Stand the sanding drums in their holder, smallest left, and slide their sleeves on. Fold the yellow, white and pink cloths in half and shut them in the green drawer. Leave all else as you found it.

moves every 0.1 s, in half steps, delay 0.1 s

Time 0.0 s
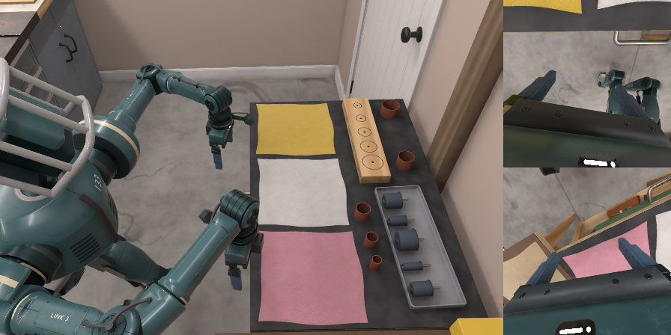C547 R484720370499600499525501597110e436676314 L469739479500600500475500403110e413699526

hold
R500494500 L500494500
R500480500e500482500 L500480500e500482500
R500464500e500464500 L500464500e500464500
R500454500e500454500 L500454500e500454500
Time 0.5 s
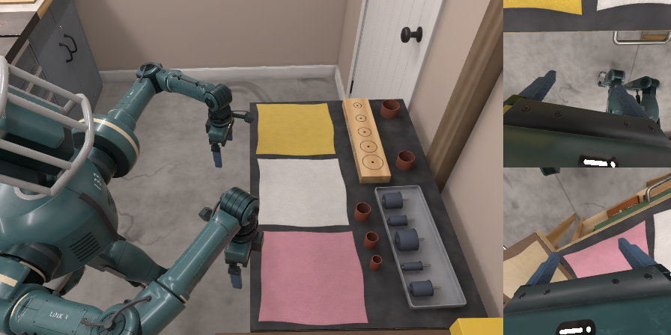C547 R484715370500600500525501597110e435672314 L469735479500600500475500403110e413695526

R500456500e500456500 L500456500e500456500
R500462500e500458500 L500462500e500456500
R500476500e501472498 L500476500e497470501
R500492500
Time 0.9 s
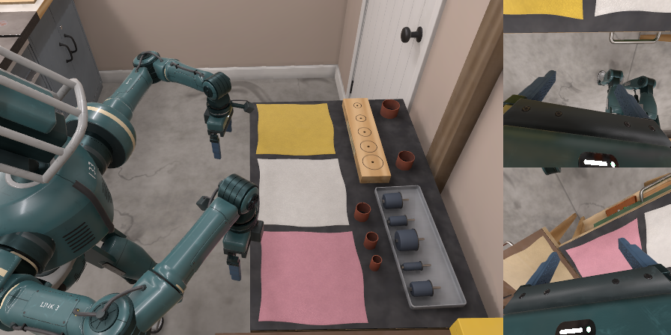C547 R484707370499600499525501597110e436664314 L469727479500600500475501403110e413686526

hold
hold
hold
hold
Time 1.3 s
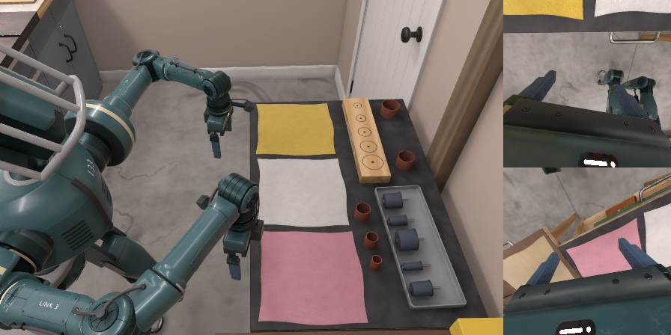C547 R484707370499600499525501597110e436664314 L469727479500600500475500403110e413686526

hold
B501503501
B503508503
B506513504
B507517505
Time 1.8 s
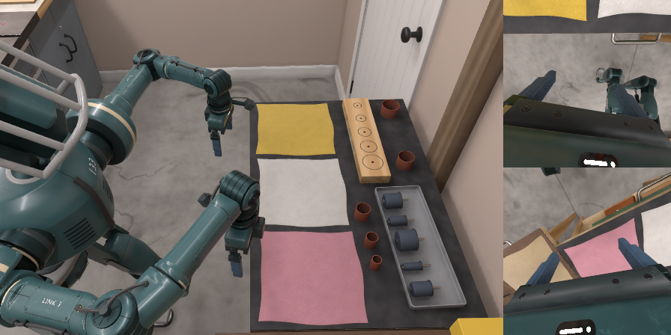C547 R486707374500600500524501597110e438664317 L470727482501600500476501403110e414686529

B509520506
B510524508
B511527509
B512530510
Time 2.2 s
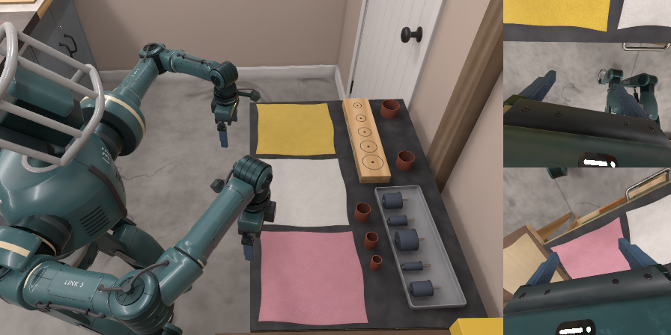C547 R493707385499600499522501598110e447664327 L475727493500600500478500402110e418686539

B514533511
B515535511
B515537512
B515538512
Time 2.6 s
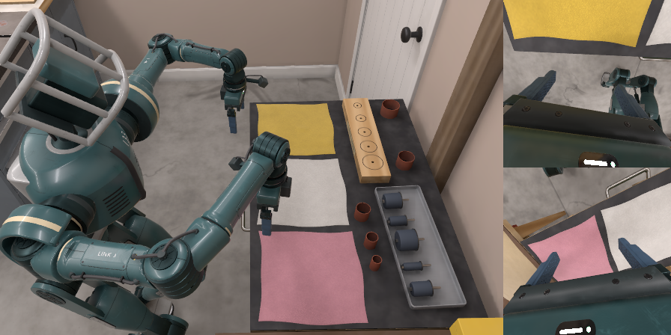C547 R502707400499600499519501598110e456664339 L481727507500600500481500402110e422686550

B515538512
B516538512
B516538513
B515537512
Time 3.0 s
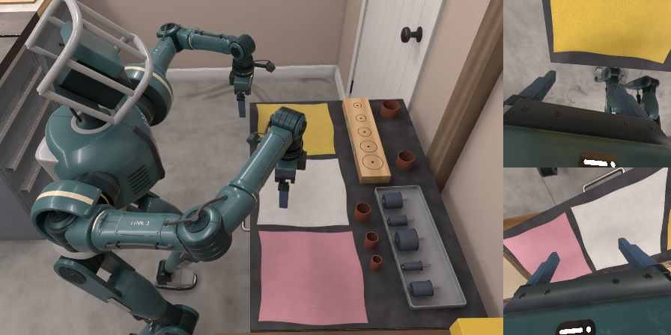C547 R514707422499600499515501599110e471664361 L488727528500600500485500401110e428686570

B514535512
B514533511
B513531510
B512529509
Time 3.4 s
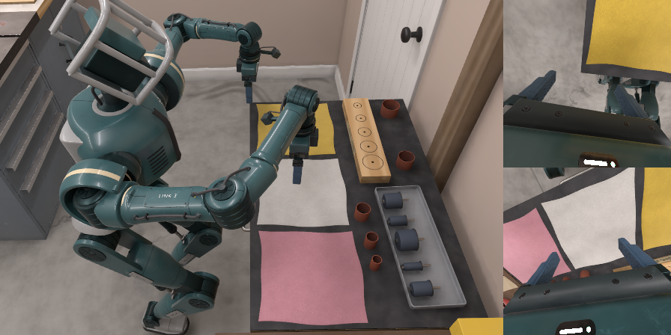C547 R522707439499600499512501599110e482664377 L493727545500600500489500401110e431686585

B511526508
B509522507
B507518506
B506514505
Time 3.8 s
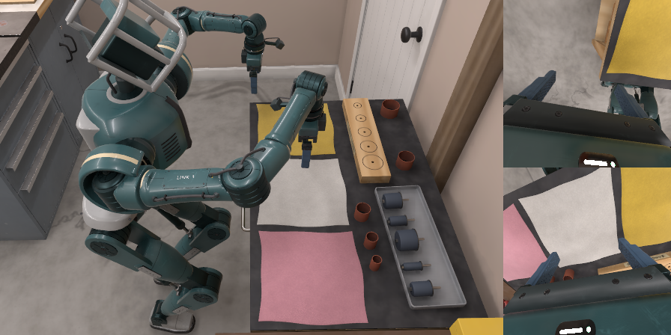C547 R528707451499600499510501600110e489664388 L496727556500600500491500400110e434686595

B504510504
B502506502
hold
B501500500
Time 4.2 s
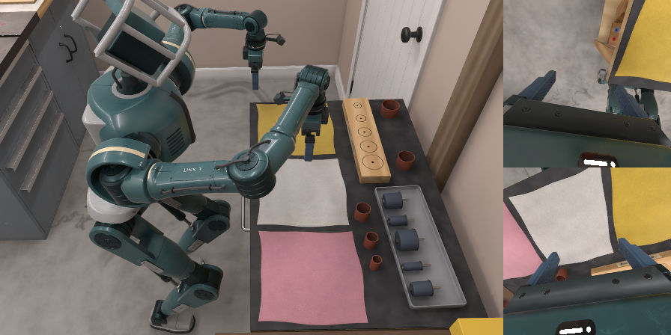C547 R529707455500600499509501600110e491664392 L497727560500600500492500400110e434686598

B501501500
B501503501
B501504501
B502504502
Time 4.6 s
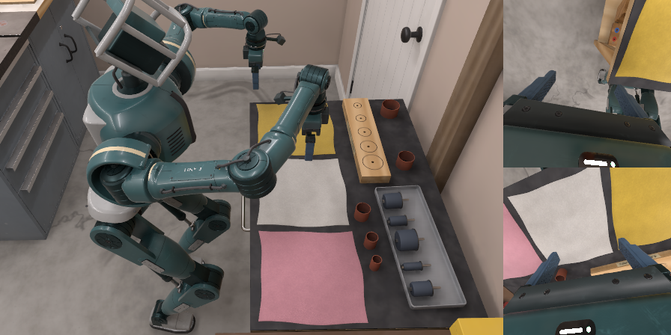C547 R530707456500600499509501600110e492664393 L497727561500600500492500400110e434686599

B502505502
B503506502
B503506502
B503507502
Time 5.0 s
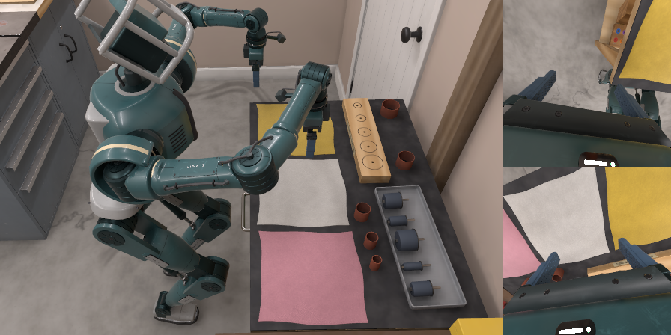C547 R531707459500600499508501600110e493664396 L498727564500600500492500400110e435686601

B503507502
B503508502
B503509503
B504509503
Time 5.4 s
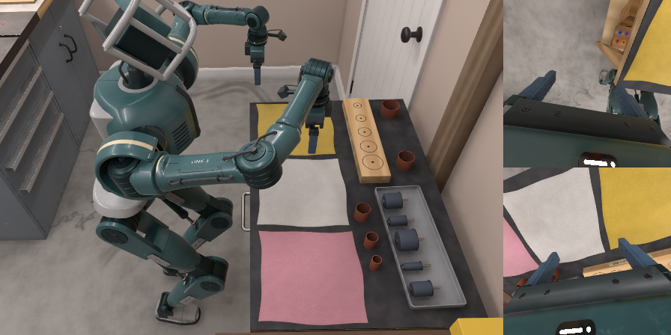C547 R533707463500600499507501600110e495664399 L499727567500600500493500400110e436686605

B504509503
B504509503
B504510503
B504510503
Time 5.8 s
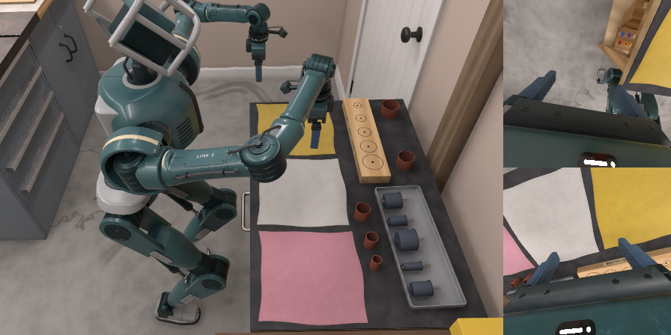C547 R535707468500600499506501600110e498664404 L500727572500600500494500400110e436686609

B504510503
B504510504
B505510504
B504510503
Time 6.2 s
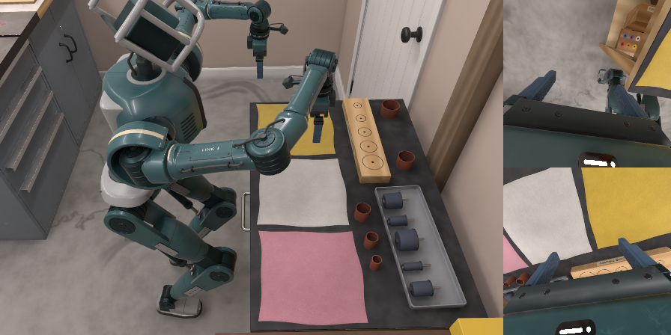C547 R537707474500600499505501600110e501664409 L501727577500600500495500400110e437686613

B504509503
B504509503
B504509503
B503508502
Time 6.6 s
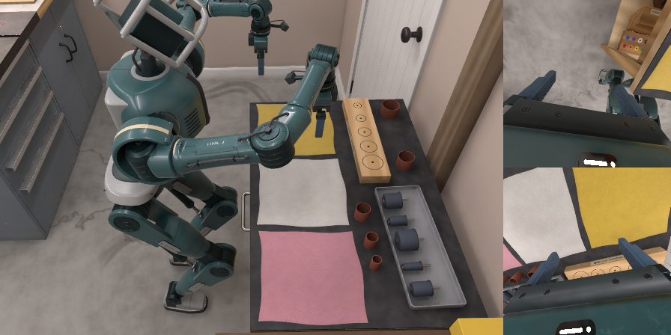C547 R539707478500600499505501600110e503664413 L502727581500600500496500400110e438686616

B503507502
B503507502
B503507502
B502506502
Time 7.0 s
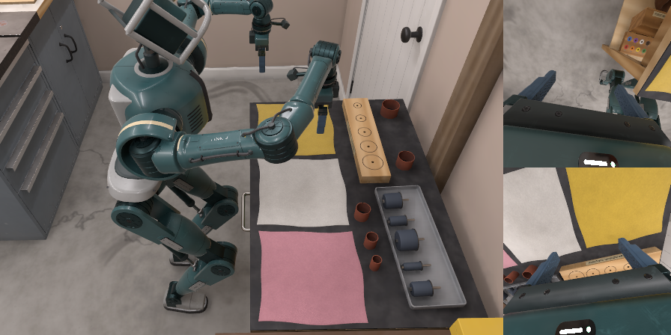C547 R541707483500600499504501600110e505664417 L503727586500600500496500400110e438686620

B502505502
B502504502
B502503501
B501502501
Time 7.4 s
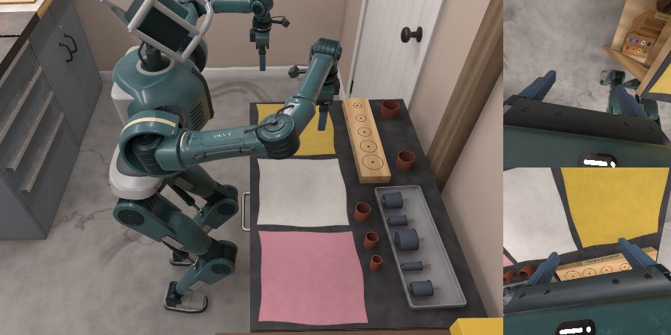C547 R541707485500600499503501600110e507664420 L504727588500600500497500400110e439686622

B500502500
hold
hold
hold
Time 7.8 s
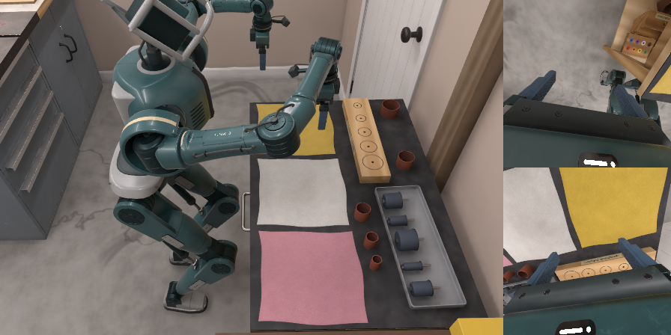C547 R541707486500600499503501600110e507664420 L504727588500600500497500400110e439686623

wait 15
R502500497500502500500
R504500490501506498497
R508502484499514497500
R509502477500518496495
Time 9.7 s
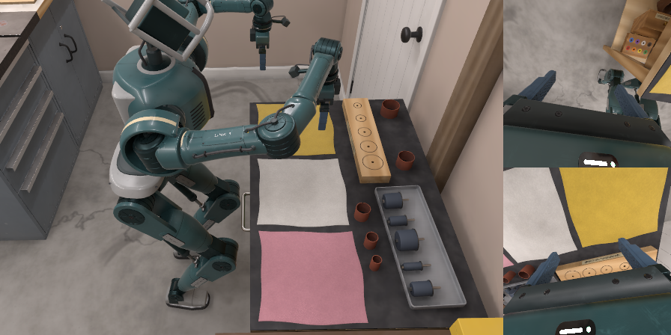C547 R542707485500600500505500600109e507664419 L504727588500600500497500400110e439686623

R513502471501524494500
R516504463503530492496
R519504458503534492500
R518504455503536492496
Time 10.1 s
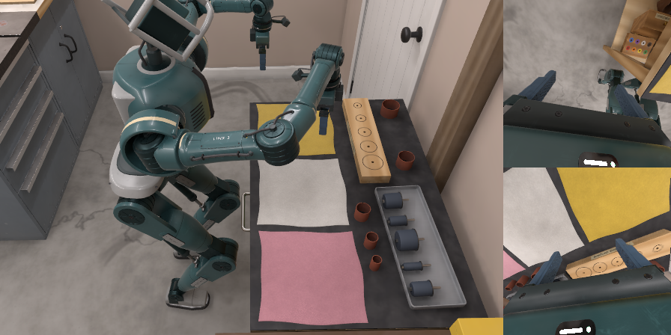C547 R544708478504600500523499597100e506664413 L504727588500600500497500400110e439686623

R519504453503536492500
R519506453503536492497
R521504454505536491500
R519504453505536491496
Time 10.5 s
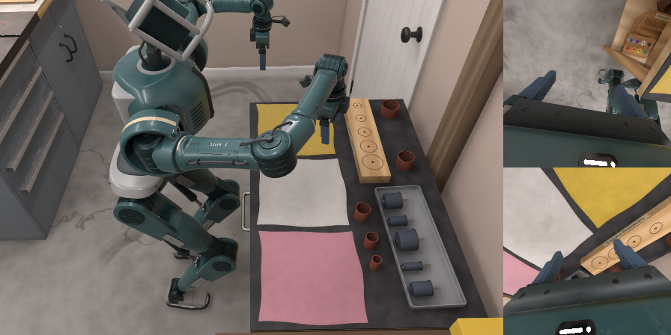C547 R549709467511599500551494586093e502665403 L504727588500600500497500400110e439686623

R521504452505536491500
R519506453505536491496
R519506453507536493500
R519504453508536491496
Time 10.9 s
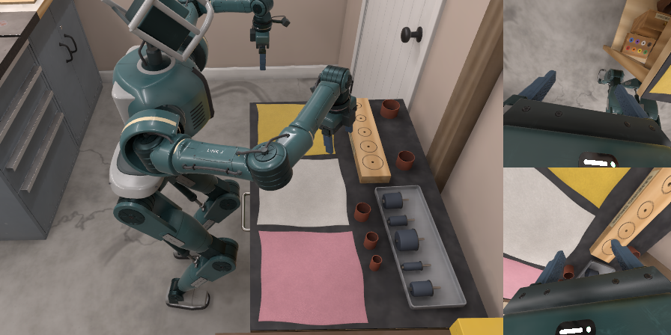C547 R553710457518598500572487568085e499666395 L504727588500600500497500400110e439686623

R521504454508536491500
R519504453508536491497
R519504453510536492500
R519504453510536492496
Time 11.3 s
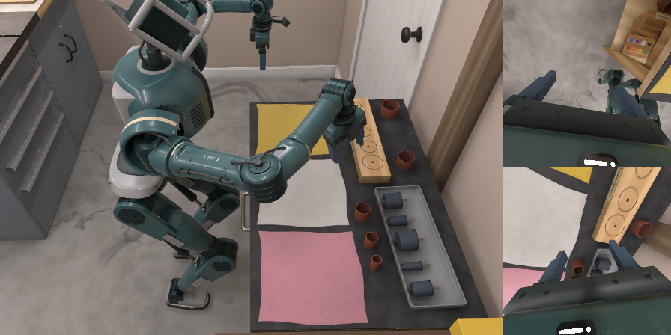C547 R558711447525597500586478545078e496668389 L504727588500600500497500400110e439686623

R521504454510534492500
R519504453510534492496
R519504453511534490500
R519504453512534491496
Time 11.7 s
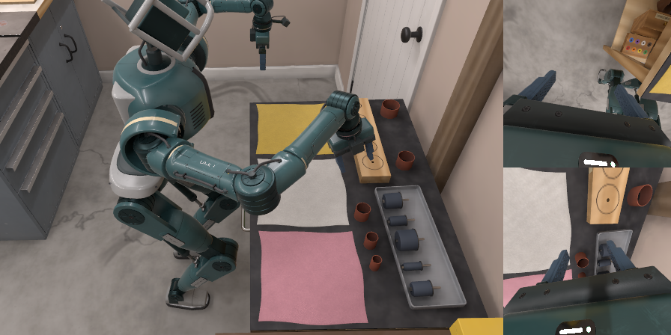C547 R562712437531595500593469519070e492670383 L504727588500600500497500400110e439686623

R519504453512534491500e481502477
R521504454512536491497
R521502454514534492500
R519504453514534492496
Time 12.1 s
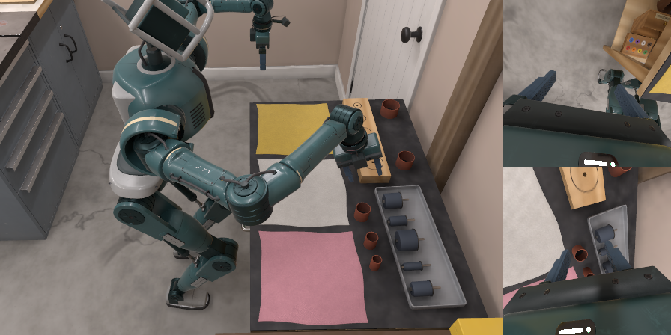C547 R566713427537593500592463491063e488671378 L504727588500600500497500400110e439686623

R521504452515534491500
R519504453515534491496
R519504453515532491500
R519502453517532492497
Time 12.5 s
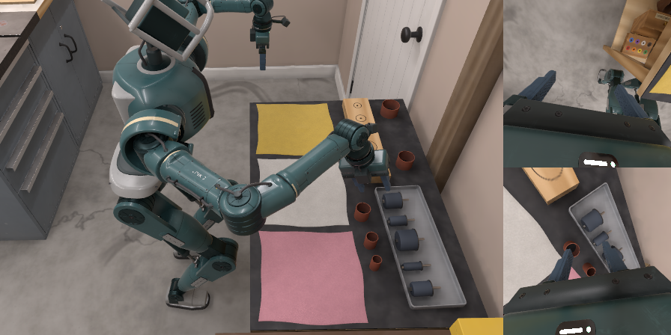C547 R571714416543590501584460464055e484673374 L504727588500600500497500400110e439686623

R519502453517532492500
R519504453517532492496
R519504453517532492500
R519504453519532493496
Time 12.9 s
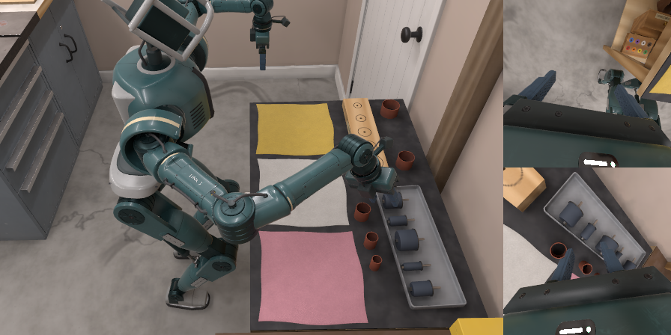C547 R575715406549587501570461440048e481676371 L504727588500600500497500400110e439686623

R519504453520532491500
R519504453520532491496
R519502453520530491500
R518504455520530491497
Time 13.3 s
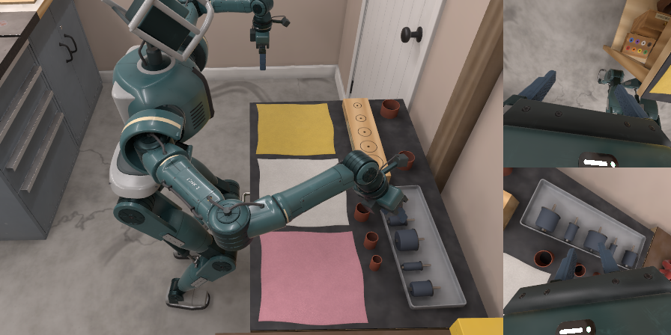C547 R579715397554584501553467422040e479678369 L504727588500600500497500400110e439686623

R519504453520530491500
R519504453521530492496
R519506453521530492500
R518510455522528490500
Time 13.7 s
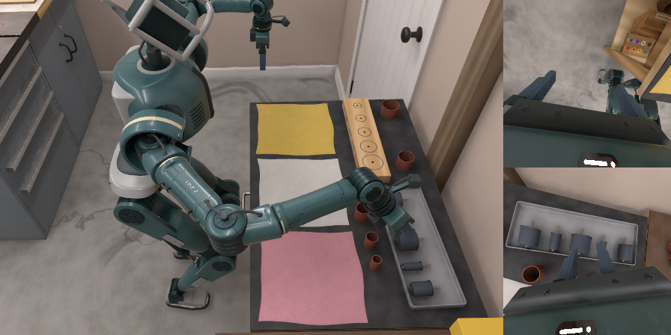C547 R583716386560580501529479406033e478680368 L504727588500600500497500400110e439686623

R518520459522526490500
R516528463519524493500
R513530471516520493500
R511526479513516494500
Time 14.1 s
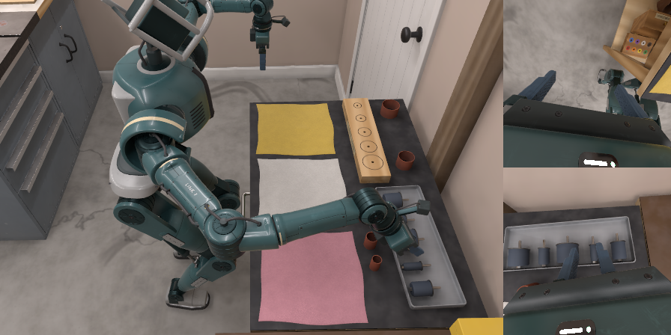C547 R587721377565576501509493401033e477684367 L504727588500600500497500400110e439686623

R507520485509512496500e498502499
R505512491507508497500
R503506495
hold
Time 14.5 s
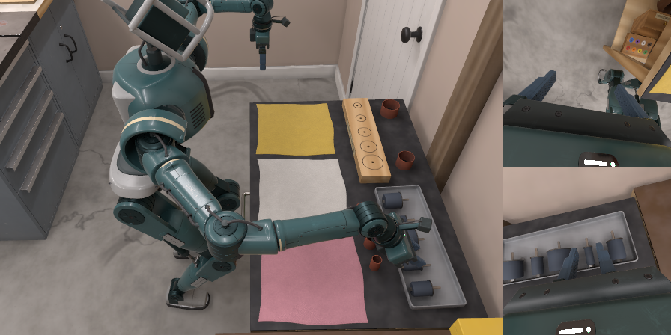C547 R588725375567574500501499400033e477684367 L504727588500600500497500400110e439686623

hold
hold
R500502500
R500506500
R501512503
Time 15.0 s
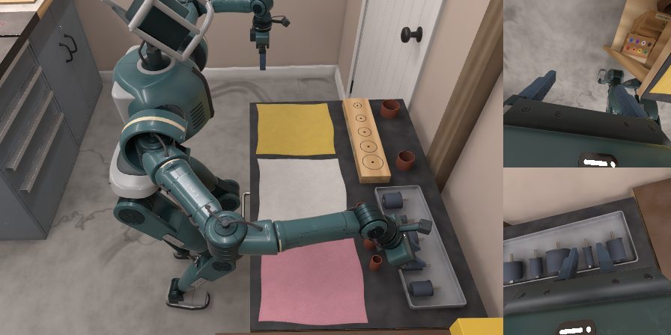C547 R589725374567574500501500400033e477685367 L504727588500600500497500400110e439686623

R502518504
R503526502
R503530502
R502530504
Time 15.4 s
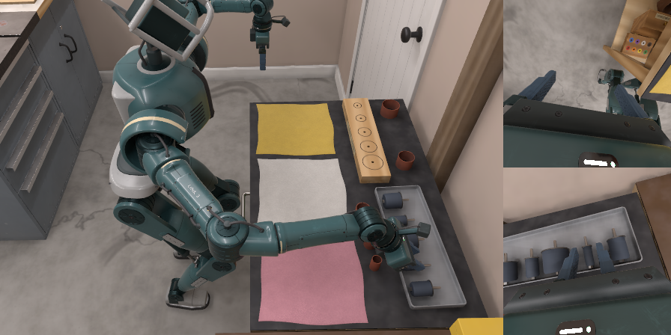C547 R589731375567574500501500400033e478687368 L504727588500600500497500400110e439686623

R502530504499500502500
R503528502
R503520502
R502514501
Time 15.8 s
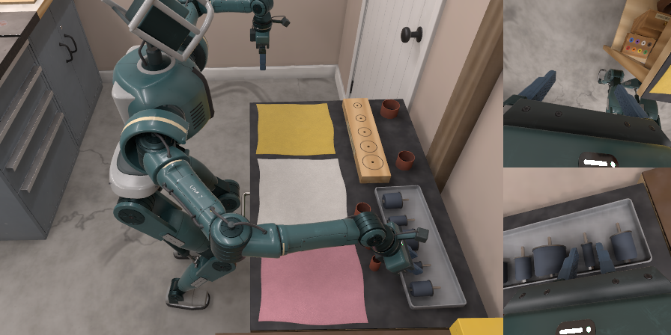C547 R590736376566575500501499400033e479689369 L504727588500600500497500400110e439686623

R502508501
hold
hold
hold
R499500502500500500495
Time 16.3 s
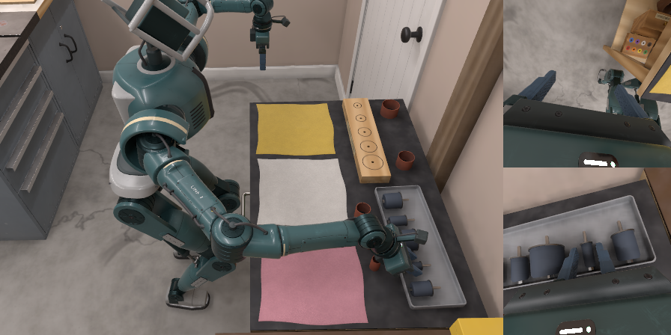C547 R590737376566575500501499400033e479689369 L504727588500600500497500400110e439686623

hold
R500500500500500500495
hold
R500500500500500500495
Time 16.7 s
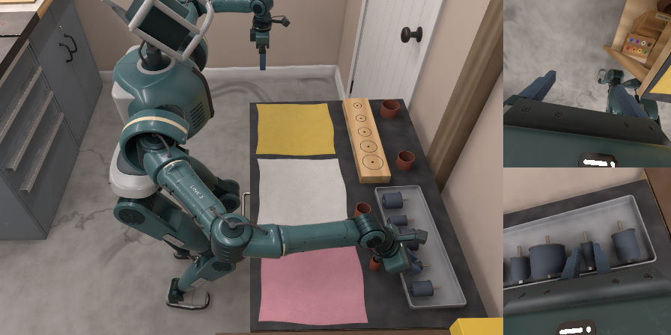C547 R590737376566575500501499400025e479689369 L504727588500600500497500400110e439686623

hold
R500500500500500500495
hold
R500500500500500500495
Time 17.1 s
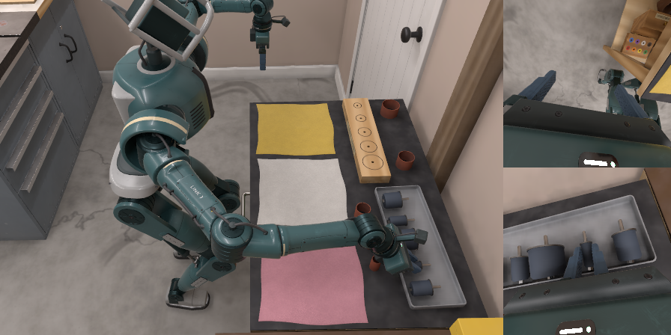C547 R590737376566575500501499400019e479689369 L504727588500600500497500400110e439686623

R500500500500500500504
hold
hold
hold
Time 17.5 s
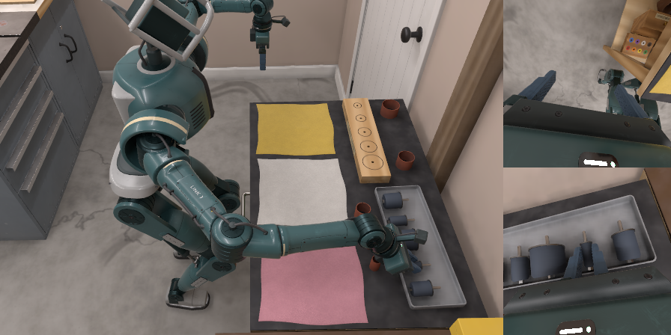C547 R590737376566575500501499400019e479689369 L504727588500600500497500400110e439686623

R500492500
R500480500
R500464500
R501452503
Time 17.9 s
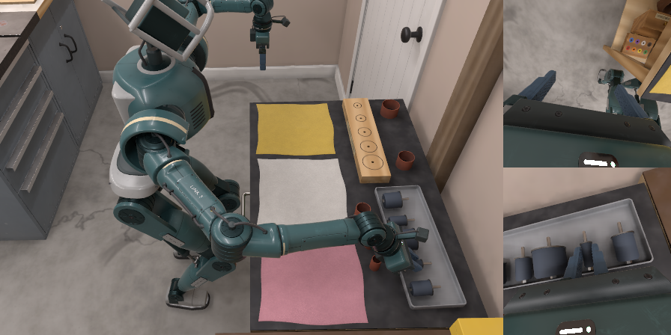C547 R590735376566575500501499400019e479688369 L504727588500600500497500400110e439686623

R501438510497496501500
R499434521491490499500
R497448538485480498500
R496466552479474499500
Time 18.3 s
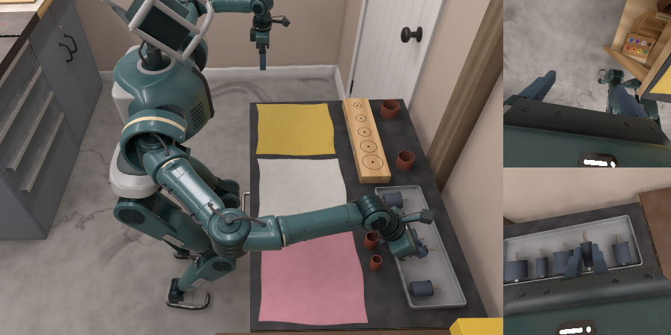C547 R590721381567574501509493401019e479683369 L504727588500600500497500400110e439686623

R496478559478472498500
R498480560476470497500
R498482560476470497500
R495482561476472497500e509482508
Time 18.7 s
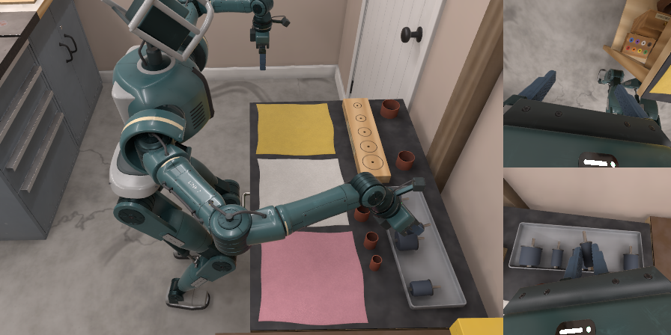C547 R589716393568573502530475408019e480681370 L504727588500600500497500400110e439686623

R495482561476472497500
R496480559476472497500
R498486557476472497500
R496492556476472497500
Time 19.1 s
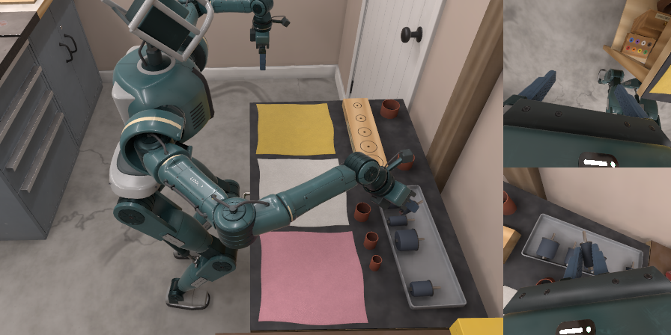C547 R588712406569572503547458422019e483678372 L504727588500600500497500400110e439687623

R497498554476472497500
R497500554476472497500
R497500554476472497500
R497498554476472497500
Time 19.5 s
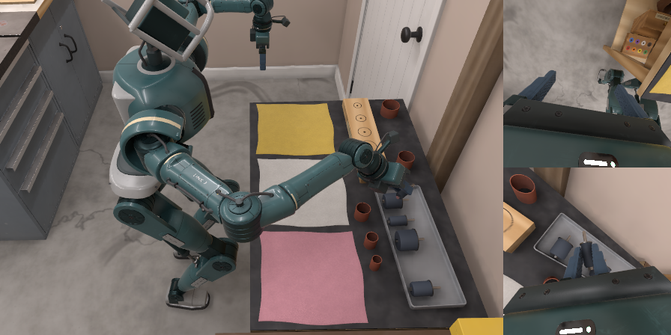C547 R588712417570571505559446440019e485677374 L504727588500600500497500400110e439687623

R496498552474472496500
R495500553474472496500
R497500554476472497500
R497500554476472497500
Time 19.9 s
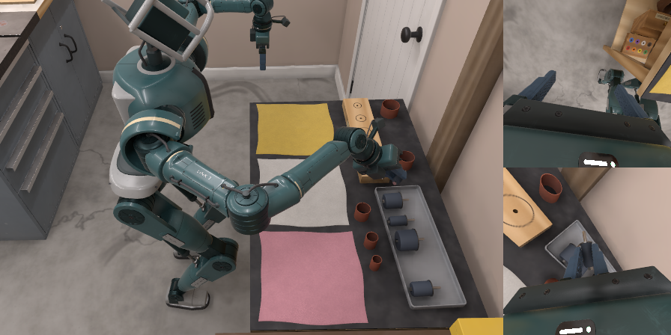C547 R587712430570571507569434469019e490675379 L504727588500600500497500400110e439687623

R497500554475472494500
R497500554475472494500e515486521
R497500554474472496500e516484524
R495498553474474496500e518486528
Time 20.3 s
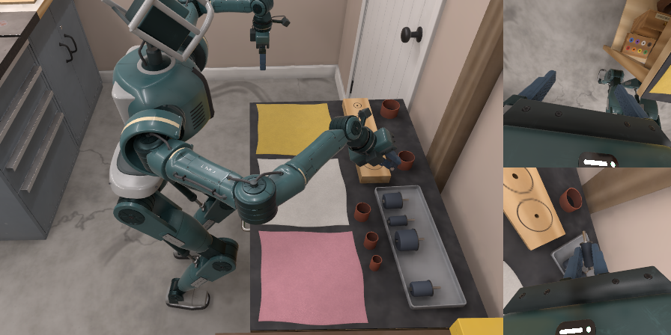C547 R587712440571570508570429493019e493674383 L504727588500600500497500400110e439686623

R495500553475474494500e518490528
R497500554475472494500
R497500554475472494500
R497498554475474494500
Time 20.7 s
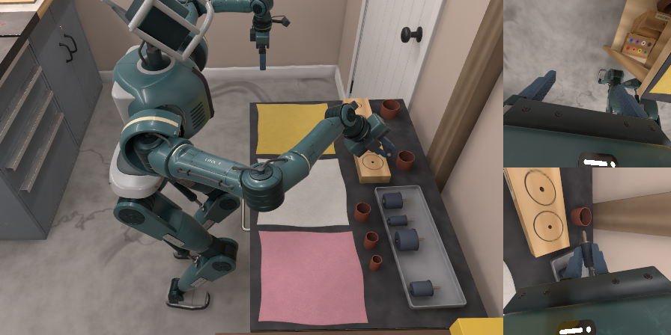C547 R586712453572568510565428525019e497671390 L504727588500600500497500400110e439686623

R495500553475474494500
R496500552475474494500
R497500554474474493500
R497500554474474493500
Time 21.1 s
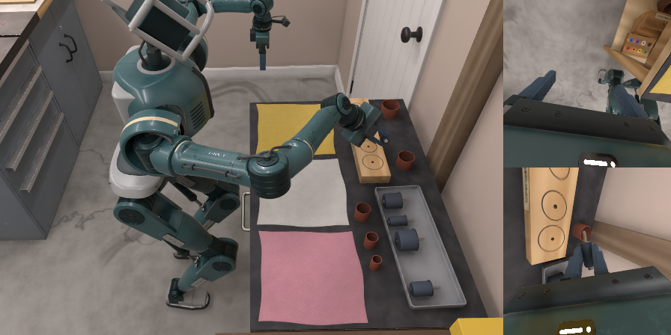C547 R585712465573567511554432550019e501669398 L504727588500600500497501400110e439686623

R495500553474474493500
R495498553475472494500
R497498554475472494500
R497500554474474493500
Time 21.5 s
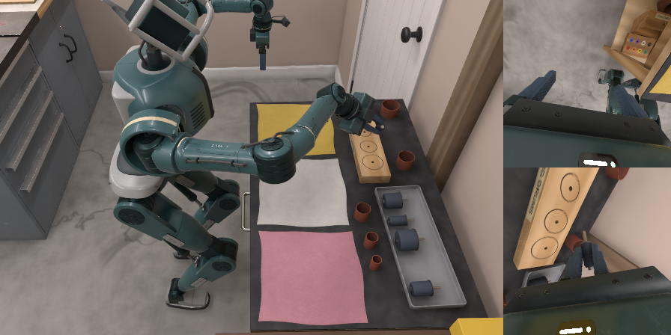C547 R584712475574566513541441570019e503667404 L504727588500600500497500400110e439686623

R497500554474476493500
R497500554474474493500
R495500553474474493500
R495500553474474493500e504482547
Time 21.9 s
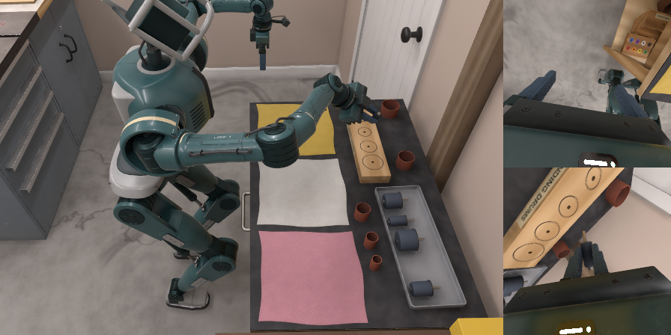C547 R584712487574566515523455586019e506665413 L504727588500600500497500400110e439686623

R497498554475474491500e504486547
R497498554475474491500
R495500553474474493500
R495500553475474491500
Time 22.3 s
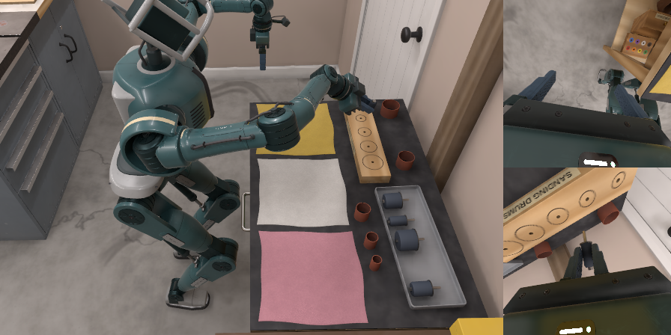C547 R583712499575564516503473596019e507663424 L504727588500600501497501400110e439686623

R495502558475476491500
R495508561475476491500
R496520568478480494500
R495534570484484495500
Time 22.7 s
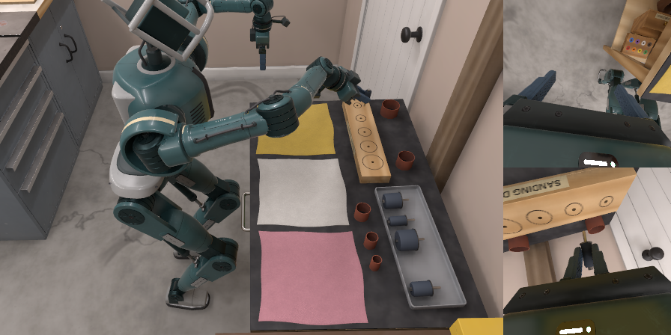C547 R582714514575563518482493598019e507663438 L504727588500600501497501400110e439686623

R494536562489490495500
R496528549493494496500
R496520533497496498500
R497514520
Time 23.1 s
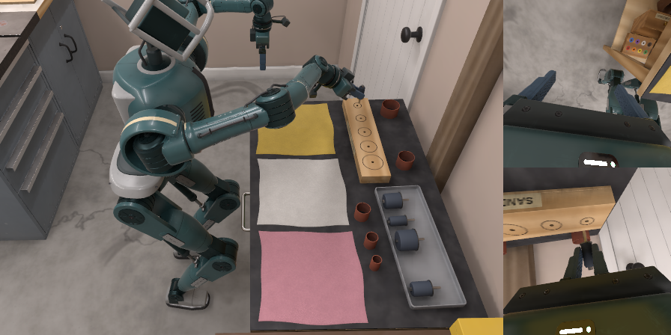C547 R581720524576563518477500597019e506668448 L504727588500600500497500400110e439686623

R499506509500498500500
hold
hold
R501502498
R501504498499500502500
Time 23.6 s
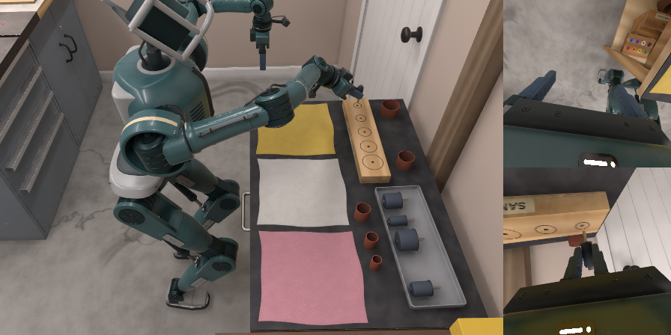C547 R581721526575563519475500597019e506669450 L504727588500600500497500400110e439686623

R501508498
R500510500
R500508500
R501506498501500503500
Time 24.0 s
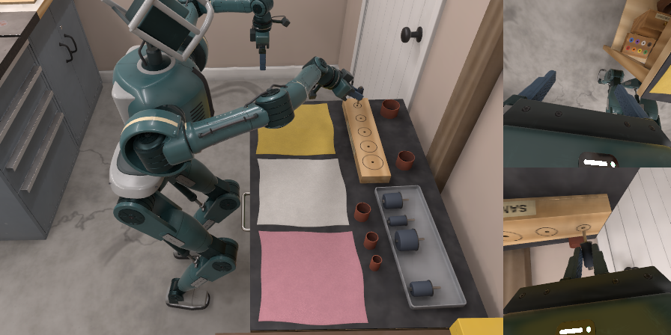C547 R581723526575563519475500597019e506670451 L504727588500600500497500400110e439686623

hold
hold
hold
R499500502
R501502503
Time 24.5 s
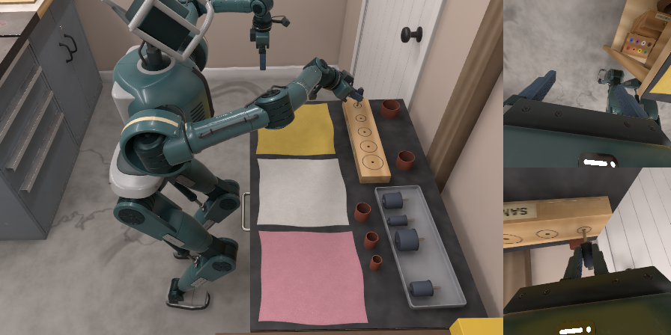C547 R581724526574564519475500597019e506670450 L504727588500600500497500400110e439686623

R501504503
R500504500
R498504499
R500504500
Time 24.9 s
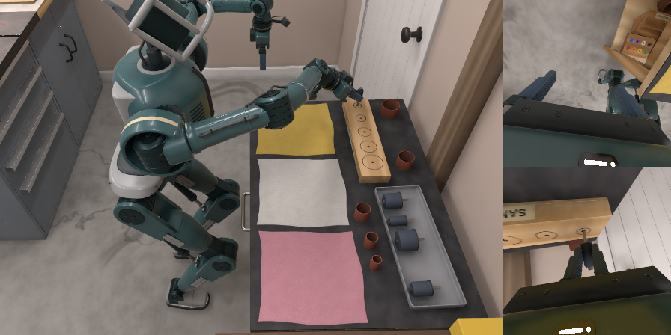C547 R581724526574564519475500597019e506671451 L504727588500600500497500400110e439686623

R500506500
R500506500
R500504500
hold
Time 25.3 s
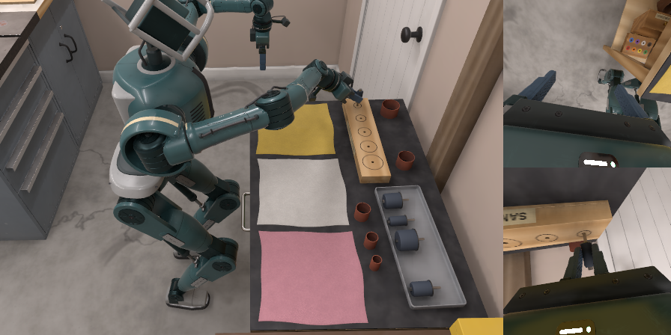C547 R581726526574564519475500597019e506672451 L504727588500600500497500400110e439686623

hold
R500502500
R500504500
R500506500
R500510500
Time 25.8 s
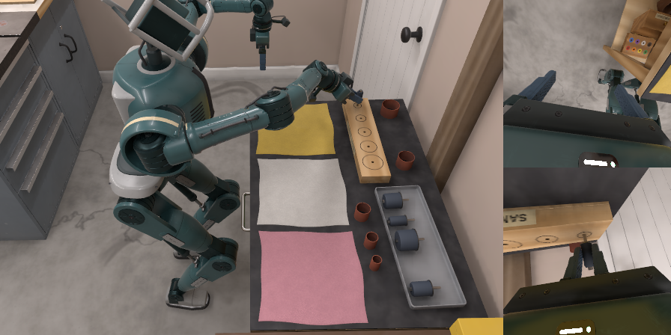C547 R581726526574564519475500597019e506672451 L504727588500600500497500400110e439686623

R500512500
R498512499
R498512499
R500510500
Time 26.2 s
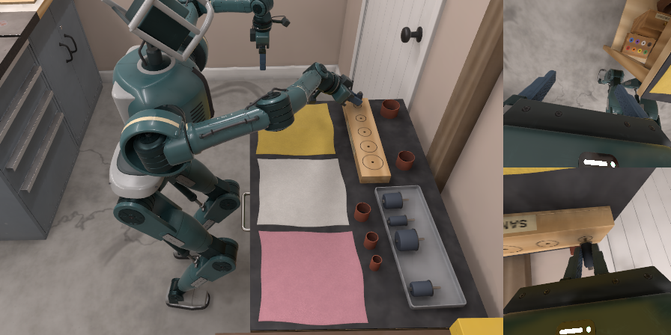C547 R581729526574564519475500597019e507673451 L504727588500600500497500400110e439686623

R500508500
hold
R500502500
hold
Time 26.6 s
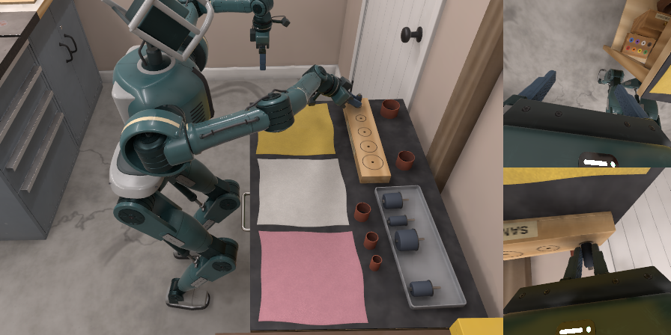C547 R581730526574564519475500597019e507674451 L504727588500600500497500400110e439686623

hold
R500500500500500500512
hold
hold
hold
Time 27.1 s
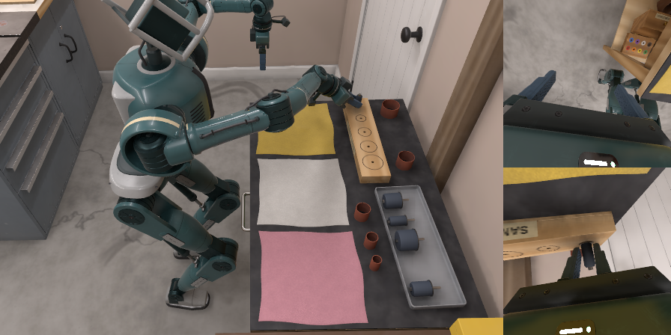C547 R581730526574564519475500597029e507674451 L504727588500600500497500400110e439686623

hold
hold
R494494499
R488486497
R478474494
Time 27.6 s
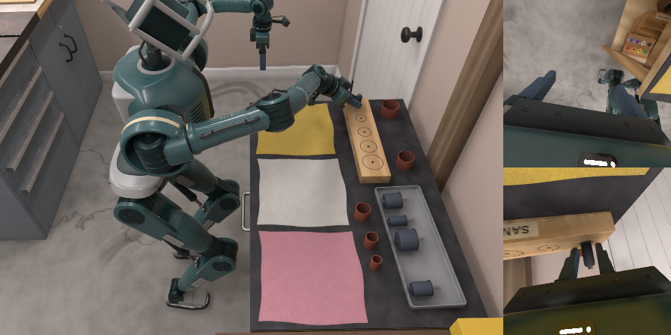C547 R580729525574564519475500597031e507673450 L504727588500600500497500400110e439686623

R470466488502502501500
R471460478510510504500
R477460465517518506500
R484466457524522508500
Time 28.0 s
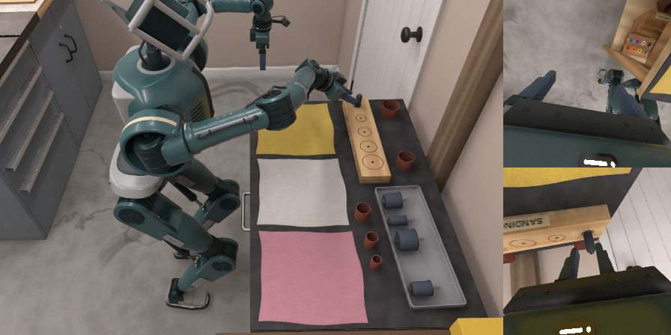C547 R574721521574564518482493598031e507665443 L504727588500600500497500400110e439686623

R490470456525526509500
R493474454525526509500
R495474455526526507500
R498480454526526507500
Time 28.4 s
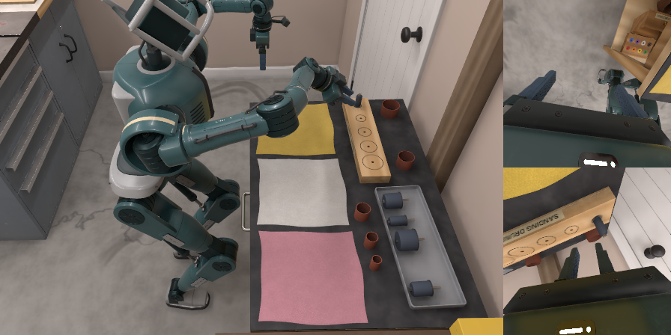C547 R572714511574565517502473596031e507662432 L504727588500600500497500400110e439686623

R499484457525526509500
R503492457525526509500
R506498457526528507503
R506502457526528507500
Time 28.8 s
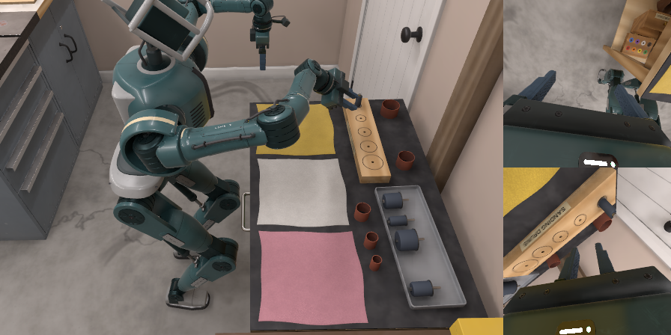C547 R572712501574566515523455587032e507663423 L504727588500600500497500400110e439686623

R508502456526526507500
R508502456526526507500
R508502456525526509500
R507502458525526509500
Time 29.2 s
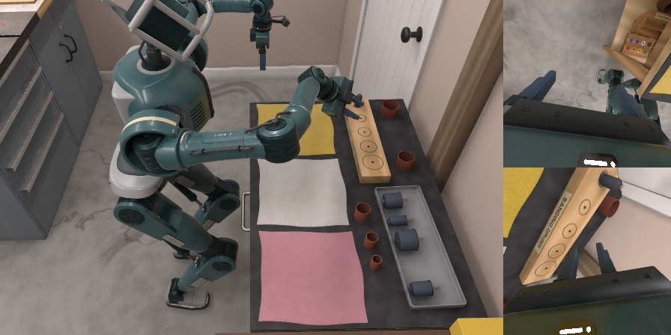C547 R574713492573567513541442570034e506666415 L504727588500600500497500400110e439686623

R507500458526528507500
R507502458525528506500
R507502458525528506500
R508502456526528504500
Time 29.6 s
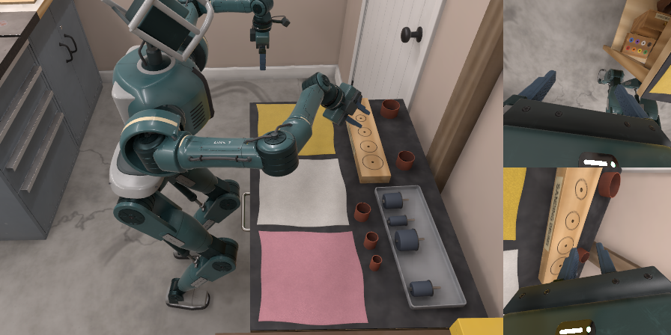C547 R575713484572568511555433550034e505668410 L504727588500600500497500400110e439686623

R508502456527526505500e491506469
R507502458526526507500e489506468
R507500458525528506503
R506502457525528506500
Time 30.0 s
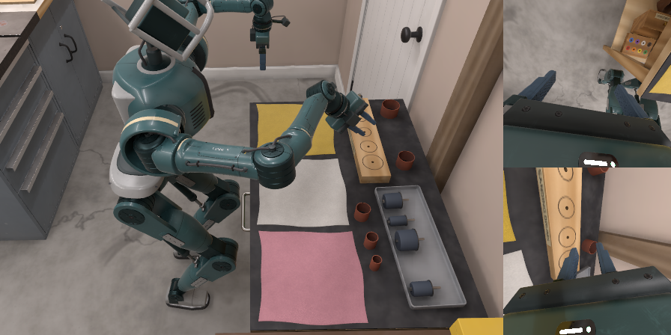C547 R577713473572569510567428520036e503671401 L504727588500600500497500400110e439686623

R507502458525528506500
R507502458526528504500
R508502456526528504500
R508500456526528504500
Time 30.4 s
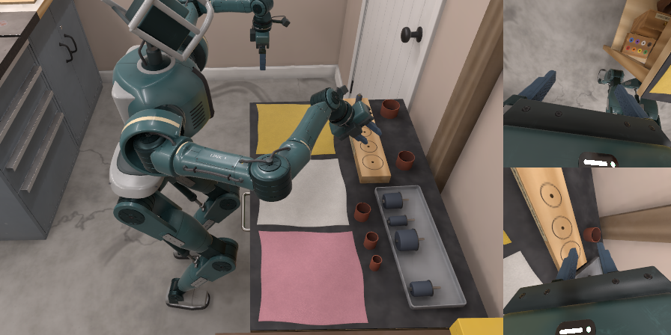C547 R579713464571570508570429492037e500674395 L504727588500600500497500400110e439686623

R507500458525526506500
R507502458525526506500
R507500458526528504500
R507502458524528503500
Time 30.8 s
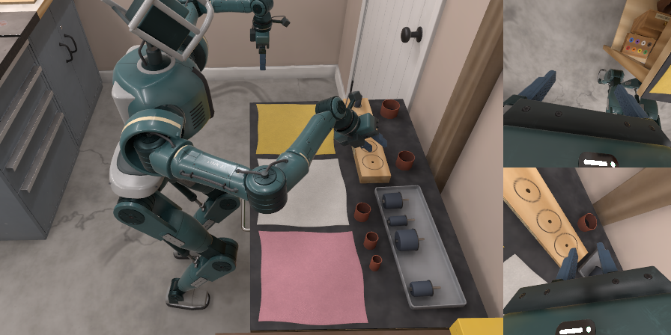C547 R580713454570571507568436464037e498676390 L504727588500600500497500400110e439686623

R507502458524528503500
R507502458524528503500
R507502455526528504500
R508500456526530504500
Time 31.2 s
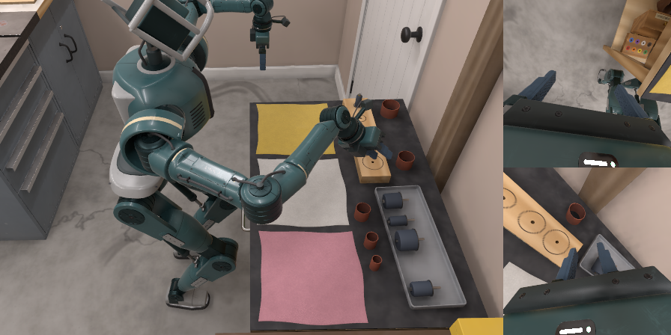C547 R581714446570572506561445442037e495678386 L504727588500600500497500400110e439686623

R507500458524530503500
R506502459524528503500
R507502458524528503503
R508500456524528503500e488500485
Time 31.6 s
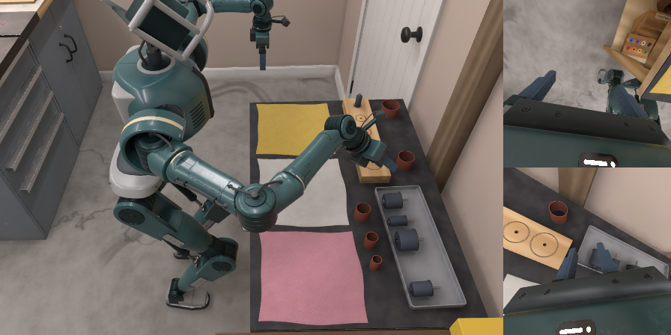C547 R583714436569572504545462419040e492681381 L504727588500600500497500400110e439686623

R508502456524528503500
R506502457524530503500
R506502457524530503500
R507502458524528503500
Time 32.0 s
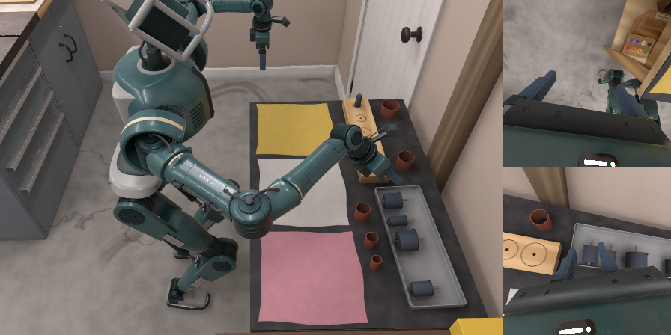C547 R585714426568574502526478406040e489682378 L504727588500600500497500400110e439686623

R507506455524528503500
R507520450522526502500
R508534449519522500500
R507542455513516501500
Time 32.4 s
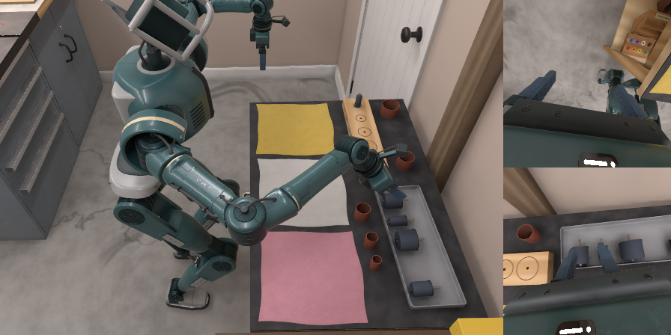C547 R586719416567574501507495400040e486685375 L504727588500600500497500400110e439686623

R504538463509512501500
R502528473
R503518483503504499500
R503510492
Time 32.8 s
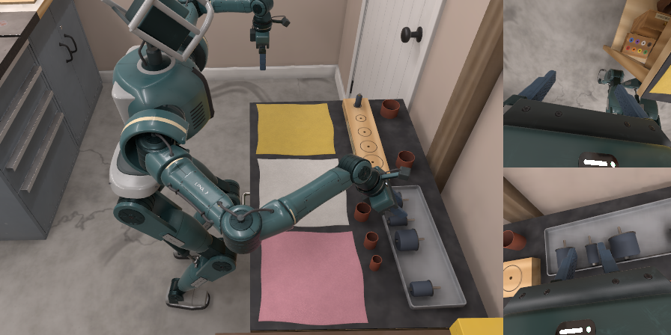C547 R587725410567574501501500400040e484688374 L504727588500600500497500400110e439686623

hold
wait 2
R500502500
R500504500
R500512500
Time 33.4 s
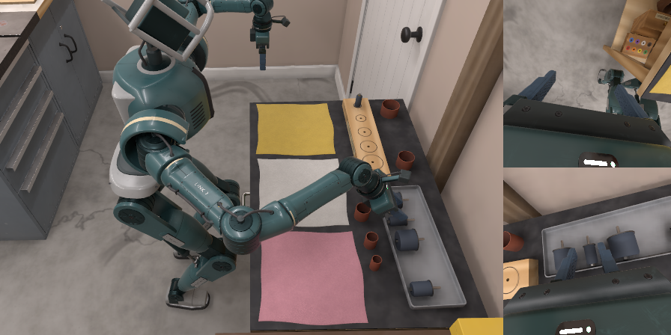C547 R587726409567574500501500400040e484689373 L504727588500600500497500400110e439686623

R503518499
R504524500
R504526500
R504530500
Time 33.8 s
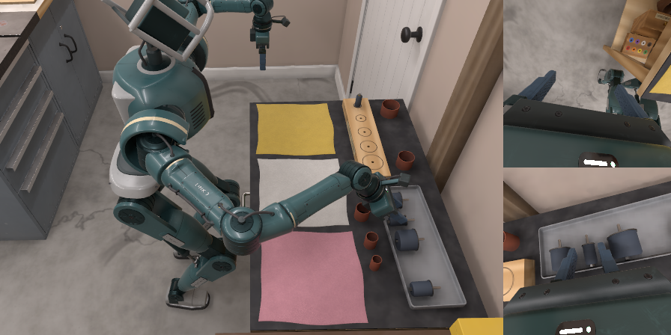C547 R588730409567574500501500400040e485691374 L504727588500600500497500400110e439686623

R506530499
R506524499
R503518499
R500514500
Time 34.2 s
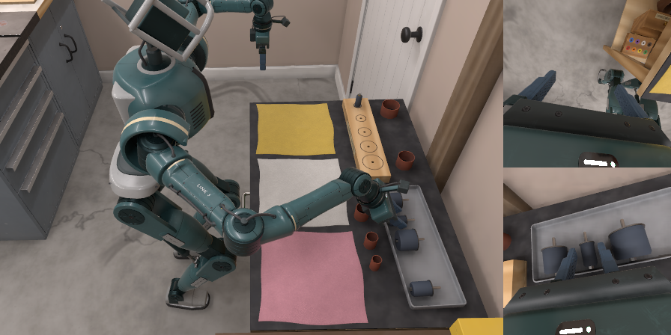C547 R589735409567574501501500400040e485692375 L504727588500600500497500400110e439686623

R500508500
hold
hold
R500500500500500500495
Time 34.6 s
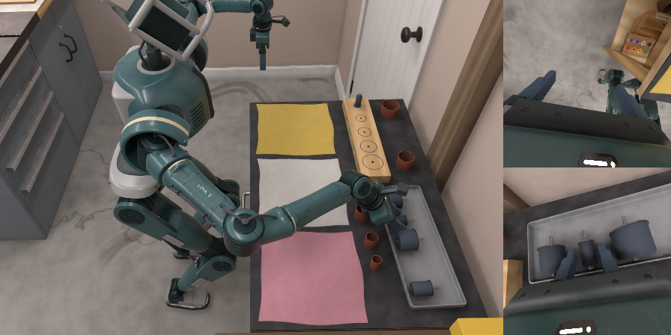C547 R589737409567574500501500400040e485693375 L504727588500600500497500400110e439686623

hold
R500500500500500500495
hold
R500500500500500500495
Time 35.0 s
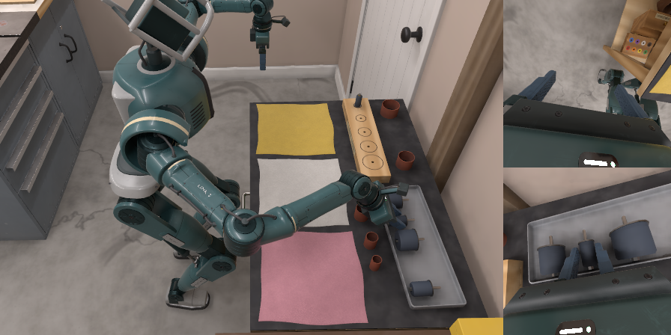C547 R589737409567574500501500400030e485693375 L504727588500600500497500400110e439686623

hold
R500500500500500500495
hold
R500500500500500500495
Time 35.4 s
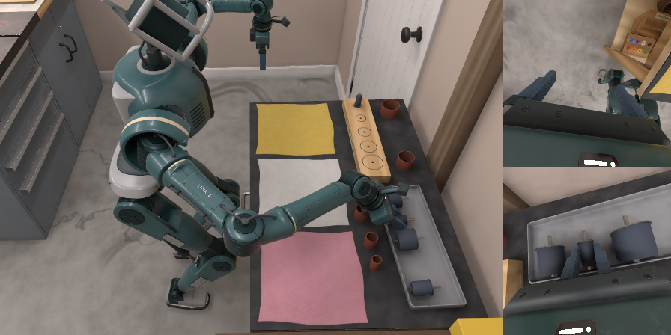C547 R589737409567574500501500400026e485693375 L504727588500600500497500400110e439686623

hold
R500500500500500500504
hold
hold
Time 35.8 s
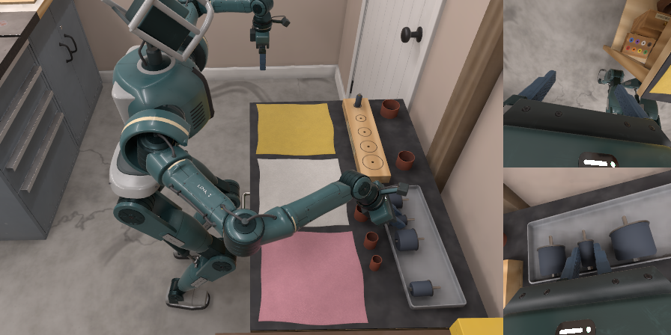C547 R589737409567574500501500400026e485693375 L504727588500600500497500400110e439686623

hold
hold
hold
hold
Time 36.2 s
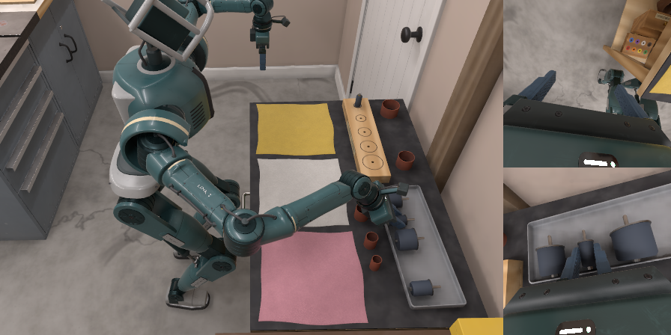C547 R589737409567574500501500400026e485693375 L504727588500600500497500400110e439686623

hold
R500492500
R500482500
R503464499
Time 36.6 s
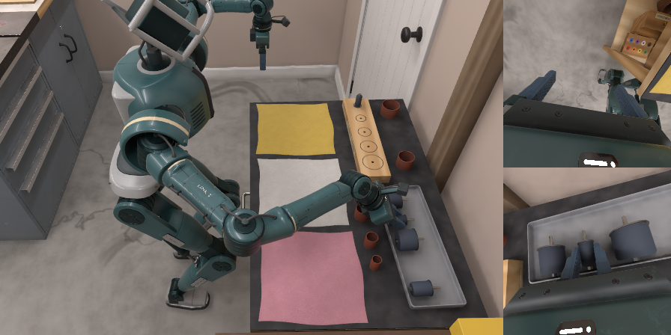C547 R589736409567574500501500400026e485693375 L504727588500600500497500400110e439686623

R502450501497500501500e503472499
R499436509494494501500
R498432518491488499500
R499446528485480498500
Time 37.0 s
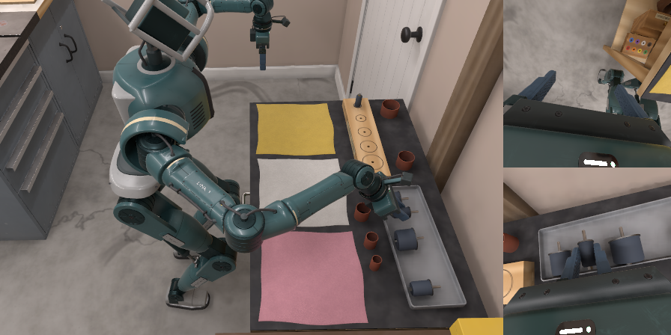C547 R589725410567575500504497400026e486687375 L504727588500600500497500400110e439686623

R498464537478474498500
R498476541475472499500
R497478543473472498500
R495476542474472496500
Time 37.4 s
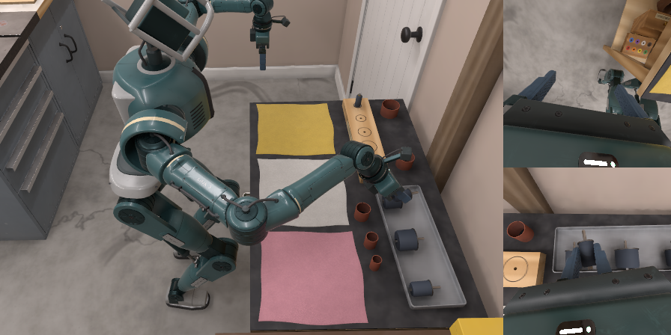C547 R589717418568574501522481404026e489683378 L504727588500600500497500400110e439686623

R495478542476472497500
R496480540475472499500
R498482541475472499500
R498486541476472497500
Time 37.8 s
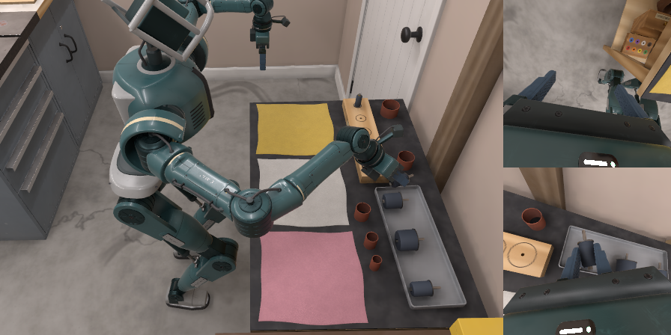C547 R588712427569573501541463417026e492680381 L504727588500600500497500400110e439686623

R497494538476472497500
R497498538476472497500
R497498538474472496500
R497500538473472498500
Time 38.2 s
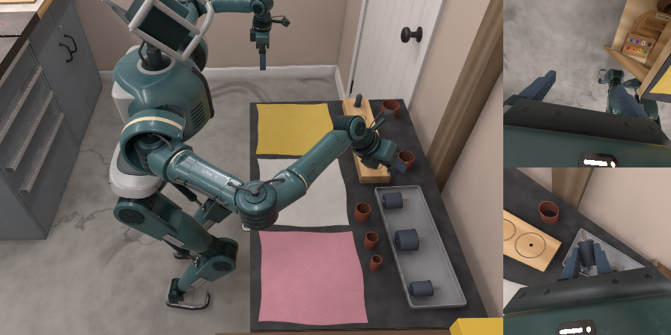C547 R587711436570572503556448435026e494678384 L504727588500600500497500400110e439686623

R496500537473472498500
R496500537476472497500
R497500538476472497500
R497500538474472496500
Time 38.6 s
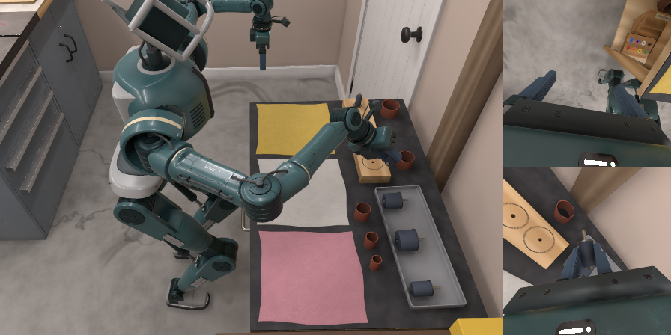C547 R587711444570571504566437460026e497677388 L504727588500600500497500400110e439686623

R497500538474472496500e512482522
R497500538474472496500
R497500538474474496500
R496502537473474498500
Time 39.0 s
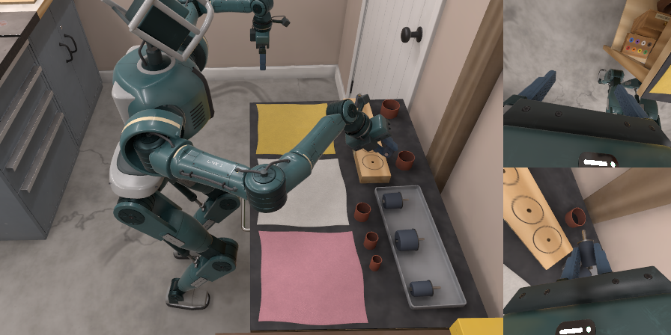C547 R586711451571570505570430484026e498674391 L504727588500600500497500400110e439686623

R496500537473474498500
R497498538474472496500
R497500538474472496500
R496502537474474496500
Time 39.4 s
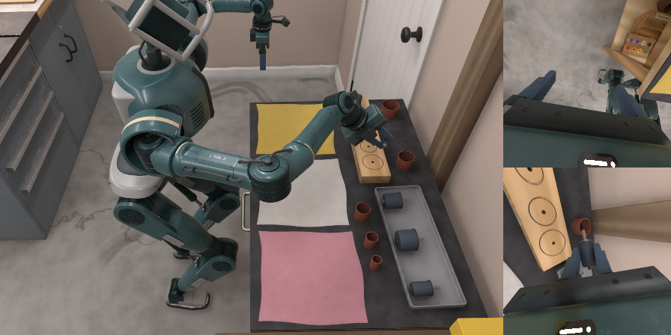C547 R586711461572569506567428517026e501672397 L504727588500600500497500400110e439686623

R497500538474474496500
R496500540473472495500
R496500540474474496500
R496500537474474496500
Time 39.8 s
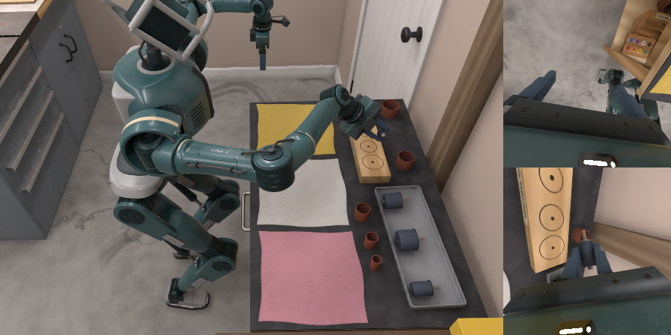C547 R585712469573568507559432544026e504669403 L504727588500600500497500400110e439686623

R496500537474474496500
R497500538473474495500
R497500538474474493500
R497500538474474493500
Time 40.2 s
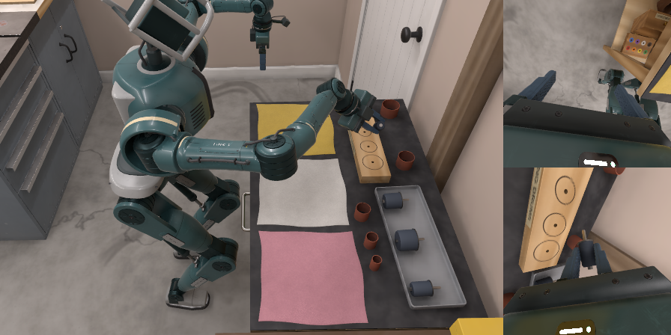C547 R584711477574567508546442567026e505667409 L504727588500600500497500400110e439686623

R496500537473474495500
R497500538473474495500
R497500538474474496500
R496500540473474495500
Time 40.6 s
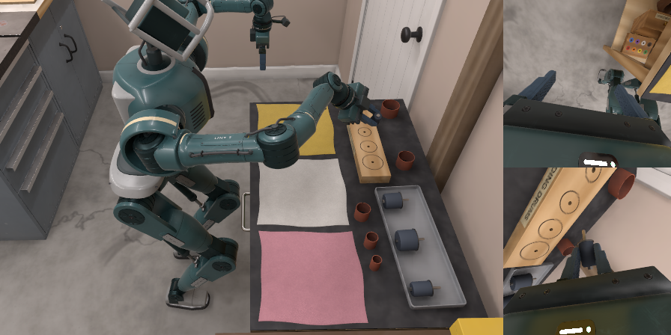C547 R584712485575566509529456585026e506665416 L504727588500600500497500400110e439686623

R495498539473474495500
R496500537473474495500
R498500537474474493500
R496502540474474493500
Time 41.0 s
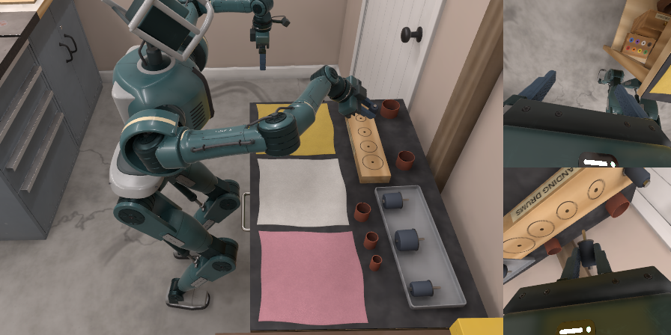C547 R583712494575565510509474596026e507663423 L504727588500600500497500400110e439686623

R496504540473476495500
R495514542475478494500
R497526543478480494500
R497538538483486497500
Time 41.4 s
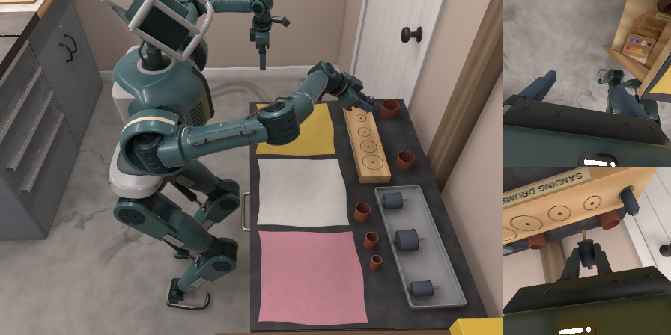C547 R583713502576564511493491599026e507663430 L504727588500600500497500400110e439686623

R496540533491492499500
R498532522497496498500
R499520513498496499500
R499510506
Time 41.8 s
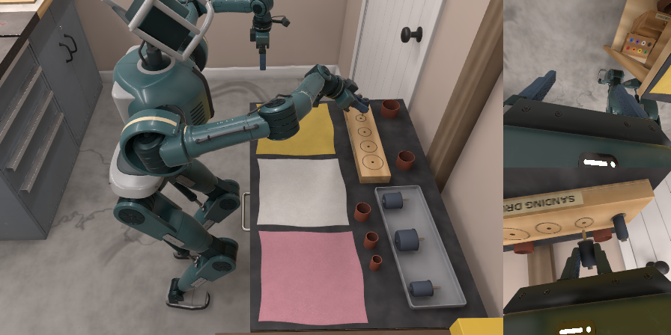C547 R582721509576564512485500599026e508667437 L504727588500600500497500400110e439686623

hold
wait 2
R500500500
R500502500
R498504499
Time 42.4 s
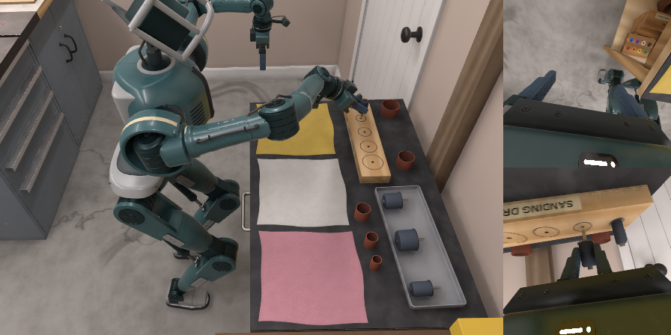C547 R582722509576564512484500599026e508668437 L504727588500600500497500400110e439686623

R498504499
R498504499
hold
hold
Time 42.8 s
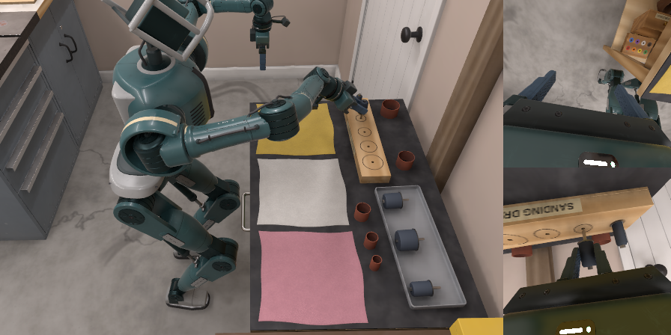C547 R582723509576564512484500599026e508668437 L504727588500600500497500400110e439686623

R500500500
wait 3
R502502501
hold
R500504500
R500504500
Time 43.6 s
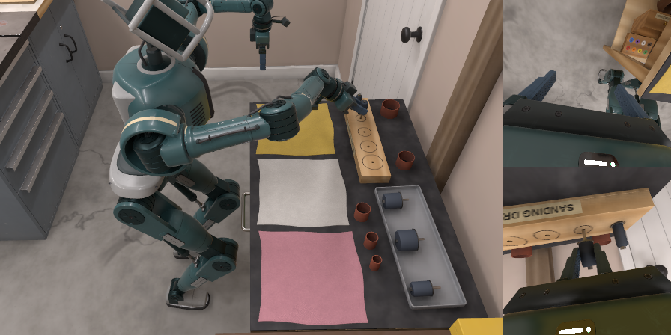C547 R582724509576564512484500599026e508669438 L504727588500600500497500400110e439686623

R500506500
R500506500
R500506500
R500504500
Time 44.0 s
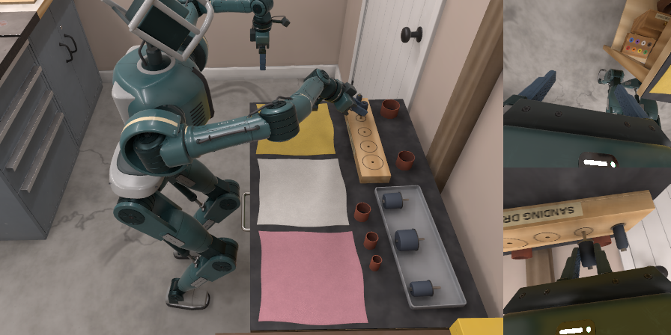C547 R582725509576564512484500599026e508669438 L504727588500600500497500400110e439686623

hold
hold
hold
R500502500
R500504500
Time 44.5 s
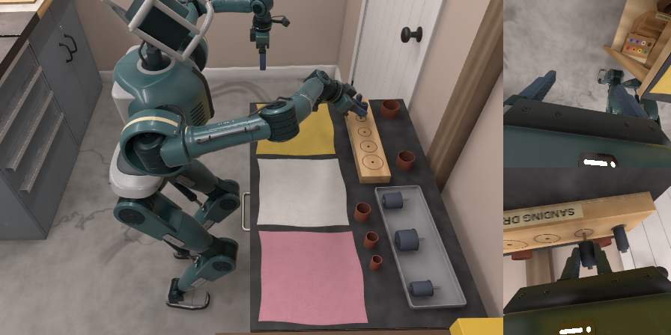C547 R582725509576564512484500599026e508669438 L504727588500600500497500400110e439686623

R500506500
R500510500
R500512500
R500512500
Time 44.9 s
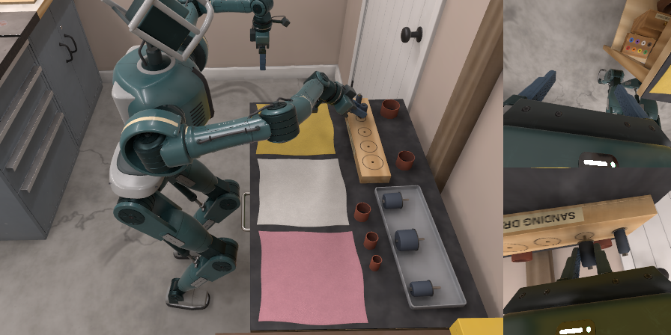C547 R582728509576564512484500599026e509671438 L504727588500600500497500400110e439686623

R500510500
R500510500
R500508500
hold
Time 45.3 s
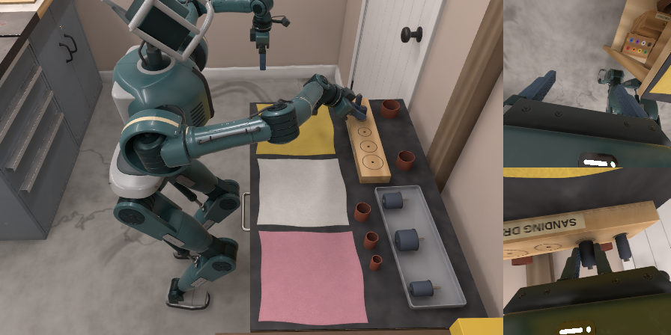C547 R582730509576564512484500599026e509672438 L504727588500600500497500400110e439686623

R500502500
hold
hold
R500502500500500500512
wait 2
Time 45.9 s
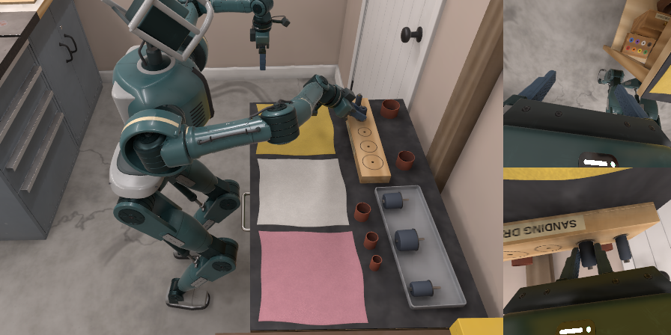C547 R582730509576564512484500599032e509672438 L504727588500600500497500400110e439686623

hold
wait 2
R494494499
R488486497
R477472495
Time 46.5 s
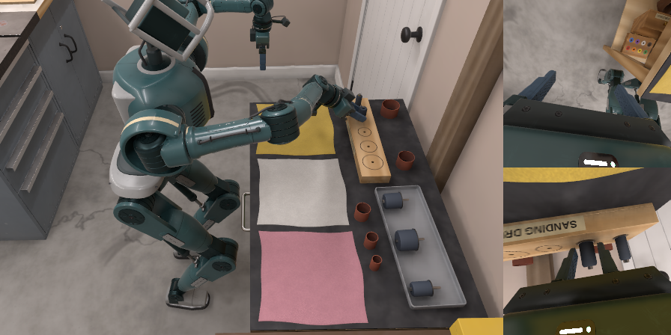C547 R580729509576564512484500599038e509671437 L504727588500600500497500400110e439686623

R470464491502502501500
R471460475508510503500
R476460459517516503500
R483466447525522506500
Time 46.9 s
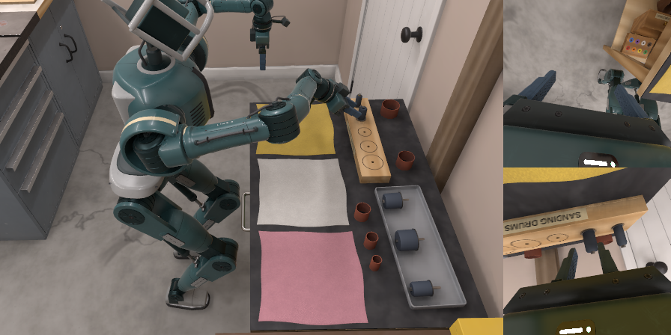C547 R574720504576564512490494599038e508664430 L504727588500600500497500400110e439686623

R489472442526524507500
R494474442526526507500
R495474440527526505503
R496478441527526505500e486492442
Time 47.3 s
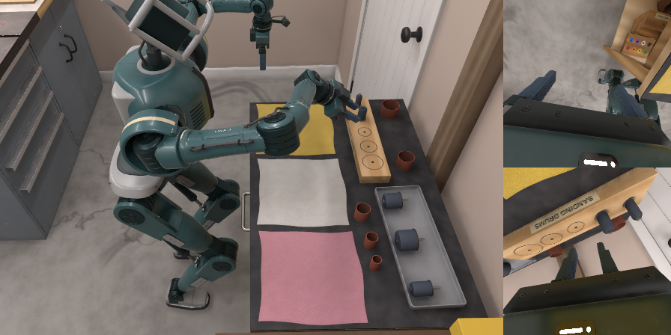C547 R572714491575565510510473596040e506663416 L504727588500600500497500400110e439686623

R499484441526526507500
R502492443526524507500
R507498443527526505500
R509502444527526505500
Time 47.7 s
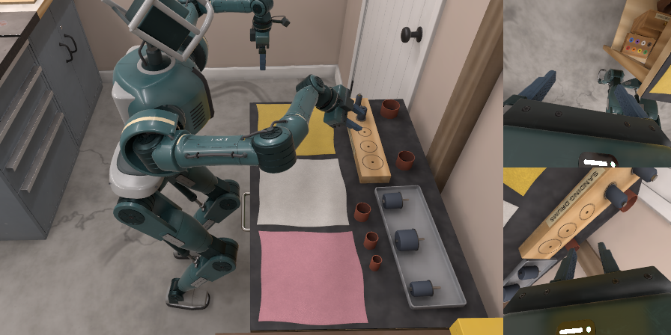C547 R573712479575566509529455585041e503664405 L504727588500600500497500400110e439686623

R509502444526526507500
R509500444526526504500
R509502444526526504500
R509502444527526505500
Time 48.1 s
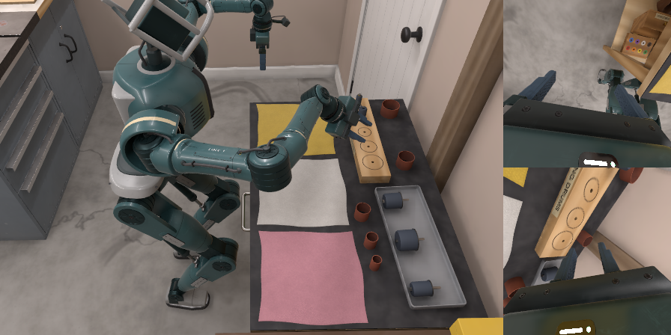C547 R574712467574567508546441567041e500667396 L504727588500600500497500400110e439686623

R507502443527526505500
R507502443526526504500
R509502444526526504500
R510500442526526504500
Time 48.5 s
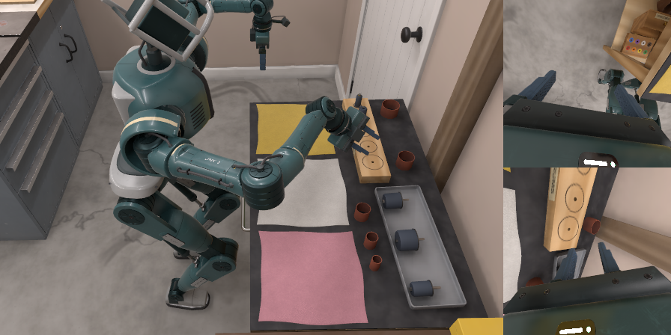C547 R576713454573568507559432543041e495671387 L504727588500600500497500400110e439686623

R510502442526526504503e478506467
R509502444526526504500
R509500444526526504500
R507500443526526504500
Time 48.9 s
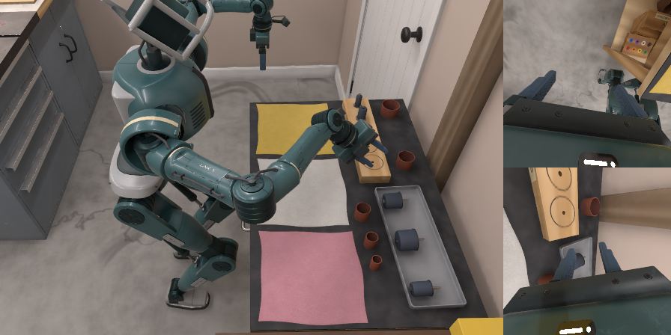C547 R578713442572569506567428517044e490673380 L504727588500600500497500400110e439686623

R507502443526526504500
R509502444526528504500
R510502442526528504500
R507500443526526504500
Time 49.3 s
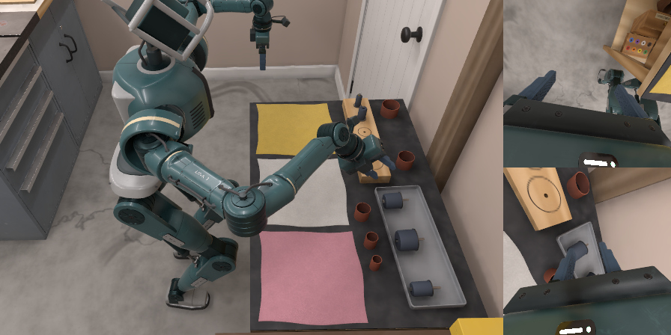C547 R579713431572570505570429491044e487675376 L504727588500600500497500400110e439686623

R507502443526526504500
R509502444526528504500
R508500446526528504500
R509500444526528504500
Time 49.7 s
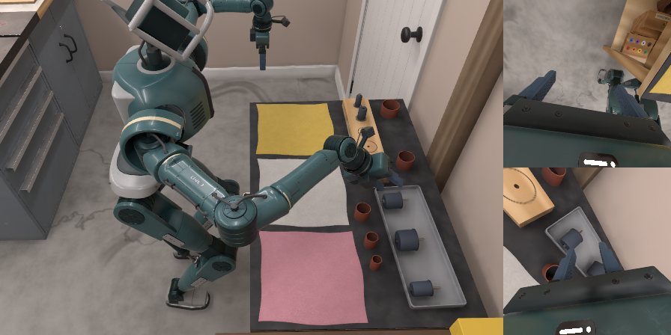C547 R581713418570571504567437461044e482678371 L504727588500600500497500400110e439686623

R507500443525528501500
R507502443525528501500
R508502441524528503500e487502490
R509502444524526503500e491500492
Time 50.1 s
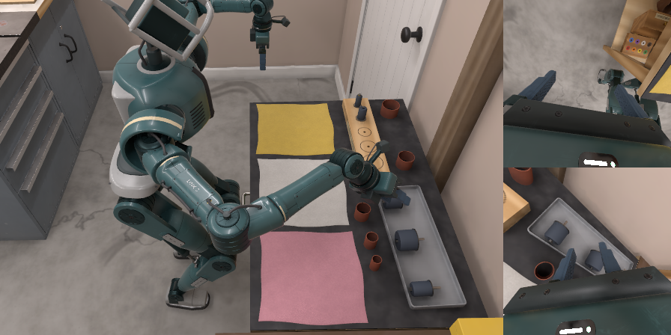C547 R582714407570572503558446439044e479679369 L504727588500600500497500400110e439686623

R509500444524528503503e486498492
R507502443527528502500
R509500444527528502500
R509500444524528503500
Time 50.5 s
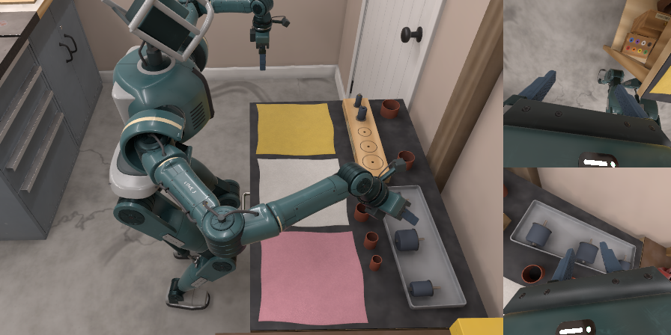C547 R584714394569573503544461419047e476680367 L504727588500600500497500400110e439687623

R507502443524528503500
R507502443524528503500
R509502444525528501500
R509504444525528501500
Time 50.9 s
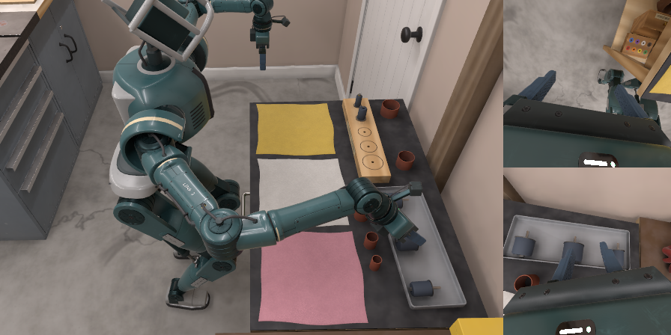C547 R586714381568574502524481405047e475681366 L504727588500600500497500400110e439687623

R508506441522528502500
R507522439518524502500
R507538436516520501500
R505542442512514500500
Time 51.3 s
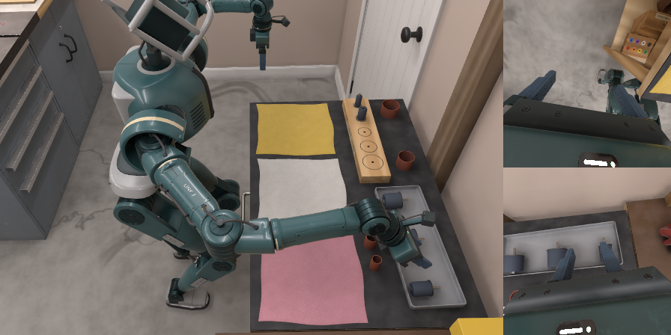C547 R587719367567574501506496400047e476683366 L504727588500600500497500400110e439687623

R504534455506508501500
R503526472504506500500
R502516482
R501508491
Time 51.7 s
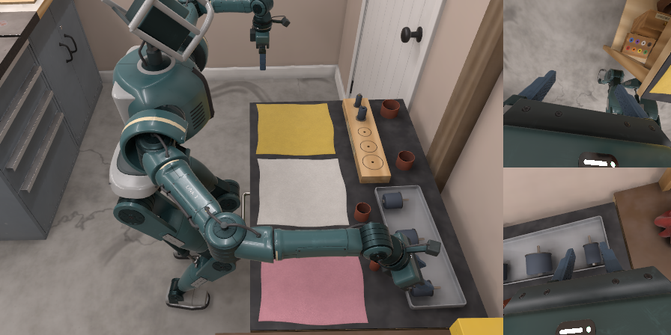C547 R588725360567575501501500400047e477686367 L504727588500600500497500400110e439687623

hold
hold
hold
R500502500
R500506500
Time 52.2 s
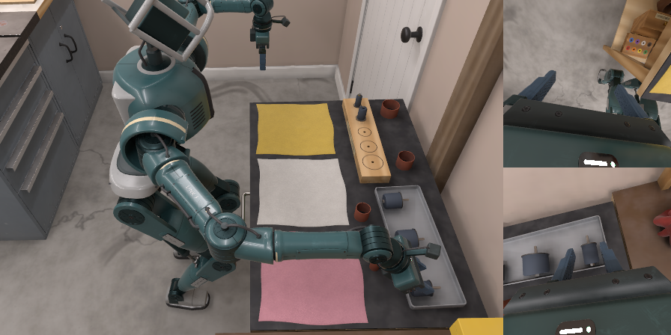C547 R588725360567574501501500400047e477686367 L504727588500600500497500400110e439687623

R503512499
R503516499
R504522500
R504528500500500500497
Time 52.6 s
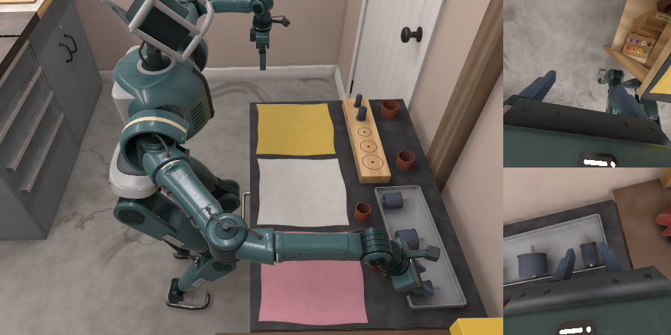C547 R589729360567574501501500400047e477687368 L504727588500600500497500400110e439687623

R506530501
R504530500
R504524500
R504518498
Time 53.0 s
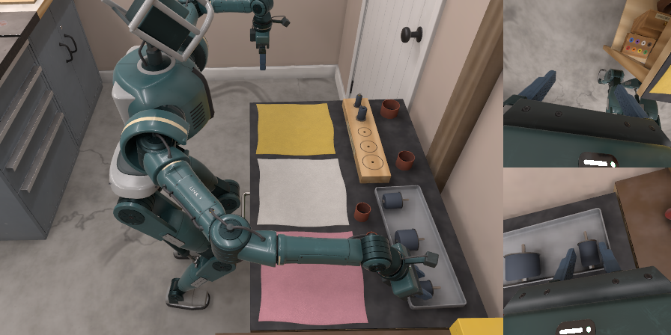C547 R590734360567574501501500400044e478689369 L504727588500600500497500400110e439687623

R503514499
R502508501
hold
R500502500
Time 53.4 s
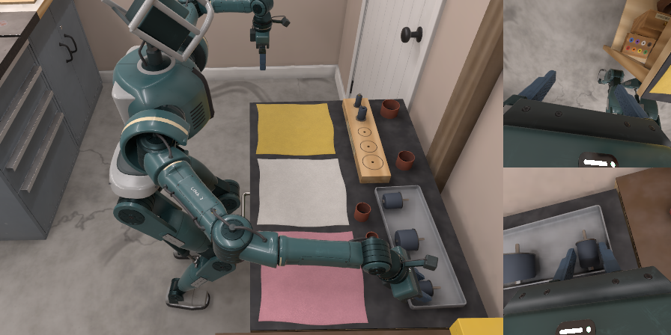C547 R590737360567574501501500400044e479691370 L504727588500600500497500400110e439687623

hold
hold
R500498500500502500495
hold
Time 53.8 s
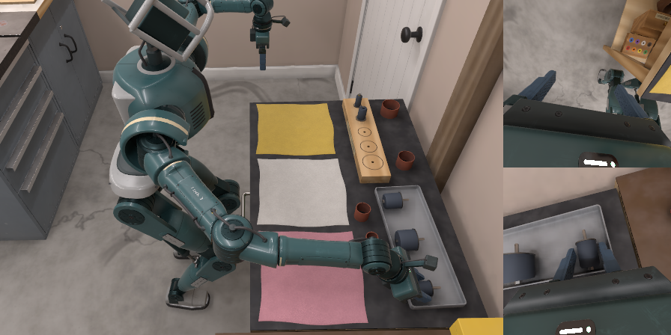C547 R590737360567574500501500400043e479691370 L504727588500600500497500400110e439687623

R500500500500500500495
hold
R500500500500500500495
hold
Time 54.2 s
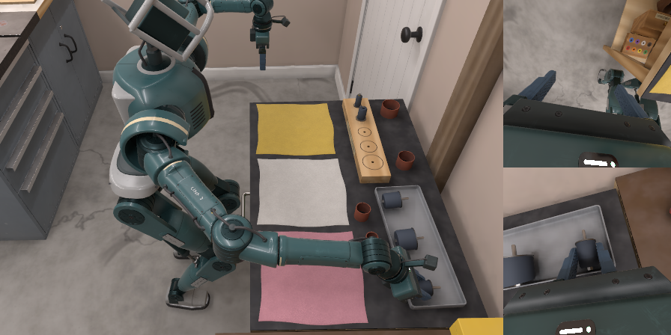C547 R590737360567574500501500400034e479691370 L504727588500600500497500400110e439686623

R500500500499500502495
R500500500499500502504
R500500500500500500500
hold
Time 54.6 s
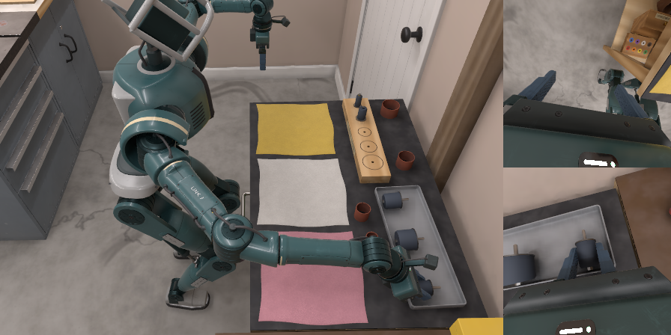C547 R590737360566575500500499400034e480690370 L504727588500600500497500400110e439687623

hold
hold
R500492500
R500482500
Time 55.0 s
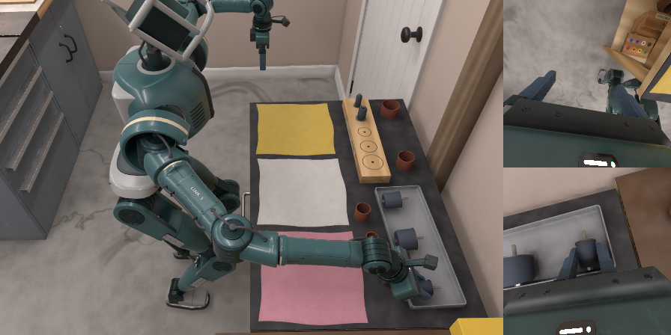C547 R590736360566575500500500400034e479690370 L504727588500600500497500400110e439687623

R500464500
R501450503
R501438510496494500500
R499432521491488499500
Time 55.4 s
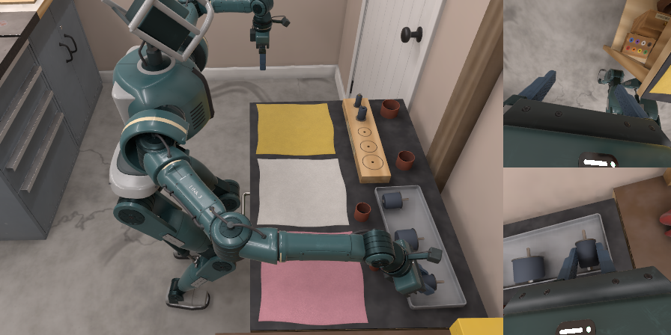C547 R590726361567575500502498400034e479687369 L504727588500600500497500400110e439687623

R498446537484482499500
R497464550478476498500
R497476554476472497500e493484493
R495476553476472497500e495482497
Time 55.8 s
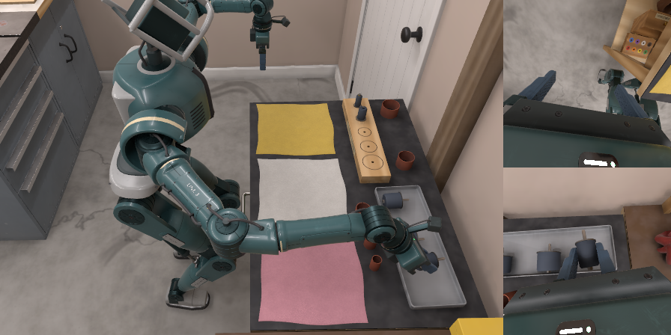C547 R590717370568574500519483403034e478683368 L504727588500600500497500400110e439686623

R497476554475472499500
R496478556475472499500
R498478557475472499500
R497482554475472499500
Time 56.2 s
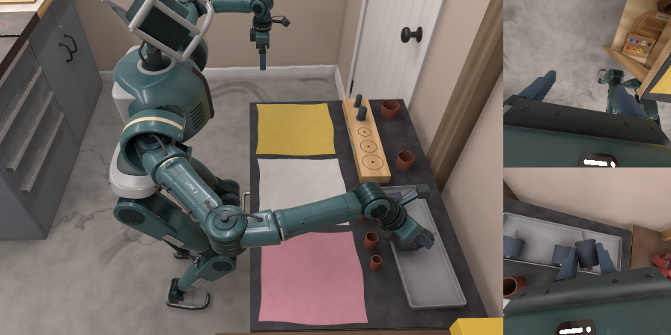C547 R589712382568573501538465414034e478680368 L504727588500600500497500400110e439686623

R497488554475472499500
R496494552476472497500
R497498550476472497500
R496498552474472496500
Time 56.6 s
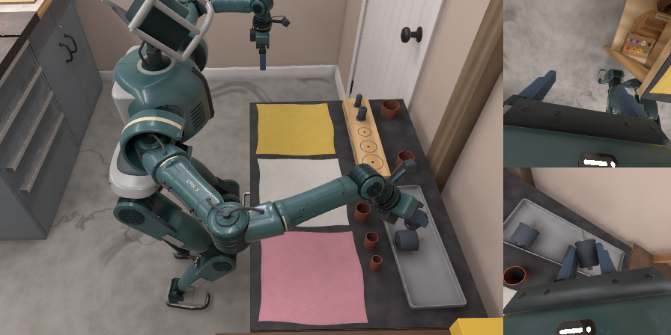C547 R589711394569572502554450432034e479679369 L504727588500600500497500400110e439686623

R496500552473474498500
R496500552473474498500
R496500552475474499500
R496500552475472499500
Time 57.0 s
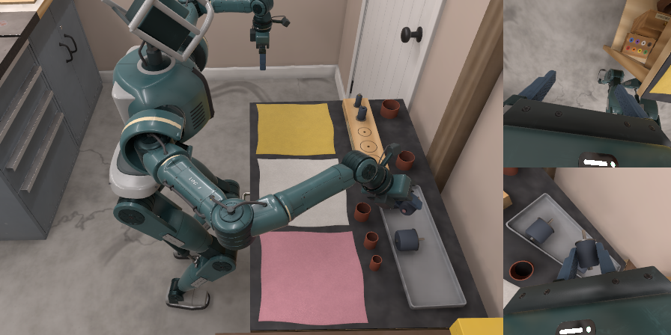C547 R588711405570571501564437455034e482678371 L504727588500600500497500400110e439686623

R497500550473472498500
R497502550474474496500
R496500552474474496500e513488513
R496500552473474498500e516484517
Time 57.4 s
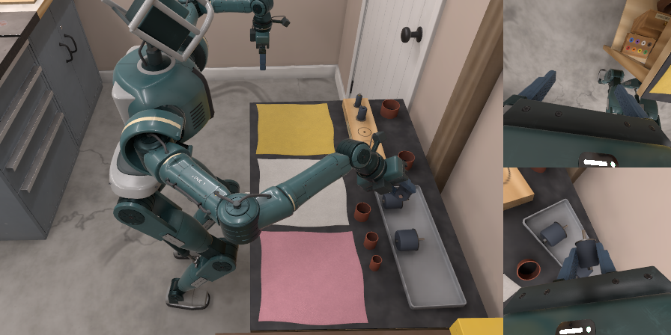C547 R587711416572570502569430482034e485676374 L504727588500600500497500400110e439686623

R496500552473474498500
R496502552473474498500
R496498552473474498500
R496500552473474498500
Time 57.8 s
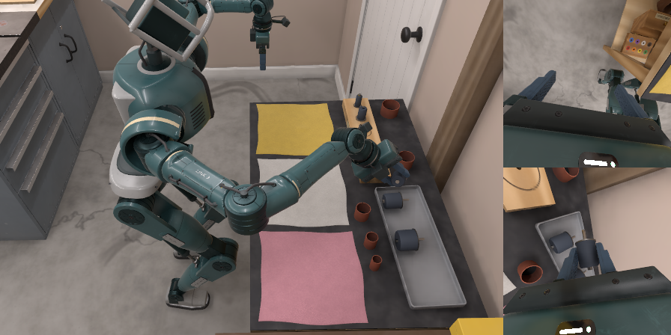C547 R586711427572569502568428511034e489674378 L504727588500600500497500400110e439686623

R496500552473474498500
R496500552474474496500
R496500552474474496500
R496500552473474498500
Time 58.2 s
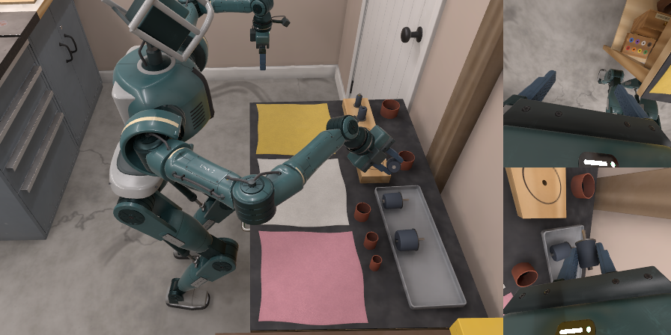C547 R586711438573568503562431538034e493672383 L504727588500600500497500400110e439686623

R497500550472474497500
R497500550472474497500
R495502551473474498500
R495500551473476498500
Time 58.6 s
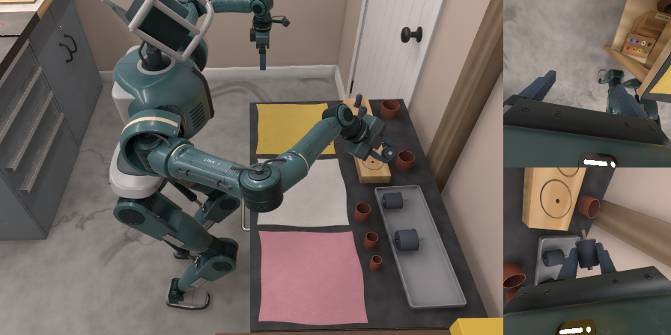C547 R585711449574567503550441563034e497670389 L504727588500600500497500400110e439686623

R496498552473476495500e515480533
R497500550473474495500
R496500552473474498500
R496500552473476498500
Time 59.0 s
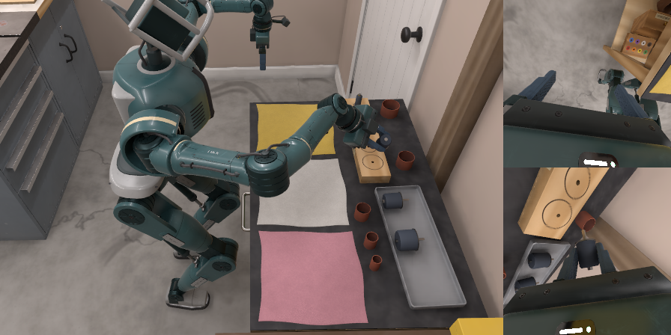C547 R584712461575566504535455582034e500667397 L504727588500600501497501400110e439686623

R496500552472476497500
R496500552472476497500
R497500550472476497500
R496500552472474497500
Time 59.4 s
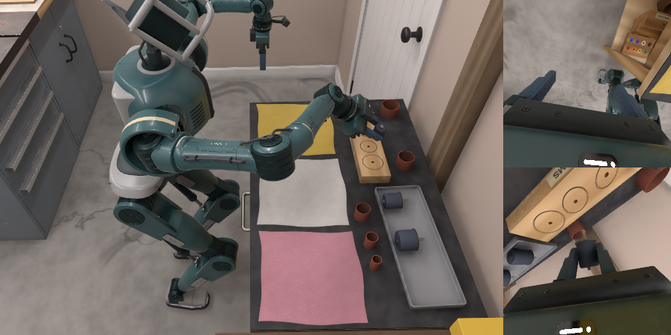C547 R584712472576565504518474595034e503664406 L504727588500600500497501400110e439686623

R496502552473476495500
R495504553474476496500
R494520555476480497500
R496536556480484497500
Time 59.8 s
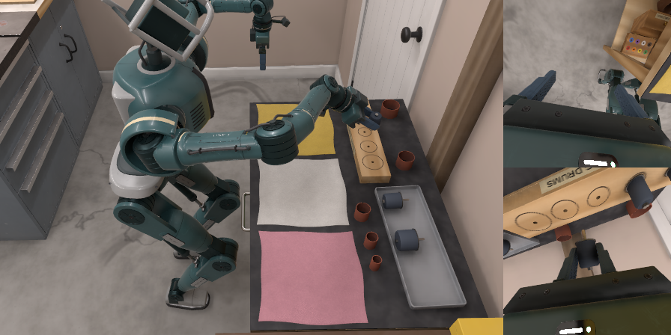C547 R583713483577564505500493600034e506663416 L504727588500600500497501400110e439686623

R496544549487488499500
R497538538494492499500
R497530524497496498500
R498518515
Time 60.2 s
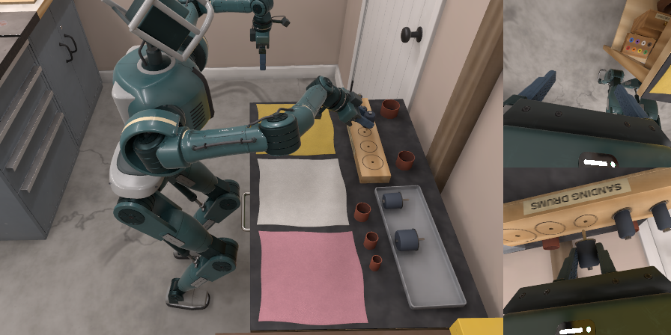C547 R582721491577563505494499600034e508666423 L504727588500600500497500400110e439686623

R499508506
hold
R500500500
hold
R500500500499500502500
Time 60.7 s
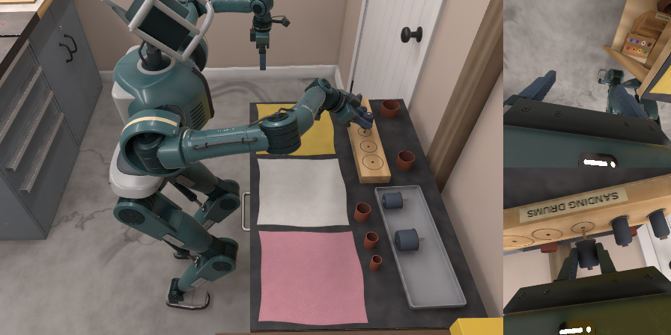C547 R582723493578563505494500600034e508667425 L504727588500600500497500400110e439686623

R500502500
R499504502
R499506502
hold
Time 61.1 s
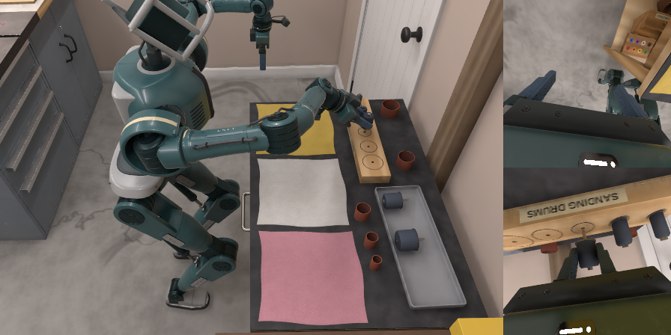C547 R582724493577564505494500600034e508668425 L504727588500600500497500400110e439686623

R500504500
R500506500
R500508500
R500506500
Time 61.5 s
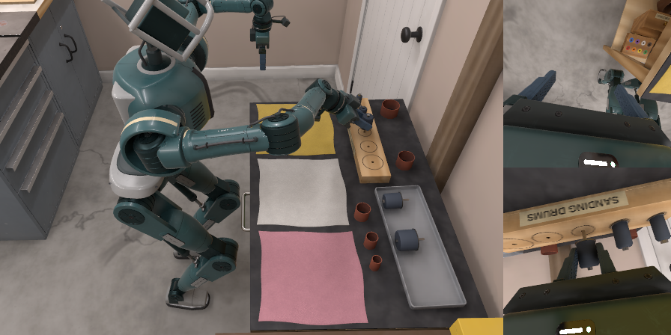C547 R582725493577564505494500600034e508668425 L504727588500600500497500400110e439686623

R500504500
hold
hold
hold
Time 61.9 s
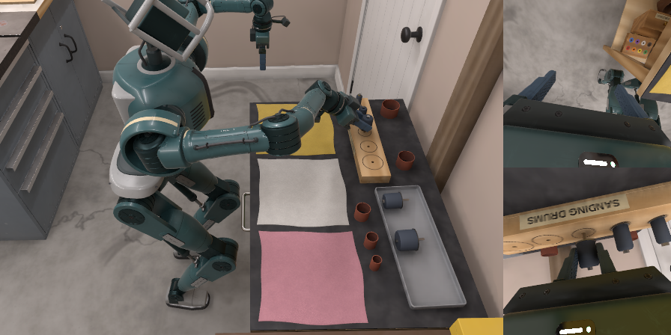C547 R582726493577564505494500600034e508669426 L504727588500600500497500400110e439686623

R498500499
R498502499
R500506500
R500510500
R500512500
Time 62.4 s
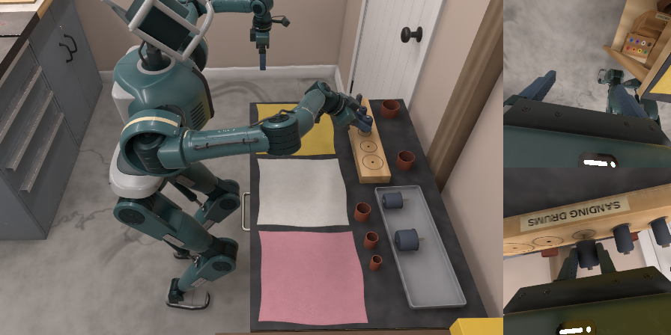C547 R582727493577564505494500600034e508669426 L504727588500600500497500400110e439686623

R500512500
R500512500
R500510500
R500506500
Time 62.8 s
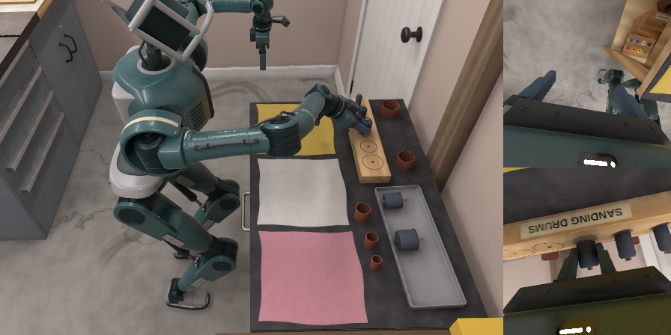C547 R582730493577564505494500600034e509671426 L504727588500600500497500400110e439686623

R500504500
hold
hold
R500502500499500502512
hold
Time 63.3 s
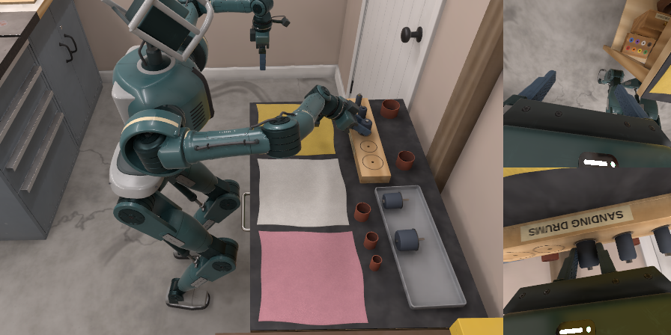C547 R582730493577564505494500600034e509671426 L504727588500600500497500400110e439686623

hold
hold
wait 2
R496492500
R487484499
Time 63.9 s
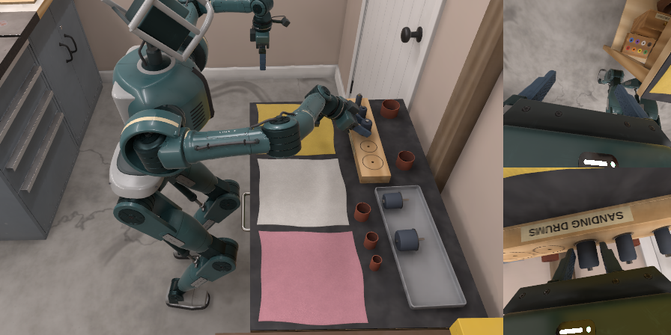C547 R582730493577564504494501600046e509671426 L504727588500600500497500400110e439686623

R478474498
R470466495503502499500
R470460488511510502500
R475458480520516503500
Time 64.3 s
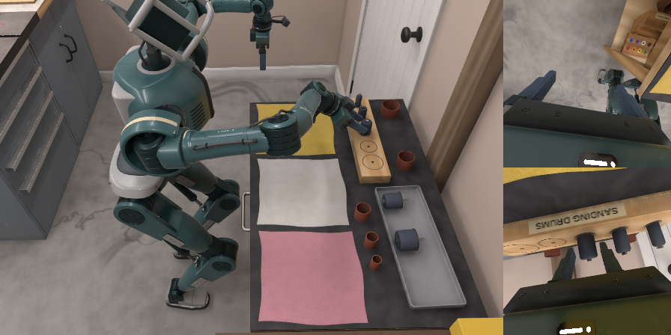C547 R577725492577564505494500600046e508667423 L504727588500600500497500400110e439686623

R482464475524520503500
R489470472528524503500
R494474472528526503500
R495476474527526505500
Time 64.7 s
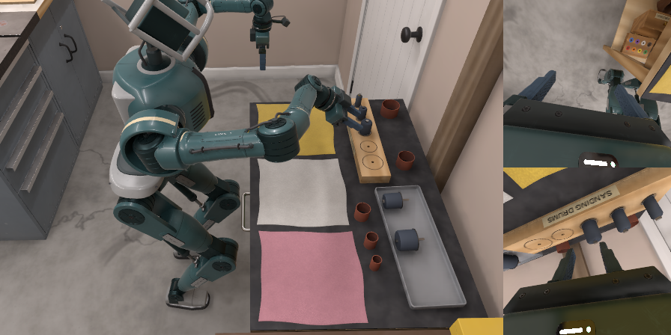C547 R573716487576565505511480597046e506664414 L504727588500600500497500400110e439686623

R496480472527524505500
R500486474528524503503
R502494473527526502500
R505498473527526502500
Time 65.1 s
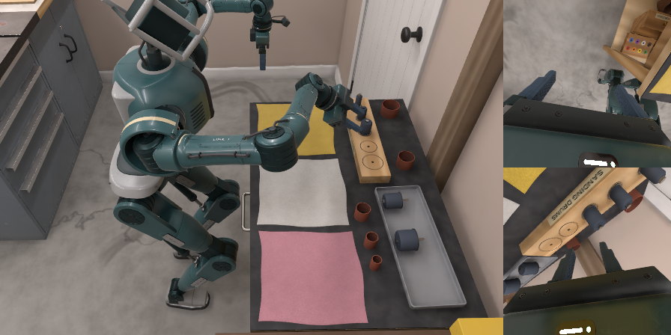C547 R572712481575566504530461587049e505666408 L504727588500600500497500400110e439686623

R507500474528524503500
R508500472528526503500
R509502475527526502500
R509502475527526502500e494508480
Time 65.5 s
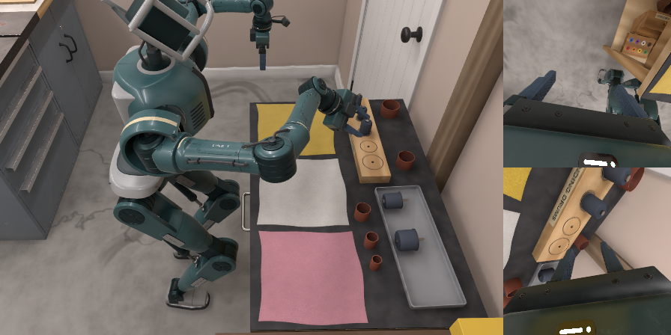C547 R574712475574567503546445569049e504669404 L504727588500600500497500400110e439686623

R507502474527524502500
R507502474527524502500
R507502474528526503500
R508502472528526503500
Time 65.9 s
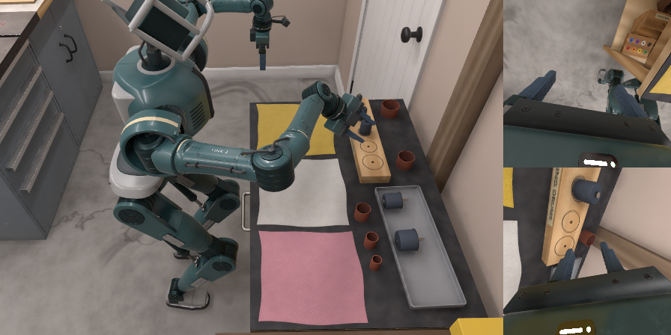C547 R575713470574567503557435550049e503670401 L504727588500600500497500400110e439686623

R507502474527526502500
R507502474526526504503
R507500474526526504500
R507502474527526502500
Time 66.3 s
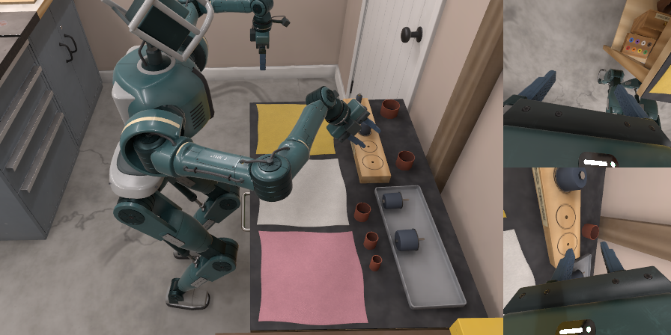C547 R577713464573569503566429523049e501674397 L504727588500600500497500400110e439686623

R508502472527526502500
R507500474527526502500
R507502474527528502500
R507502474527528502500
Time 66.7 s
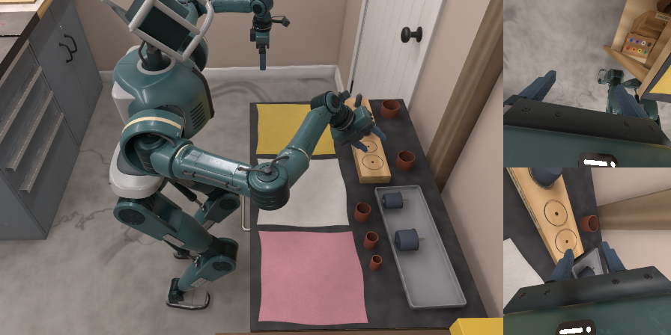C547 R578713458572570502570429492052e499678392 L504727588500600500497500400110e439686623

R508502472527526502500
R507502474527526502500
R509502475525526501500
R509500475525526501500
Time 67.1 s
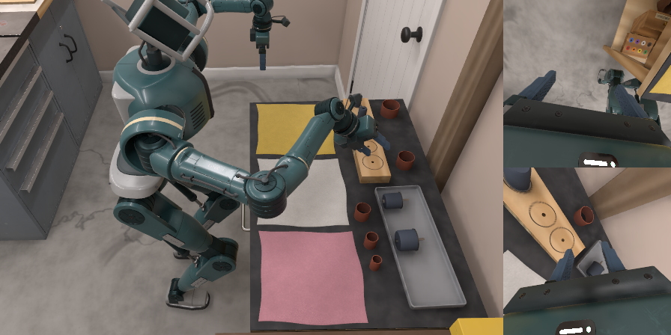C547 R580714452571571502566435464052e498680389 L504727588500600500497500400110e439686623

R507502474527526502500
R507500474527528502503
R507502474526528504500
R507502474526528504500
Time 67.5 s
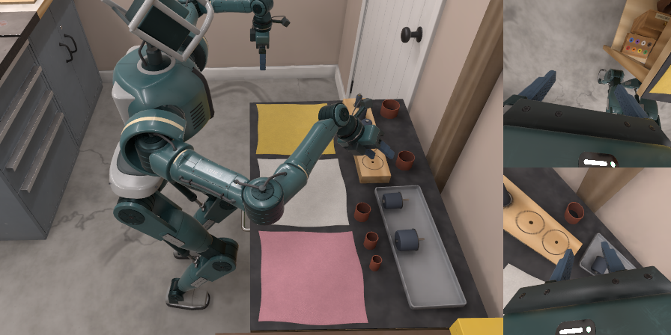C547 R581714447570571501559444442052e497682387 L504727588500600500497500400110e439686623

R507502474525528501500
R507500474525526501500
R507502474525526501500e491500488
R508502472527528502500e494504491
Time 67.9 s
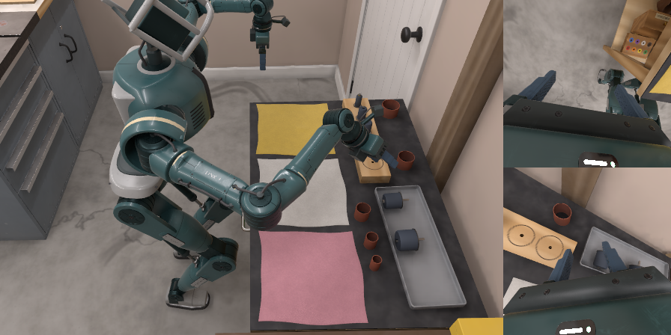C547 R583714440569573501543460419055e495684385 L504727588500600500497500400110e439686623

R507500474527528502500e494506491
R507502474525528501500e494506491
R507502474524528503500e496510495
R507504474524528503500e494512494
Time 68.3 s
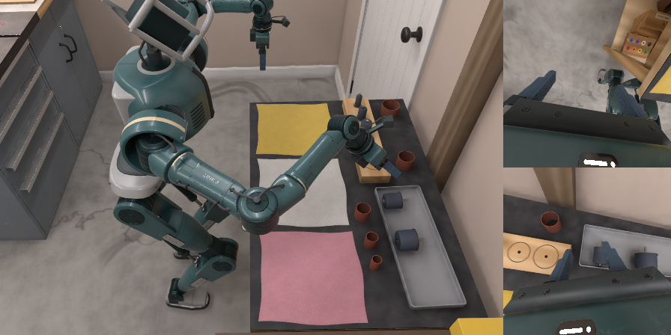C547 R585714435568573500525478406055e493686383 L503727588500600500497500400110e439687623

R506512471522526502500
R507520469521524501500
R507532469516518501500
R506538471512514500500
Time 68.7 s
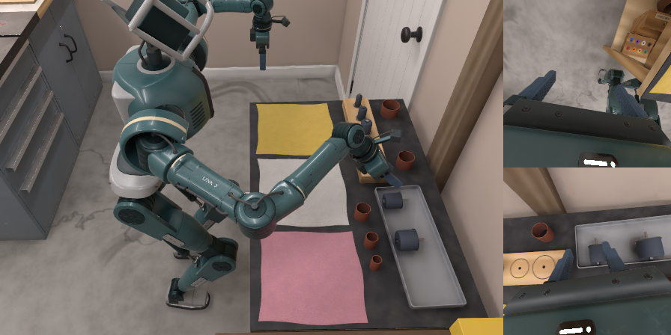C547 R586717429567574500508492401055e492688382 L504727588500600500497500400110e439686623

R504532479507508500500
R502520489504504500500
R501510494
hold
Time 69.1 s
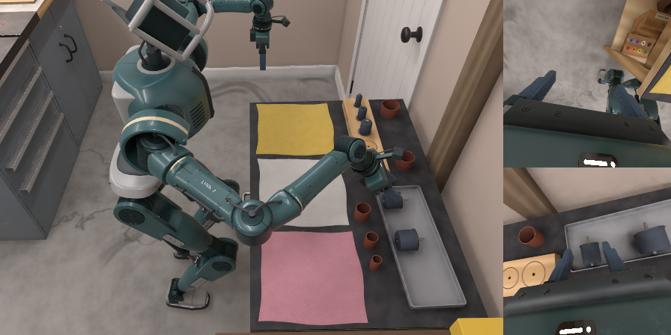C547 R587724425567575500501499400055e490692380 L504727588500600500497500400110e439686623

hold
hold
R500502500
R502506501
R502512501
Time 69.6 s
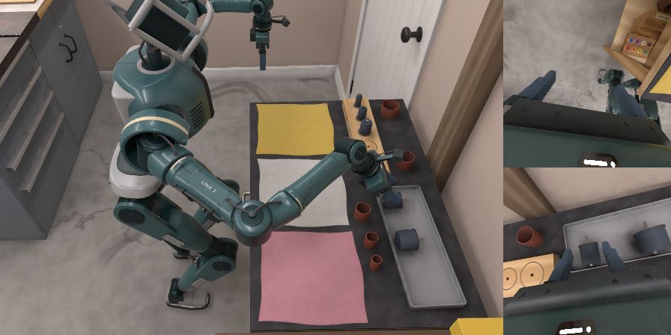C547 R587724424567575500501499400055e490692380 L504727588500600500497500400110e439686623

R502518501
R504524500501502498500
R506528499
R504530500
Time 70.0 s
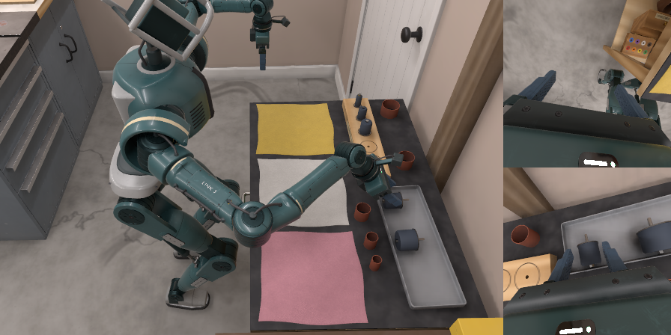C547 R588728424567574500500499400055e490694380 L504727588500600500497500400110e439686623

R504530500
R504526500
R504518500
R502512501
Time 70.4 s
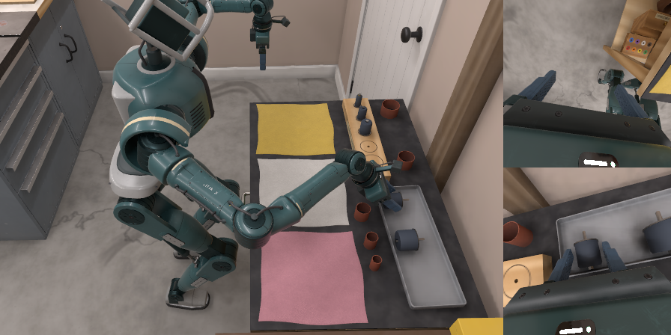C547 R589735424567574500500500400055e490697381 L504727588500600500497500400110e439686623

R500508500
R500504500
hold
hold
R500500500500500500495
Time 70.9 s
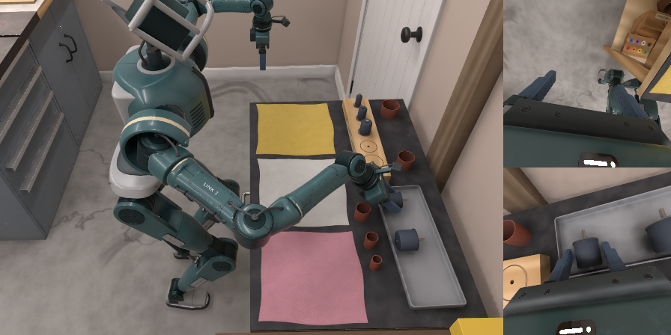C547 R589736424567574500500500400055e490697381 L504727588500600500497500400110e439686623

hold
R500500500500500500495
hold
R500500500500500500495
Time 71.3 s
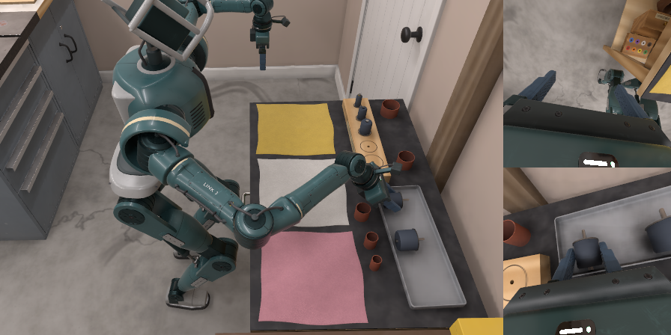C547 R589736424567574500500500400045e490697381 L504727588500600500497500400110e439686623

hold
R500500500500500500495
hold
R500500500500500500495
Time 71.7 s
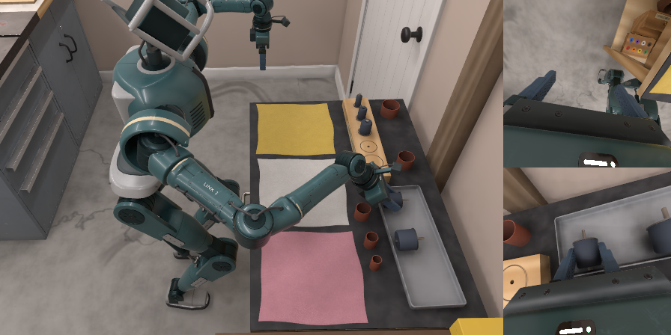C547 R589736424567574500500500400042e490697381 L504727588500600500497500400110e439686623

R500500500500500500504
hold
hold
R500492500
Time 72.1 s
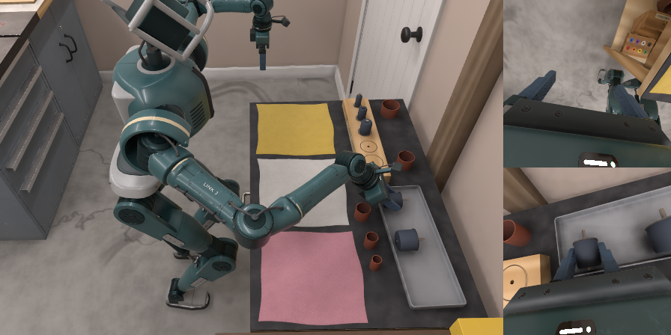C547 R589736424567574500500500400041e490697381 L504727588500600500497500400110e439686623

R500482500
R500464500
R500452500
R501438506496496500500
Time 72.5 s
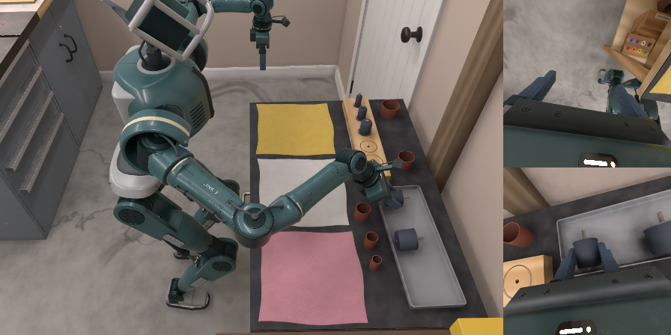C547 R589732424567574500500499400041e491696381 L504727588500600500497500400110e439686623

R501432510491490499500
R498444515484482499500
R497464517478476498500
R496478521476472497500
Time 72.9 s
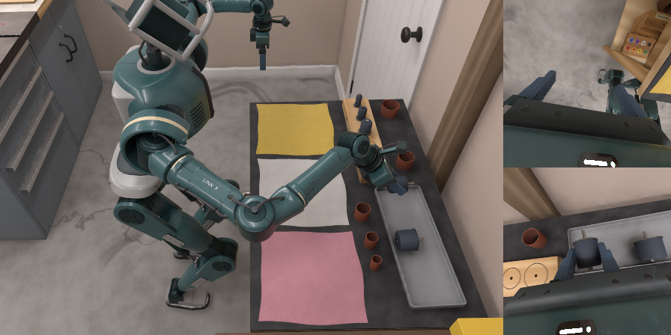C547 R589719426567574500508493401041e492690382 L504727588500600500497500400110e439686623

R498480522476472497500e507480507
R498480522475474499500e506478506
R498480522475474499500
R496484521475472499500
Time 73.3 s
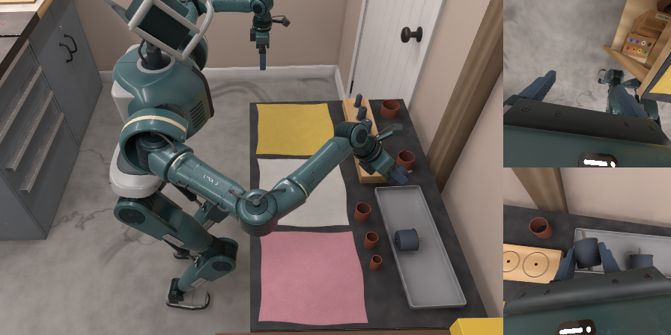C547 R588714431569573500527474407041e493686383 L504727588500600500497500400110e439686623

R496482521475472499500
R497488520475474499500
R497494520473474498500
R497496520473474498500
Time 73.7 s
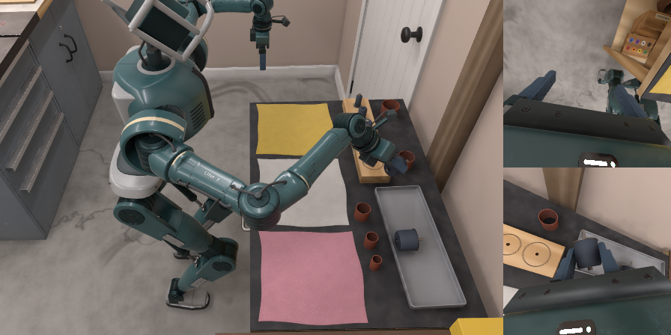C547 R588711436569572500547456423041e495682385 L504727588500600500497500400110e439686623

R496496521475474499500
R496500521475474499500
R497500520476474497500
R497500520476474497500
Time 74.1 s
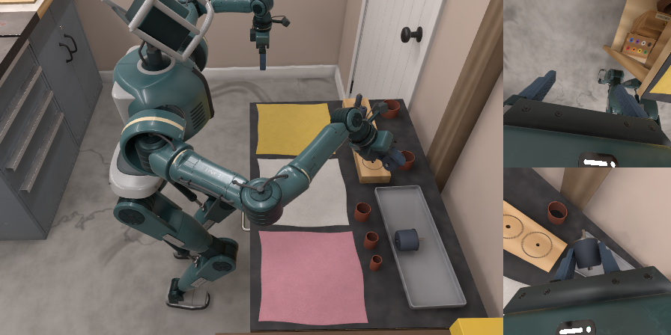C547 R587711440570572500558443441041e496681387 L504727588500600500497500400110e439686623

R497500520473474498500
R497500520473474498500
R497500520475474499500
R497498520475474499500
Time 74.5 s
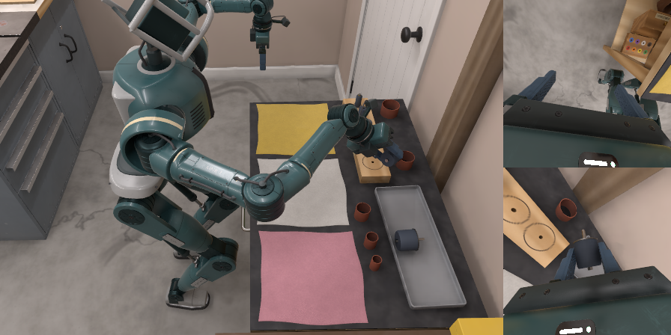C547 R586711444571570500567432469041e497679389 L504727588500600500497500400110e439686623

R497500520473474498500
R496500521473474498500
R496500521473474498500
R497500520473474498500
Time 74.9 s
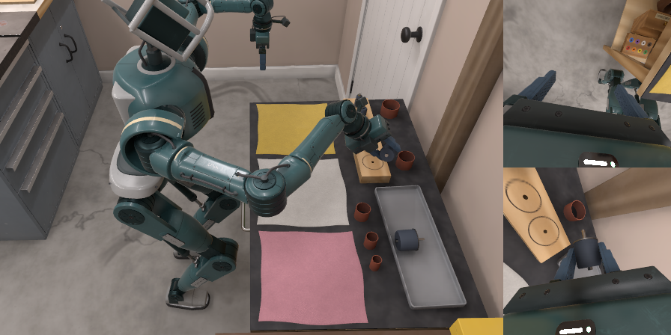C547 R586711448572570501569428494041e498678390 L504727588500600500497500400110e439686623

R497498520473474498500
R497500520473474498500
R497500520473476498500
R497500520475476499500
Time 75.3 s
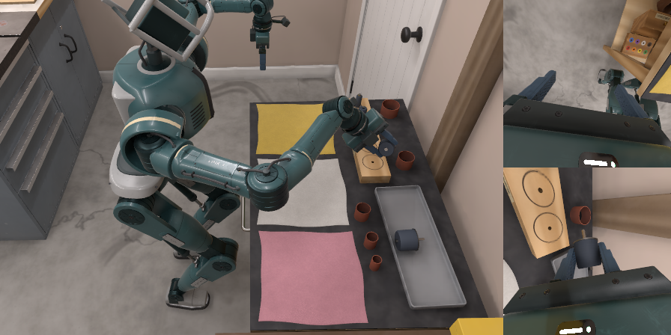C547 R585711453573568501566429525041e500675393 L504727588500600500497500400110e439686623

R496498521473474498500
R497500520473474498500
R497500520473476498500e503482511
R497500520473476498500
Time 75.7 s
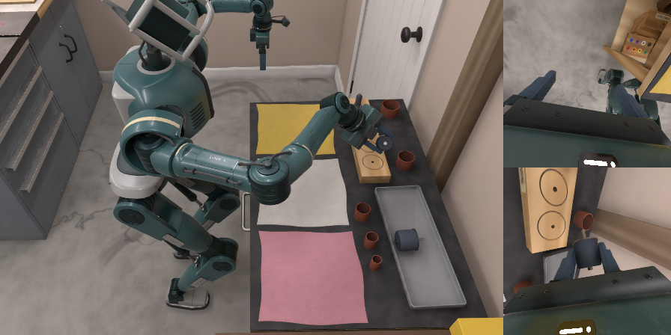C547 R585712457574568501558436551041e501672396 L504727588500600500497500400110e439686623

R496498521472474499500
R496500518472476499500
R497500520473476498500
R497500520473476498500
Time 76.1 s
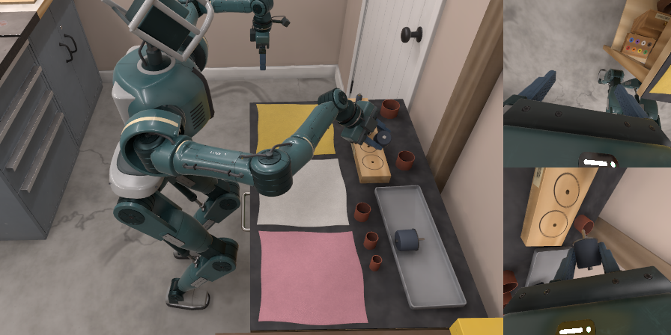C547 R584711461574567501547447570041e502670398 L504727588500600500497500400110e439686623

R497500520473476498500
R496498521472474497500
R497500520472474497500
R497500520473476498500
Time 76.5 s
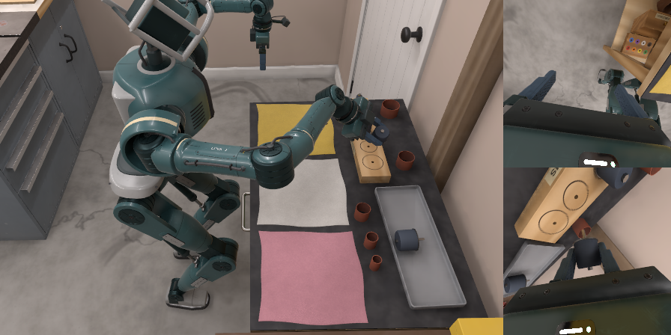C547 R584712466575566501529465589041e503667402 L504727588500600500497500400110e439686623

R497500520473476498500
R497500520472476497500
R496502521473476498500
R495514523475478499500
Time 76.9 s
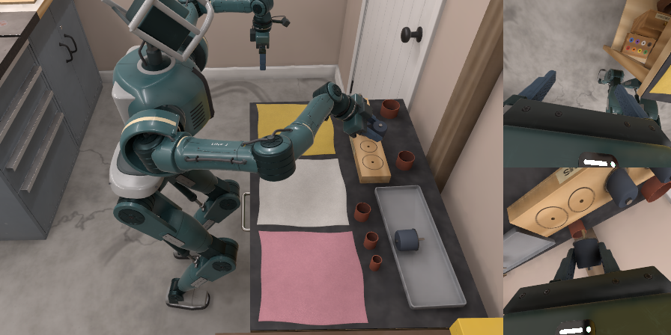C547 R583712470576565502511484598041e503665406 L504727588500600500497500400110e439686623

R496526521478482498500
R497538520482486498500
R497544517489492498500
R497536512496496500500
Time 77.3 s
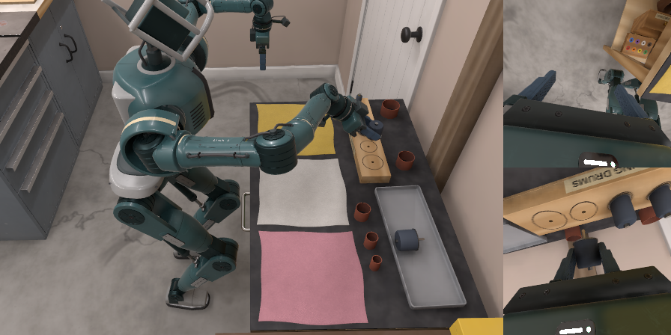C547 R583717474576565502499498600041e505666409 L504727588500600500497500400110e439686623

R499522506498498499500
R500510504
hold
hold
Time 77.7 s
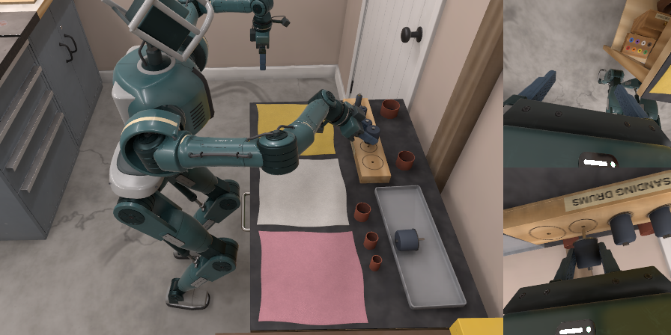C547 R582723476577564502497501600041e506668411 L504727588500600500497500400110e439686623

hold
R499502497
R499504497
R498504499
R500504500
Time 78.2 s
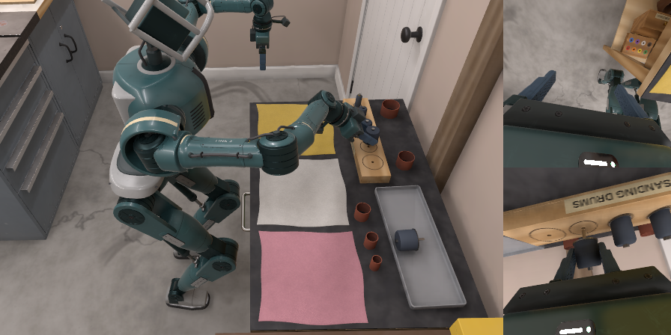C547 R582723476577564502497501600041e506669411 L504727588500600500497500400110e439686623

R500504500
R500506500
R500506500
R500508500
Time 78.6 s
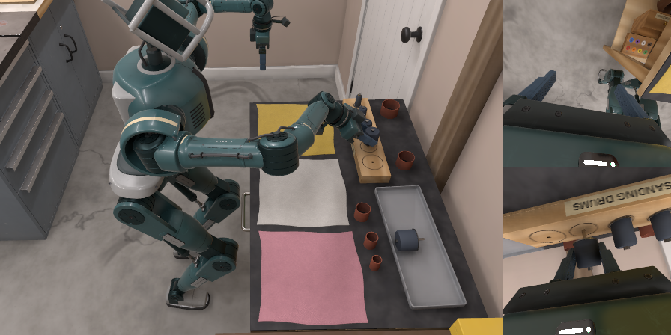C547 R582724476577564502497501600041e506669411 L503727588500600500497500400110e439686623

R500506500499500502500
hold
hold
R498500499
R498502499
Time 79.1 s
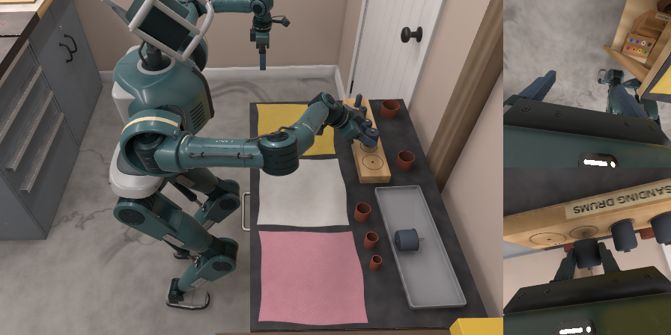C547 R582725476576564502497501600041e506670411 L504727588500600500497500400110e439686623

R500506500
R500510500
R500512500
R500512500
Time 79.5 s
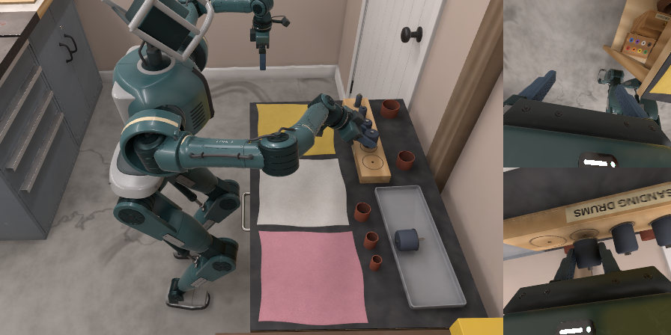C547 R582727476576564502497501600041e506671411 L504727588500600500497500400110e439686623

R500510500
R500510500
R500508500
hold
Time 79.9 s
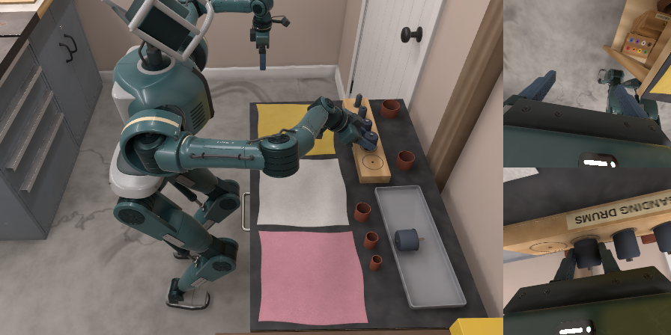C547 R582730476576564502497501600041e507672412 L504727588500600500497500400110e439686623

hold
R498500499
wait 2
R501500498500500500511
hold
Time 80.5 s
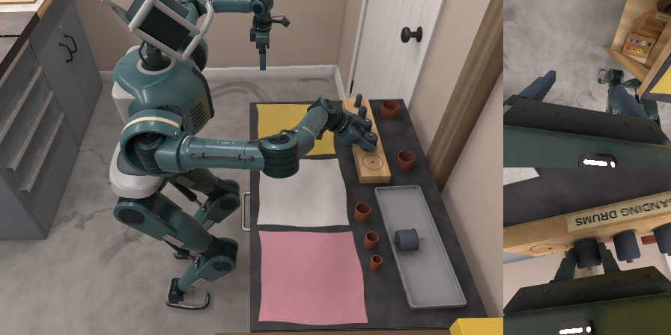C547 R582730476577564502497501600045e507672411 L504727588500600500497500400110e439686623

R500500500
hold
hold
hold
R494494499
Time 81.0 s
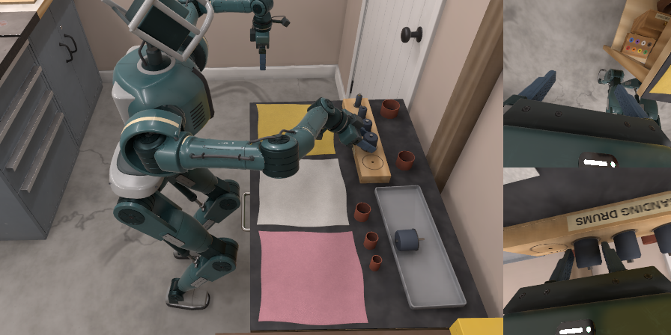C547 R582730476577564502497501600052e507672411 L504727588500600500497500400110e439686623

R487486499
R478474498
R471466498503502499500
R471460487511510502500
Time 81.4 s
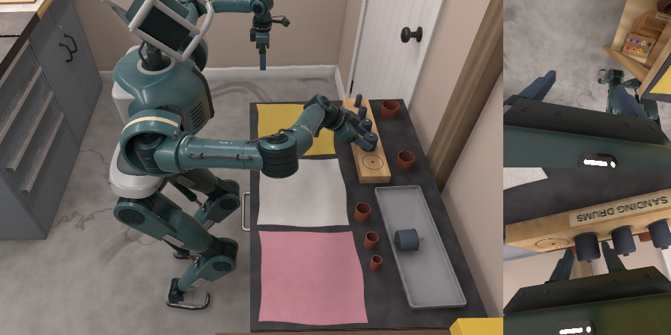C547 R577725476577564502498500600052e505669409 L504727588500600500497500400110e439686623

R474460477518516502500
R483464471524520503500
R491470466527524502503
R493472465529524502500
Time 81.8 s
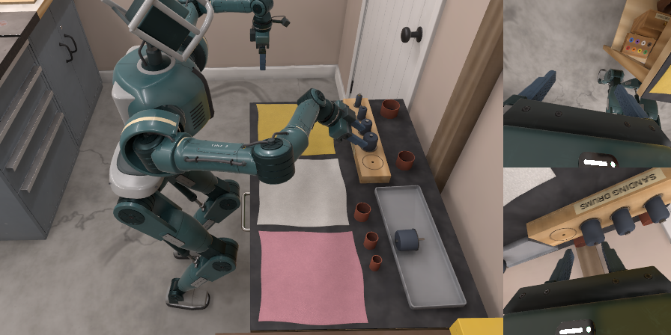C547 R574718471576565502510486599053e503667403 L504727588500600500497500400110e439686623

R493476465528524503500
R497480467528524503500e484496469
R501486468527524502500
R502492466527526502500
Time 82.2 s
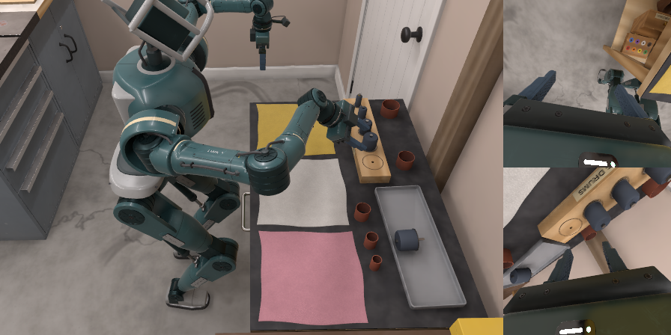C547 R573712463575566502528466590055e499666396 L504727588500600500497500400110e439686623

R505498465528526503500
R508500468528524503500
R508502468527524502500
R508502468528526501500
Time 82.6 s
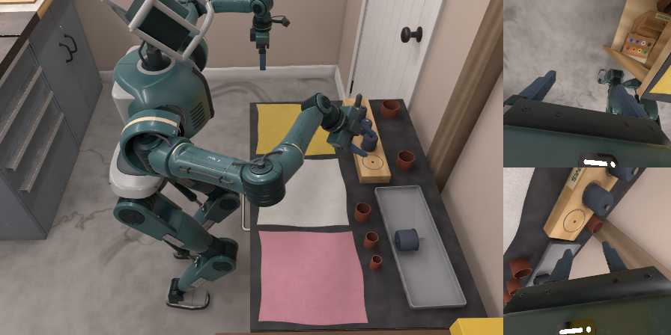C547 R574712455574567502546448571055e496670389 L504727588500600500497500400110e439687623

R508502468528526501503
R508502468527526502500
R507502466527526502500
R507502466527526502500
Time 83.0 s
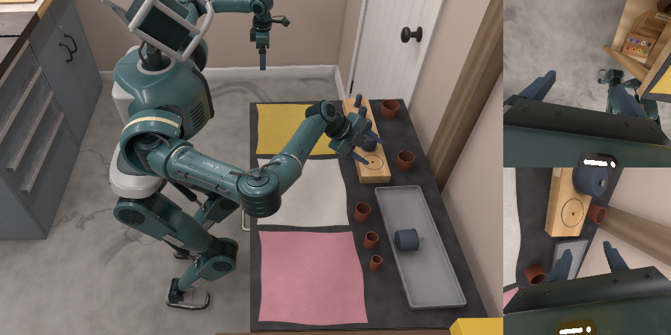C547 R575712449573568501558437552058e495672386 L504727588500600500497500400110e439687623

R507502469527524502500
R508502468527524502500
R508500468527526502500
R507502466527526502500
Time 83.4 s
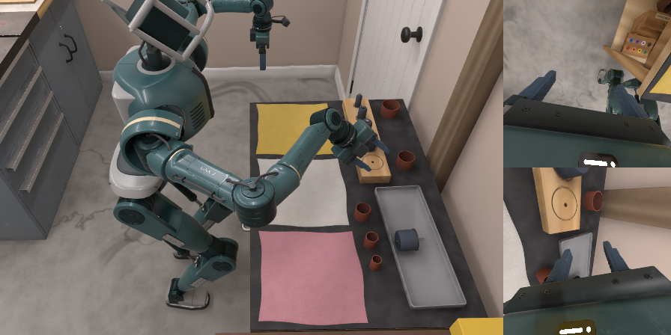C547 R577713441572569501567429522058e491676381 L504727588500600500497500400110e439687623

R507500466527526502503
R508500468527526502500
R508502468528526501500
R508502468528526501500
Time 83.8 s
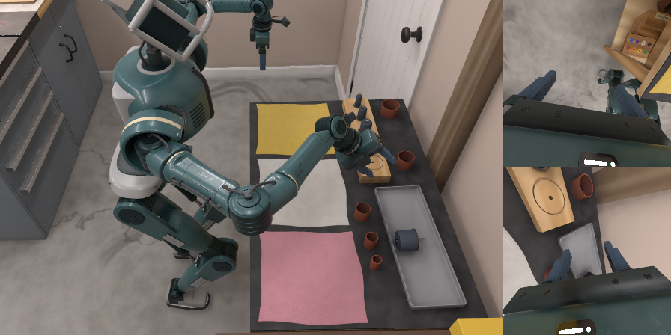C547 R579713434572570501570429494061e489678378 L504727588500600500497500400110e439687623

R507502466527526502500
R506502468527526502500
R507502466525526501500
R508500468525526501500
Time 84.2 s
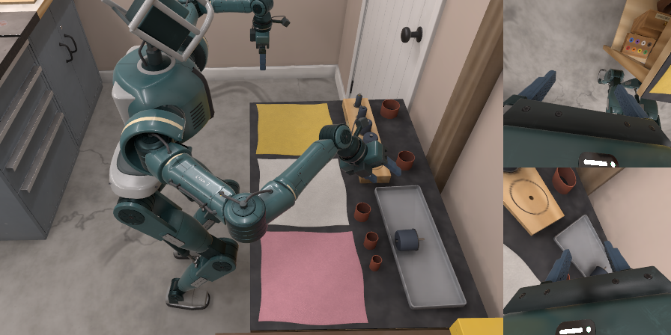C547 R580713428571570501567433469061e487680376 L504727588500600500497500400110e439687623

R508502468527526502500e493498493
R508500468527528502500e493498493
R507500466525528501503
R506502468525526501500
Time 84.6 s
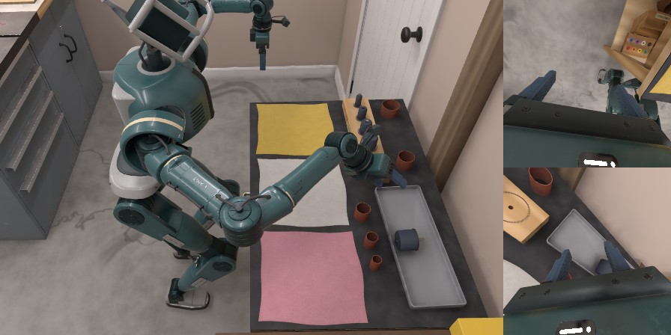C547 R582714420570571500558444441064e484681373 L503727588500600500497500400110e439687623

R508502468527526502500
R508502468527526502500
R508502468525526501500
R507500466525528501500
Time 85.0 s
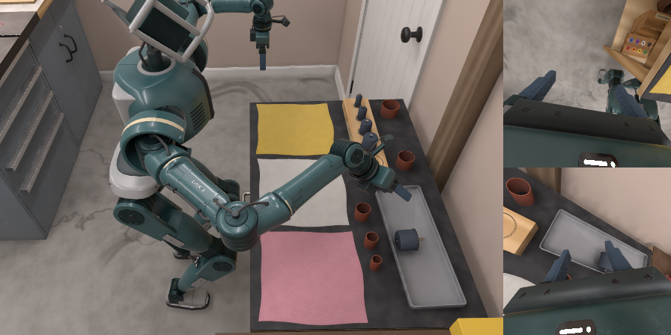C547 R583714414569572501547456423064e483683372 L504727588500600500497500400110e439687623

R507502466527528502500
R508500468525528501500
R508502468524526503500
R507502466524526503500
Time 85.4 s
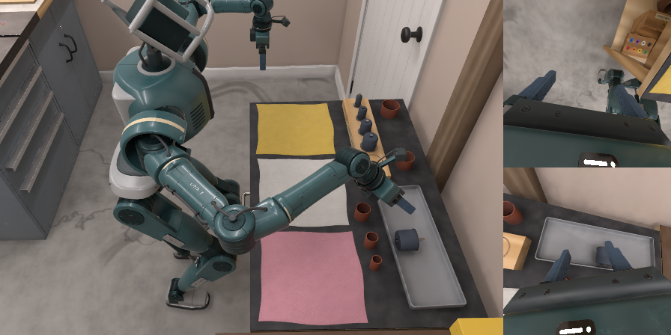C547 R585714406568573500527475407064e482684371 L504727588500600500497500400110e439687623

R507504466525528501500
R508510465523526500500
R509518463521524501500
R506528464518518502500
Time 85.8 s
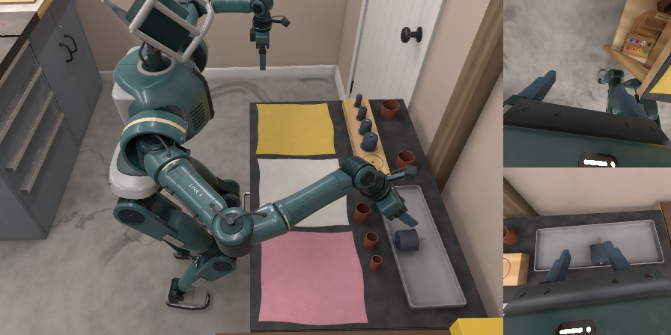C547 R586716399567574500510491401064e481685370 L504727588500600500497500400110e439687623

R504534467512514500500
R502528473506508501500
R503518483504504500500
R503508492
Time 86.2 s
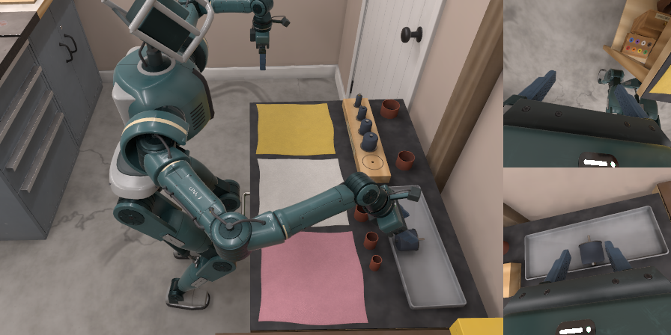C547 R587722392567575500501499400064e479688369 L504727588500600500497500400110e439687623

hold
hold
R502502501
R502506501
R502512501
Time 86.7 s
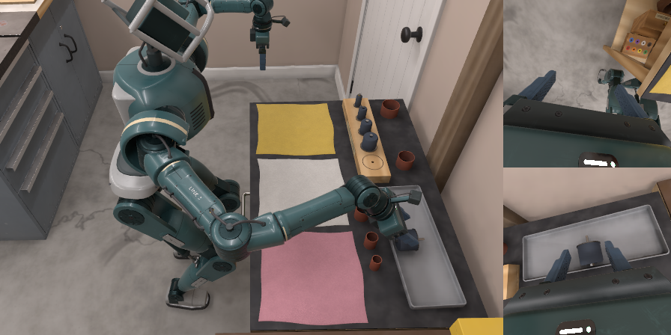C547 R588723392567574500501500400064e479689369 L504727588500600500497500400110e439687623

R502516501
R503522499
R506528499
R506532499
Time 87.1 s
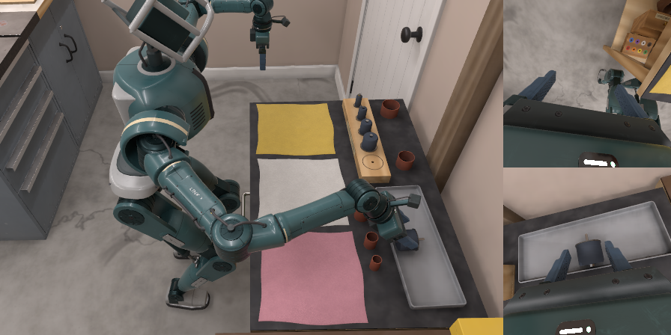C547 R588728392567574500501500400064e480691370 L504727588500600500497500400110e439687623

R504530500500502500500
R504524500
R504520500
R503514499
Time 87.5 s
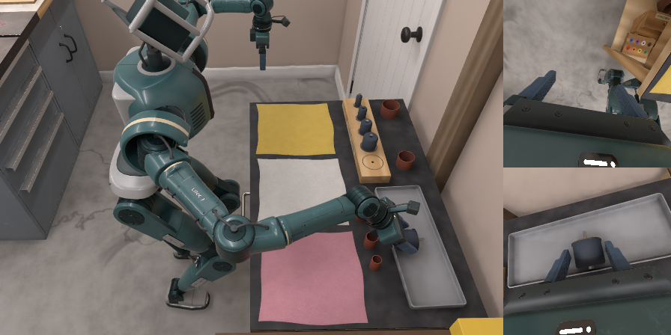C547 R589733392567574500500500400064e481693371 L504727588500600500497500400110e439687623

R500508500
R500504500
hold
hold
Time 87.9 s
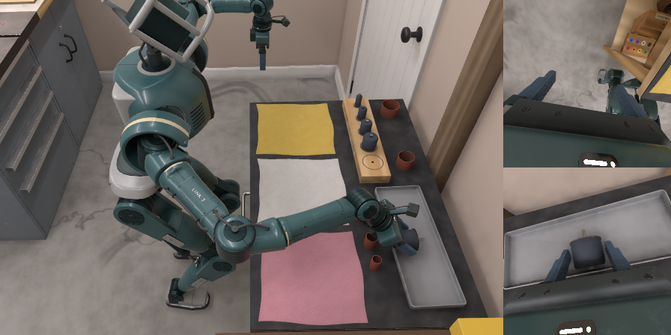C547 R589735392567574500500500400064e481693371 L504727588500600500497500400110e439687623

hold
R500498500500500500495
hold
R500500500500500500495
R500500500500500500495
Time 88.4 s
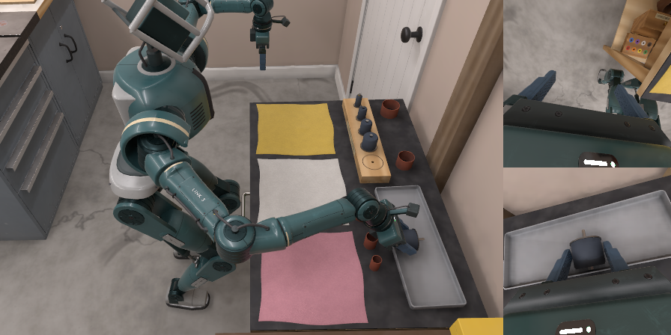C547 R589734392567574500500500400058e481693371 L504727588500600500497500400110e439687623

R500500500500500500495
R500500500500500500495
hold
R500500500500500500495
hold
R500500500500500500495
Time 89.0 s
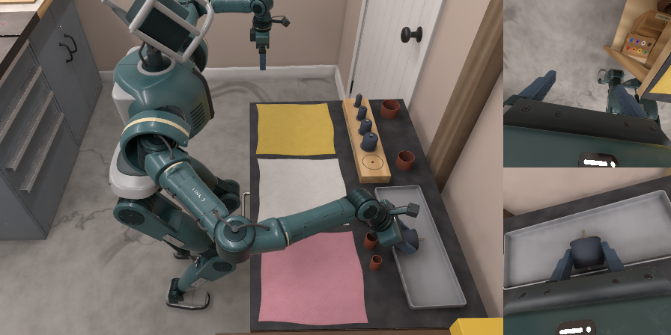C547 R589735392567574500500500400051e481693371 L504727588500600500497500400110e439687623

R500500500500500500504
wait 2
R500492500
R500482500
R502464501
R501450503498498499500e503476499
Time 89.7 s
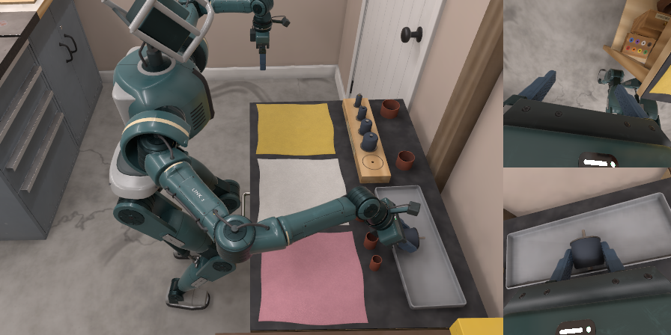C547 R590731392567574500500500400051e481692371 L504727588500600500497500400110e439687623

R501438506496494500500e506470501
R499434509493490500500
R498450518487482499500
R497468524480474497500
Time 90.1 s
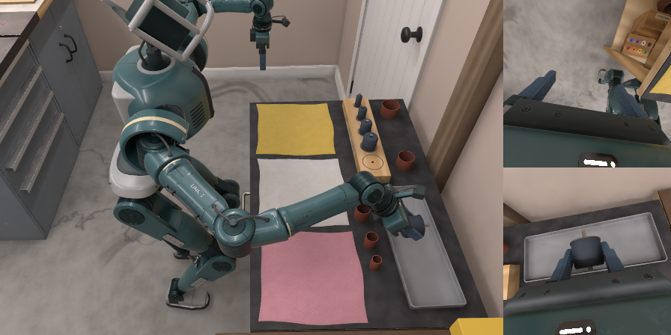C547 R590719393567574501506495400051e481687371 L504727588500600500497500400110e439686623

R496478526478472498500
R496482526476472497500
R498484527476470497500
R499484525478470498500
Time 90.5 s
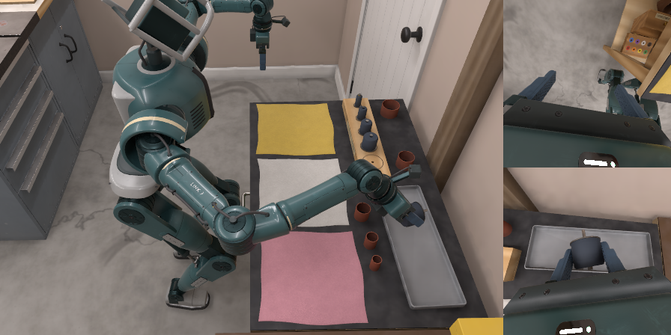C547 R589714400568573503529476407051e482685371 L504727588500600500497500400110e439686623

R497484524478472498500
R496484526478472498500
R496486526477472495500
R497490524477472495500
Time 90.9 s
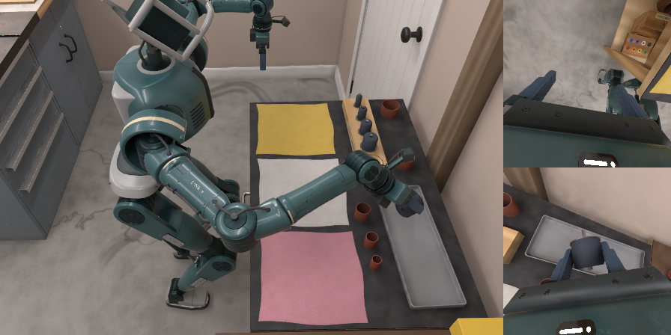C547 R588711405569573505547461421051e483683372 L504727588500600500497500400110e439686623

R497496524477472495500
R497498524478470498500
R497498524476472497500
R497498524477472495500
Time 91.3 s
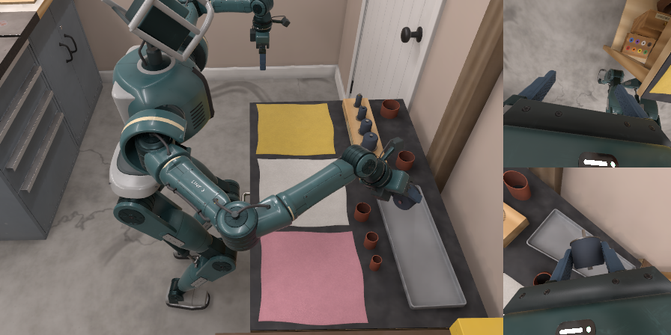C547 R588711410569572507561447441051e483682372 L504727588500600500497500400110e439686623

R496500526477472495500
R497500524477472495500
R497498524477472495500
R497498524477472495500
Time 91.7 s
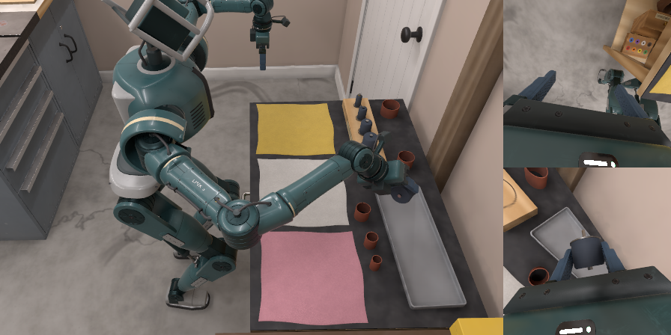C547 R587711415570571509569438463051e484682373 L504727588500600500497500400110e439686623

R497500524477472495500
R497500524477472495500
R497500524478472494500
R497500524476472492500e504488505
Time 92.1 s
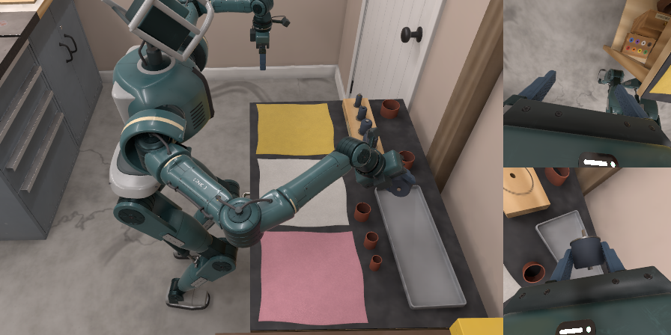C547 R586711421570570512571430493051e485682374 L504727588500600500497500400110e439686623

R497500524475472494500e504488505 Le500500500
R497496524477472495500
R497498524478474494500
R495502523476474492500
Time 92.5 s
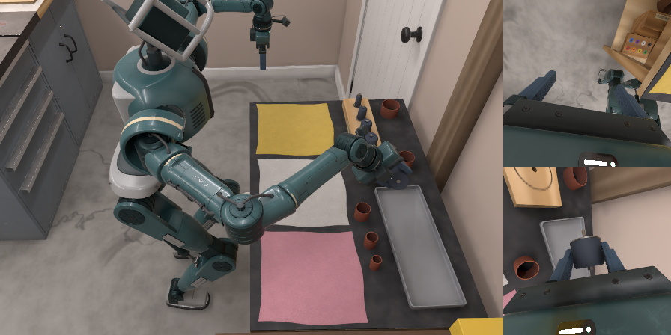C547 R586711425570570514568428517051e486680375 L504727588500600500497500400110e439686623

R497500524476472492500
R497498524476472492500
R497498524476472492500
R497498524476474492500
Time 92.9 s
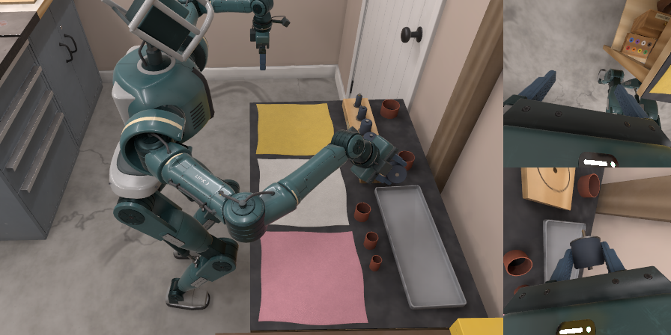C547 R585711430571569517557430543051e487679376 L504727588500600500497500400110e439686623

R497500524476474492500
R496500526476472492500
R494500525476472492500
R495500523477474491500
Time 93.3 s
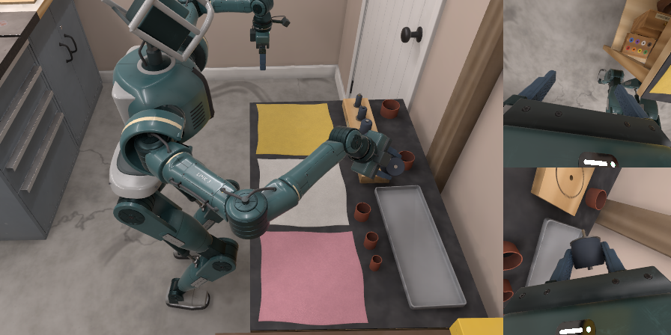C547 R584711436571568520540438568051e488678377 L504727588500600500497500400110e439686623

R497500524477474491500
R497500524476474492500
R497498524477474491500
R497498524477472491500
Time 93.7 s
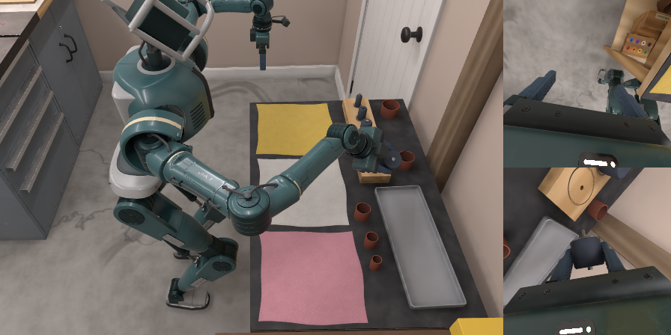C547 R584711441571567522524448582051e489678378 L504727588500600500497500400110e439686623

R497500524476472490500
R497500524476474490500
R496500526477474491500
R497498524477474491500
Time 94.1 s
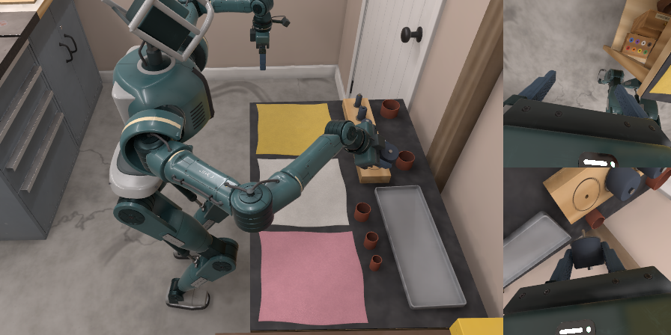C547 R583712446571566525502463593051e490677380 L504727588500600500497500400110e439686623

R497498524476474490500
R497500524477474488500
R495500523477474488500e505488508
R495502523477474488500e505488508
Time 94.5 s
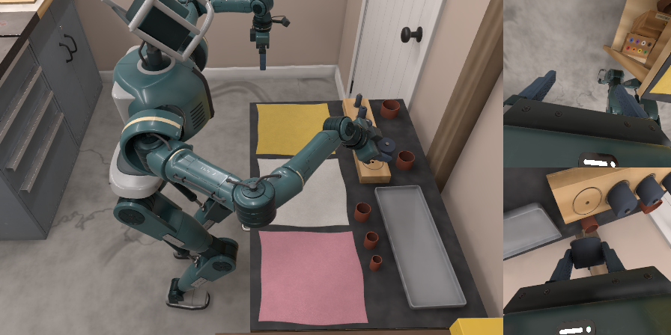C547 R583712452571565527478483596051e492675382 L504727588500600500497500400110e439686623

R495514527479476489500
R497530528482480491500
R496540526487486494500
R496542521492492497500
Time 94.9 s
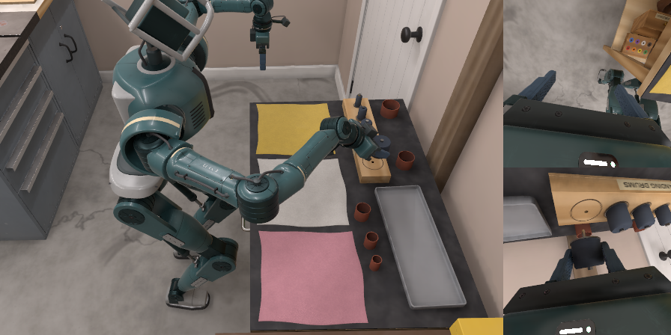C547 R582717458571564529463498593051e494676385 L504727588500600500497500400110e439686623

R498534515497494498500
R499522509498496499500
R498510503
hold
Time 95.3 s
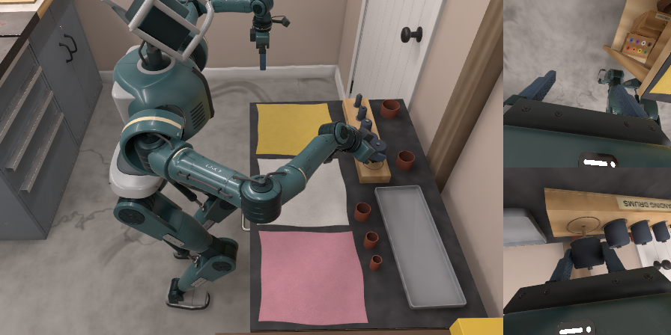C547 R582723460570564530460500592051e495678386 L504727588500600500497500400110e439686623

hold
R500502500
R501504503
R501504503
R500504500498500499500
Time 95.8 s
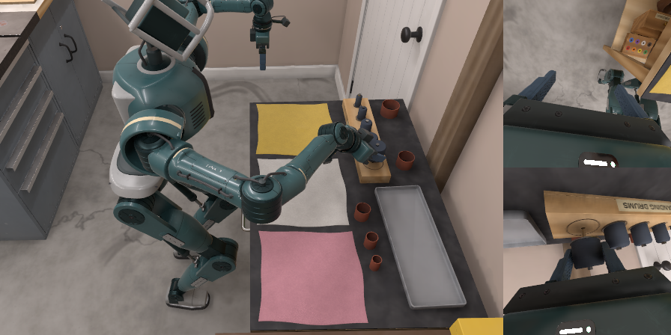C547 R582723460570564530461500592051e496678386 L504727588500600500497500400110e439686623

R500504500
R500506500
R500506500
R498506499
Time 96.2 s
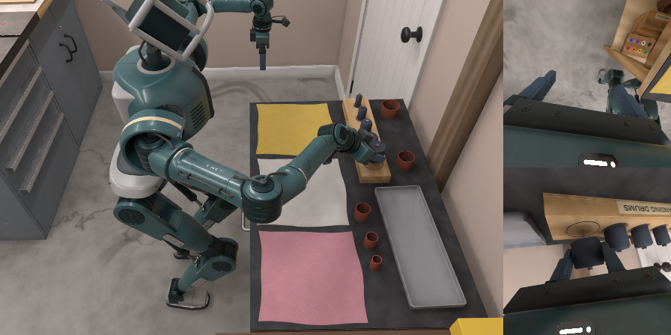C547 R582724461571564530461501592051e496679386 L504727588500600500497500400110e439686623

hold
R500500500
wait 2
R500502500
hold
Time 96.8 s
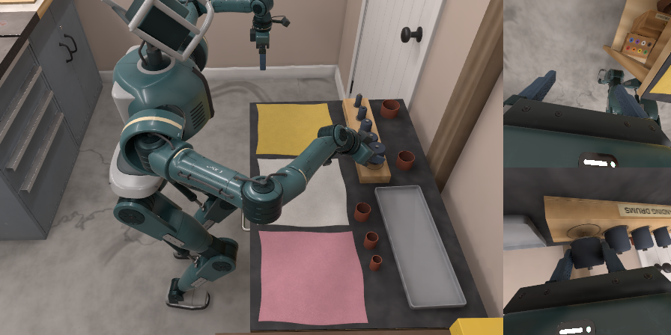C547 R582725460571564530461501592051e496679386 L504727588500600500497500400110e439686623

R500506500
R500508500
R500512500
R500510500
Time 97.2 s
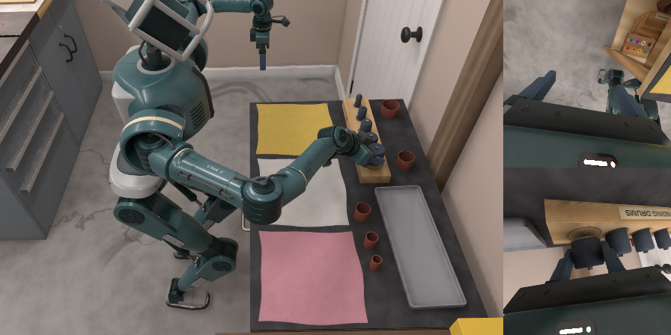C547 R582727460571564530461501592051e496680386 L504727588500600500497500400110e439686623

R500510500
R500510500
R500508500
R498504499
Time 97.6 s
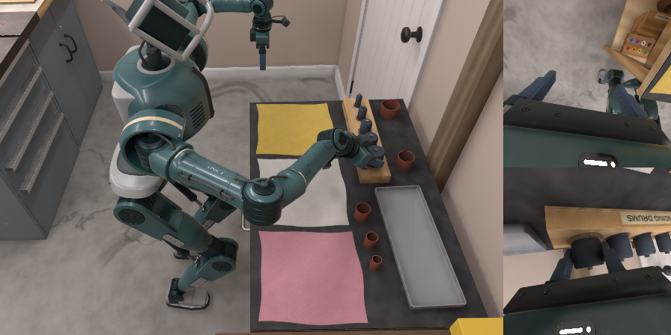C547 R582729461571564530461501592051e496682387 L504727588500600500497500400110e439686623

hold
R500500500
hold
hold
R500500500500500500510
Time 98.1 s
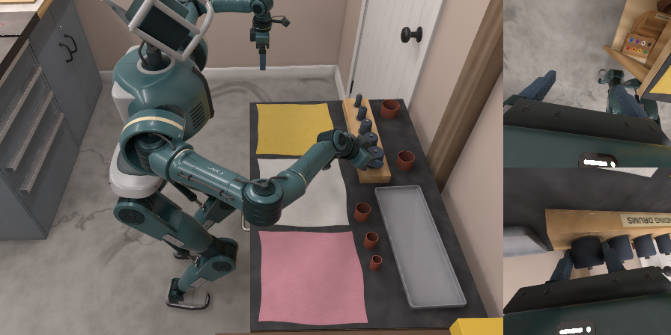C547 R582730460571564530461501592051e496682387 L504727588500600500497500400110e439686623

hold
hold
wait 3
R495496497
R489488495
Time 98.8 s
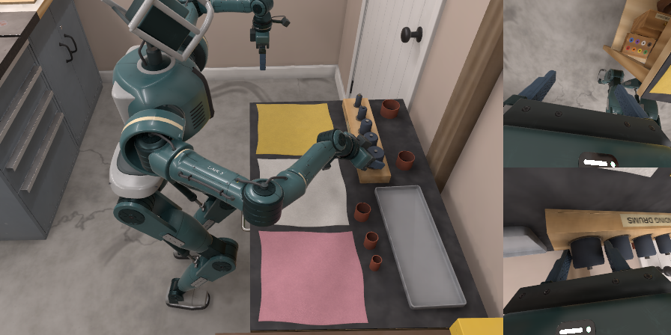C547 R581730460571564530460501592061e496682386 L504727588500600500497500400110e439686623

R480474490
R473466486502502501500
R475462480510510504500
R478464475516518508497
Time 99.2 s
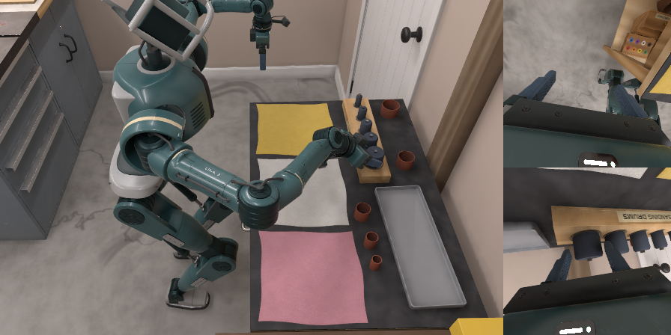C547 R578725458571564530461500592061e493679383 L504727588500600500497500400110e439686623

R486470470519522512500
R495474471521524511500
R497478470521526511500
R497478470523528512500
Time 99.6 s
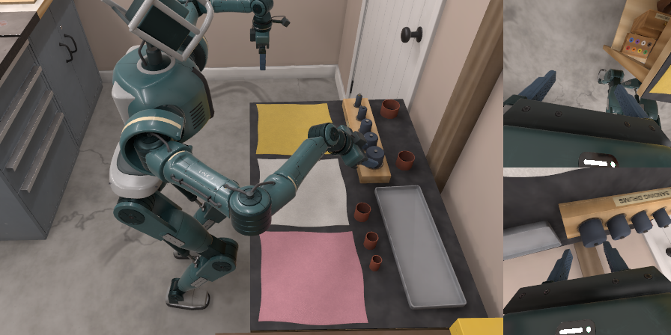C547 R574717452571565527479483596058e488678377 L504727588500600500497500400110e439686623

R498480473523528512500
R496484472521528511500
R497490470523526509500e485494486
R496496472523526509497
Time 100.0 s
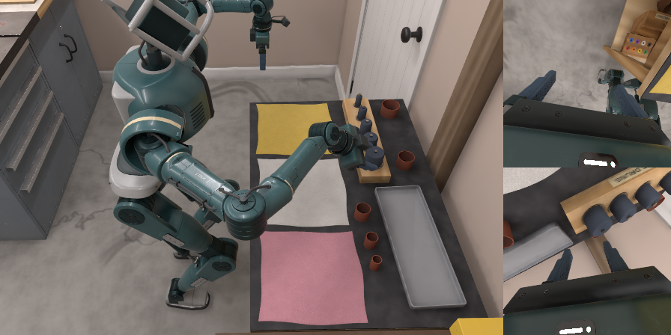C547 R573713445571567523501466594058e486677375 L504727588500600500497500400110e439686623

R498498473523528509500
R498500473523528509500
R498502473523528509500
R496504472523528509500
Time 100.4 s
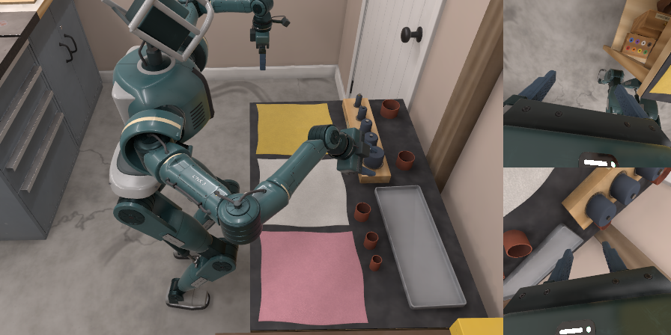C547 R573713439571568520523451584055e483678372 L504727588500600500497500400110e439686623

R496502472523528509500
R496500472523528509497
R498502473524528508497
R498502473524528508500
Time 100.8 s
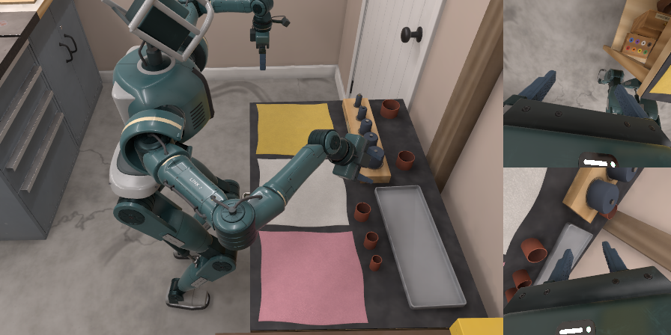C547 R572713433570569517543440568052e481680370 L504727588500600500497500400110e439686623

R496502472522528506500
R496502472522528506500
R498502473522528506500
R498500473524528508500
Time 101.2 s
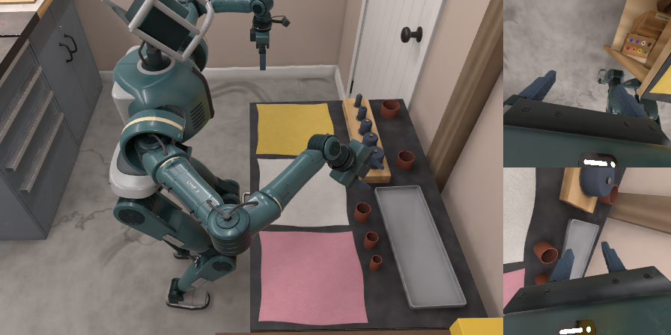C547 R571714427570570514558433546052e478681368 L504727588500600500497500400110e439686623

R498502473524528508500
R496502472522528506497
R496500472522528506500
R496500472522528506500
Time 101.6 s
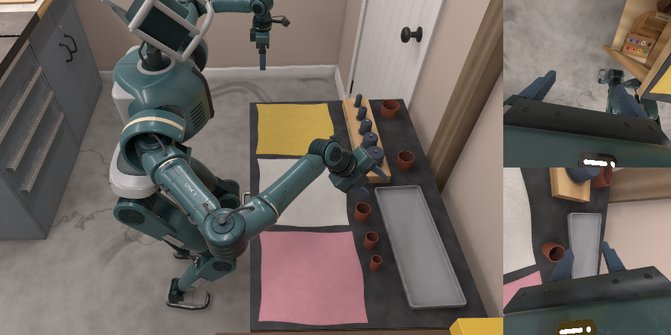C547 R571714421569571511569430520049e475682366 L504727588500600500497500400110e439686623

R498502473522530506500
R498502473522530506500
R498502473521528504500
R496502472521528504500
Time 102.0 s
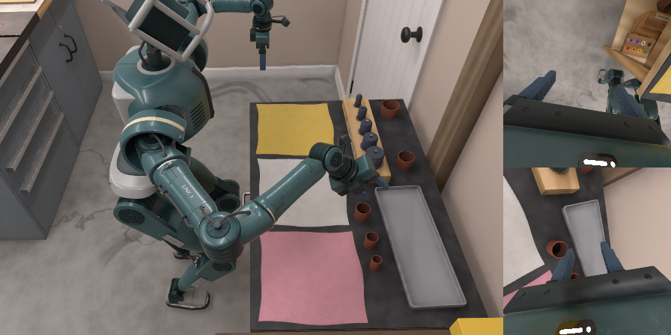C547 R570714415568573508573433492049e473683365 L504727588500600500497500400110e439686623

R495502474523528505497e491498492
R495502474523530505500e490496494
R498500473521530504500
R498500473521530504500
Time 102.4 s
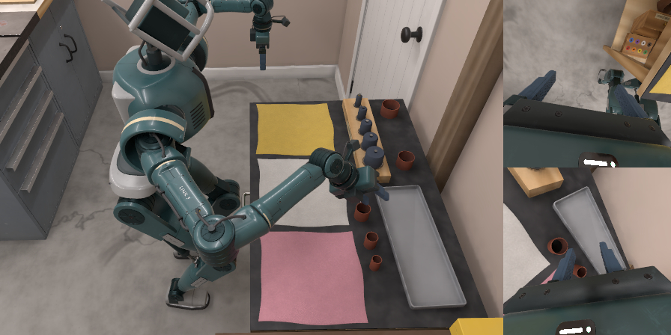C547 R569715410567574506571437468046e471683364 L504727588500600500497500400110e439686623

R498502473521530504500
R496502472521530504500
R496502472521530504500
R496502472521528504497
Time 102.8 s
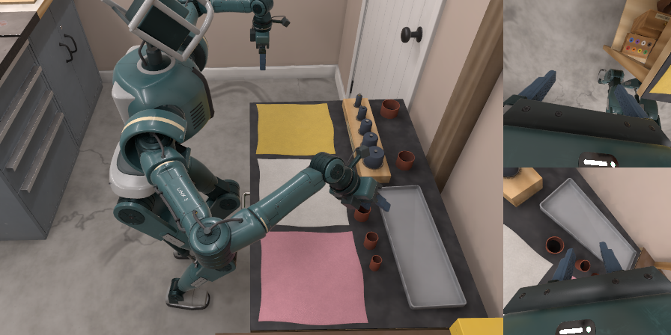C547 R568715403566575502561448441046e469683362 L504727588500600500497500400110e439686623

R498500473521528504500
R496500472522530502500
R495502474521532501500
R497502475520530503500
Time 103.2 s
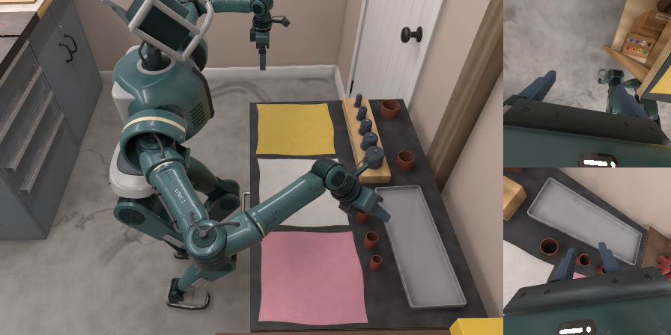C547 R568715397565576500547460421043e467684361 L504727588500600500497500400110e439686623

R497502475521530504500
R496502472522530502497
R496502472521530501500
R498500473521530501500
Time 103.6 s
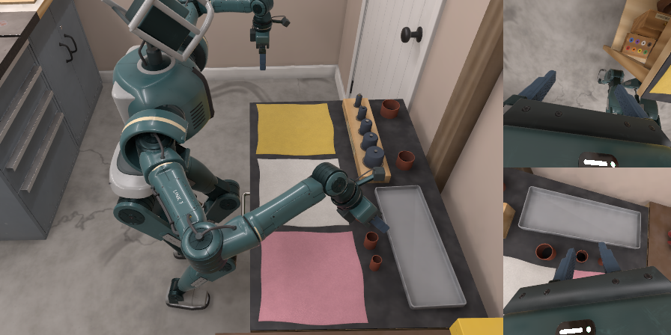C547 R567716392563577498527475407040e465684360 L504727588500600500497500400110e439686623

R498502473521530501500
R496504472521530501500
R496514469519530500500
R497524467516526501500
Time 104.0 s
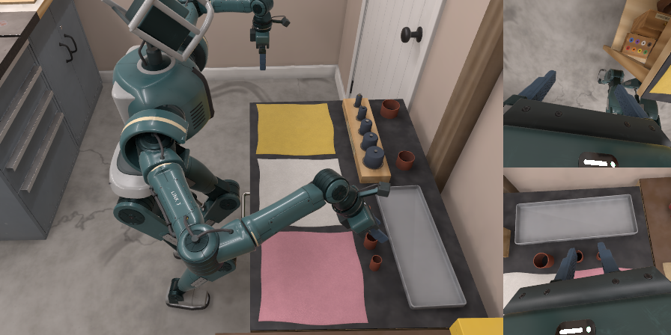C547 R566716386562578495505490401040e463685360 L504727588500600500497500400110e439686623

R497534467513520501500
R496538472509514501500
R497530479506508499500
R497520486503506499500
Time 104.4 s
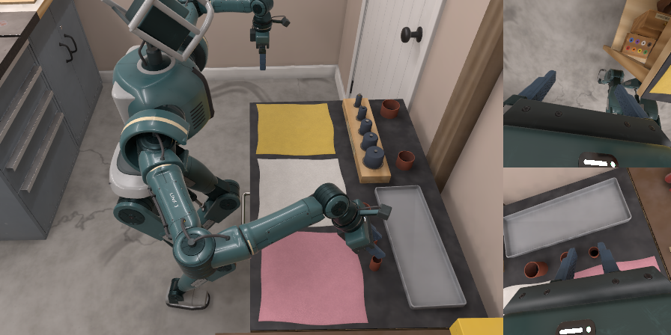C547 R565724379561579494491499400040e461687359 L504727588500600500497500400110e439686623

R500510493
hold
hold
hold
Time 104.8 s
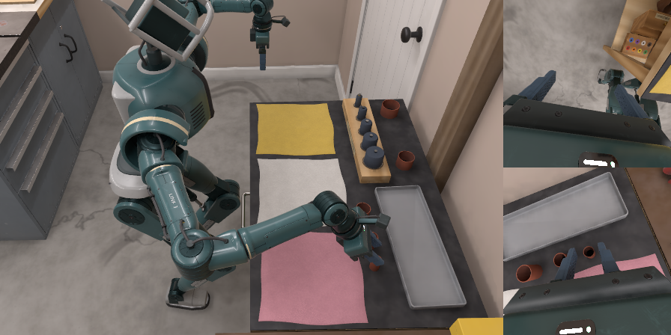C547 R565726378561579493489500401040e460687359 L504727588500600500497500400110e439686623

R499502502
R501506503e498496499
R502510501e498494499
R503514499
R503520499
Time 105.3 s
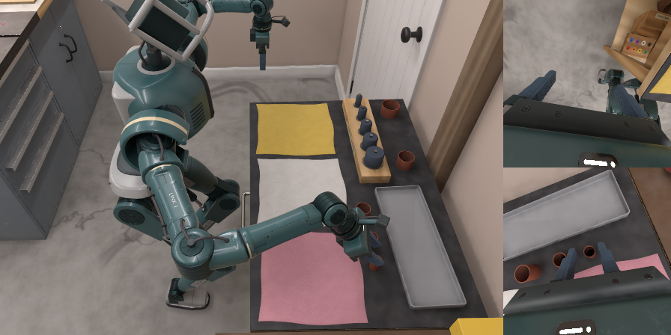C547 R565727378561579493489500401040e460687359 L504727588500600500497500400110e439686623

R503526499
R503522499
R503518499
R500512500
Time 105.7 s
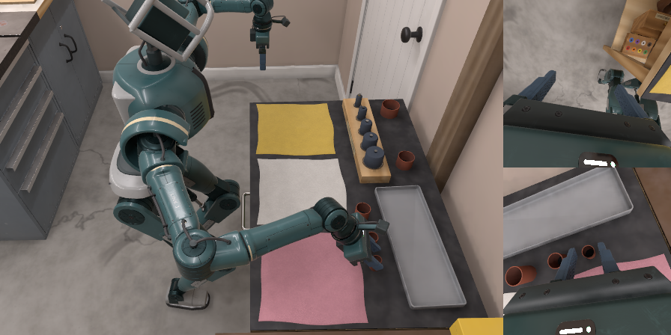C547 R566732378561579493489499401040e461688359 L504727588500600500497500400110e439686623

R500508500
hold
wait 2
R500500500500500500497
hold
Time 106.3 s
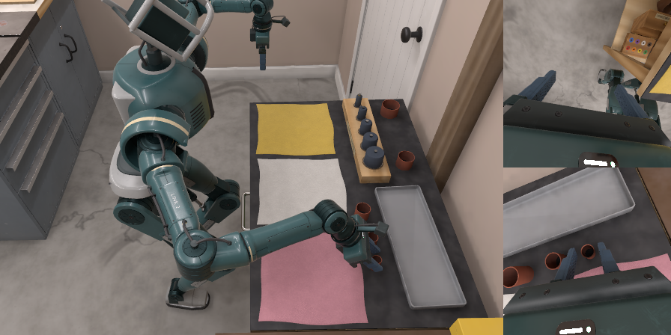C547 R566734378561579493489499401040e461688359 L504727588500600500497500400110e439686623

R500500500500500500497
R500500500500500500497
hold
R500500500500500500497
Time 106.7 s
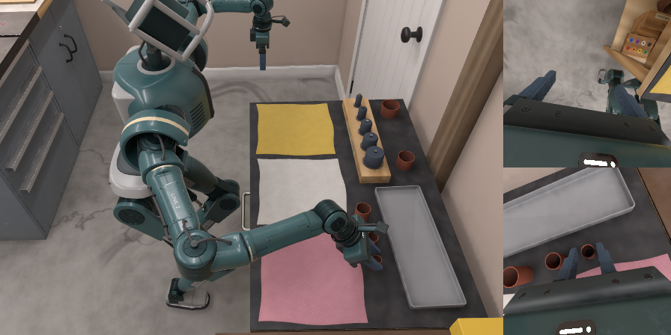C547 R566734378561579493489500401034e461688359 L504727588500600500497500400110e439686623

hold
R500500500500500500497
hold
R500500500500500500497
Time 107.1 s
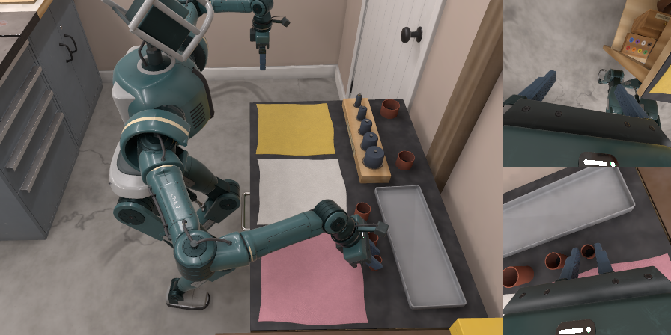C547 R566734378561579493489500401028e461688359 L504727588500600500497500400110e439686623

hold
R500500500500500500497
hold
R500500500500500500497
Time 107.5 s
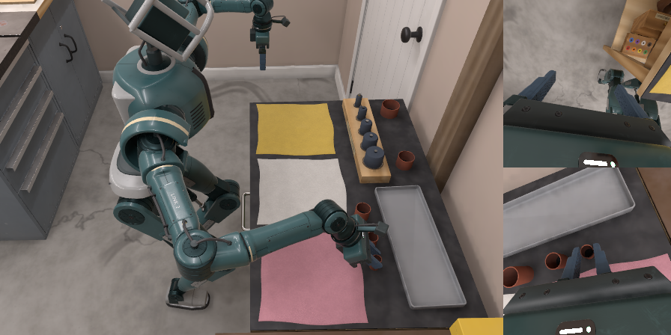C547 R566734378561579493489499401023e461688359 L504727588500600500497500400110e439686623

hold
R500500500500500500497
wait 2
R500492500
R500482500500500500497
R500466500
R500452500
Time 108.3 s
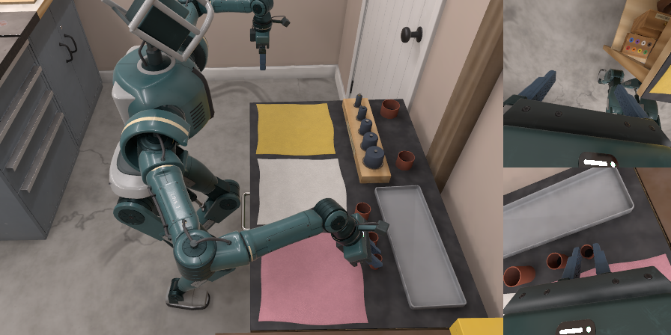C547 R566732378561579493489499401023e461688359 L504727588500600500497500400110e439686623

R500436504
R502428513499498502500
R505438545499494502500
R509454576500490500500
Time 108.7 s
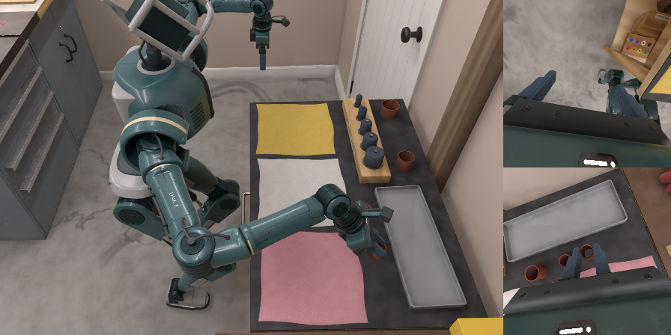C547 R566717380561579493490499400023e464684360 L504727588500600500497500400110e439686623

R512466594500488500500
R511470596500488500500e546488521
R509476600502488501500e544486527
R511480601502488501500e548490529
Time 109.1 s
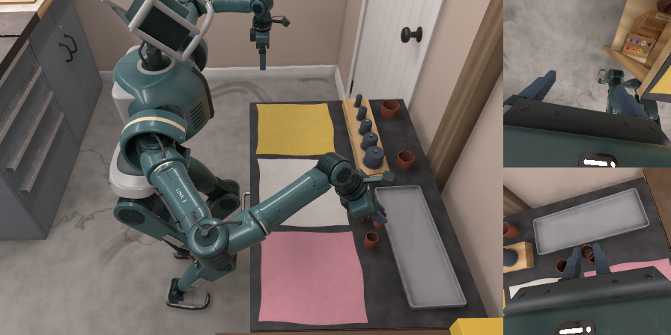C547 R569709400561579499499499400023e473682365 L504727588500600501497501400110e439686623

R511490601500486500500e549496535
R510496602500486500500e548498537
R510500605500486500500e549494542
R511500603501486498500
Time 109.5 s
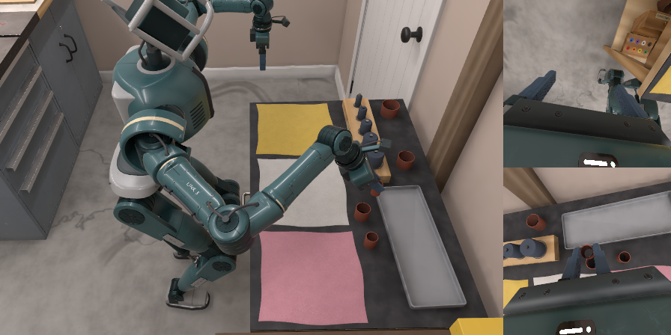C547 R571707422561579505509499400023e484681373 L504727588500600501497501400110e439687623

R510500602500486500500
R511500601500486500500
R511502603500486500500
R510502602500486500500
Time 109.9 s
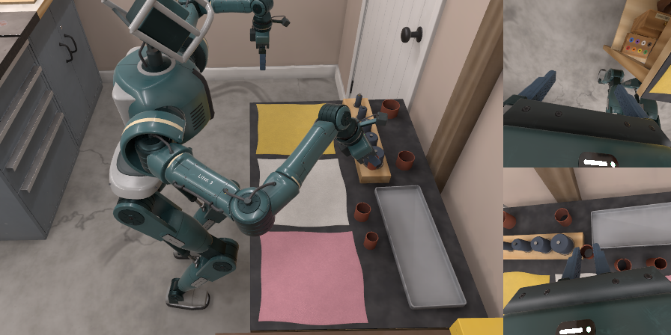C547 R574708445560579511520499402023e494680384 L504727588500600500497500400110e439687623

R510500602501486498500
R510500602501486498500
R510502602500486500500
R511500601500486500500
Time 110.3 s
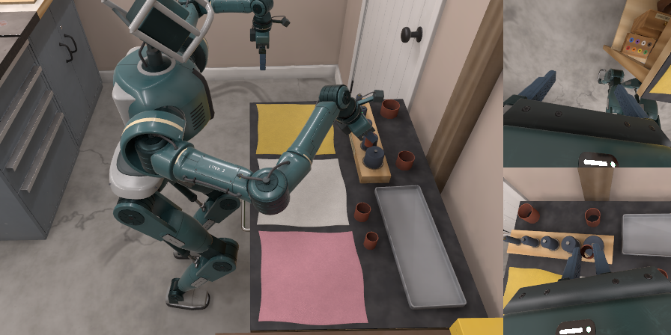C547 R576708467558579518530499404023e503680399 L504727588500600501497501400110e439687623

R509498600501486498500
R508500601501486498500
R510500602500486500500
R511500601500486500500
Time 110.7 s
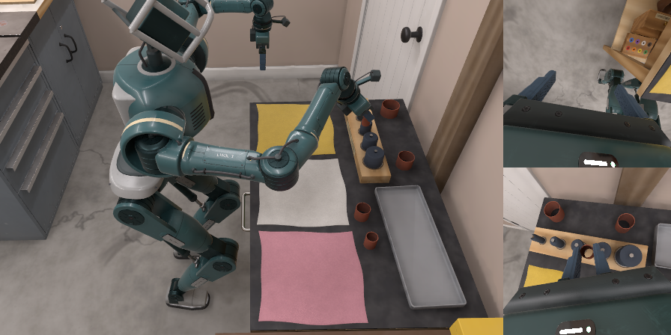C547 R578708486557579523538499408023e507680411 L504727588500600501497501400110e439687623

R508500601501486498500
R508500601501486498500
R509506592500488500500
R508512582500492500500
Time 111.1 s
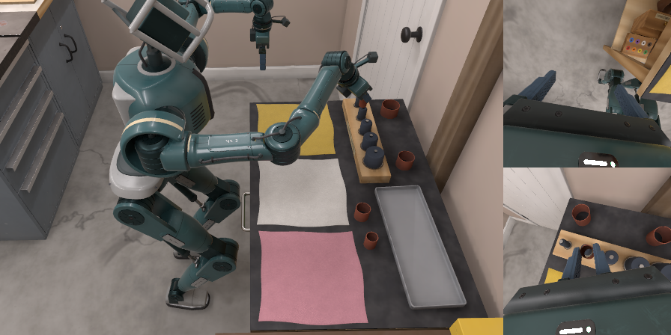C547 R580708511553579529549499413023e509679436 L504727588500600501497501400110e439687623

R507516565501496498500
R506516551501498498500
R505512534
R502508523
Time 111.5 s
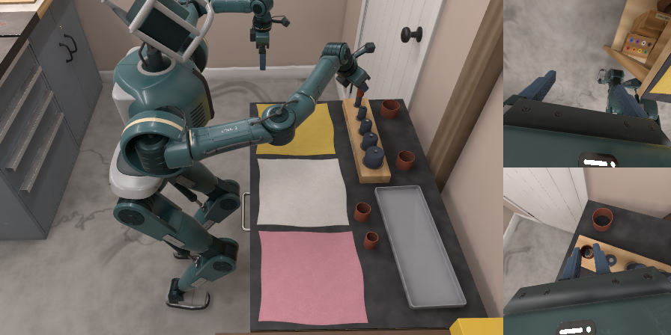C547 R582712524552579531552500414023e508679449 L504727588500600501497501400110e439687623

hold
R501502503
hold
hold
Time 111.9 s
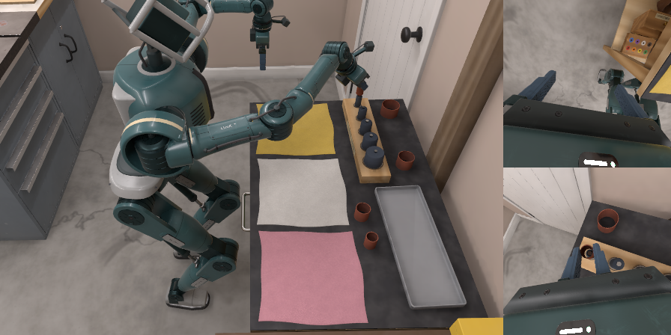C547 R582712526553579531552500414023e507680451 L504727588500600500497500400110e439687623

R501502498
R501506498
R503508499
R502510501
R500510500
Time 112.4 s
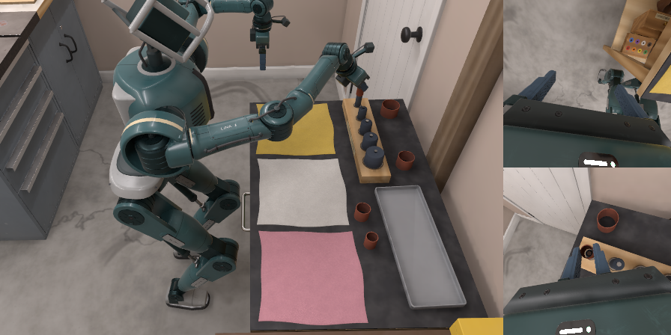C547 R582713526553579531551499414023e507680451 L504727588500600500497500400110e439687623

R500510500
R500508500
R500510500
R500512500
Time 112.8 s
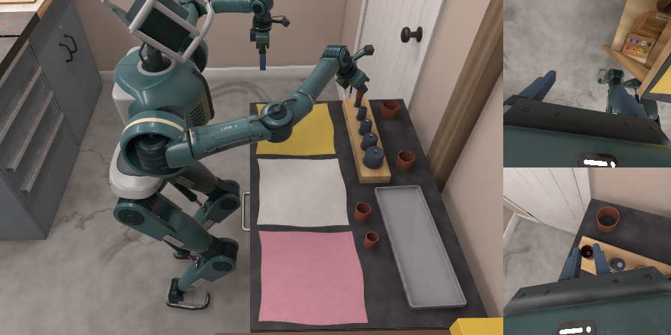C547 R582716526553579531552499414023e507682450 L504727588500600500497500400110e439687623

R500512500
hold
hold
hold
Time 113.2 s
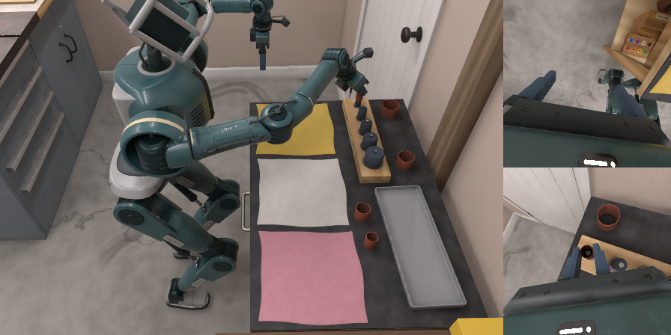C547 R582718526553579531552499414023e507682450 L504727588500600500497500400110e439687623

R500502500
R500506500
R500510500
R500512500
R500514500
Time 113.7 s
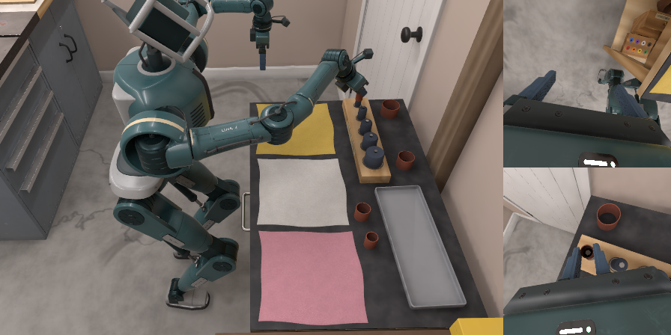C547 R582719526553579531552500414023e507683450 L504727588500600500497500400110e439687623

R500516500
R500516500
R500514500
R500514500
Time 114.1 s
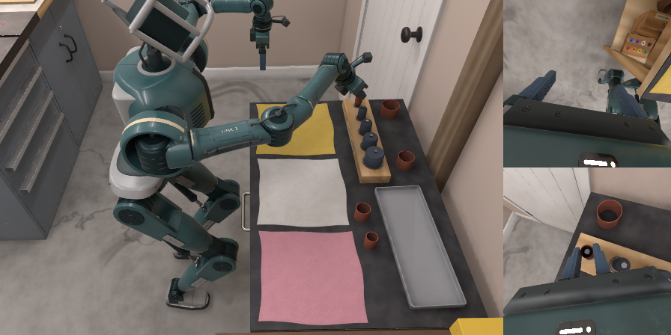C547 R582722526553579531552500414023e507685450 L504727588500600500497500400110e439687623

R500512500
R500510500
R500508500
hold
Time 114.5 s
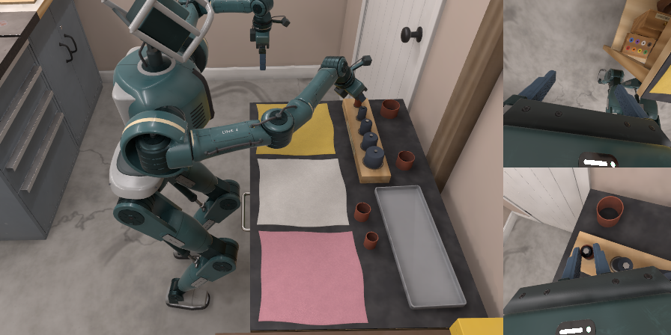C547 R582725526553579531551499414023e507686450 L504727588500600500497500400110e439687623

R500504500
hold
hold
R500504500500500500512
hold
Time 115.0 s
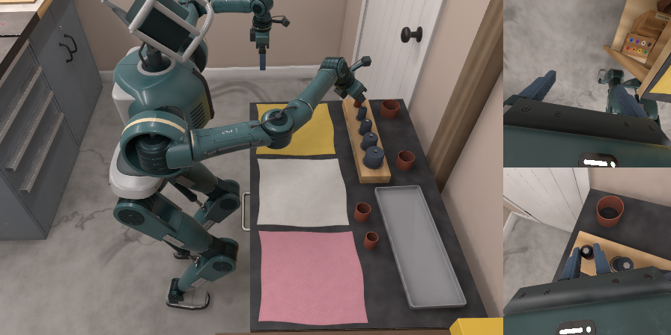C547 R582725526553579531552499414026e508686449 L503727588500600500497500400110e439687623

hold
hold
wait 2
R498492499
R495484497
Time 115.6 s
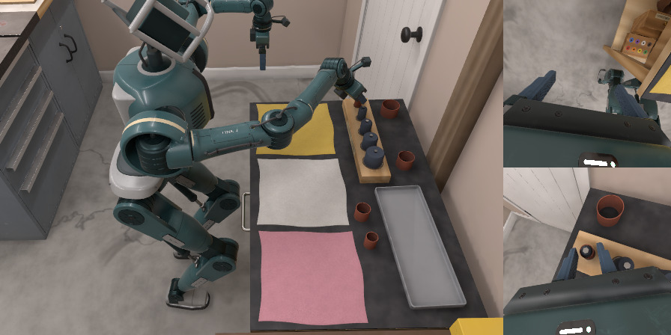C547 R582726526553579531552499414035e508686449 L504727588500600500497500400110e439687623

R491470495
R488460488
R485458467502502501500
R486464442501506503500
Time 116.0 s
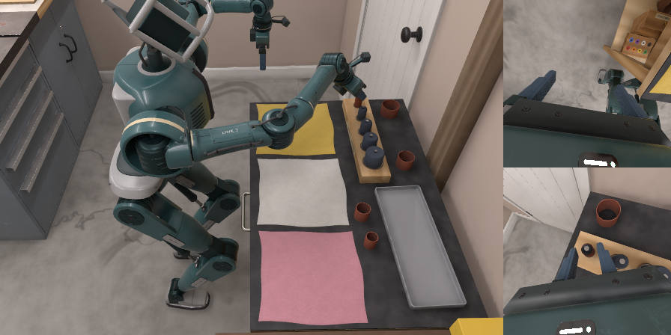C547 R580718524553579531551499414035e509683443 L504727588500600500497500400110e439687623

R490474421499510502500
R491484408499514502503
R492494399499514502500
R490500398499514502500
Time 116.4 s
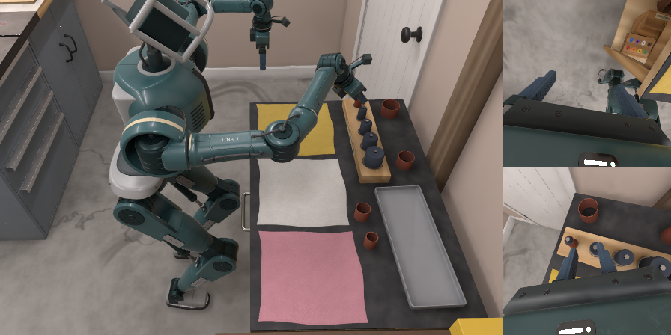C547 R577713507555579527544500410038e510681425 L504727588500600500497500400110e439687623

R490506398498514503500
R490508398498516503500
R492508399498516503500
R490508398499516502500
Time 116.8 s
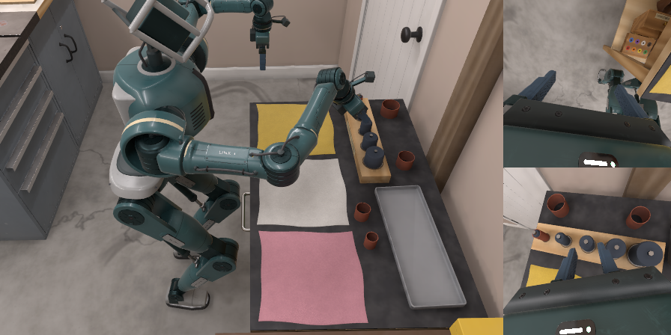C547 R575714485556580520534500406038e506682407 L504727588500600500497500400110e439687623

R492508399499514502503e473498427
R490508398500514504500
R489506399500516504500
R490508398499516502500
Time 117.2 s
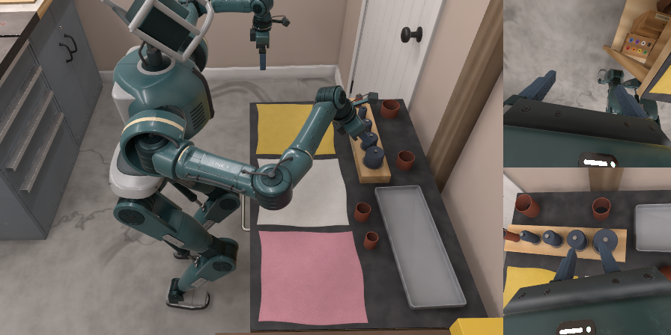C547 R573715463557581514523500403041e499682392 L504727588500600500497500400110e439687623

R491506400499514502500
R491506400499514502503
R491506400499514502500
R491506400501516503500
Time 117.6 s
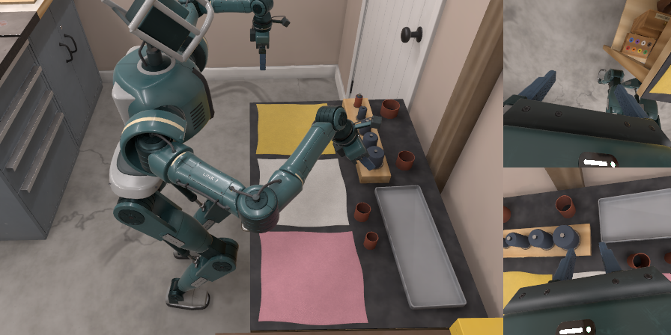C547 R571717441557582507512499401044e490684379 L504727588500600500497500400110e439687623

R489506399501516503500
R489508399499514502500e455498458
R489508399499514502500e453494459
R490508402499514502500
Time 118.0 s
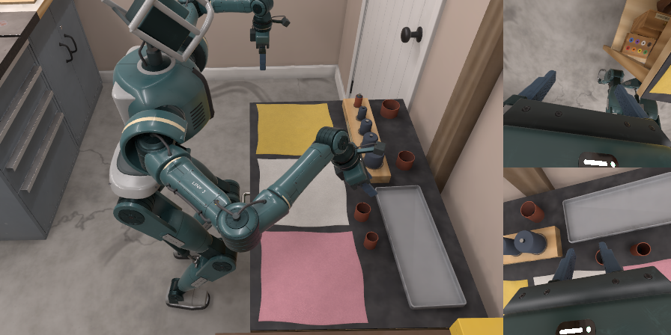C547 R569718422557582501502500400044e482684371 L504727588500600500497500400110e439686623

R492516410499512502500
R492524422
R494526437500504500500
R496524453
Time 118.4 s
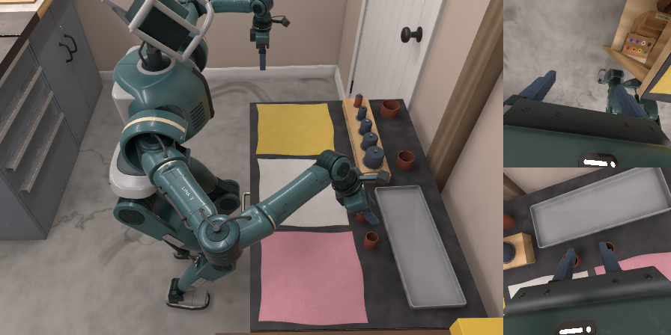C547 R566722400556583496494499400044e471685364 L504727588500600500497500400110e439687623

R498516468499502502500
R498510480
R499506490
hold
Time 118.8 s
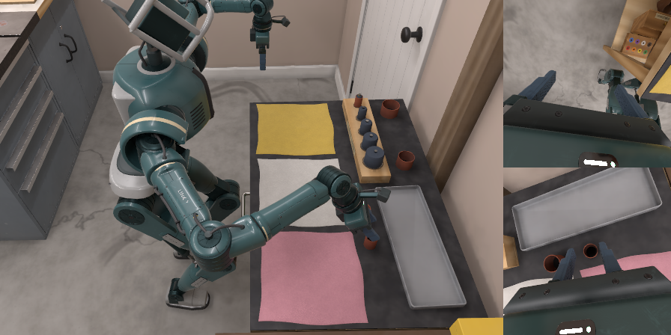C547 R566725395555583496493499400044e469686363 L504727588500600500497500400110e439687623

hold
hold
R500502500
R500504500
R502510501
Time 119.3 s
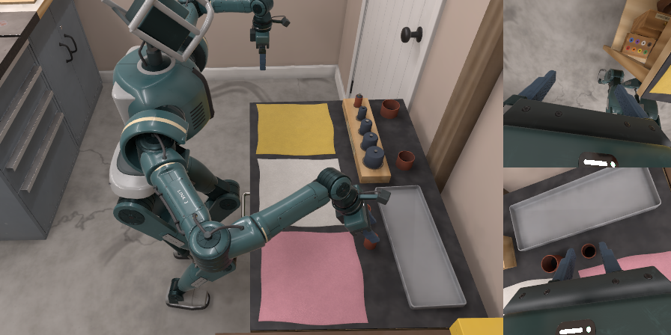C547 R566726394555583495493499400044e469686362 L504727588500600500497500400110e439687623

R502516501
R503522499501500498500
R503524499
R503524499
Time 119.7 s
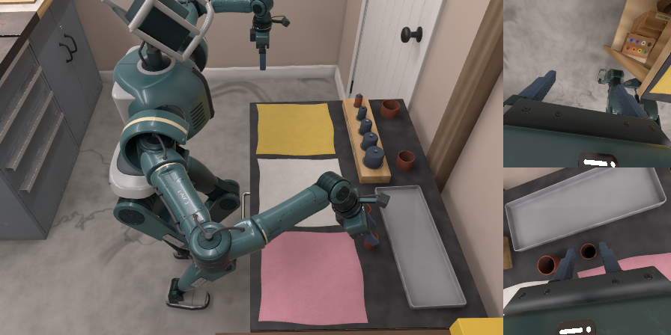C547 R566730394555583496493499400044e469687362 L504727588500600500497500400110e439686623

R503518499
R502512501
R500508500
R500504500
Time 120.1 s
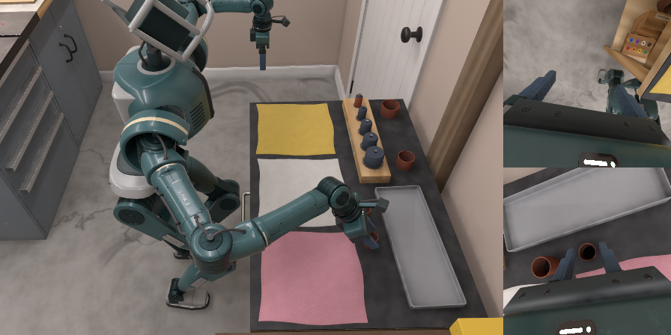C547 R567733394556583496493500400044e469689363 L504727588500600500497500400110e439686623

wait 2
R500500500500500500497
hold
R500500500500500500497
R500500500500500500497
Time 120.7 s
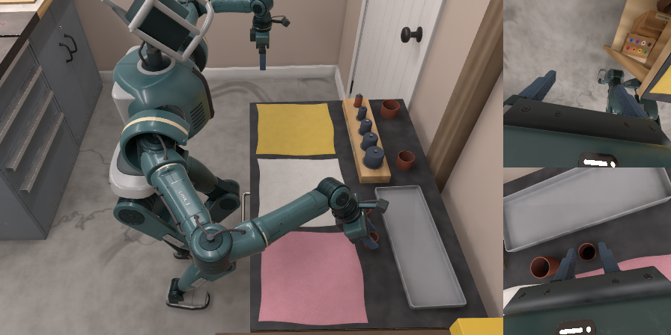C547 R567734394556583496493500400041e469689363 L504727588500600500497500400110e439687623

hold
R500500500500500500497
hold
R500500500500500500497
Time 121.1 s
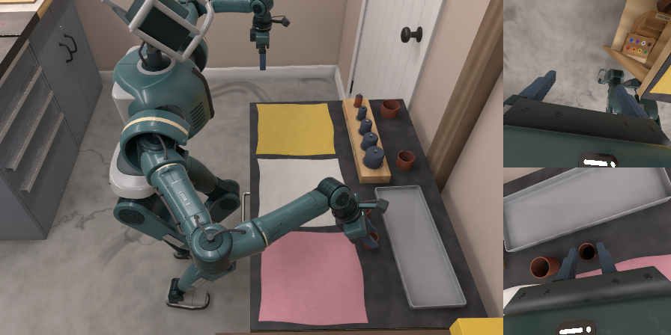C547 R567734394556583496493500400035e469689363 L504727588500600500497500400110e439687623

hold
R500500500500500500497
hold
R500500500500500500497
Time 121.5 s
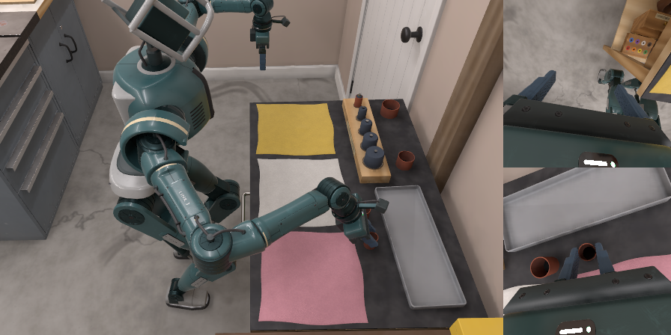C547 R567734394556583496493500400030e469689363 L504727588500600500497500400110e439687623

hold
R500500500500500500497
hold
R500500500500500500497
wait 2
R500492500
R500482500
R499466502
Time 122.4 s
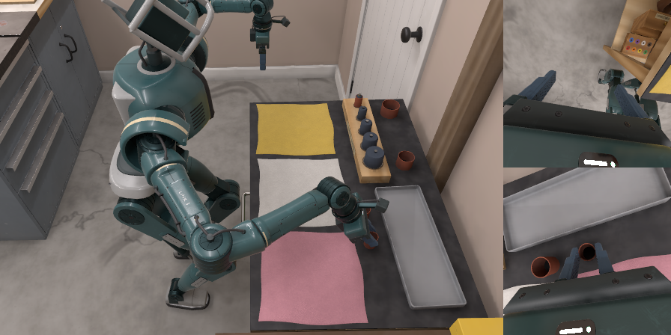C547 R567732394556583496493500400030e469688363 L504727588500600500497500400110e439687623

R499452502
R502434504
R503426514
R506432544500496500500e527474514
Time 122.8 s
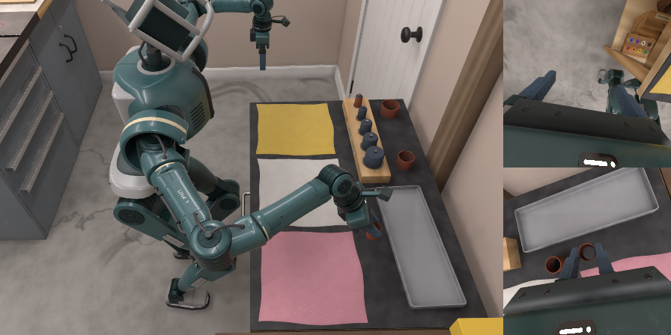C547 R567719395556583496493500400030e471685363 L504727588500600500497500400110e439686623

R509450576500490500500e538474526
R512462594500488500500
R513470597500488500500
R513476600500488500500
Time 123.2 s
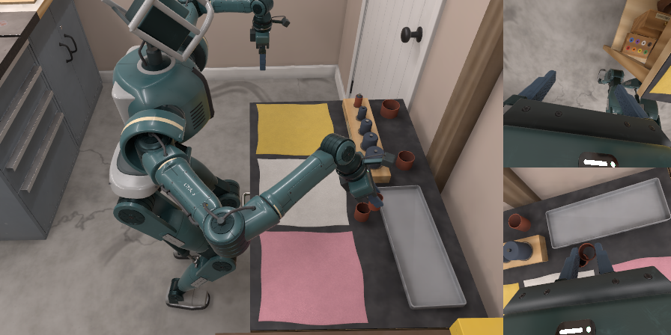C547 R569709414556583500501499400030e480680370 L504727588500600500497500400110e439686623

R513488600500486500500
R512496602500486500500
R514500603500486500500
R514502603501486498500
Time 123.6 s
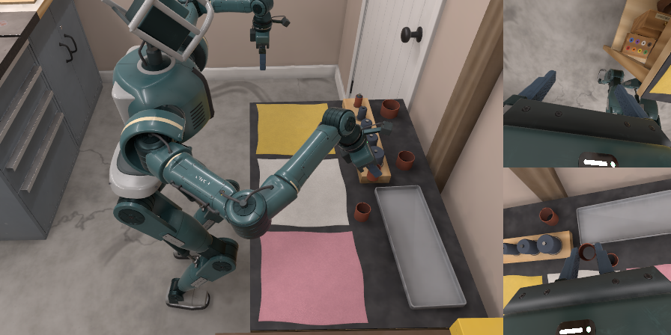C547 R572708433555583505510499400030e488679377 L504727588500600501497501400110e439686623

R514502603501486498500
R512500602500488500500
R511500603500486500500e539488566
R513500604500486500500
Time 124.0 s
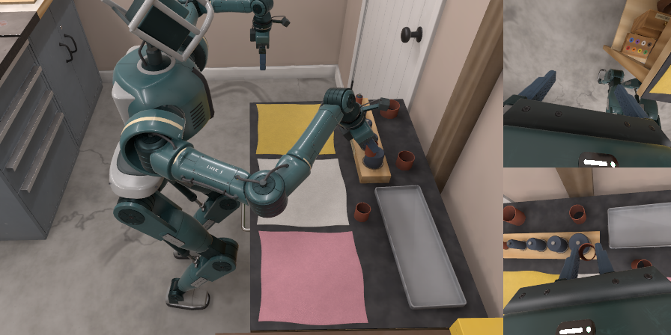C547 R575708458555583511521499402030e500678394 L504727588500600501497501400110e439686623

R512500602501486498500
R512500602501486498500
R512500602500486500500
R513500604500486500500
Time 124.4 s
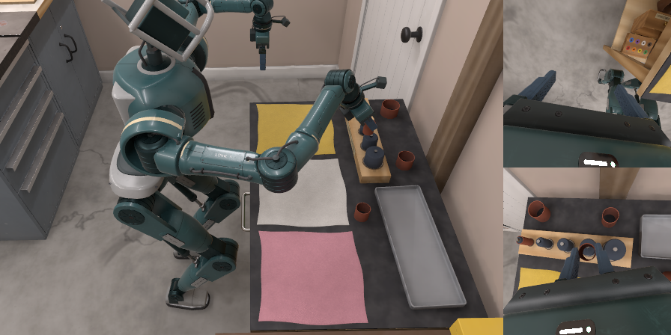C547 R578708480553583517531499405030e507677411 L504727588500600501497501400110e439686623

R512502602501488498500
R512504594501488498500
R510506583501490498500
R509512569
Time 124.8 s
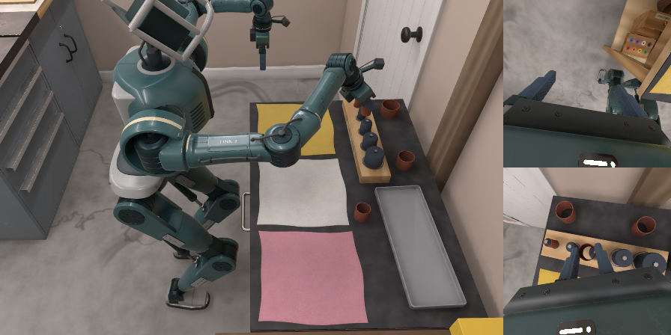C547 R581709501552583522540500408030e510677429 L504727588500600501497501400110e439686623

R506518551500498500500
R504516535500498500500
R503510521
R502504508
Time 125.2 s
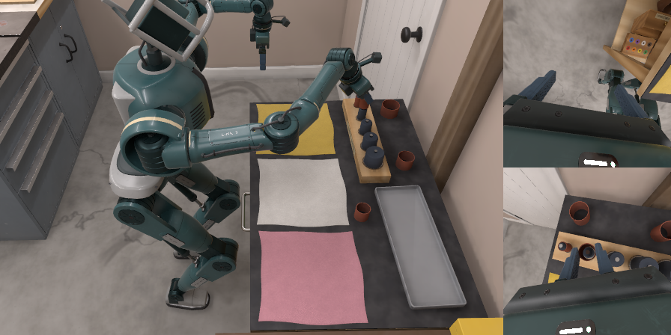C547 R582712510551583523541500409030e509678438 L504727588500600500497500400110e439686623

R501500503
hold
hold
R500504500
R500508500
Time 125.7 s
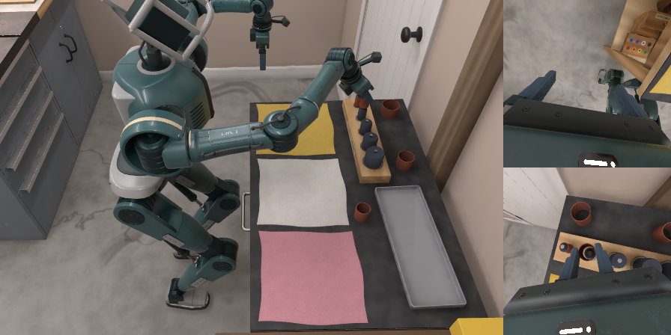C547 R582712510551583523541500409030e509678438 L504727588500600500497500400110e439686623

R500510500
R500510500
R500510500
R500510500
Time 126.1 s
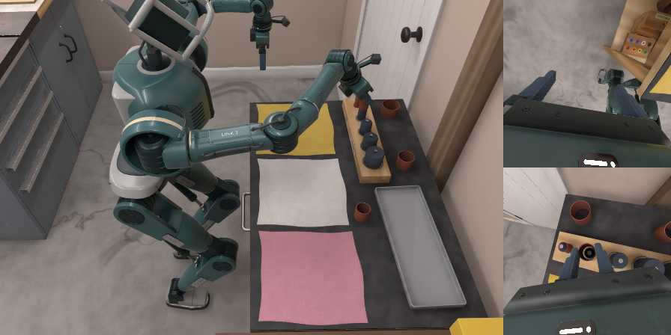C547 R582714510551583523541500409030e509679438 L504727588500600500497500400110e439686623

R500510500
R500512500
R500514500
R500512500
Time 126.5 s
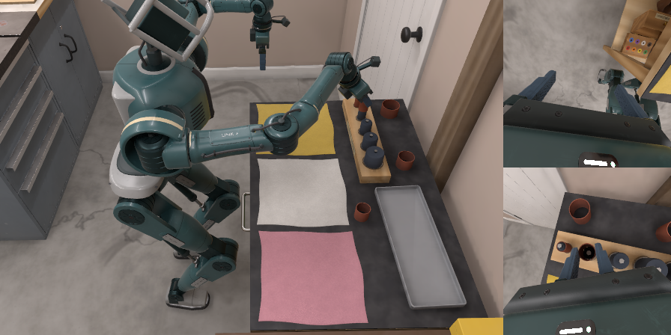C547 R582717510551583523541500409030e509680438 L504727588500600500497500400110e439686623

R500506500
hold
hold
hold
R500502500
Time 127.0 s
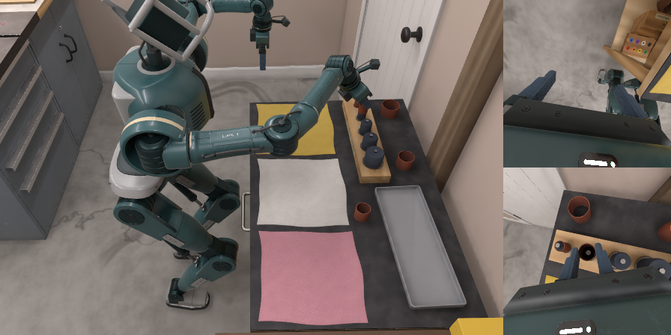C547 R582718510551583523541500409030e510681437 L504727588500600500497500400110e439686623

R500506500
R500512500
R500514500
R500516500
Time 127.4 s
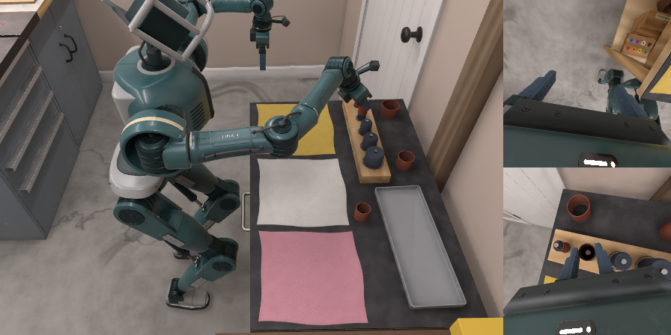C547 R582720510551583523541500409030e510682437 L504727588500600500497500400110e439686623

R498518499
R498518499
R500516500
R501514498
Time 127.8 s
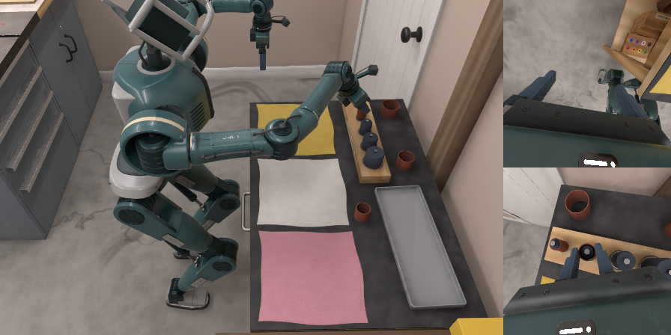C547 R582724510551583523541500409030e510684437 L504727588500600500497500400110e439686623

R501510498
R500506500
R500504500
hold
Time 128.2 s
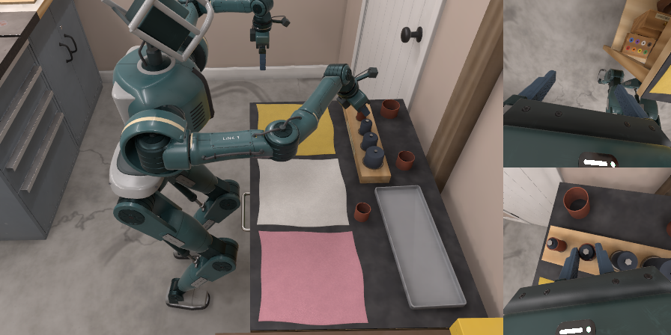C547 R582725510552583523541500409030e510685437 L503727588500600500497500400110e439686623

hold
R500502500500500500511
hold
hold
R500500500
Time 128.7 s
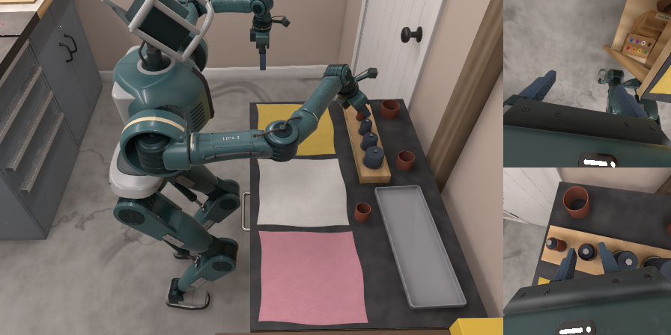C547 R582726510552583523541500409041e510685437 L504727588500600500497500400110e439686623

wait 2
R498494499
R497484498
R492470497
R488462493
R485458474500502500500
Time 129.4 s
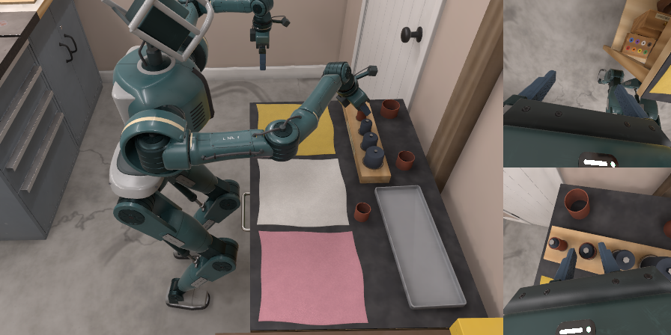C547 R581722509552583523541500409041e510683436 L504727588500600500497500400110e439686623

R483460452499504502503
R486472428499506502500
R485486413499506502500
R485498406499508502500
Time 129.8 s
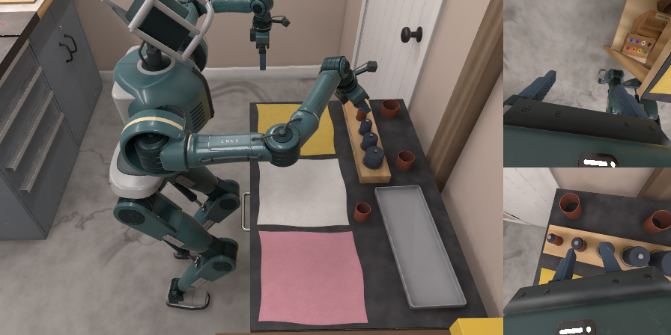C547 R577714497552583520538499407044e509679420 L504727588500600500497500400110e439686623

R486504404499508502503
R486510404501510503500
R486512402501510503500
R486510402499508502500
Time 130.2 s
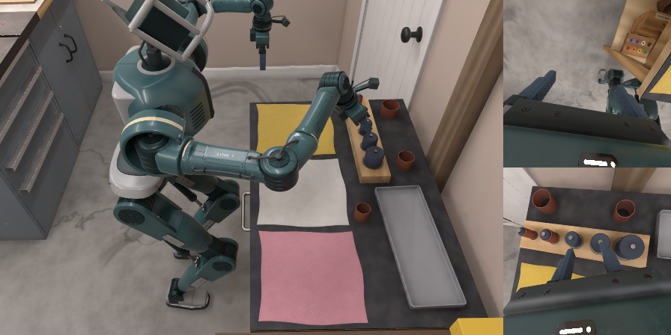C547 R574715476553583517531500405047e504681402 L504727588500600500497500400110e439686623

R486508404499508502503
R485508406499508502500
R486510404499508502500
R486508404499508502500
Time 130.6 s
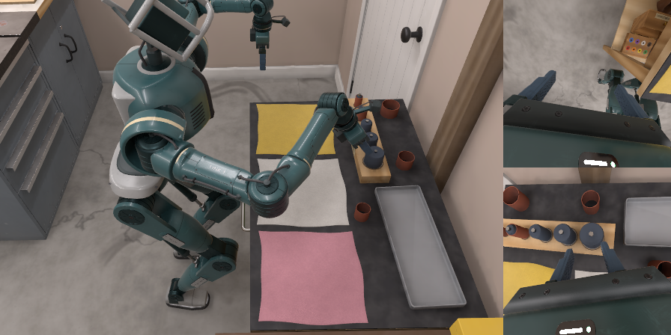C547 R571717455553584514526499403050e496683387 L504727588500600500497500400110e439686623

R486508404499510502503
R485508406501510503500e453496443
R485512406501508503500
R487516414499506502500
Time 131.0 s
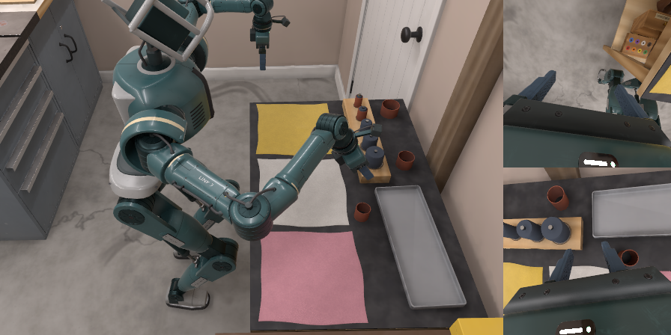C547 R568718437553584510520500402053e488683377 L504727588500600500497500400110e439686623

R489524427499506502500
R491526445
R493526458
R496520472
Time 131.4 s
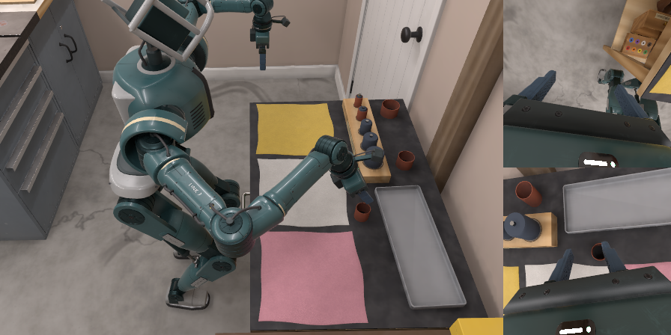C547 R565723420552585508516500401053e478685368 L504727588500600500497500400110e439686623

R497512482
hold
R499502497
hold
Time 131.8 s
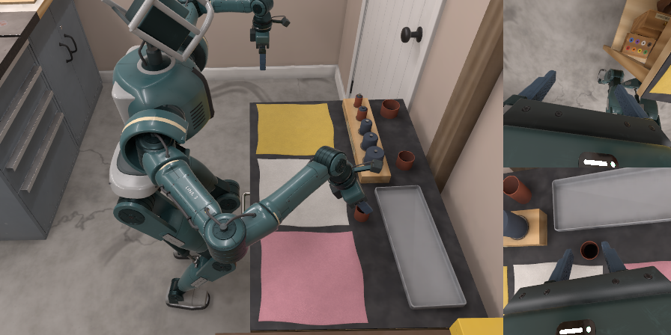C547 R564726417552585508516500401053e476686367 L504727588500600500497500400110e439686623

hold
R500502500
R502506501
R502512501
R503516499
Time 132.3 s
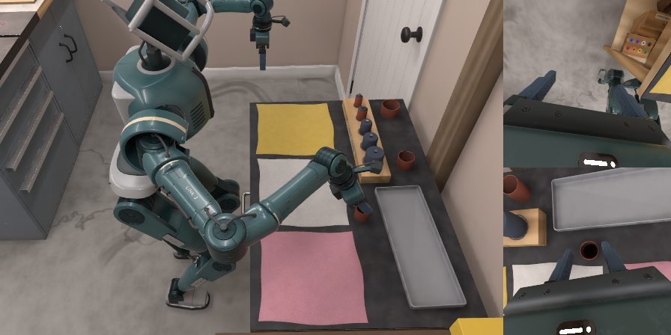C547 R565727417552585508516500401053e477687367 L504727588500600500497500400110e439686623

R504522498
R504524498
R503522499499502502500
R502518501
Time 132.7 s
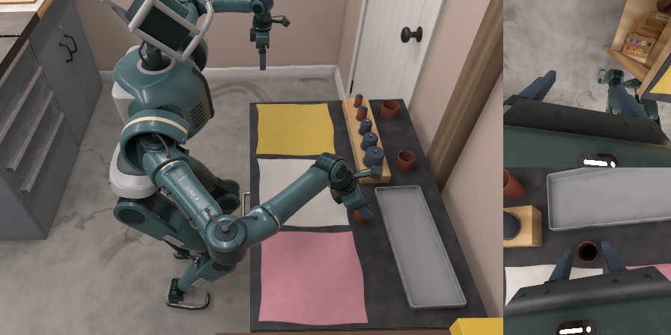C547 R565732417552585507515499401053e477688368 L504727588500600500497500400110e439686623

R502514501
R503508499
hold
R500502500
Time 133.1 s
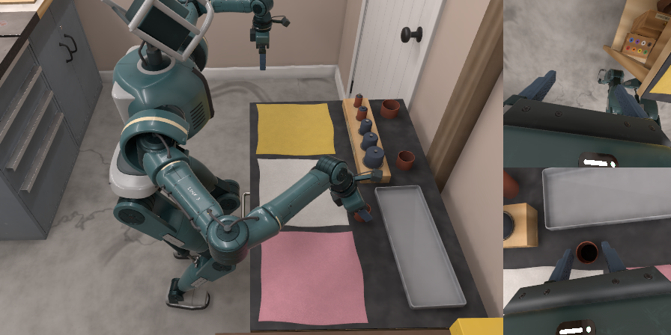C547 R566734417551585507515499401053e477689368 L504727588500600500497500400110e439686623

hold
hold
R500500500500500500497
hold
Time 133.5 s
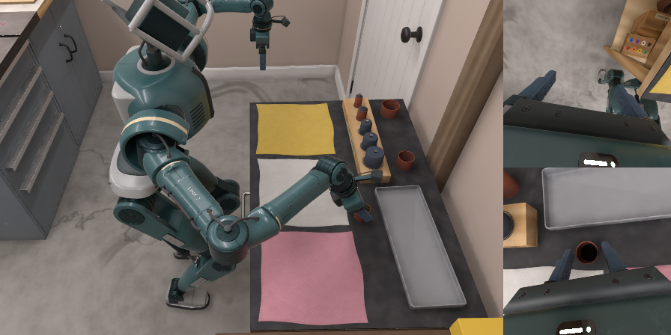C547 R566734417552585507515499401050e477689368 L504727588500600500497500400110e439686623

R500500500500500500497
hold
R500500500500500500497
hold
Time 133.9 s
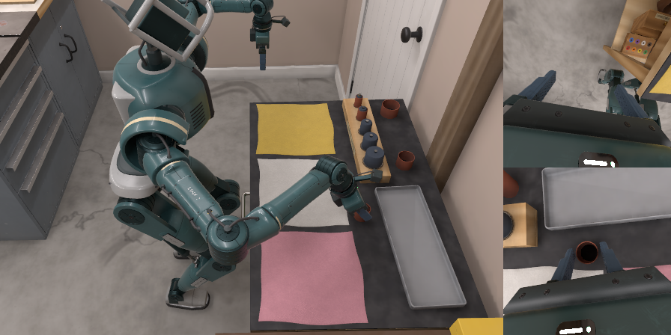C547 R566734417552585507515499401044e477689368 L504727588500600500497500400110e439686623

R500500500500500500497
hold
R500500500500500500497
hold
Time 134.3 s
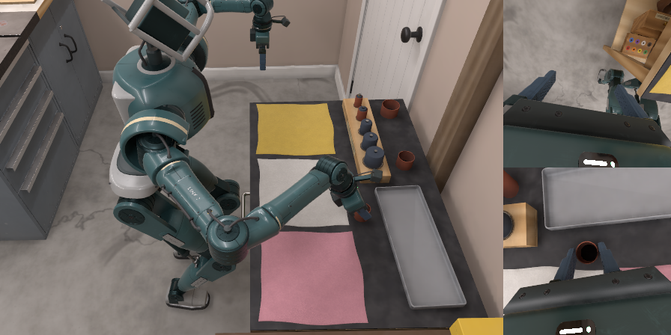C547 R566734417552585507515499401039e477689368 L504727588500600500497500400110e439686623

R500500500500500500497
hold
R500500500500500500497
hold
R500500500500500500497
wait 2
R500492500500500500497
R500482500
R500468500
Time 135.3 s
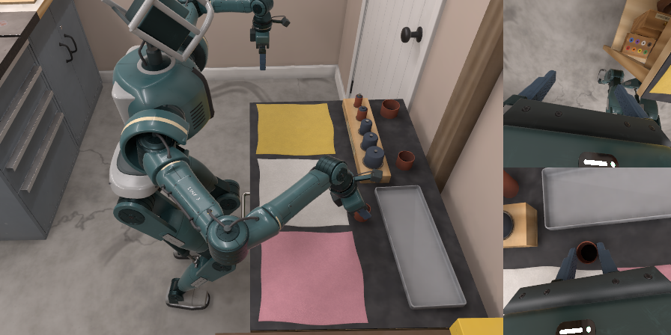C547 R566733417552585507515499401037e477688368 L504727588500600500497500400110e439686623

R500454500
R501438503
R501428510500498500500
R506430536500492500500
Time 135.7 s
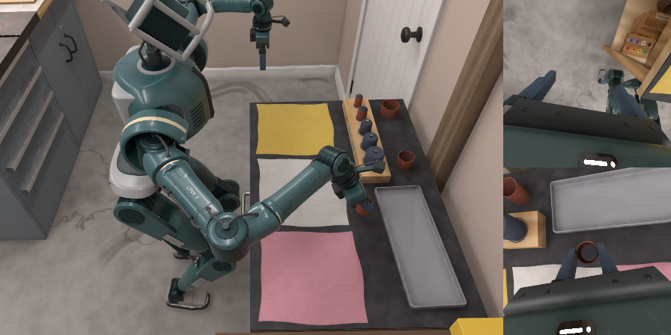C547 R566722417552585507515499401037e478684368 L504727588500600500497500400110e439686623

R515438563500486500500e539470531 Le500502500
R519452583500482500500
R519466591500480500500
R518482596500480500500
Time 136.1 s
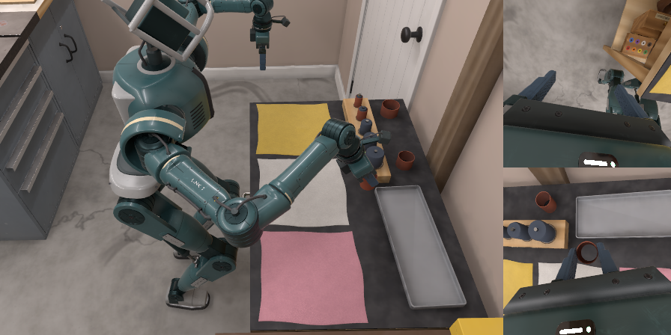C547 R569710429551585512524499403037e485680374 L504727588500600500497500400110e439686623

R520494597501478498500
R521500600501478498500
R521502600500478500500
R521502600498478499500
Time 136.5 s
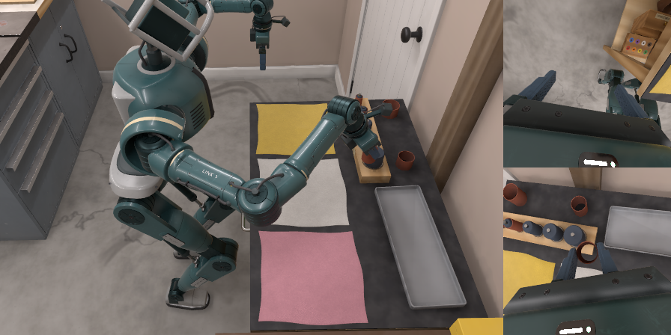C547 R573708453548585521541500409037e498679390 L504727588500600501497501400110e439686623

R521500600501476498500
R519500599501478498500
R518500596500478500500
R517502590500480500500
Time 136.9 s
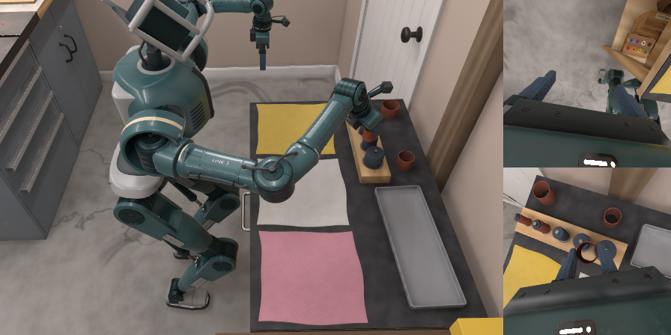C547 R578708474544585529556499417037e506679406 L504727588500600501497501400110e439686623

R515504582501482498500
R512512564501488498500
R509518546
R508518529
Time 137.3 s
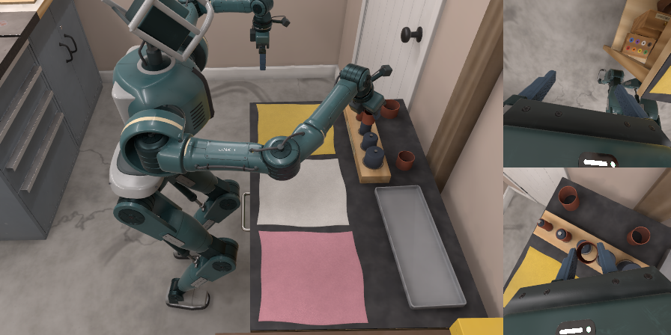C547 R581710489540585534565500424037e509679417 L504727588500600501497501400110e439686623

R506512518
R502506508
R499502502500498500500
hold
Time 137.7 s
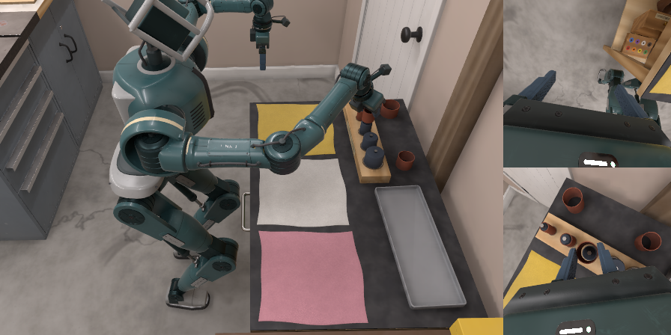C547 R582712494540585534565499424037e509680421 L504727588500600500497500400110e439686623

hold
R500504500
R501506498
R501510498
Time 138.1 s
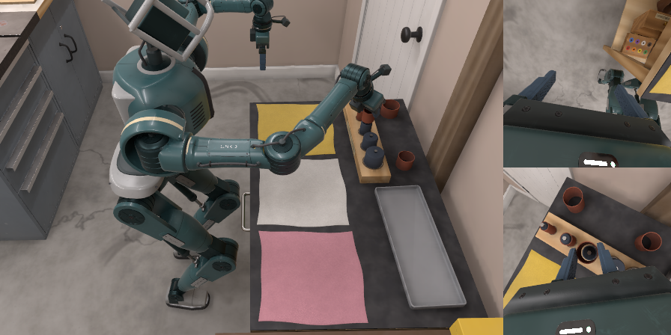C547 R582713494540585534566500425037e509680421 L504727588500600500497500400110e439687623

R500510500
R500510500
R500510500
R500510500
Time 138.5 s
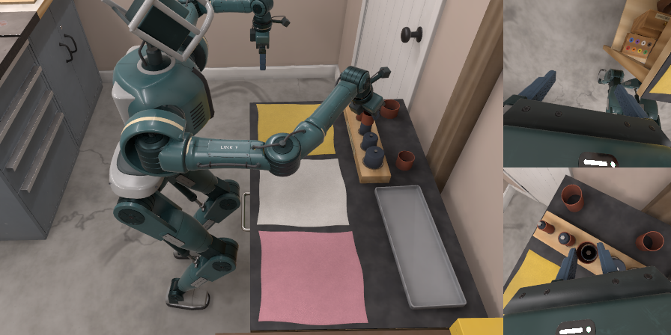C547 R582715493540585534566500425037e509681421 L504727588500600500497500400110e439687623

R500510500
R500514500
R501518498
hold
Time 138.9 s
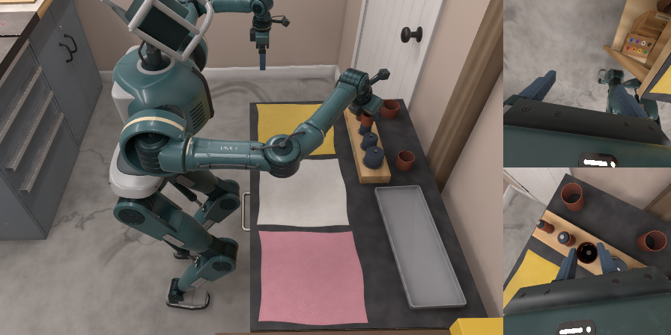C547 R582717494540585534566500425037e509683421 L503727588500600500497500400110e439687623

hold
hold
hold
R500502500
R500506500
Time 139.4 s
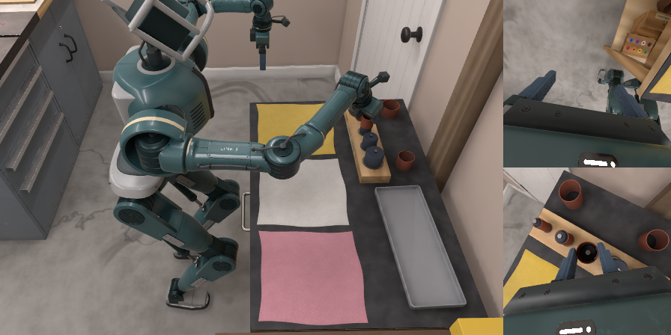C547 R582718493540585534566500425038e509683421 L504727588500600500497500400110e439687623

R500512500
R500516500
R500518500
R500518500
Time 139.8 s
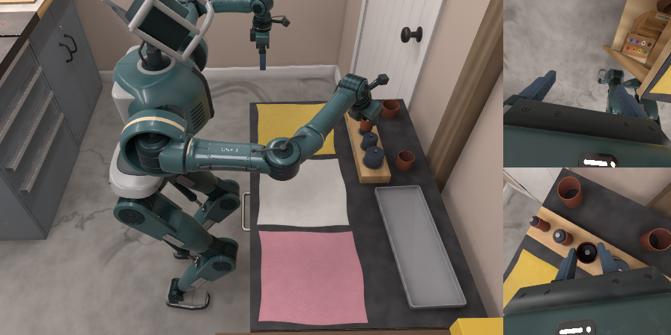C547 R582721493540585534566500425038e509684420 L504727588500600500497500400110e439687623

R500516500
R500514500
R500512500
R500510500
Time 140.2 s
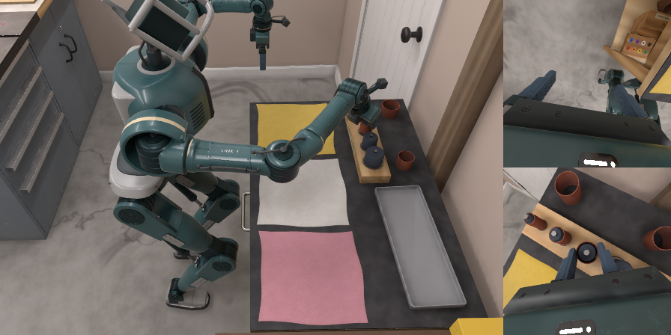C547 R582725493540585534566500425038e509686420 L504727588500600500497500400110e439686623

R500508500
hold
R500502500
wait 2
R500502500500500500512
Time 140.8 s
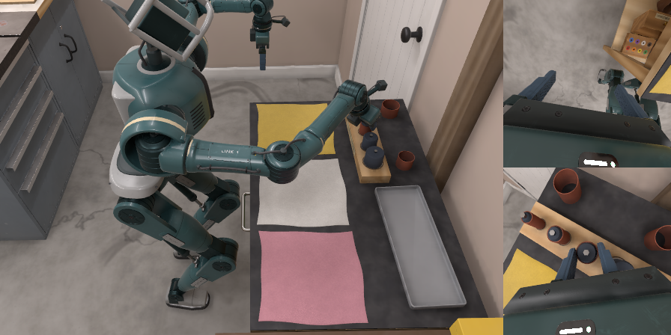C547 R582725494540585534566500425038e509687420 L504727588500600500497500400110e439686623

hold
hold
hold
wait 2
R498494499
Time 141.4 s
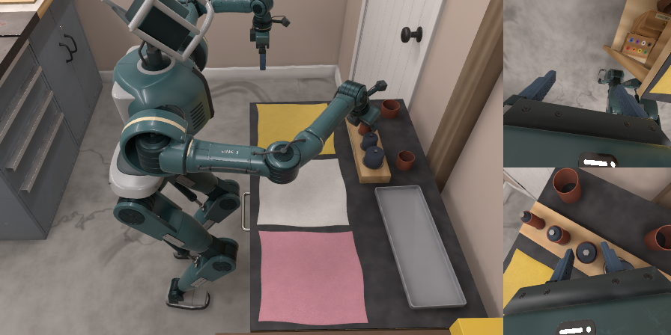C547 R582726493540585534566500425050e509687420 L504727588500600500497500400110e439687623

R497486498
R495474497
R495462492500502500500
R503454480500508500500
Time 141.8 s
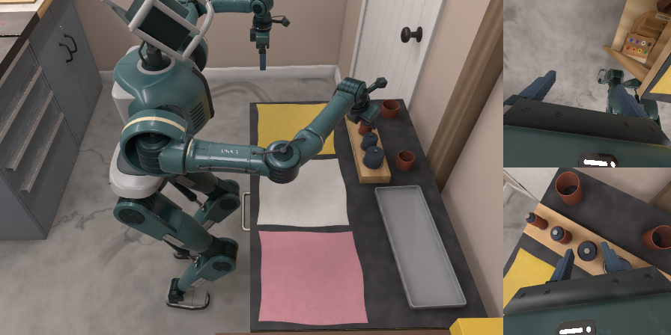C547 R581722493540585534566500424050e509685419 L504727588500600500497500400110e439687623

R513456471499514502504
R531474458499522502500
R547494451499530502508
R553510445499532502500
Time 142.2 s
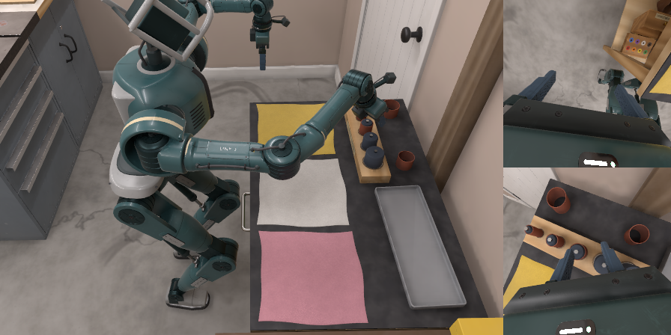C547 R587715484544586527552500415050e509680419 L504727588500600500497500400110e439687623

R551514447499534502511
R551516444499534502500
R550516446500532500500
R548518450498530499500
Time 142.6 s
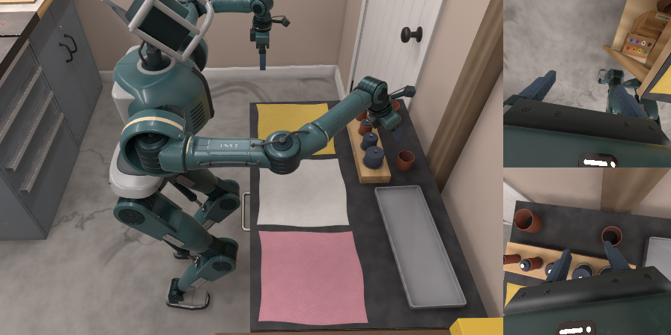C547 R598718472548586515530500405061e509680423 L504727588500600500497500400110e439686623

R541522457497526501500
R530526467499518502500
R521528478500510500503
R514524485
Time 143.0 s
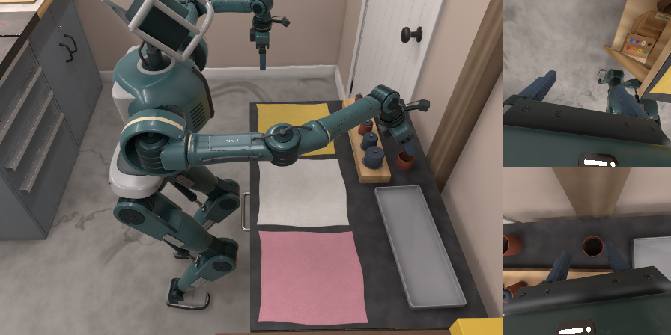C547 R605723465549587508516500401062e510681430 L504727588500600500497500400110e439687623

R507516493
R504508498
hold
hold
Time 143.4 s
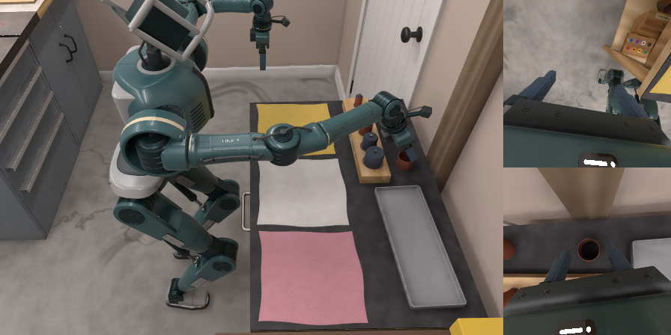C547 R606726464549587507516499401064e510682431 L504727588500600500497500400110e439686623

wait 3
R500502500
R500506500
R503512499
R503516499
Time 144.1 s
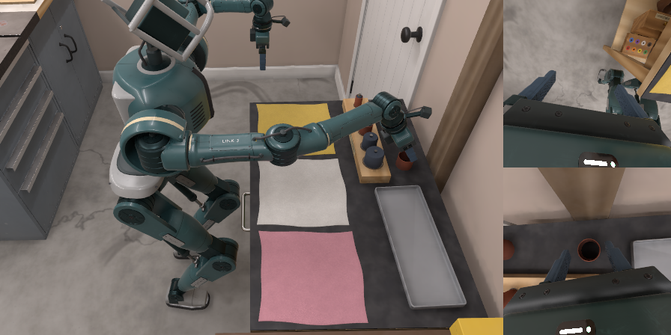C547 R607727463549587507516499401064e510683431 L504727588500600500497500400110e439686623

R502520501
R503524499
R503524499
R503518499
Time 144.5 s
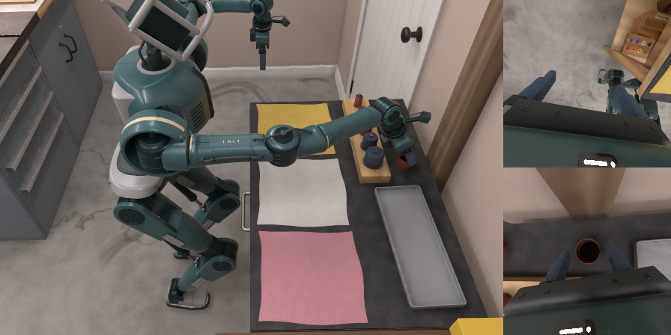C547 R607731463549587507516499401064e510684432 L504727588500600500497500400110e439686623

R502512501
R502508501
hold
hold
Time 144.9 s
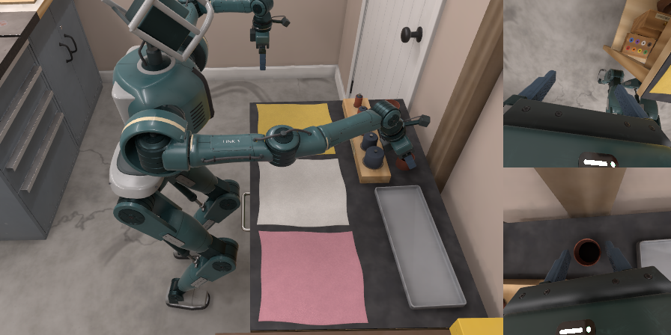C547 R607734464549587507516499401064e510686434 L504727588500600500497500400110e439687623

hold
R500500500500502500497
hold
R500500500500500500497
hold
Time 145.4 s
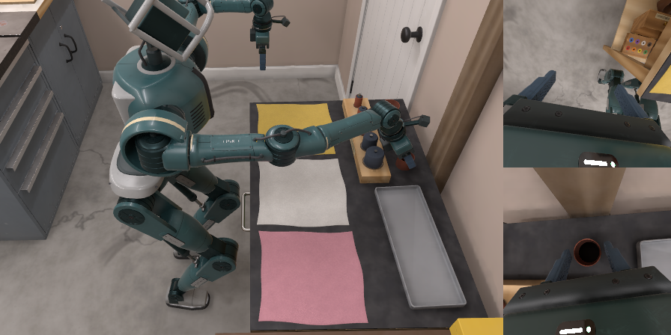C547 R607734464549587507515499401058e510686434 L504727588500600500497500400110e439687623

R500498500500500500497
hold
R500500500500500500497
hold
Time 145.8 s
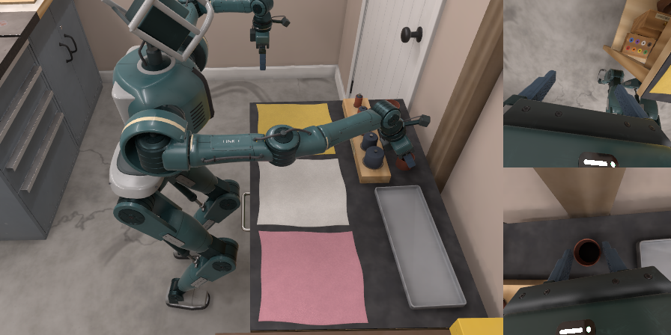C547 R607733464549587507515499401052e510686434 L504727588500600500497500400110e439687623

R500500500500500500497
R500500500
R500500500500500500497
hold
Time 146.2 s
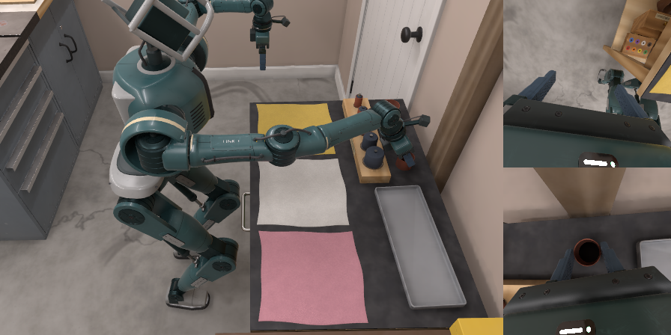C547 R607733464549587507515499401047e510686434 L504727588500600500497500400110e439686623

R500500500500500500497
hold
R500500500500500500497
R500500500500500500497
R500500500500500500497
hold
R500500500500500500497
R500498500500500500496
R500492500500500500509
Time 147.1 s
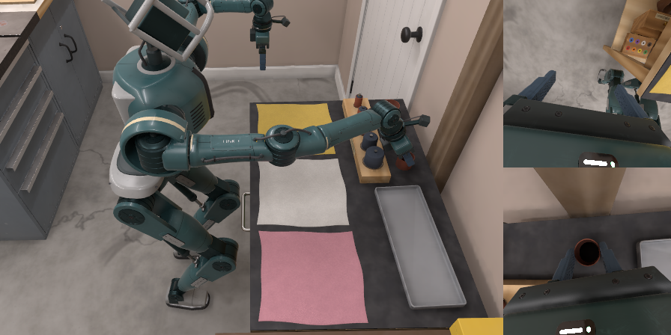C547 R607733464549587507515499401045e510686434 L504727588500600500497500400110e439687623

R500482500
R500472500
R497460501
R497450501
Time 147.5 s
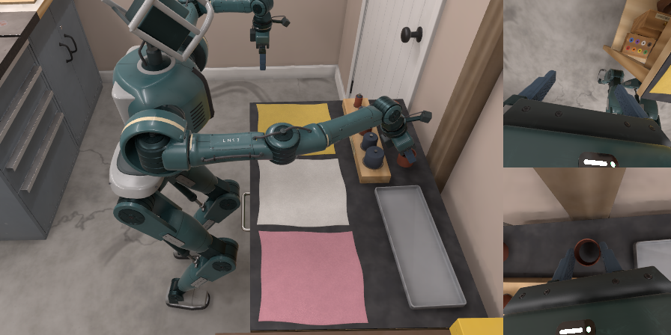C547 R607728464549587507515499401046e510683433 L504727588500600500497500400110e439686623

R497438501
R496432502
R492436505500492500500
R482454510500480500500
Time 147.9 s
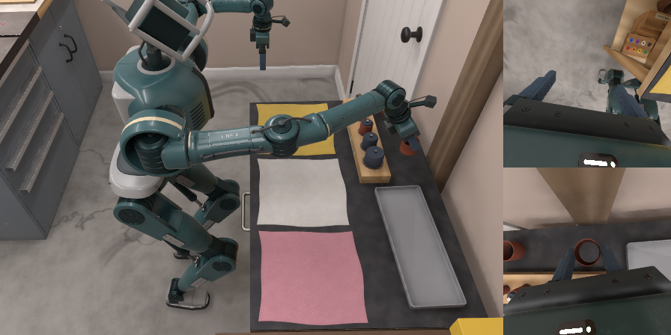C547 R606714464549587508517499402046e509676433 L504727588500600500497500400110e439686623

R473472514500470500500
R468488518500466500500
R467496519500464500500
R467498519501464503500
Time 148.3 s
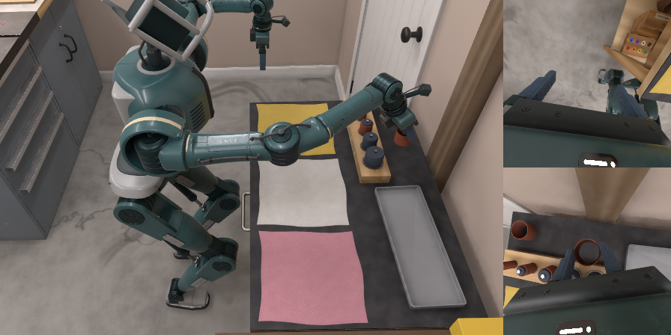C547 R600710468546586519540499409046e509676422 L504727588500600500497500400110e439687623

R465498518501464503500
R465500518500464500500
R467498519500464500500
R467498519499464502500
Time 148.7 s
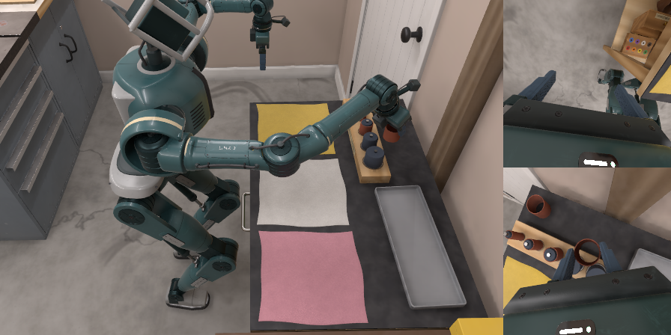C547 R592709472539587531563499423046e508678417 L504727588500600500497500400110e439687623

R466498517499466502500
R467500515500470500500
R469506516502476501500
R470514514501484503500
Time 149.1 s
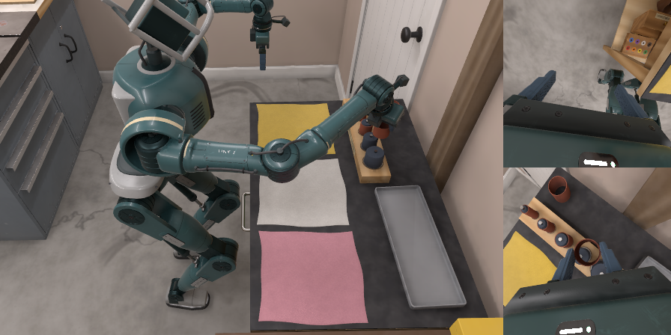C547 R585710475531587539579499439046e508680414 L504727588500600500497500400110e439687623

R475514513500490500500
R483512508500496500500
R491508504
hold
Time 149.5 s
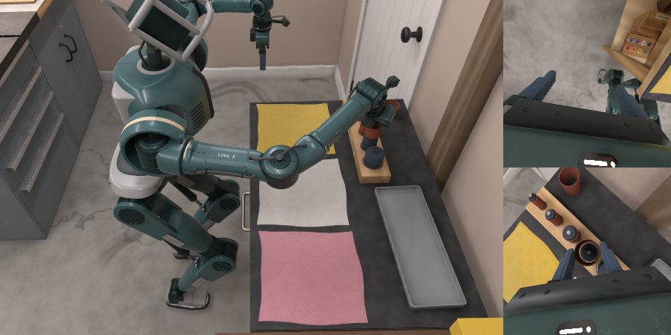C547 R581712477529587540582500442046e507681412 L504727588500600500497500400110e439687623

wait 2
R500502500
R500506500
R500510500
R500512500
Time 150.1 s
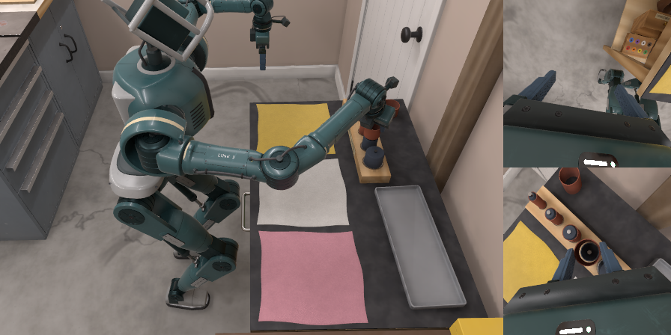C547 R581713477528587540582500442046e507682411 L504727588500600500497500400110e439687623

R501512498
R501510498
R500510500
R500510500
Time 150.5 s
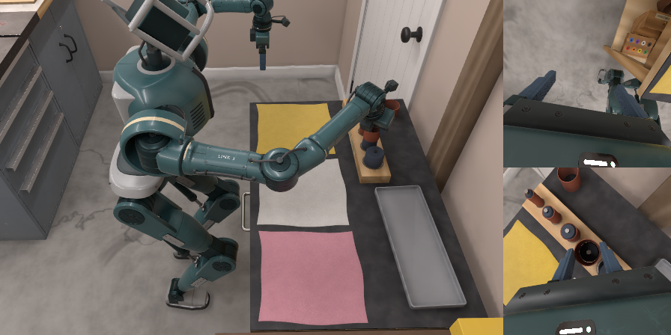C547 R581715477528587540582500442046e507683411 L504727588500600500497500400110e439686623

R500512500
R500512500
R500508500
hold
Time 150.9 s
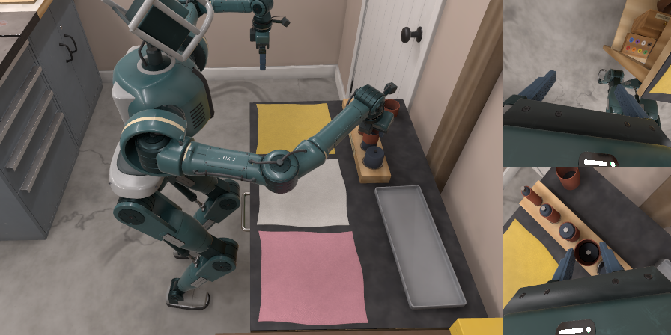C547 R581718477528587540582500442046e507684411 L504727588500600500497500400110e439687623

hold
R500502500
R500506500
R500512500
R500514500
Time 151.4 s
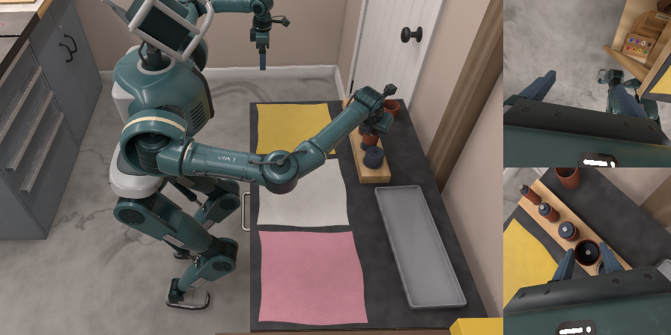C547 R581719477528587540582500442046e507685410 L504727588500600500497500400110e439686623

R500516500
R500518500
R500520500
R501520498
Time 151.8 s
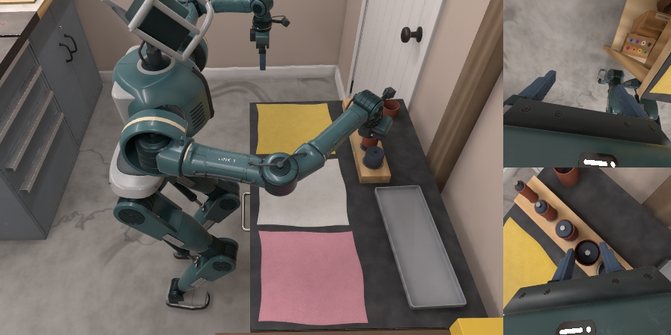C547 R581722477529587540582500442046e507687410 L503727588500600500497500400110e439686623

R500512500
R500508500
R500506500500500500509
R500504500
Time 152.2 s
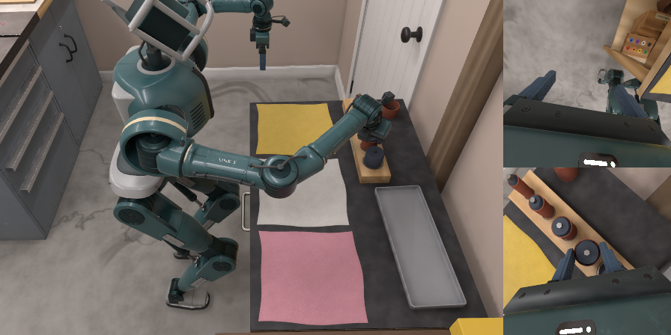C547 R581725477528587540582500442046e507688410 L504727588500600500497500400110e439686623

hold
hold
R500504500500500500500
hold
hold
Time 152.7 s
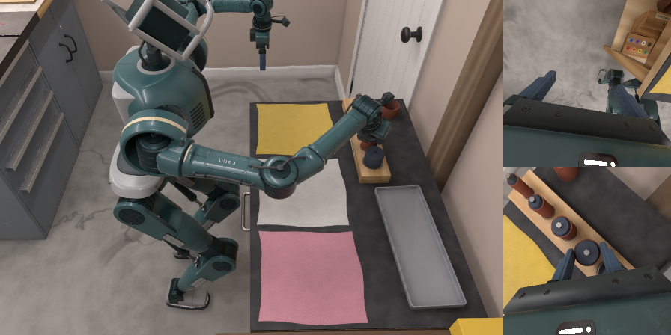C547 R581725477529587540582500442047e507688410 L503727588500600500497500400110e439686623

R502504501500500500511
hold
hold
hold
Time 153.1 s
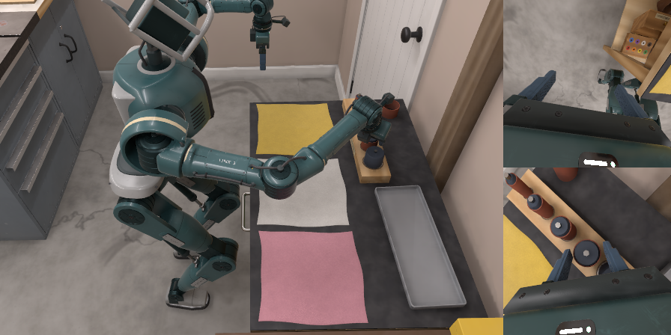C547 R581726477529587540582500442058e507689410 L504727588500600500497500400110e439687623

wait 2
R498492499
R498484496
R495472492
R491460488
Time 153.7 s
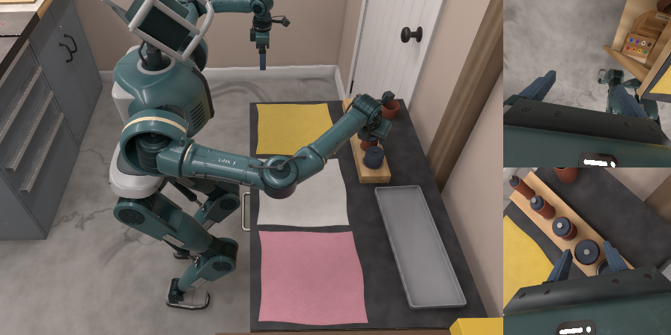C547 R581722476529587540582500442058e506687409 L504727588500600500497500400110e439687623

R482456475499498494500
R471458459496494488500
R462468439493490481500
R454476427489488477500
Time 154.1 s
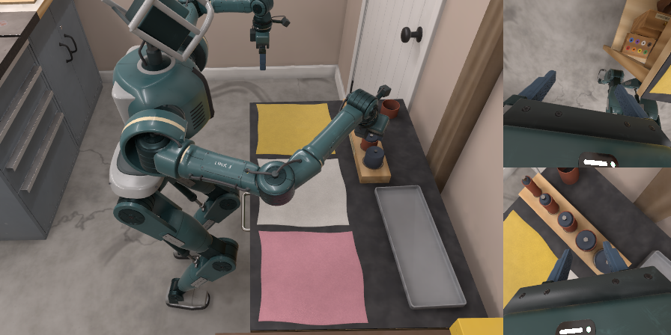C547 R575713468535585539584491446058e502684397 L504727588500600500497500400110e439687623

R450484422485488474500
R449488419482488475495
R449498419481488477500
R449508419480490478500
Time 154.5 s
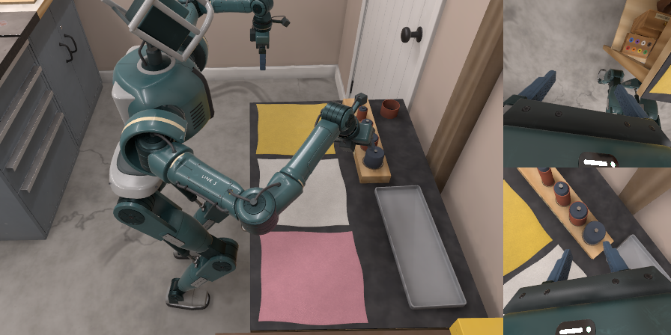C547 R564711451548582532584468456053e489684378 L504727588500600500497500400110e439687623

R450512417479490477495
R450512417476490478500
R449512419472490480495
R448512416469492481500
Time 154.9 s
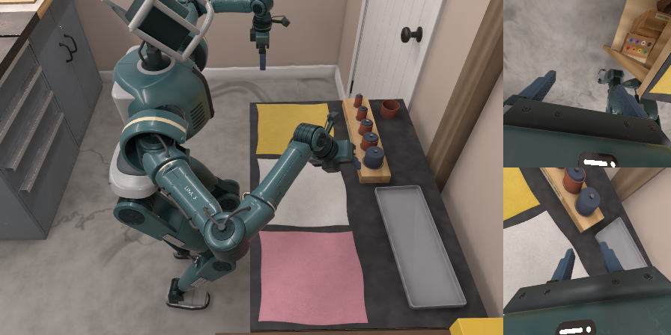C547 R553713433559578522580448470043e472685364 L504727588500600500497500400110e439687623

R450512417470492484496
R451512420471494487500
R454510427471494487496
R458508434473496490494
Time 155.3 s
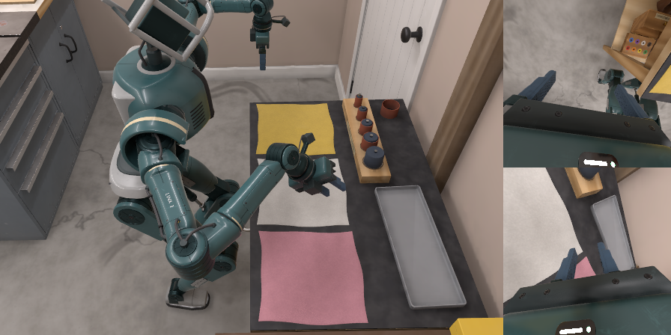C547 R542716416568573508574434487035e454685356 L504727588500600500497500400110e439687623

R467506447478496494500
R476506459482498496500
R483504471488498497500
R487502483492500497500
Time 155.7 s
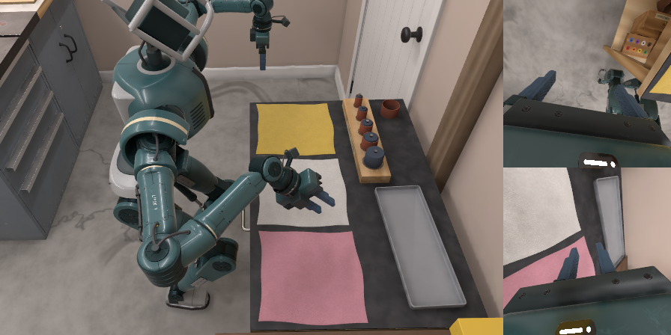C547 R536717407570571500571430498033e445684354 L504727588500600500497500400110e439687623

R495502492496500500500
hold
hold
hold
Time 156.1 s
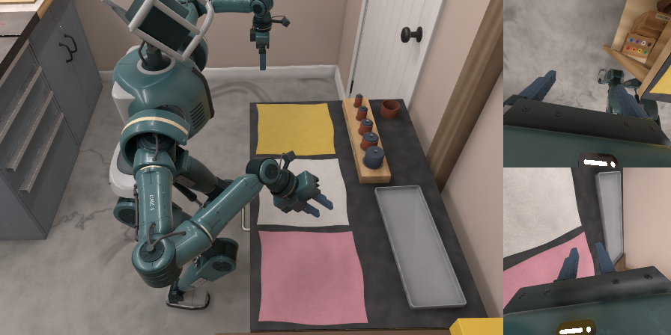C547 R535717405571571498571429500033e443684354 L504727588500600500497500400110e439687623

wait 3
L502500501
L502500501498498499500
L503500502
L503498502498498499500
L504498500498498499500e501508498
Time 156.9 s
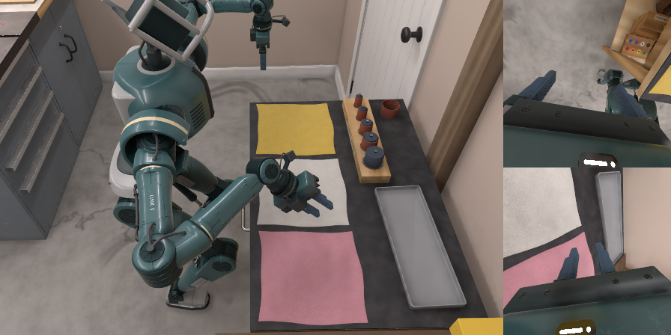C547 R535717405571571498571429500033e443684354 L504727589501600500498500400110e439687623

L504500500498498499500e504512498
L506500501497498498500e504510498
L508498503497498498500e504510498
L507500500497498498500e500508500
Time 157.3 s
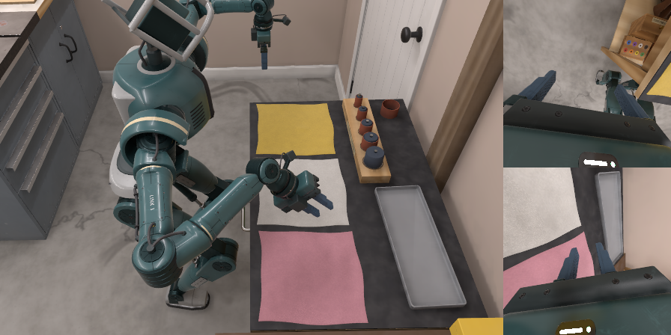C547 R535717405571571498571429500033e443684354 L505727589502600497499497400110e439689623

L510500499497498498500e506508499
R498500499 L510500499496498500500e504510500
L512496500496498500500e507512500
L511498497497498498500e508512498
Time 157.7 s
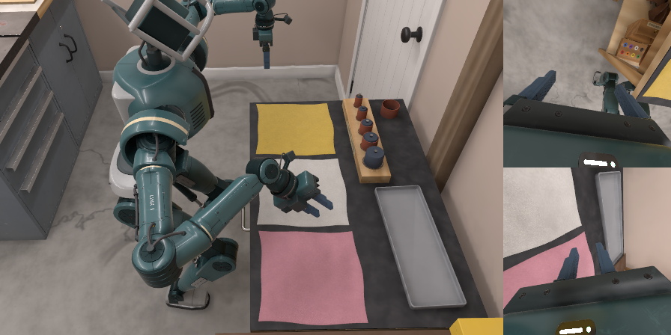C547 R535717405571571498571429500033e443684354 L507726589503600495501495400110e441691622

L515498495497498498500e510510499
L515498495497498498500e510510499
L516496493495500497500e514512497
L517494492e515510498
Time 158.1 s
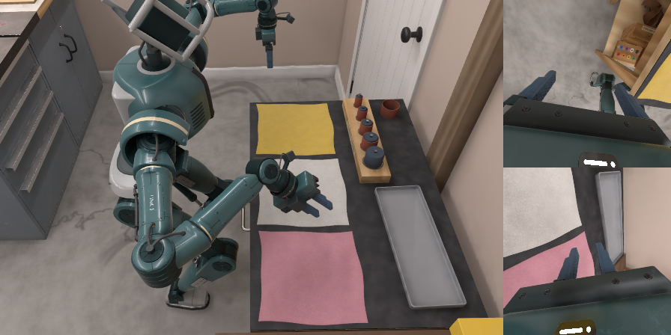C547 R535717405571571498571429500033e443684354 L510726588504600492502492400110e442692622

L519494493497502498500e518510497
L520494491497502498500e518510497
L521492489497502498500e521506497
L521490489e520502498
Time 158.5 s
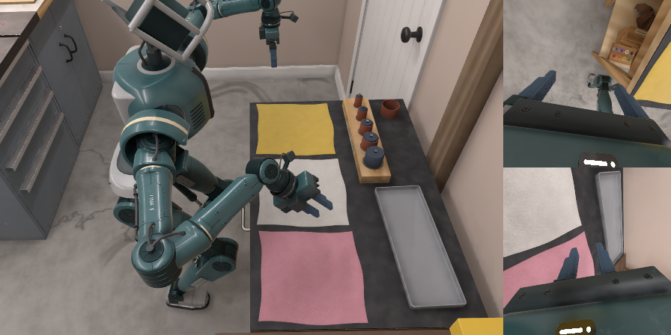C547 R535717405571571498571429500033e443683354 L515724585506599489500489401110e448695621

L521490489499502497500e524502496
L521488489499502497500e524500496
L522486490500504496500e521496497
L520486491e521492497
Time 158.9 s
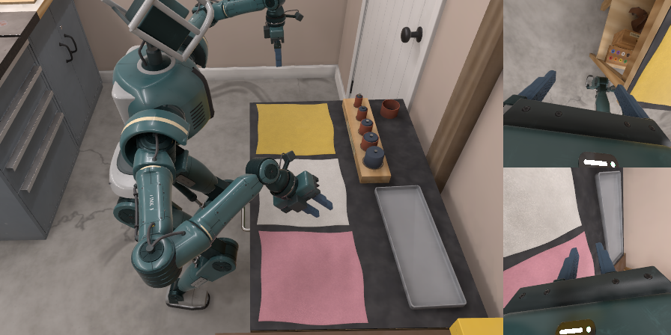C547 R535717405571571498571429500033e443684354 L519722583507599488498489401110e453694620

L520486491501502498500e524490496
L520484491502502497500e521488497
L519482493502504497500e518486497
L518482494504504498500e518486497
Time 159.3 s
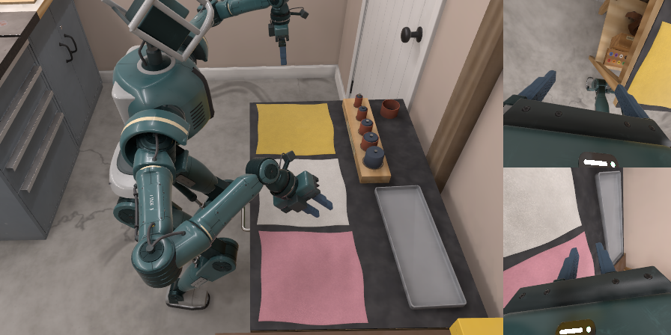C547 R535717405571571498571429500033e443684354 L523719581509599490496490401110e456693620

L517482496504502498500e515486498
L514482497504500498500e513484498
L514484497504502498500e517486496
L513484498505502496500e511486497
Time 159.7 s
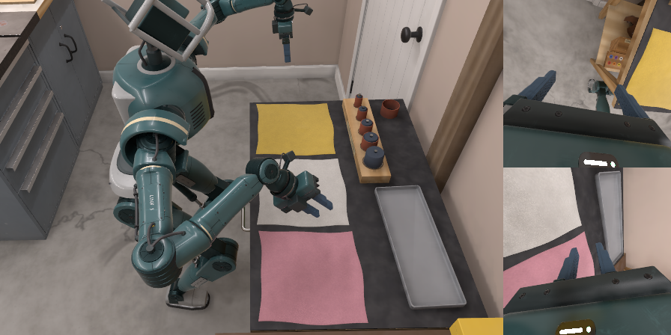C547 R535717405571571498571429500033e443684354 L527714580511599493494493400110e461689619

L512484500504500498500e511484497
L510484499504500498500e511484497
L509486501504500498500e508486498
L506488501504500498500e506488499
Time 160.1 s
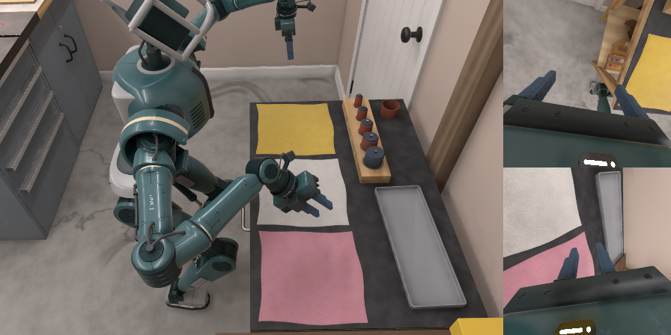C547 R535717405571571498571429500033e443684354 L530711580513599496493497400110e463686618

L504488500e506490499
L504490500503500499500e504490500
L504494500503500499500
L503496502
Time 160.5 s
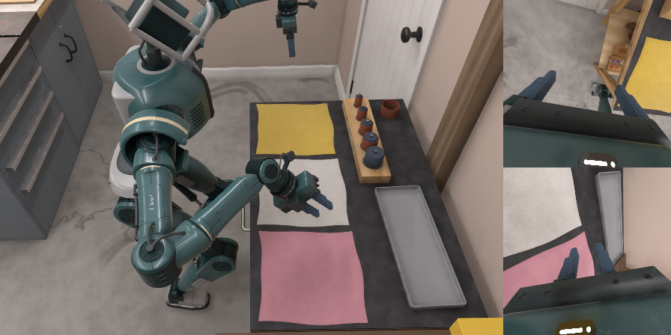C547 R535717405571571498571429500033e443684354 L531709580513599498493499400110e464684618

L502496501
hold
hold
hold
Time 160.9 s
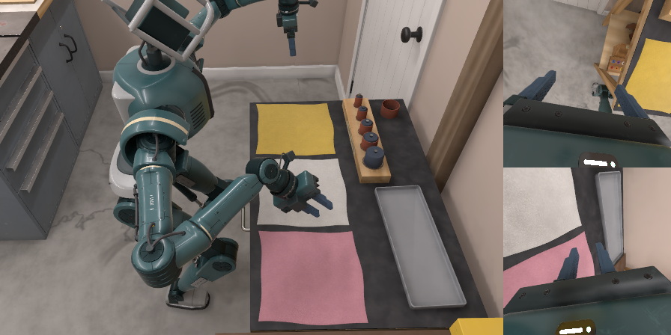C547 R535717405571571498571429500033e443684354 L531708580514599499493500400110e465684618

L506502494501500498500
L515502488501500498497
L527502479500500496500
L541500471500500493495
L556502459498502492500
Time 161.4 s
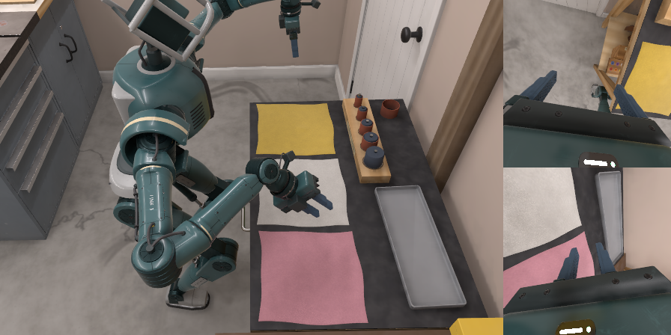C547 R535717405571571498571429500033e443684354 L535708577516599499493500400103e470684615

L568502450499502490496
L578502442500500488500e564502462
L583502438498500487495e565500456
L586504438498500487500e563502452
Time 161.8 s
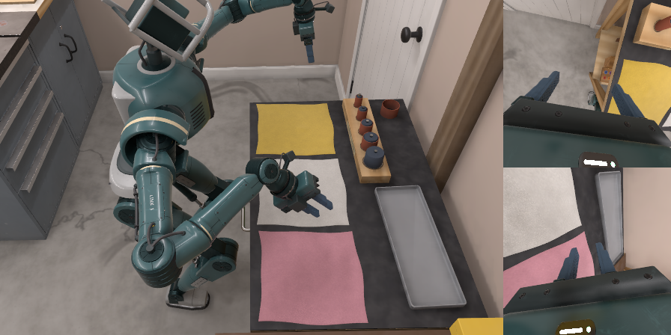C547 R535717405571571498571429500033e443684354 L548709567522597498492500400098e480685609

L586504438500500486495e560502448
L587502436500502486500e558496444
L586500438497502486495
L586502438497500486500
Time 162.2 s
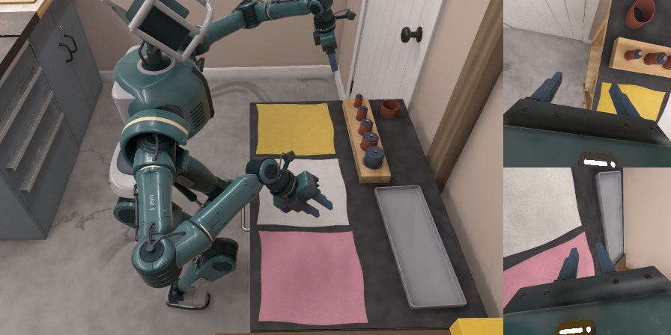C547 R535717405571571498571429500033e443684354 L569709552532595497491500400084e496685594

L587504436500500486495
L587504436500502486500
L586504438498502485496
L586508438497500486500
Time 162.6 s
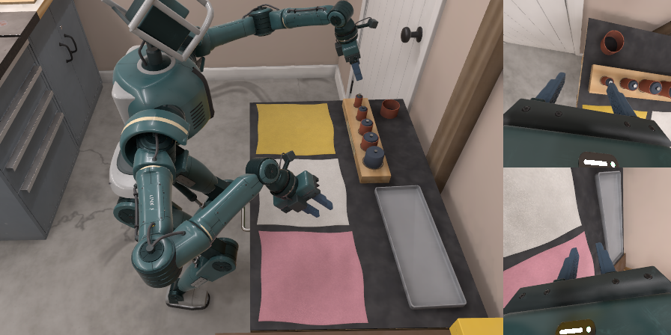C547 R535717405571571498571429500033e443684354 L587710538541591496490500400074e507684578

L583516441498500487500
L570538456
L555558473500500496500
L540560485
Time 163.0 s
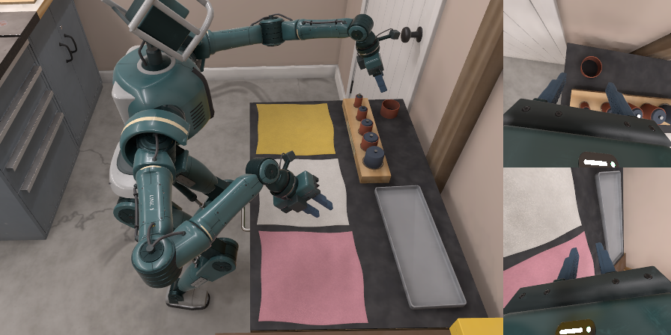C547 R535717405571571498571429500033e443684354 L602713527547588495490500401074e512684565

L528552489
L520536494
L512522496
L506510499
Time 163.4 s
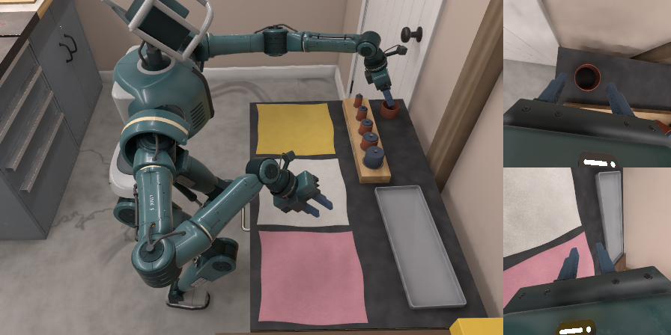C547 R535717405571571498571429500033e443684354 L609724524548588495490500401074e513687555

hold
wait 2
L502502501
L503506499
L504510498
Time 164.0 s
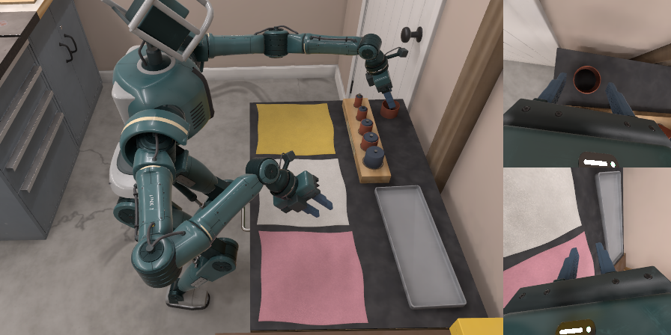C547 R535717405571571498571429500033e443684354 L609726524548588495490500401074e513687554

L504516498
L506520499501502498500
L507524497503502499500
L507522497
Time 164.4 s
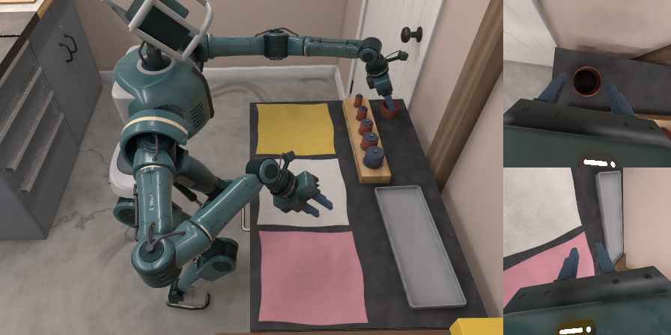C547 R535717405571571498571429500033e443684354 L610729524548587495489501401074e513689553

L507518497
L504512500501500498500
L501506498
hold
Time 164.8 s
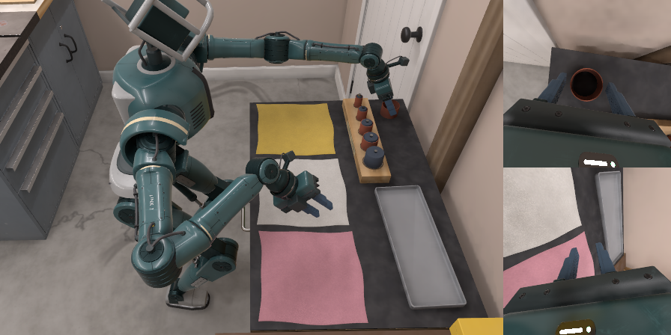C547 R535717405571571498571429500033e443684354 L612733523549587496489502401074e514690550

L500502500
hold
hold
L501500498500500500497
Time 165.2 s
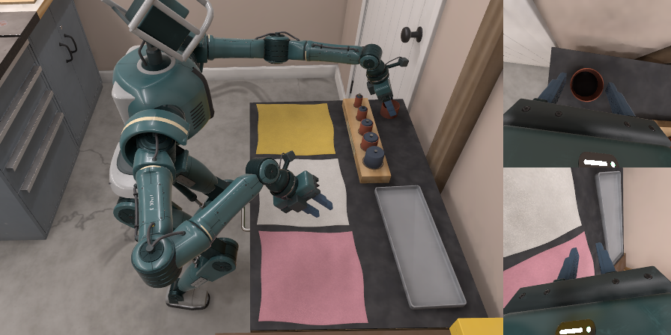C547 R535717405571571498571429500033e443684354 L612733523549587496489502401074e514690550

L501500498500500500496
L500498500
L499498502500500500497
hold
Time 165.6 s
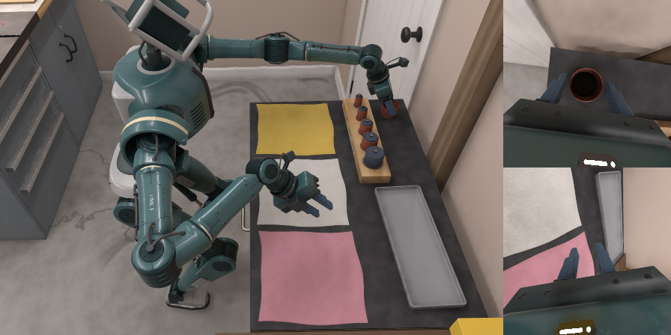C547 R535717405571571498571429500033e443684354 L612733523549587496489502401067e514690550

L500500500500500500497
hold
L500500500500500500497
hold
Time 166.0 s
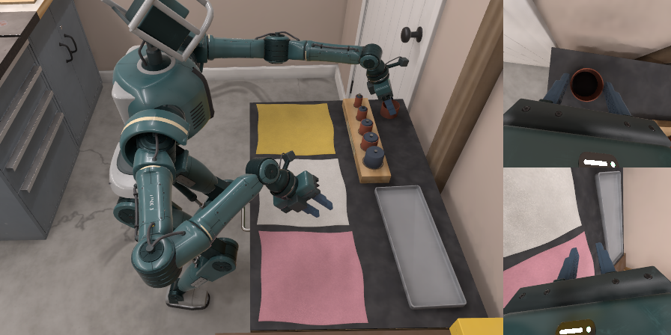C547 R535717405571571498571429500033e443684354 L612733523549587496489502401061e514690550

L500500500500500500497
hold
L500502500500500500497
hold
hold
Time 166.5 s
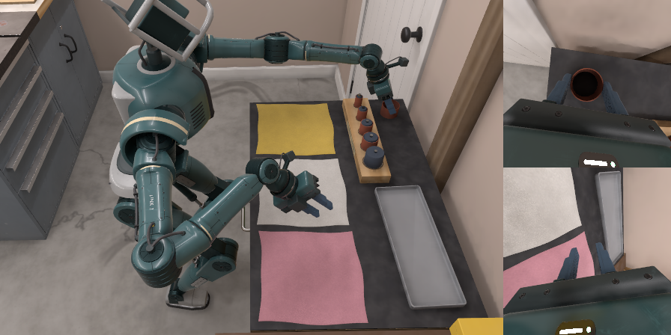C547 R535717405571571498571429500033e443684354 L612733523549587496489502401056e514690550

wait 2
L500494500
L500486500
L501472498
L501460498
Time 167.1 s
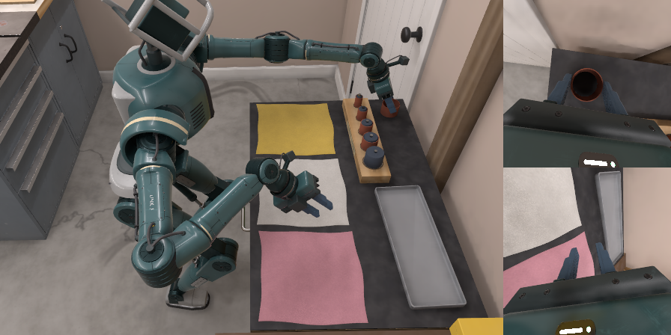C547 R535717405571571498571429500033e443684354 L612730523549587496489502401056e514688550

L501446498
L500436500
L498426499500502500500
L496424491500504500500
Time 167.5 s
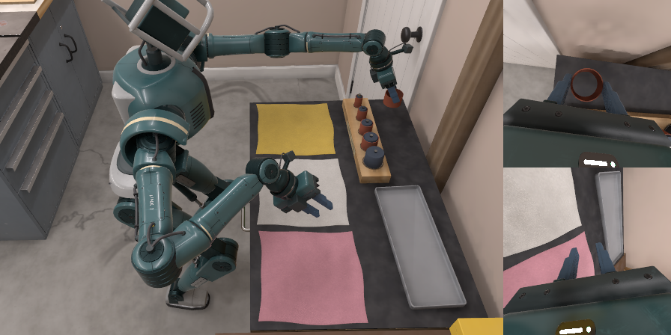C547 R535717405571571498571429500033e443684354 L612716523549587496488502401056e514681548

L486442466500514500500e498468496
L473468437500524500500
L466488425500530500500
L466494418500534500500
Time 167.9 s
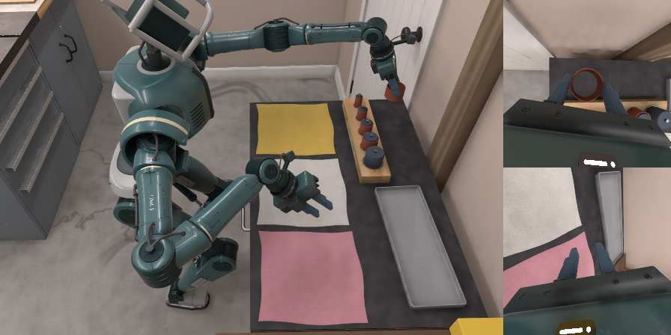C547 R535717405571571498571429500033e443684354 L608708514548587490476502403056e514677548

L465498420500532500500
L464496417498532499500
L464496417498534499500
L464498417500534500500
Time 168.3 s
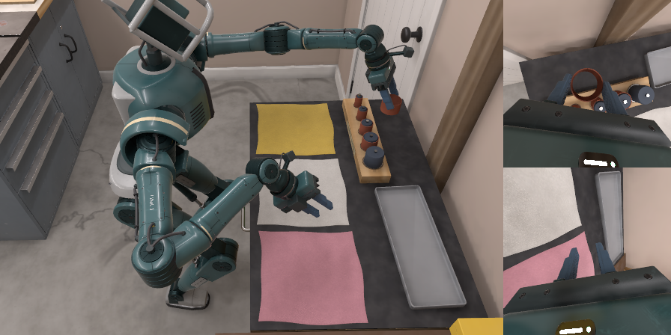C547 R535717405571571498571429500033e443684354 L600707496544587479453502412056e514680547

L463498419500532500500
L463498419499532502500e498492468
L463498419499532502500
L466496422498530499500
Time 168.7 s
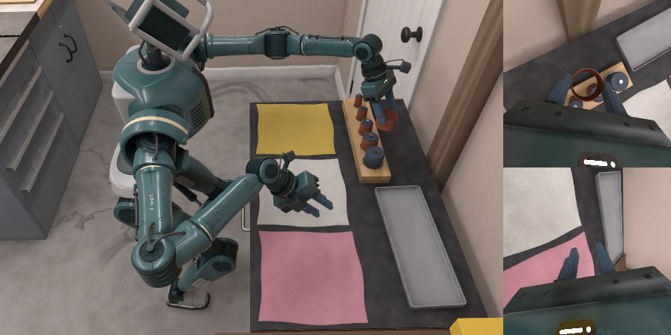C547 R535717405571571498571429500033e443683354 L591707476536587468431502428056e514679539

L467504428498526499500
L472510435500518500500
L478516449500508500500
L484516462
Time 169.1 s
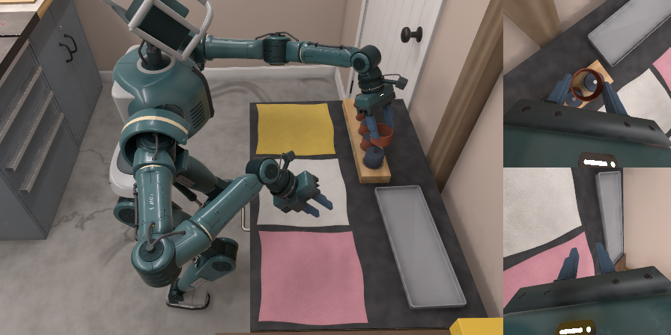C547 R535717405571571498571429500033e443683354 L584709462532587463421502438056e513680531

L489514477
L495508485
L499504494
hold
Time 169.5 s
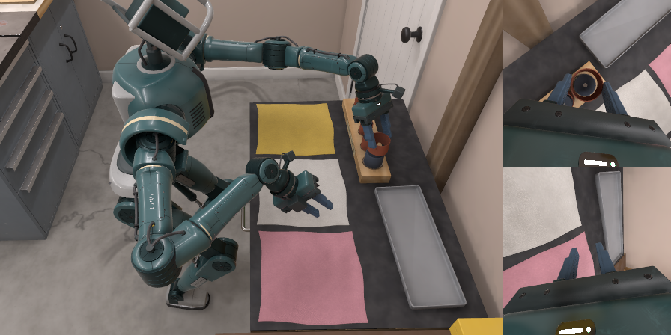C547 R535717405571571498571429500033e443683354 L583711458532587463421502438056e512682529

hold
L500500500
hold
L500502500
L499504502
L497508501502500501500
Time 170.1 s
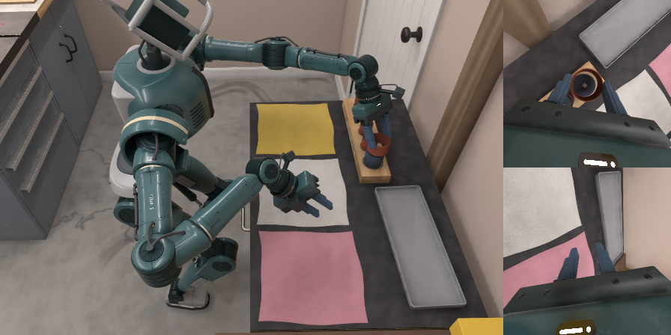C547 R535717405571571498571429500033e442683354 L583711458532587463421502438056e512682529

L497510501
L498510499503502499500
L500508500
L498506499502500501500
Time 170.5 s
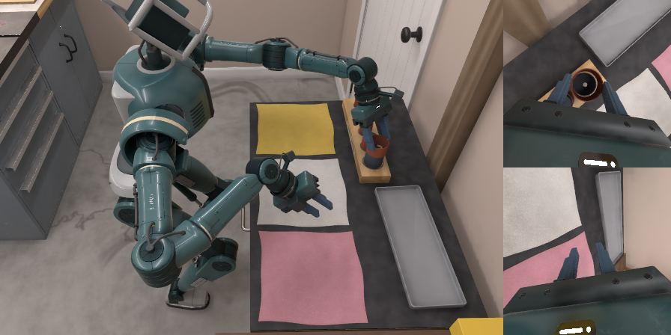C547 R535717405571571498571429500033e442683354 L582713458532588464421503439056e512683529

hold
hold
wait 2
L502502501
L502504501
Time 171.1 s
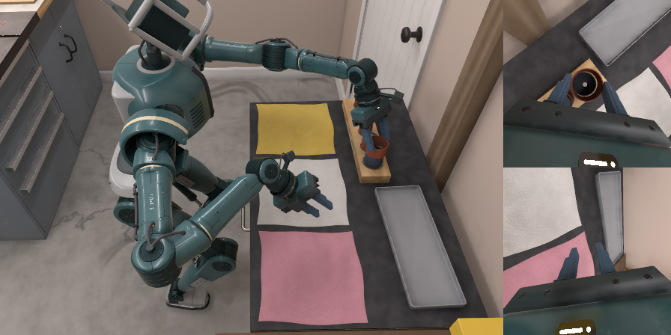C547 R535717405571571498571429500033e442683354 L582714458531588464421503439056e512683529

L500508500
L500508500
L499508502
L499508502
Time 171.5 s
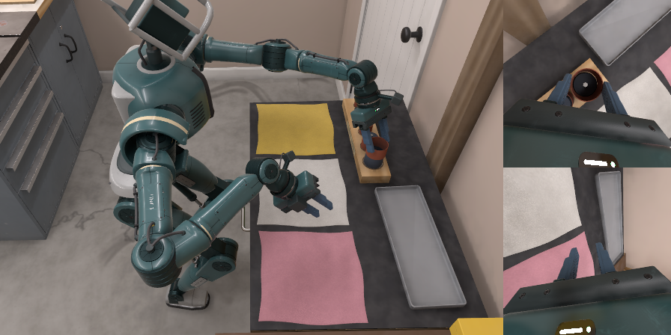C547 R535717405571571498571429500033e442683354 L582715458531588464421503439056e512684529

L500512500
L500514500
L500510500
hold
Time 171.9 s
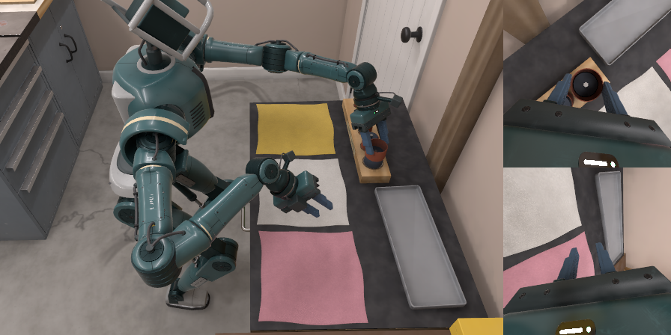C547 R535717405571571498571429500033e443683354 L582717458531588464421503439056e512685530

hold
L500504500
L500506500
L500510500
L501510498
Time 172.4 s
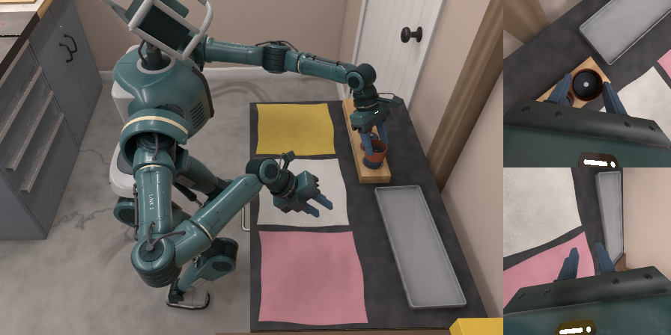C547 R535717405571571498571429500033e442683354 L582719458531588464421503439056e512686530

L500514500
L500516500
L502516501
L500516500
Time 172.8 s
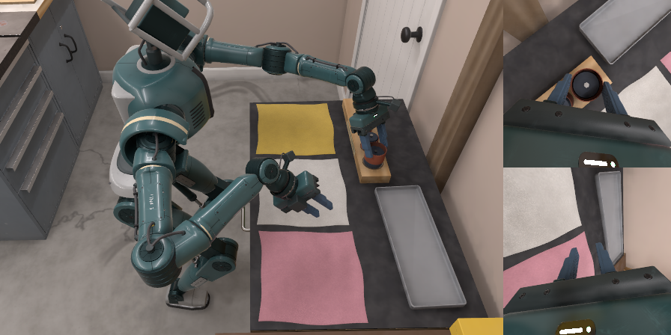C547 R535717405571571498571429500033e442683354 L582721458531588464421503439056e512688530

L500516500
L501512498
L501508498
L500508500
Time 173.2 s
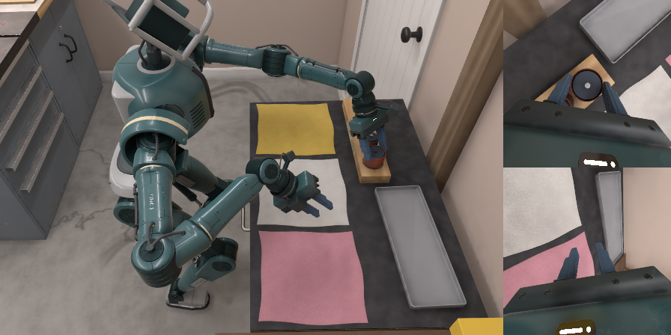C547 R535717405571571498571429500033e443683354 L582724458531588464421503439057e512689530

hold
L500504500
L500504500500500500496
L500504500500500500509
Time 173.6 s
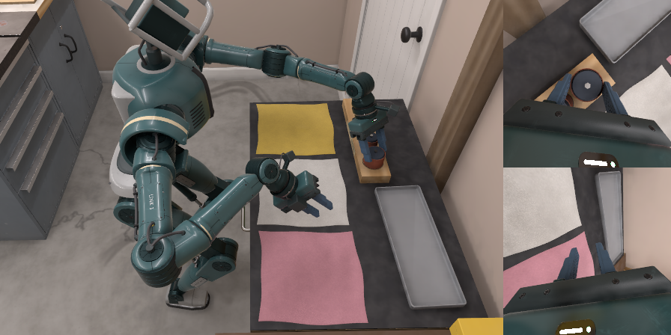C547 R535717405571571498571429500033e442683354 L582725458531588464421503439057e512690531

hold
hold
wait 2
L500504500500500500513
hold
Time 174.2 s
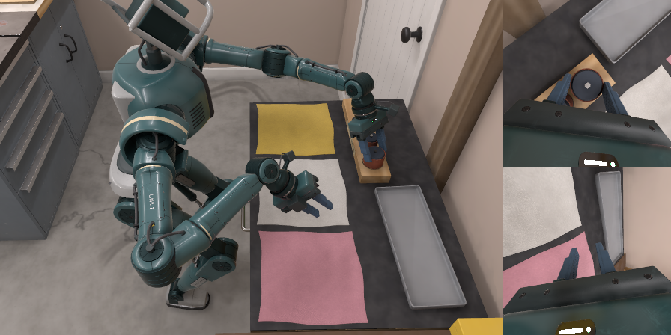C547 R535717405571571498571429500033e442683354 L582725458531588464421503439066e512690531

hold
hold
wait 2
L499492502
L498482503
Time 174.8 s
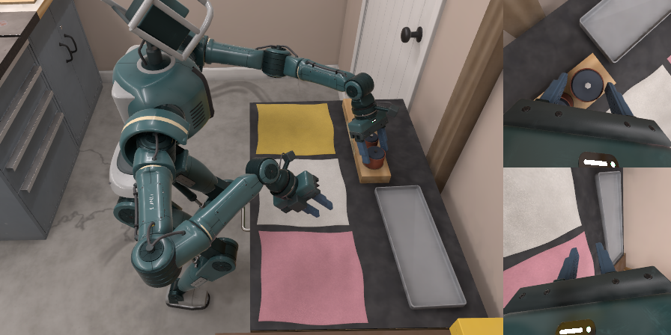C547 R535717405571571498571429500033e442683354 L582725458531588464421503439070e512690531

L496466507
L491454511503500499500
L485452524510506499500e504466524
L480458540518512497500e506464528
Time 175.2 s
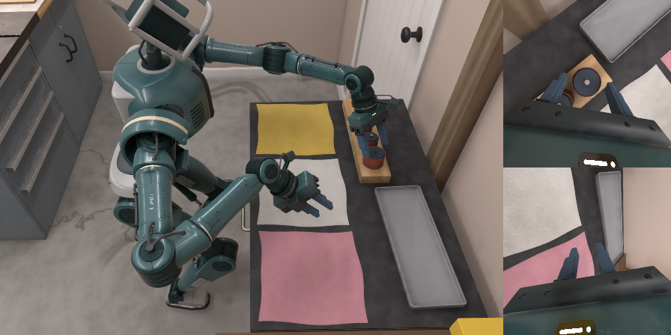C547 R535717405571571498571429500033e442683354 L581719460531588464421503439070e513687533

L478468550525518497500e503474530
L475476555529522499495
L473486559529526502500
L470494559529526506491
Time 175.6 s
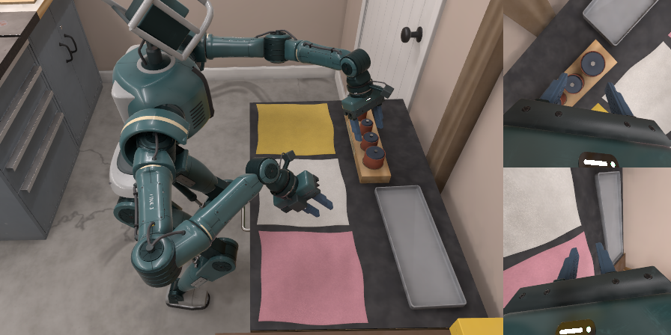C547 R535717405571571499571429500033e442683354 L576711472529593478413516453065e514680541

L472498560527526510500
L470502559523528512492
L469504561519530514500
L469504561518530516494
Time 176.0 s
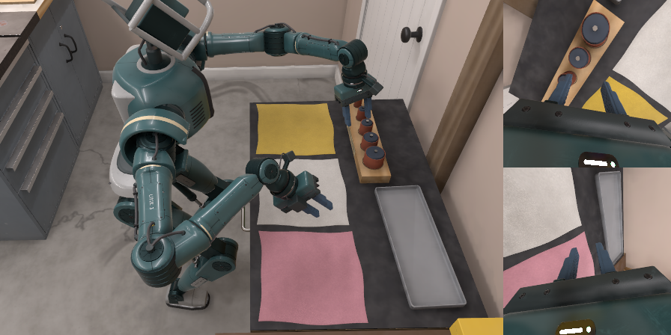C547 R535717405571571499571429500033e442683354 L570711483521597491406517472051e514679545

L470504557513528517500
L471502550508526517496
L478502543506522513500
L482502533504518512500e495490523
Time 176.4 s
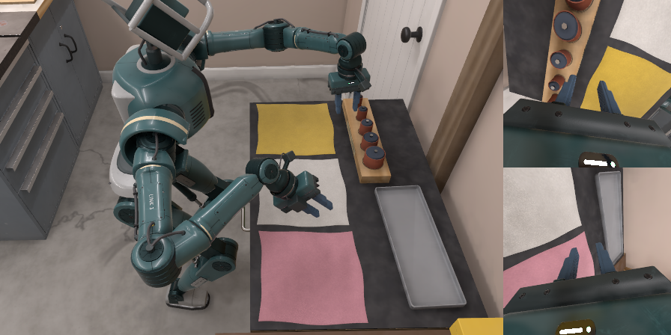C547 R535717405571571499571429500033e442683354 L564712495507600498400507493041e514679552

Re501504498 L486502522502512508500e498482518
L493498515501506506500e497486512
L497498505501504503500
hold
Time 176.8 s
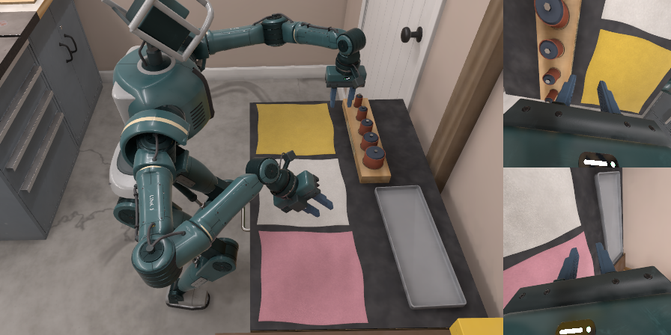C547 R535717405571571498571429500033e443684354 L561712501500600500400500504041e513677556

hold
hold
hold
L500500500 B495504500
B485511501
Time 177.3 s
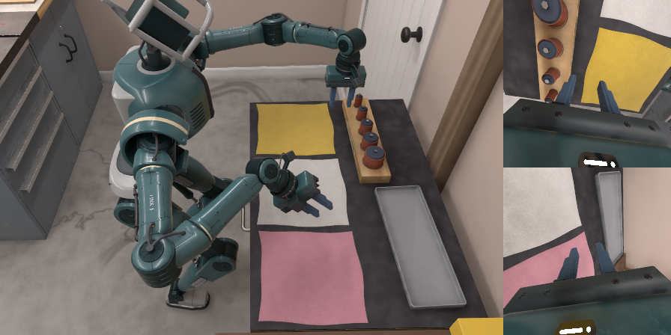C547 R535717405571571499571429500033e442684354 L561712501500600500400500504041e512677557

B475519502
B467525503
B461529503
B457531503
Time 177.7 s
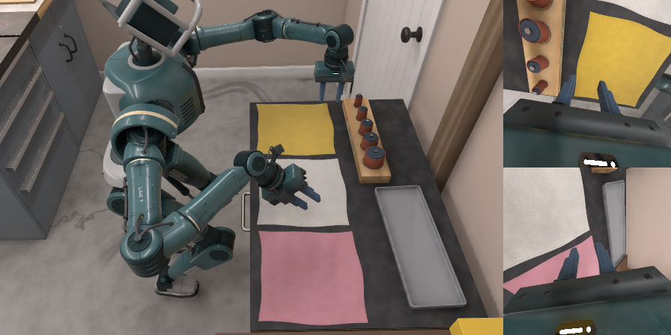C547 R525717415571571499571429500033e430684365 L550712511500600500400500503041e499677568

B456532503
B459530503
B464527502
B472521502
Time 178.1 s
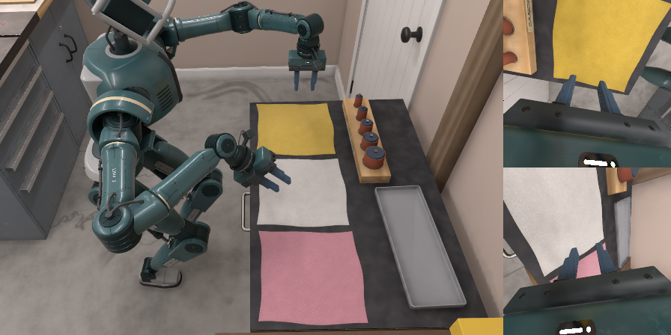C547 R507717430571571499571429501033e414684379 L531712527500600500400500502041e481677582

B481515501
B491507501
hold
hold
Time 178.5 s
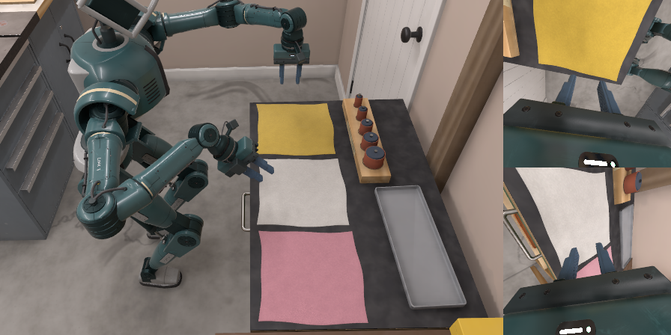C547 R500717436571571500571429501033e409684383 L524712533500600500400500502041e475677587

hold
hold
hold
hold
R495502497501498503500
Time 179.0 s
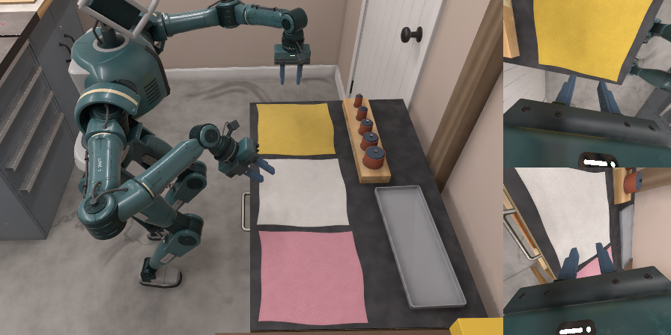C547 R501717436571571500571429501033e409684383 L525712532500600500400500502041e476677586

R487506494501498506500
R479512489501496510500
R467518484499494516500
R456524475498492522500
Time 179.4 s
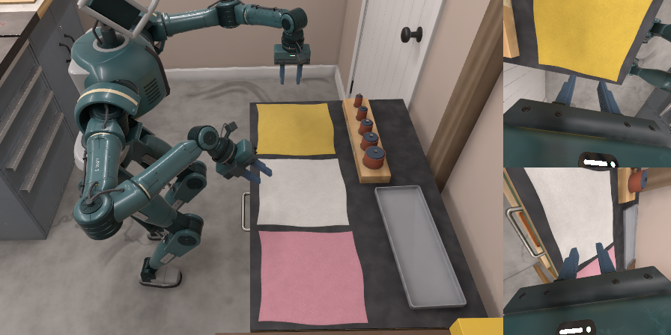C547 R498718435568574502574432502033e406683382 L525712532500600500400500502041e476677586

R445530471498490527500
R436536467498488529500
R433544468499486528500
R445558475498482515500
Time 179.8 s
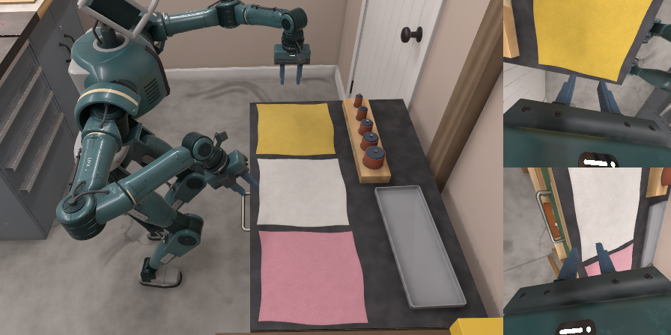C547 R484726428550586505586450510033e394681382 L525712532500600500400500502041e476677586

R458572484499482502500
R469580493503482492500
R473582498503482488500
R476582501505482484500e471494505
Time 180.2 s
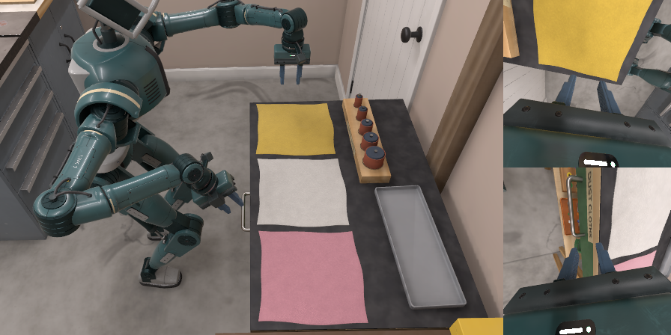C547 R477739425548587512585451520033e385679383 L525712532500600500400500502041e476677586

R482578506510484480500
R495558511516490477500
R506540518524496477500
R512528522528498477500
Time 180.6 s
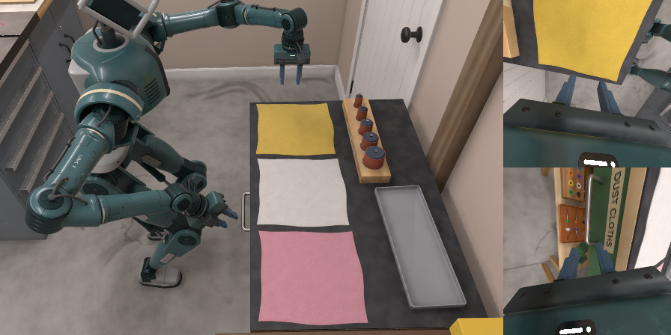C547 R473756427559576525573436523033e382678384 L525712532500600500400500502041e476677586

R513524525531498479500
R514518523529498483500
R512516519528498485500
R509514515523498489500
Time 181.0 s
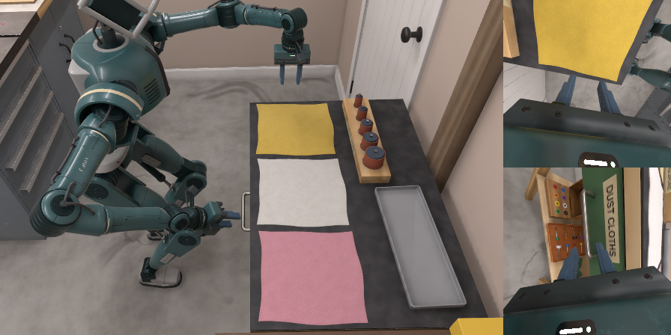C547 R476761432569560541562422508033e386682383 L525712532500600500400500502041e476677586

R506510513517498492500
R504506509512498496500
R502504504508498498500
hold
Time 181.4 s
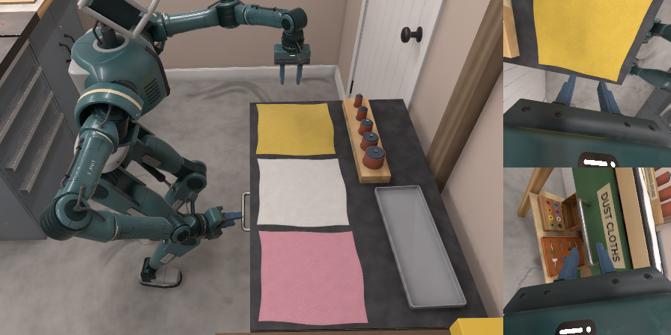C547 R477763434571550549558419499033e390683382 L525712532500600500400500502041e476677586

R500502500501500498500
hold
hold
hold
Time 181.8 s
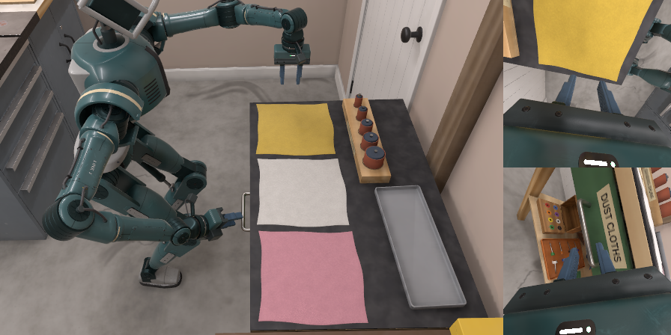C547 R477763434571549550557418499033e391684382 L525712532500600500400500502041e476677586

hold
R503500502
R505502503
R509506505
R514510508
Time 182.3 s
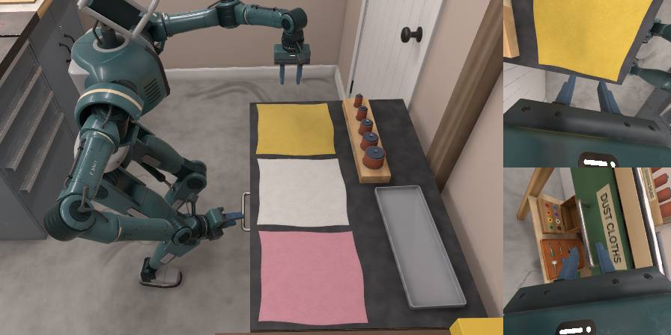C547 R479764435571549550557418499033e392684382 L525712532500600500400500502041e476677586

R518512513
R519512514
R519512512
R515510509
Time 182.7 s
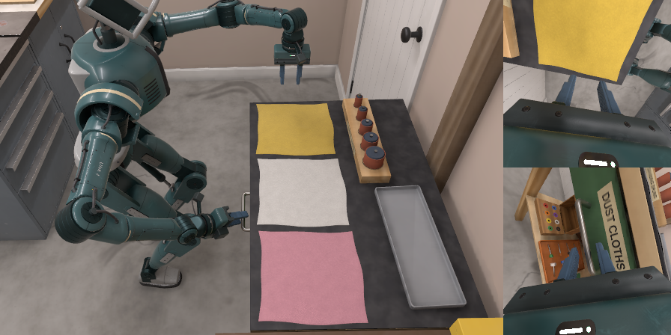C547 R483767438571549550557418499033e398687382 L525712532500600500400500502041e476677586

R510508506
R505504503
R502502501
hold
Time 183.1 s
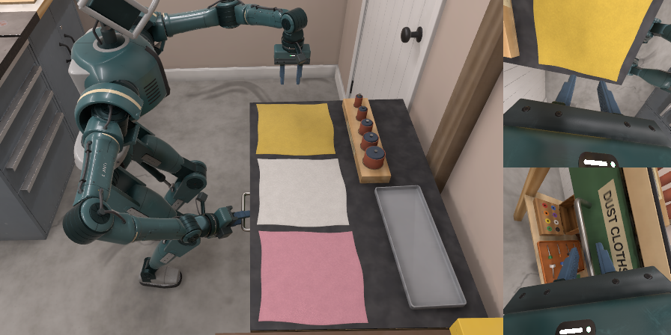C547 R484768439571549550557418499033e400687382 L525712532500600500400500502041e476677586

hold
R500500500500500500492
hold
R500500500500500500492
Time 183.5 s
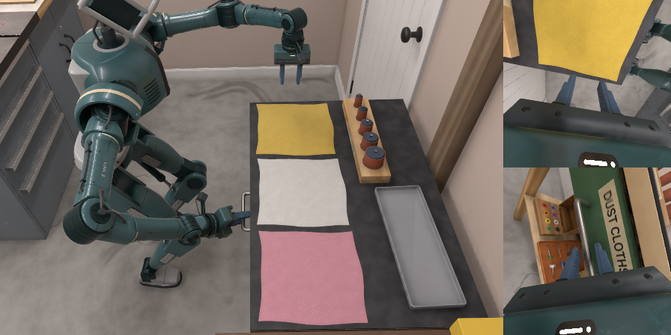C547 R484768439571549550557418499025e400687382 L525712532500600500400500502041e476677586

hold
R500500500500500500492
hold
R497502501499500502495
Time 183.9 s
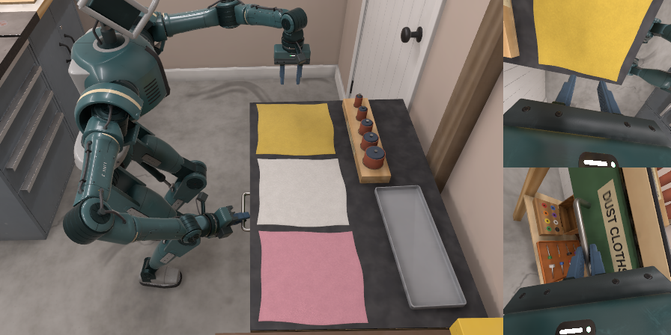C547 R484768439572549550557418499012e400687382 L525712532500600500400500502041e476677586

hold
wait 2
R496502500
R490502501
R483502501
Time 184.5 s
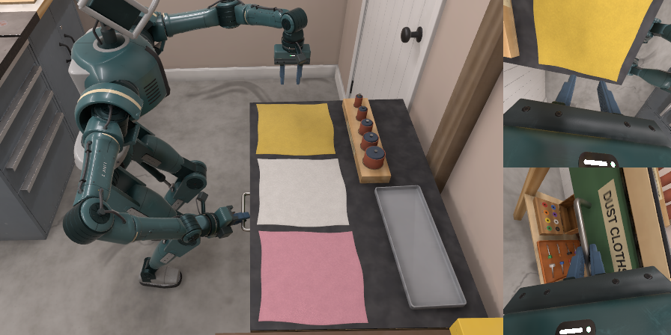C547 R484768439571549550557418499012e400687382 L525712532500600500400500502041e476677586

R474502500
R465502500
R460502501
R452502501
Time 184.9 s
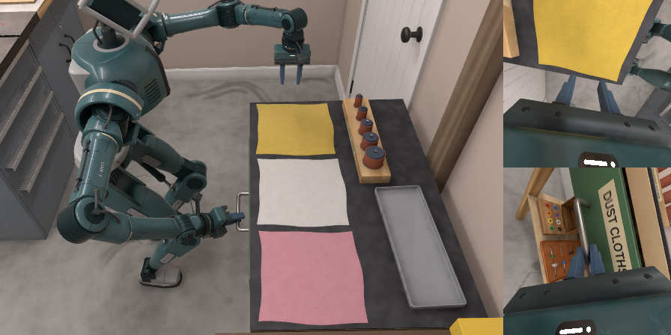C547 R478768439571549550557418499012e396686382 L525712532500600500400500502041e476677586

R451502500
R448502501
R448502501
R448502501
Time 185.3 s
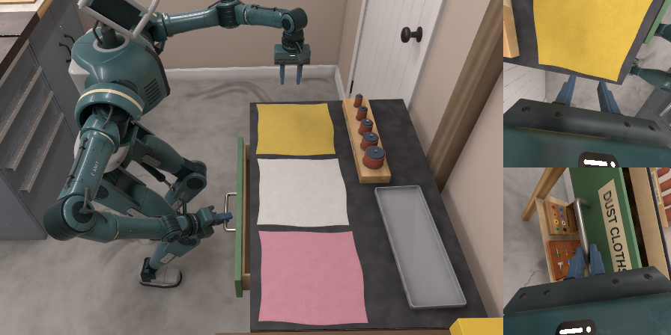C547 R468767439571549550557418499012e390683382 L525712532500600500400500502041e476677586

R448502501
R448502501
R448502501e483480504
R448502501
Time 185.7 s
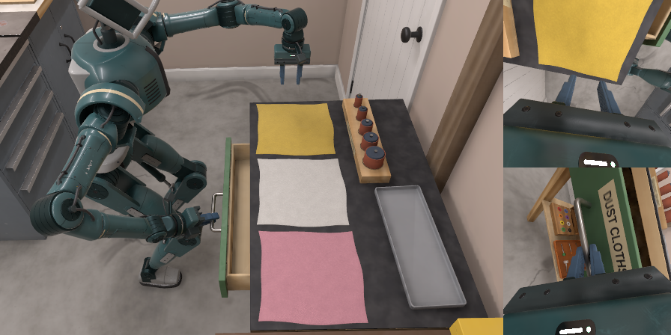C547 R459767439571549550557418499012e385681383 L525712532500600500400500502041e476677586

R449502499
R453504499
R458504500
R463504498
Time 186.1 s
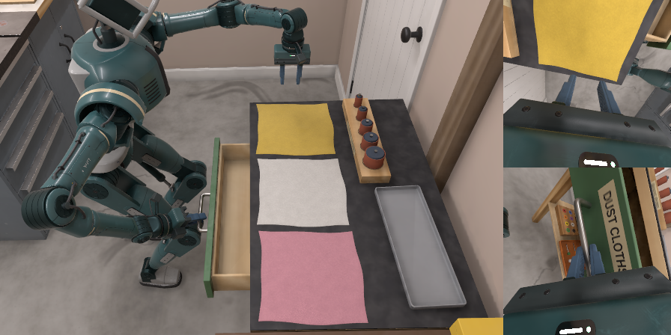C547 R450767439572549550557418499012e382677384 L525712532500600500400500502041e476677586

R469504500e502490501
R479504499
R485504498
hold
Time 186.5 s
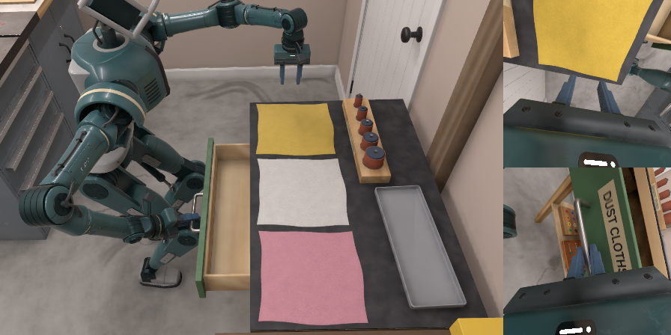C547 R445767439572549550557418499012e382675384 L525712532500600500400500502041e476677586

hold
hold
R491504499
R488504500
R482504498
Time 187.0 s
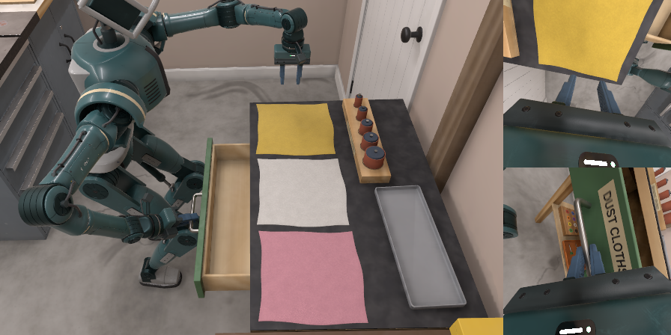C547 R444767439572549550557418499012e381675384 L525712532500600500400500502041e476677586

R478504498
R471504498
R463504498e504490500
R458504500e510488499
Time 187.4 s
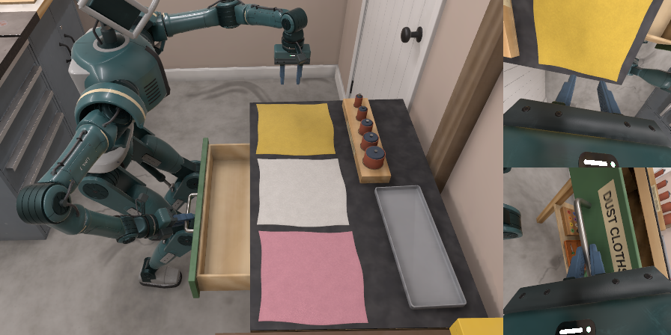C547 R439767439572549550557418499012e381673384 L525712532500600500400500502041e476677586

R456504499e507490500
R456504499e510492499
R454504498e510492499
R454504498e513494498
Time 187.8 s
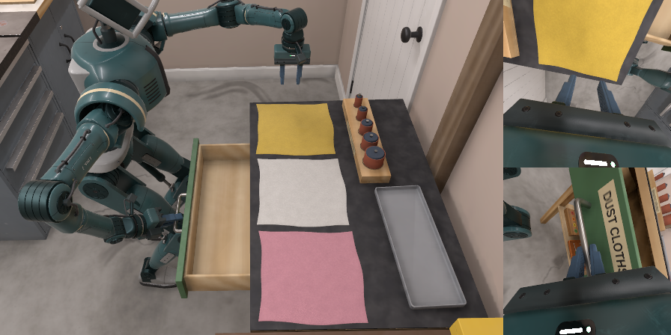C547 R430767439572549550557418499012e383671384 L525712532500600500400500502041e476677586

R454504498e515498498
R456504499e518502497
R456504499e515504498
R459504498e511502497
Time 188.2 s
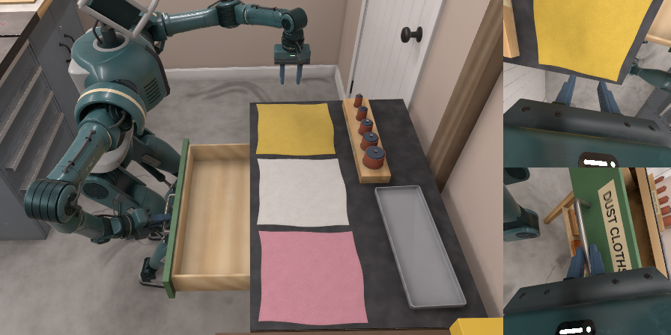C547 R422767440572549550557418499012e386671384 L525712532500600500400500502041e476677586

R462504497e511504497
R468504499e511506497
R473504498e511504497
R480504497
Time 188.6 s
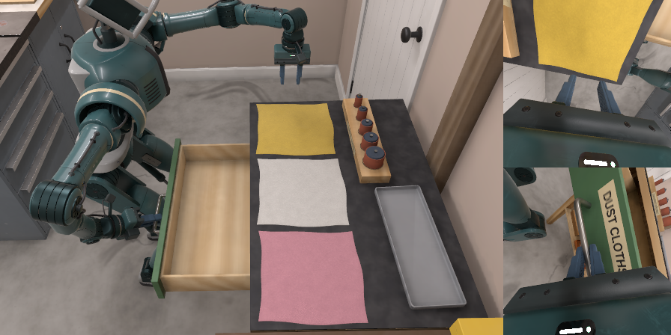C547 R416767440572549550557418499012e389672383 L525712532500600500400500502041e476677586

R485504498
hold
hold
hold
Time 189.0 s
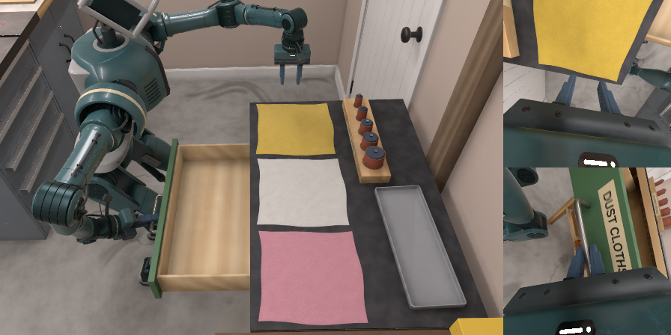C547 R415767440572549550557418499012e389673383 L525712532500600500400500502041e476677586

R497504498501500503516
hold
R501502498
R503500499500500500500
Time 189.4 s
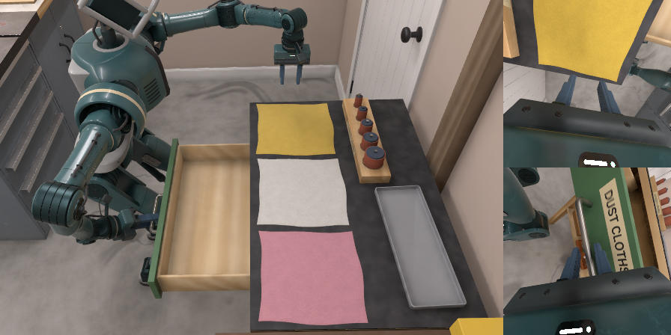C547 R414768439571549550558418499028e389673383 L525712532500600500400500502041e476677586

hold
hold
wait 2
R495496497
R486490492
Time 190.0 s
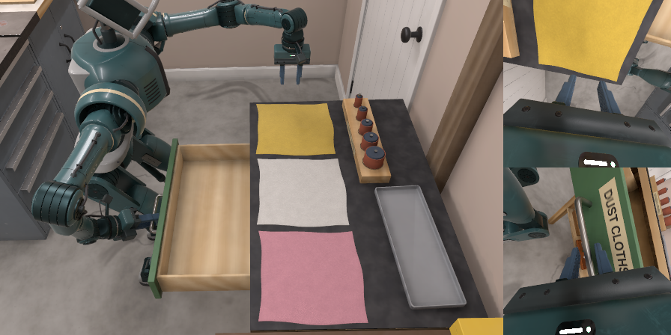C547 R414767439571549550557418499028e389672383 L525712532500600500400500502041e476677586

R476482485
R470470479502498497503
R470450477504496490500
R475430480507494485500
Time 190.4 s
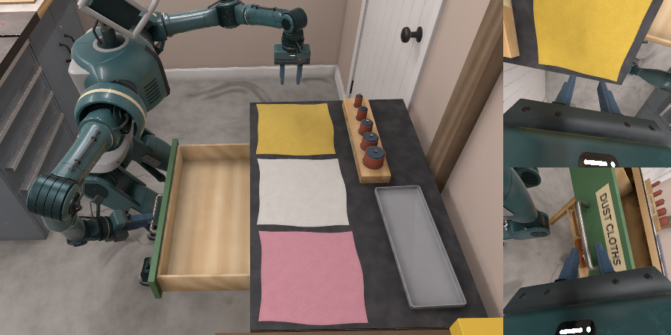C547 R408761435572547551555416499031e387666384 L525712532500600500400500502041e476677586

R488410485509492477500
R501398491513490471503
R519400495513490471500
R540412499511490474500
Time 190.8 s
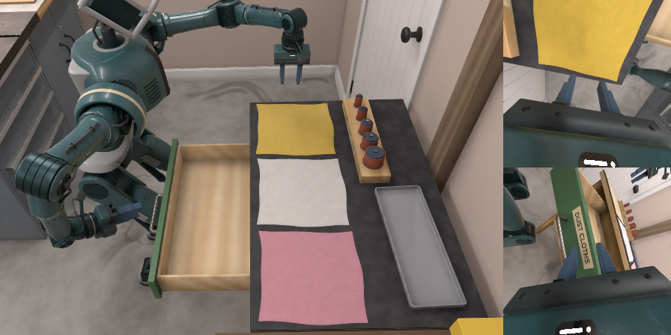C547 R407743433575531558541409496034e386656387 L525712532500600500400500502041e476677586

R567444502508494484500
R591474502505498491500
R602490502e489488507
R602494502
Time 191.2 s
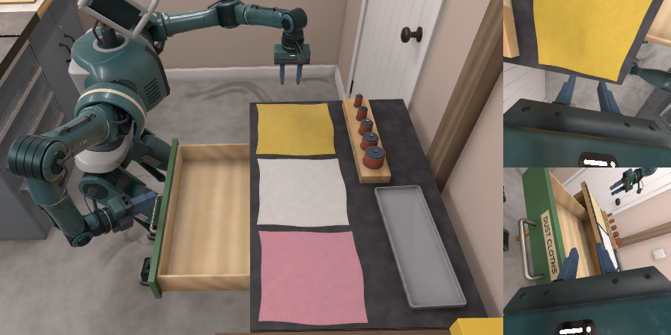C547 R426733433575521562532406492034e385646392 L525712532500600500400500502041e476677586

R603496505
R603498505
R603496505496502502500
R601494504493504503503
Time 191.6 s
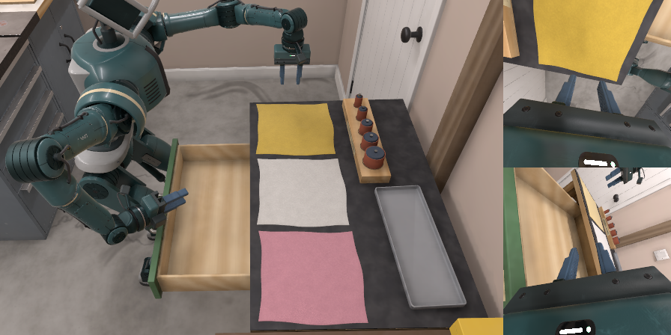C547 R448732434575522562532406493034e385648391 L525712532500600500400500502041e476677586

R602492506489508507500
R602492509484508511500
R601492511483510513500
R599492512482510515503
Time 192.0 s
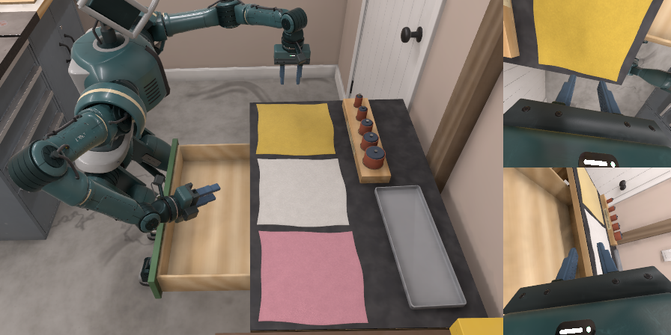C547 R470730435576533556539408501037e386652389 L525712532500600500400500502041e476677586

R594490516481510516500
R587490516480512518500
R558492512486512515500e491590476
R529496511493508512500e485588482
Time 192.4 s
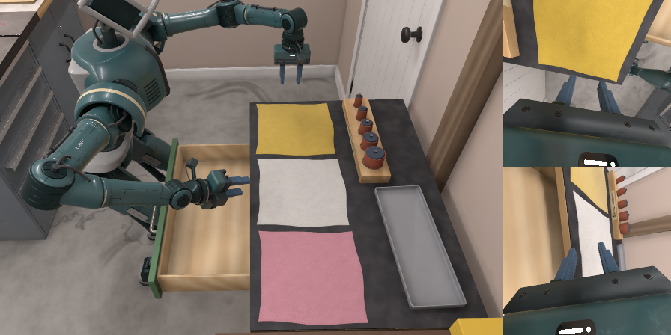C547 R486729438575547546549413509040e388660386 L525712532500600500400500502041e476677586

R516496512493504507500e493570489
R515498514494502506500e507548493
R514500511496502507500
R514498508496504507500
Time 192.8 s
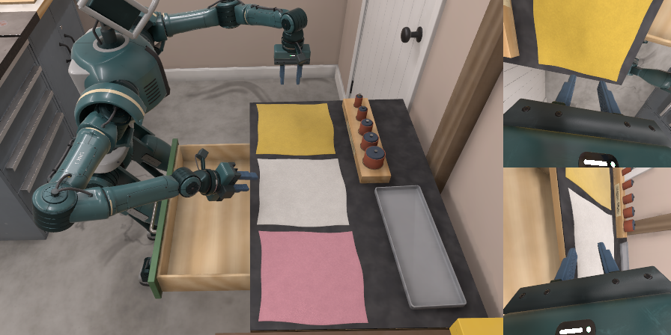C547 R490728441573554541555417512040e387676383 L525712532500600500400500502041e476677586

R514498508494504506500
R514496511494504506500
R523496519493506512500
R537494532487512520500
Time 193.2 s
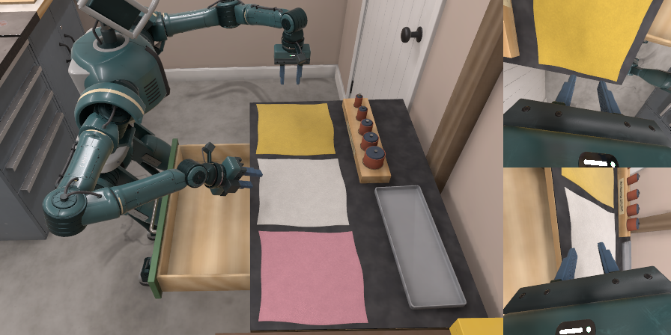C547 R494727444571561535561422513040e394680382 L525712532500600500400500502041e476677586

R547490538483516527500 L502502501
R547490541484516530500 L502506501
R544492543486516531500 L502512501
R543494545486516531500 L502518501
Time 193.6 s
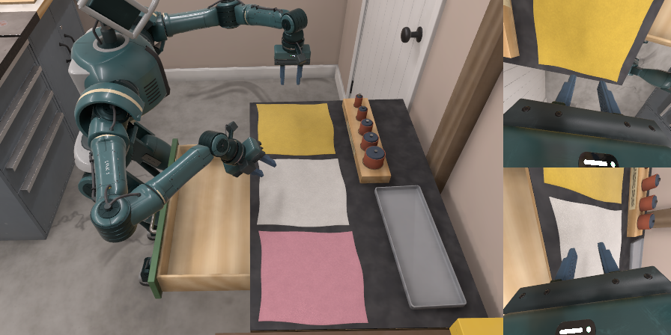C547 R504725452559578520577438514040e421691386 L525713532500600500400500502041e476677587

R541496549486514534500 L503526502
R538502549488514535500 L505532503501500498500
R532508551491512534500e604492576 L507538504501502498500
R530510554491512534500e589482574 L507544504
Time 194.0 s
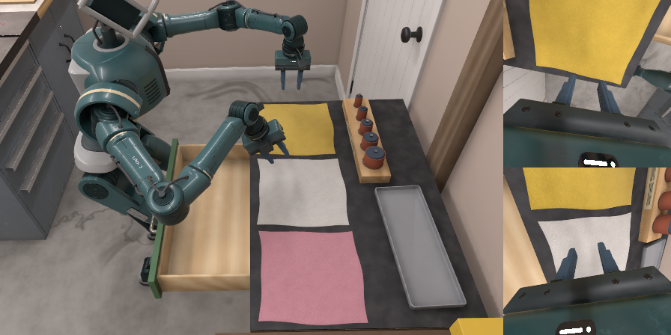C547 R512726463538592508592461509040e447692401 L526720533501600501400501503041e476681587

R529510556492512532500e582480581 L507546504
R531510557493512534500 L507546504501500498500
R530514554496512533500 L507544504
R531522552498510529500 L505540503501502498500
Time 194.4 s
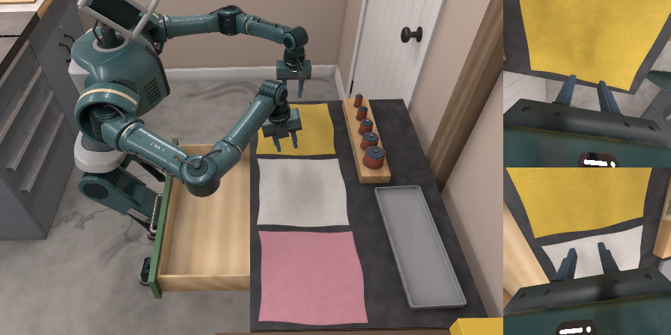C547 R519728475514599500599486502040e463689419 L527730534502600501400502503041e476686588

R529532541500508523500 L505534503
R524536529500506514500 L505528503
R518534516500504507500 L503518502503500499500
R513524510500502504500 L500512500
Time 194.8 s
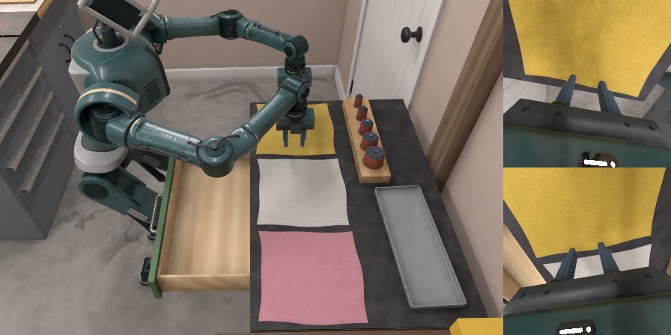C547 R524735482501600500600499497040e469691431 L528736535502600502400502504041e475689588

R507514504 L500506500500500500500
R503506502
hold
hold
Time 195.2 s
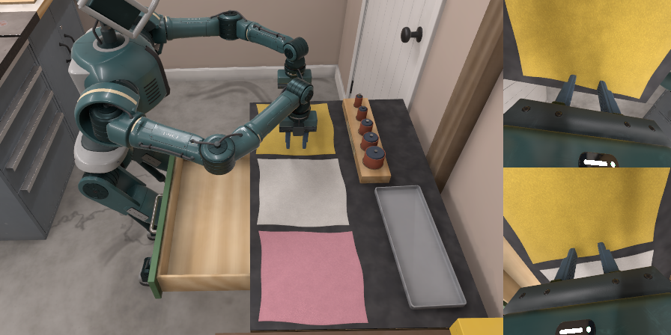C547 R525737483500600500600500497040e470691433 L528737535502600502400502504041e475689588

L501502498
R500502500
R501506498 L500506500
R503508499 L500510500
R503510499500502500500 L501512498
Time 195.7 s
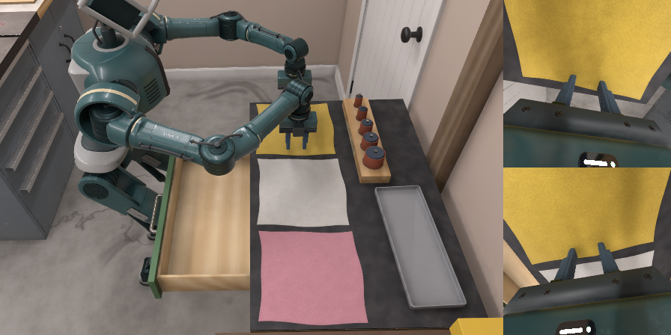C547 R525738482500600500600500497040e470692433 L528738535502600502400502504041e475690588

R502512501 L501512498
R500510500 L501510498
R500508500 L501510498
R501506498 L501508498
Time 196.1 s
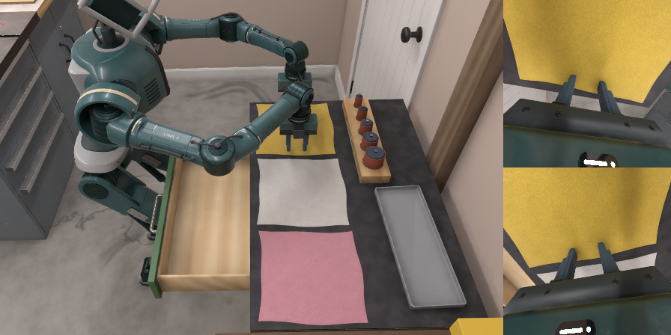C547 R526740483500600500600500496040e469693433 L529740534502600502400502504041e475691587

R501506498 L500506500
R500504500 L500504500
L500504500500500500497
L500504500500500500509
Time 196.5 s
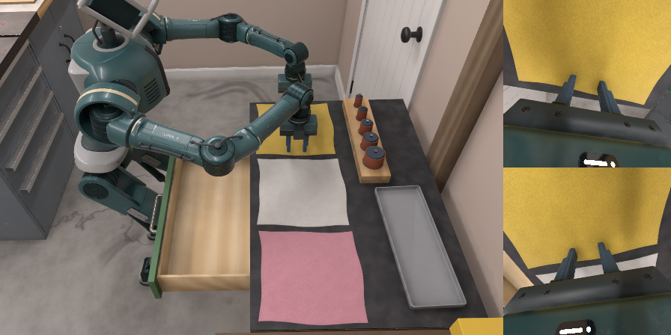C547 R526740482500600500600500496040e469693433 L529741534502600502400502504039e475691587

hold
hold
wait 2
R500504500502500501495 L500504500499500502495
hold
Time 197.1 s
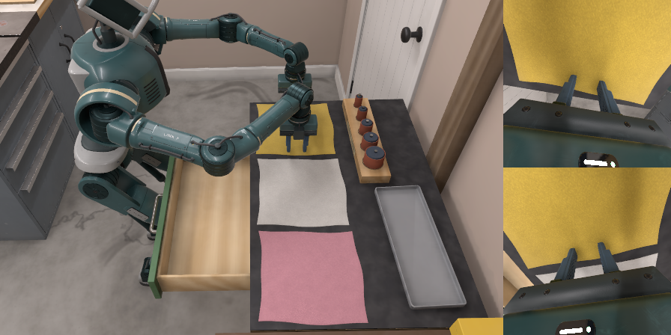C547 R526740482500600500600500496037e469693433 L529741534502600502400502504035e475691587

L500504500500500500500
hold
R502504501500500500496 L500504500500500500496
hold
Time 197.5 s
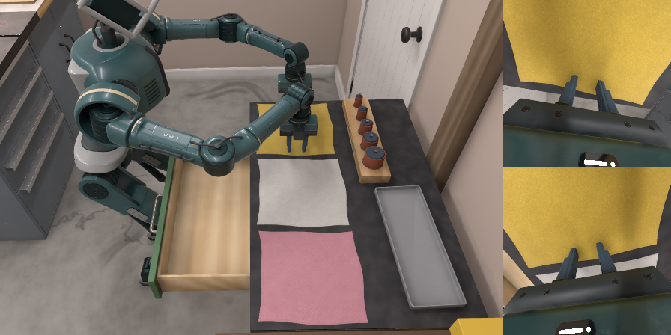C547 R526740482500600500600500496031e469693433 L529741534502600502400502505031e475691587

hold
hold
R500504500501500498495 L500504500500500500495
hold
R501504498500500500500
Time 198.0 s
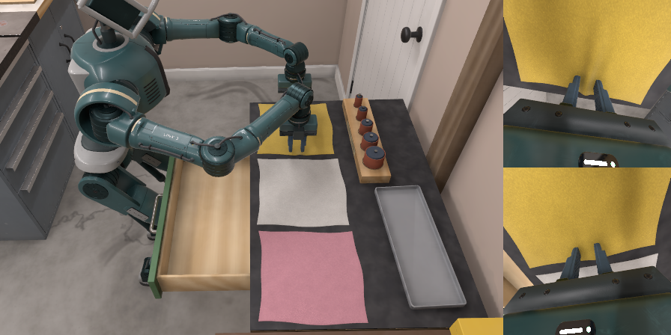C547 R525740482500600501600500496027e469693433 L529741534502600502400502505026e475691587

hold
R502504501500500500497 L500504500500500500496
hold
hold
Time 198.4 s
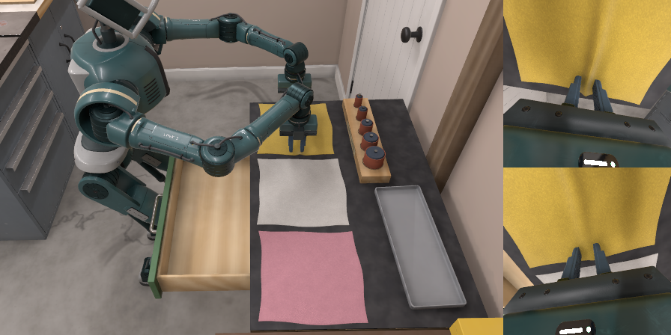C547 R526740482500600501600500496024e469693433 L529741534503600502400502505023e475691587

hold
R501504498500500500495 L503504499500500500496
hold
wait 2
R502504501500500500496 L500504500500500500496
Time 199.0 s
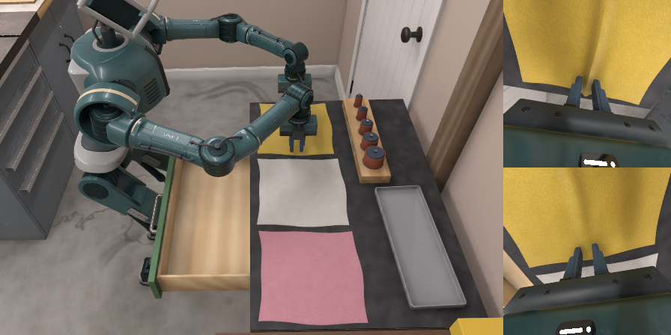C547 R526740482500600501600500496019e469693433 L529741534502600502400502505019e475691587

hold
hold
hold
R500504500500500500495 L502504501499500502495
hold
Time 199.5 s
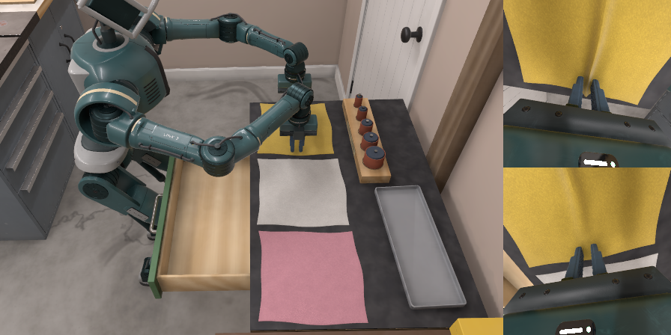C547 R526740482500600500600500496015e469693433 L529741534503600502400502505015e475691587

L500504500
hold
R503504499500500500497 L500504500500500500497
R503504499500500500506 L500504500500500500506
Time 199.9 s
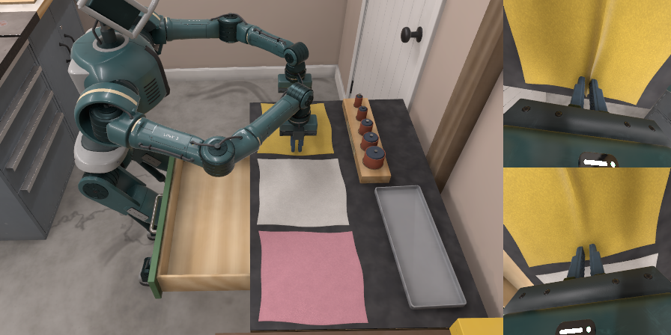C547 R526740482500600500600500496007e469693433 L529741534502600502400502505006e475691587

L500504500500500500504
R500504500
R500504500500500500497 L502504501500500500497
hold
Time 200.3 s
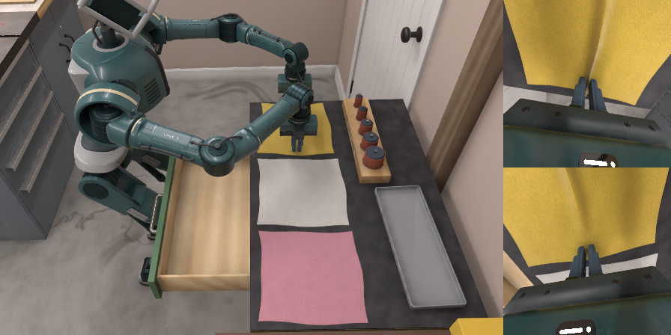C547 R526740482500600500600500496007e469693433 L529741534502600502400502505008e475691587

hold
R500504500500500500507 L500504500500500500504
hold
hold
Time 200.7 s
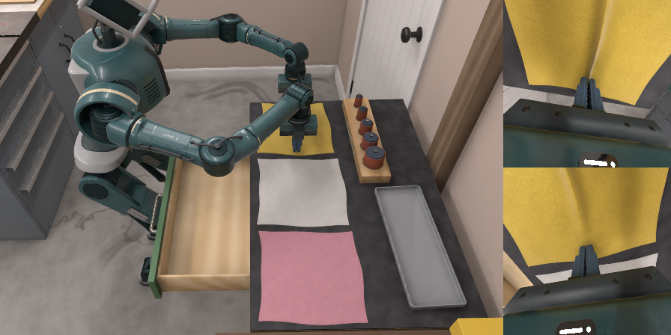C547 R526740482500600500600500496004e469693433 L529741534503600502400502505003e475691587

R500504500500500500497 L500504500502500501504
hold
hold
hold
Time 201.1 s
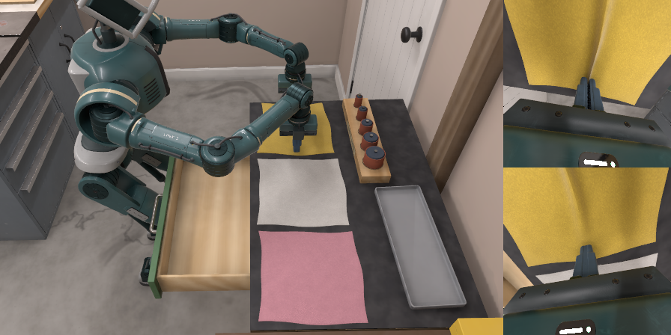C547 R526740482500600500600500496000e469693433 L529741534502600503400502505002e475691587

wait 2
R500496500
R500490500500500500540
R502488501500500500540
R502490501500500500540
R500494500500500500540
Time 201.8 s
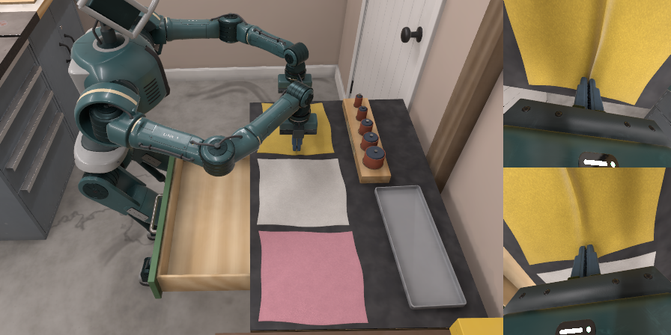C547 R526739482500600500600500496011e470692433 L529741534502600503400502505002e475691587

R500498500500500500538
hold
R500502500
R500506500
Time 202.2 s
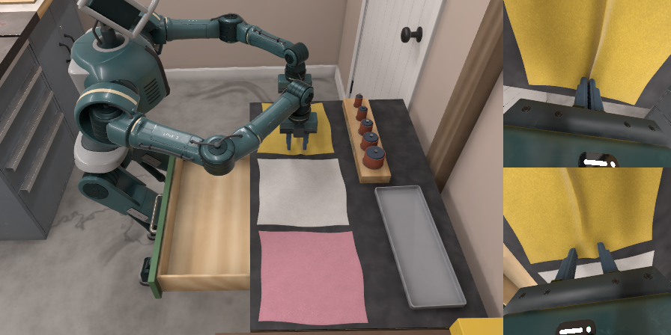C547 R526738482500600500600500496043e470692433 L529741534502600503400502505002e475691587

R500508500
R500508500
R500510500
R500510500
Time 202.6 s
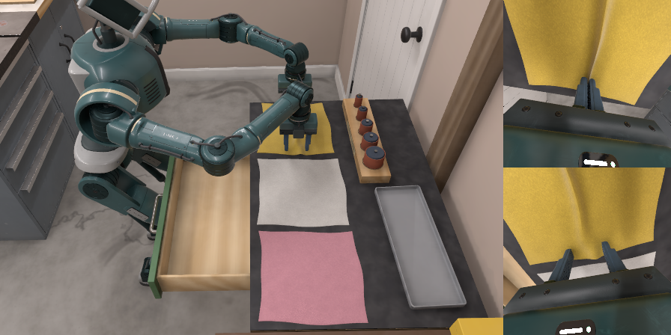C547 R526740482500600500600500496054e469693433 L529741534502600503400502505002e475691587

R503508499
R503506499
R500506500
hold
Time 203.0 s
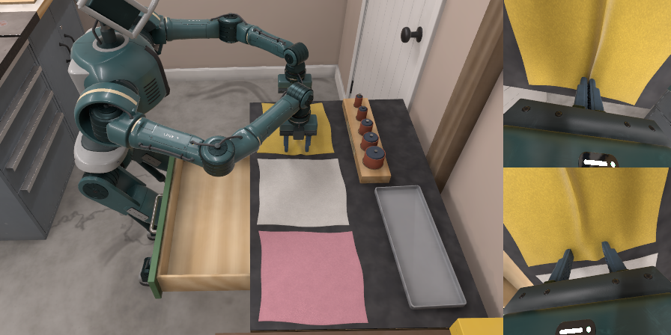C547 R526740482500600500600500496054e469693433 L529741534502600503400502505002e475691587

hold
hold
R503506499500500500495
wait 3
R501506498500500500496
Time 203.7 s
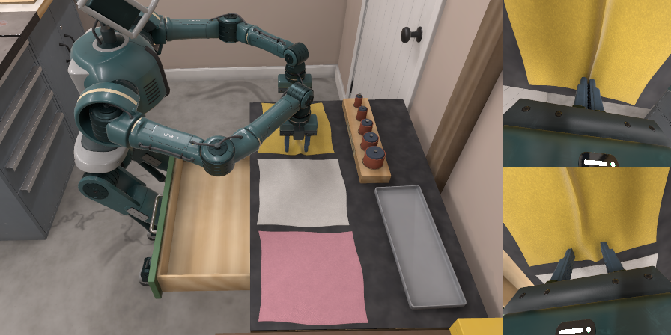C547 R526740482500600500600500496049e469693433 L529741534502600503400502505002e475691587

hold
hold
hold
R503506499501500498495
hold
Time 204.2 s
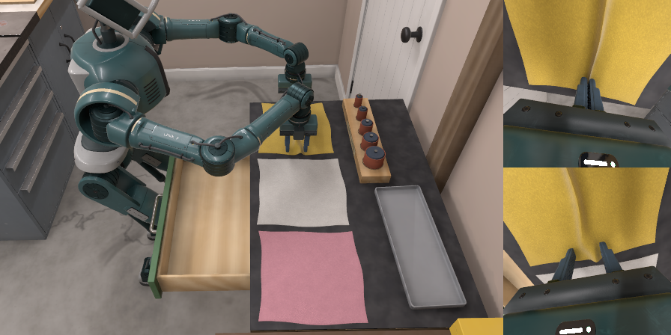C547 R526741482500600500600500496042e469693433 L529741534502600503400502505002e475691587

hold
hold
R501506498500500500496
hold
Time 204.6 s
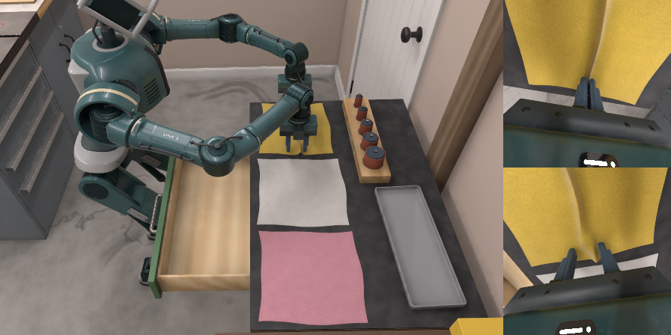C547 R525740482500600501600500496037e469693433 L529741534502600503400502505002e475691587

hold
hold
R503506499500500500495
hold
hold
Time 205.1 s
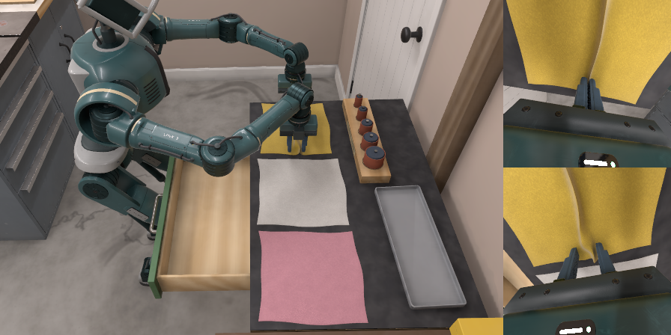C547 R526740482500600501600500496033e469693433 L529741534502600503400502505002e475691587

hold
R500506500500500500496
hold
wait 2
R503506499500500500496
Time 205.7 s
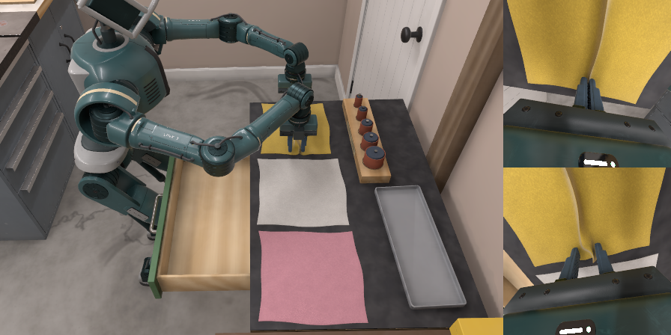C547 R526740482500600501600500496029e469693433 L529741534502600503400502505002e475691587

hold
hold
hold
R500506500500500500495
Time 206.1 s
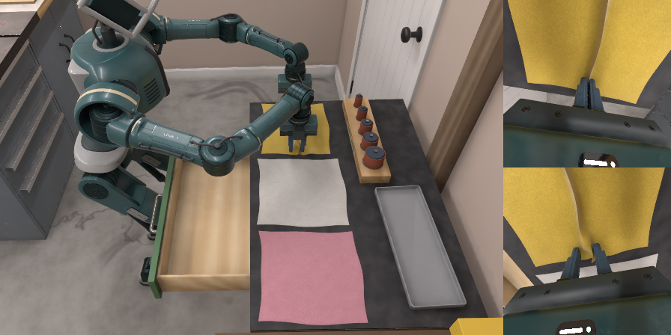C547 R526740482500600501600500496025e469693433 L529741534502600503400502505002e475691587

hold
hold
hold
R501506498500500500496
hold
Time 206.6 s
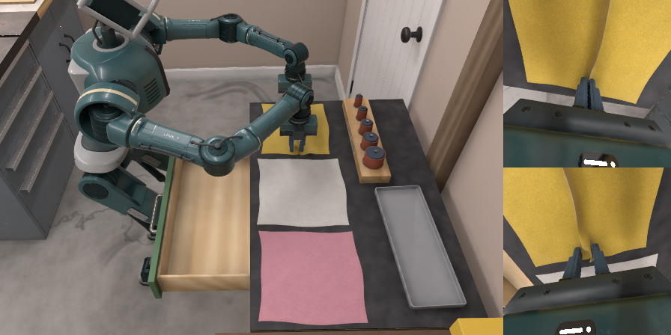C547 R526740482500600500600500497017e469693433 L529741534502600503400502505002e475691587

hold
hold
R501506498500502500495
hold
R500506500500500500500
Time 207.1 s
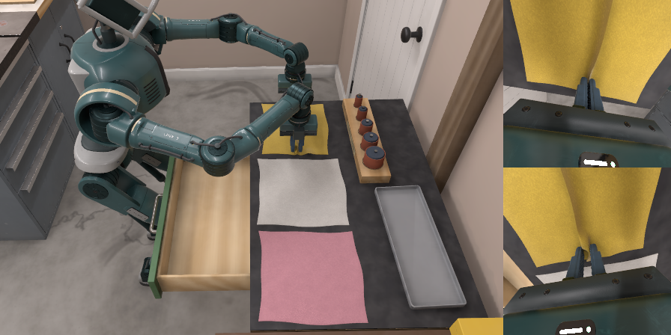C547 R526740482500600501600500496013e469693433 L529741534502600503400502505002e475691587

hold
R501506498500500500496
hold
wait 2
R501506498500500500496
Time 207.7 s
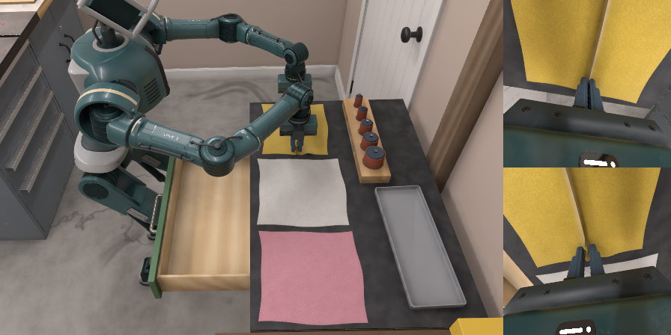C547 R526740482500600501600500496011e469693433 L529741534502600503400502505002e475691587

R501506498500500500504
R501506498500500500506
hold
R501506498500500500504
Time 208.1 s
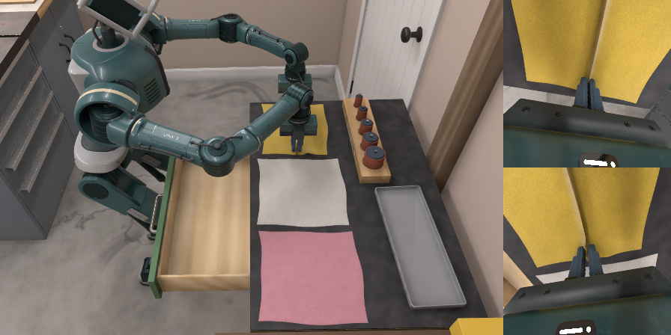C547 R526740482500600501600500496008e469693433 L529741534502600503400502505002e475691587

hold
R500506500500500500504
hold
R501506498499500502504
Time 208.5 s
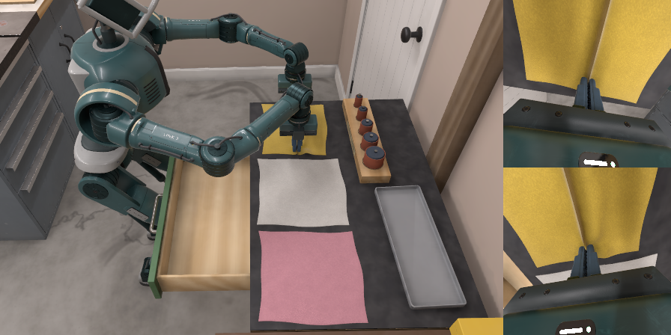C547 R526740483501600501600499496003e469693433 L529741534502600503400502505002e475691587

hold
hold
R501504498 L500500500
R501500498 L500496500
R500492500 L502490501
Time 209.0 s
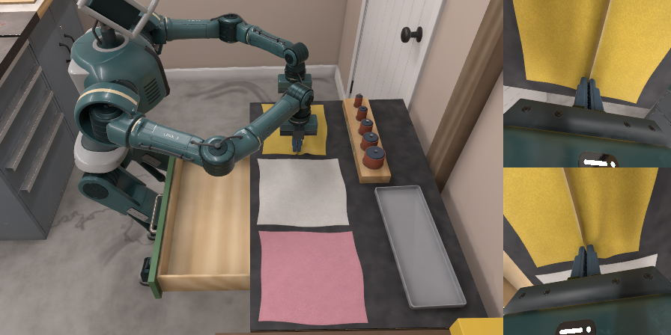C547 R526740483500600500600500497003e469693433 L529740534502600503400502505002e475691587

R498482499 L501480503
R498472499 L499472502
R501466498 L500468500
R501460498 L500460500500500500500e503472499
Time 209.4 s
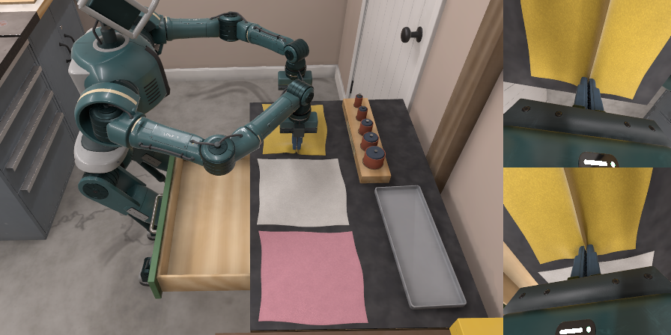C547 R526736483500600500600500496003e470690433 L529736534502600503400502505002e476689587

R500456500 L499454502
R498450499 L499450502
R498446499 L497448501
R496446500 L496446500
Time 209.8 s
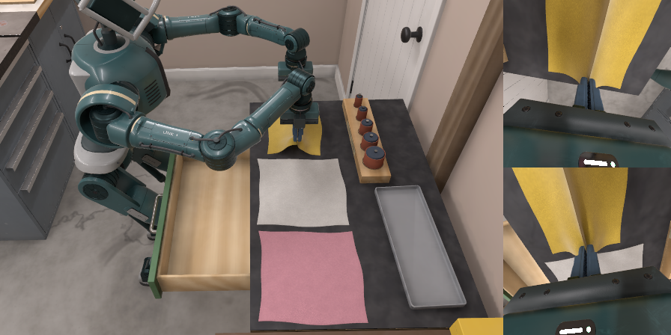C547 R526726482500600500600500496003e470686434 L529726534502600502400502505002e476682586

R493446500e498462499 L494446501
R488446500e495454492 L489448503
R484448499e491452488 L483450501
R477456500e491458485 L476454501e494474513
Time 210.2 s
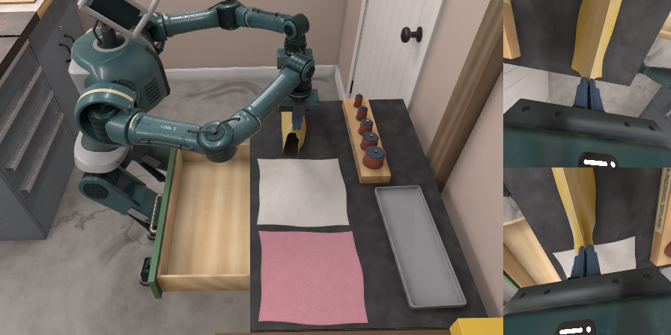C547 R524714483500600500600500496003e470677433 L527714534502600502400502504002e475677587

R468458499e487462480 L468458499e493466519
R458466500e485464474 L460466501500502500500e489466526
R453474499e481466470 L452474501e487466529
R451484500e481472470 L450484502e486470531
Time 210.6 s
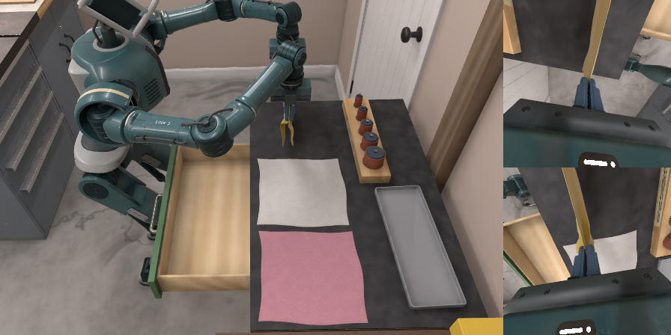C547 R516706482500600500600500496003e466669428 L519706534503600502400503505002e473669592

R448490501e481484470 L448490501e487474529
R445494501e483494471 L445496501e488482528
R445498501 L445498501e490496527
R446500500 L446500500e491502525
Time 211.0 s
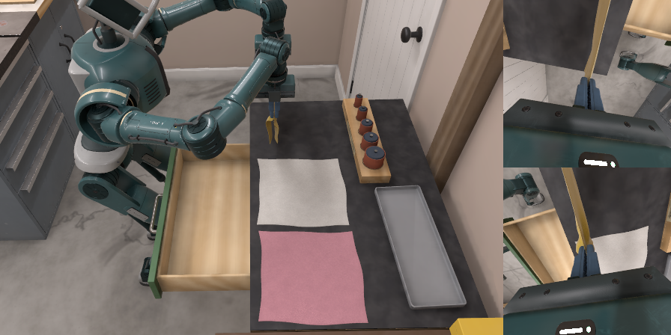C547 R504704483500600500600500496003e463666421 L508704534503600502400502505002e471666599

R448502501 L446502500
R448502501 L448502501502500501500
R450502502 L450502502
R453502499 L455502500
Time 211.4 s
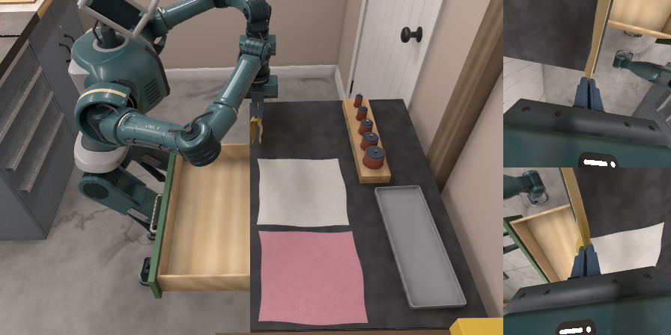C547 R494704483500600500600500496003e461666418 L497704534502600502400502505002e469666602

R458502500502500501500 L460502501
R464500501 L464502501
R467502501 L467502501
R472502499 L471502501
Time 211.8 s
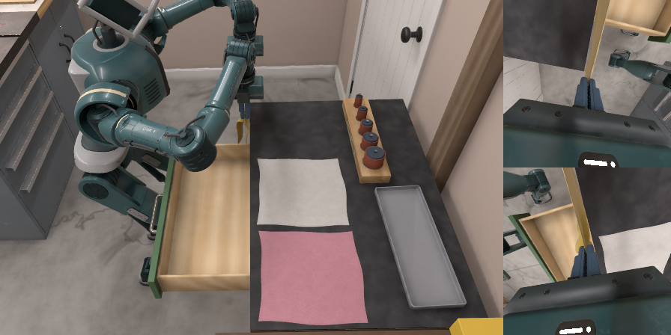C547 R484705483500600501600500496003e458667414 L487705535502600502400502505002e468666605

R477500500 L477500500
R481500500 L481500500
R484500499 L486500500
R490500501 L490500501
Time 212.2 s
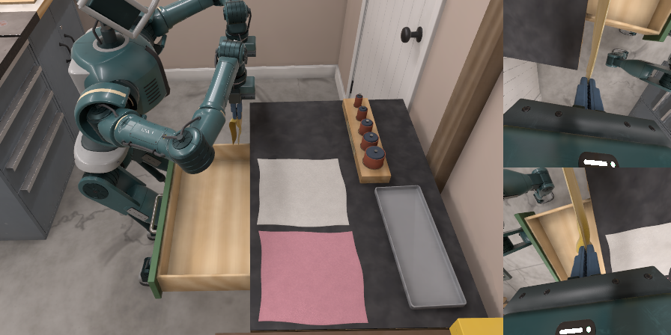C547 R480705483500600501600500496003e457667413 L483705535502600502400502505002e468666606

R494500501 L493500500
R497500501
R498500499
hold
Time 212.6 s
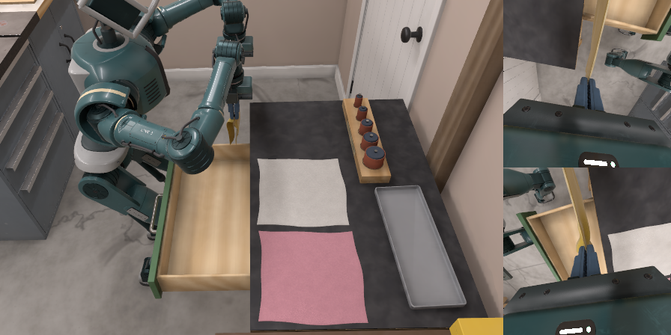C547 R478705483500600501600500496003e457667413 L481705535502600502400502505002e468666607

hold
hold
hold
hold
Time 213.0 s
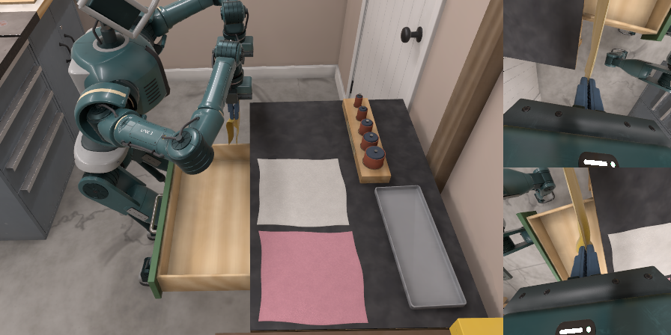C547 R478705483500600501600500496003e457667413 L481705535502600502400502505002e468666606

hold
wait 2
B500499500
B500497500
B500494500
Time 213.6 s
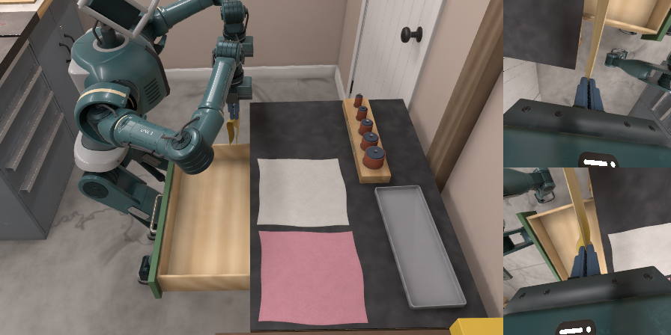C547 R478705483500600501600500496003e457667412 L481705534502600502400502505002e468666606

B500491500
B500488500
B500485500
B500482500
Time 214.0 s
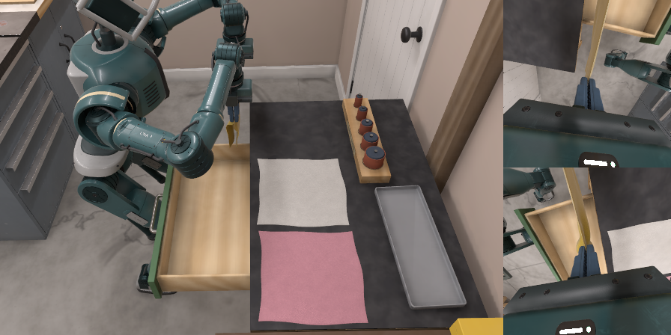C547 R478705479500600501600500496003e457667407 L481705530502600502400502505002e468666601

B500479500
B499476500
B499474501
B500472501
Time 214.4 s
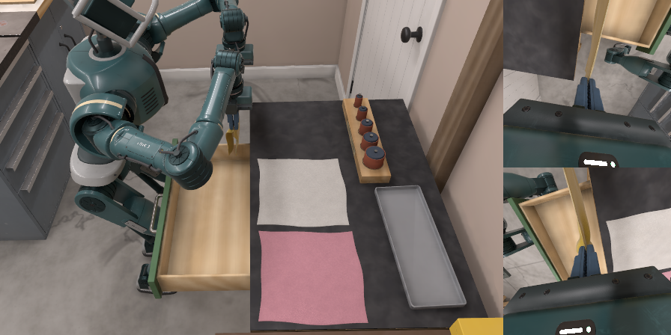C547 R478705469500600501600500496003e456667397 L481705521502600502400502505002e467666591

B500470500
B499468500
B499466500
B499465500
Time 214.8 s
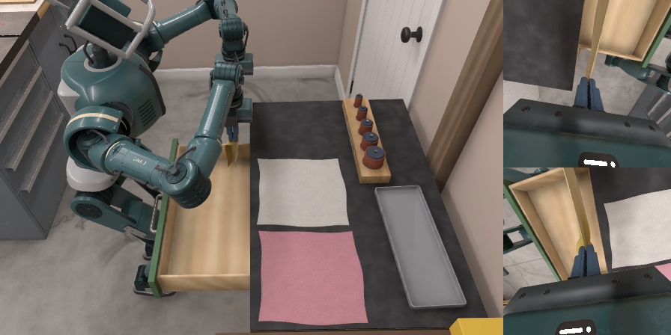C547 R477705456500600501600500497003e456667383 L480705507502600502400502505002e467666577

B499463500
B500462500
B500461501
B499461501
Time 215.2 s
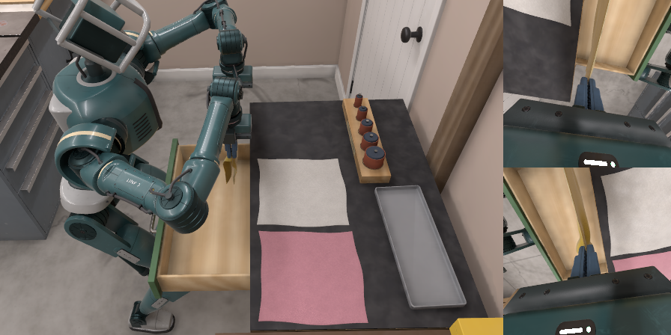C547 R477705440500600501600500497003e456667367 L480705491502600502400502505002e466666561

B499461500
B499461500
B499460500
B499461500
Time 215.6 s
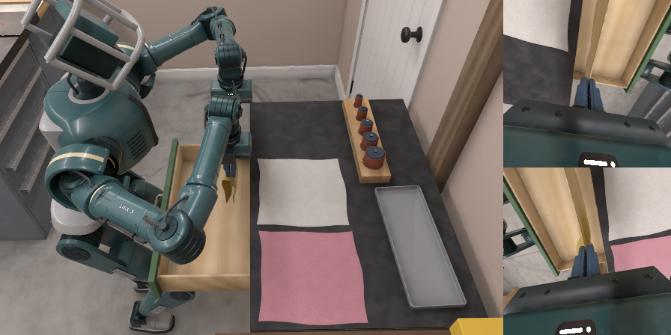C547 R476705423500600501600500497003e455667350 L479705474502600502400502505002e465666544

B500462500
B500463501
B499464501
B499465500
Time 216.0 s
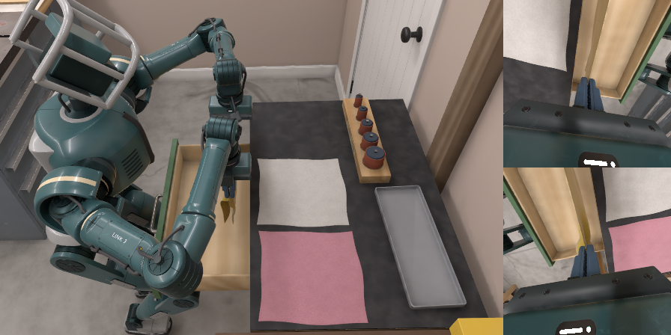C547 R476705406500600501600500497003e455667334 L479705458502600502400502505002e465666528

B499467500
B500469500
B500471500
B499473500
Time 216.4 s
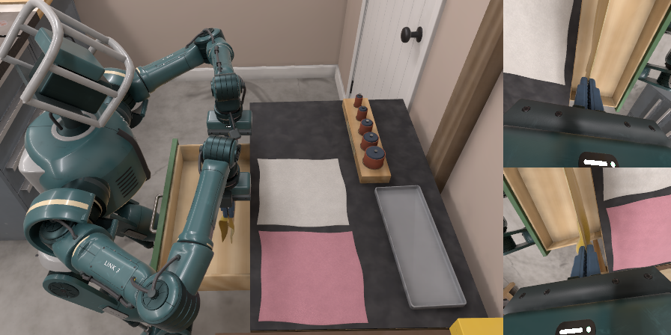C547 R475705394500600501600500497003e454667323 L478705445502600502400502505002e464666517

B499475500
B500478500
B500481501
B500483501
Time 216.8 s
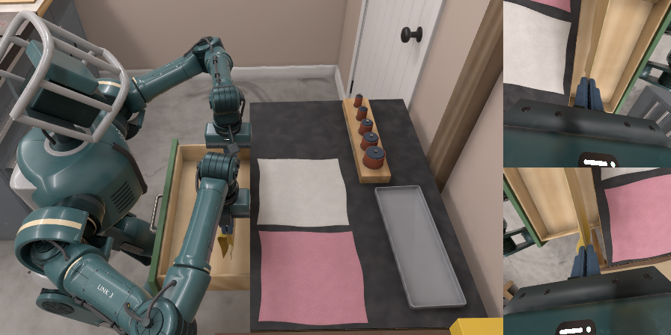C547 R475705382500600501600500497003e454667310 L478705433502600502400502505002e464666504

B499486500
B500490500
B500493500
B500495500
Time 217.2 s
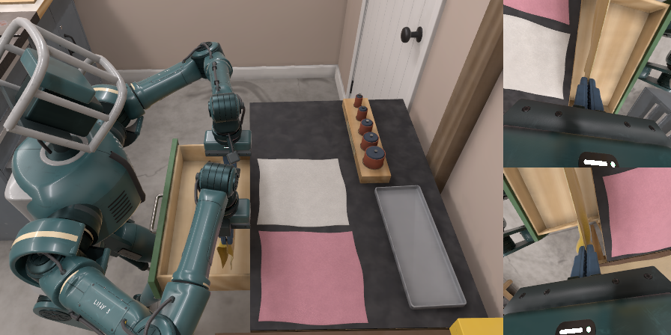C547 R475705376500600501600500497003e454667305 L478705428502600502400502504002e464666499

hold
hold
hold
hold
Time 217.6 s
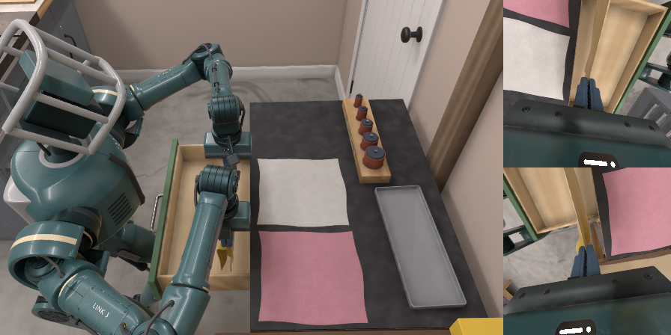C547 R475705376500600501600500497003e454667305 L478705427502600502400502504002e464666499

hold
hold
R500502504 L500502504
R502504508 L502504508
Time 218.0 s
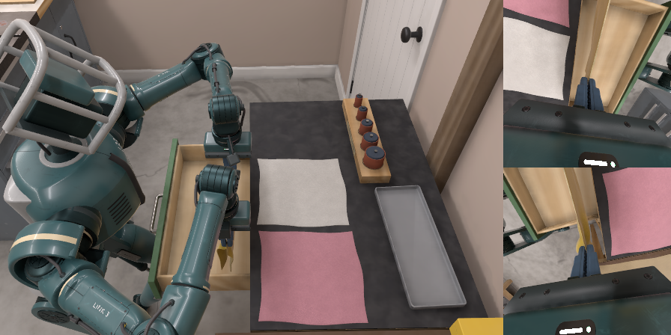C547 R475705376500600501600500497003e454667305 L478705427502600502400502504002e464666499

R502506515 L502506515
R503508521 L502508520
R504510528 L502512527
R505512534 L504516535500498500500
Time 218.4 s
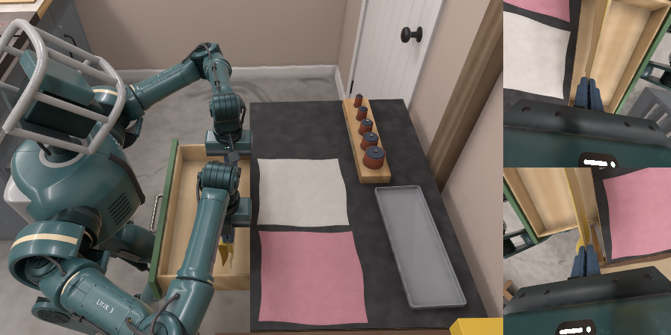C547 R475707380500600501600500497003e457667309 L478707431502600502400502504002e462668503

R505516541 L504518543
R506520548 L506520548
R507522554 L505524553
R509524555500498500500 L506526555501498498500
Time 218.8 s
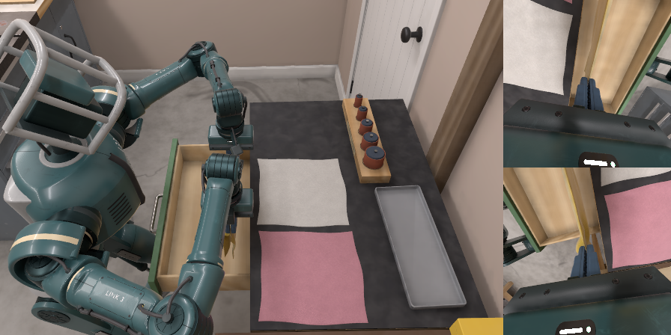C547 R477711390500600500600500497003e462668317 L479711442501600501400501504002e457672512

R508530552 L506532551
R508538547 L507538546
R508544540 L507544542e473520533
R507546535 L507546537e473514528
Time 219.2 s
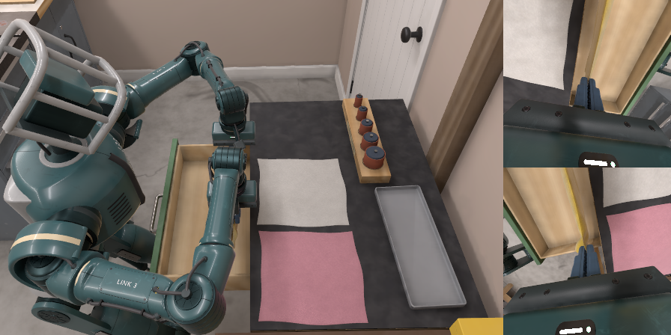C547 R479717400500600500600500498003e466670325 L480718451502600502400502503002e452676518

R506546532 L506548532
R505546529 L506546528
R505544522 L505544522
R502544515 L503544518500498500500
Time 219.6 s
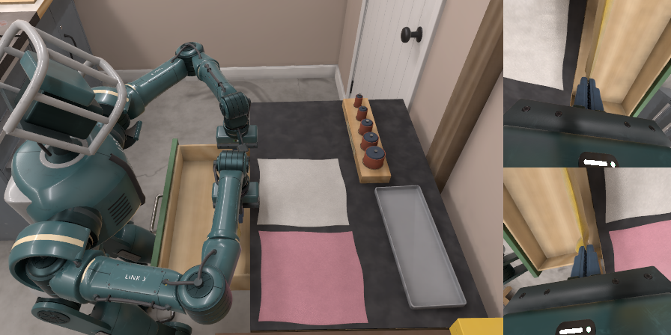C547 R480727406500600500600500498003e468675331 L482728458502600502400502503002e447680523

R499542509e503512507 L501540510
R497538505e502512504 L497538505
R492534502498500499500 L492534502
R486532500 L488532500
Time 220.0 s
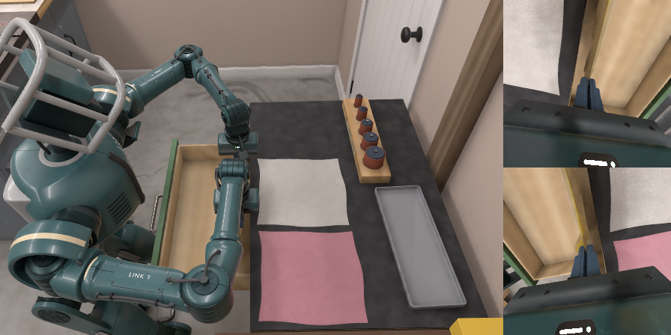C547 R479737408500600500600500498003e469679334 L481738460502600502400502503002e445683526

R481528500 L484530499
R481526500 L481526500
R479524499 L477524500
R475522499 L476522501
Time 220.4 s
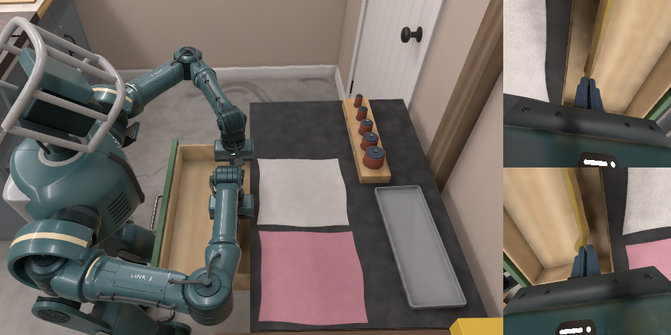C547 R475743408500600500600500498003e469682334 L477744460502600502400502503002e443686527

R474520500 L474520500
R474520500 L474520500
R474520500 L476520501
R474522500 L476522501
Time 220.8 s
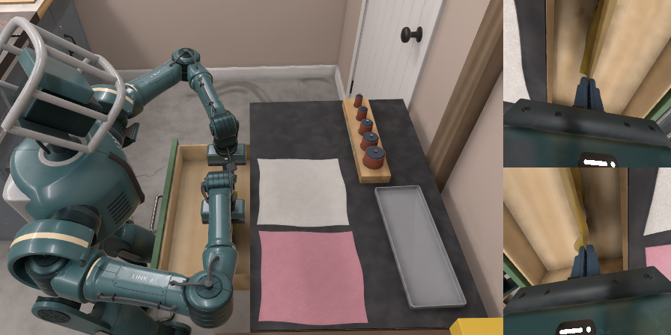C547 R469747408500600500600500498003e469685334 L471748460502600501400502503002e441688528

R474522500 L477522500
R477522500 L475522499
R477524500 L476524501
R477524500 L476524501
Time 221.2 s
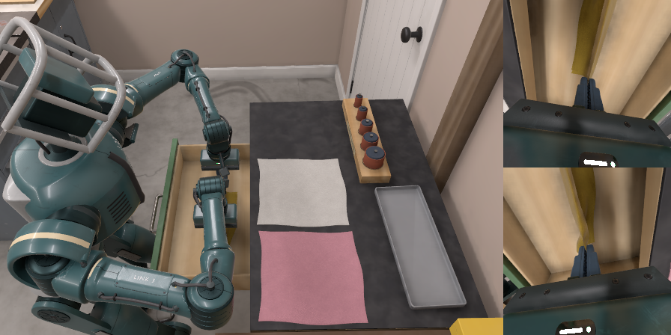C547 R464752408500600500600500498003e469688334 L466753460502600501400502503002e439690530

R477524500 L477524500
R478522501 L478524501
R477524500 L478524501502500501500
R477524500 L477524500
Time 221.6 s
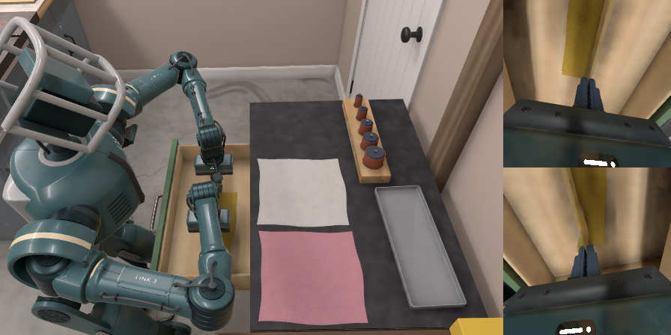C547 R459757409500600500600500498003e469691335 L461759460501600501400501503002e438692530

R477524500 L477522500
R477524500 L476524501
R477524500 L478524501
R477522500 L478524501
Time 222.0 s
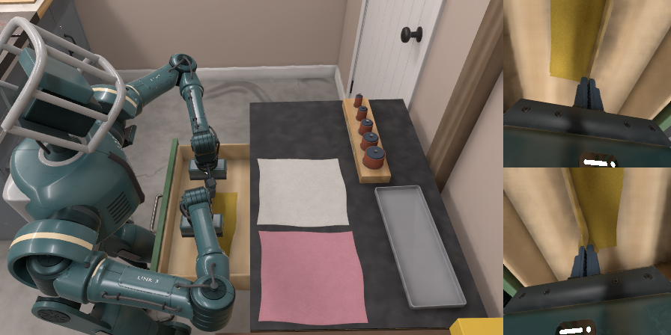C547 R454763409500600500600500498003e469694336 L456764460501600501400501503002e436695531

R478522501 L478522501
R481520500 L478520501
R484516499 L484516499
R487514499 L487514502501498498500
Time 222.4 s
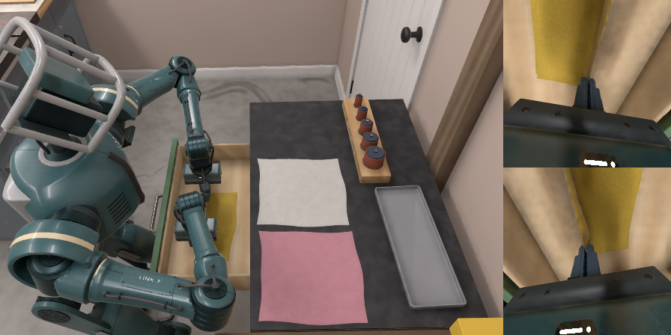C547 R450767409500600500600500498003e469697337 L452768460501600501400501503002e435697531

R490510501 L490510501
R493506500 L494506501
hold
L500502500
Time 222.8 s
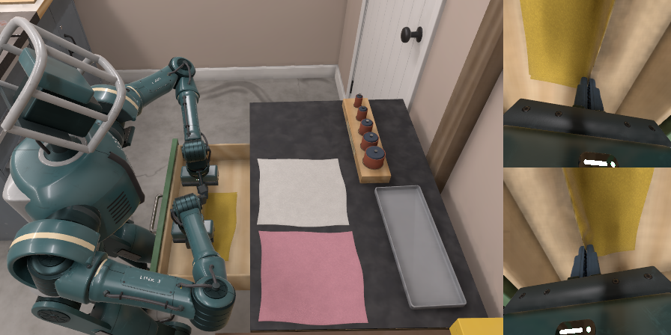C547 R448768409500600500600500498003e469698338 L450769460502600502400502502002e434697531

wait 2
R498502499500500500521 L497500501500500500522
R496502500 L493500500
R490500501 L490500501
R486498500 L488500500
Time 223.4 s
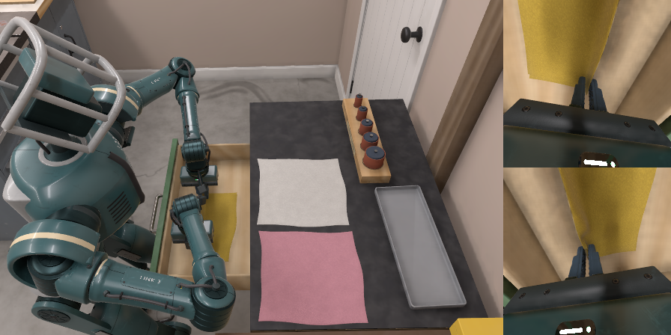C547 R447768409500600500600500498017e468699338 L449770460502600502400502502018e434698531

R486496500 L487498499
R488494500 L488494500
R493488500 L492486502
R496482500500500500503 L494480501
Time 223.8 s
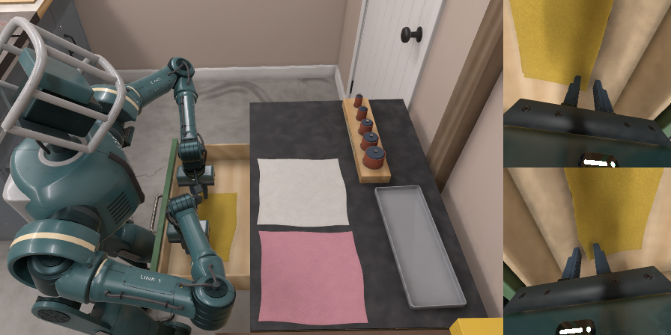C547 R445767409500600500600500498024e469698339 L447769460502600502400502502024e433697532

R500474500 L500474500
R507466500500500500507 L507468500500502500508
R519450500 L519450500
R527438502 L526438500
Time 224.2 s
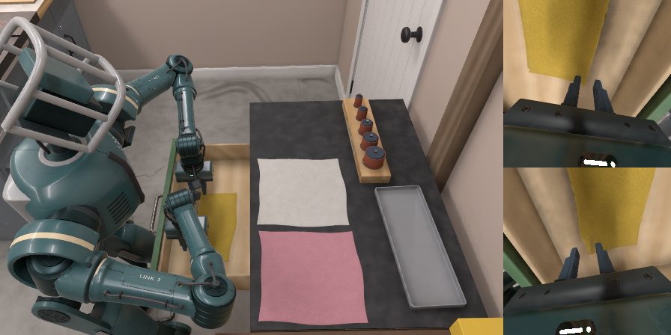C547 R445761409500600500600500498032e469694338 L448762460502600502400502503031e433694533

R518456502 L518456502
L506484501
hold
hold
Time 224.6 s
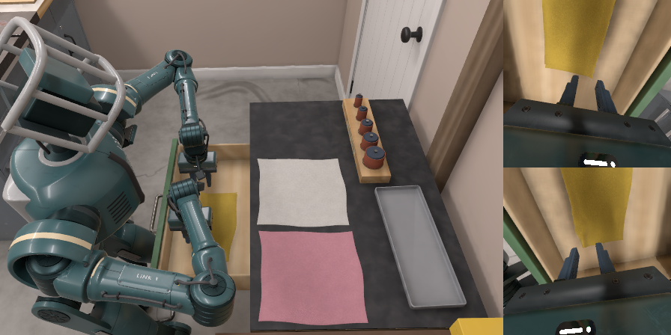C547 R449754409500600500600500498032e470691337 L451754460502600502400502503032e434692533

hold
R502500501
hold
R500500500
hold
R501498498 L502498501
R506492499 L506492501
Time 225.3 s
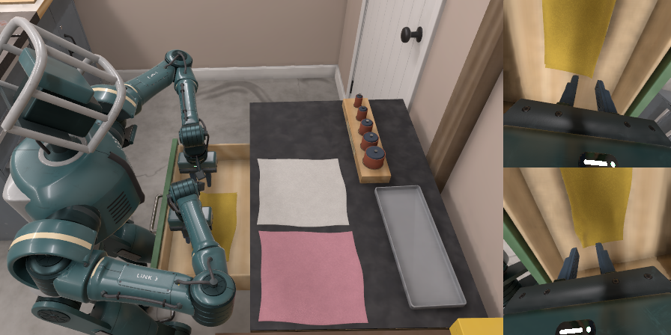C547 R449754409500600500600500498032e470691337 L451755460502600502400502503032e434692533

R512484500500500500505 L513484501500500500505
R522472502 L522472502
R533458504500500500505 L532458501499500502510
R542444505 L541444502
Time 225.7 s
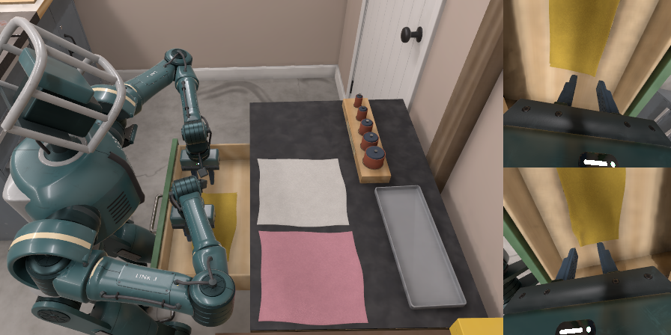C547 R451750409501600500600500498037e470688336 L454751461502600502400502503037e434690533

R551436505500500500505 L550434503500500500505
R558432505 L558432505
R565436505 L564436507e521470489
R573448507 L576448507e525474487
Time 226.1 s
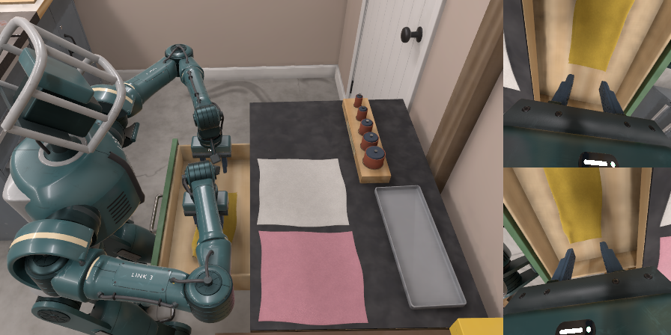C547 R462737410500600500600500498047e470681335 L464738461502600502400502503048e437685531

R582464508e501488503 L585464508500502500500e528484482
R588480510500502500500e502490515 L590480511e530492478
R591488512500502500503 L591488512
R591492512 L591492512498500499500
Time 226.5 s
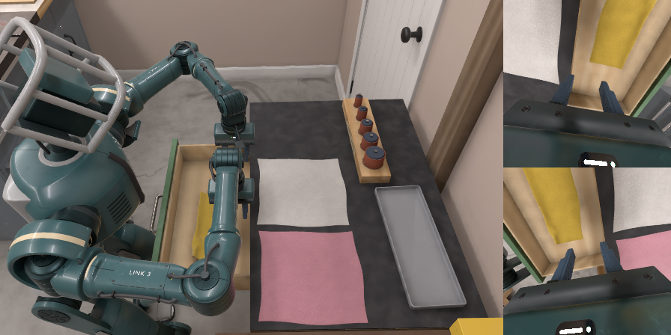C547 R482728412500600500600501497048e470676338 L485729463501600502400501503048e445681526

R591496512 L592494510
R592500510 L592498510
R592504510 L592502510501502498500
R587510507 L587510507
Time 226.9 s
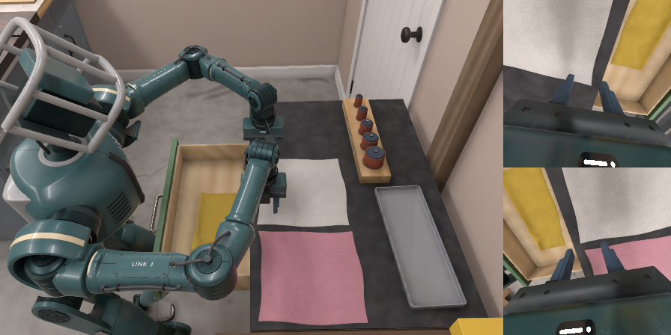C547 R499727414499600500600501497050e471676344 L502728465501600502400501503048e451681520

R580516504 L582516504e535500456
R567524502499502497500 L569524503498500499500e530504462
R556530501 L556528501e525506466
R541530502 L542532500
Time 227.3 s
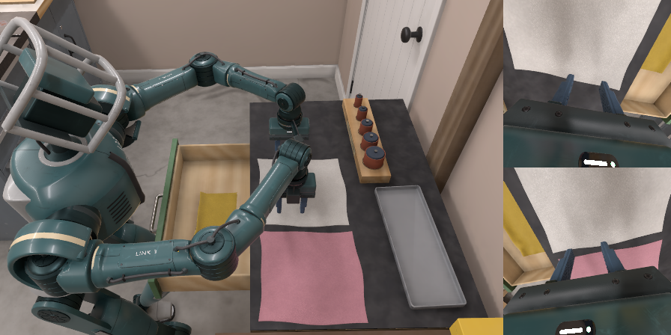C547 R516730415499600500600501496050e471678355 L520730466501600502400501504048e459681511

R529526502 L531528500
R519520500 L519520500
R512512500 L512514500
R507506500
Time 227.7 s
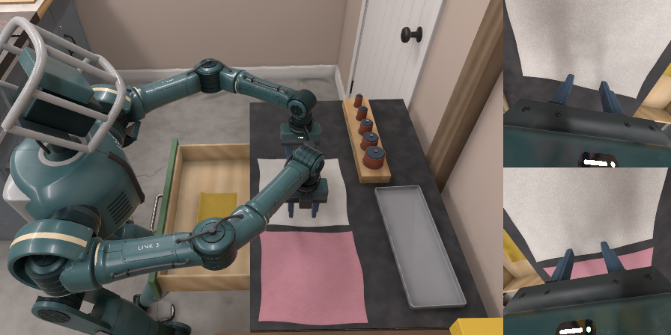C547 R524736415500600500600500496050e471681362 L527736466501600502400501505048e462684505

L503502499
hold
hold
R500502500 L500502500
R500504500 L500504500
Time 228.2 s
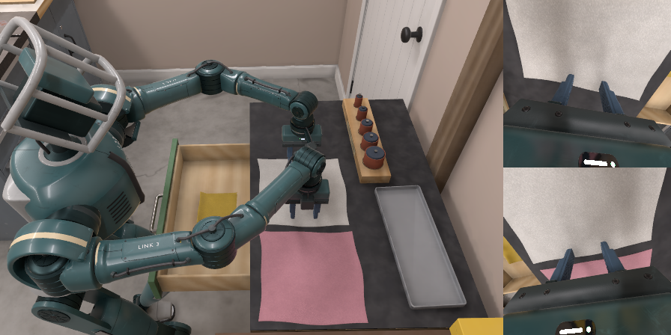C547 R524736415500600500600500496050e471681362 L527737466502600502400502505048e462684505

R500508500 L499506502
R500512500 L501510503
R500514500 L501512503
R500512500 L500512500
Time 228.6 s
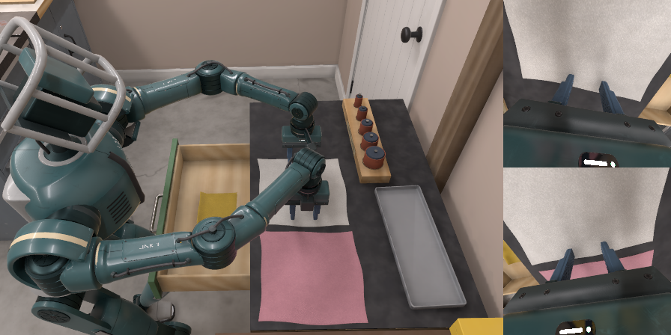C547 R524738415500600500600500496050e471682362 L527738467502600502400502505048e462684505

R500510500 L500512500
R500510500 L500510500
R500508500500498500500 L502508501
R500506500 L502506501
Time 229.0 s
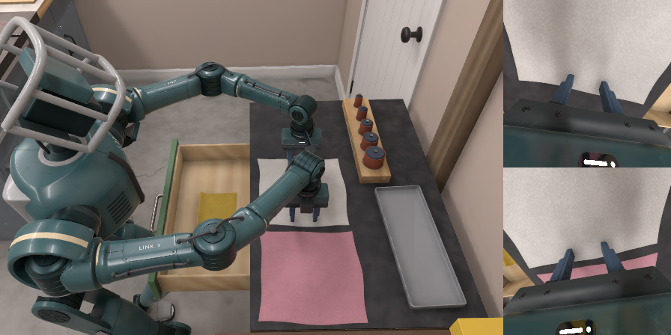C547 R524741415500600500600500496050e471683362 L528741467502600502400502505048e462686505

R501508498500500500497 L500506500
hold
R503508499
R503508499500500500496 L502506501500500500496
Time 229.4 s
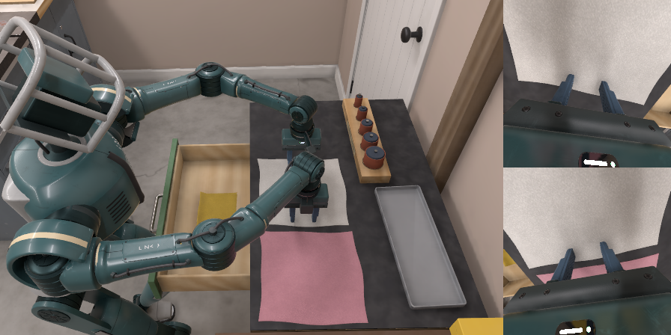C547 R524741415500600500600500497048e471683362 L528741467502600502400502505048e462686505

hold
hold
L502506501
R503508499500500500495 L502506501500500500495
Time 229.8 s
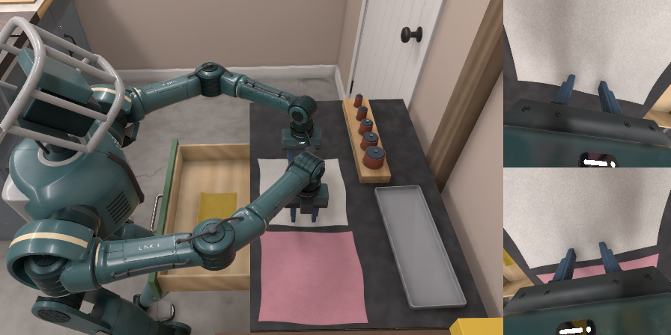C547 R524741415500600500600500497044e471683362 L527741467502600502400502505044e462686505

hold
hold
R503508499498500499496 L502506501500500500496
hold
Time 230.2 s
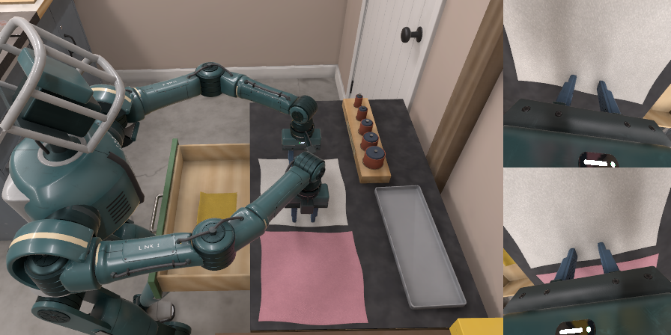C547 R524741415500600500600500497037e471683362 L527741467501600502400501505036e462686505

hold
R503508499500500500495 L502506501500500500495
hold
hold
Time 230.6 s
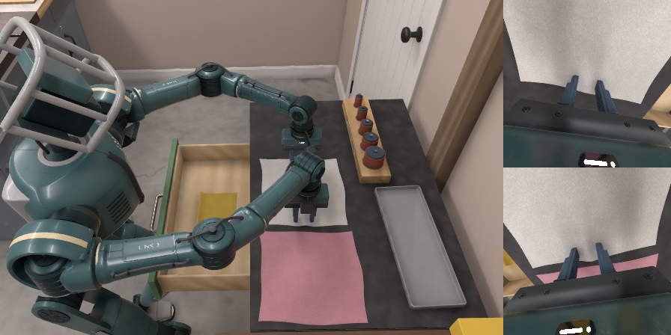C547 R524741415500600500600500497032e471683363 L527741467501600502400501505032e462686505

hold
R500508500500500500496 L502506501500500500496
hold
hold
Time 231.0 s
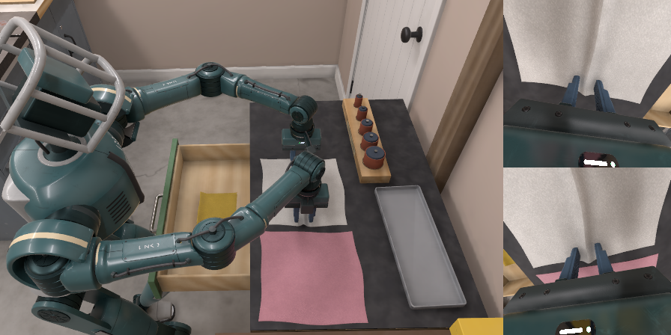C547 R524741415500600500600500497028e471683362 L527741467501600502400501505028e462686505

hold
R503508499500500500495 L502506501500500500496
hold
hold
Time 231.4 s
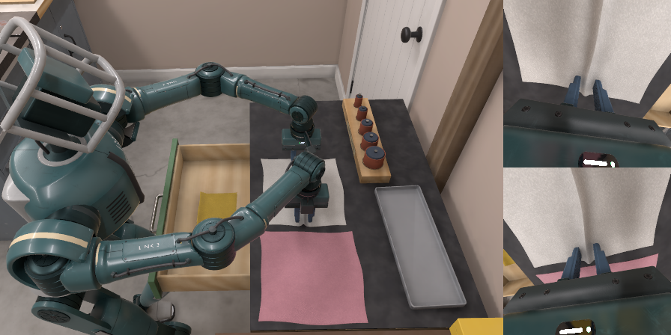C547 R524741415500600500600500497024e471683362 L527741467502600502400501505024e462686505

hold
R500508500500500500496 L502506501500500500495
hold
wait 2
R503508499500500500495 L502506501500500500496
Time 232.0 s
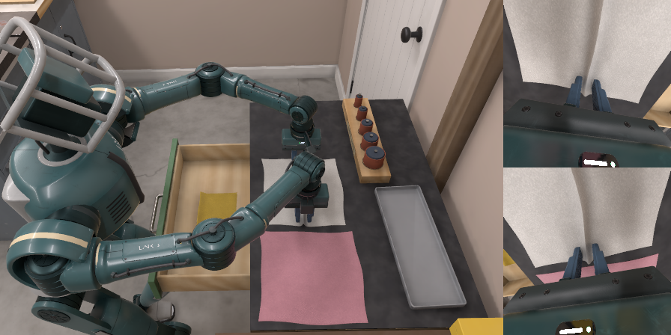C547 R524741415500600500600500497020e471683362 L527741467502600502400501505020e462686505

hold
hold
hold
R500508500500502500496 L502506501500500500495
hold
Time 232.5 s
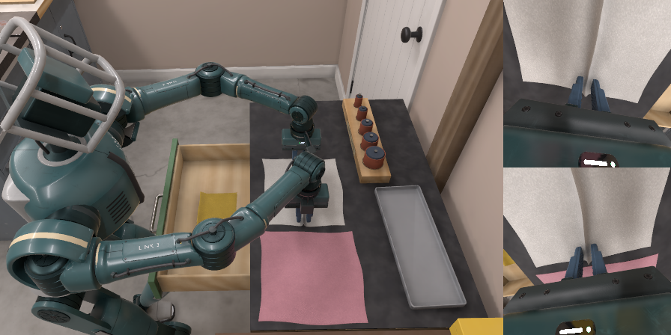C547 R524741415500600500600500497013e471683362 L527741467502600502400501505012e462686505

R503508499500500500500
hold
R501508498500500500497 L502506501500500500497
R501508498500500500497
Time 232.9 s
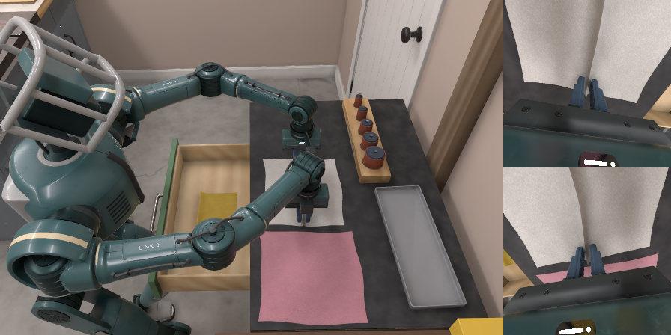C547 R524741415500600500600500497009e471683362 L527741467502600502400502505008e462686505

hold
hold
R503508499500500500497 L502506501500500500497
hold
R502508501500500500504 L500506500500498500504
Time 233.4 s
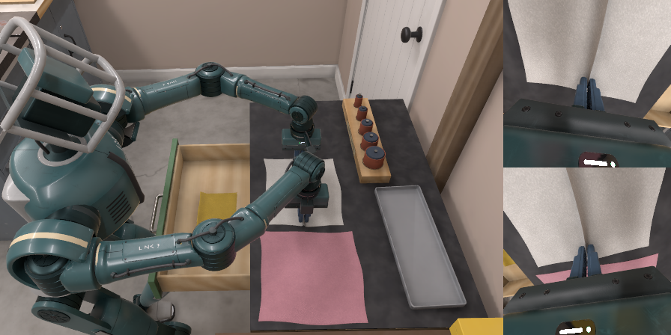C547 R524741415500600500600500497003e471683362 L528741467502600502400502505002e462686505

hold
R500508500500500500497 L500506500500500500497
hold
hold
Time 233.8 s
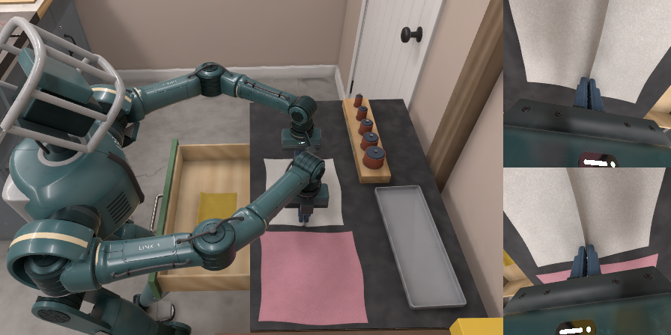C547 R524741415500600500600500497002e471683362 L528741467502600502400502504002e462686505

L500506500499500502504
hold
R502508501500500500504
L500506500500500500500
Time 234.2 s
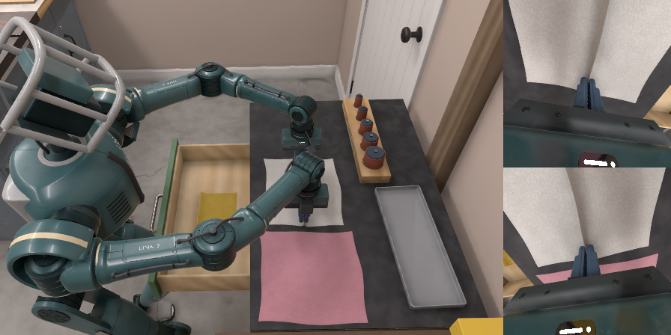C547 R524741415500600500600500497002e471683362 L528741467502600502400502504002e462686505

hold
hold
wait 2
R500504500 L500504500
R500500500 L500498500
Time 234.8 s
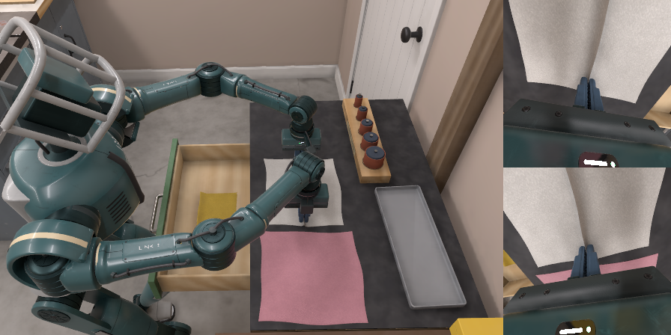C547 R524741415500600500600500497002e471683362 L528741467502600502400502504002e462686505

R502490501 L500490500
R500480500 L500480500
R500472500 L500472500
R500466500 L500466500
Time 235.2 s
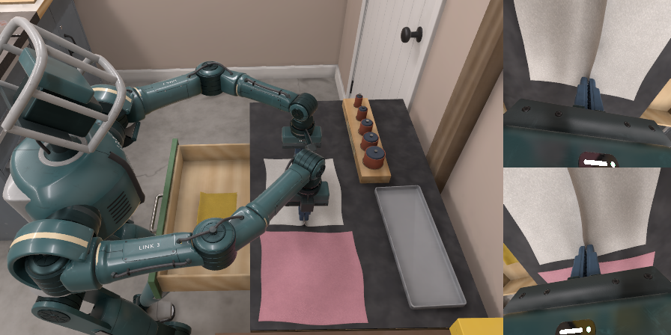C547 R524737415500600500600500497002e471681362 L528737467502600502400502504002e462684505

R500460500 L500458500
R500454500 L499452502
R498450499 L499450502
R497448501 L497446501
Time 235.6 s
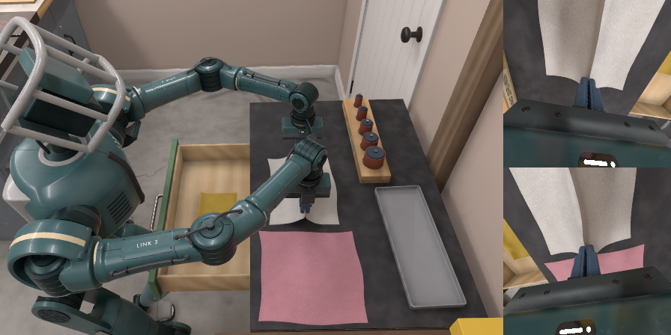C547 R524727415500600500600500497002e471676362 L527727467502600502400502504002e462680505

R496448500 L496446500500502500500e497470501
R493446500 L494446499
R488448500 L488448500
R482448498 L482448498
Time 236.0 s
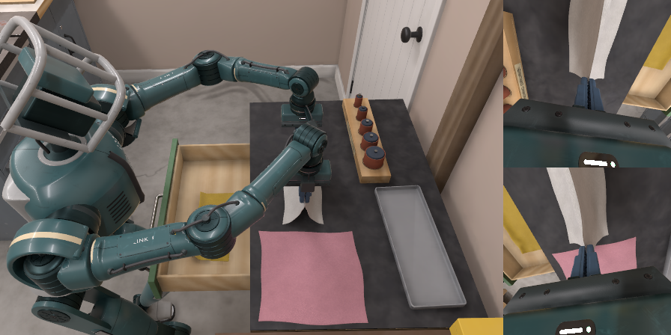C547 R523715415500600500600500497002e470670362 L526715467502600502400502505002e462674505

R472452497 L469450497
R460454496 L455456496
R446464492 L443466493
R437476492 L434478492e476488532
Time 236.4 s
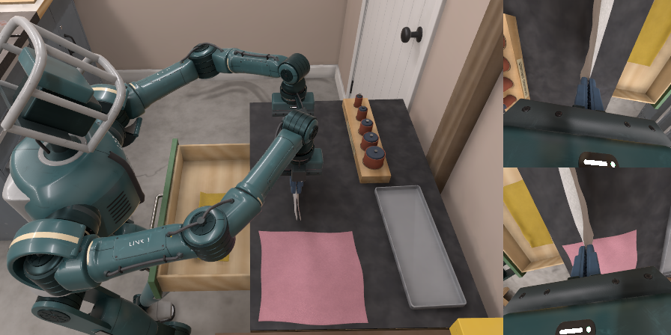C547 R514706414501600500600499497002e470665355 L517706466502600502400502505002e458671510

R432488488 L431488490502498501500e469482535
R429494489 L429498489e467480534
R429500489 L428504486
R429504489501498503500 L428506486
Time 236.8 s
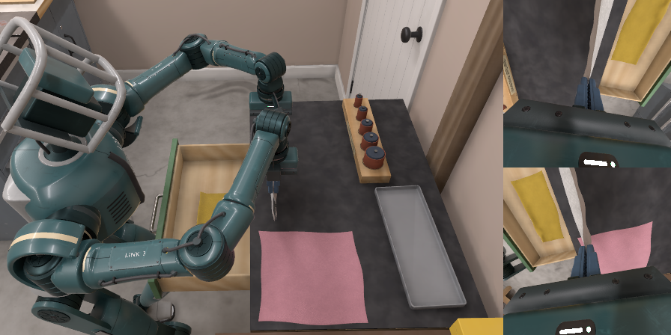C547 R501704412501600500600499497002e469665346 L503705464503600502400503504002e453668516

R430508487 L430510487
R434514490 L433516487499498502500
R444524491499500502500 L444526489
R458532493 L458532493
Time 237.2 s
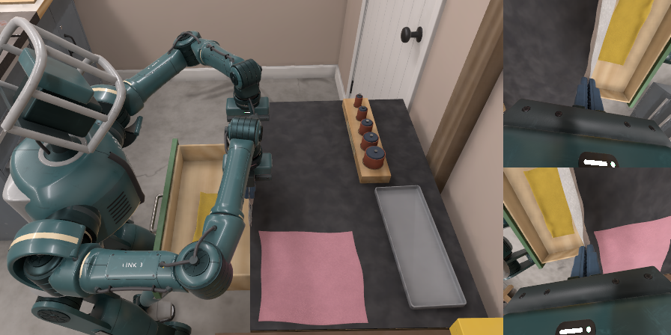C547 R485707409501600500600499498002e469666337 L487708461502600502400502503002e447670523

R474536493 L474536493
R484534495 L484534495
R489530498 L490530496
R494524499 L494524499
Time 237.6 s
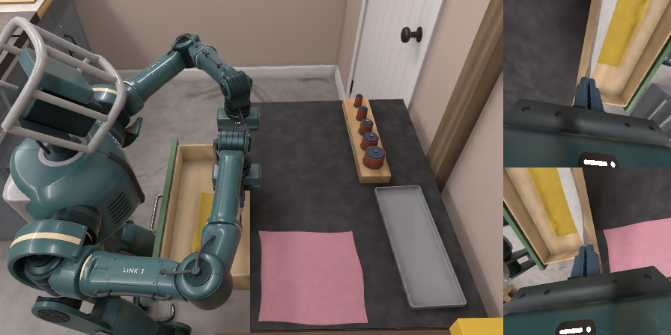C547 R481714408500600500600500498002e469670335 L483715460502600501400502503002e446673524

R497516498 L496516500
R498510499 L498510499
hold
hold
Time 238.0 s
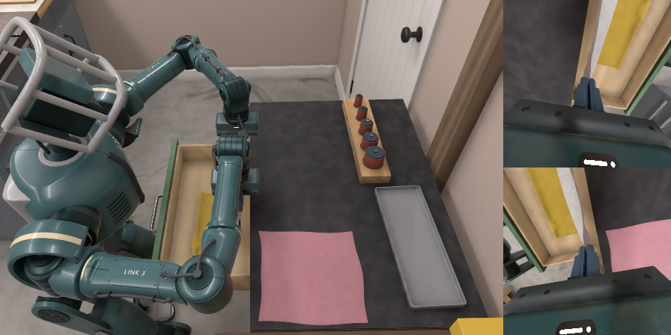C547 R480717408500600500600500497002e469671334 L482718460502600501400502503002e446674525

hold
hold
hold
hold
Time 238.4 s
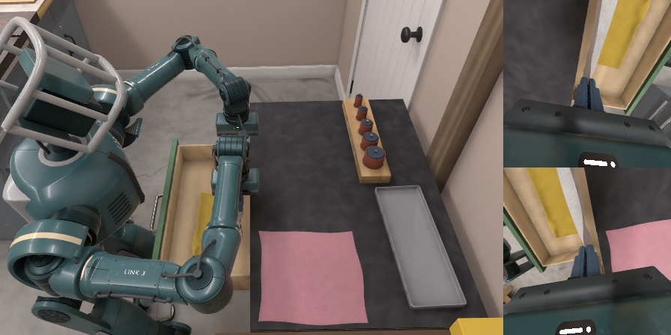C547 R480717408500600500600500498002e469671334 L482718460502600501400502503002e446674525

hold
hold
R500506500 L500504500
R500512500 L500512500
R500520500 L500522500
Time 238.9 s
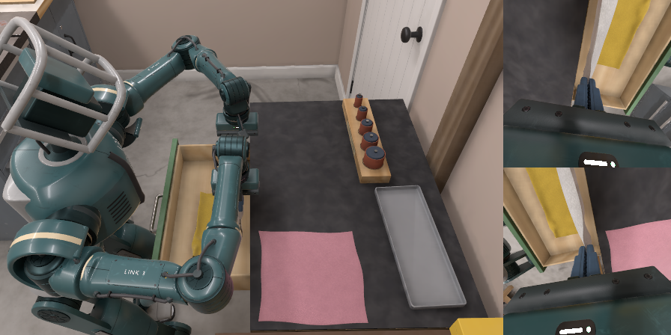C547 R480717408500600500600500498002e469672334 L482718460502600501400502503002e446675525

R500528500 L500528500e500506500
R500538500 L502536501501498498500e500508500
R500544500 L500544500e500514500
R500546500 L500546500500500500500e500516500
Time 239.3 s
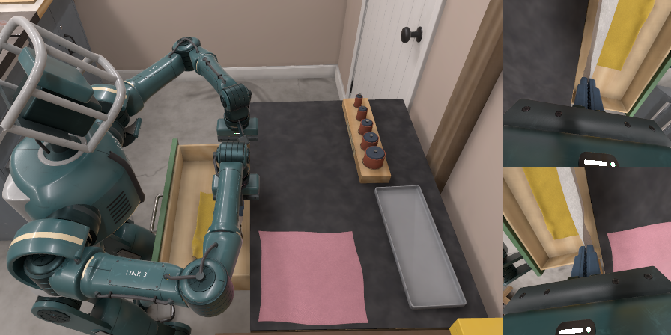C547 R480723408500600500600500498002e469674334 L482724460502600502400502503002e445676525

R498544499 L500544500
R497542501 L497542501
R496538500 L496540500
R491536499 L493534500
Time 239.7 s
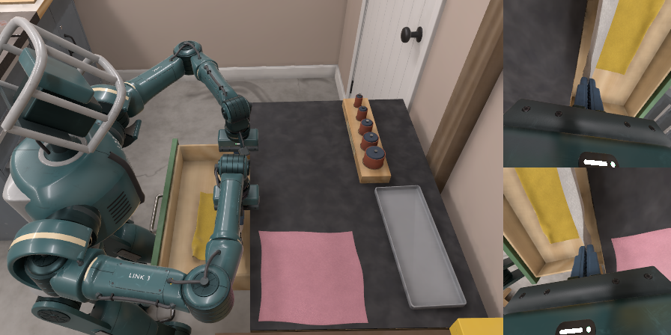C547 R480734408500600500600500498002e469680334 L482735460502600502400502503002e445681525

R490532501 L488532500
R486528500 L484528499
R481526500 L481526500
R478524501 L478524501
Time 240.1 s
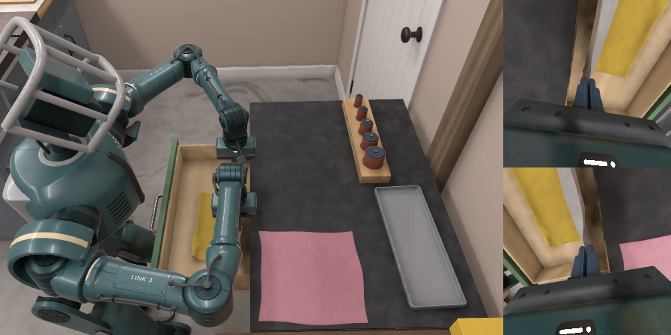C547 R478740408500600500600500498002e469683333 L480741460502600501400502503002e444683526

R477522500 L477522500
R475520499 L476520501
R474520500 L474520500
R474520500 L474520500
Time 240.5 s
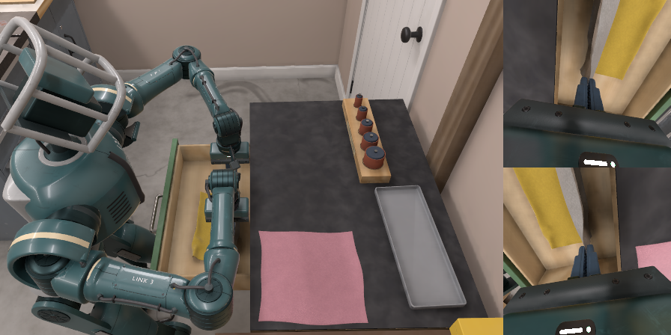C547 R473745408500600500600500498002e469686333 L475746460502600501400502503002e442685528

R474522500 L476522501
R475522499 L477522500
R477522500 L477522500502498501500
R476522501 L477522500
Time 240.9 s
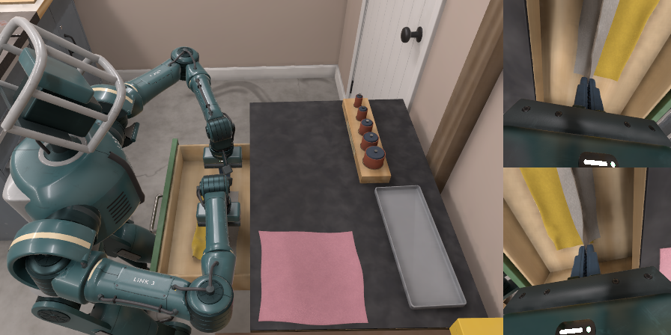C547 R466750408500600500600500498002e469689333 L468751460502600501400502503002e440688529

R476524501 L477522500
R477522500 L478522501
R477522500 L477524502
R478524501 L476524501e492506505
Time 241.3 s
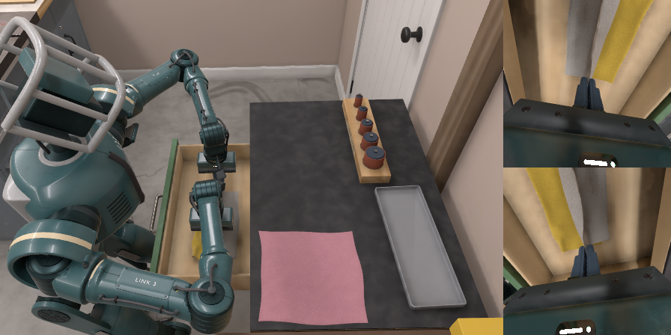C547 R461755408500600500600500497002e469692334 L463756460501600502400501502002e439690530

R477524500 L477522500e495502504
R477522500 L477522500
R477522500 L478522501501500498500
R477522500 L478524501
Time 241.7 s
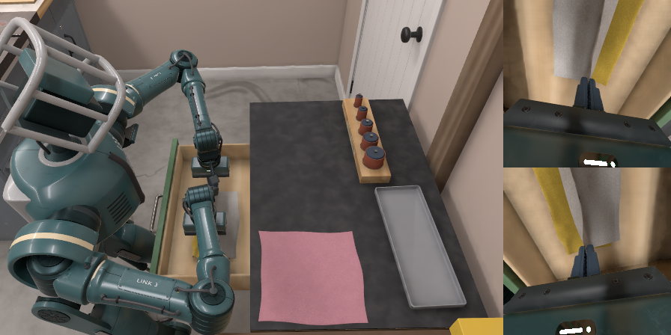C547 R456760408500600500600500498002e468696335 L458761460501600502400501503002e438691530

R478522501 L477524500
R478522501 L478522501
R479520499 L481518500
R484516499 L484516499
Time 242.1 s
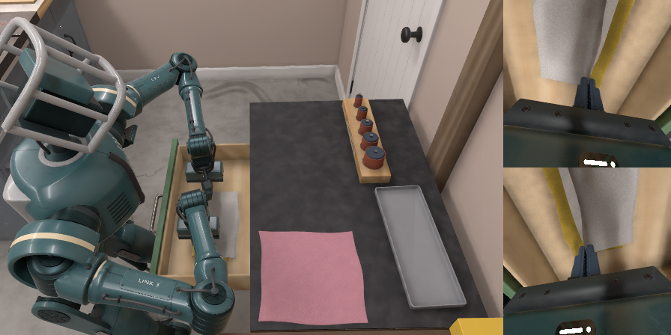C547 R451765408500600500600500498002e468699336 L454766460502600502400502503002e436694531

R487512502 L488514500
R490510501e501498506 L493510500
Re501496506 L493506500
R498502499
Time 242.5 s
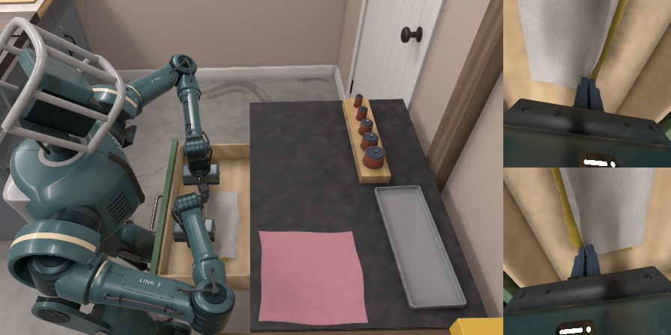C547 R449767409500600500600500498002e468699337 L451768460502600502400502503002e436695531

hold
hold
hold
R497500501499500502520 L497500501500500500520
R494500501 L494500501
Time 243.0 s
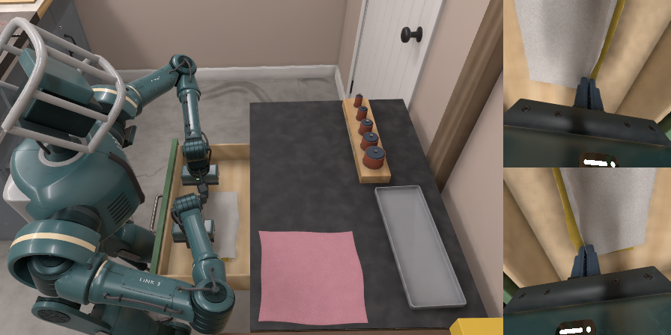C547 R449767408500600500600500498002e468699337 L451768460502600502400502503002e436695531

R490500501500500500500 L490500501
R488500500 L488500500
R488498500 L488498500
R488494500 L490494501
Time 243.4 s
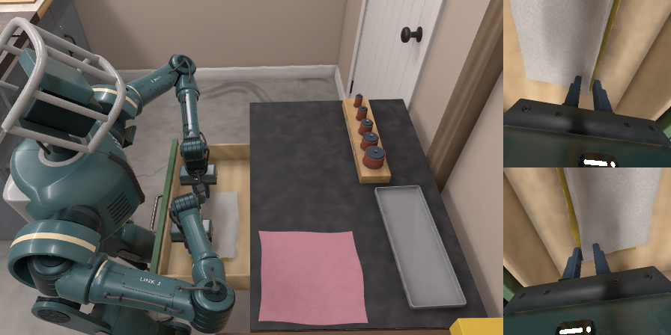C547 R447767409500600500600500497022e468700337 L449768460502600502400502503022e435695531

R493488500 L493488500
R497480501500500500503 L497480498500500500504
R504472500 L503472499
R512464500500500500507 L511464502500500500507
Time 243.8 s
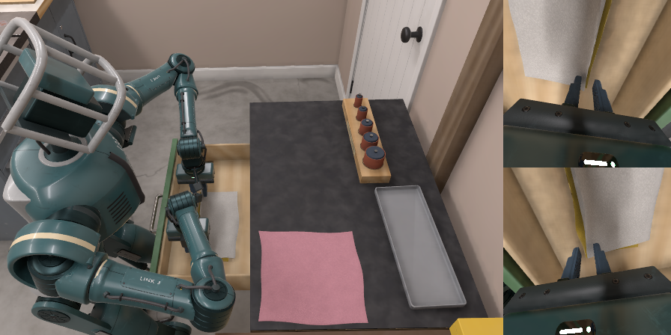C547 R445764409500600500600500498025e469698338 L447765460502600502400502503026e434694532

R519452500 L519452500
R526446500 L524446499
R519462500 L519464500
L507488500
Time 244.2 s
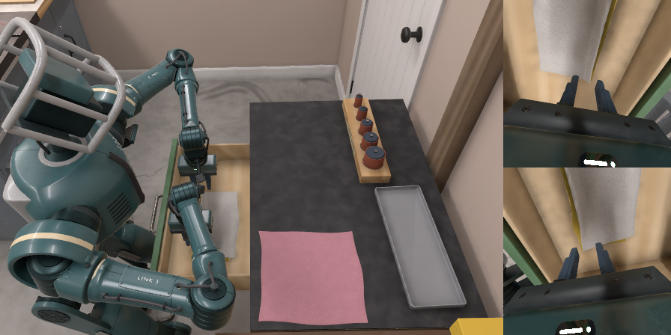C547 R450754408500600500600500497032e469692336 L452755460502600502400502502032e435689532

hold
hold
hold
L500500500
R502496497 L504496498
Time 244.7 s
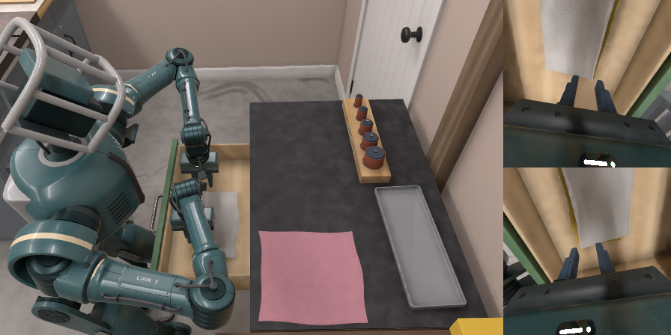C547 R450753409500600500600500498032e469692336 L452755460502600502400502502032e435689532

R507490493 L507490493
R515480488500500500504 L515480488500500500505
R524468480 L523466481
R534454472500500500509 L532454471500500500505e540478473
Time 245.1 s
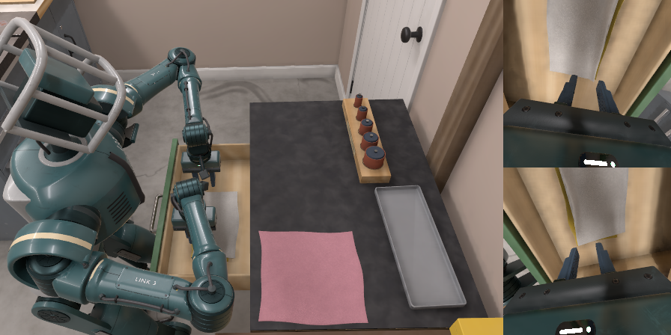C547 R453749406500600500600500498036e469689332 L455750458502600502400502502037e439688530

R541444464 L539444463e547470470
R546436460500500500505 L546436460499502502505
R549436455 L548434457
R553442453500500500503 L552442450
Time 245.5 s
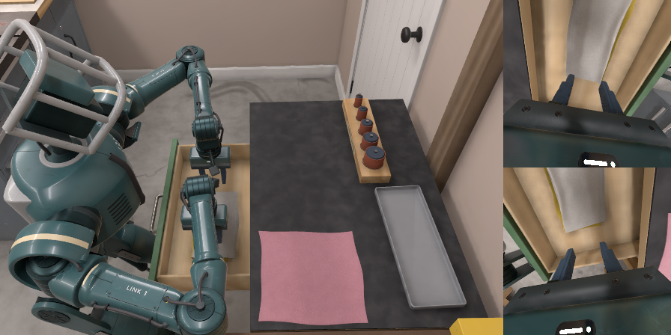C547 R462736397500600500600500498046e466682322 L465737449502600502400501503047e449681522

R557454446 L558454444
R561468439 L561468439
R564482434 L563480436
R564490431e472492454 L564490434498502499503
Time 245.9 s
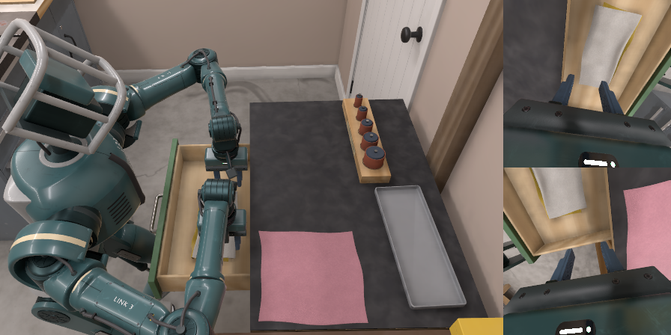C547 R475728384499600500600501498049e460679311 L478729436501600502400501503047e460678508

R564496431 L565494432
R564498431499502497500 L564496431
R562500430 L564498431500500500500
R564496431 L565496432
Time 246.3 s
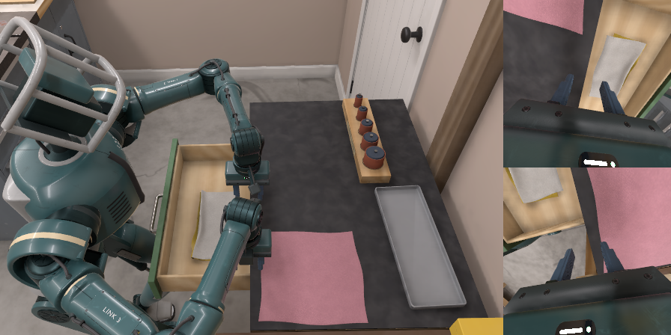C547 R487728371500600500600500497049e455678304 L490728423501600502400501504050e467677496

R564496431 L565498432
R565498432 L567498433498502499500
R567500433 L568500436
R570506444 L571506445
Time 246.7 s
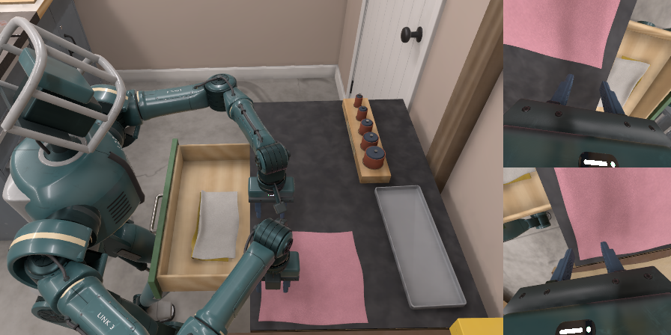C547 R503727354500600501600500497049e452679300 L506727407501600502400501504050e472677473

R571512457 L573514458
R568520474 L571522473498500499500e500502432
R558526486 L562530487e496510446
R546528493 L550532496e495514455
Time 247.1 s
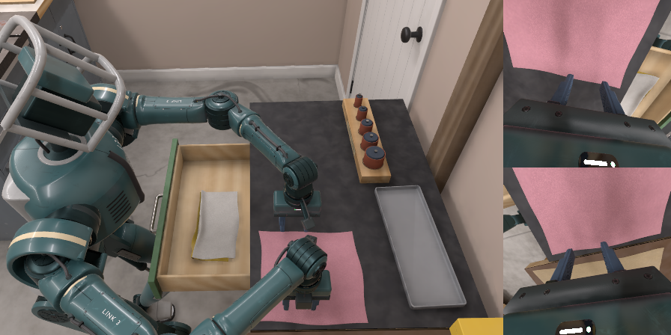C547 R517731348500600501600500497049e456680305 L520731400501600502400501505050e472678457

R536530499e518510525 L536532499
R525520501 L528522501
R515512502 L518518502
R507512500 L509514501
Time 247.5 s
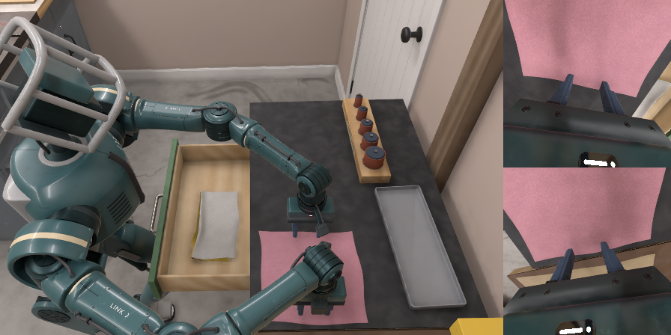C547 R523735347500600500600500497049e458681308 L526736400501600502400501505050e472680452

hold
R502500501
hold
hold
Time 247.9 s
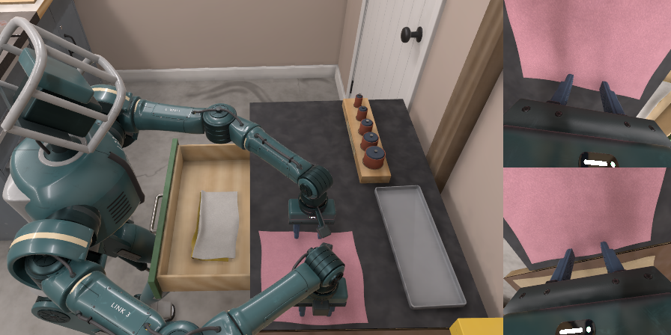C547 R524737347500600500600500497049e459682309 L527737400502600502400502505050e471681451

R500502500 L502502501
R500504500
R500508500 L500506500
R499510502 L500510500
R499512502 L500514500
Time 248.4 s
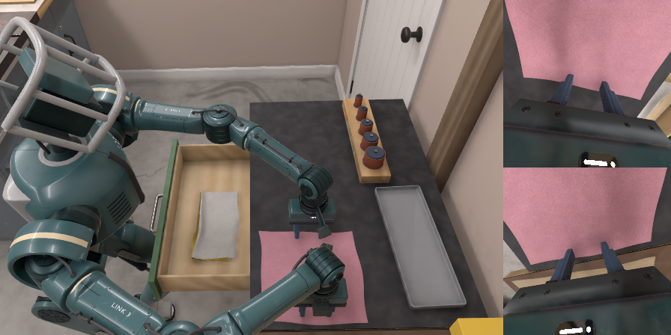C547 R524738347500600500600500497049e459683309 L527737400502600502400502505050e471682451

R500512500 L500512500
R500512500500502500500 L500510500
R500510500 L503508499
R500508500 L503508499
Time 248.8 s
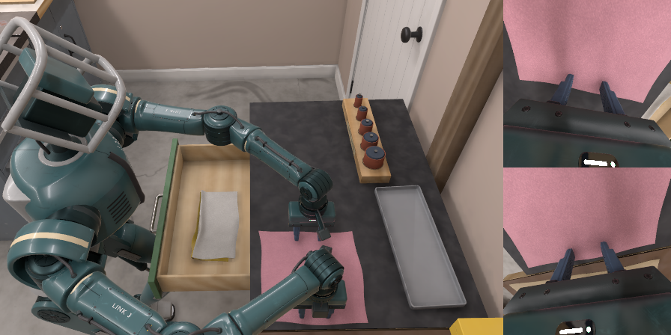C547 R524740348500600500600500496049e459684309 L527740400502600502400502505050e471683450

R500506500 L500506500
R500506500 L500506500
R500508500 L500508500
hold
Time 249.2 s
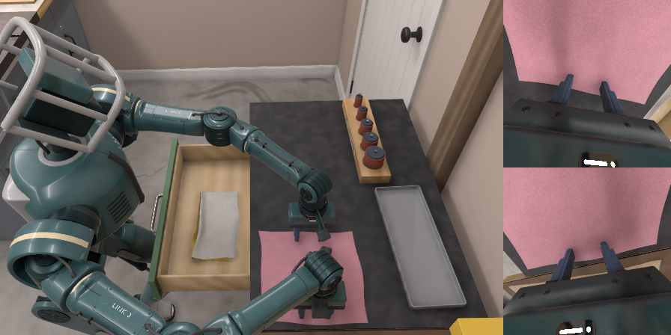C547 R524741348500600500600500496049e459684309 L527740400502600502400502505050e471683450

R500508500500500500494 L500508500500500500493
hold
hold
hold
R503508499500500500496 L502508501499500502497
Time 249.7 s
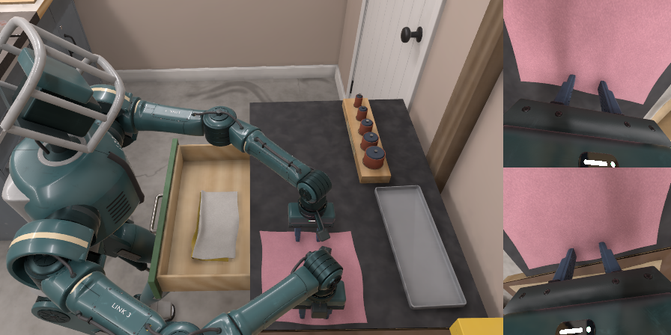C547 R523741348500600500600500496044e459684309 L527740400503600502400502505043e471683450

L502508501499500502497
hold
R500508500500500500495 L500508500502500501495
hold
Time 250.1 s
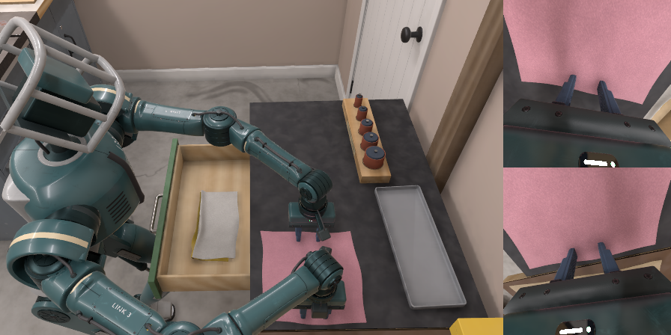C547 R523741348500600500600500496037e459684309 L527740400502600501400502505037e471683450

hold
R503508499500500500496 L500508500500500500495
hold
hold
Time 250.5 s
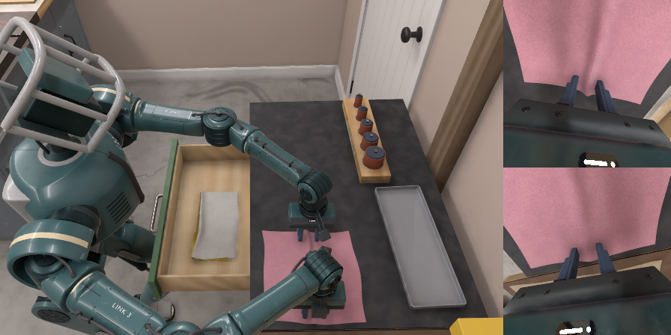C547 R523741348500600500600500496032e459684309 L527740400503600502400503505032e471683450

R501508498500500500495 L500508500499500502496
hold
hold
R501508498500500500496 L500508500500500500495
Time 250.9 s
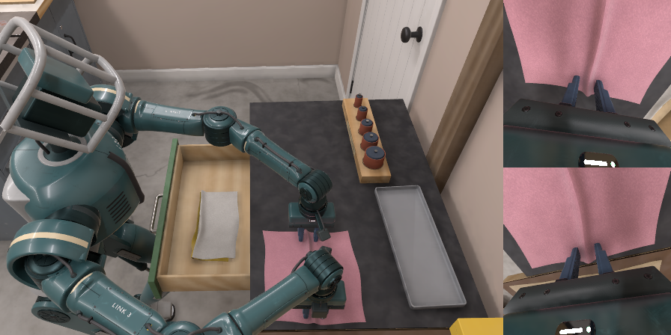C547 R523741348500600500600500496028e459684309 L527740400502600502400502505028e471683450

hold
hold
R503508499500500500495 L502508501502500501496
hold
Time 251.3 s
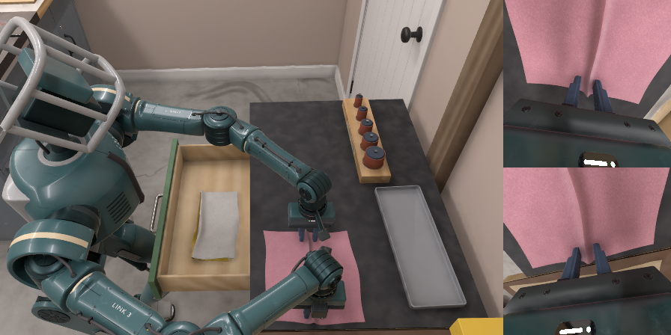C547 R523741348500600500600500496020e459684309 L527740400503600502400503505020e471683450

hold
R500508500
R500508500500500500496 L500508500499500502496
hold
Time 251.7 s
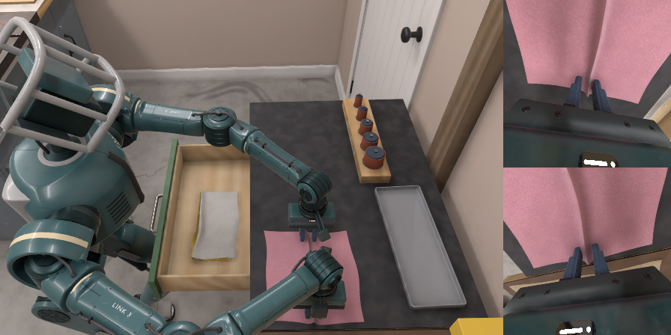C547 R523741348500600500600500496017e459684309 L527740400503600502400502505017e471683450

hold
hold
R503508499500500500495 L500508500500500500495
hold
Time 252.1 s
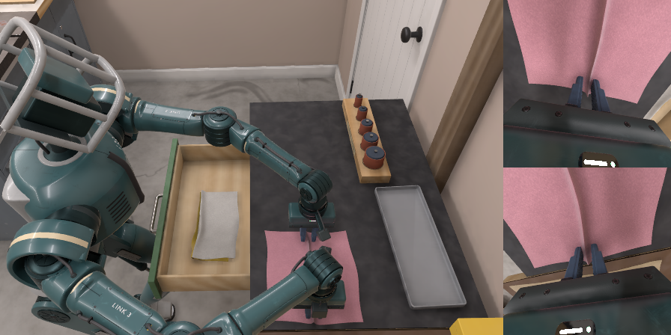C547 R523741348500600500600500496012e459684309 L527740400502600502400502505012e471683450

hold
hold
R501508498502500501497 L502508501500500500497
L502508501500500500505
R500508500500500500500 L502508501499500502490
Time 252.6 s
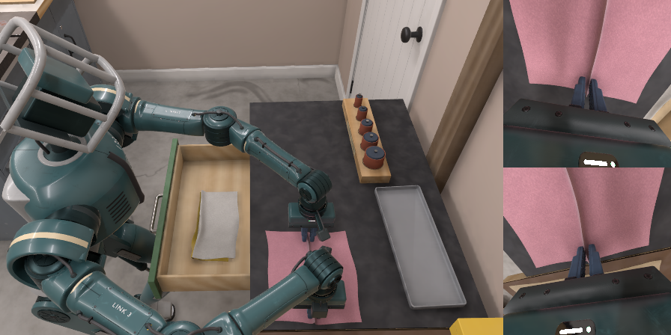C547 R523741348500600500600500496008e459684309 L527740400503600502400503505008e471683451

hold
R501508498500500500497 L502508501502500501505
hold
R501508498500500500504 L503508499500500500497
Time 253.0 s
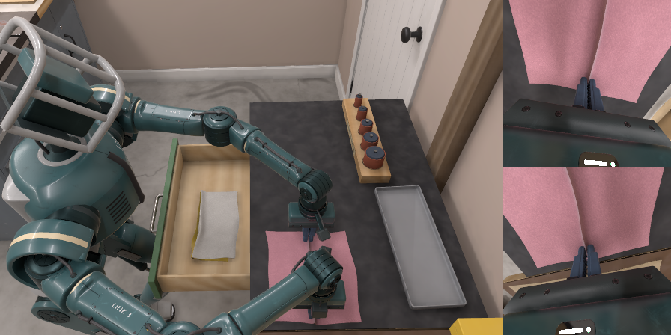C547 R523741348500600500600500496003e459684309 L527740400502600502400502505004e471683450

hold
L502508501500500500504
hold
R501508498500500500497 L502508501500500500497
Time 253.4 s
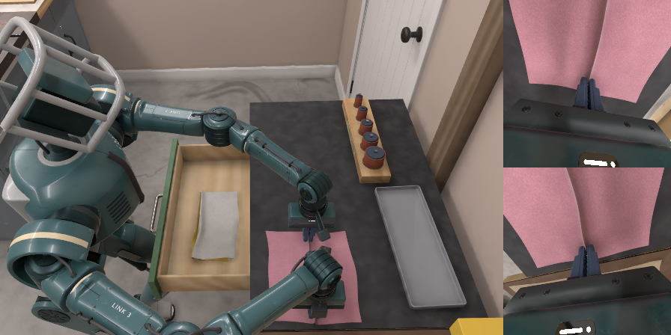C547 R523741348500600500600500496004e459684309 L527740400502600502400502505003e471683450

hold
hold
R501508498502500501504 L502508501500500500504
hold
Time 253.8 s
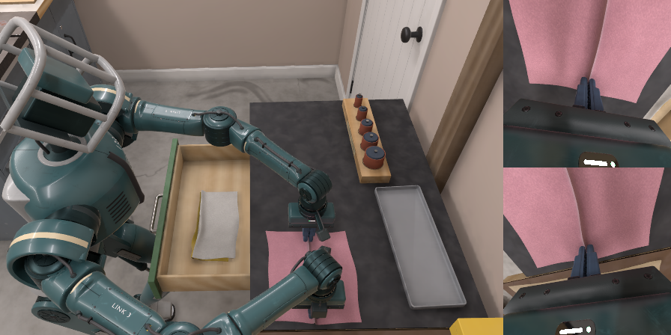C547 R523741348500600500600500496002e459684309 L527740400502600502400502505002e471683450

hold
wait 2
R503504499 L502504501
R503500499 L502498501
R501492498 L502490501
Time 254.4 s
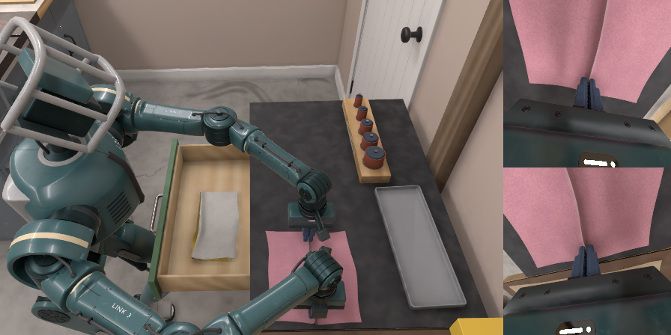C547 R523741348500600501600500496002e459684309 L527740400502600502400502505002e471683451

R500482500 L502482501
R500472500 L500474500
R500466500 L500466500
R500460500 L500460500
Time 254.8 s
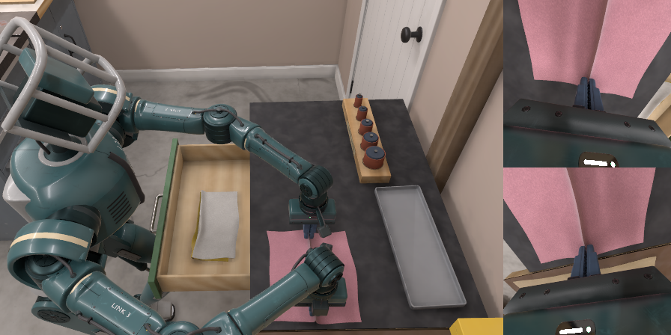C547 R524735348500600501600500496002e459682309 L527735400502600502400502505002e471680451

R500456500 L500456500
R498452499 L498450499
R497448501 L497448501
R494446501 L496446502
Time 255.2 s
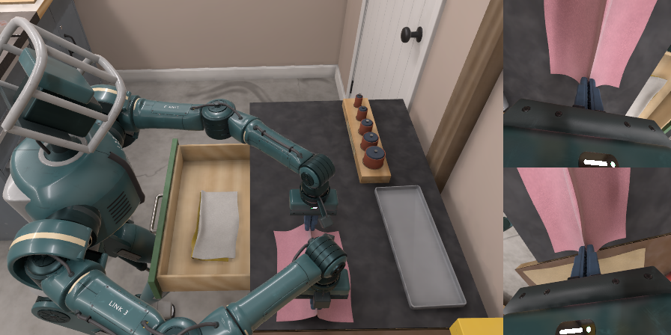C547 R523726348500600501600500496002e459678309 L527726400503600502400502504002e471677450

R494448501 L493448503
R492450505 L491448504
R488450509 L488450509
R478452517 L480452518
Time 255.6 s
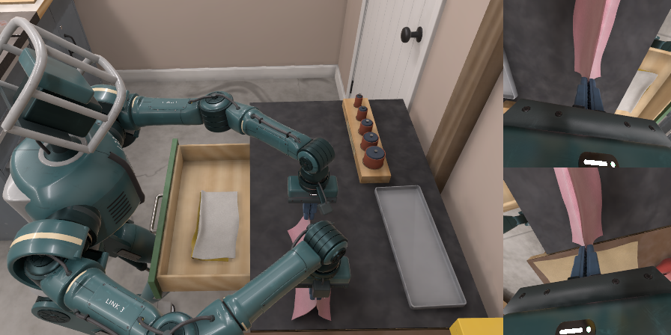C547 R521713349500600500600500496002e459672310 L525713401503600502400502504002e471670452

R470456526 L470454529500502500500e502470553
R462464538 L461464540e502474569
R458472545 L457472546e500484575
R457480551 L456482553e498496579
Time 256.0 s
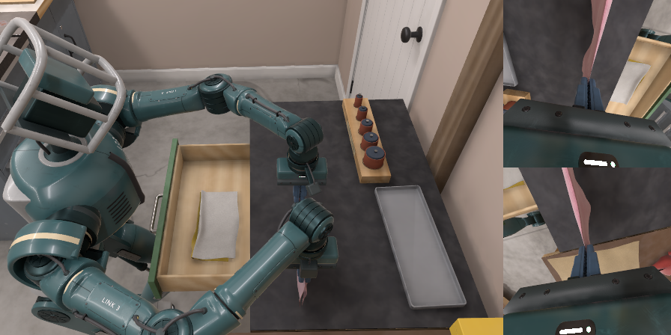C547 R515706355500600500600500496002e458670309 L519706407503600502400503505002e471666462

R457490554 L455490554
R458498556 L455498557
R460500557 L457500558502498501500
R459500559 L459504559
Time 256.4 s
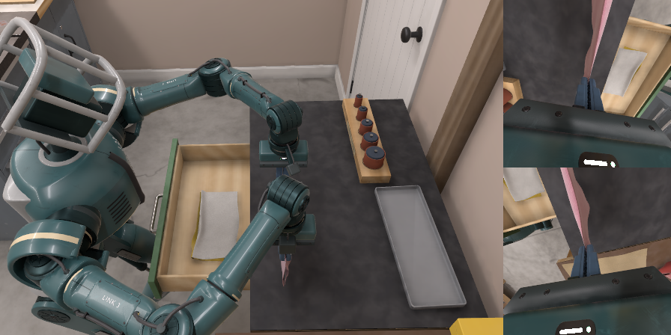C547 R506704367500600500600500496002e459668311 L509704419503600501400503505002e470665479

R459502559 L459504559
R460502557499498502500 L459504559
R461502558 L458504556
R460502560 L457504558e471502562
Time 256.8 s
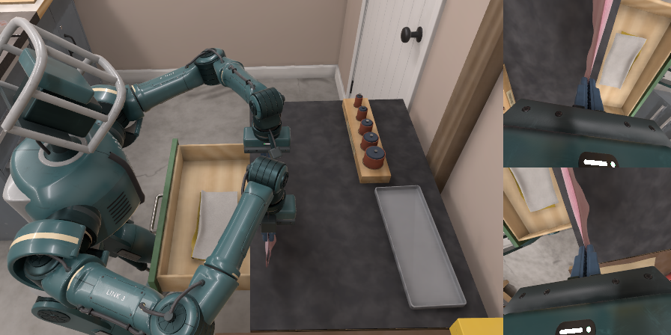C547 R496704381500600499600500497002e462667317 L499705433502600502400502504002e465668498

R459502559 L459504559502498501500e464488562
R459502559 L458504556e458480561
R461504558e511490532 L459506555
R464510555502498501500 L462512554
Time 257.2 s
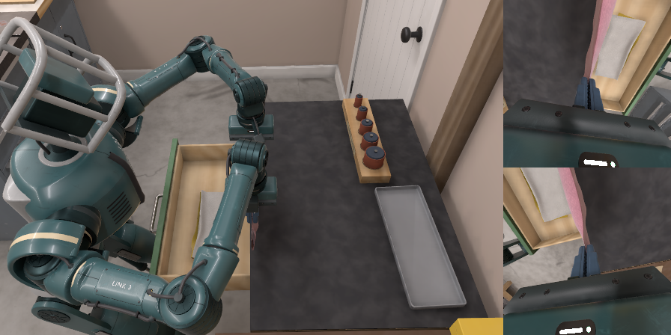C547 R487705394500600499600500497002e465665324 L490706446502600502400502503002e456666511

R466516554 L466518554
R474526545 L474526545500500500500
R482532536 L482532536
R489532526 L489532526
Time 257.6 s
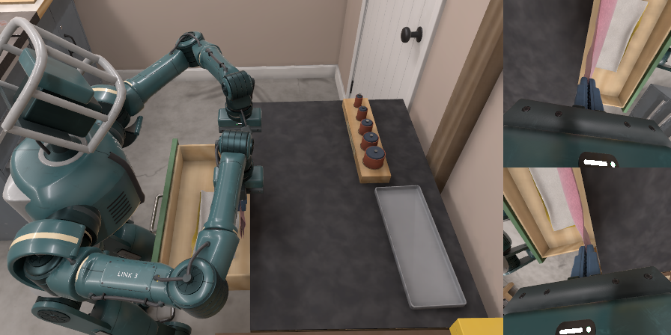C547 R482710404500600500600500498002e467667331 L484711456502600502400502503002e449670521

R493530519 L492530521
R495526516 L495524516
R495520511 L496520510500498500500
R497512508 L497514505
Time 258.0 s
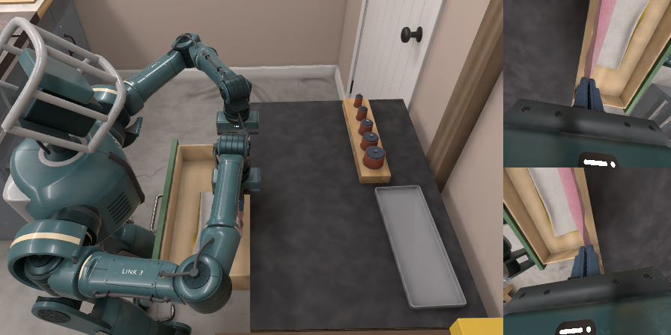C547 R481715407500600500600500498002e468669333 L483716459502600502400502503002e446672524

R500508504 L500508504
L500504504
R500502500
L500500500
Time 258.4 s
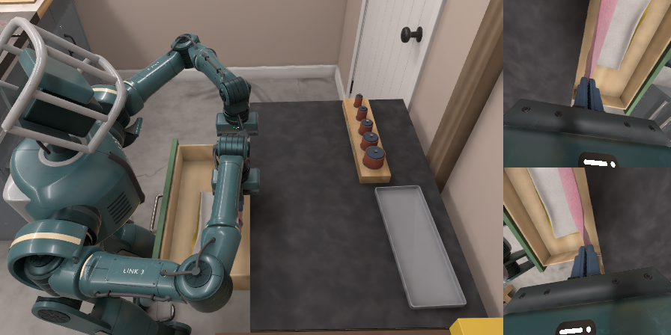C547 R480717408500600500600500498002e469670334 L482718460502600502400502502002e445673525

hold
hold
hold
hold
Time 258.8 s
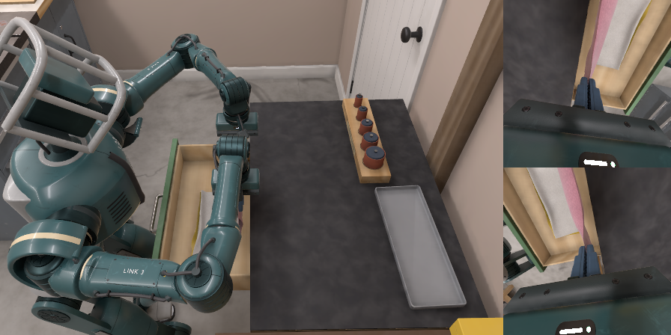C547 R480717408500600500600500498002e469670334 L482718460502600502400502502002e445673525

hold
hold
hold
R500506500 L500506500
R500512500 L500512500
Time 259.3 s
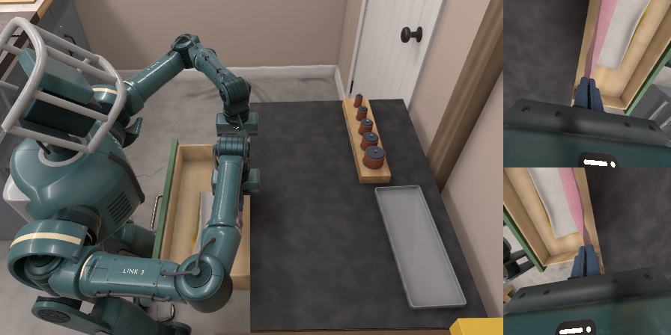C547 R480717408500600500600500498002e469670334 L482718460502600502400502502002e445673525

R500522500 L500522500
R500530500 L500530500
R500540500 L500540500
R500546500 L500546500
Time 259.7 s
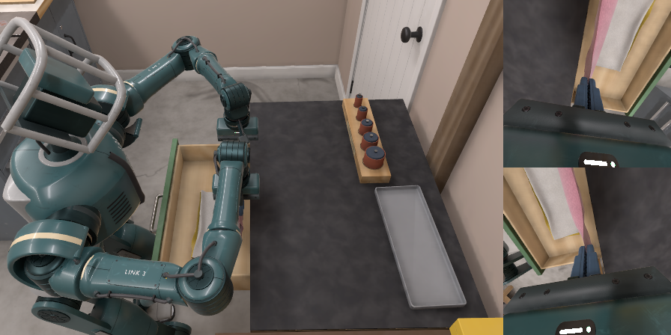C547 R480722408500600500600500498002e469672334 L482723460502600502400502502002e445675525

R498548499 L500546500e499514502
R497546501 L498546499e499508502
R496542500 L496542500e500514500
R493540500 L493540500e498518503
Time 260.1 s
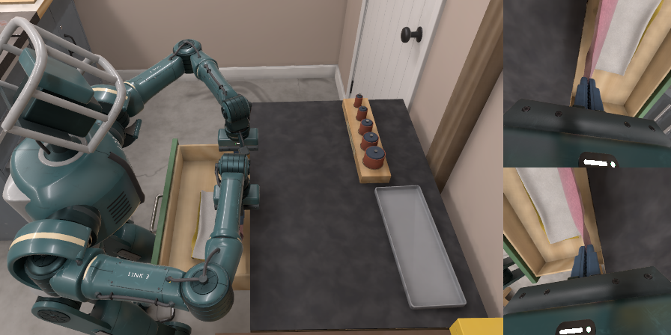C547 R480733408499600500600501498002e469678334 L482735460502600502400502503002e445679525

R490536501 L488534500e495516504
R486532500 L486530500e495510504
R481526500 L483528501
R477524500 L478524501
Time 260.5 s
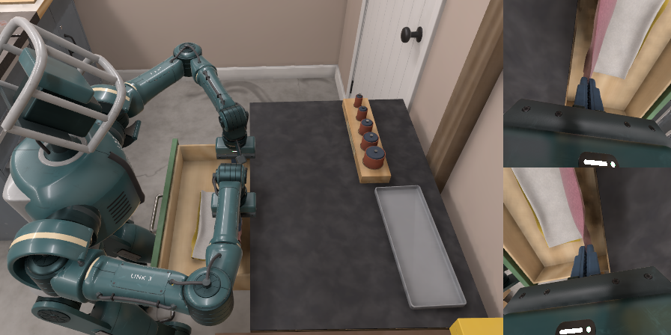C547 R477740408500600500600500498002e469681333 L479741460502600502400502503002e444682526

R474524500 L474524500
R474522500 L474522500
R474520500 L474522500
R474520500 L474520500
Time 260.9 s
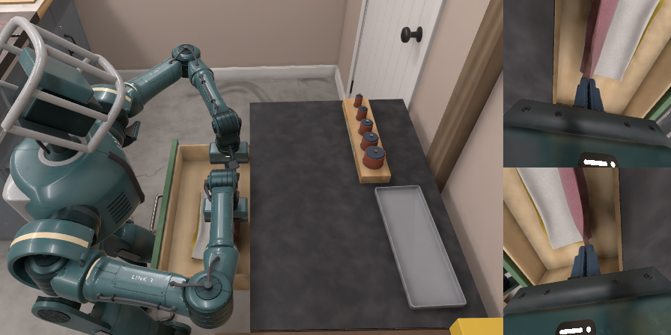C547 R472745408500600500600500498002e469684333 L474746460502600501400502503002e442684528

R474522500 L474522500
R474522500 L474522500
R474524500 L475522499
R474524500 L477524500
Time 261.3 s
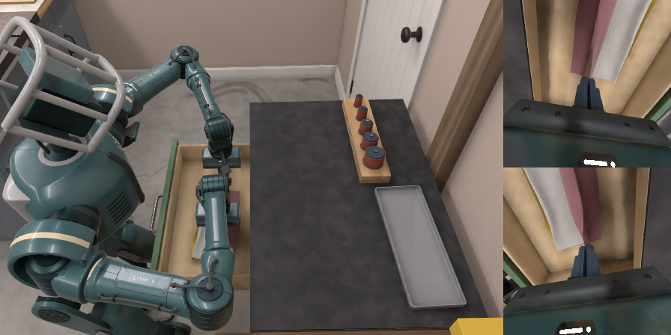C547 R465750408500600500600500498002e469687333 L467751460502600501400502503002e440686529

R477524500 L476524501502498501500
R477522500 L476524501
R477524500 L477524500
R474524500 L477524500
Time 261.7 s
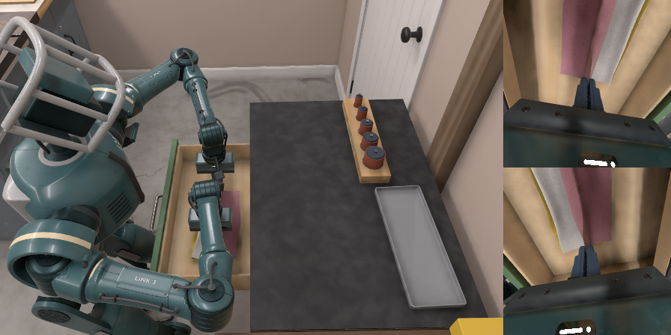C547 R460755408500600500600500498002e469690334 L462757460501600502400501502002e439689530

R474524500 L476524501
R475524499 L476524501
R477522500 L477522500501500498500
R477522500 L477522500
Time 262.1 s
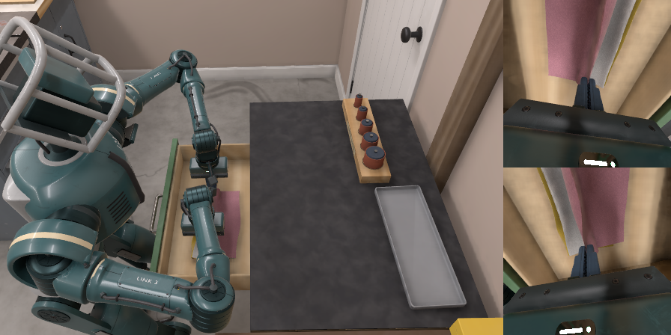C547 R455760408500600500600500498002e469694335 L457762460502600502400502502002e437691531

R478522501 L477522500
R478522501 L478522501
R481518500 L483518501
R486514500 L486514500
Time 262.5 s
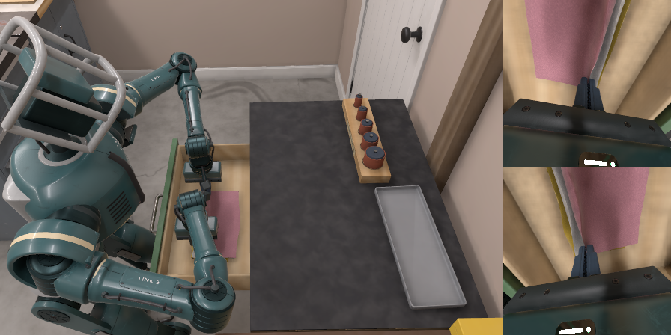C547 R450765408500600500600500498002e469697336 L452766460502600502400502503002e436694531

R490508501 L491508499
R494506499 L493506500
hold
hold
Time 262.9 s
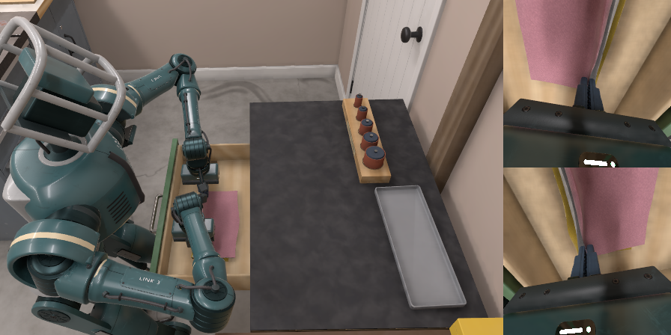C547 R449766408500600500600500498002e468698337 L451768460502600502400502502002e436694531

R500500500
hold
R500500500498500499520 L500500500500500500520
R497500501 L498500499
R494500501500500500500 L496500500
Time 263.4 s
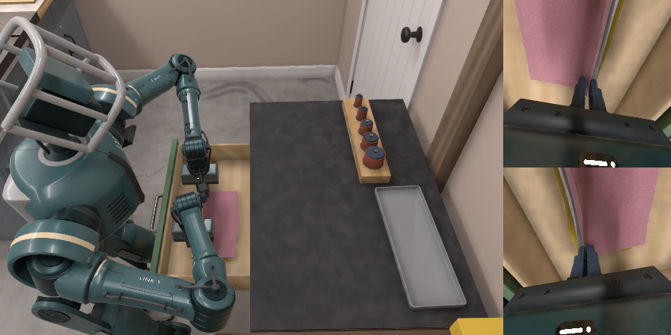C547 R449766408500600500600500498008e468698337 L451767460502600502400502502013e436694531

R491500499 L491500499
R488500500e502494504 L488500500
R488498500 L488498500e501492503
R490492501 L490494501e498494503
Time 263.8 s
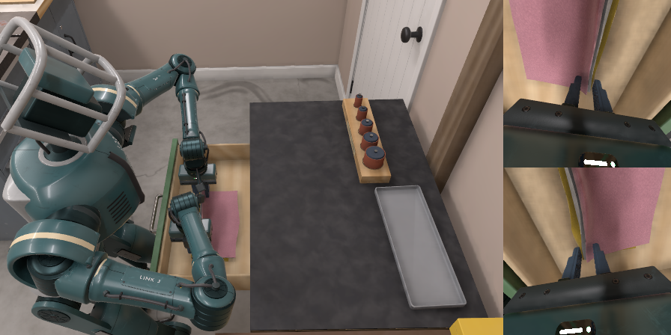C547 R446766408500600500600500498022e469697338 L448767460502600502400502502022e435694531

R493486500 L493486500e496496502
R497480501500500500504 L494480501500500500504e496492502
R503474499 L504474500e501484503
R512466500500500500509 L512466500500500500506
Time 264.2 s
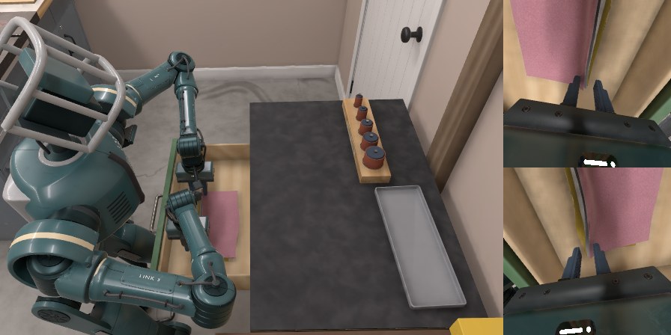C547 R446762408500600500600500498026e469695338 L448763460502600502400502502026e435692532

R522454502 L522454499
R531444500 L531444500
R536440499 L536440499
R538442500 L536442499
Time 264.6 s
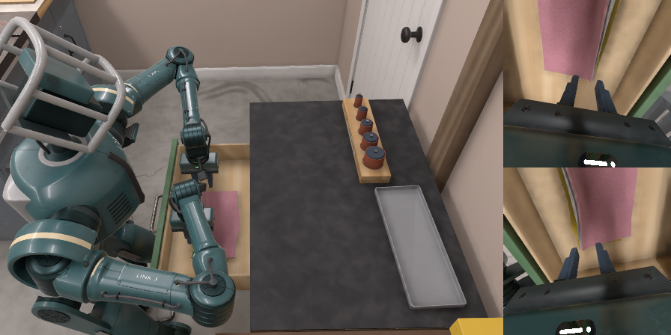C547 R452751408500600500600500498032e470688336 L454752460502600502400502502032e436687532

R532452501 L531452500
R526462500 L525462501
R517474499 L517474499499502502500
R510486499 L510486499
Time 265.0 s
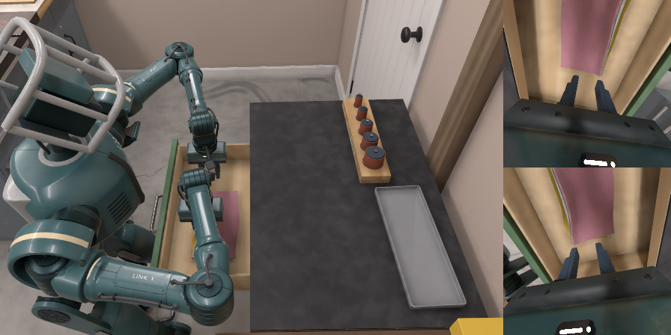C547 R457742408500600500600500498032e470683334 L459743460502600502400502503032e437683531

R504494500 L504494500500500500500
R502498501
hold
hold
B497499500
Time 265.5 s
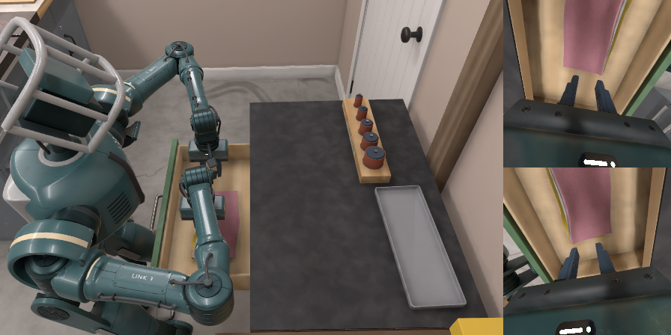C547 R458741408500600500600500498032e470683334 L460742460502600502400502503032e437683531

B490497500
B479495500
B468493500
B458491500
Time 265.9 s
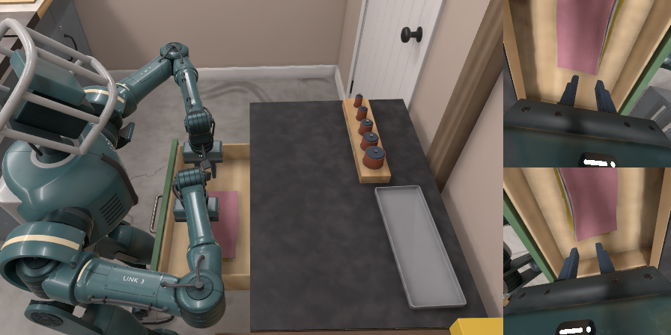C547 R450742407500600500600500498032e461683332 L452743458502600502400501503032e429683529

B450489500
B443487499
B438486499
B436485500
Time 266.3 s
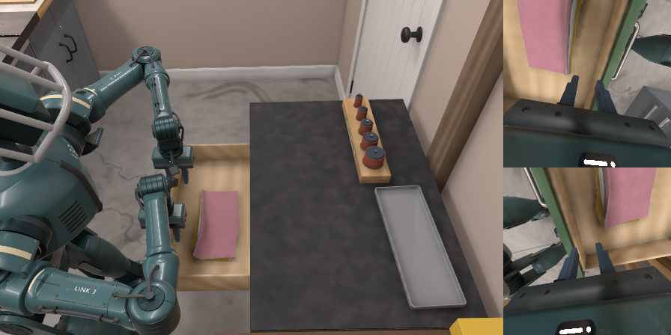C547 R430741402500600500600500498032e444683329 L432743454502600502400502503032e412683526

B436485500
B437485500
B441487500
B446488500
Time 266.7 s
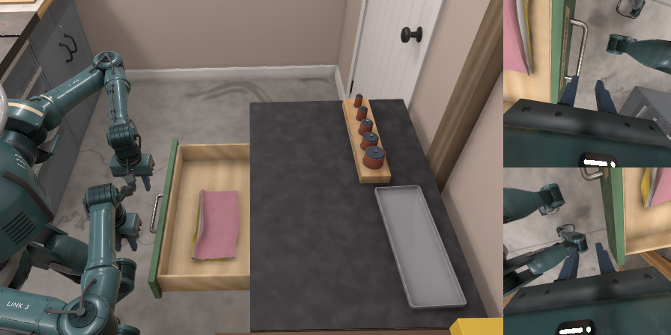C547 R398741395500600500600500498032e410683321 L400742447502600502400502503032e378683518

B453489500
B461491500
B472494499
B482496499
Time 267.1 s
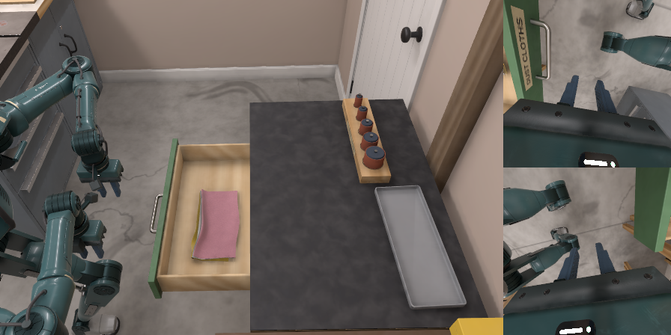C547 R381741392500600500600500498032e392683317 L383742443502600502400502503032e361683515

hold
hold
hold
hold
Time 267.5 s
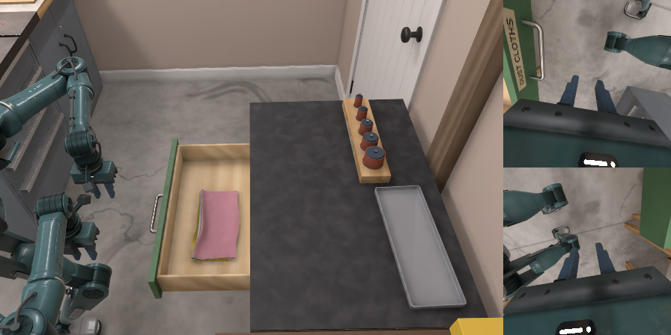C547 R379741391500600500600500497032e391683317 L382743443502600502400502503032e359683514

hold
hold
hold
L503502499499500497500
L507506500497500493500
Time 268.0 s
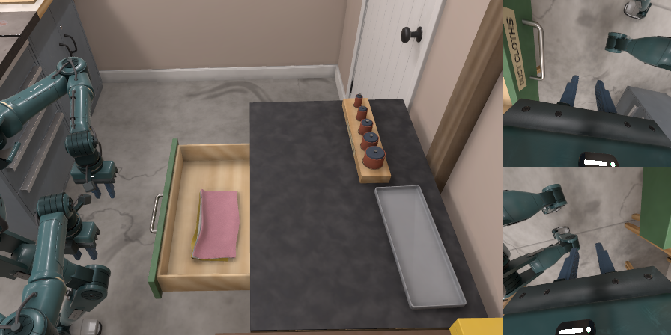C547 R379741391500600500600500497032e391683317 L382743443503600501400503503032e359683514

L512510500497500489500
L518514502498500485500
L525518501499500478500
L531522503500500474500
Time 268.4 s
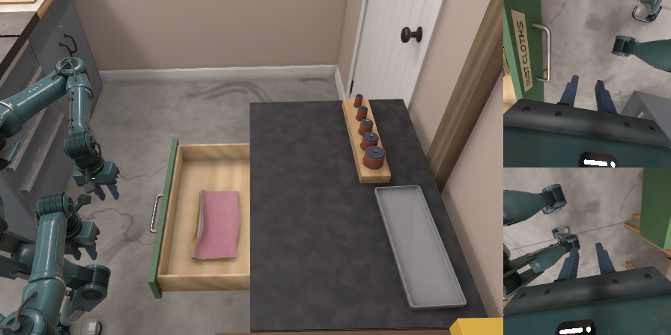C547 R379741391500600500600500497032e391683317 L386746443514599500401514503032e357685515

L536526503500500469500
L540530504502498466500
L542530505502498463500
L541528502502500463500
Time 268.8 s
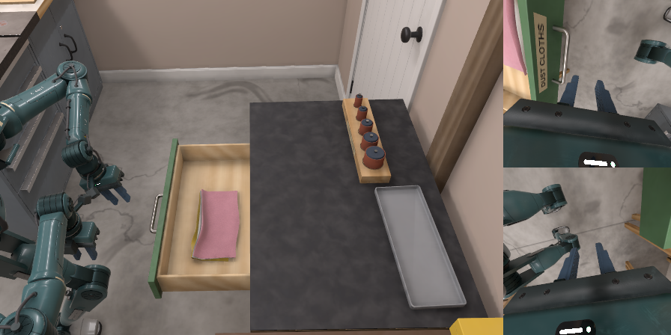C547 R379741391500600500600500497032e391683317 L394752443537593500407537503032e356689516

L540526504500500465500
L540526504500500465500
L537524504499500467500
L534520502500500469500
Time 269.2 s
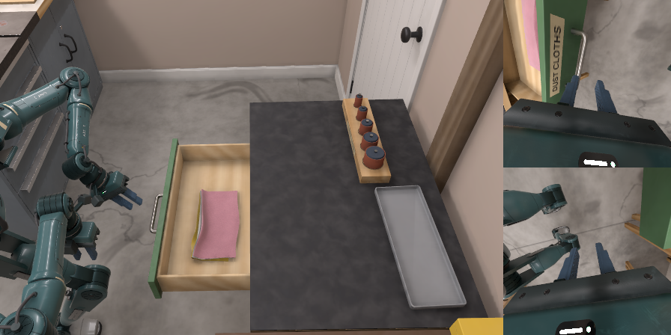C547 R379741391500600500600500497032e391683317 L402757444560580500420560503032e355695516

L527516502501500475500
L520512503501500479500
L513508501501500487500
L509506501500500493500
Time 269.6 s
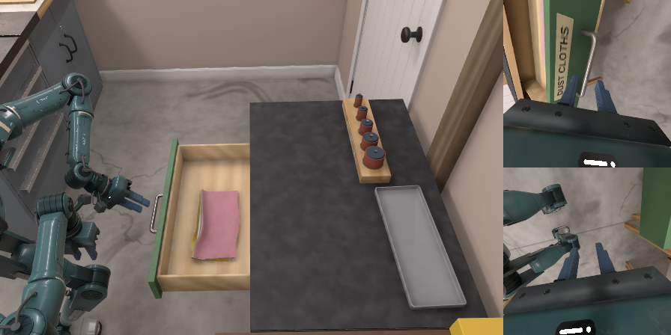C547 R379741391500600500600500497032e391683317 L406760444571571500429571503032e354698515

hold
hold
hold
L503502499
L506506499
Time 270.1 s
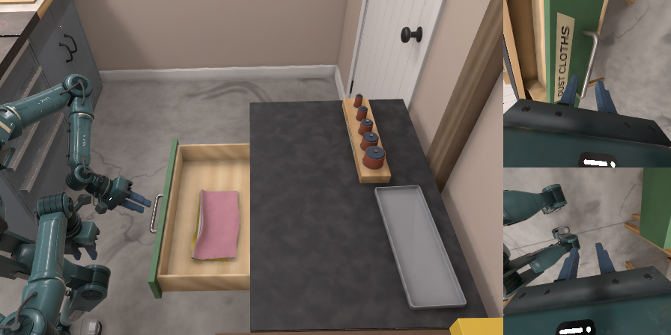C547 R379741391500600500600500497032e391683317 L407761444572569499431572503032e354699515

L510510499
L513514501e511498493
L519520500
L522524499
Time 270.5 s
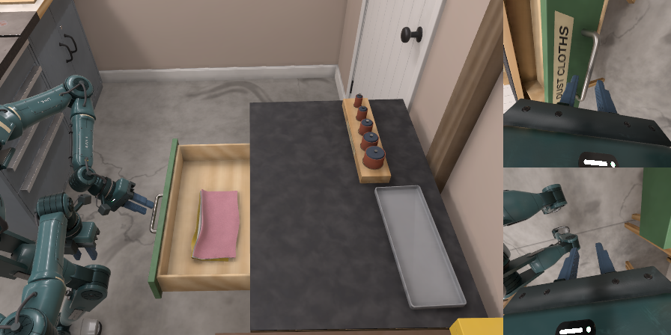C547 R379741391500600500600500497032e391683317 L409763444572570499431572503032e356699513

L521522501
L516516501
L512512500
L507508500
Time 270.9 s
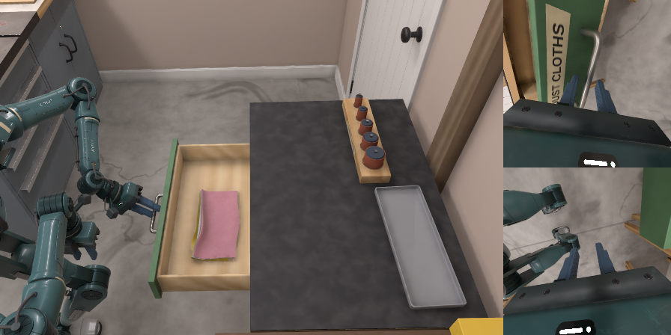C547 R379741391500600500600500497032e391683317 L414767444572570499431572503032e358701512

hold
hold
hold
L500500500500498500493
hold
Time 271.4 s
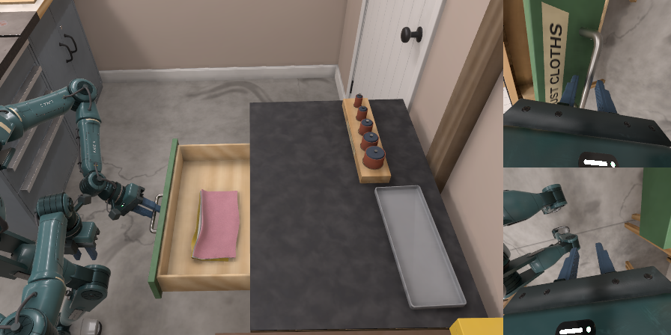C547 R379741391500600500600500497032e391683317 L414768444572570499431572503032e358701512

hold
L500500500500500500493
hold
L500500500500500500493
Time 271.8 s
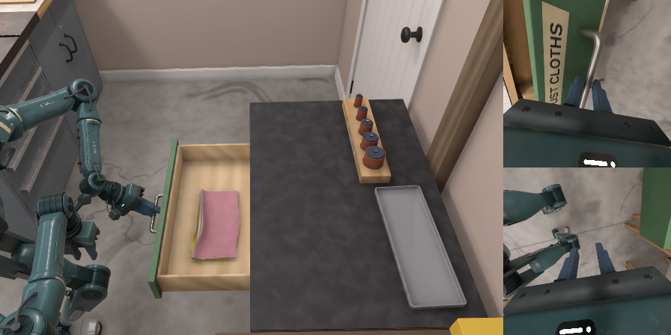C547 R379741391500600500600500497032e391683317 L414768444572570500431572503018e358701512

hold
L500500500500500500496
hold
L500500500500502500496
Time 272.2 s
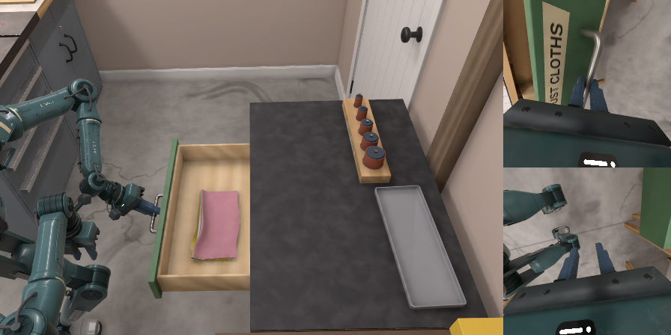C547 R379741391500600500600500497032e391683317 L414768444572570500430572502012e358701512

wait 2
L502500501
L504500500
L512500500
L521500501
L531500500
L535500500
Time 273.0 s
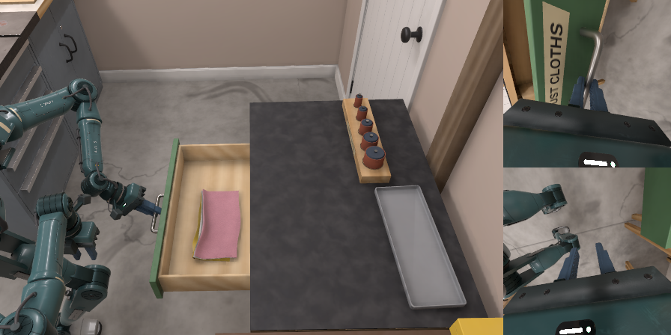C547 R379741391500600500600500497032e391683317 L416768444572570500430572502012e359701511

L538500500
L542500500
L549500500
L554500500
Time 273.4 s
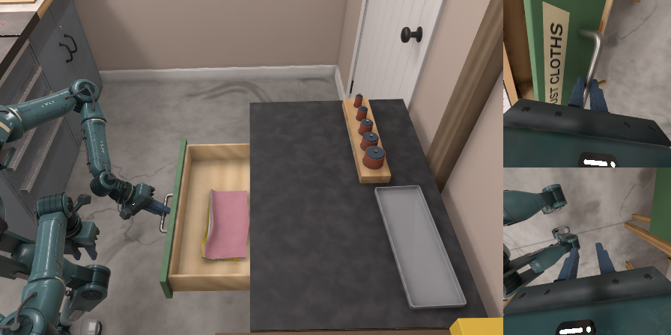C547 R379741391500600500600500497032e391683317 L424768444571570500430571503012e362701509

L552500499
L551500501e521494485
L551500501e521492485
L551500501e519496484
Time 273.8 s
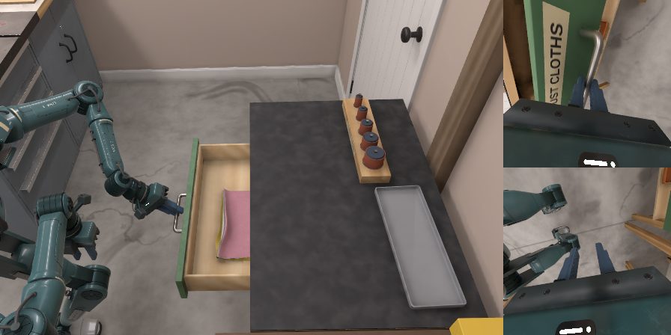C547 R379741391500600500600500497032e391683317 L434768443572570500430571503012e365700507

L549500500e519496484
L551500501499500497500
L551500501
L549500500
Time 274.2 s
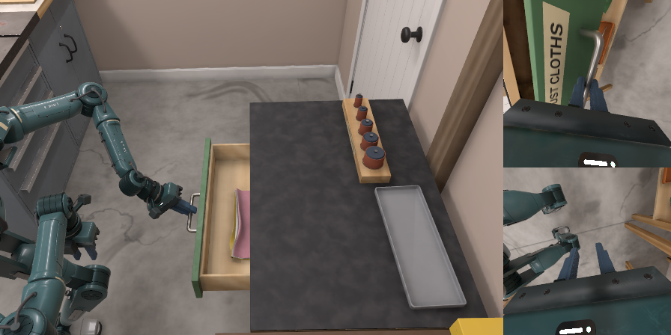C547 R379741391500600500600500497032e391683317 L446768443572569500431572503012e371699502

L549500500
L551500501
L549500500
L548500502
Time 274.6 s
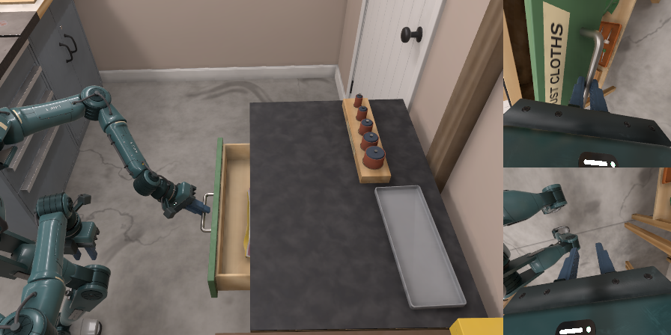C547 R379741391500600500600500497032e391683317 L456768443572569500431572503012e375699497

L547500501500500500500
L546500502
L542500500
L539500501
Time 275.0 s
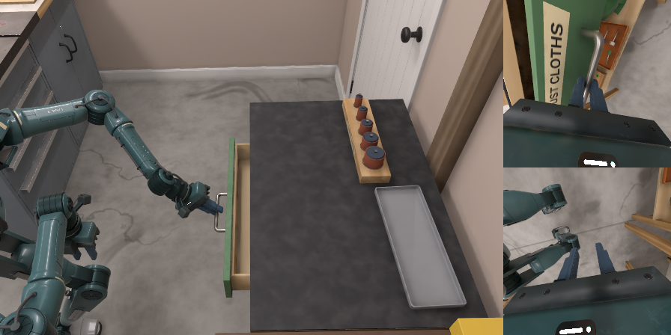C547 R379741391500600500600500497032e391683317 L466768443572570500430572503012e379699492

L537502502e516496477
L537502502e514496478
L534502502e515500476
L529502502
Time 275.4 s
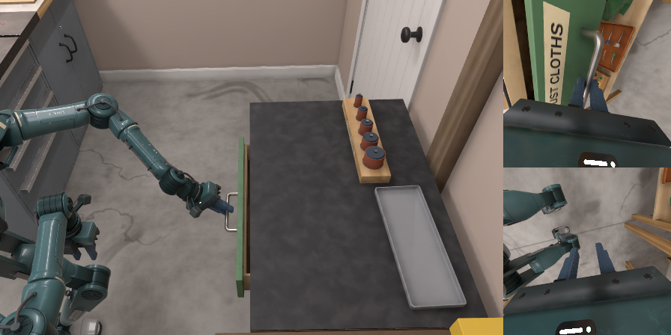C547 R379741391500600500600500497032e391683317 L473768443572570500430572503012e381699488

L527502502
L525502501
L522502502
L520502503
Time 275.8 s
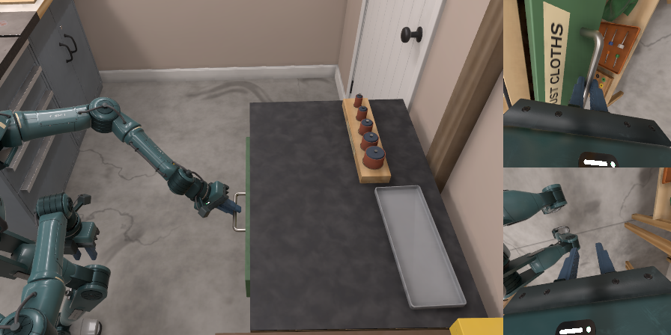C547 R379741391500600500600500497032e391683317 L479768443572570500430572503012e384699483

L518502502
L515502502
L513502501
L511504502
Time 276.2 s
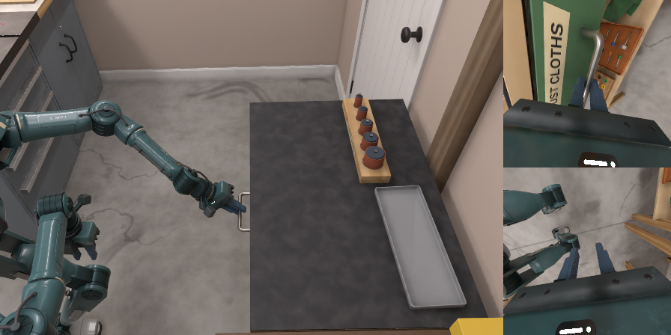C547 R379741391500600500600500497032e391683317 L482768443572569500431572503012e385699481

L508504503
hold
hold
hold
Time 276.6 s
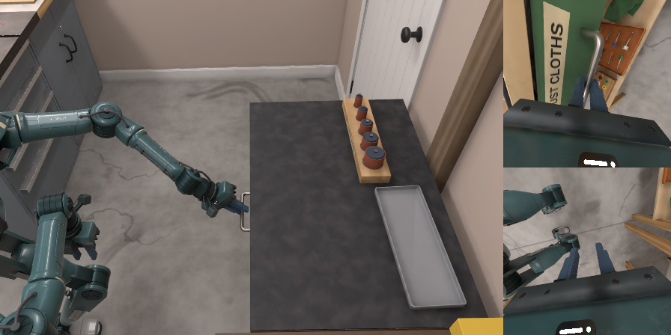C547 R379741391500600500600500497032e391683317 L484768443572569500431572503012e386700480

L503504502
L506504501500500500500
L506504501
L505504503
L503504502
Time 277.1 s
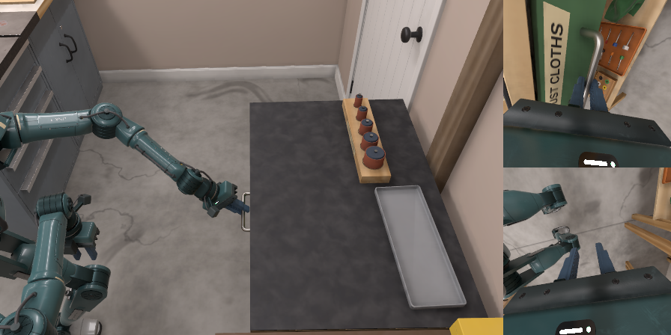C547 R379741391500600500600500497032e391683317 L485768443572569500431572503012e386700479

L505504503
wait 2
L503504502500500500518
L501504503
hold
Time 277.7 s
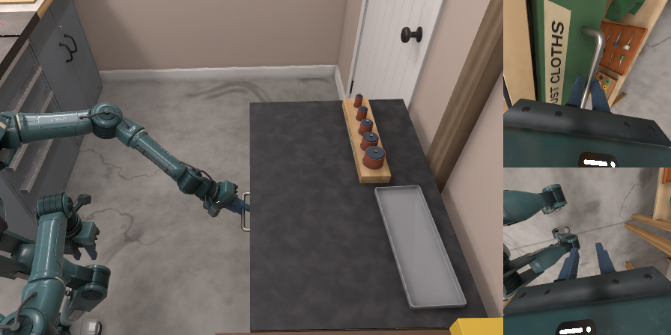C547 R379741391500600500600500497032e391683317 L485768443572569500431572503021e386700479

hold
L498500499
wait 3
L496496500
L491492499
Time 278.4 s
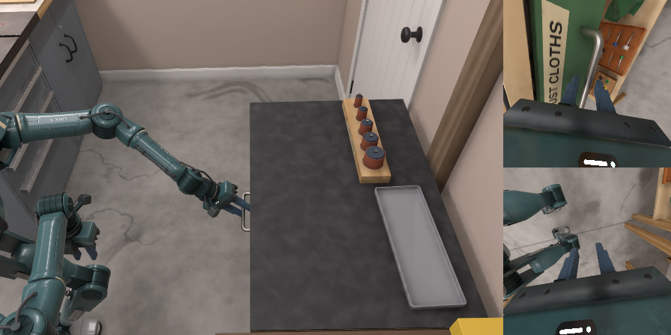C547 R379741391500600500600500497032e391683317 L485768443572569500431572503030e386700479

L486484500
L478478501
L469470500
L463464498500500500508
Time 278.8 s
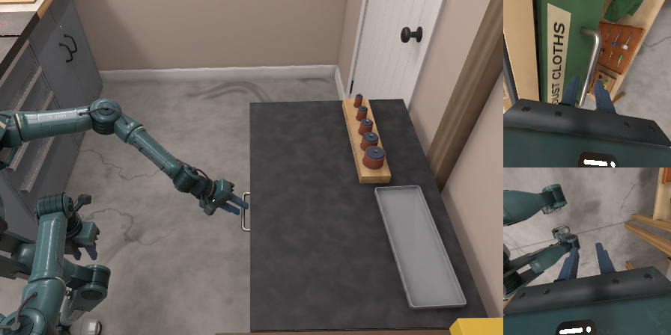C547 R379741391500600500600500497032e391683317 L482765443572569500431572503030e385698483

L455464500e483474539
L448464501500500500511e479472541
L443466500
L443468500500500500508
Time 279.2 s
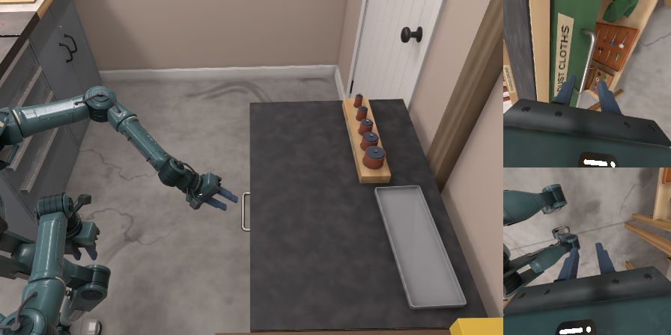C547 R379741391500600500600500497032e391683317 L470756443572569500431572503046e379692494

L448472501
L452474501500500500504
L461478499
L469484500
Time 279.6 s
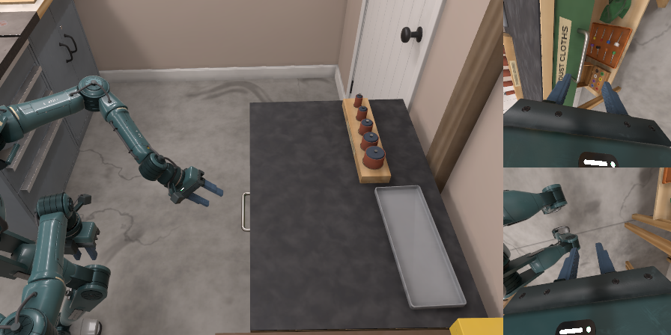C547 R379741391500600500600500497032e391683317 L460751443572569500431572503058e375690499

L478490501
L487494502
L496496500
L498498499500500500503
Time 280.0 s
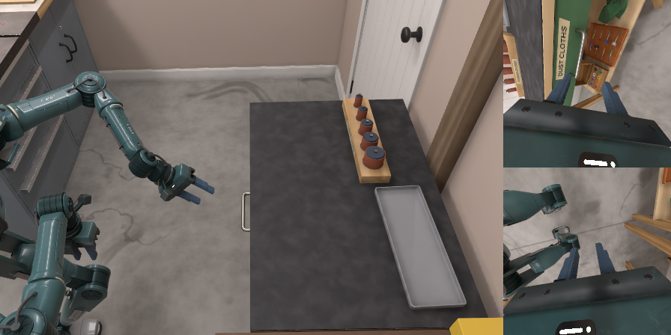C547 R379741391500600500600500497032e391683317 L455748444572569500431572503058e373689502

hold
hold
hold
hold
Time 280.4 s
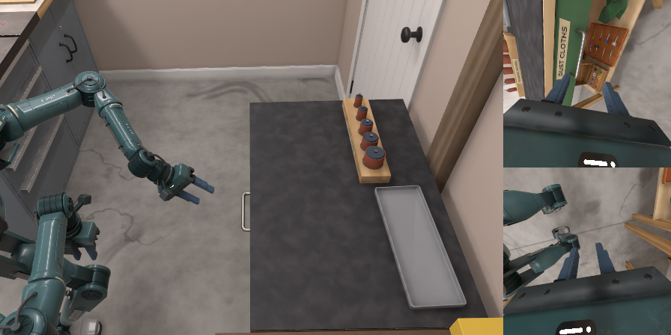C547 R379741391500600500600500497032e391683317 L455748443572569500431572503061e373689502

hold
hold
hold
hold
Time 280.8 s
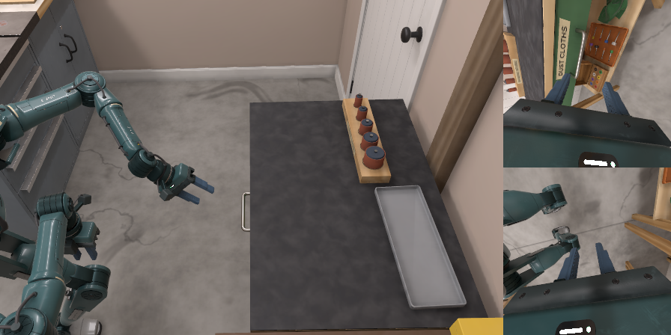C547 R379741391500600500600500497032e391683317 L455748443572569500431572503061e373689502

hold
hold
hold
hold
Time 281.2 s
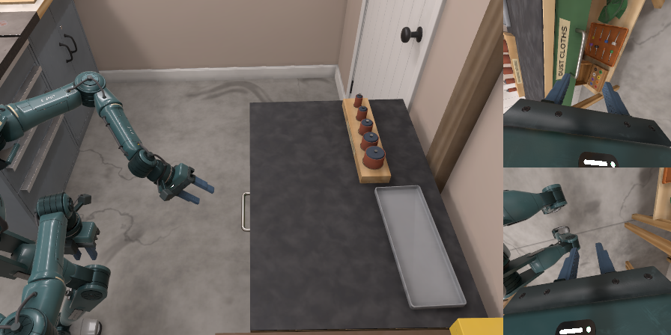C547 R379741391500600500600500497032e391683317 L455748443572569500431572503061e373689502

done
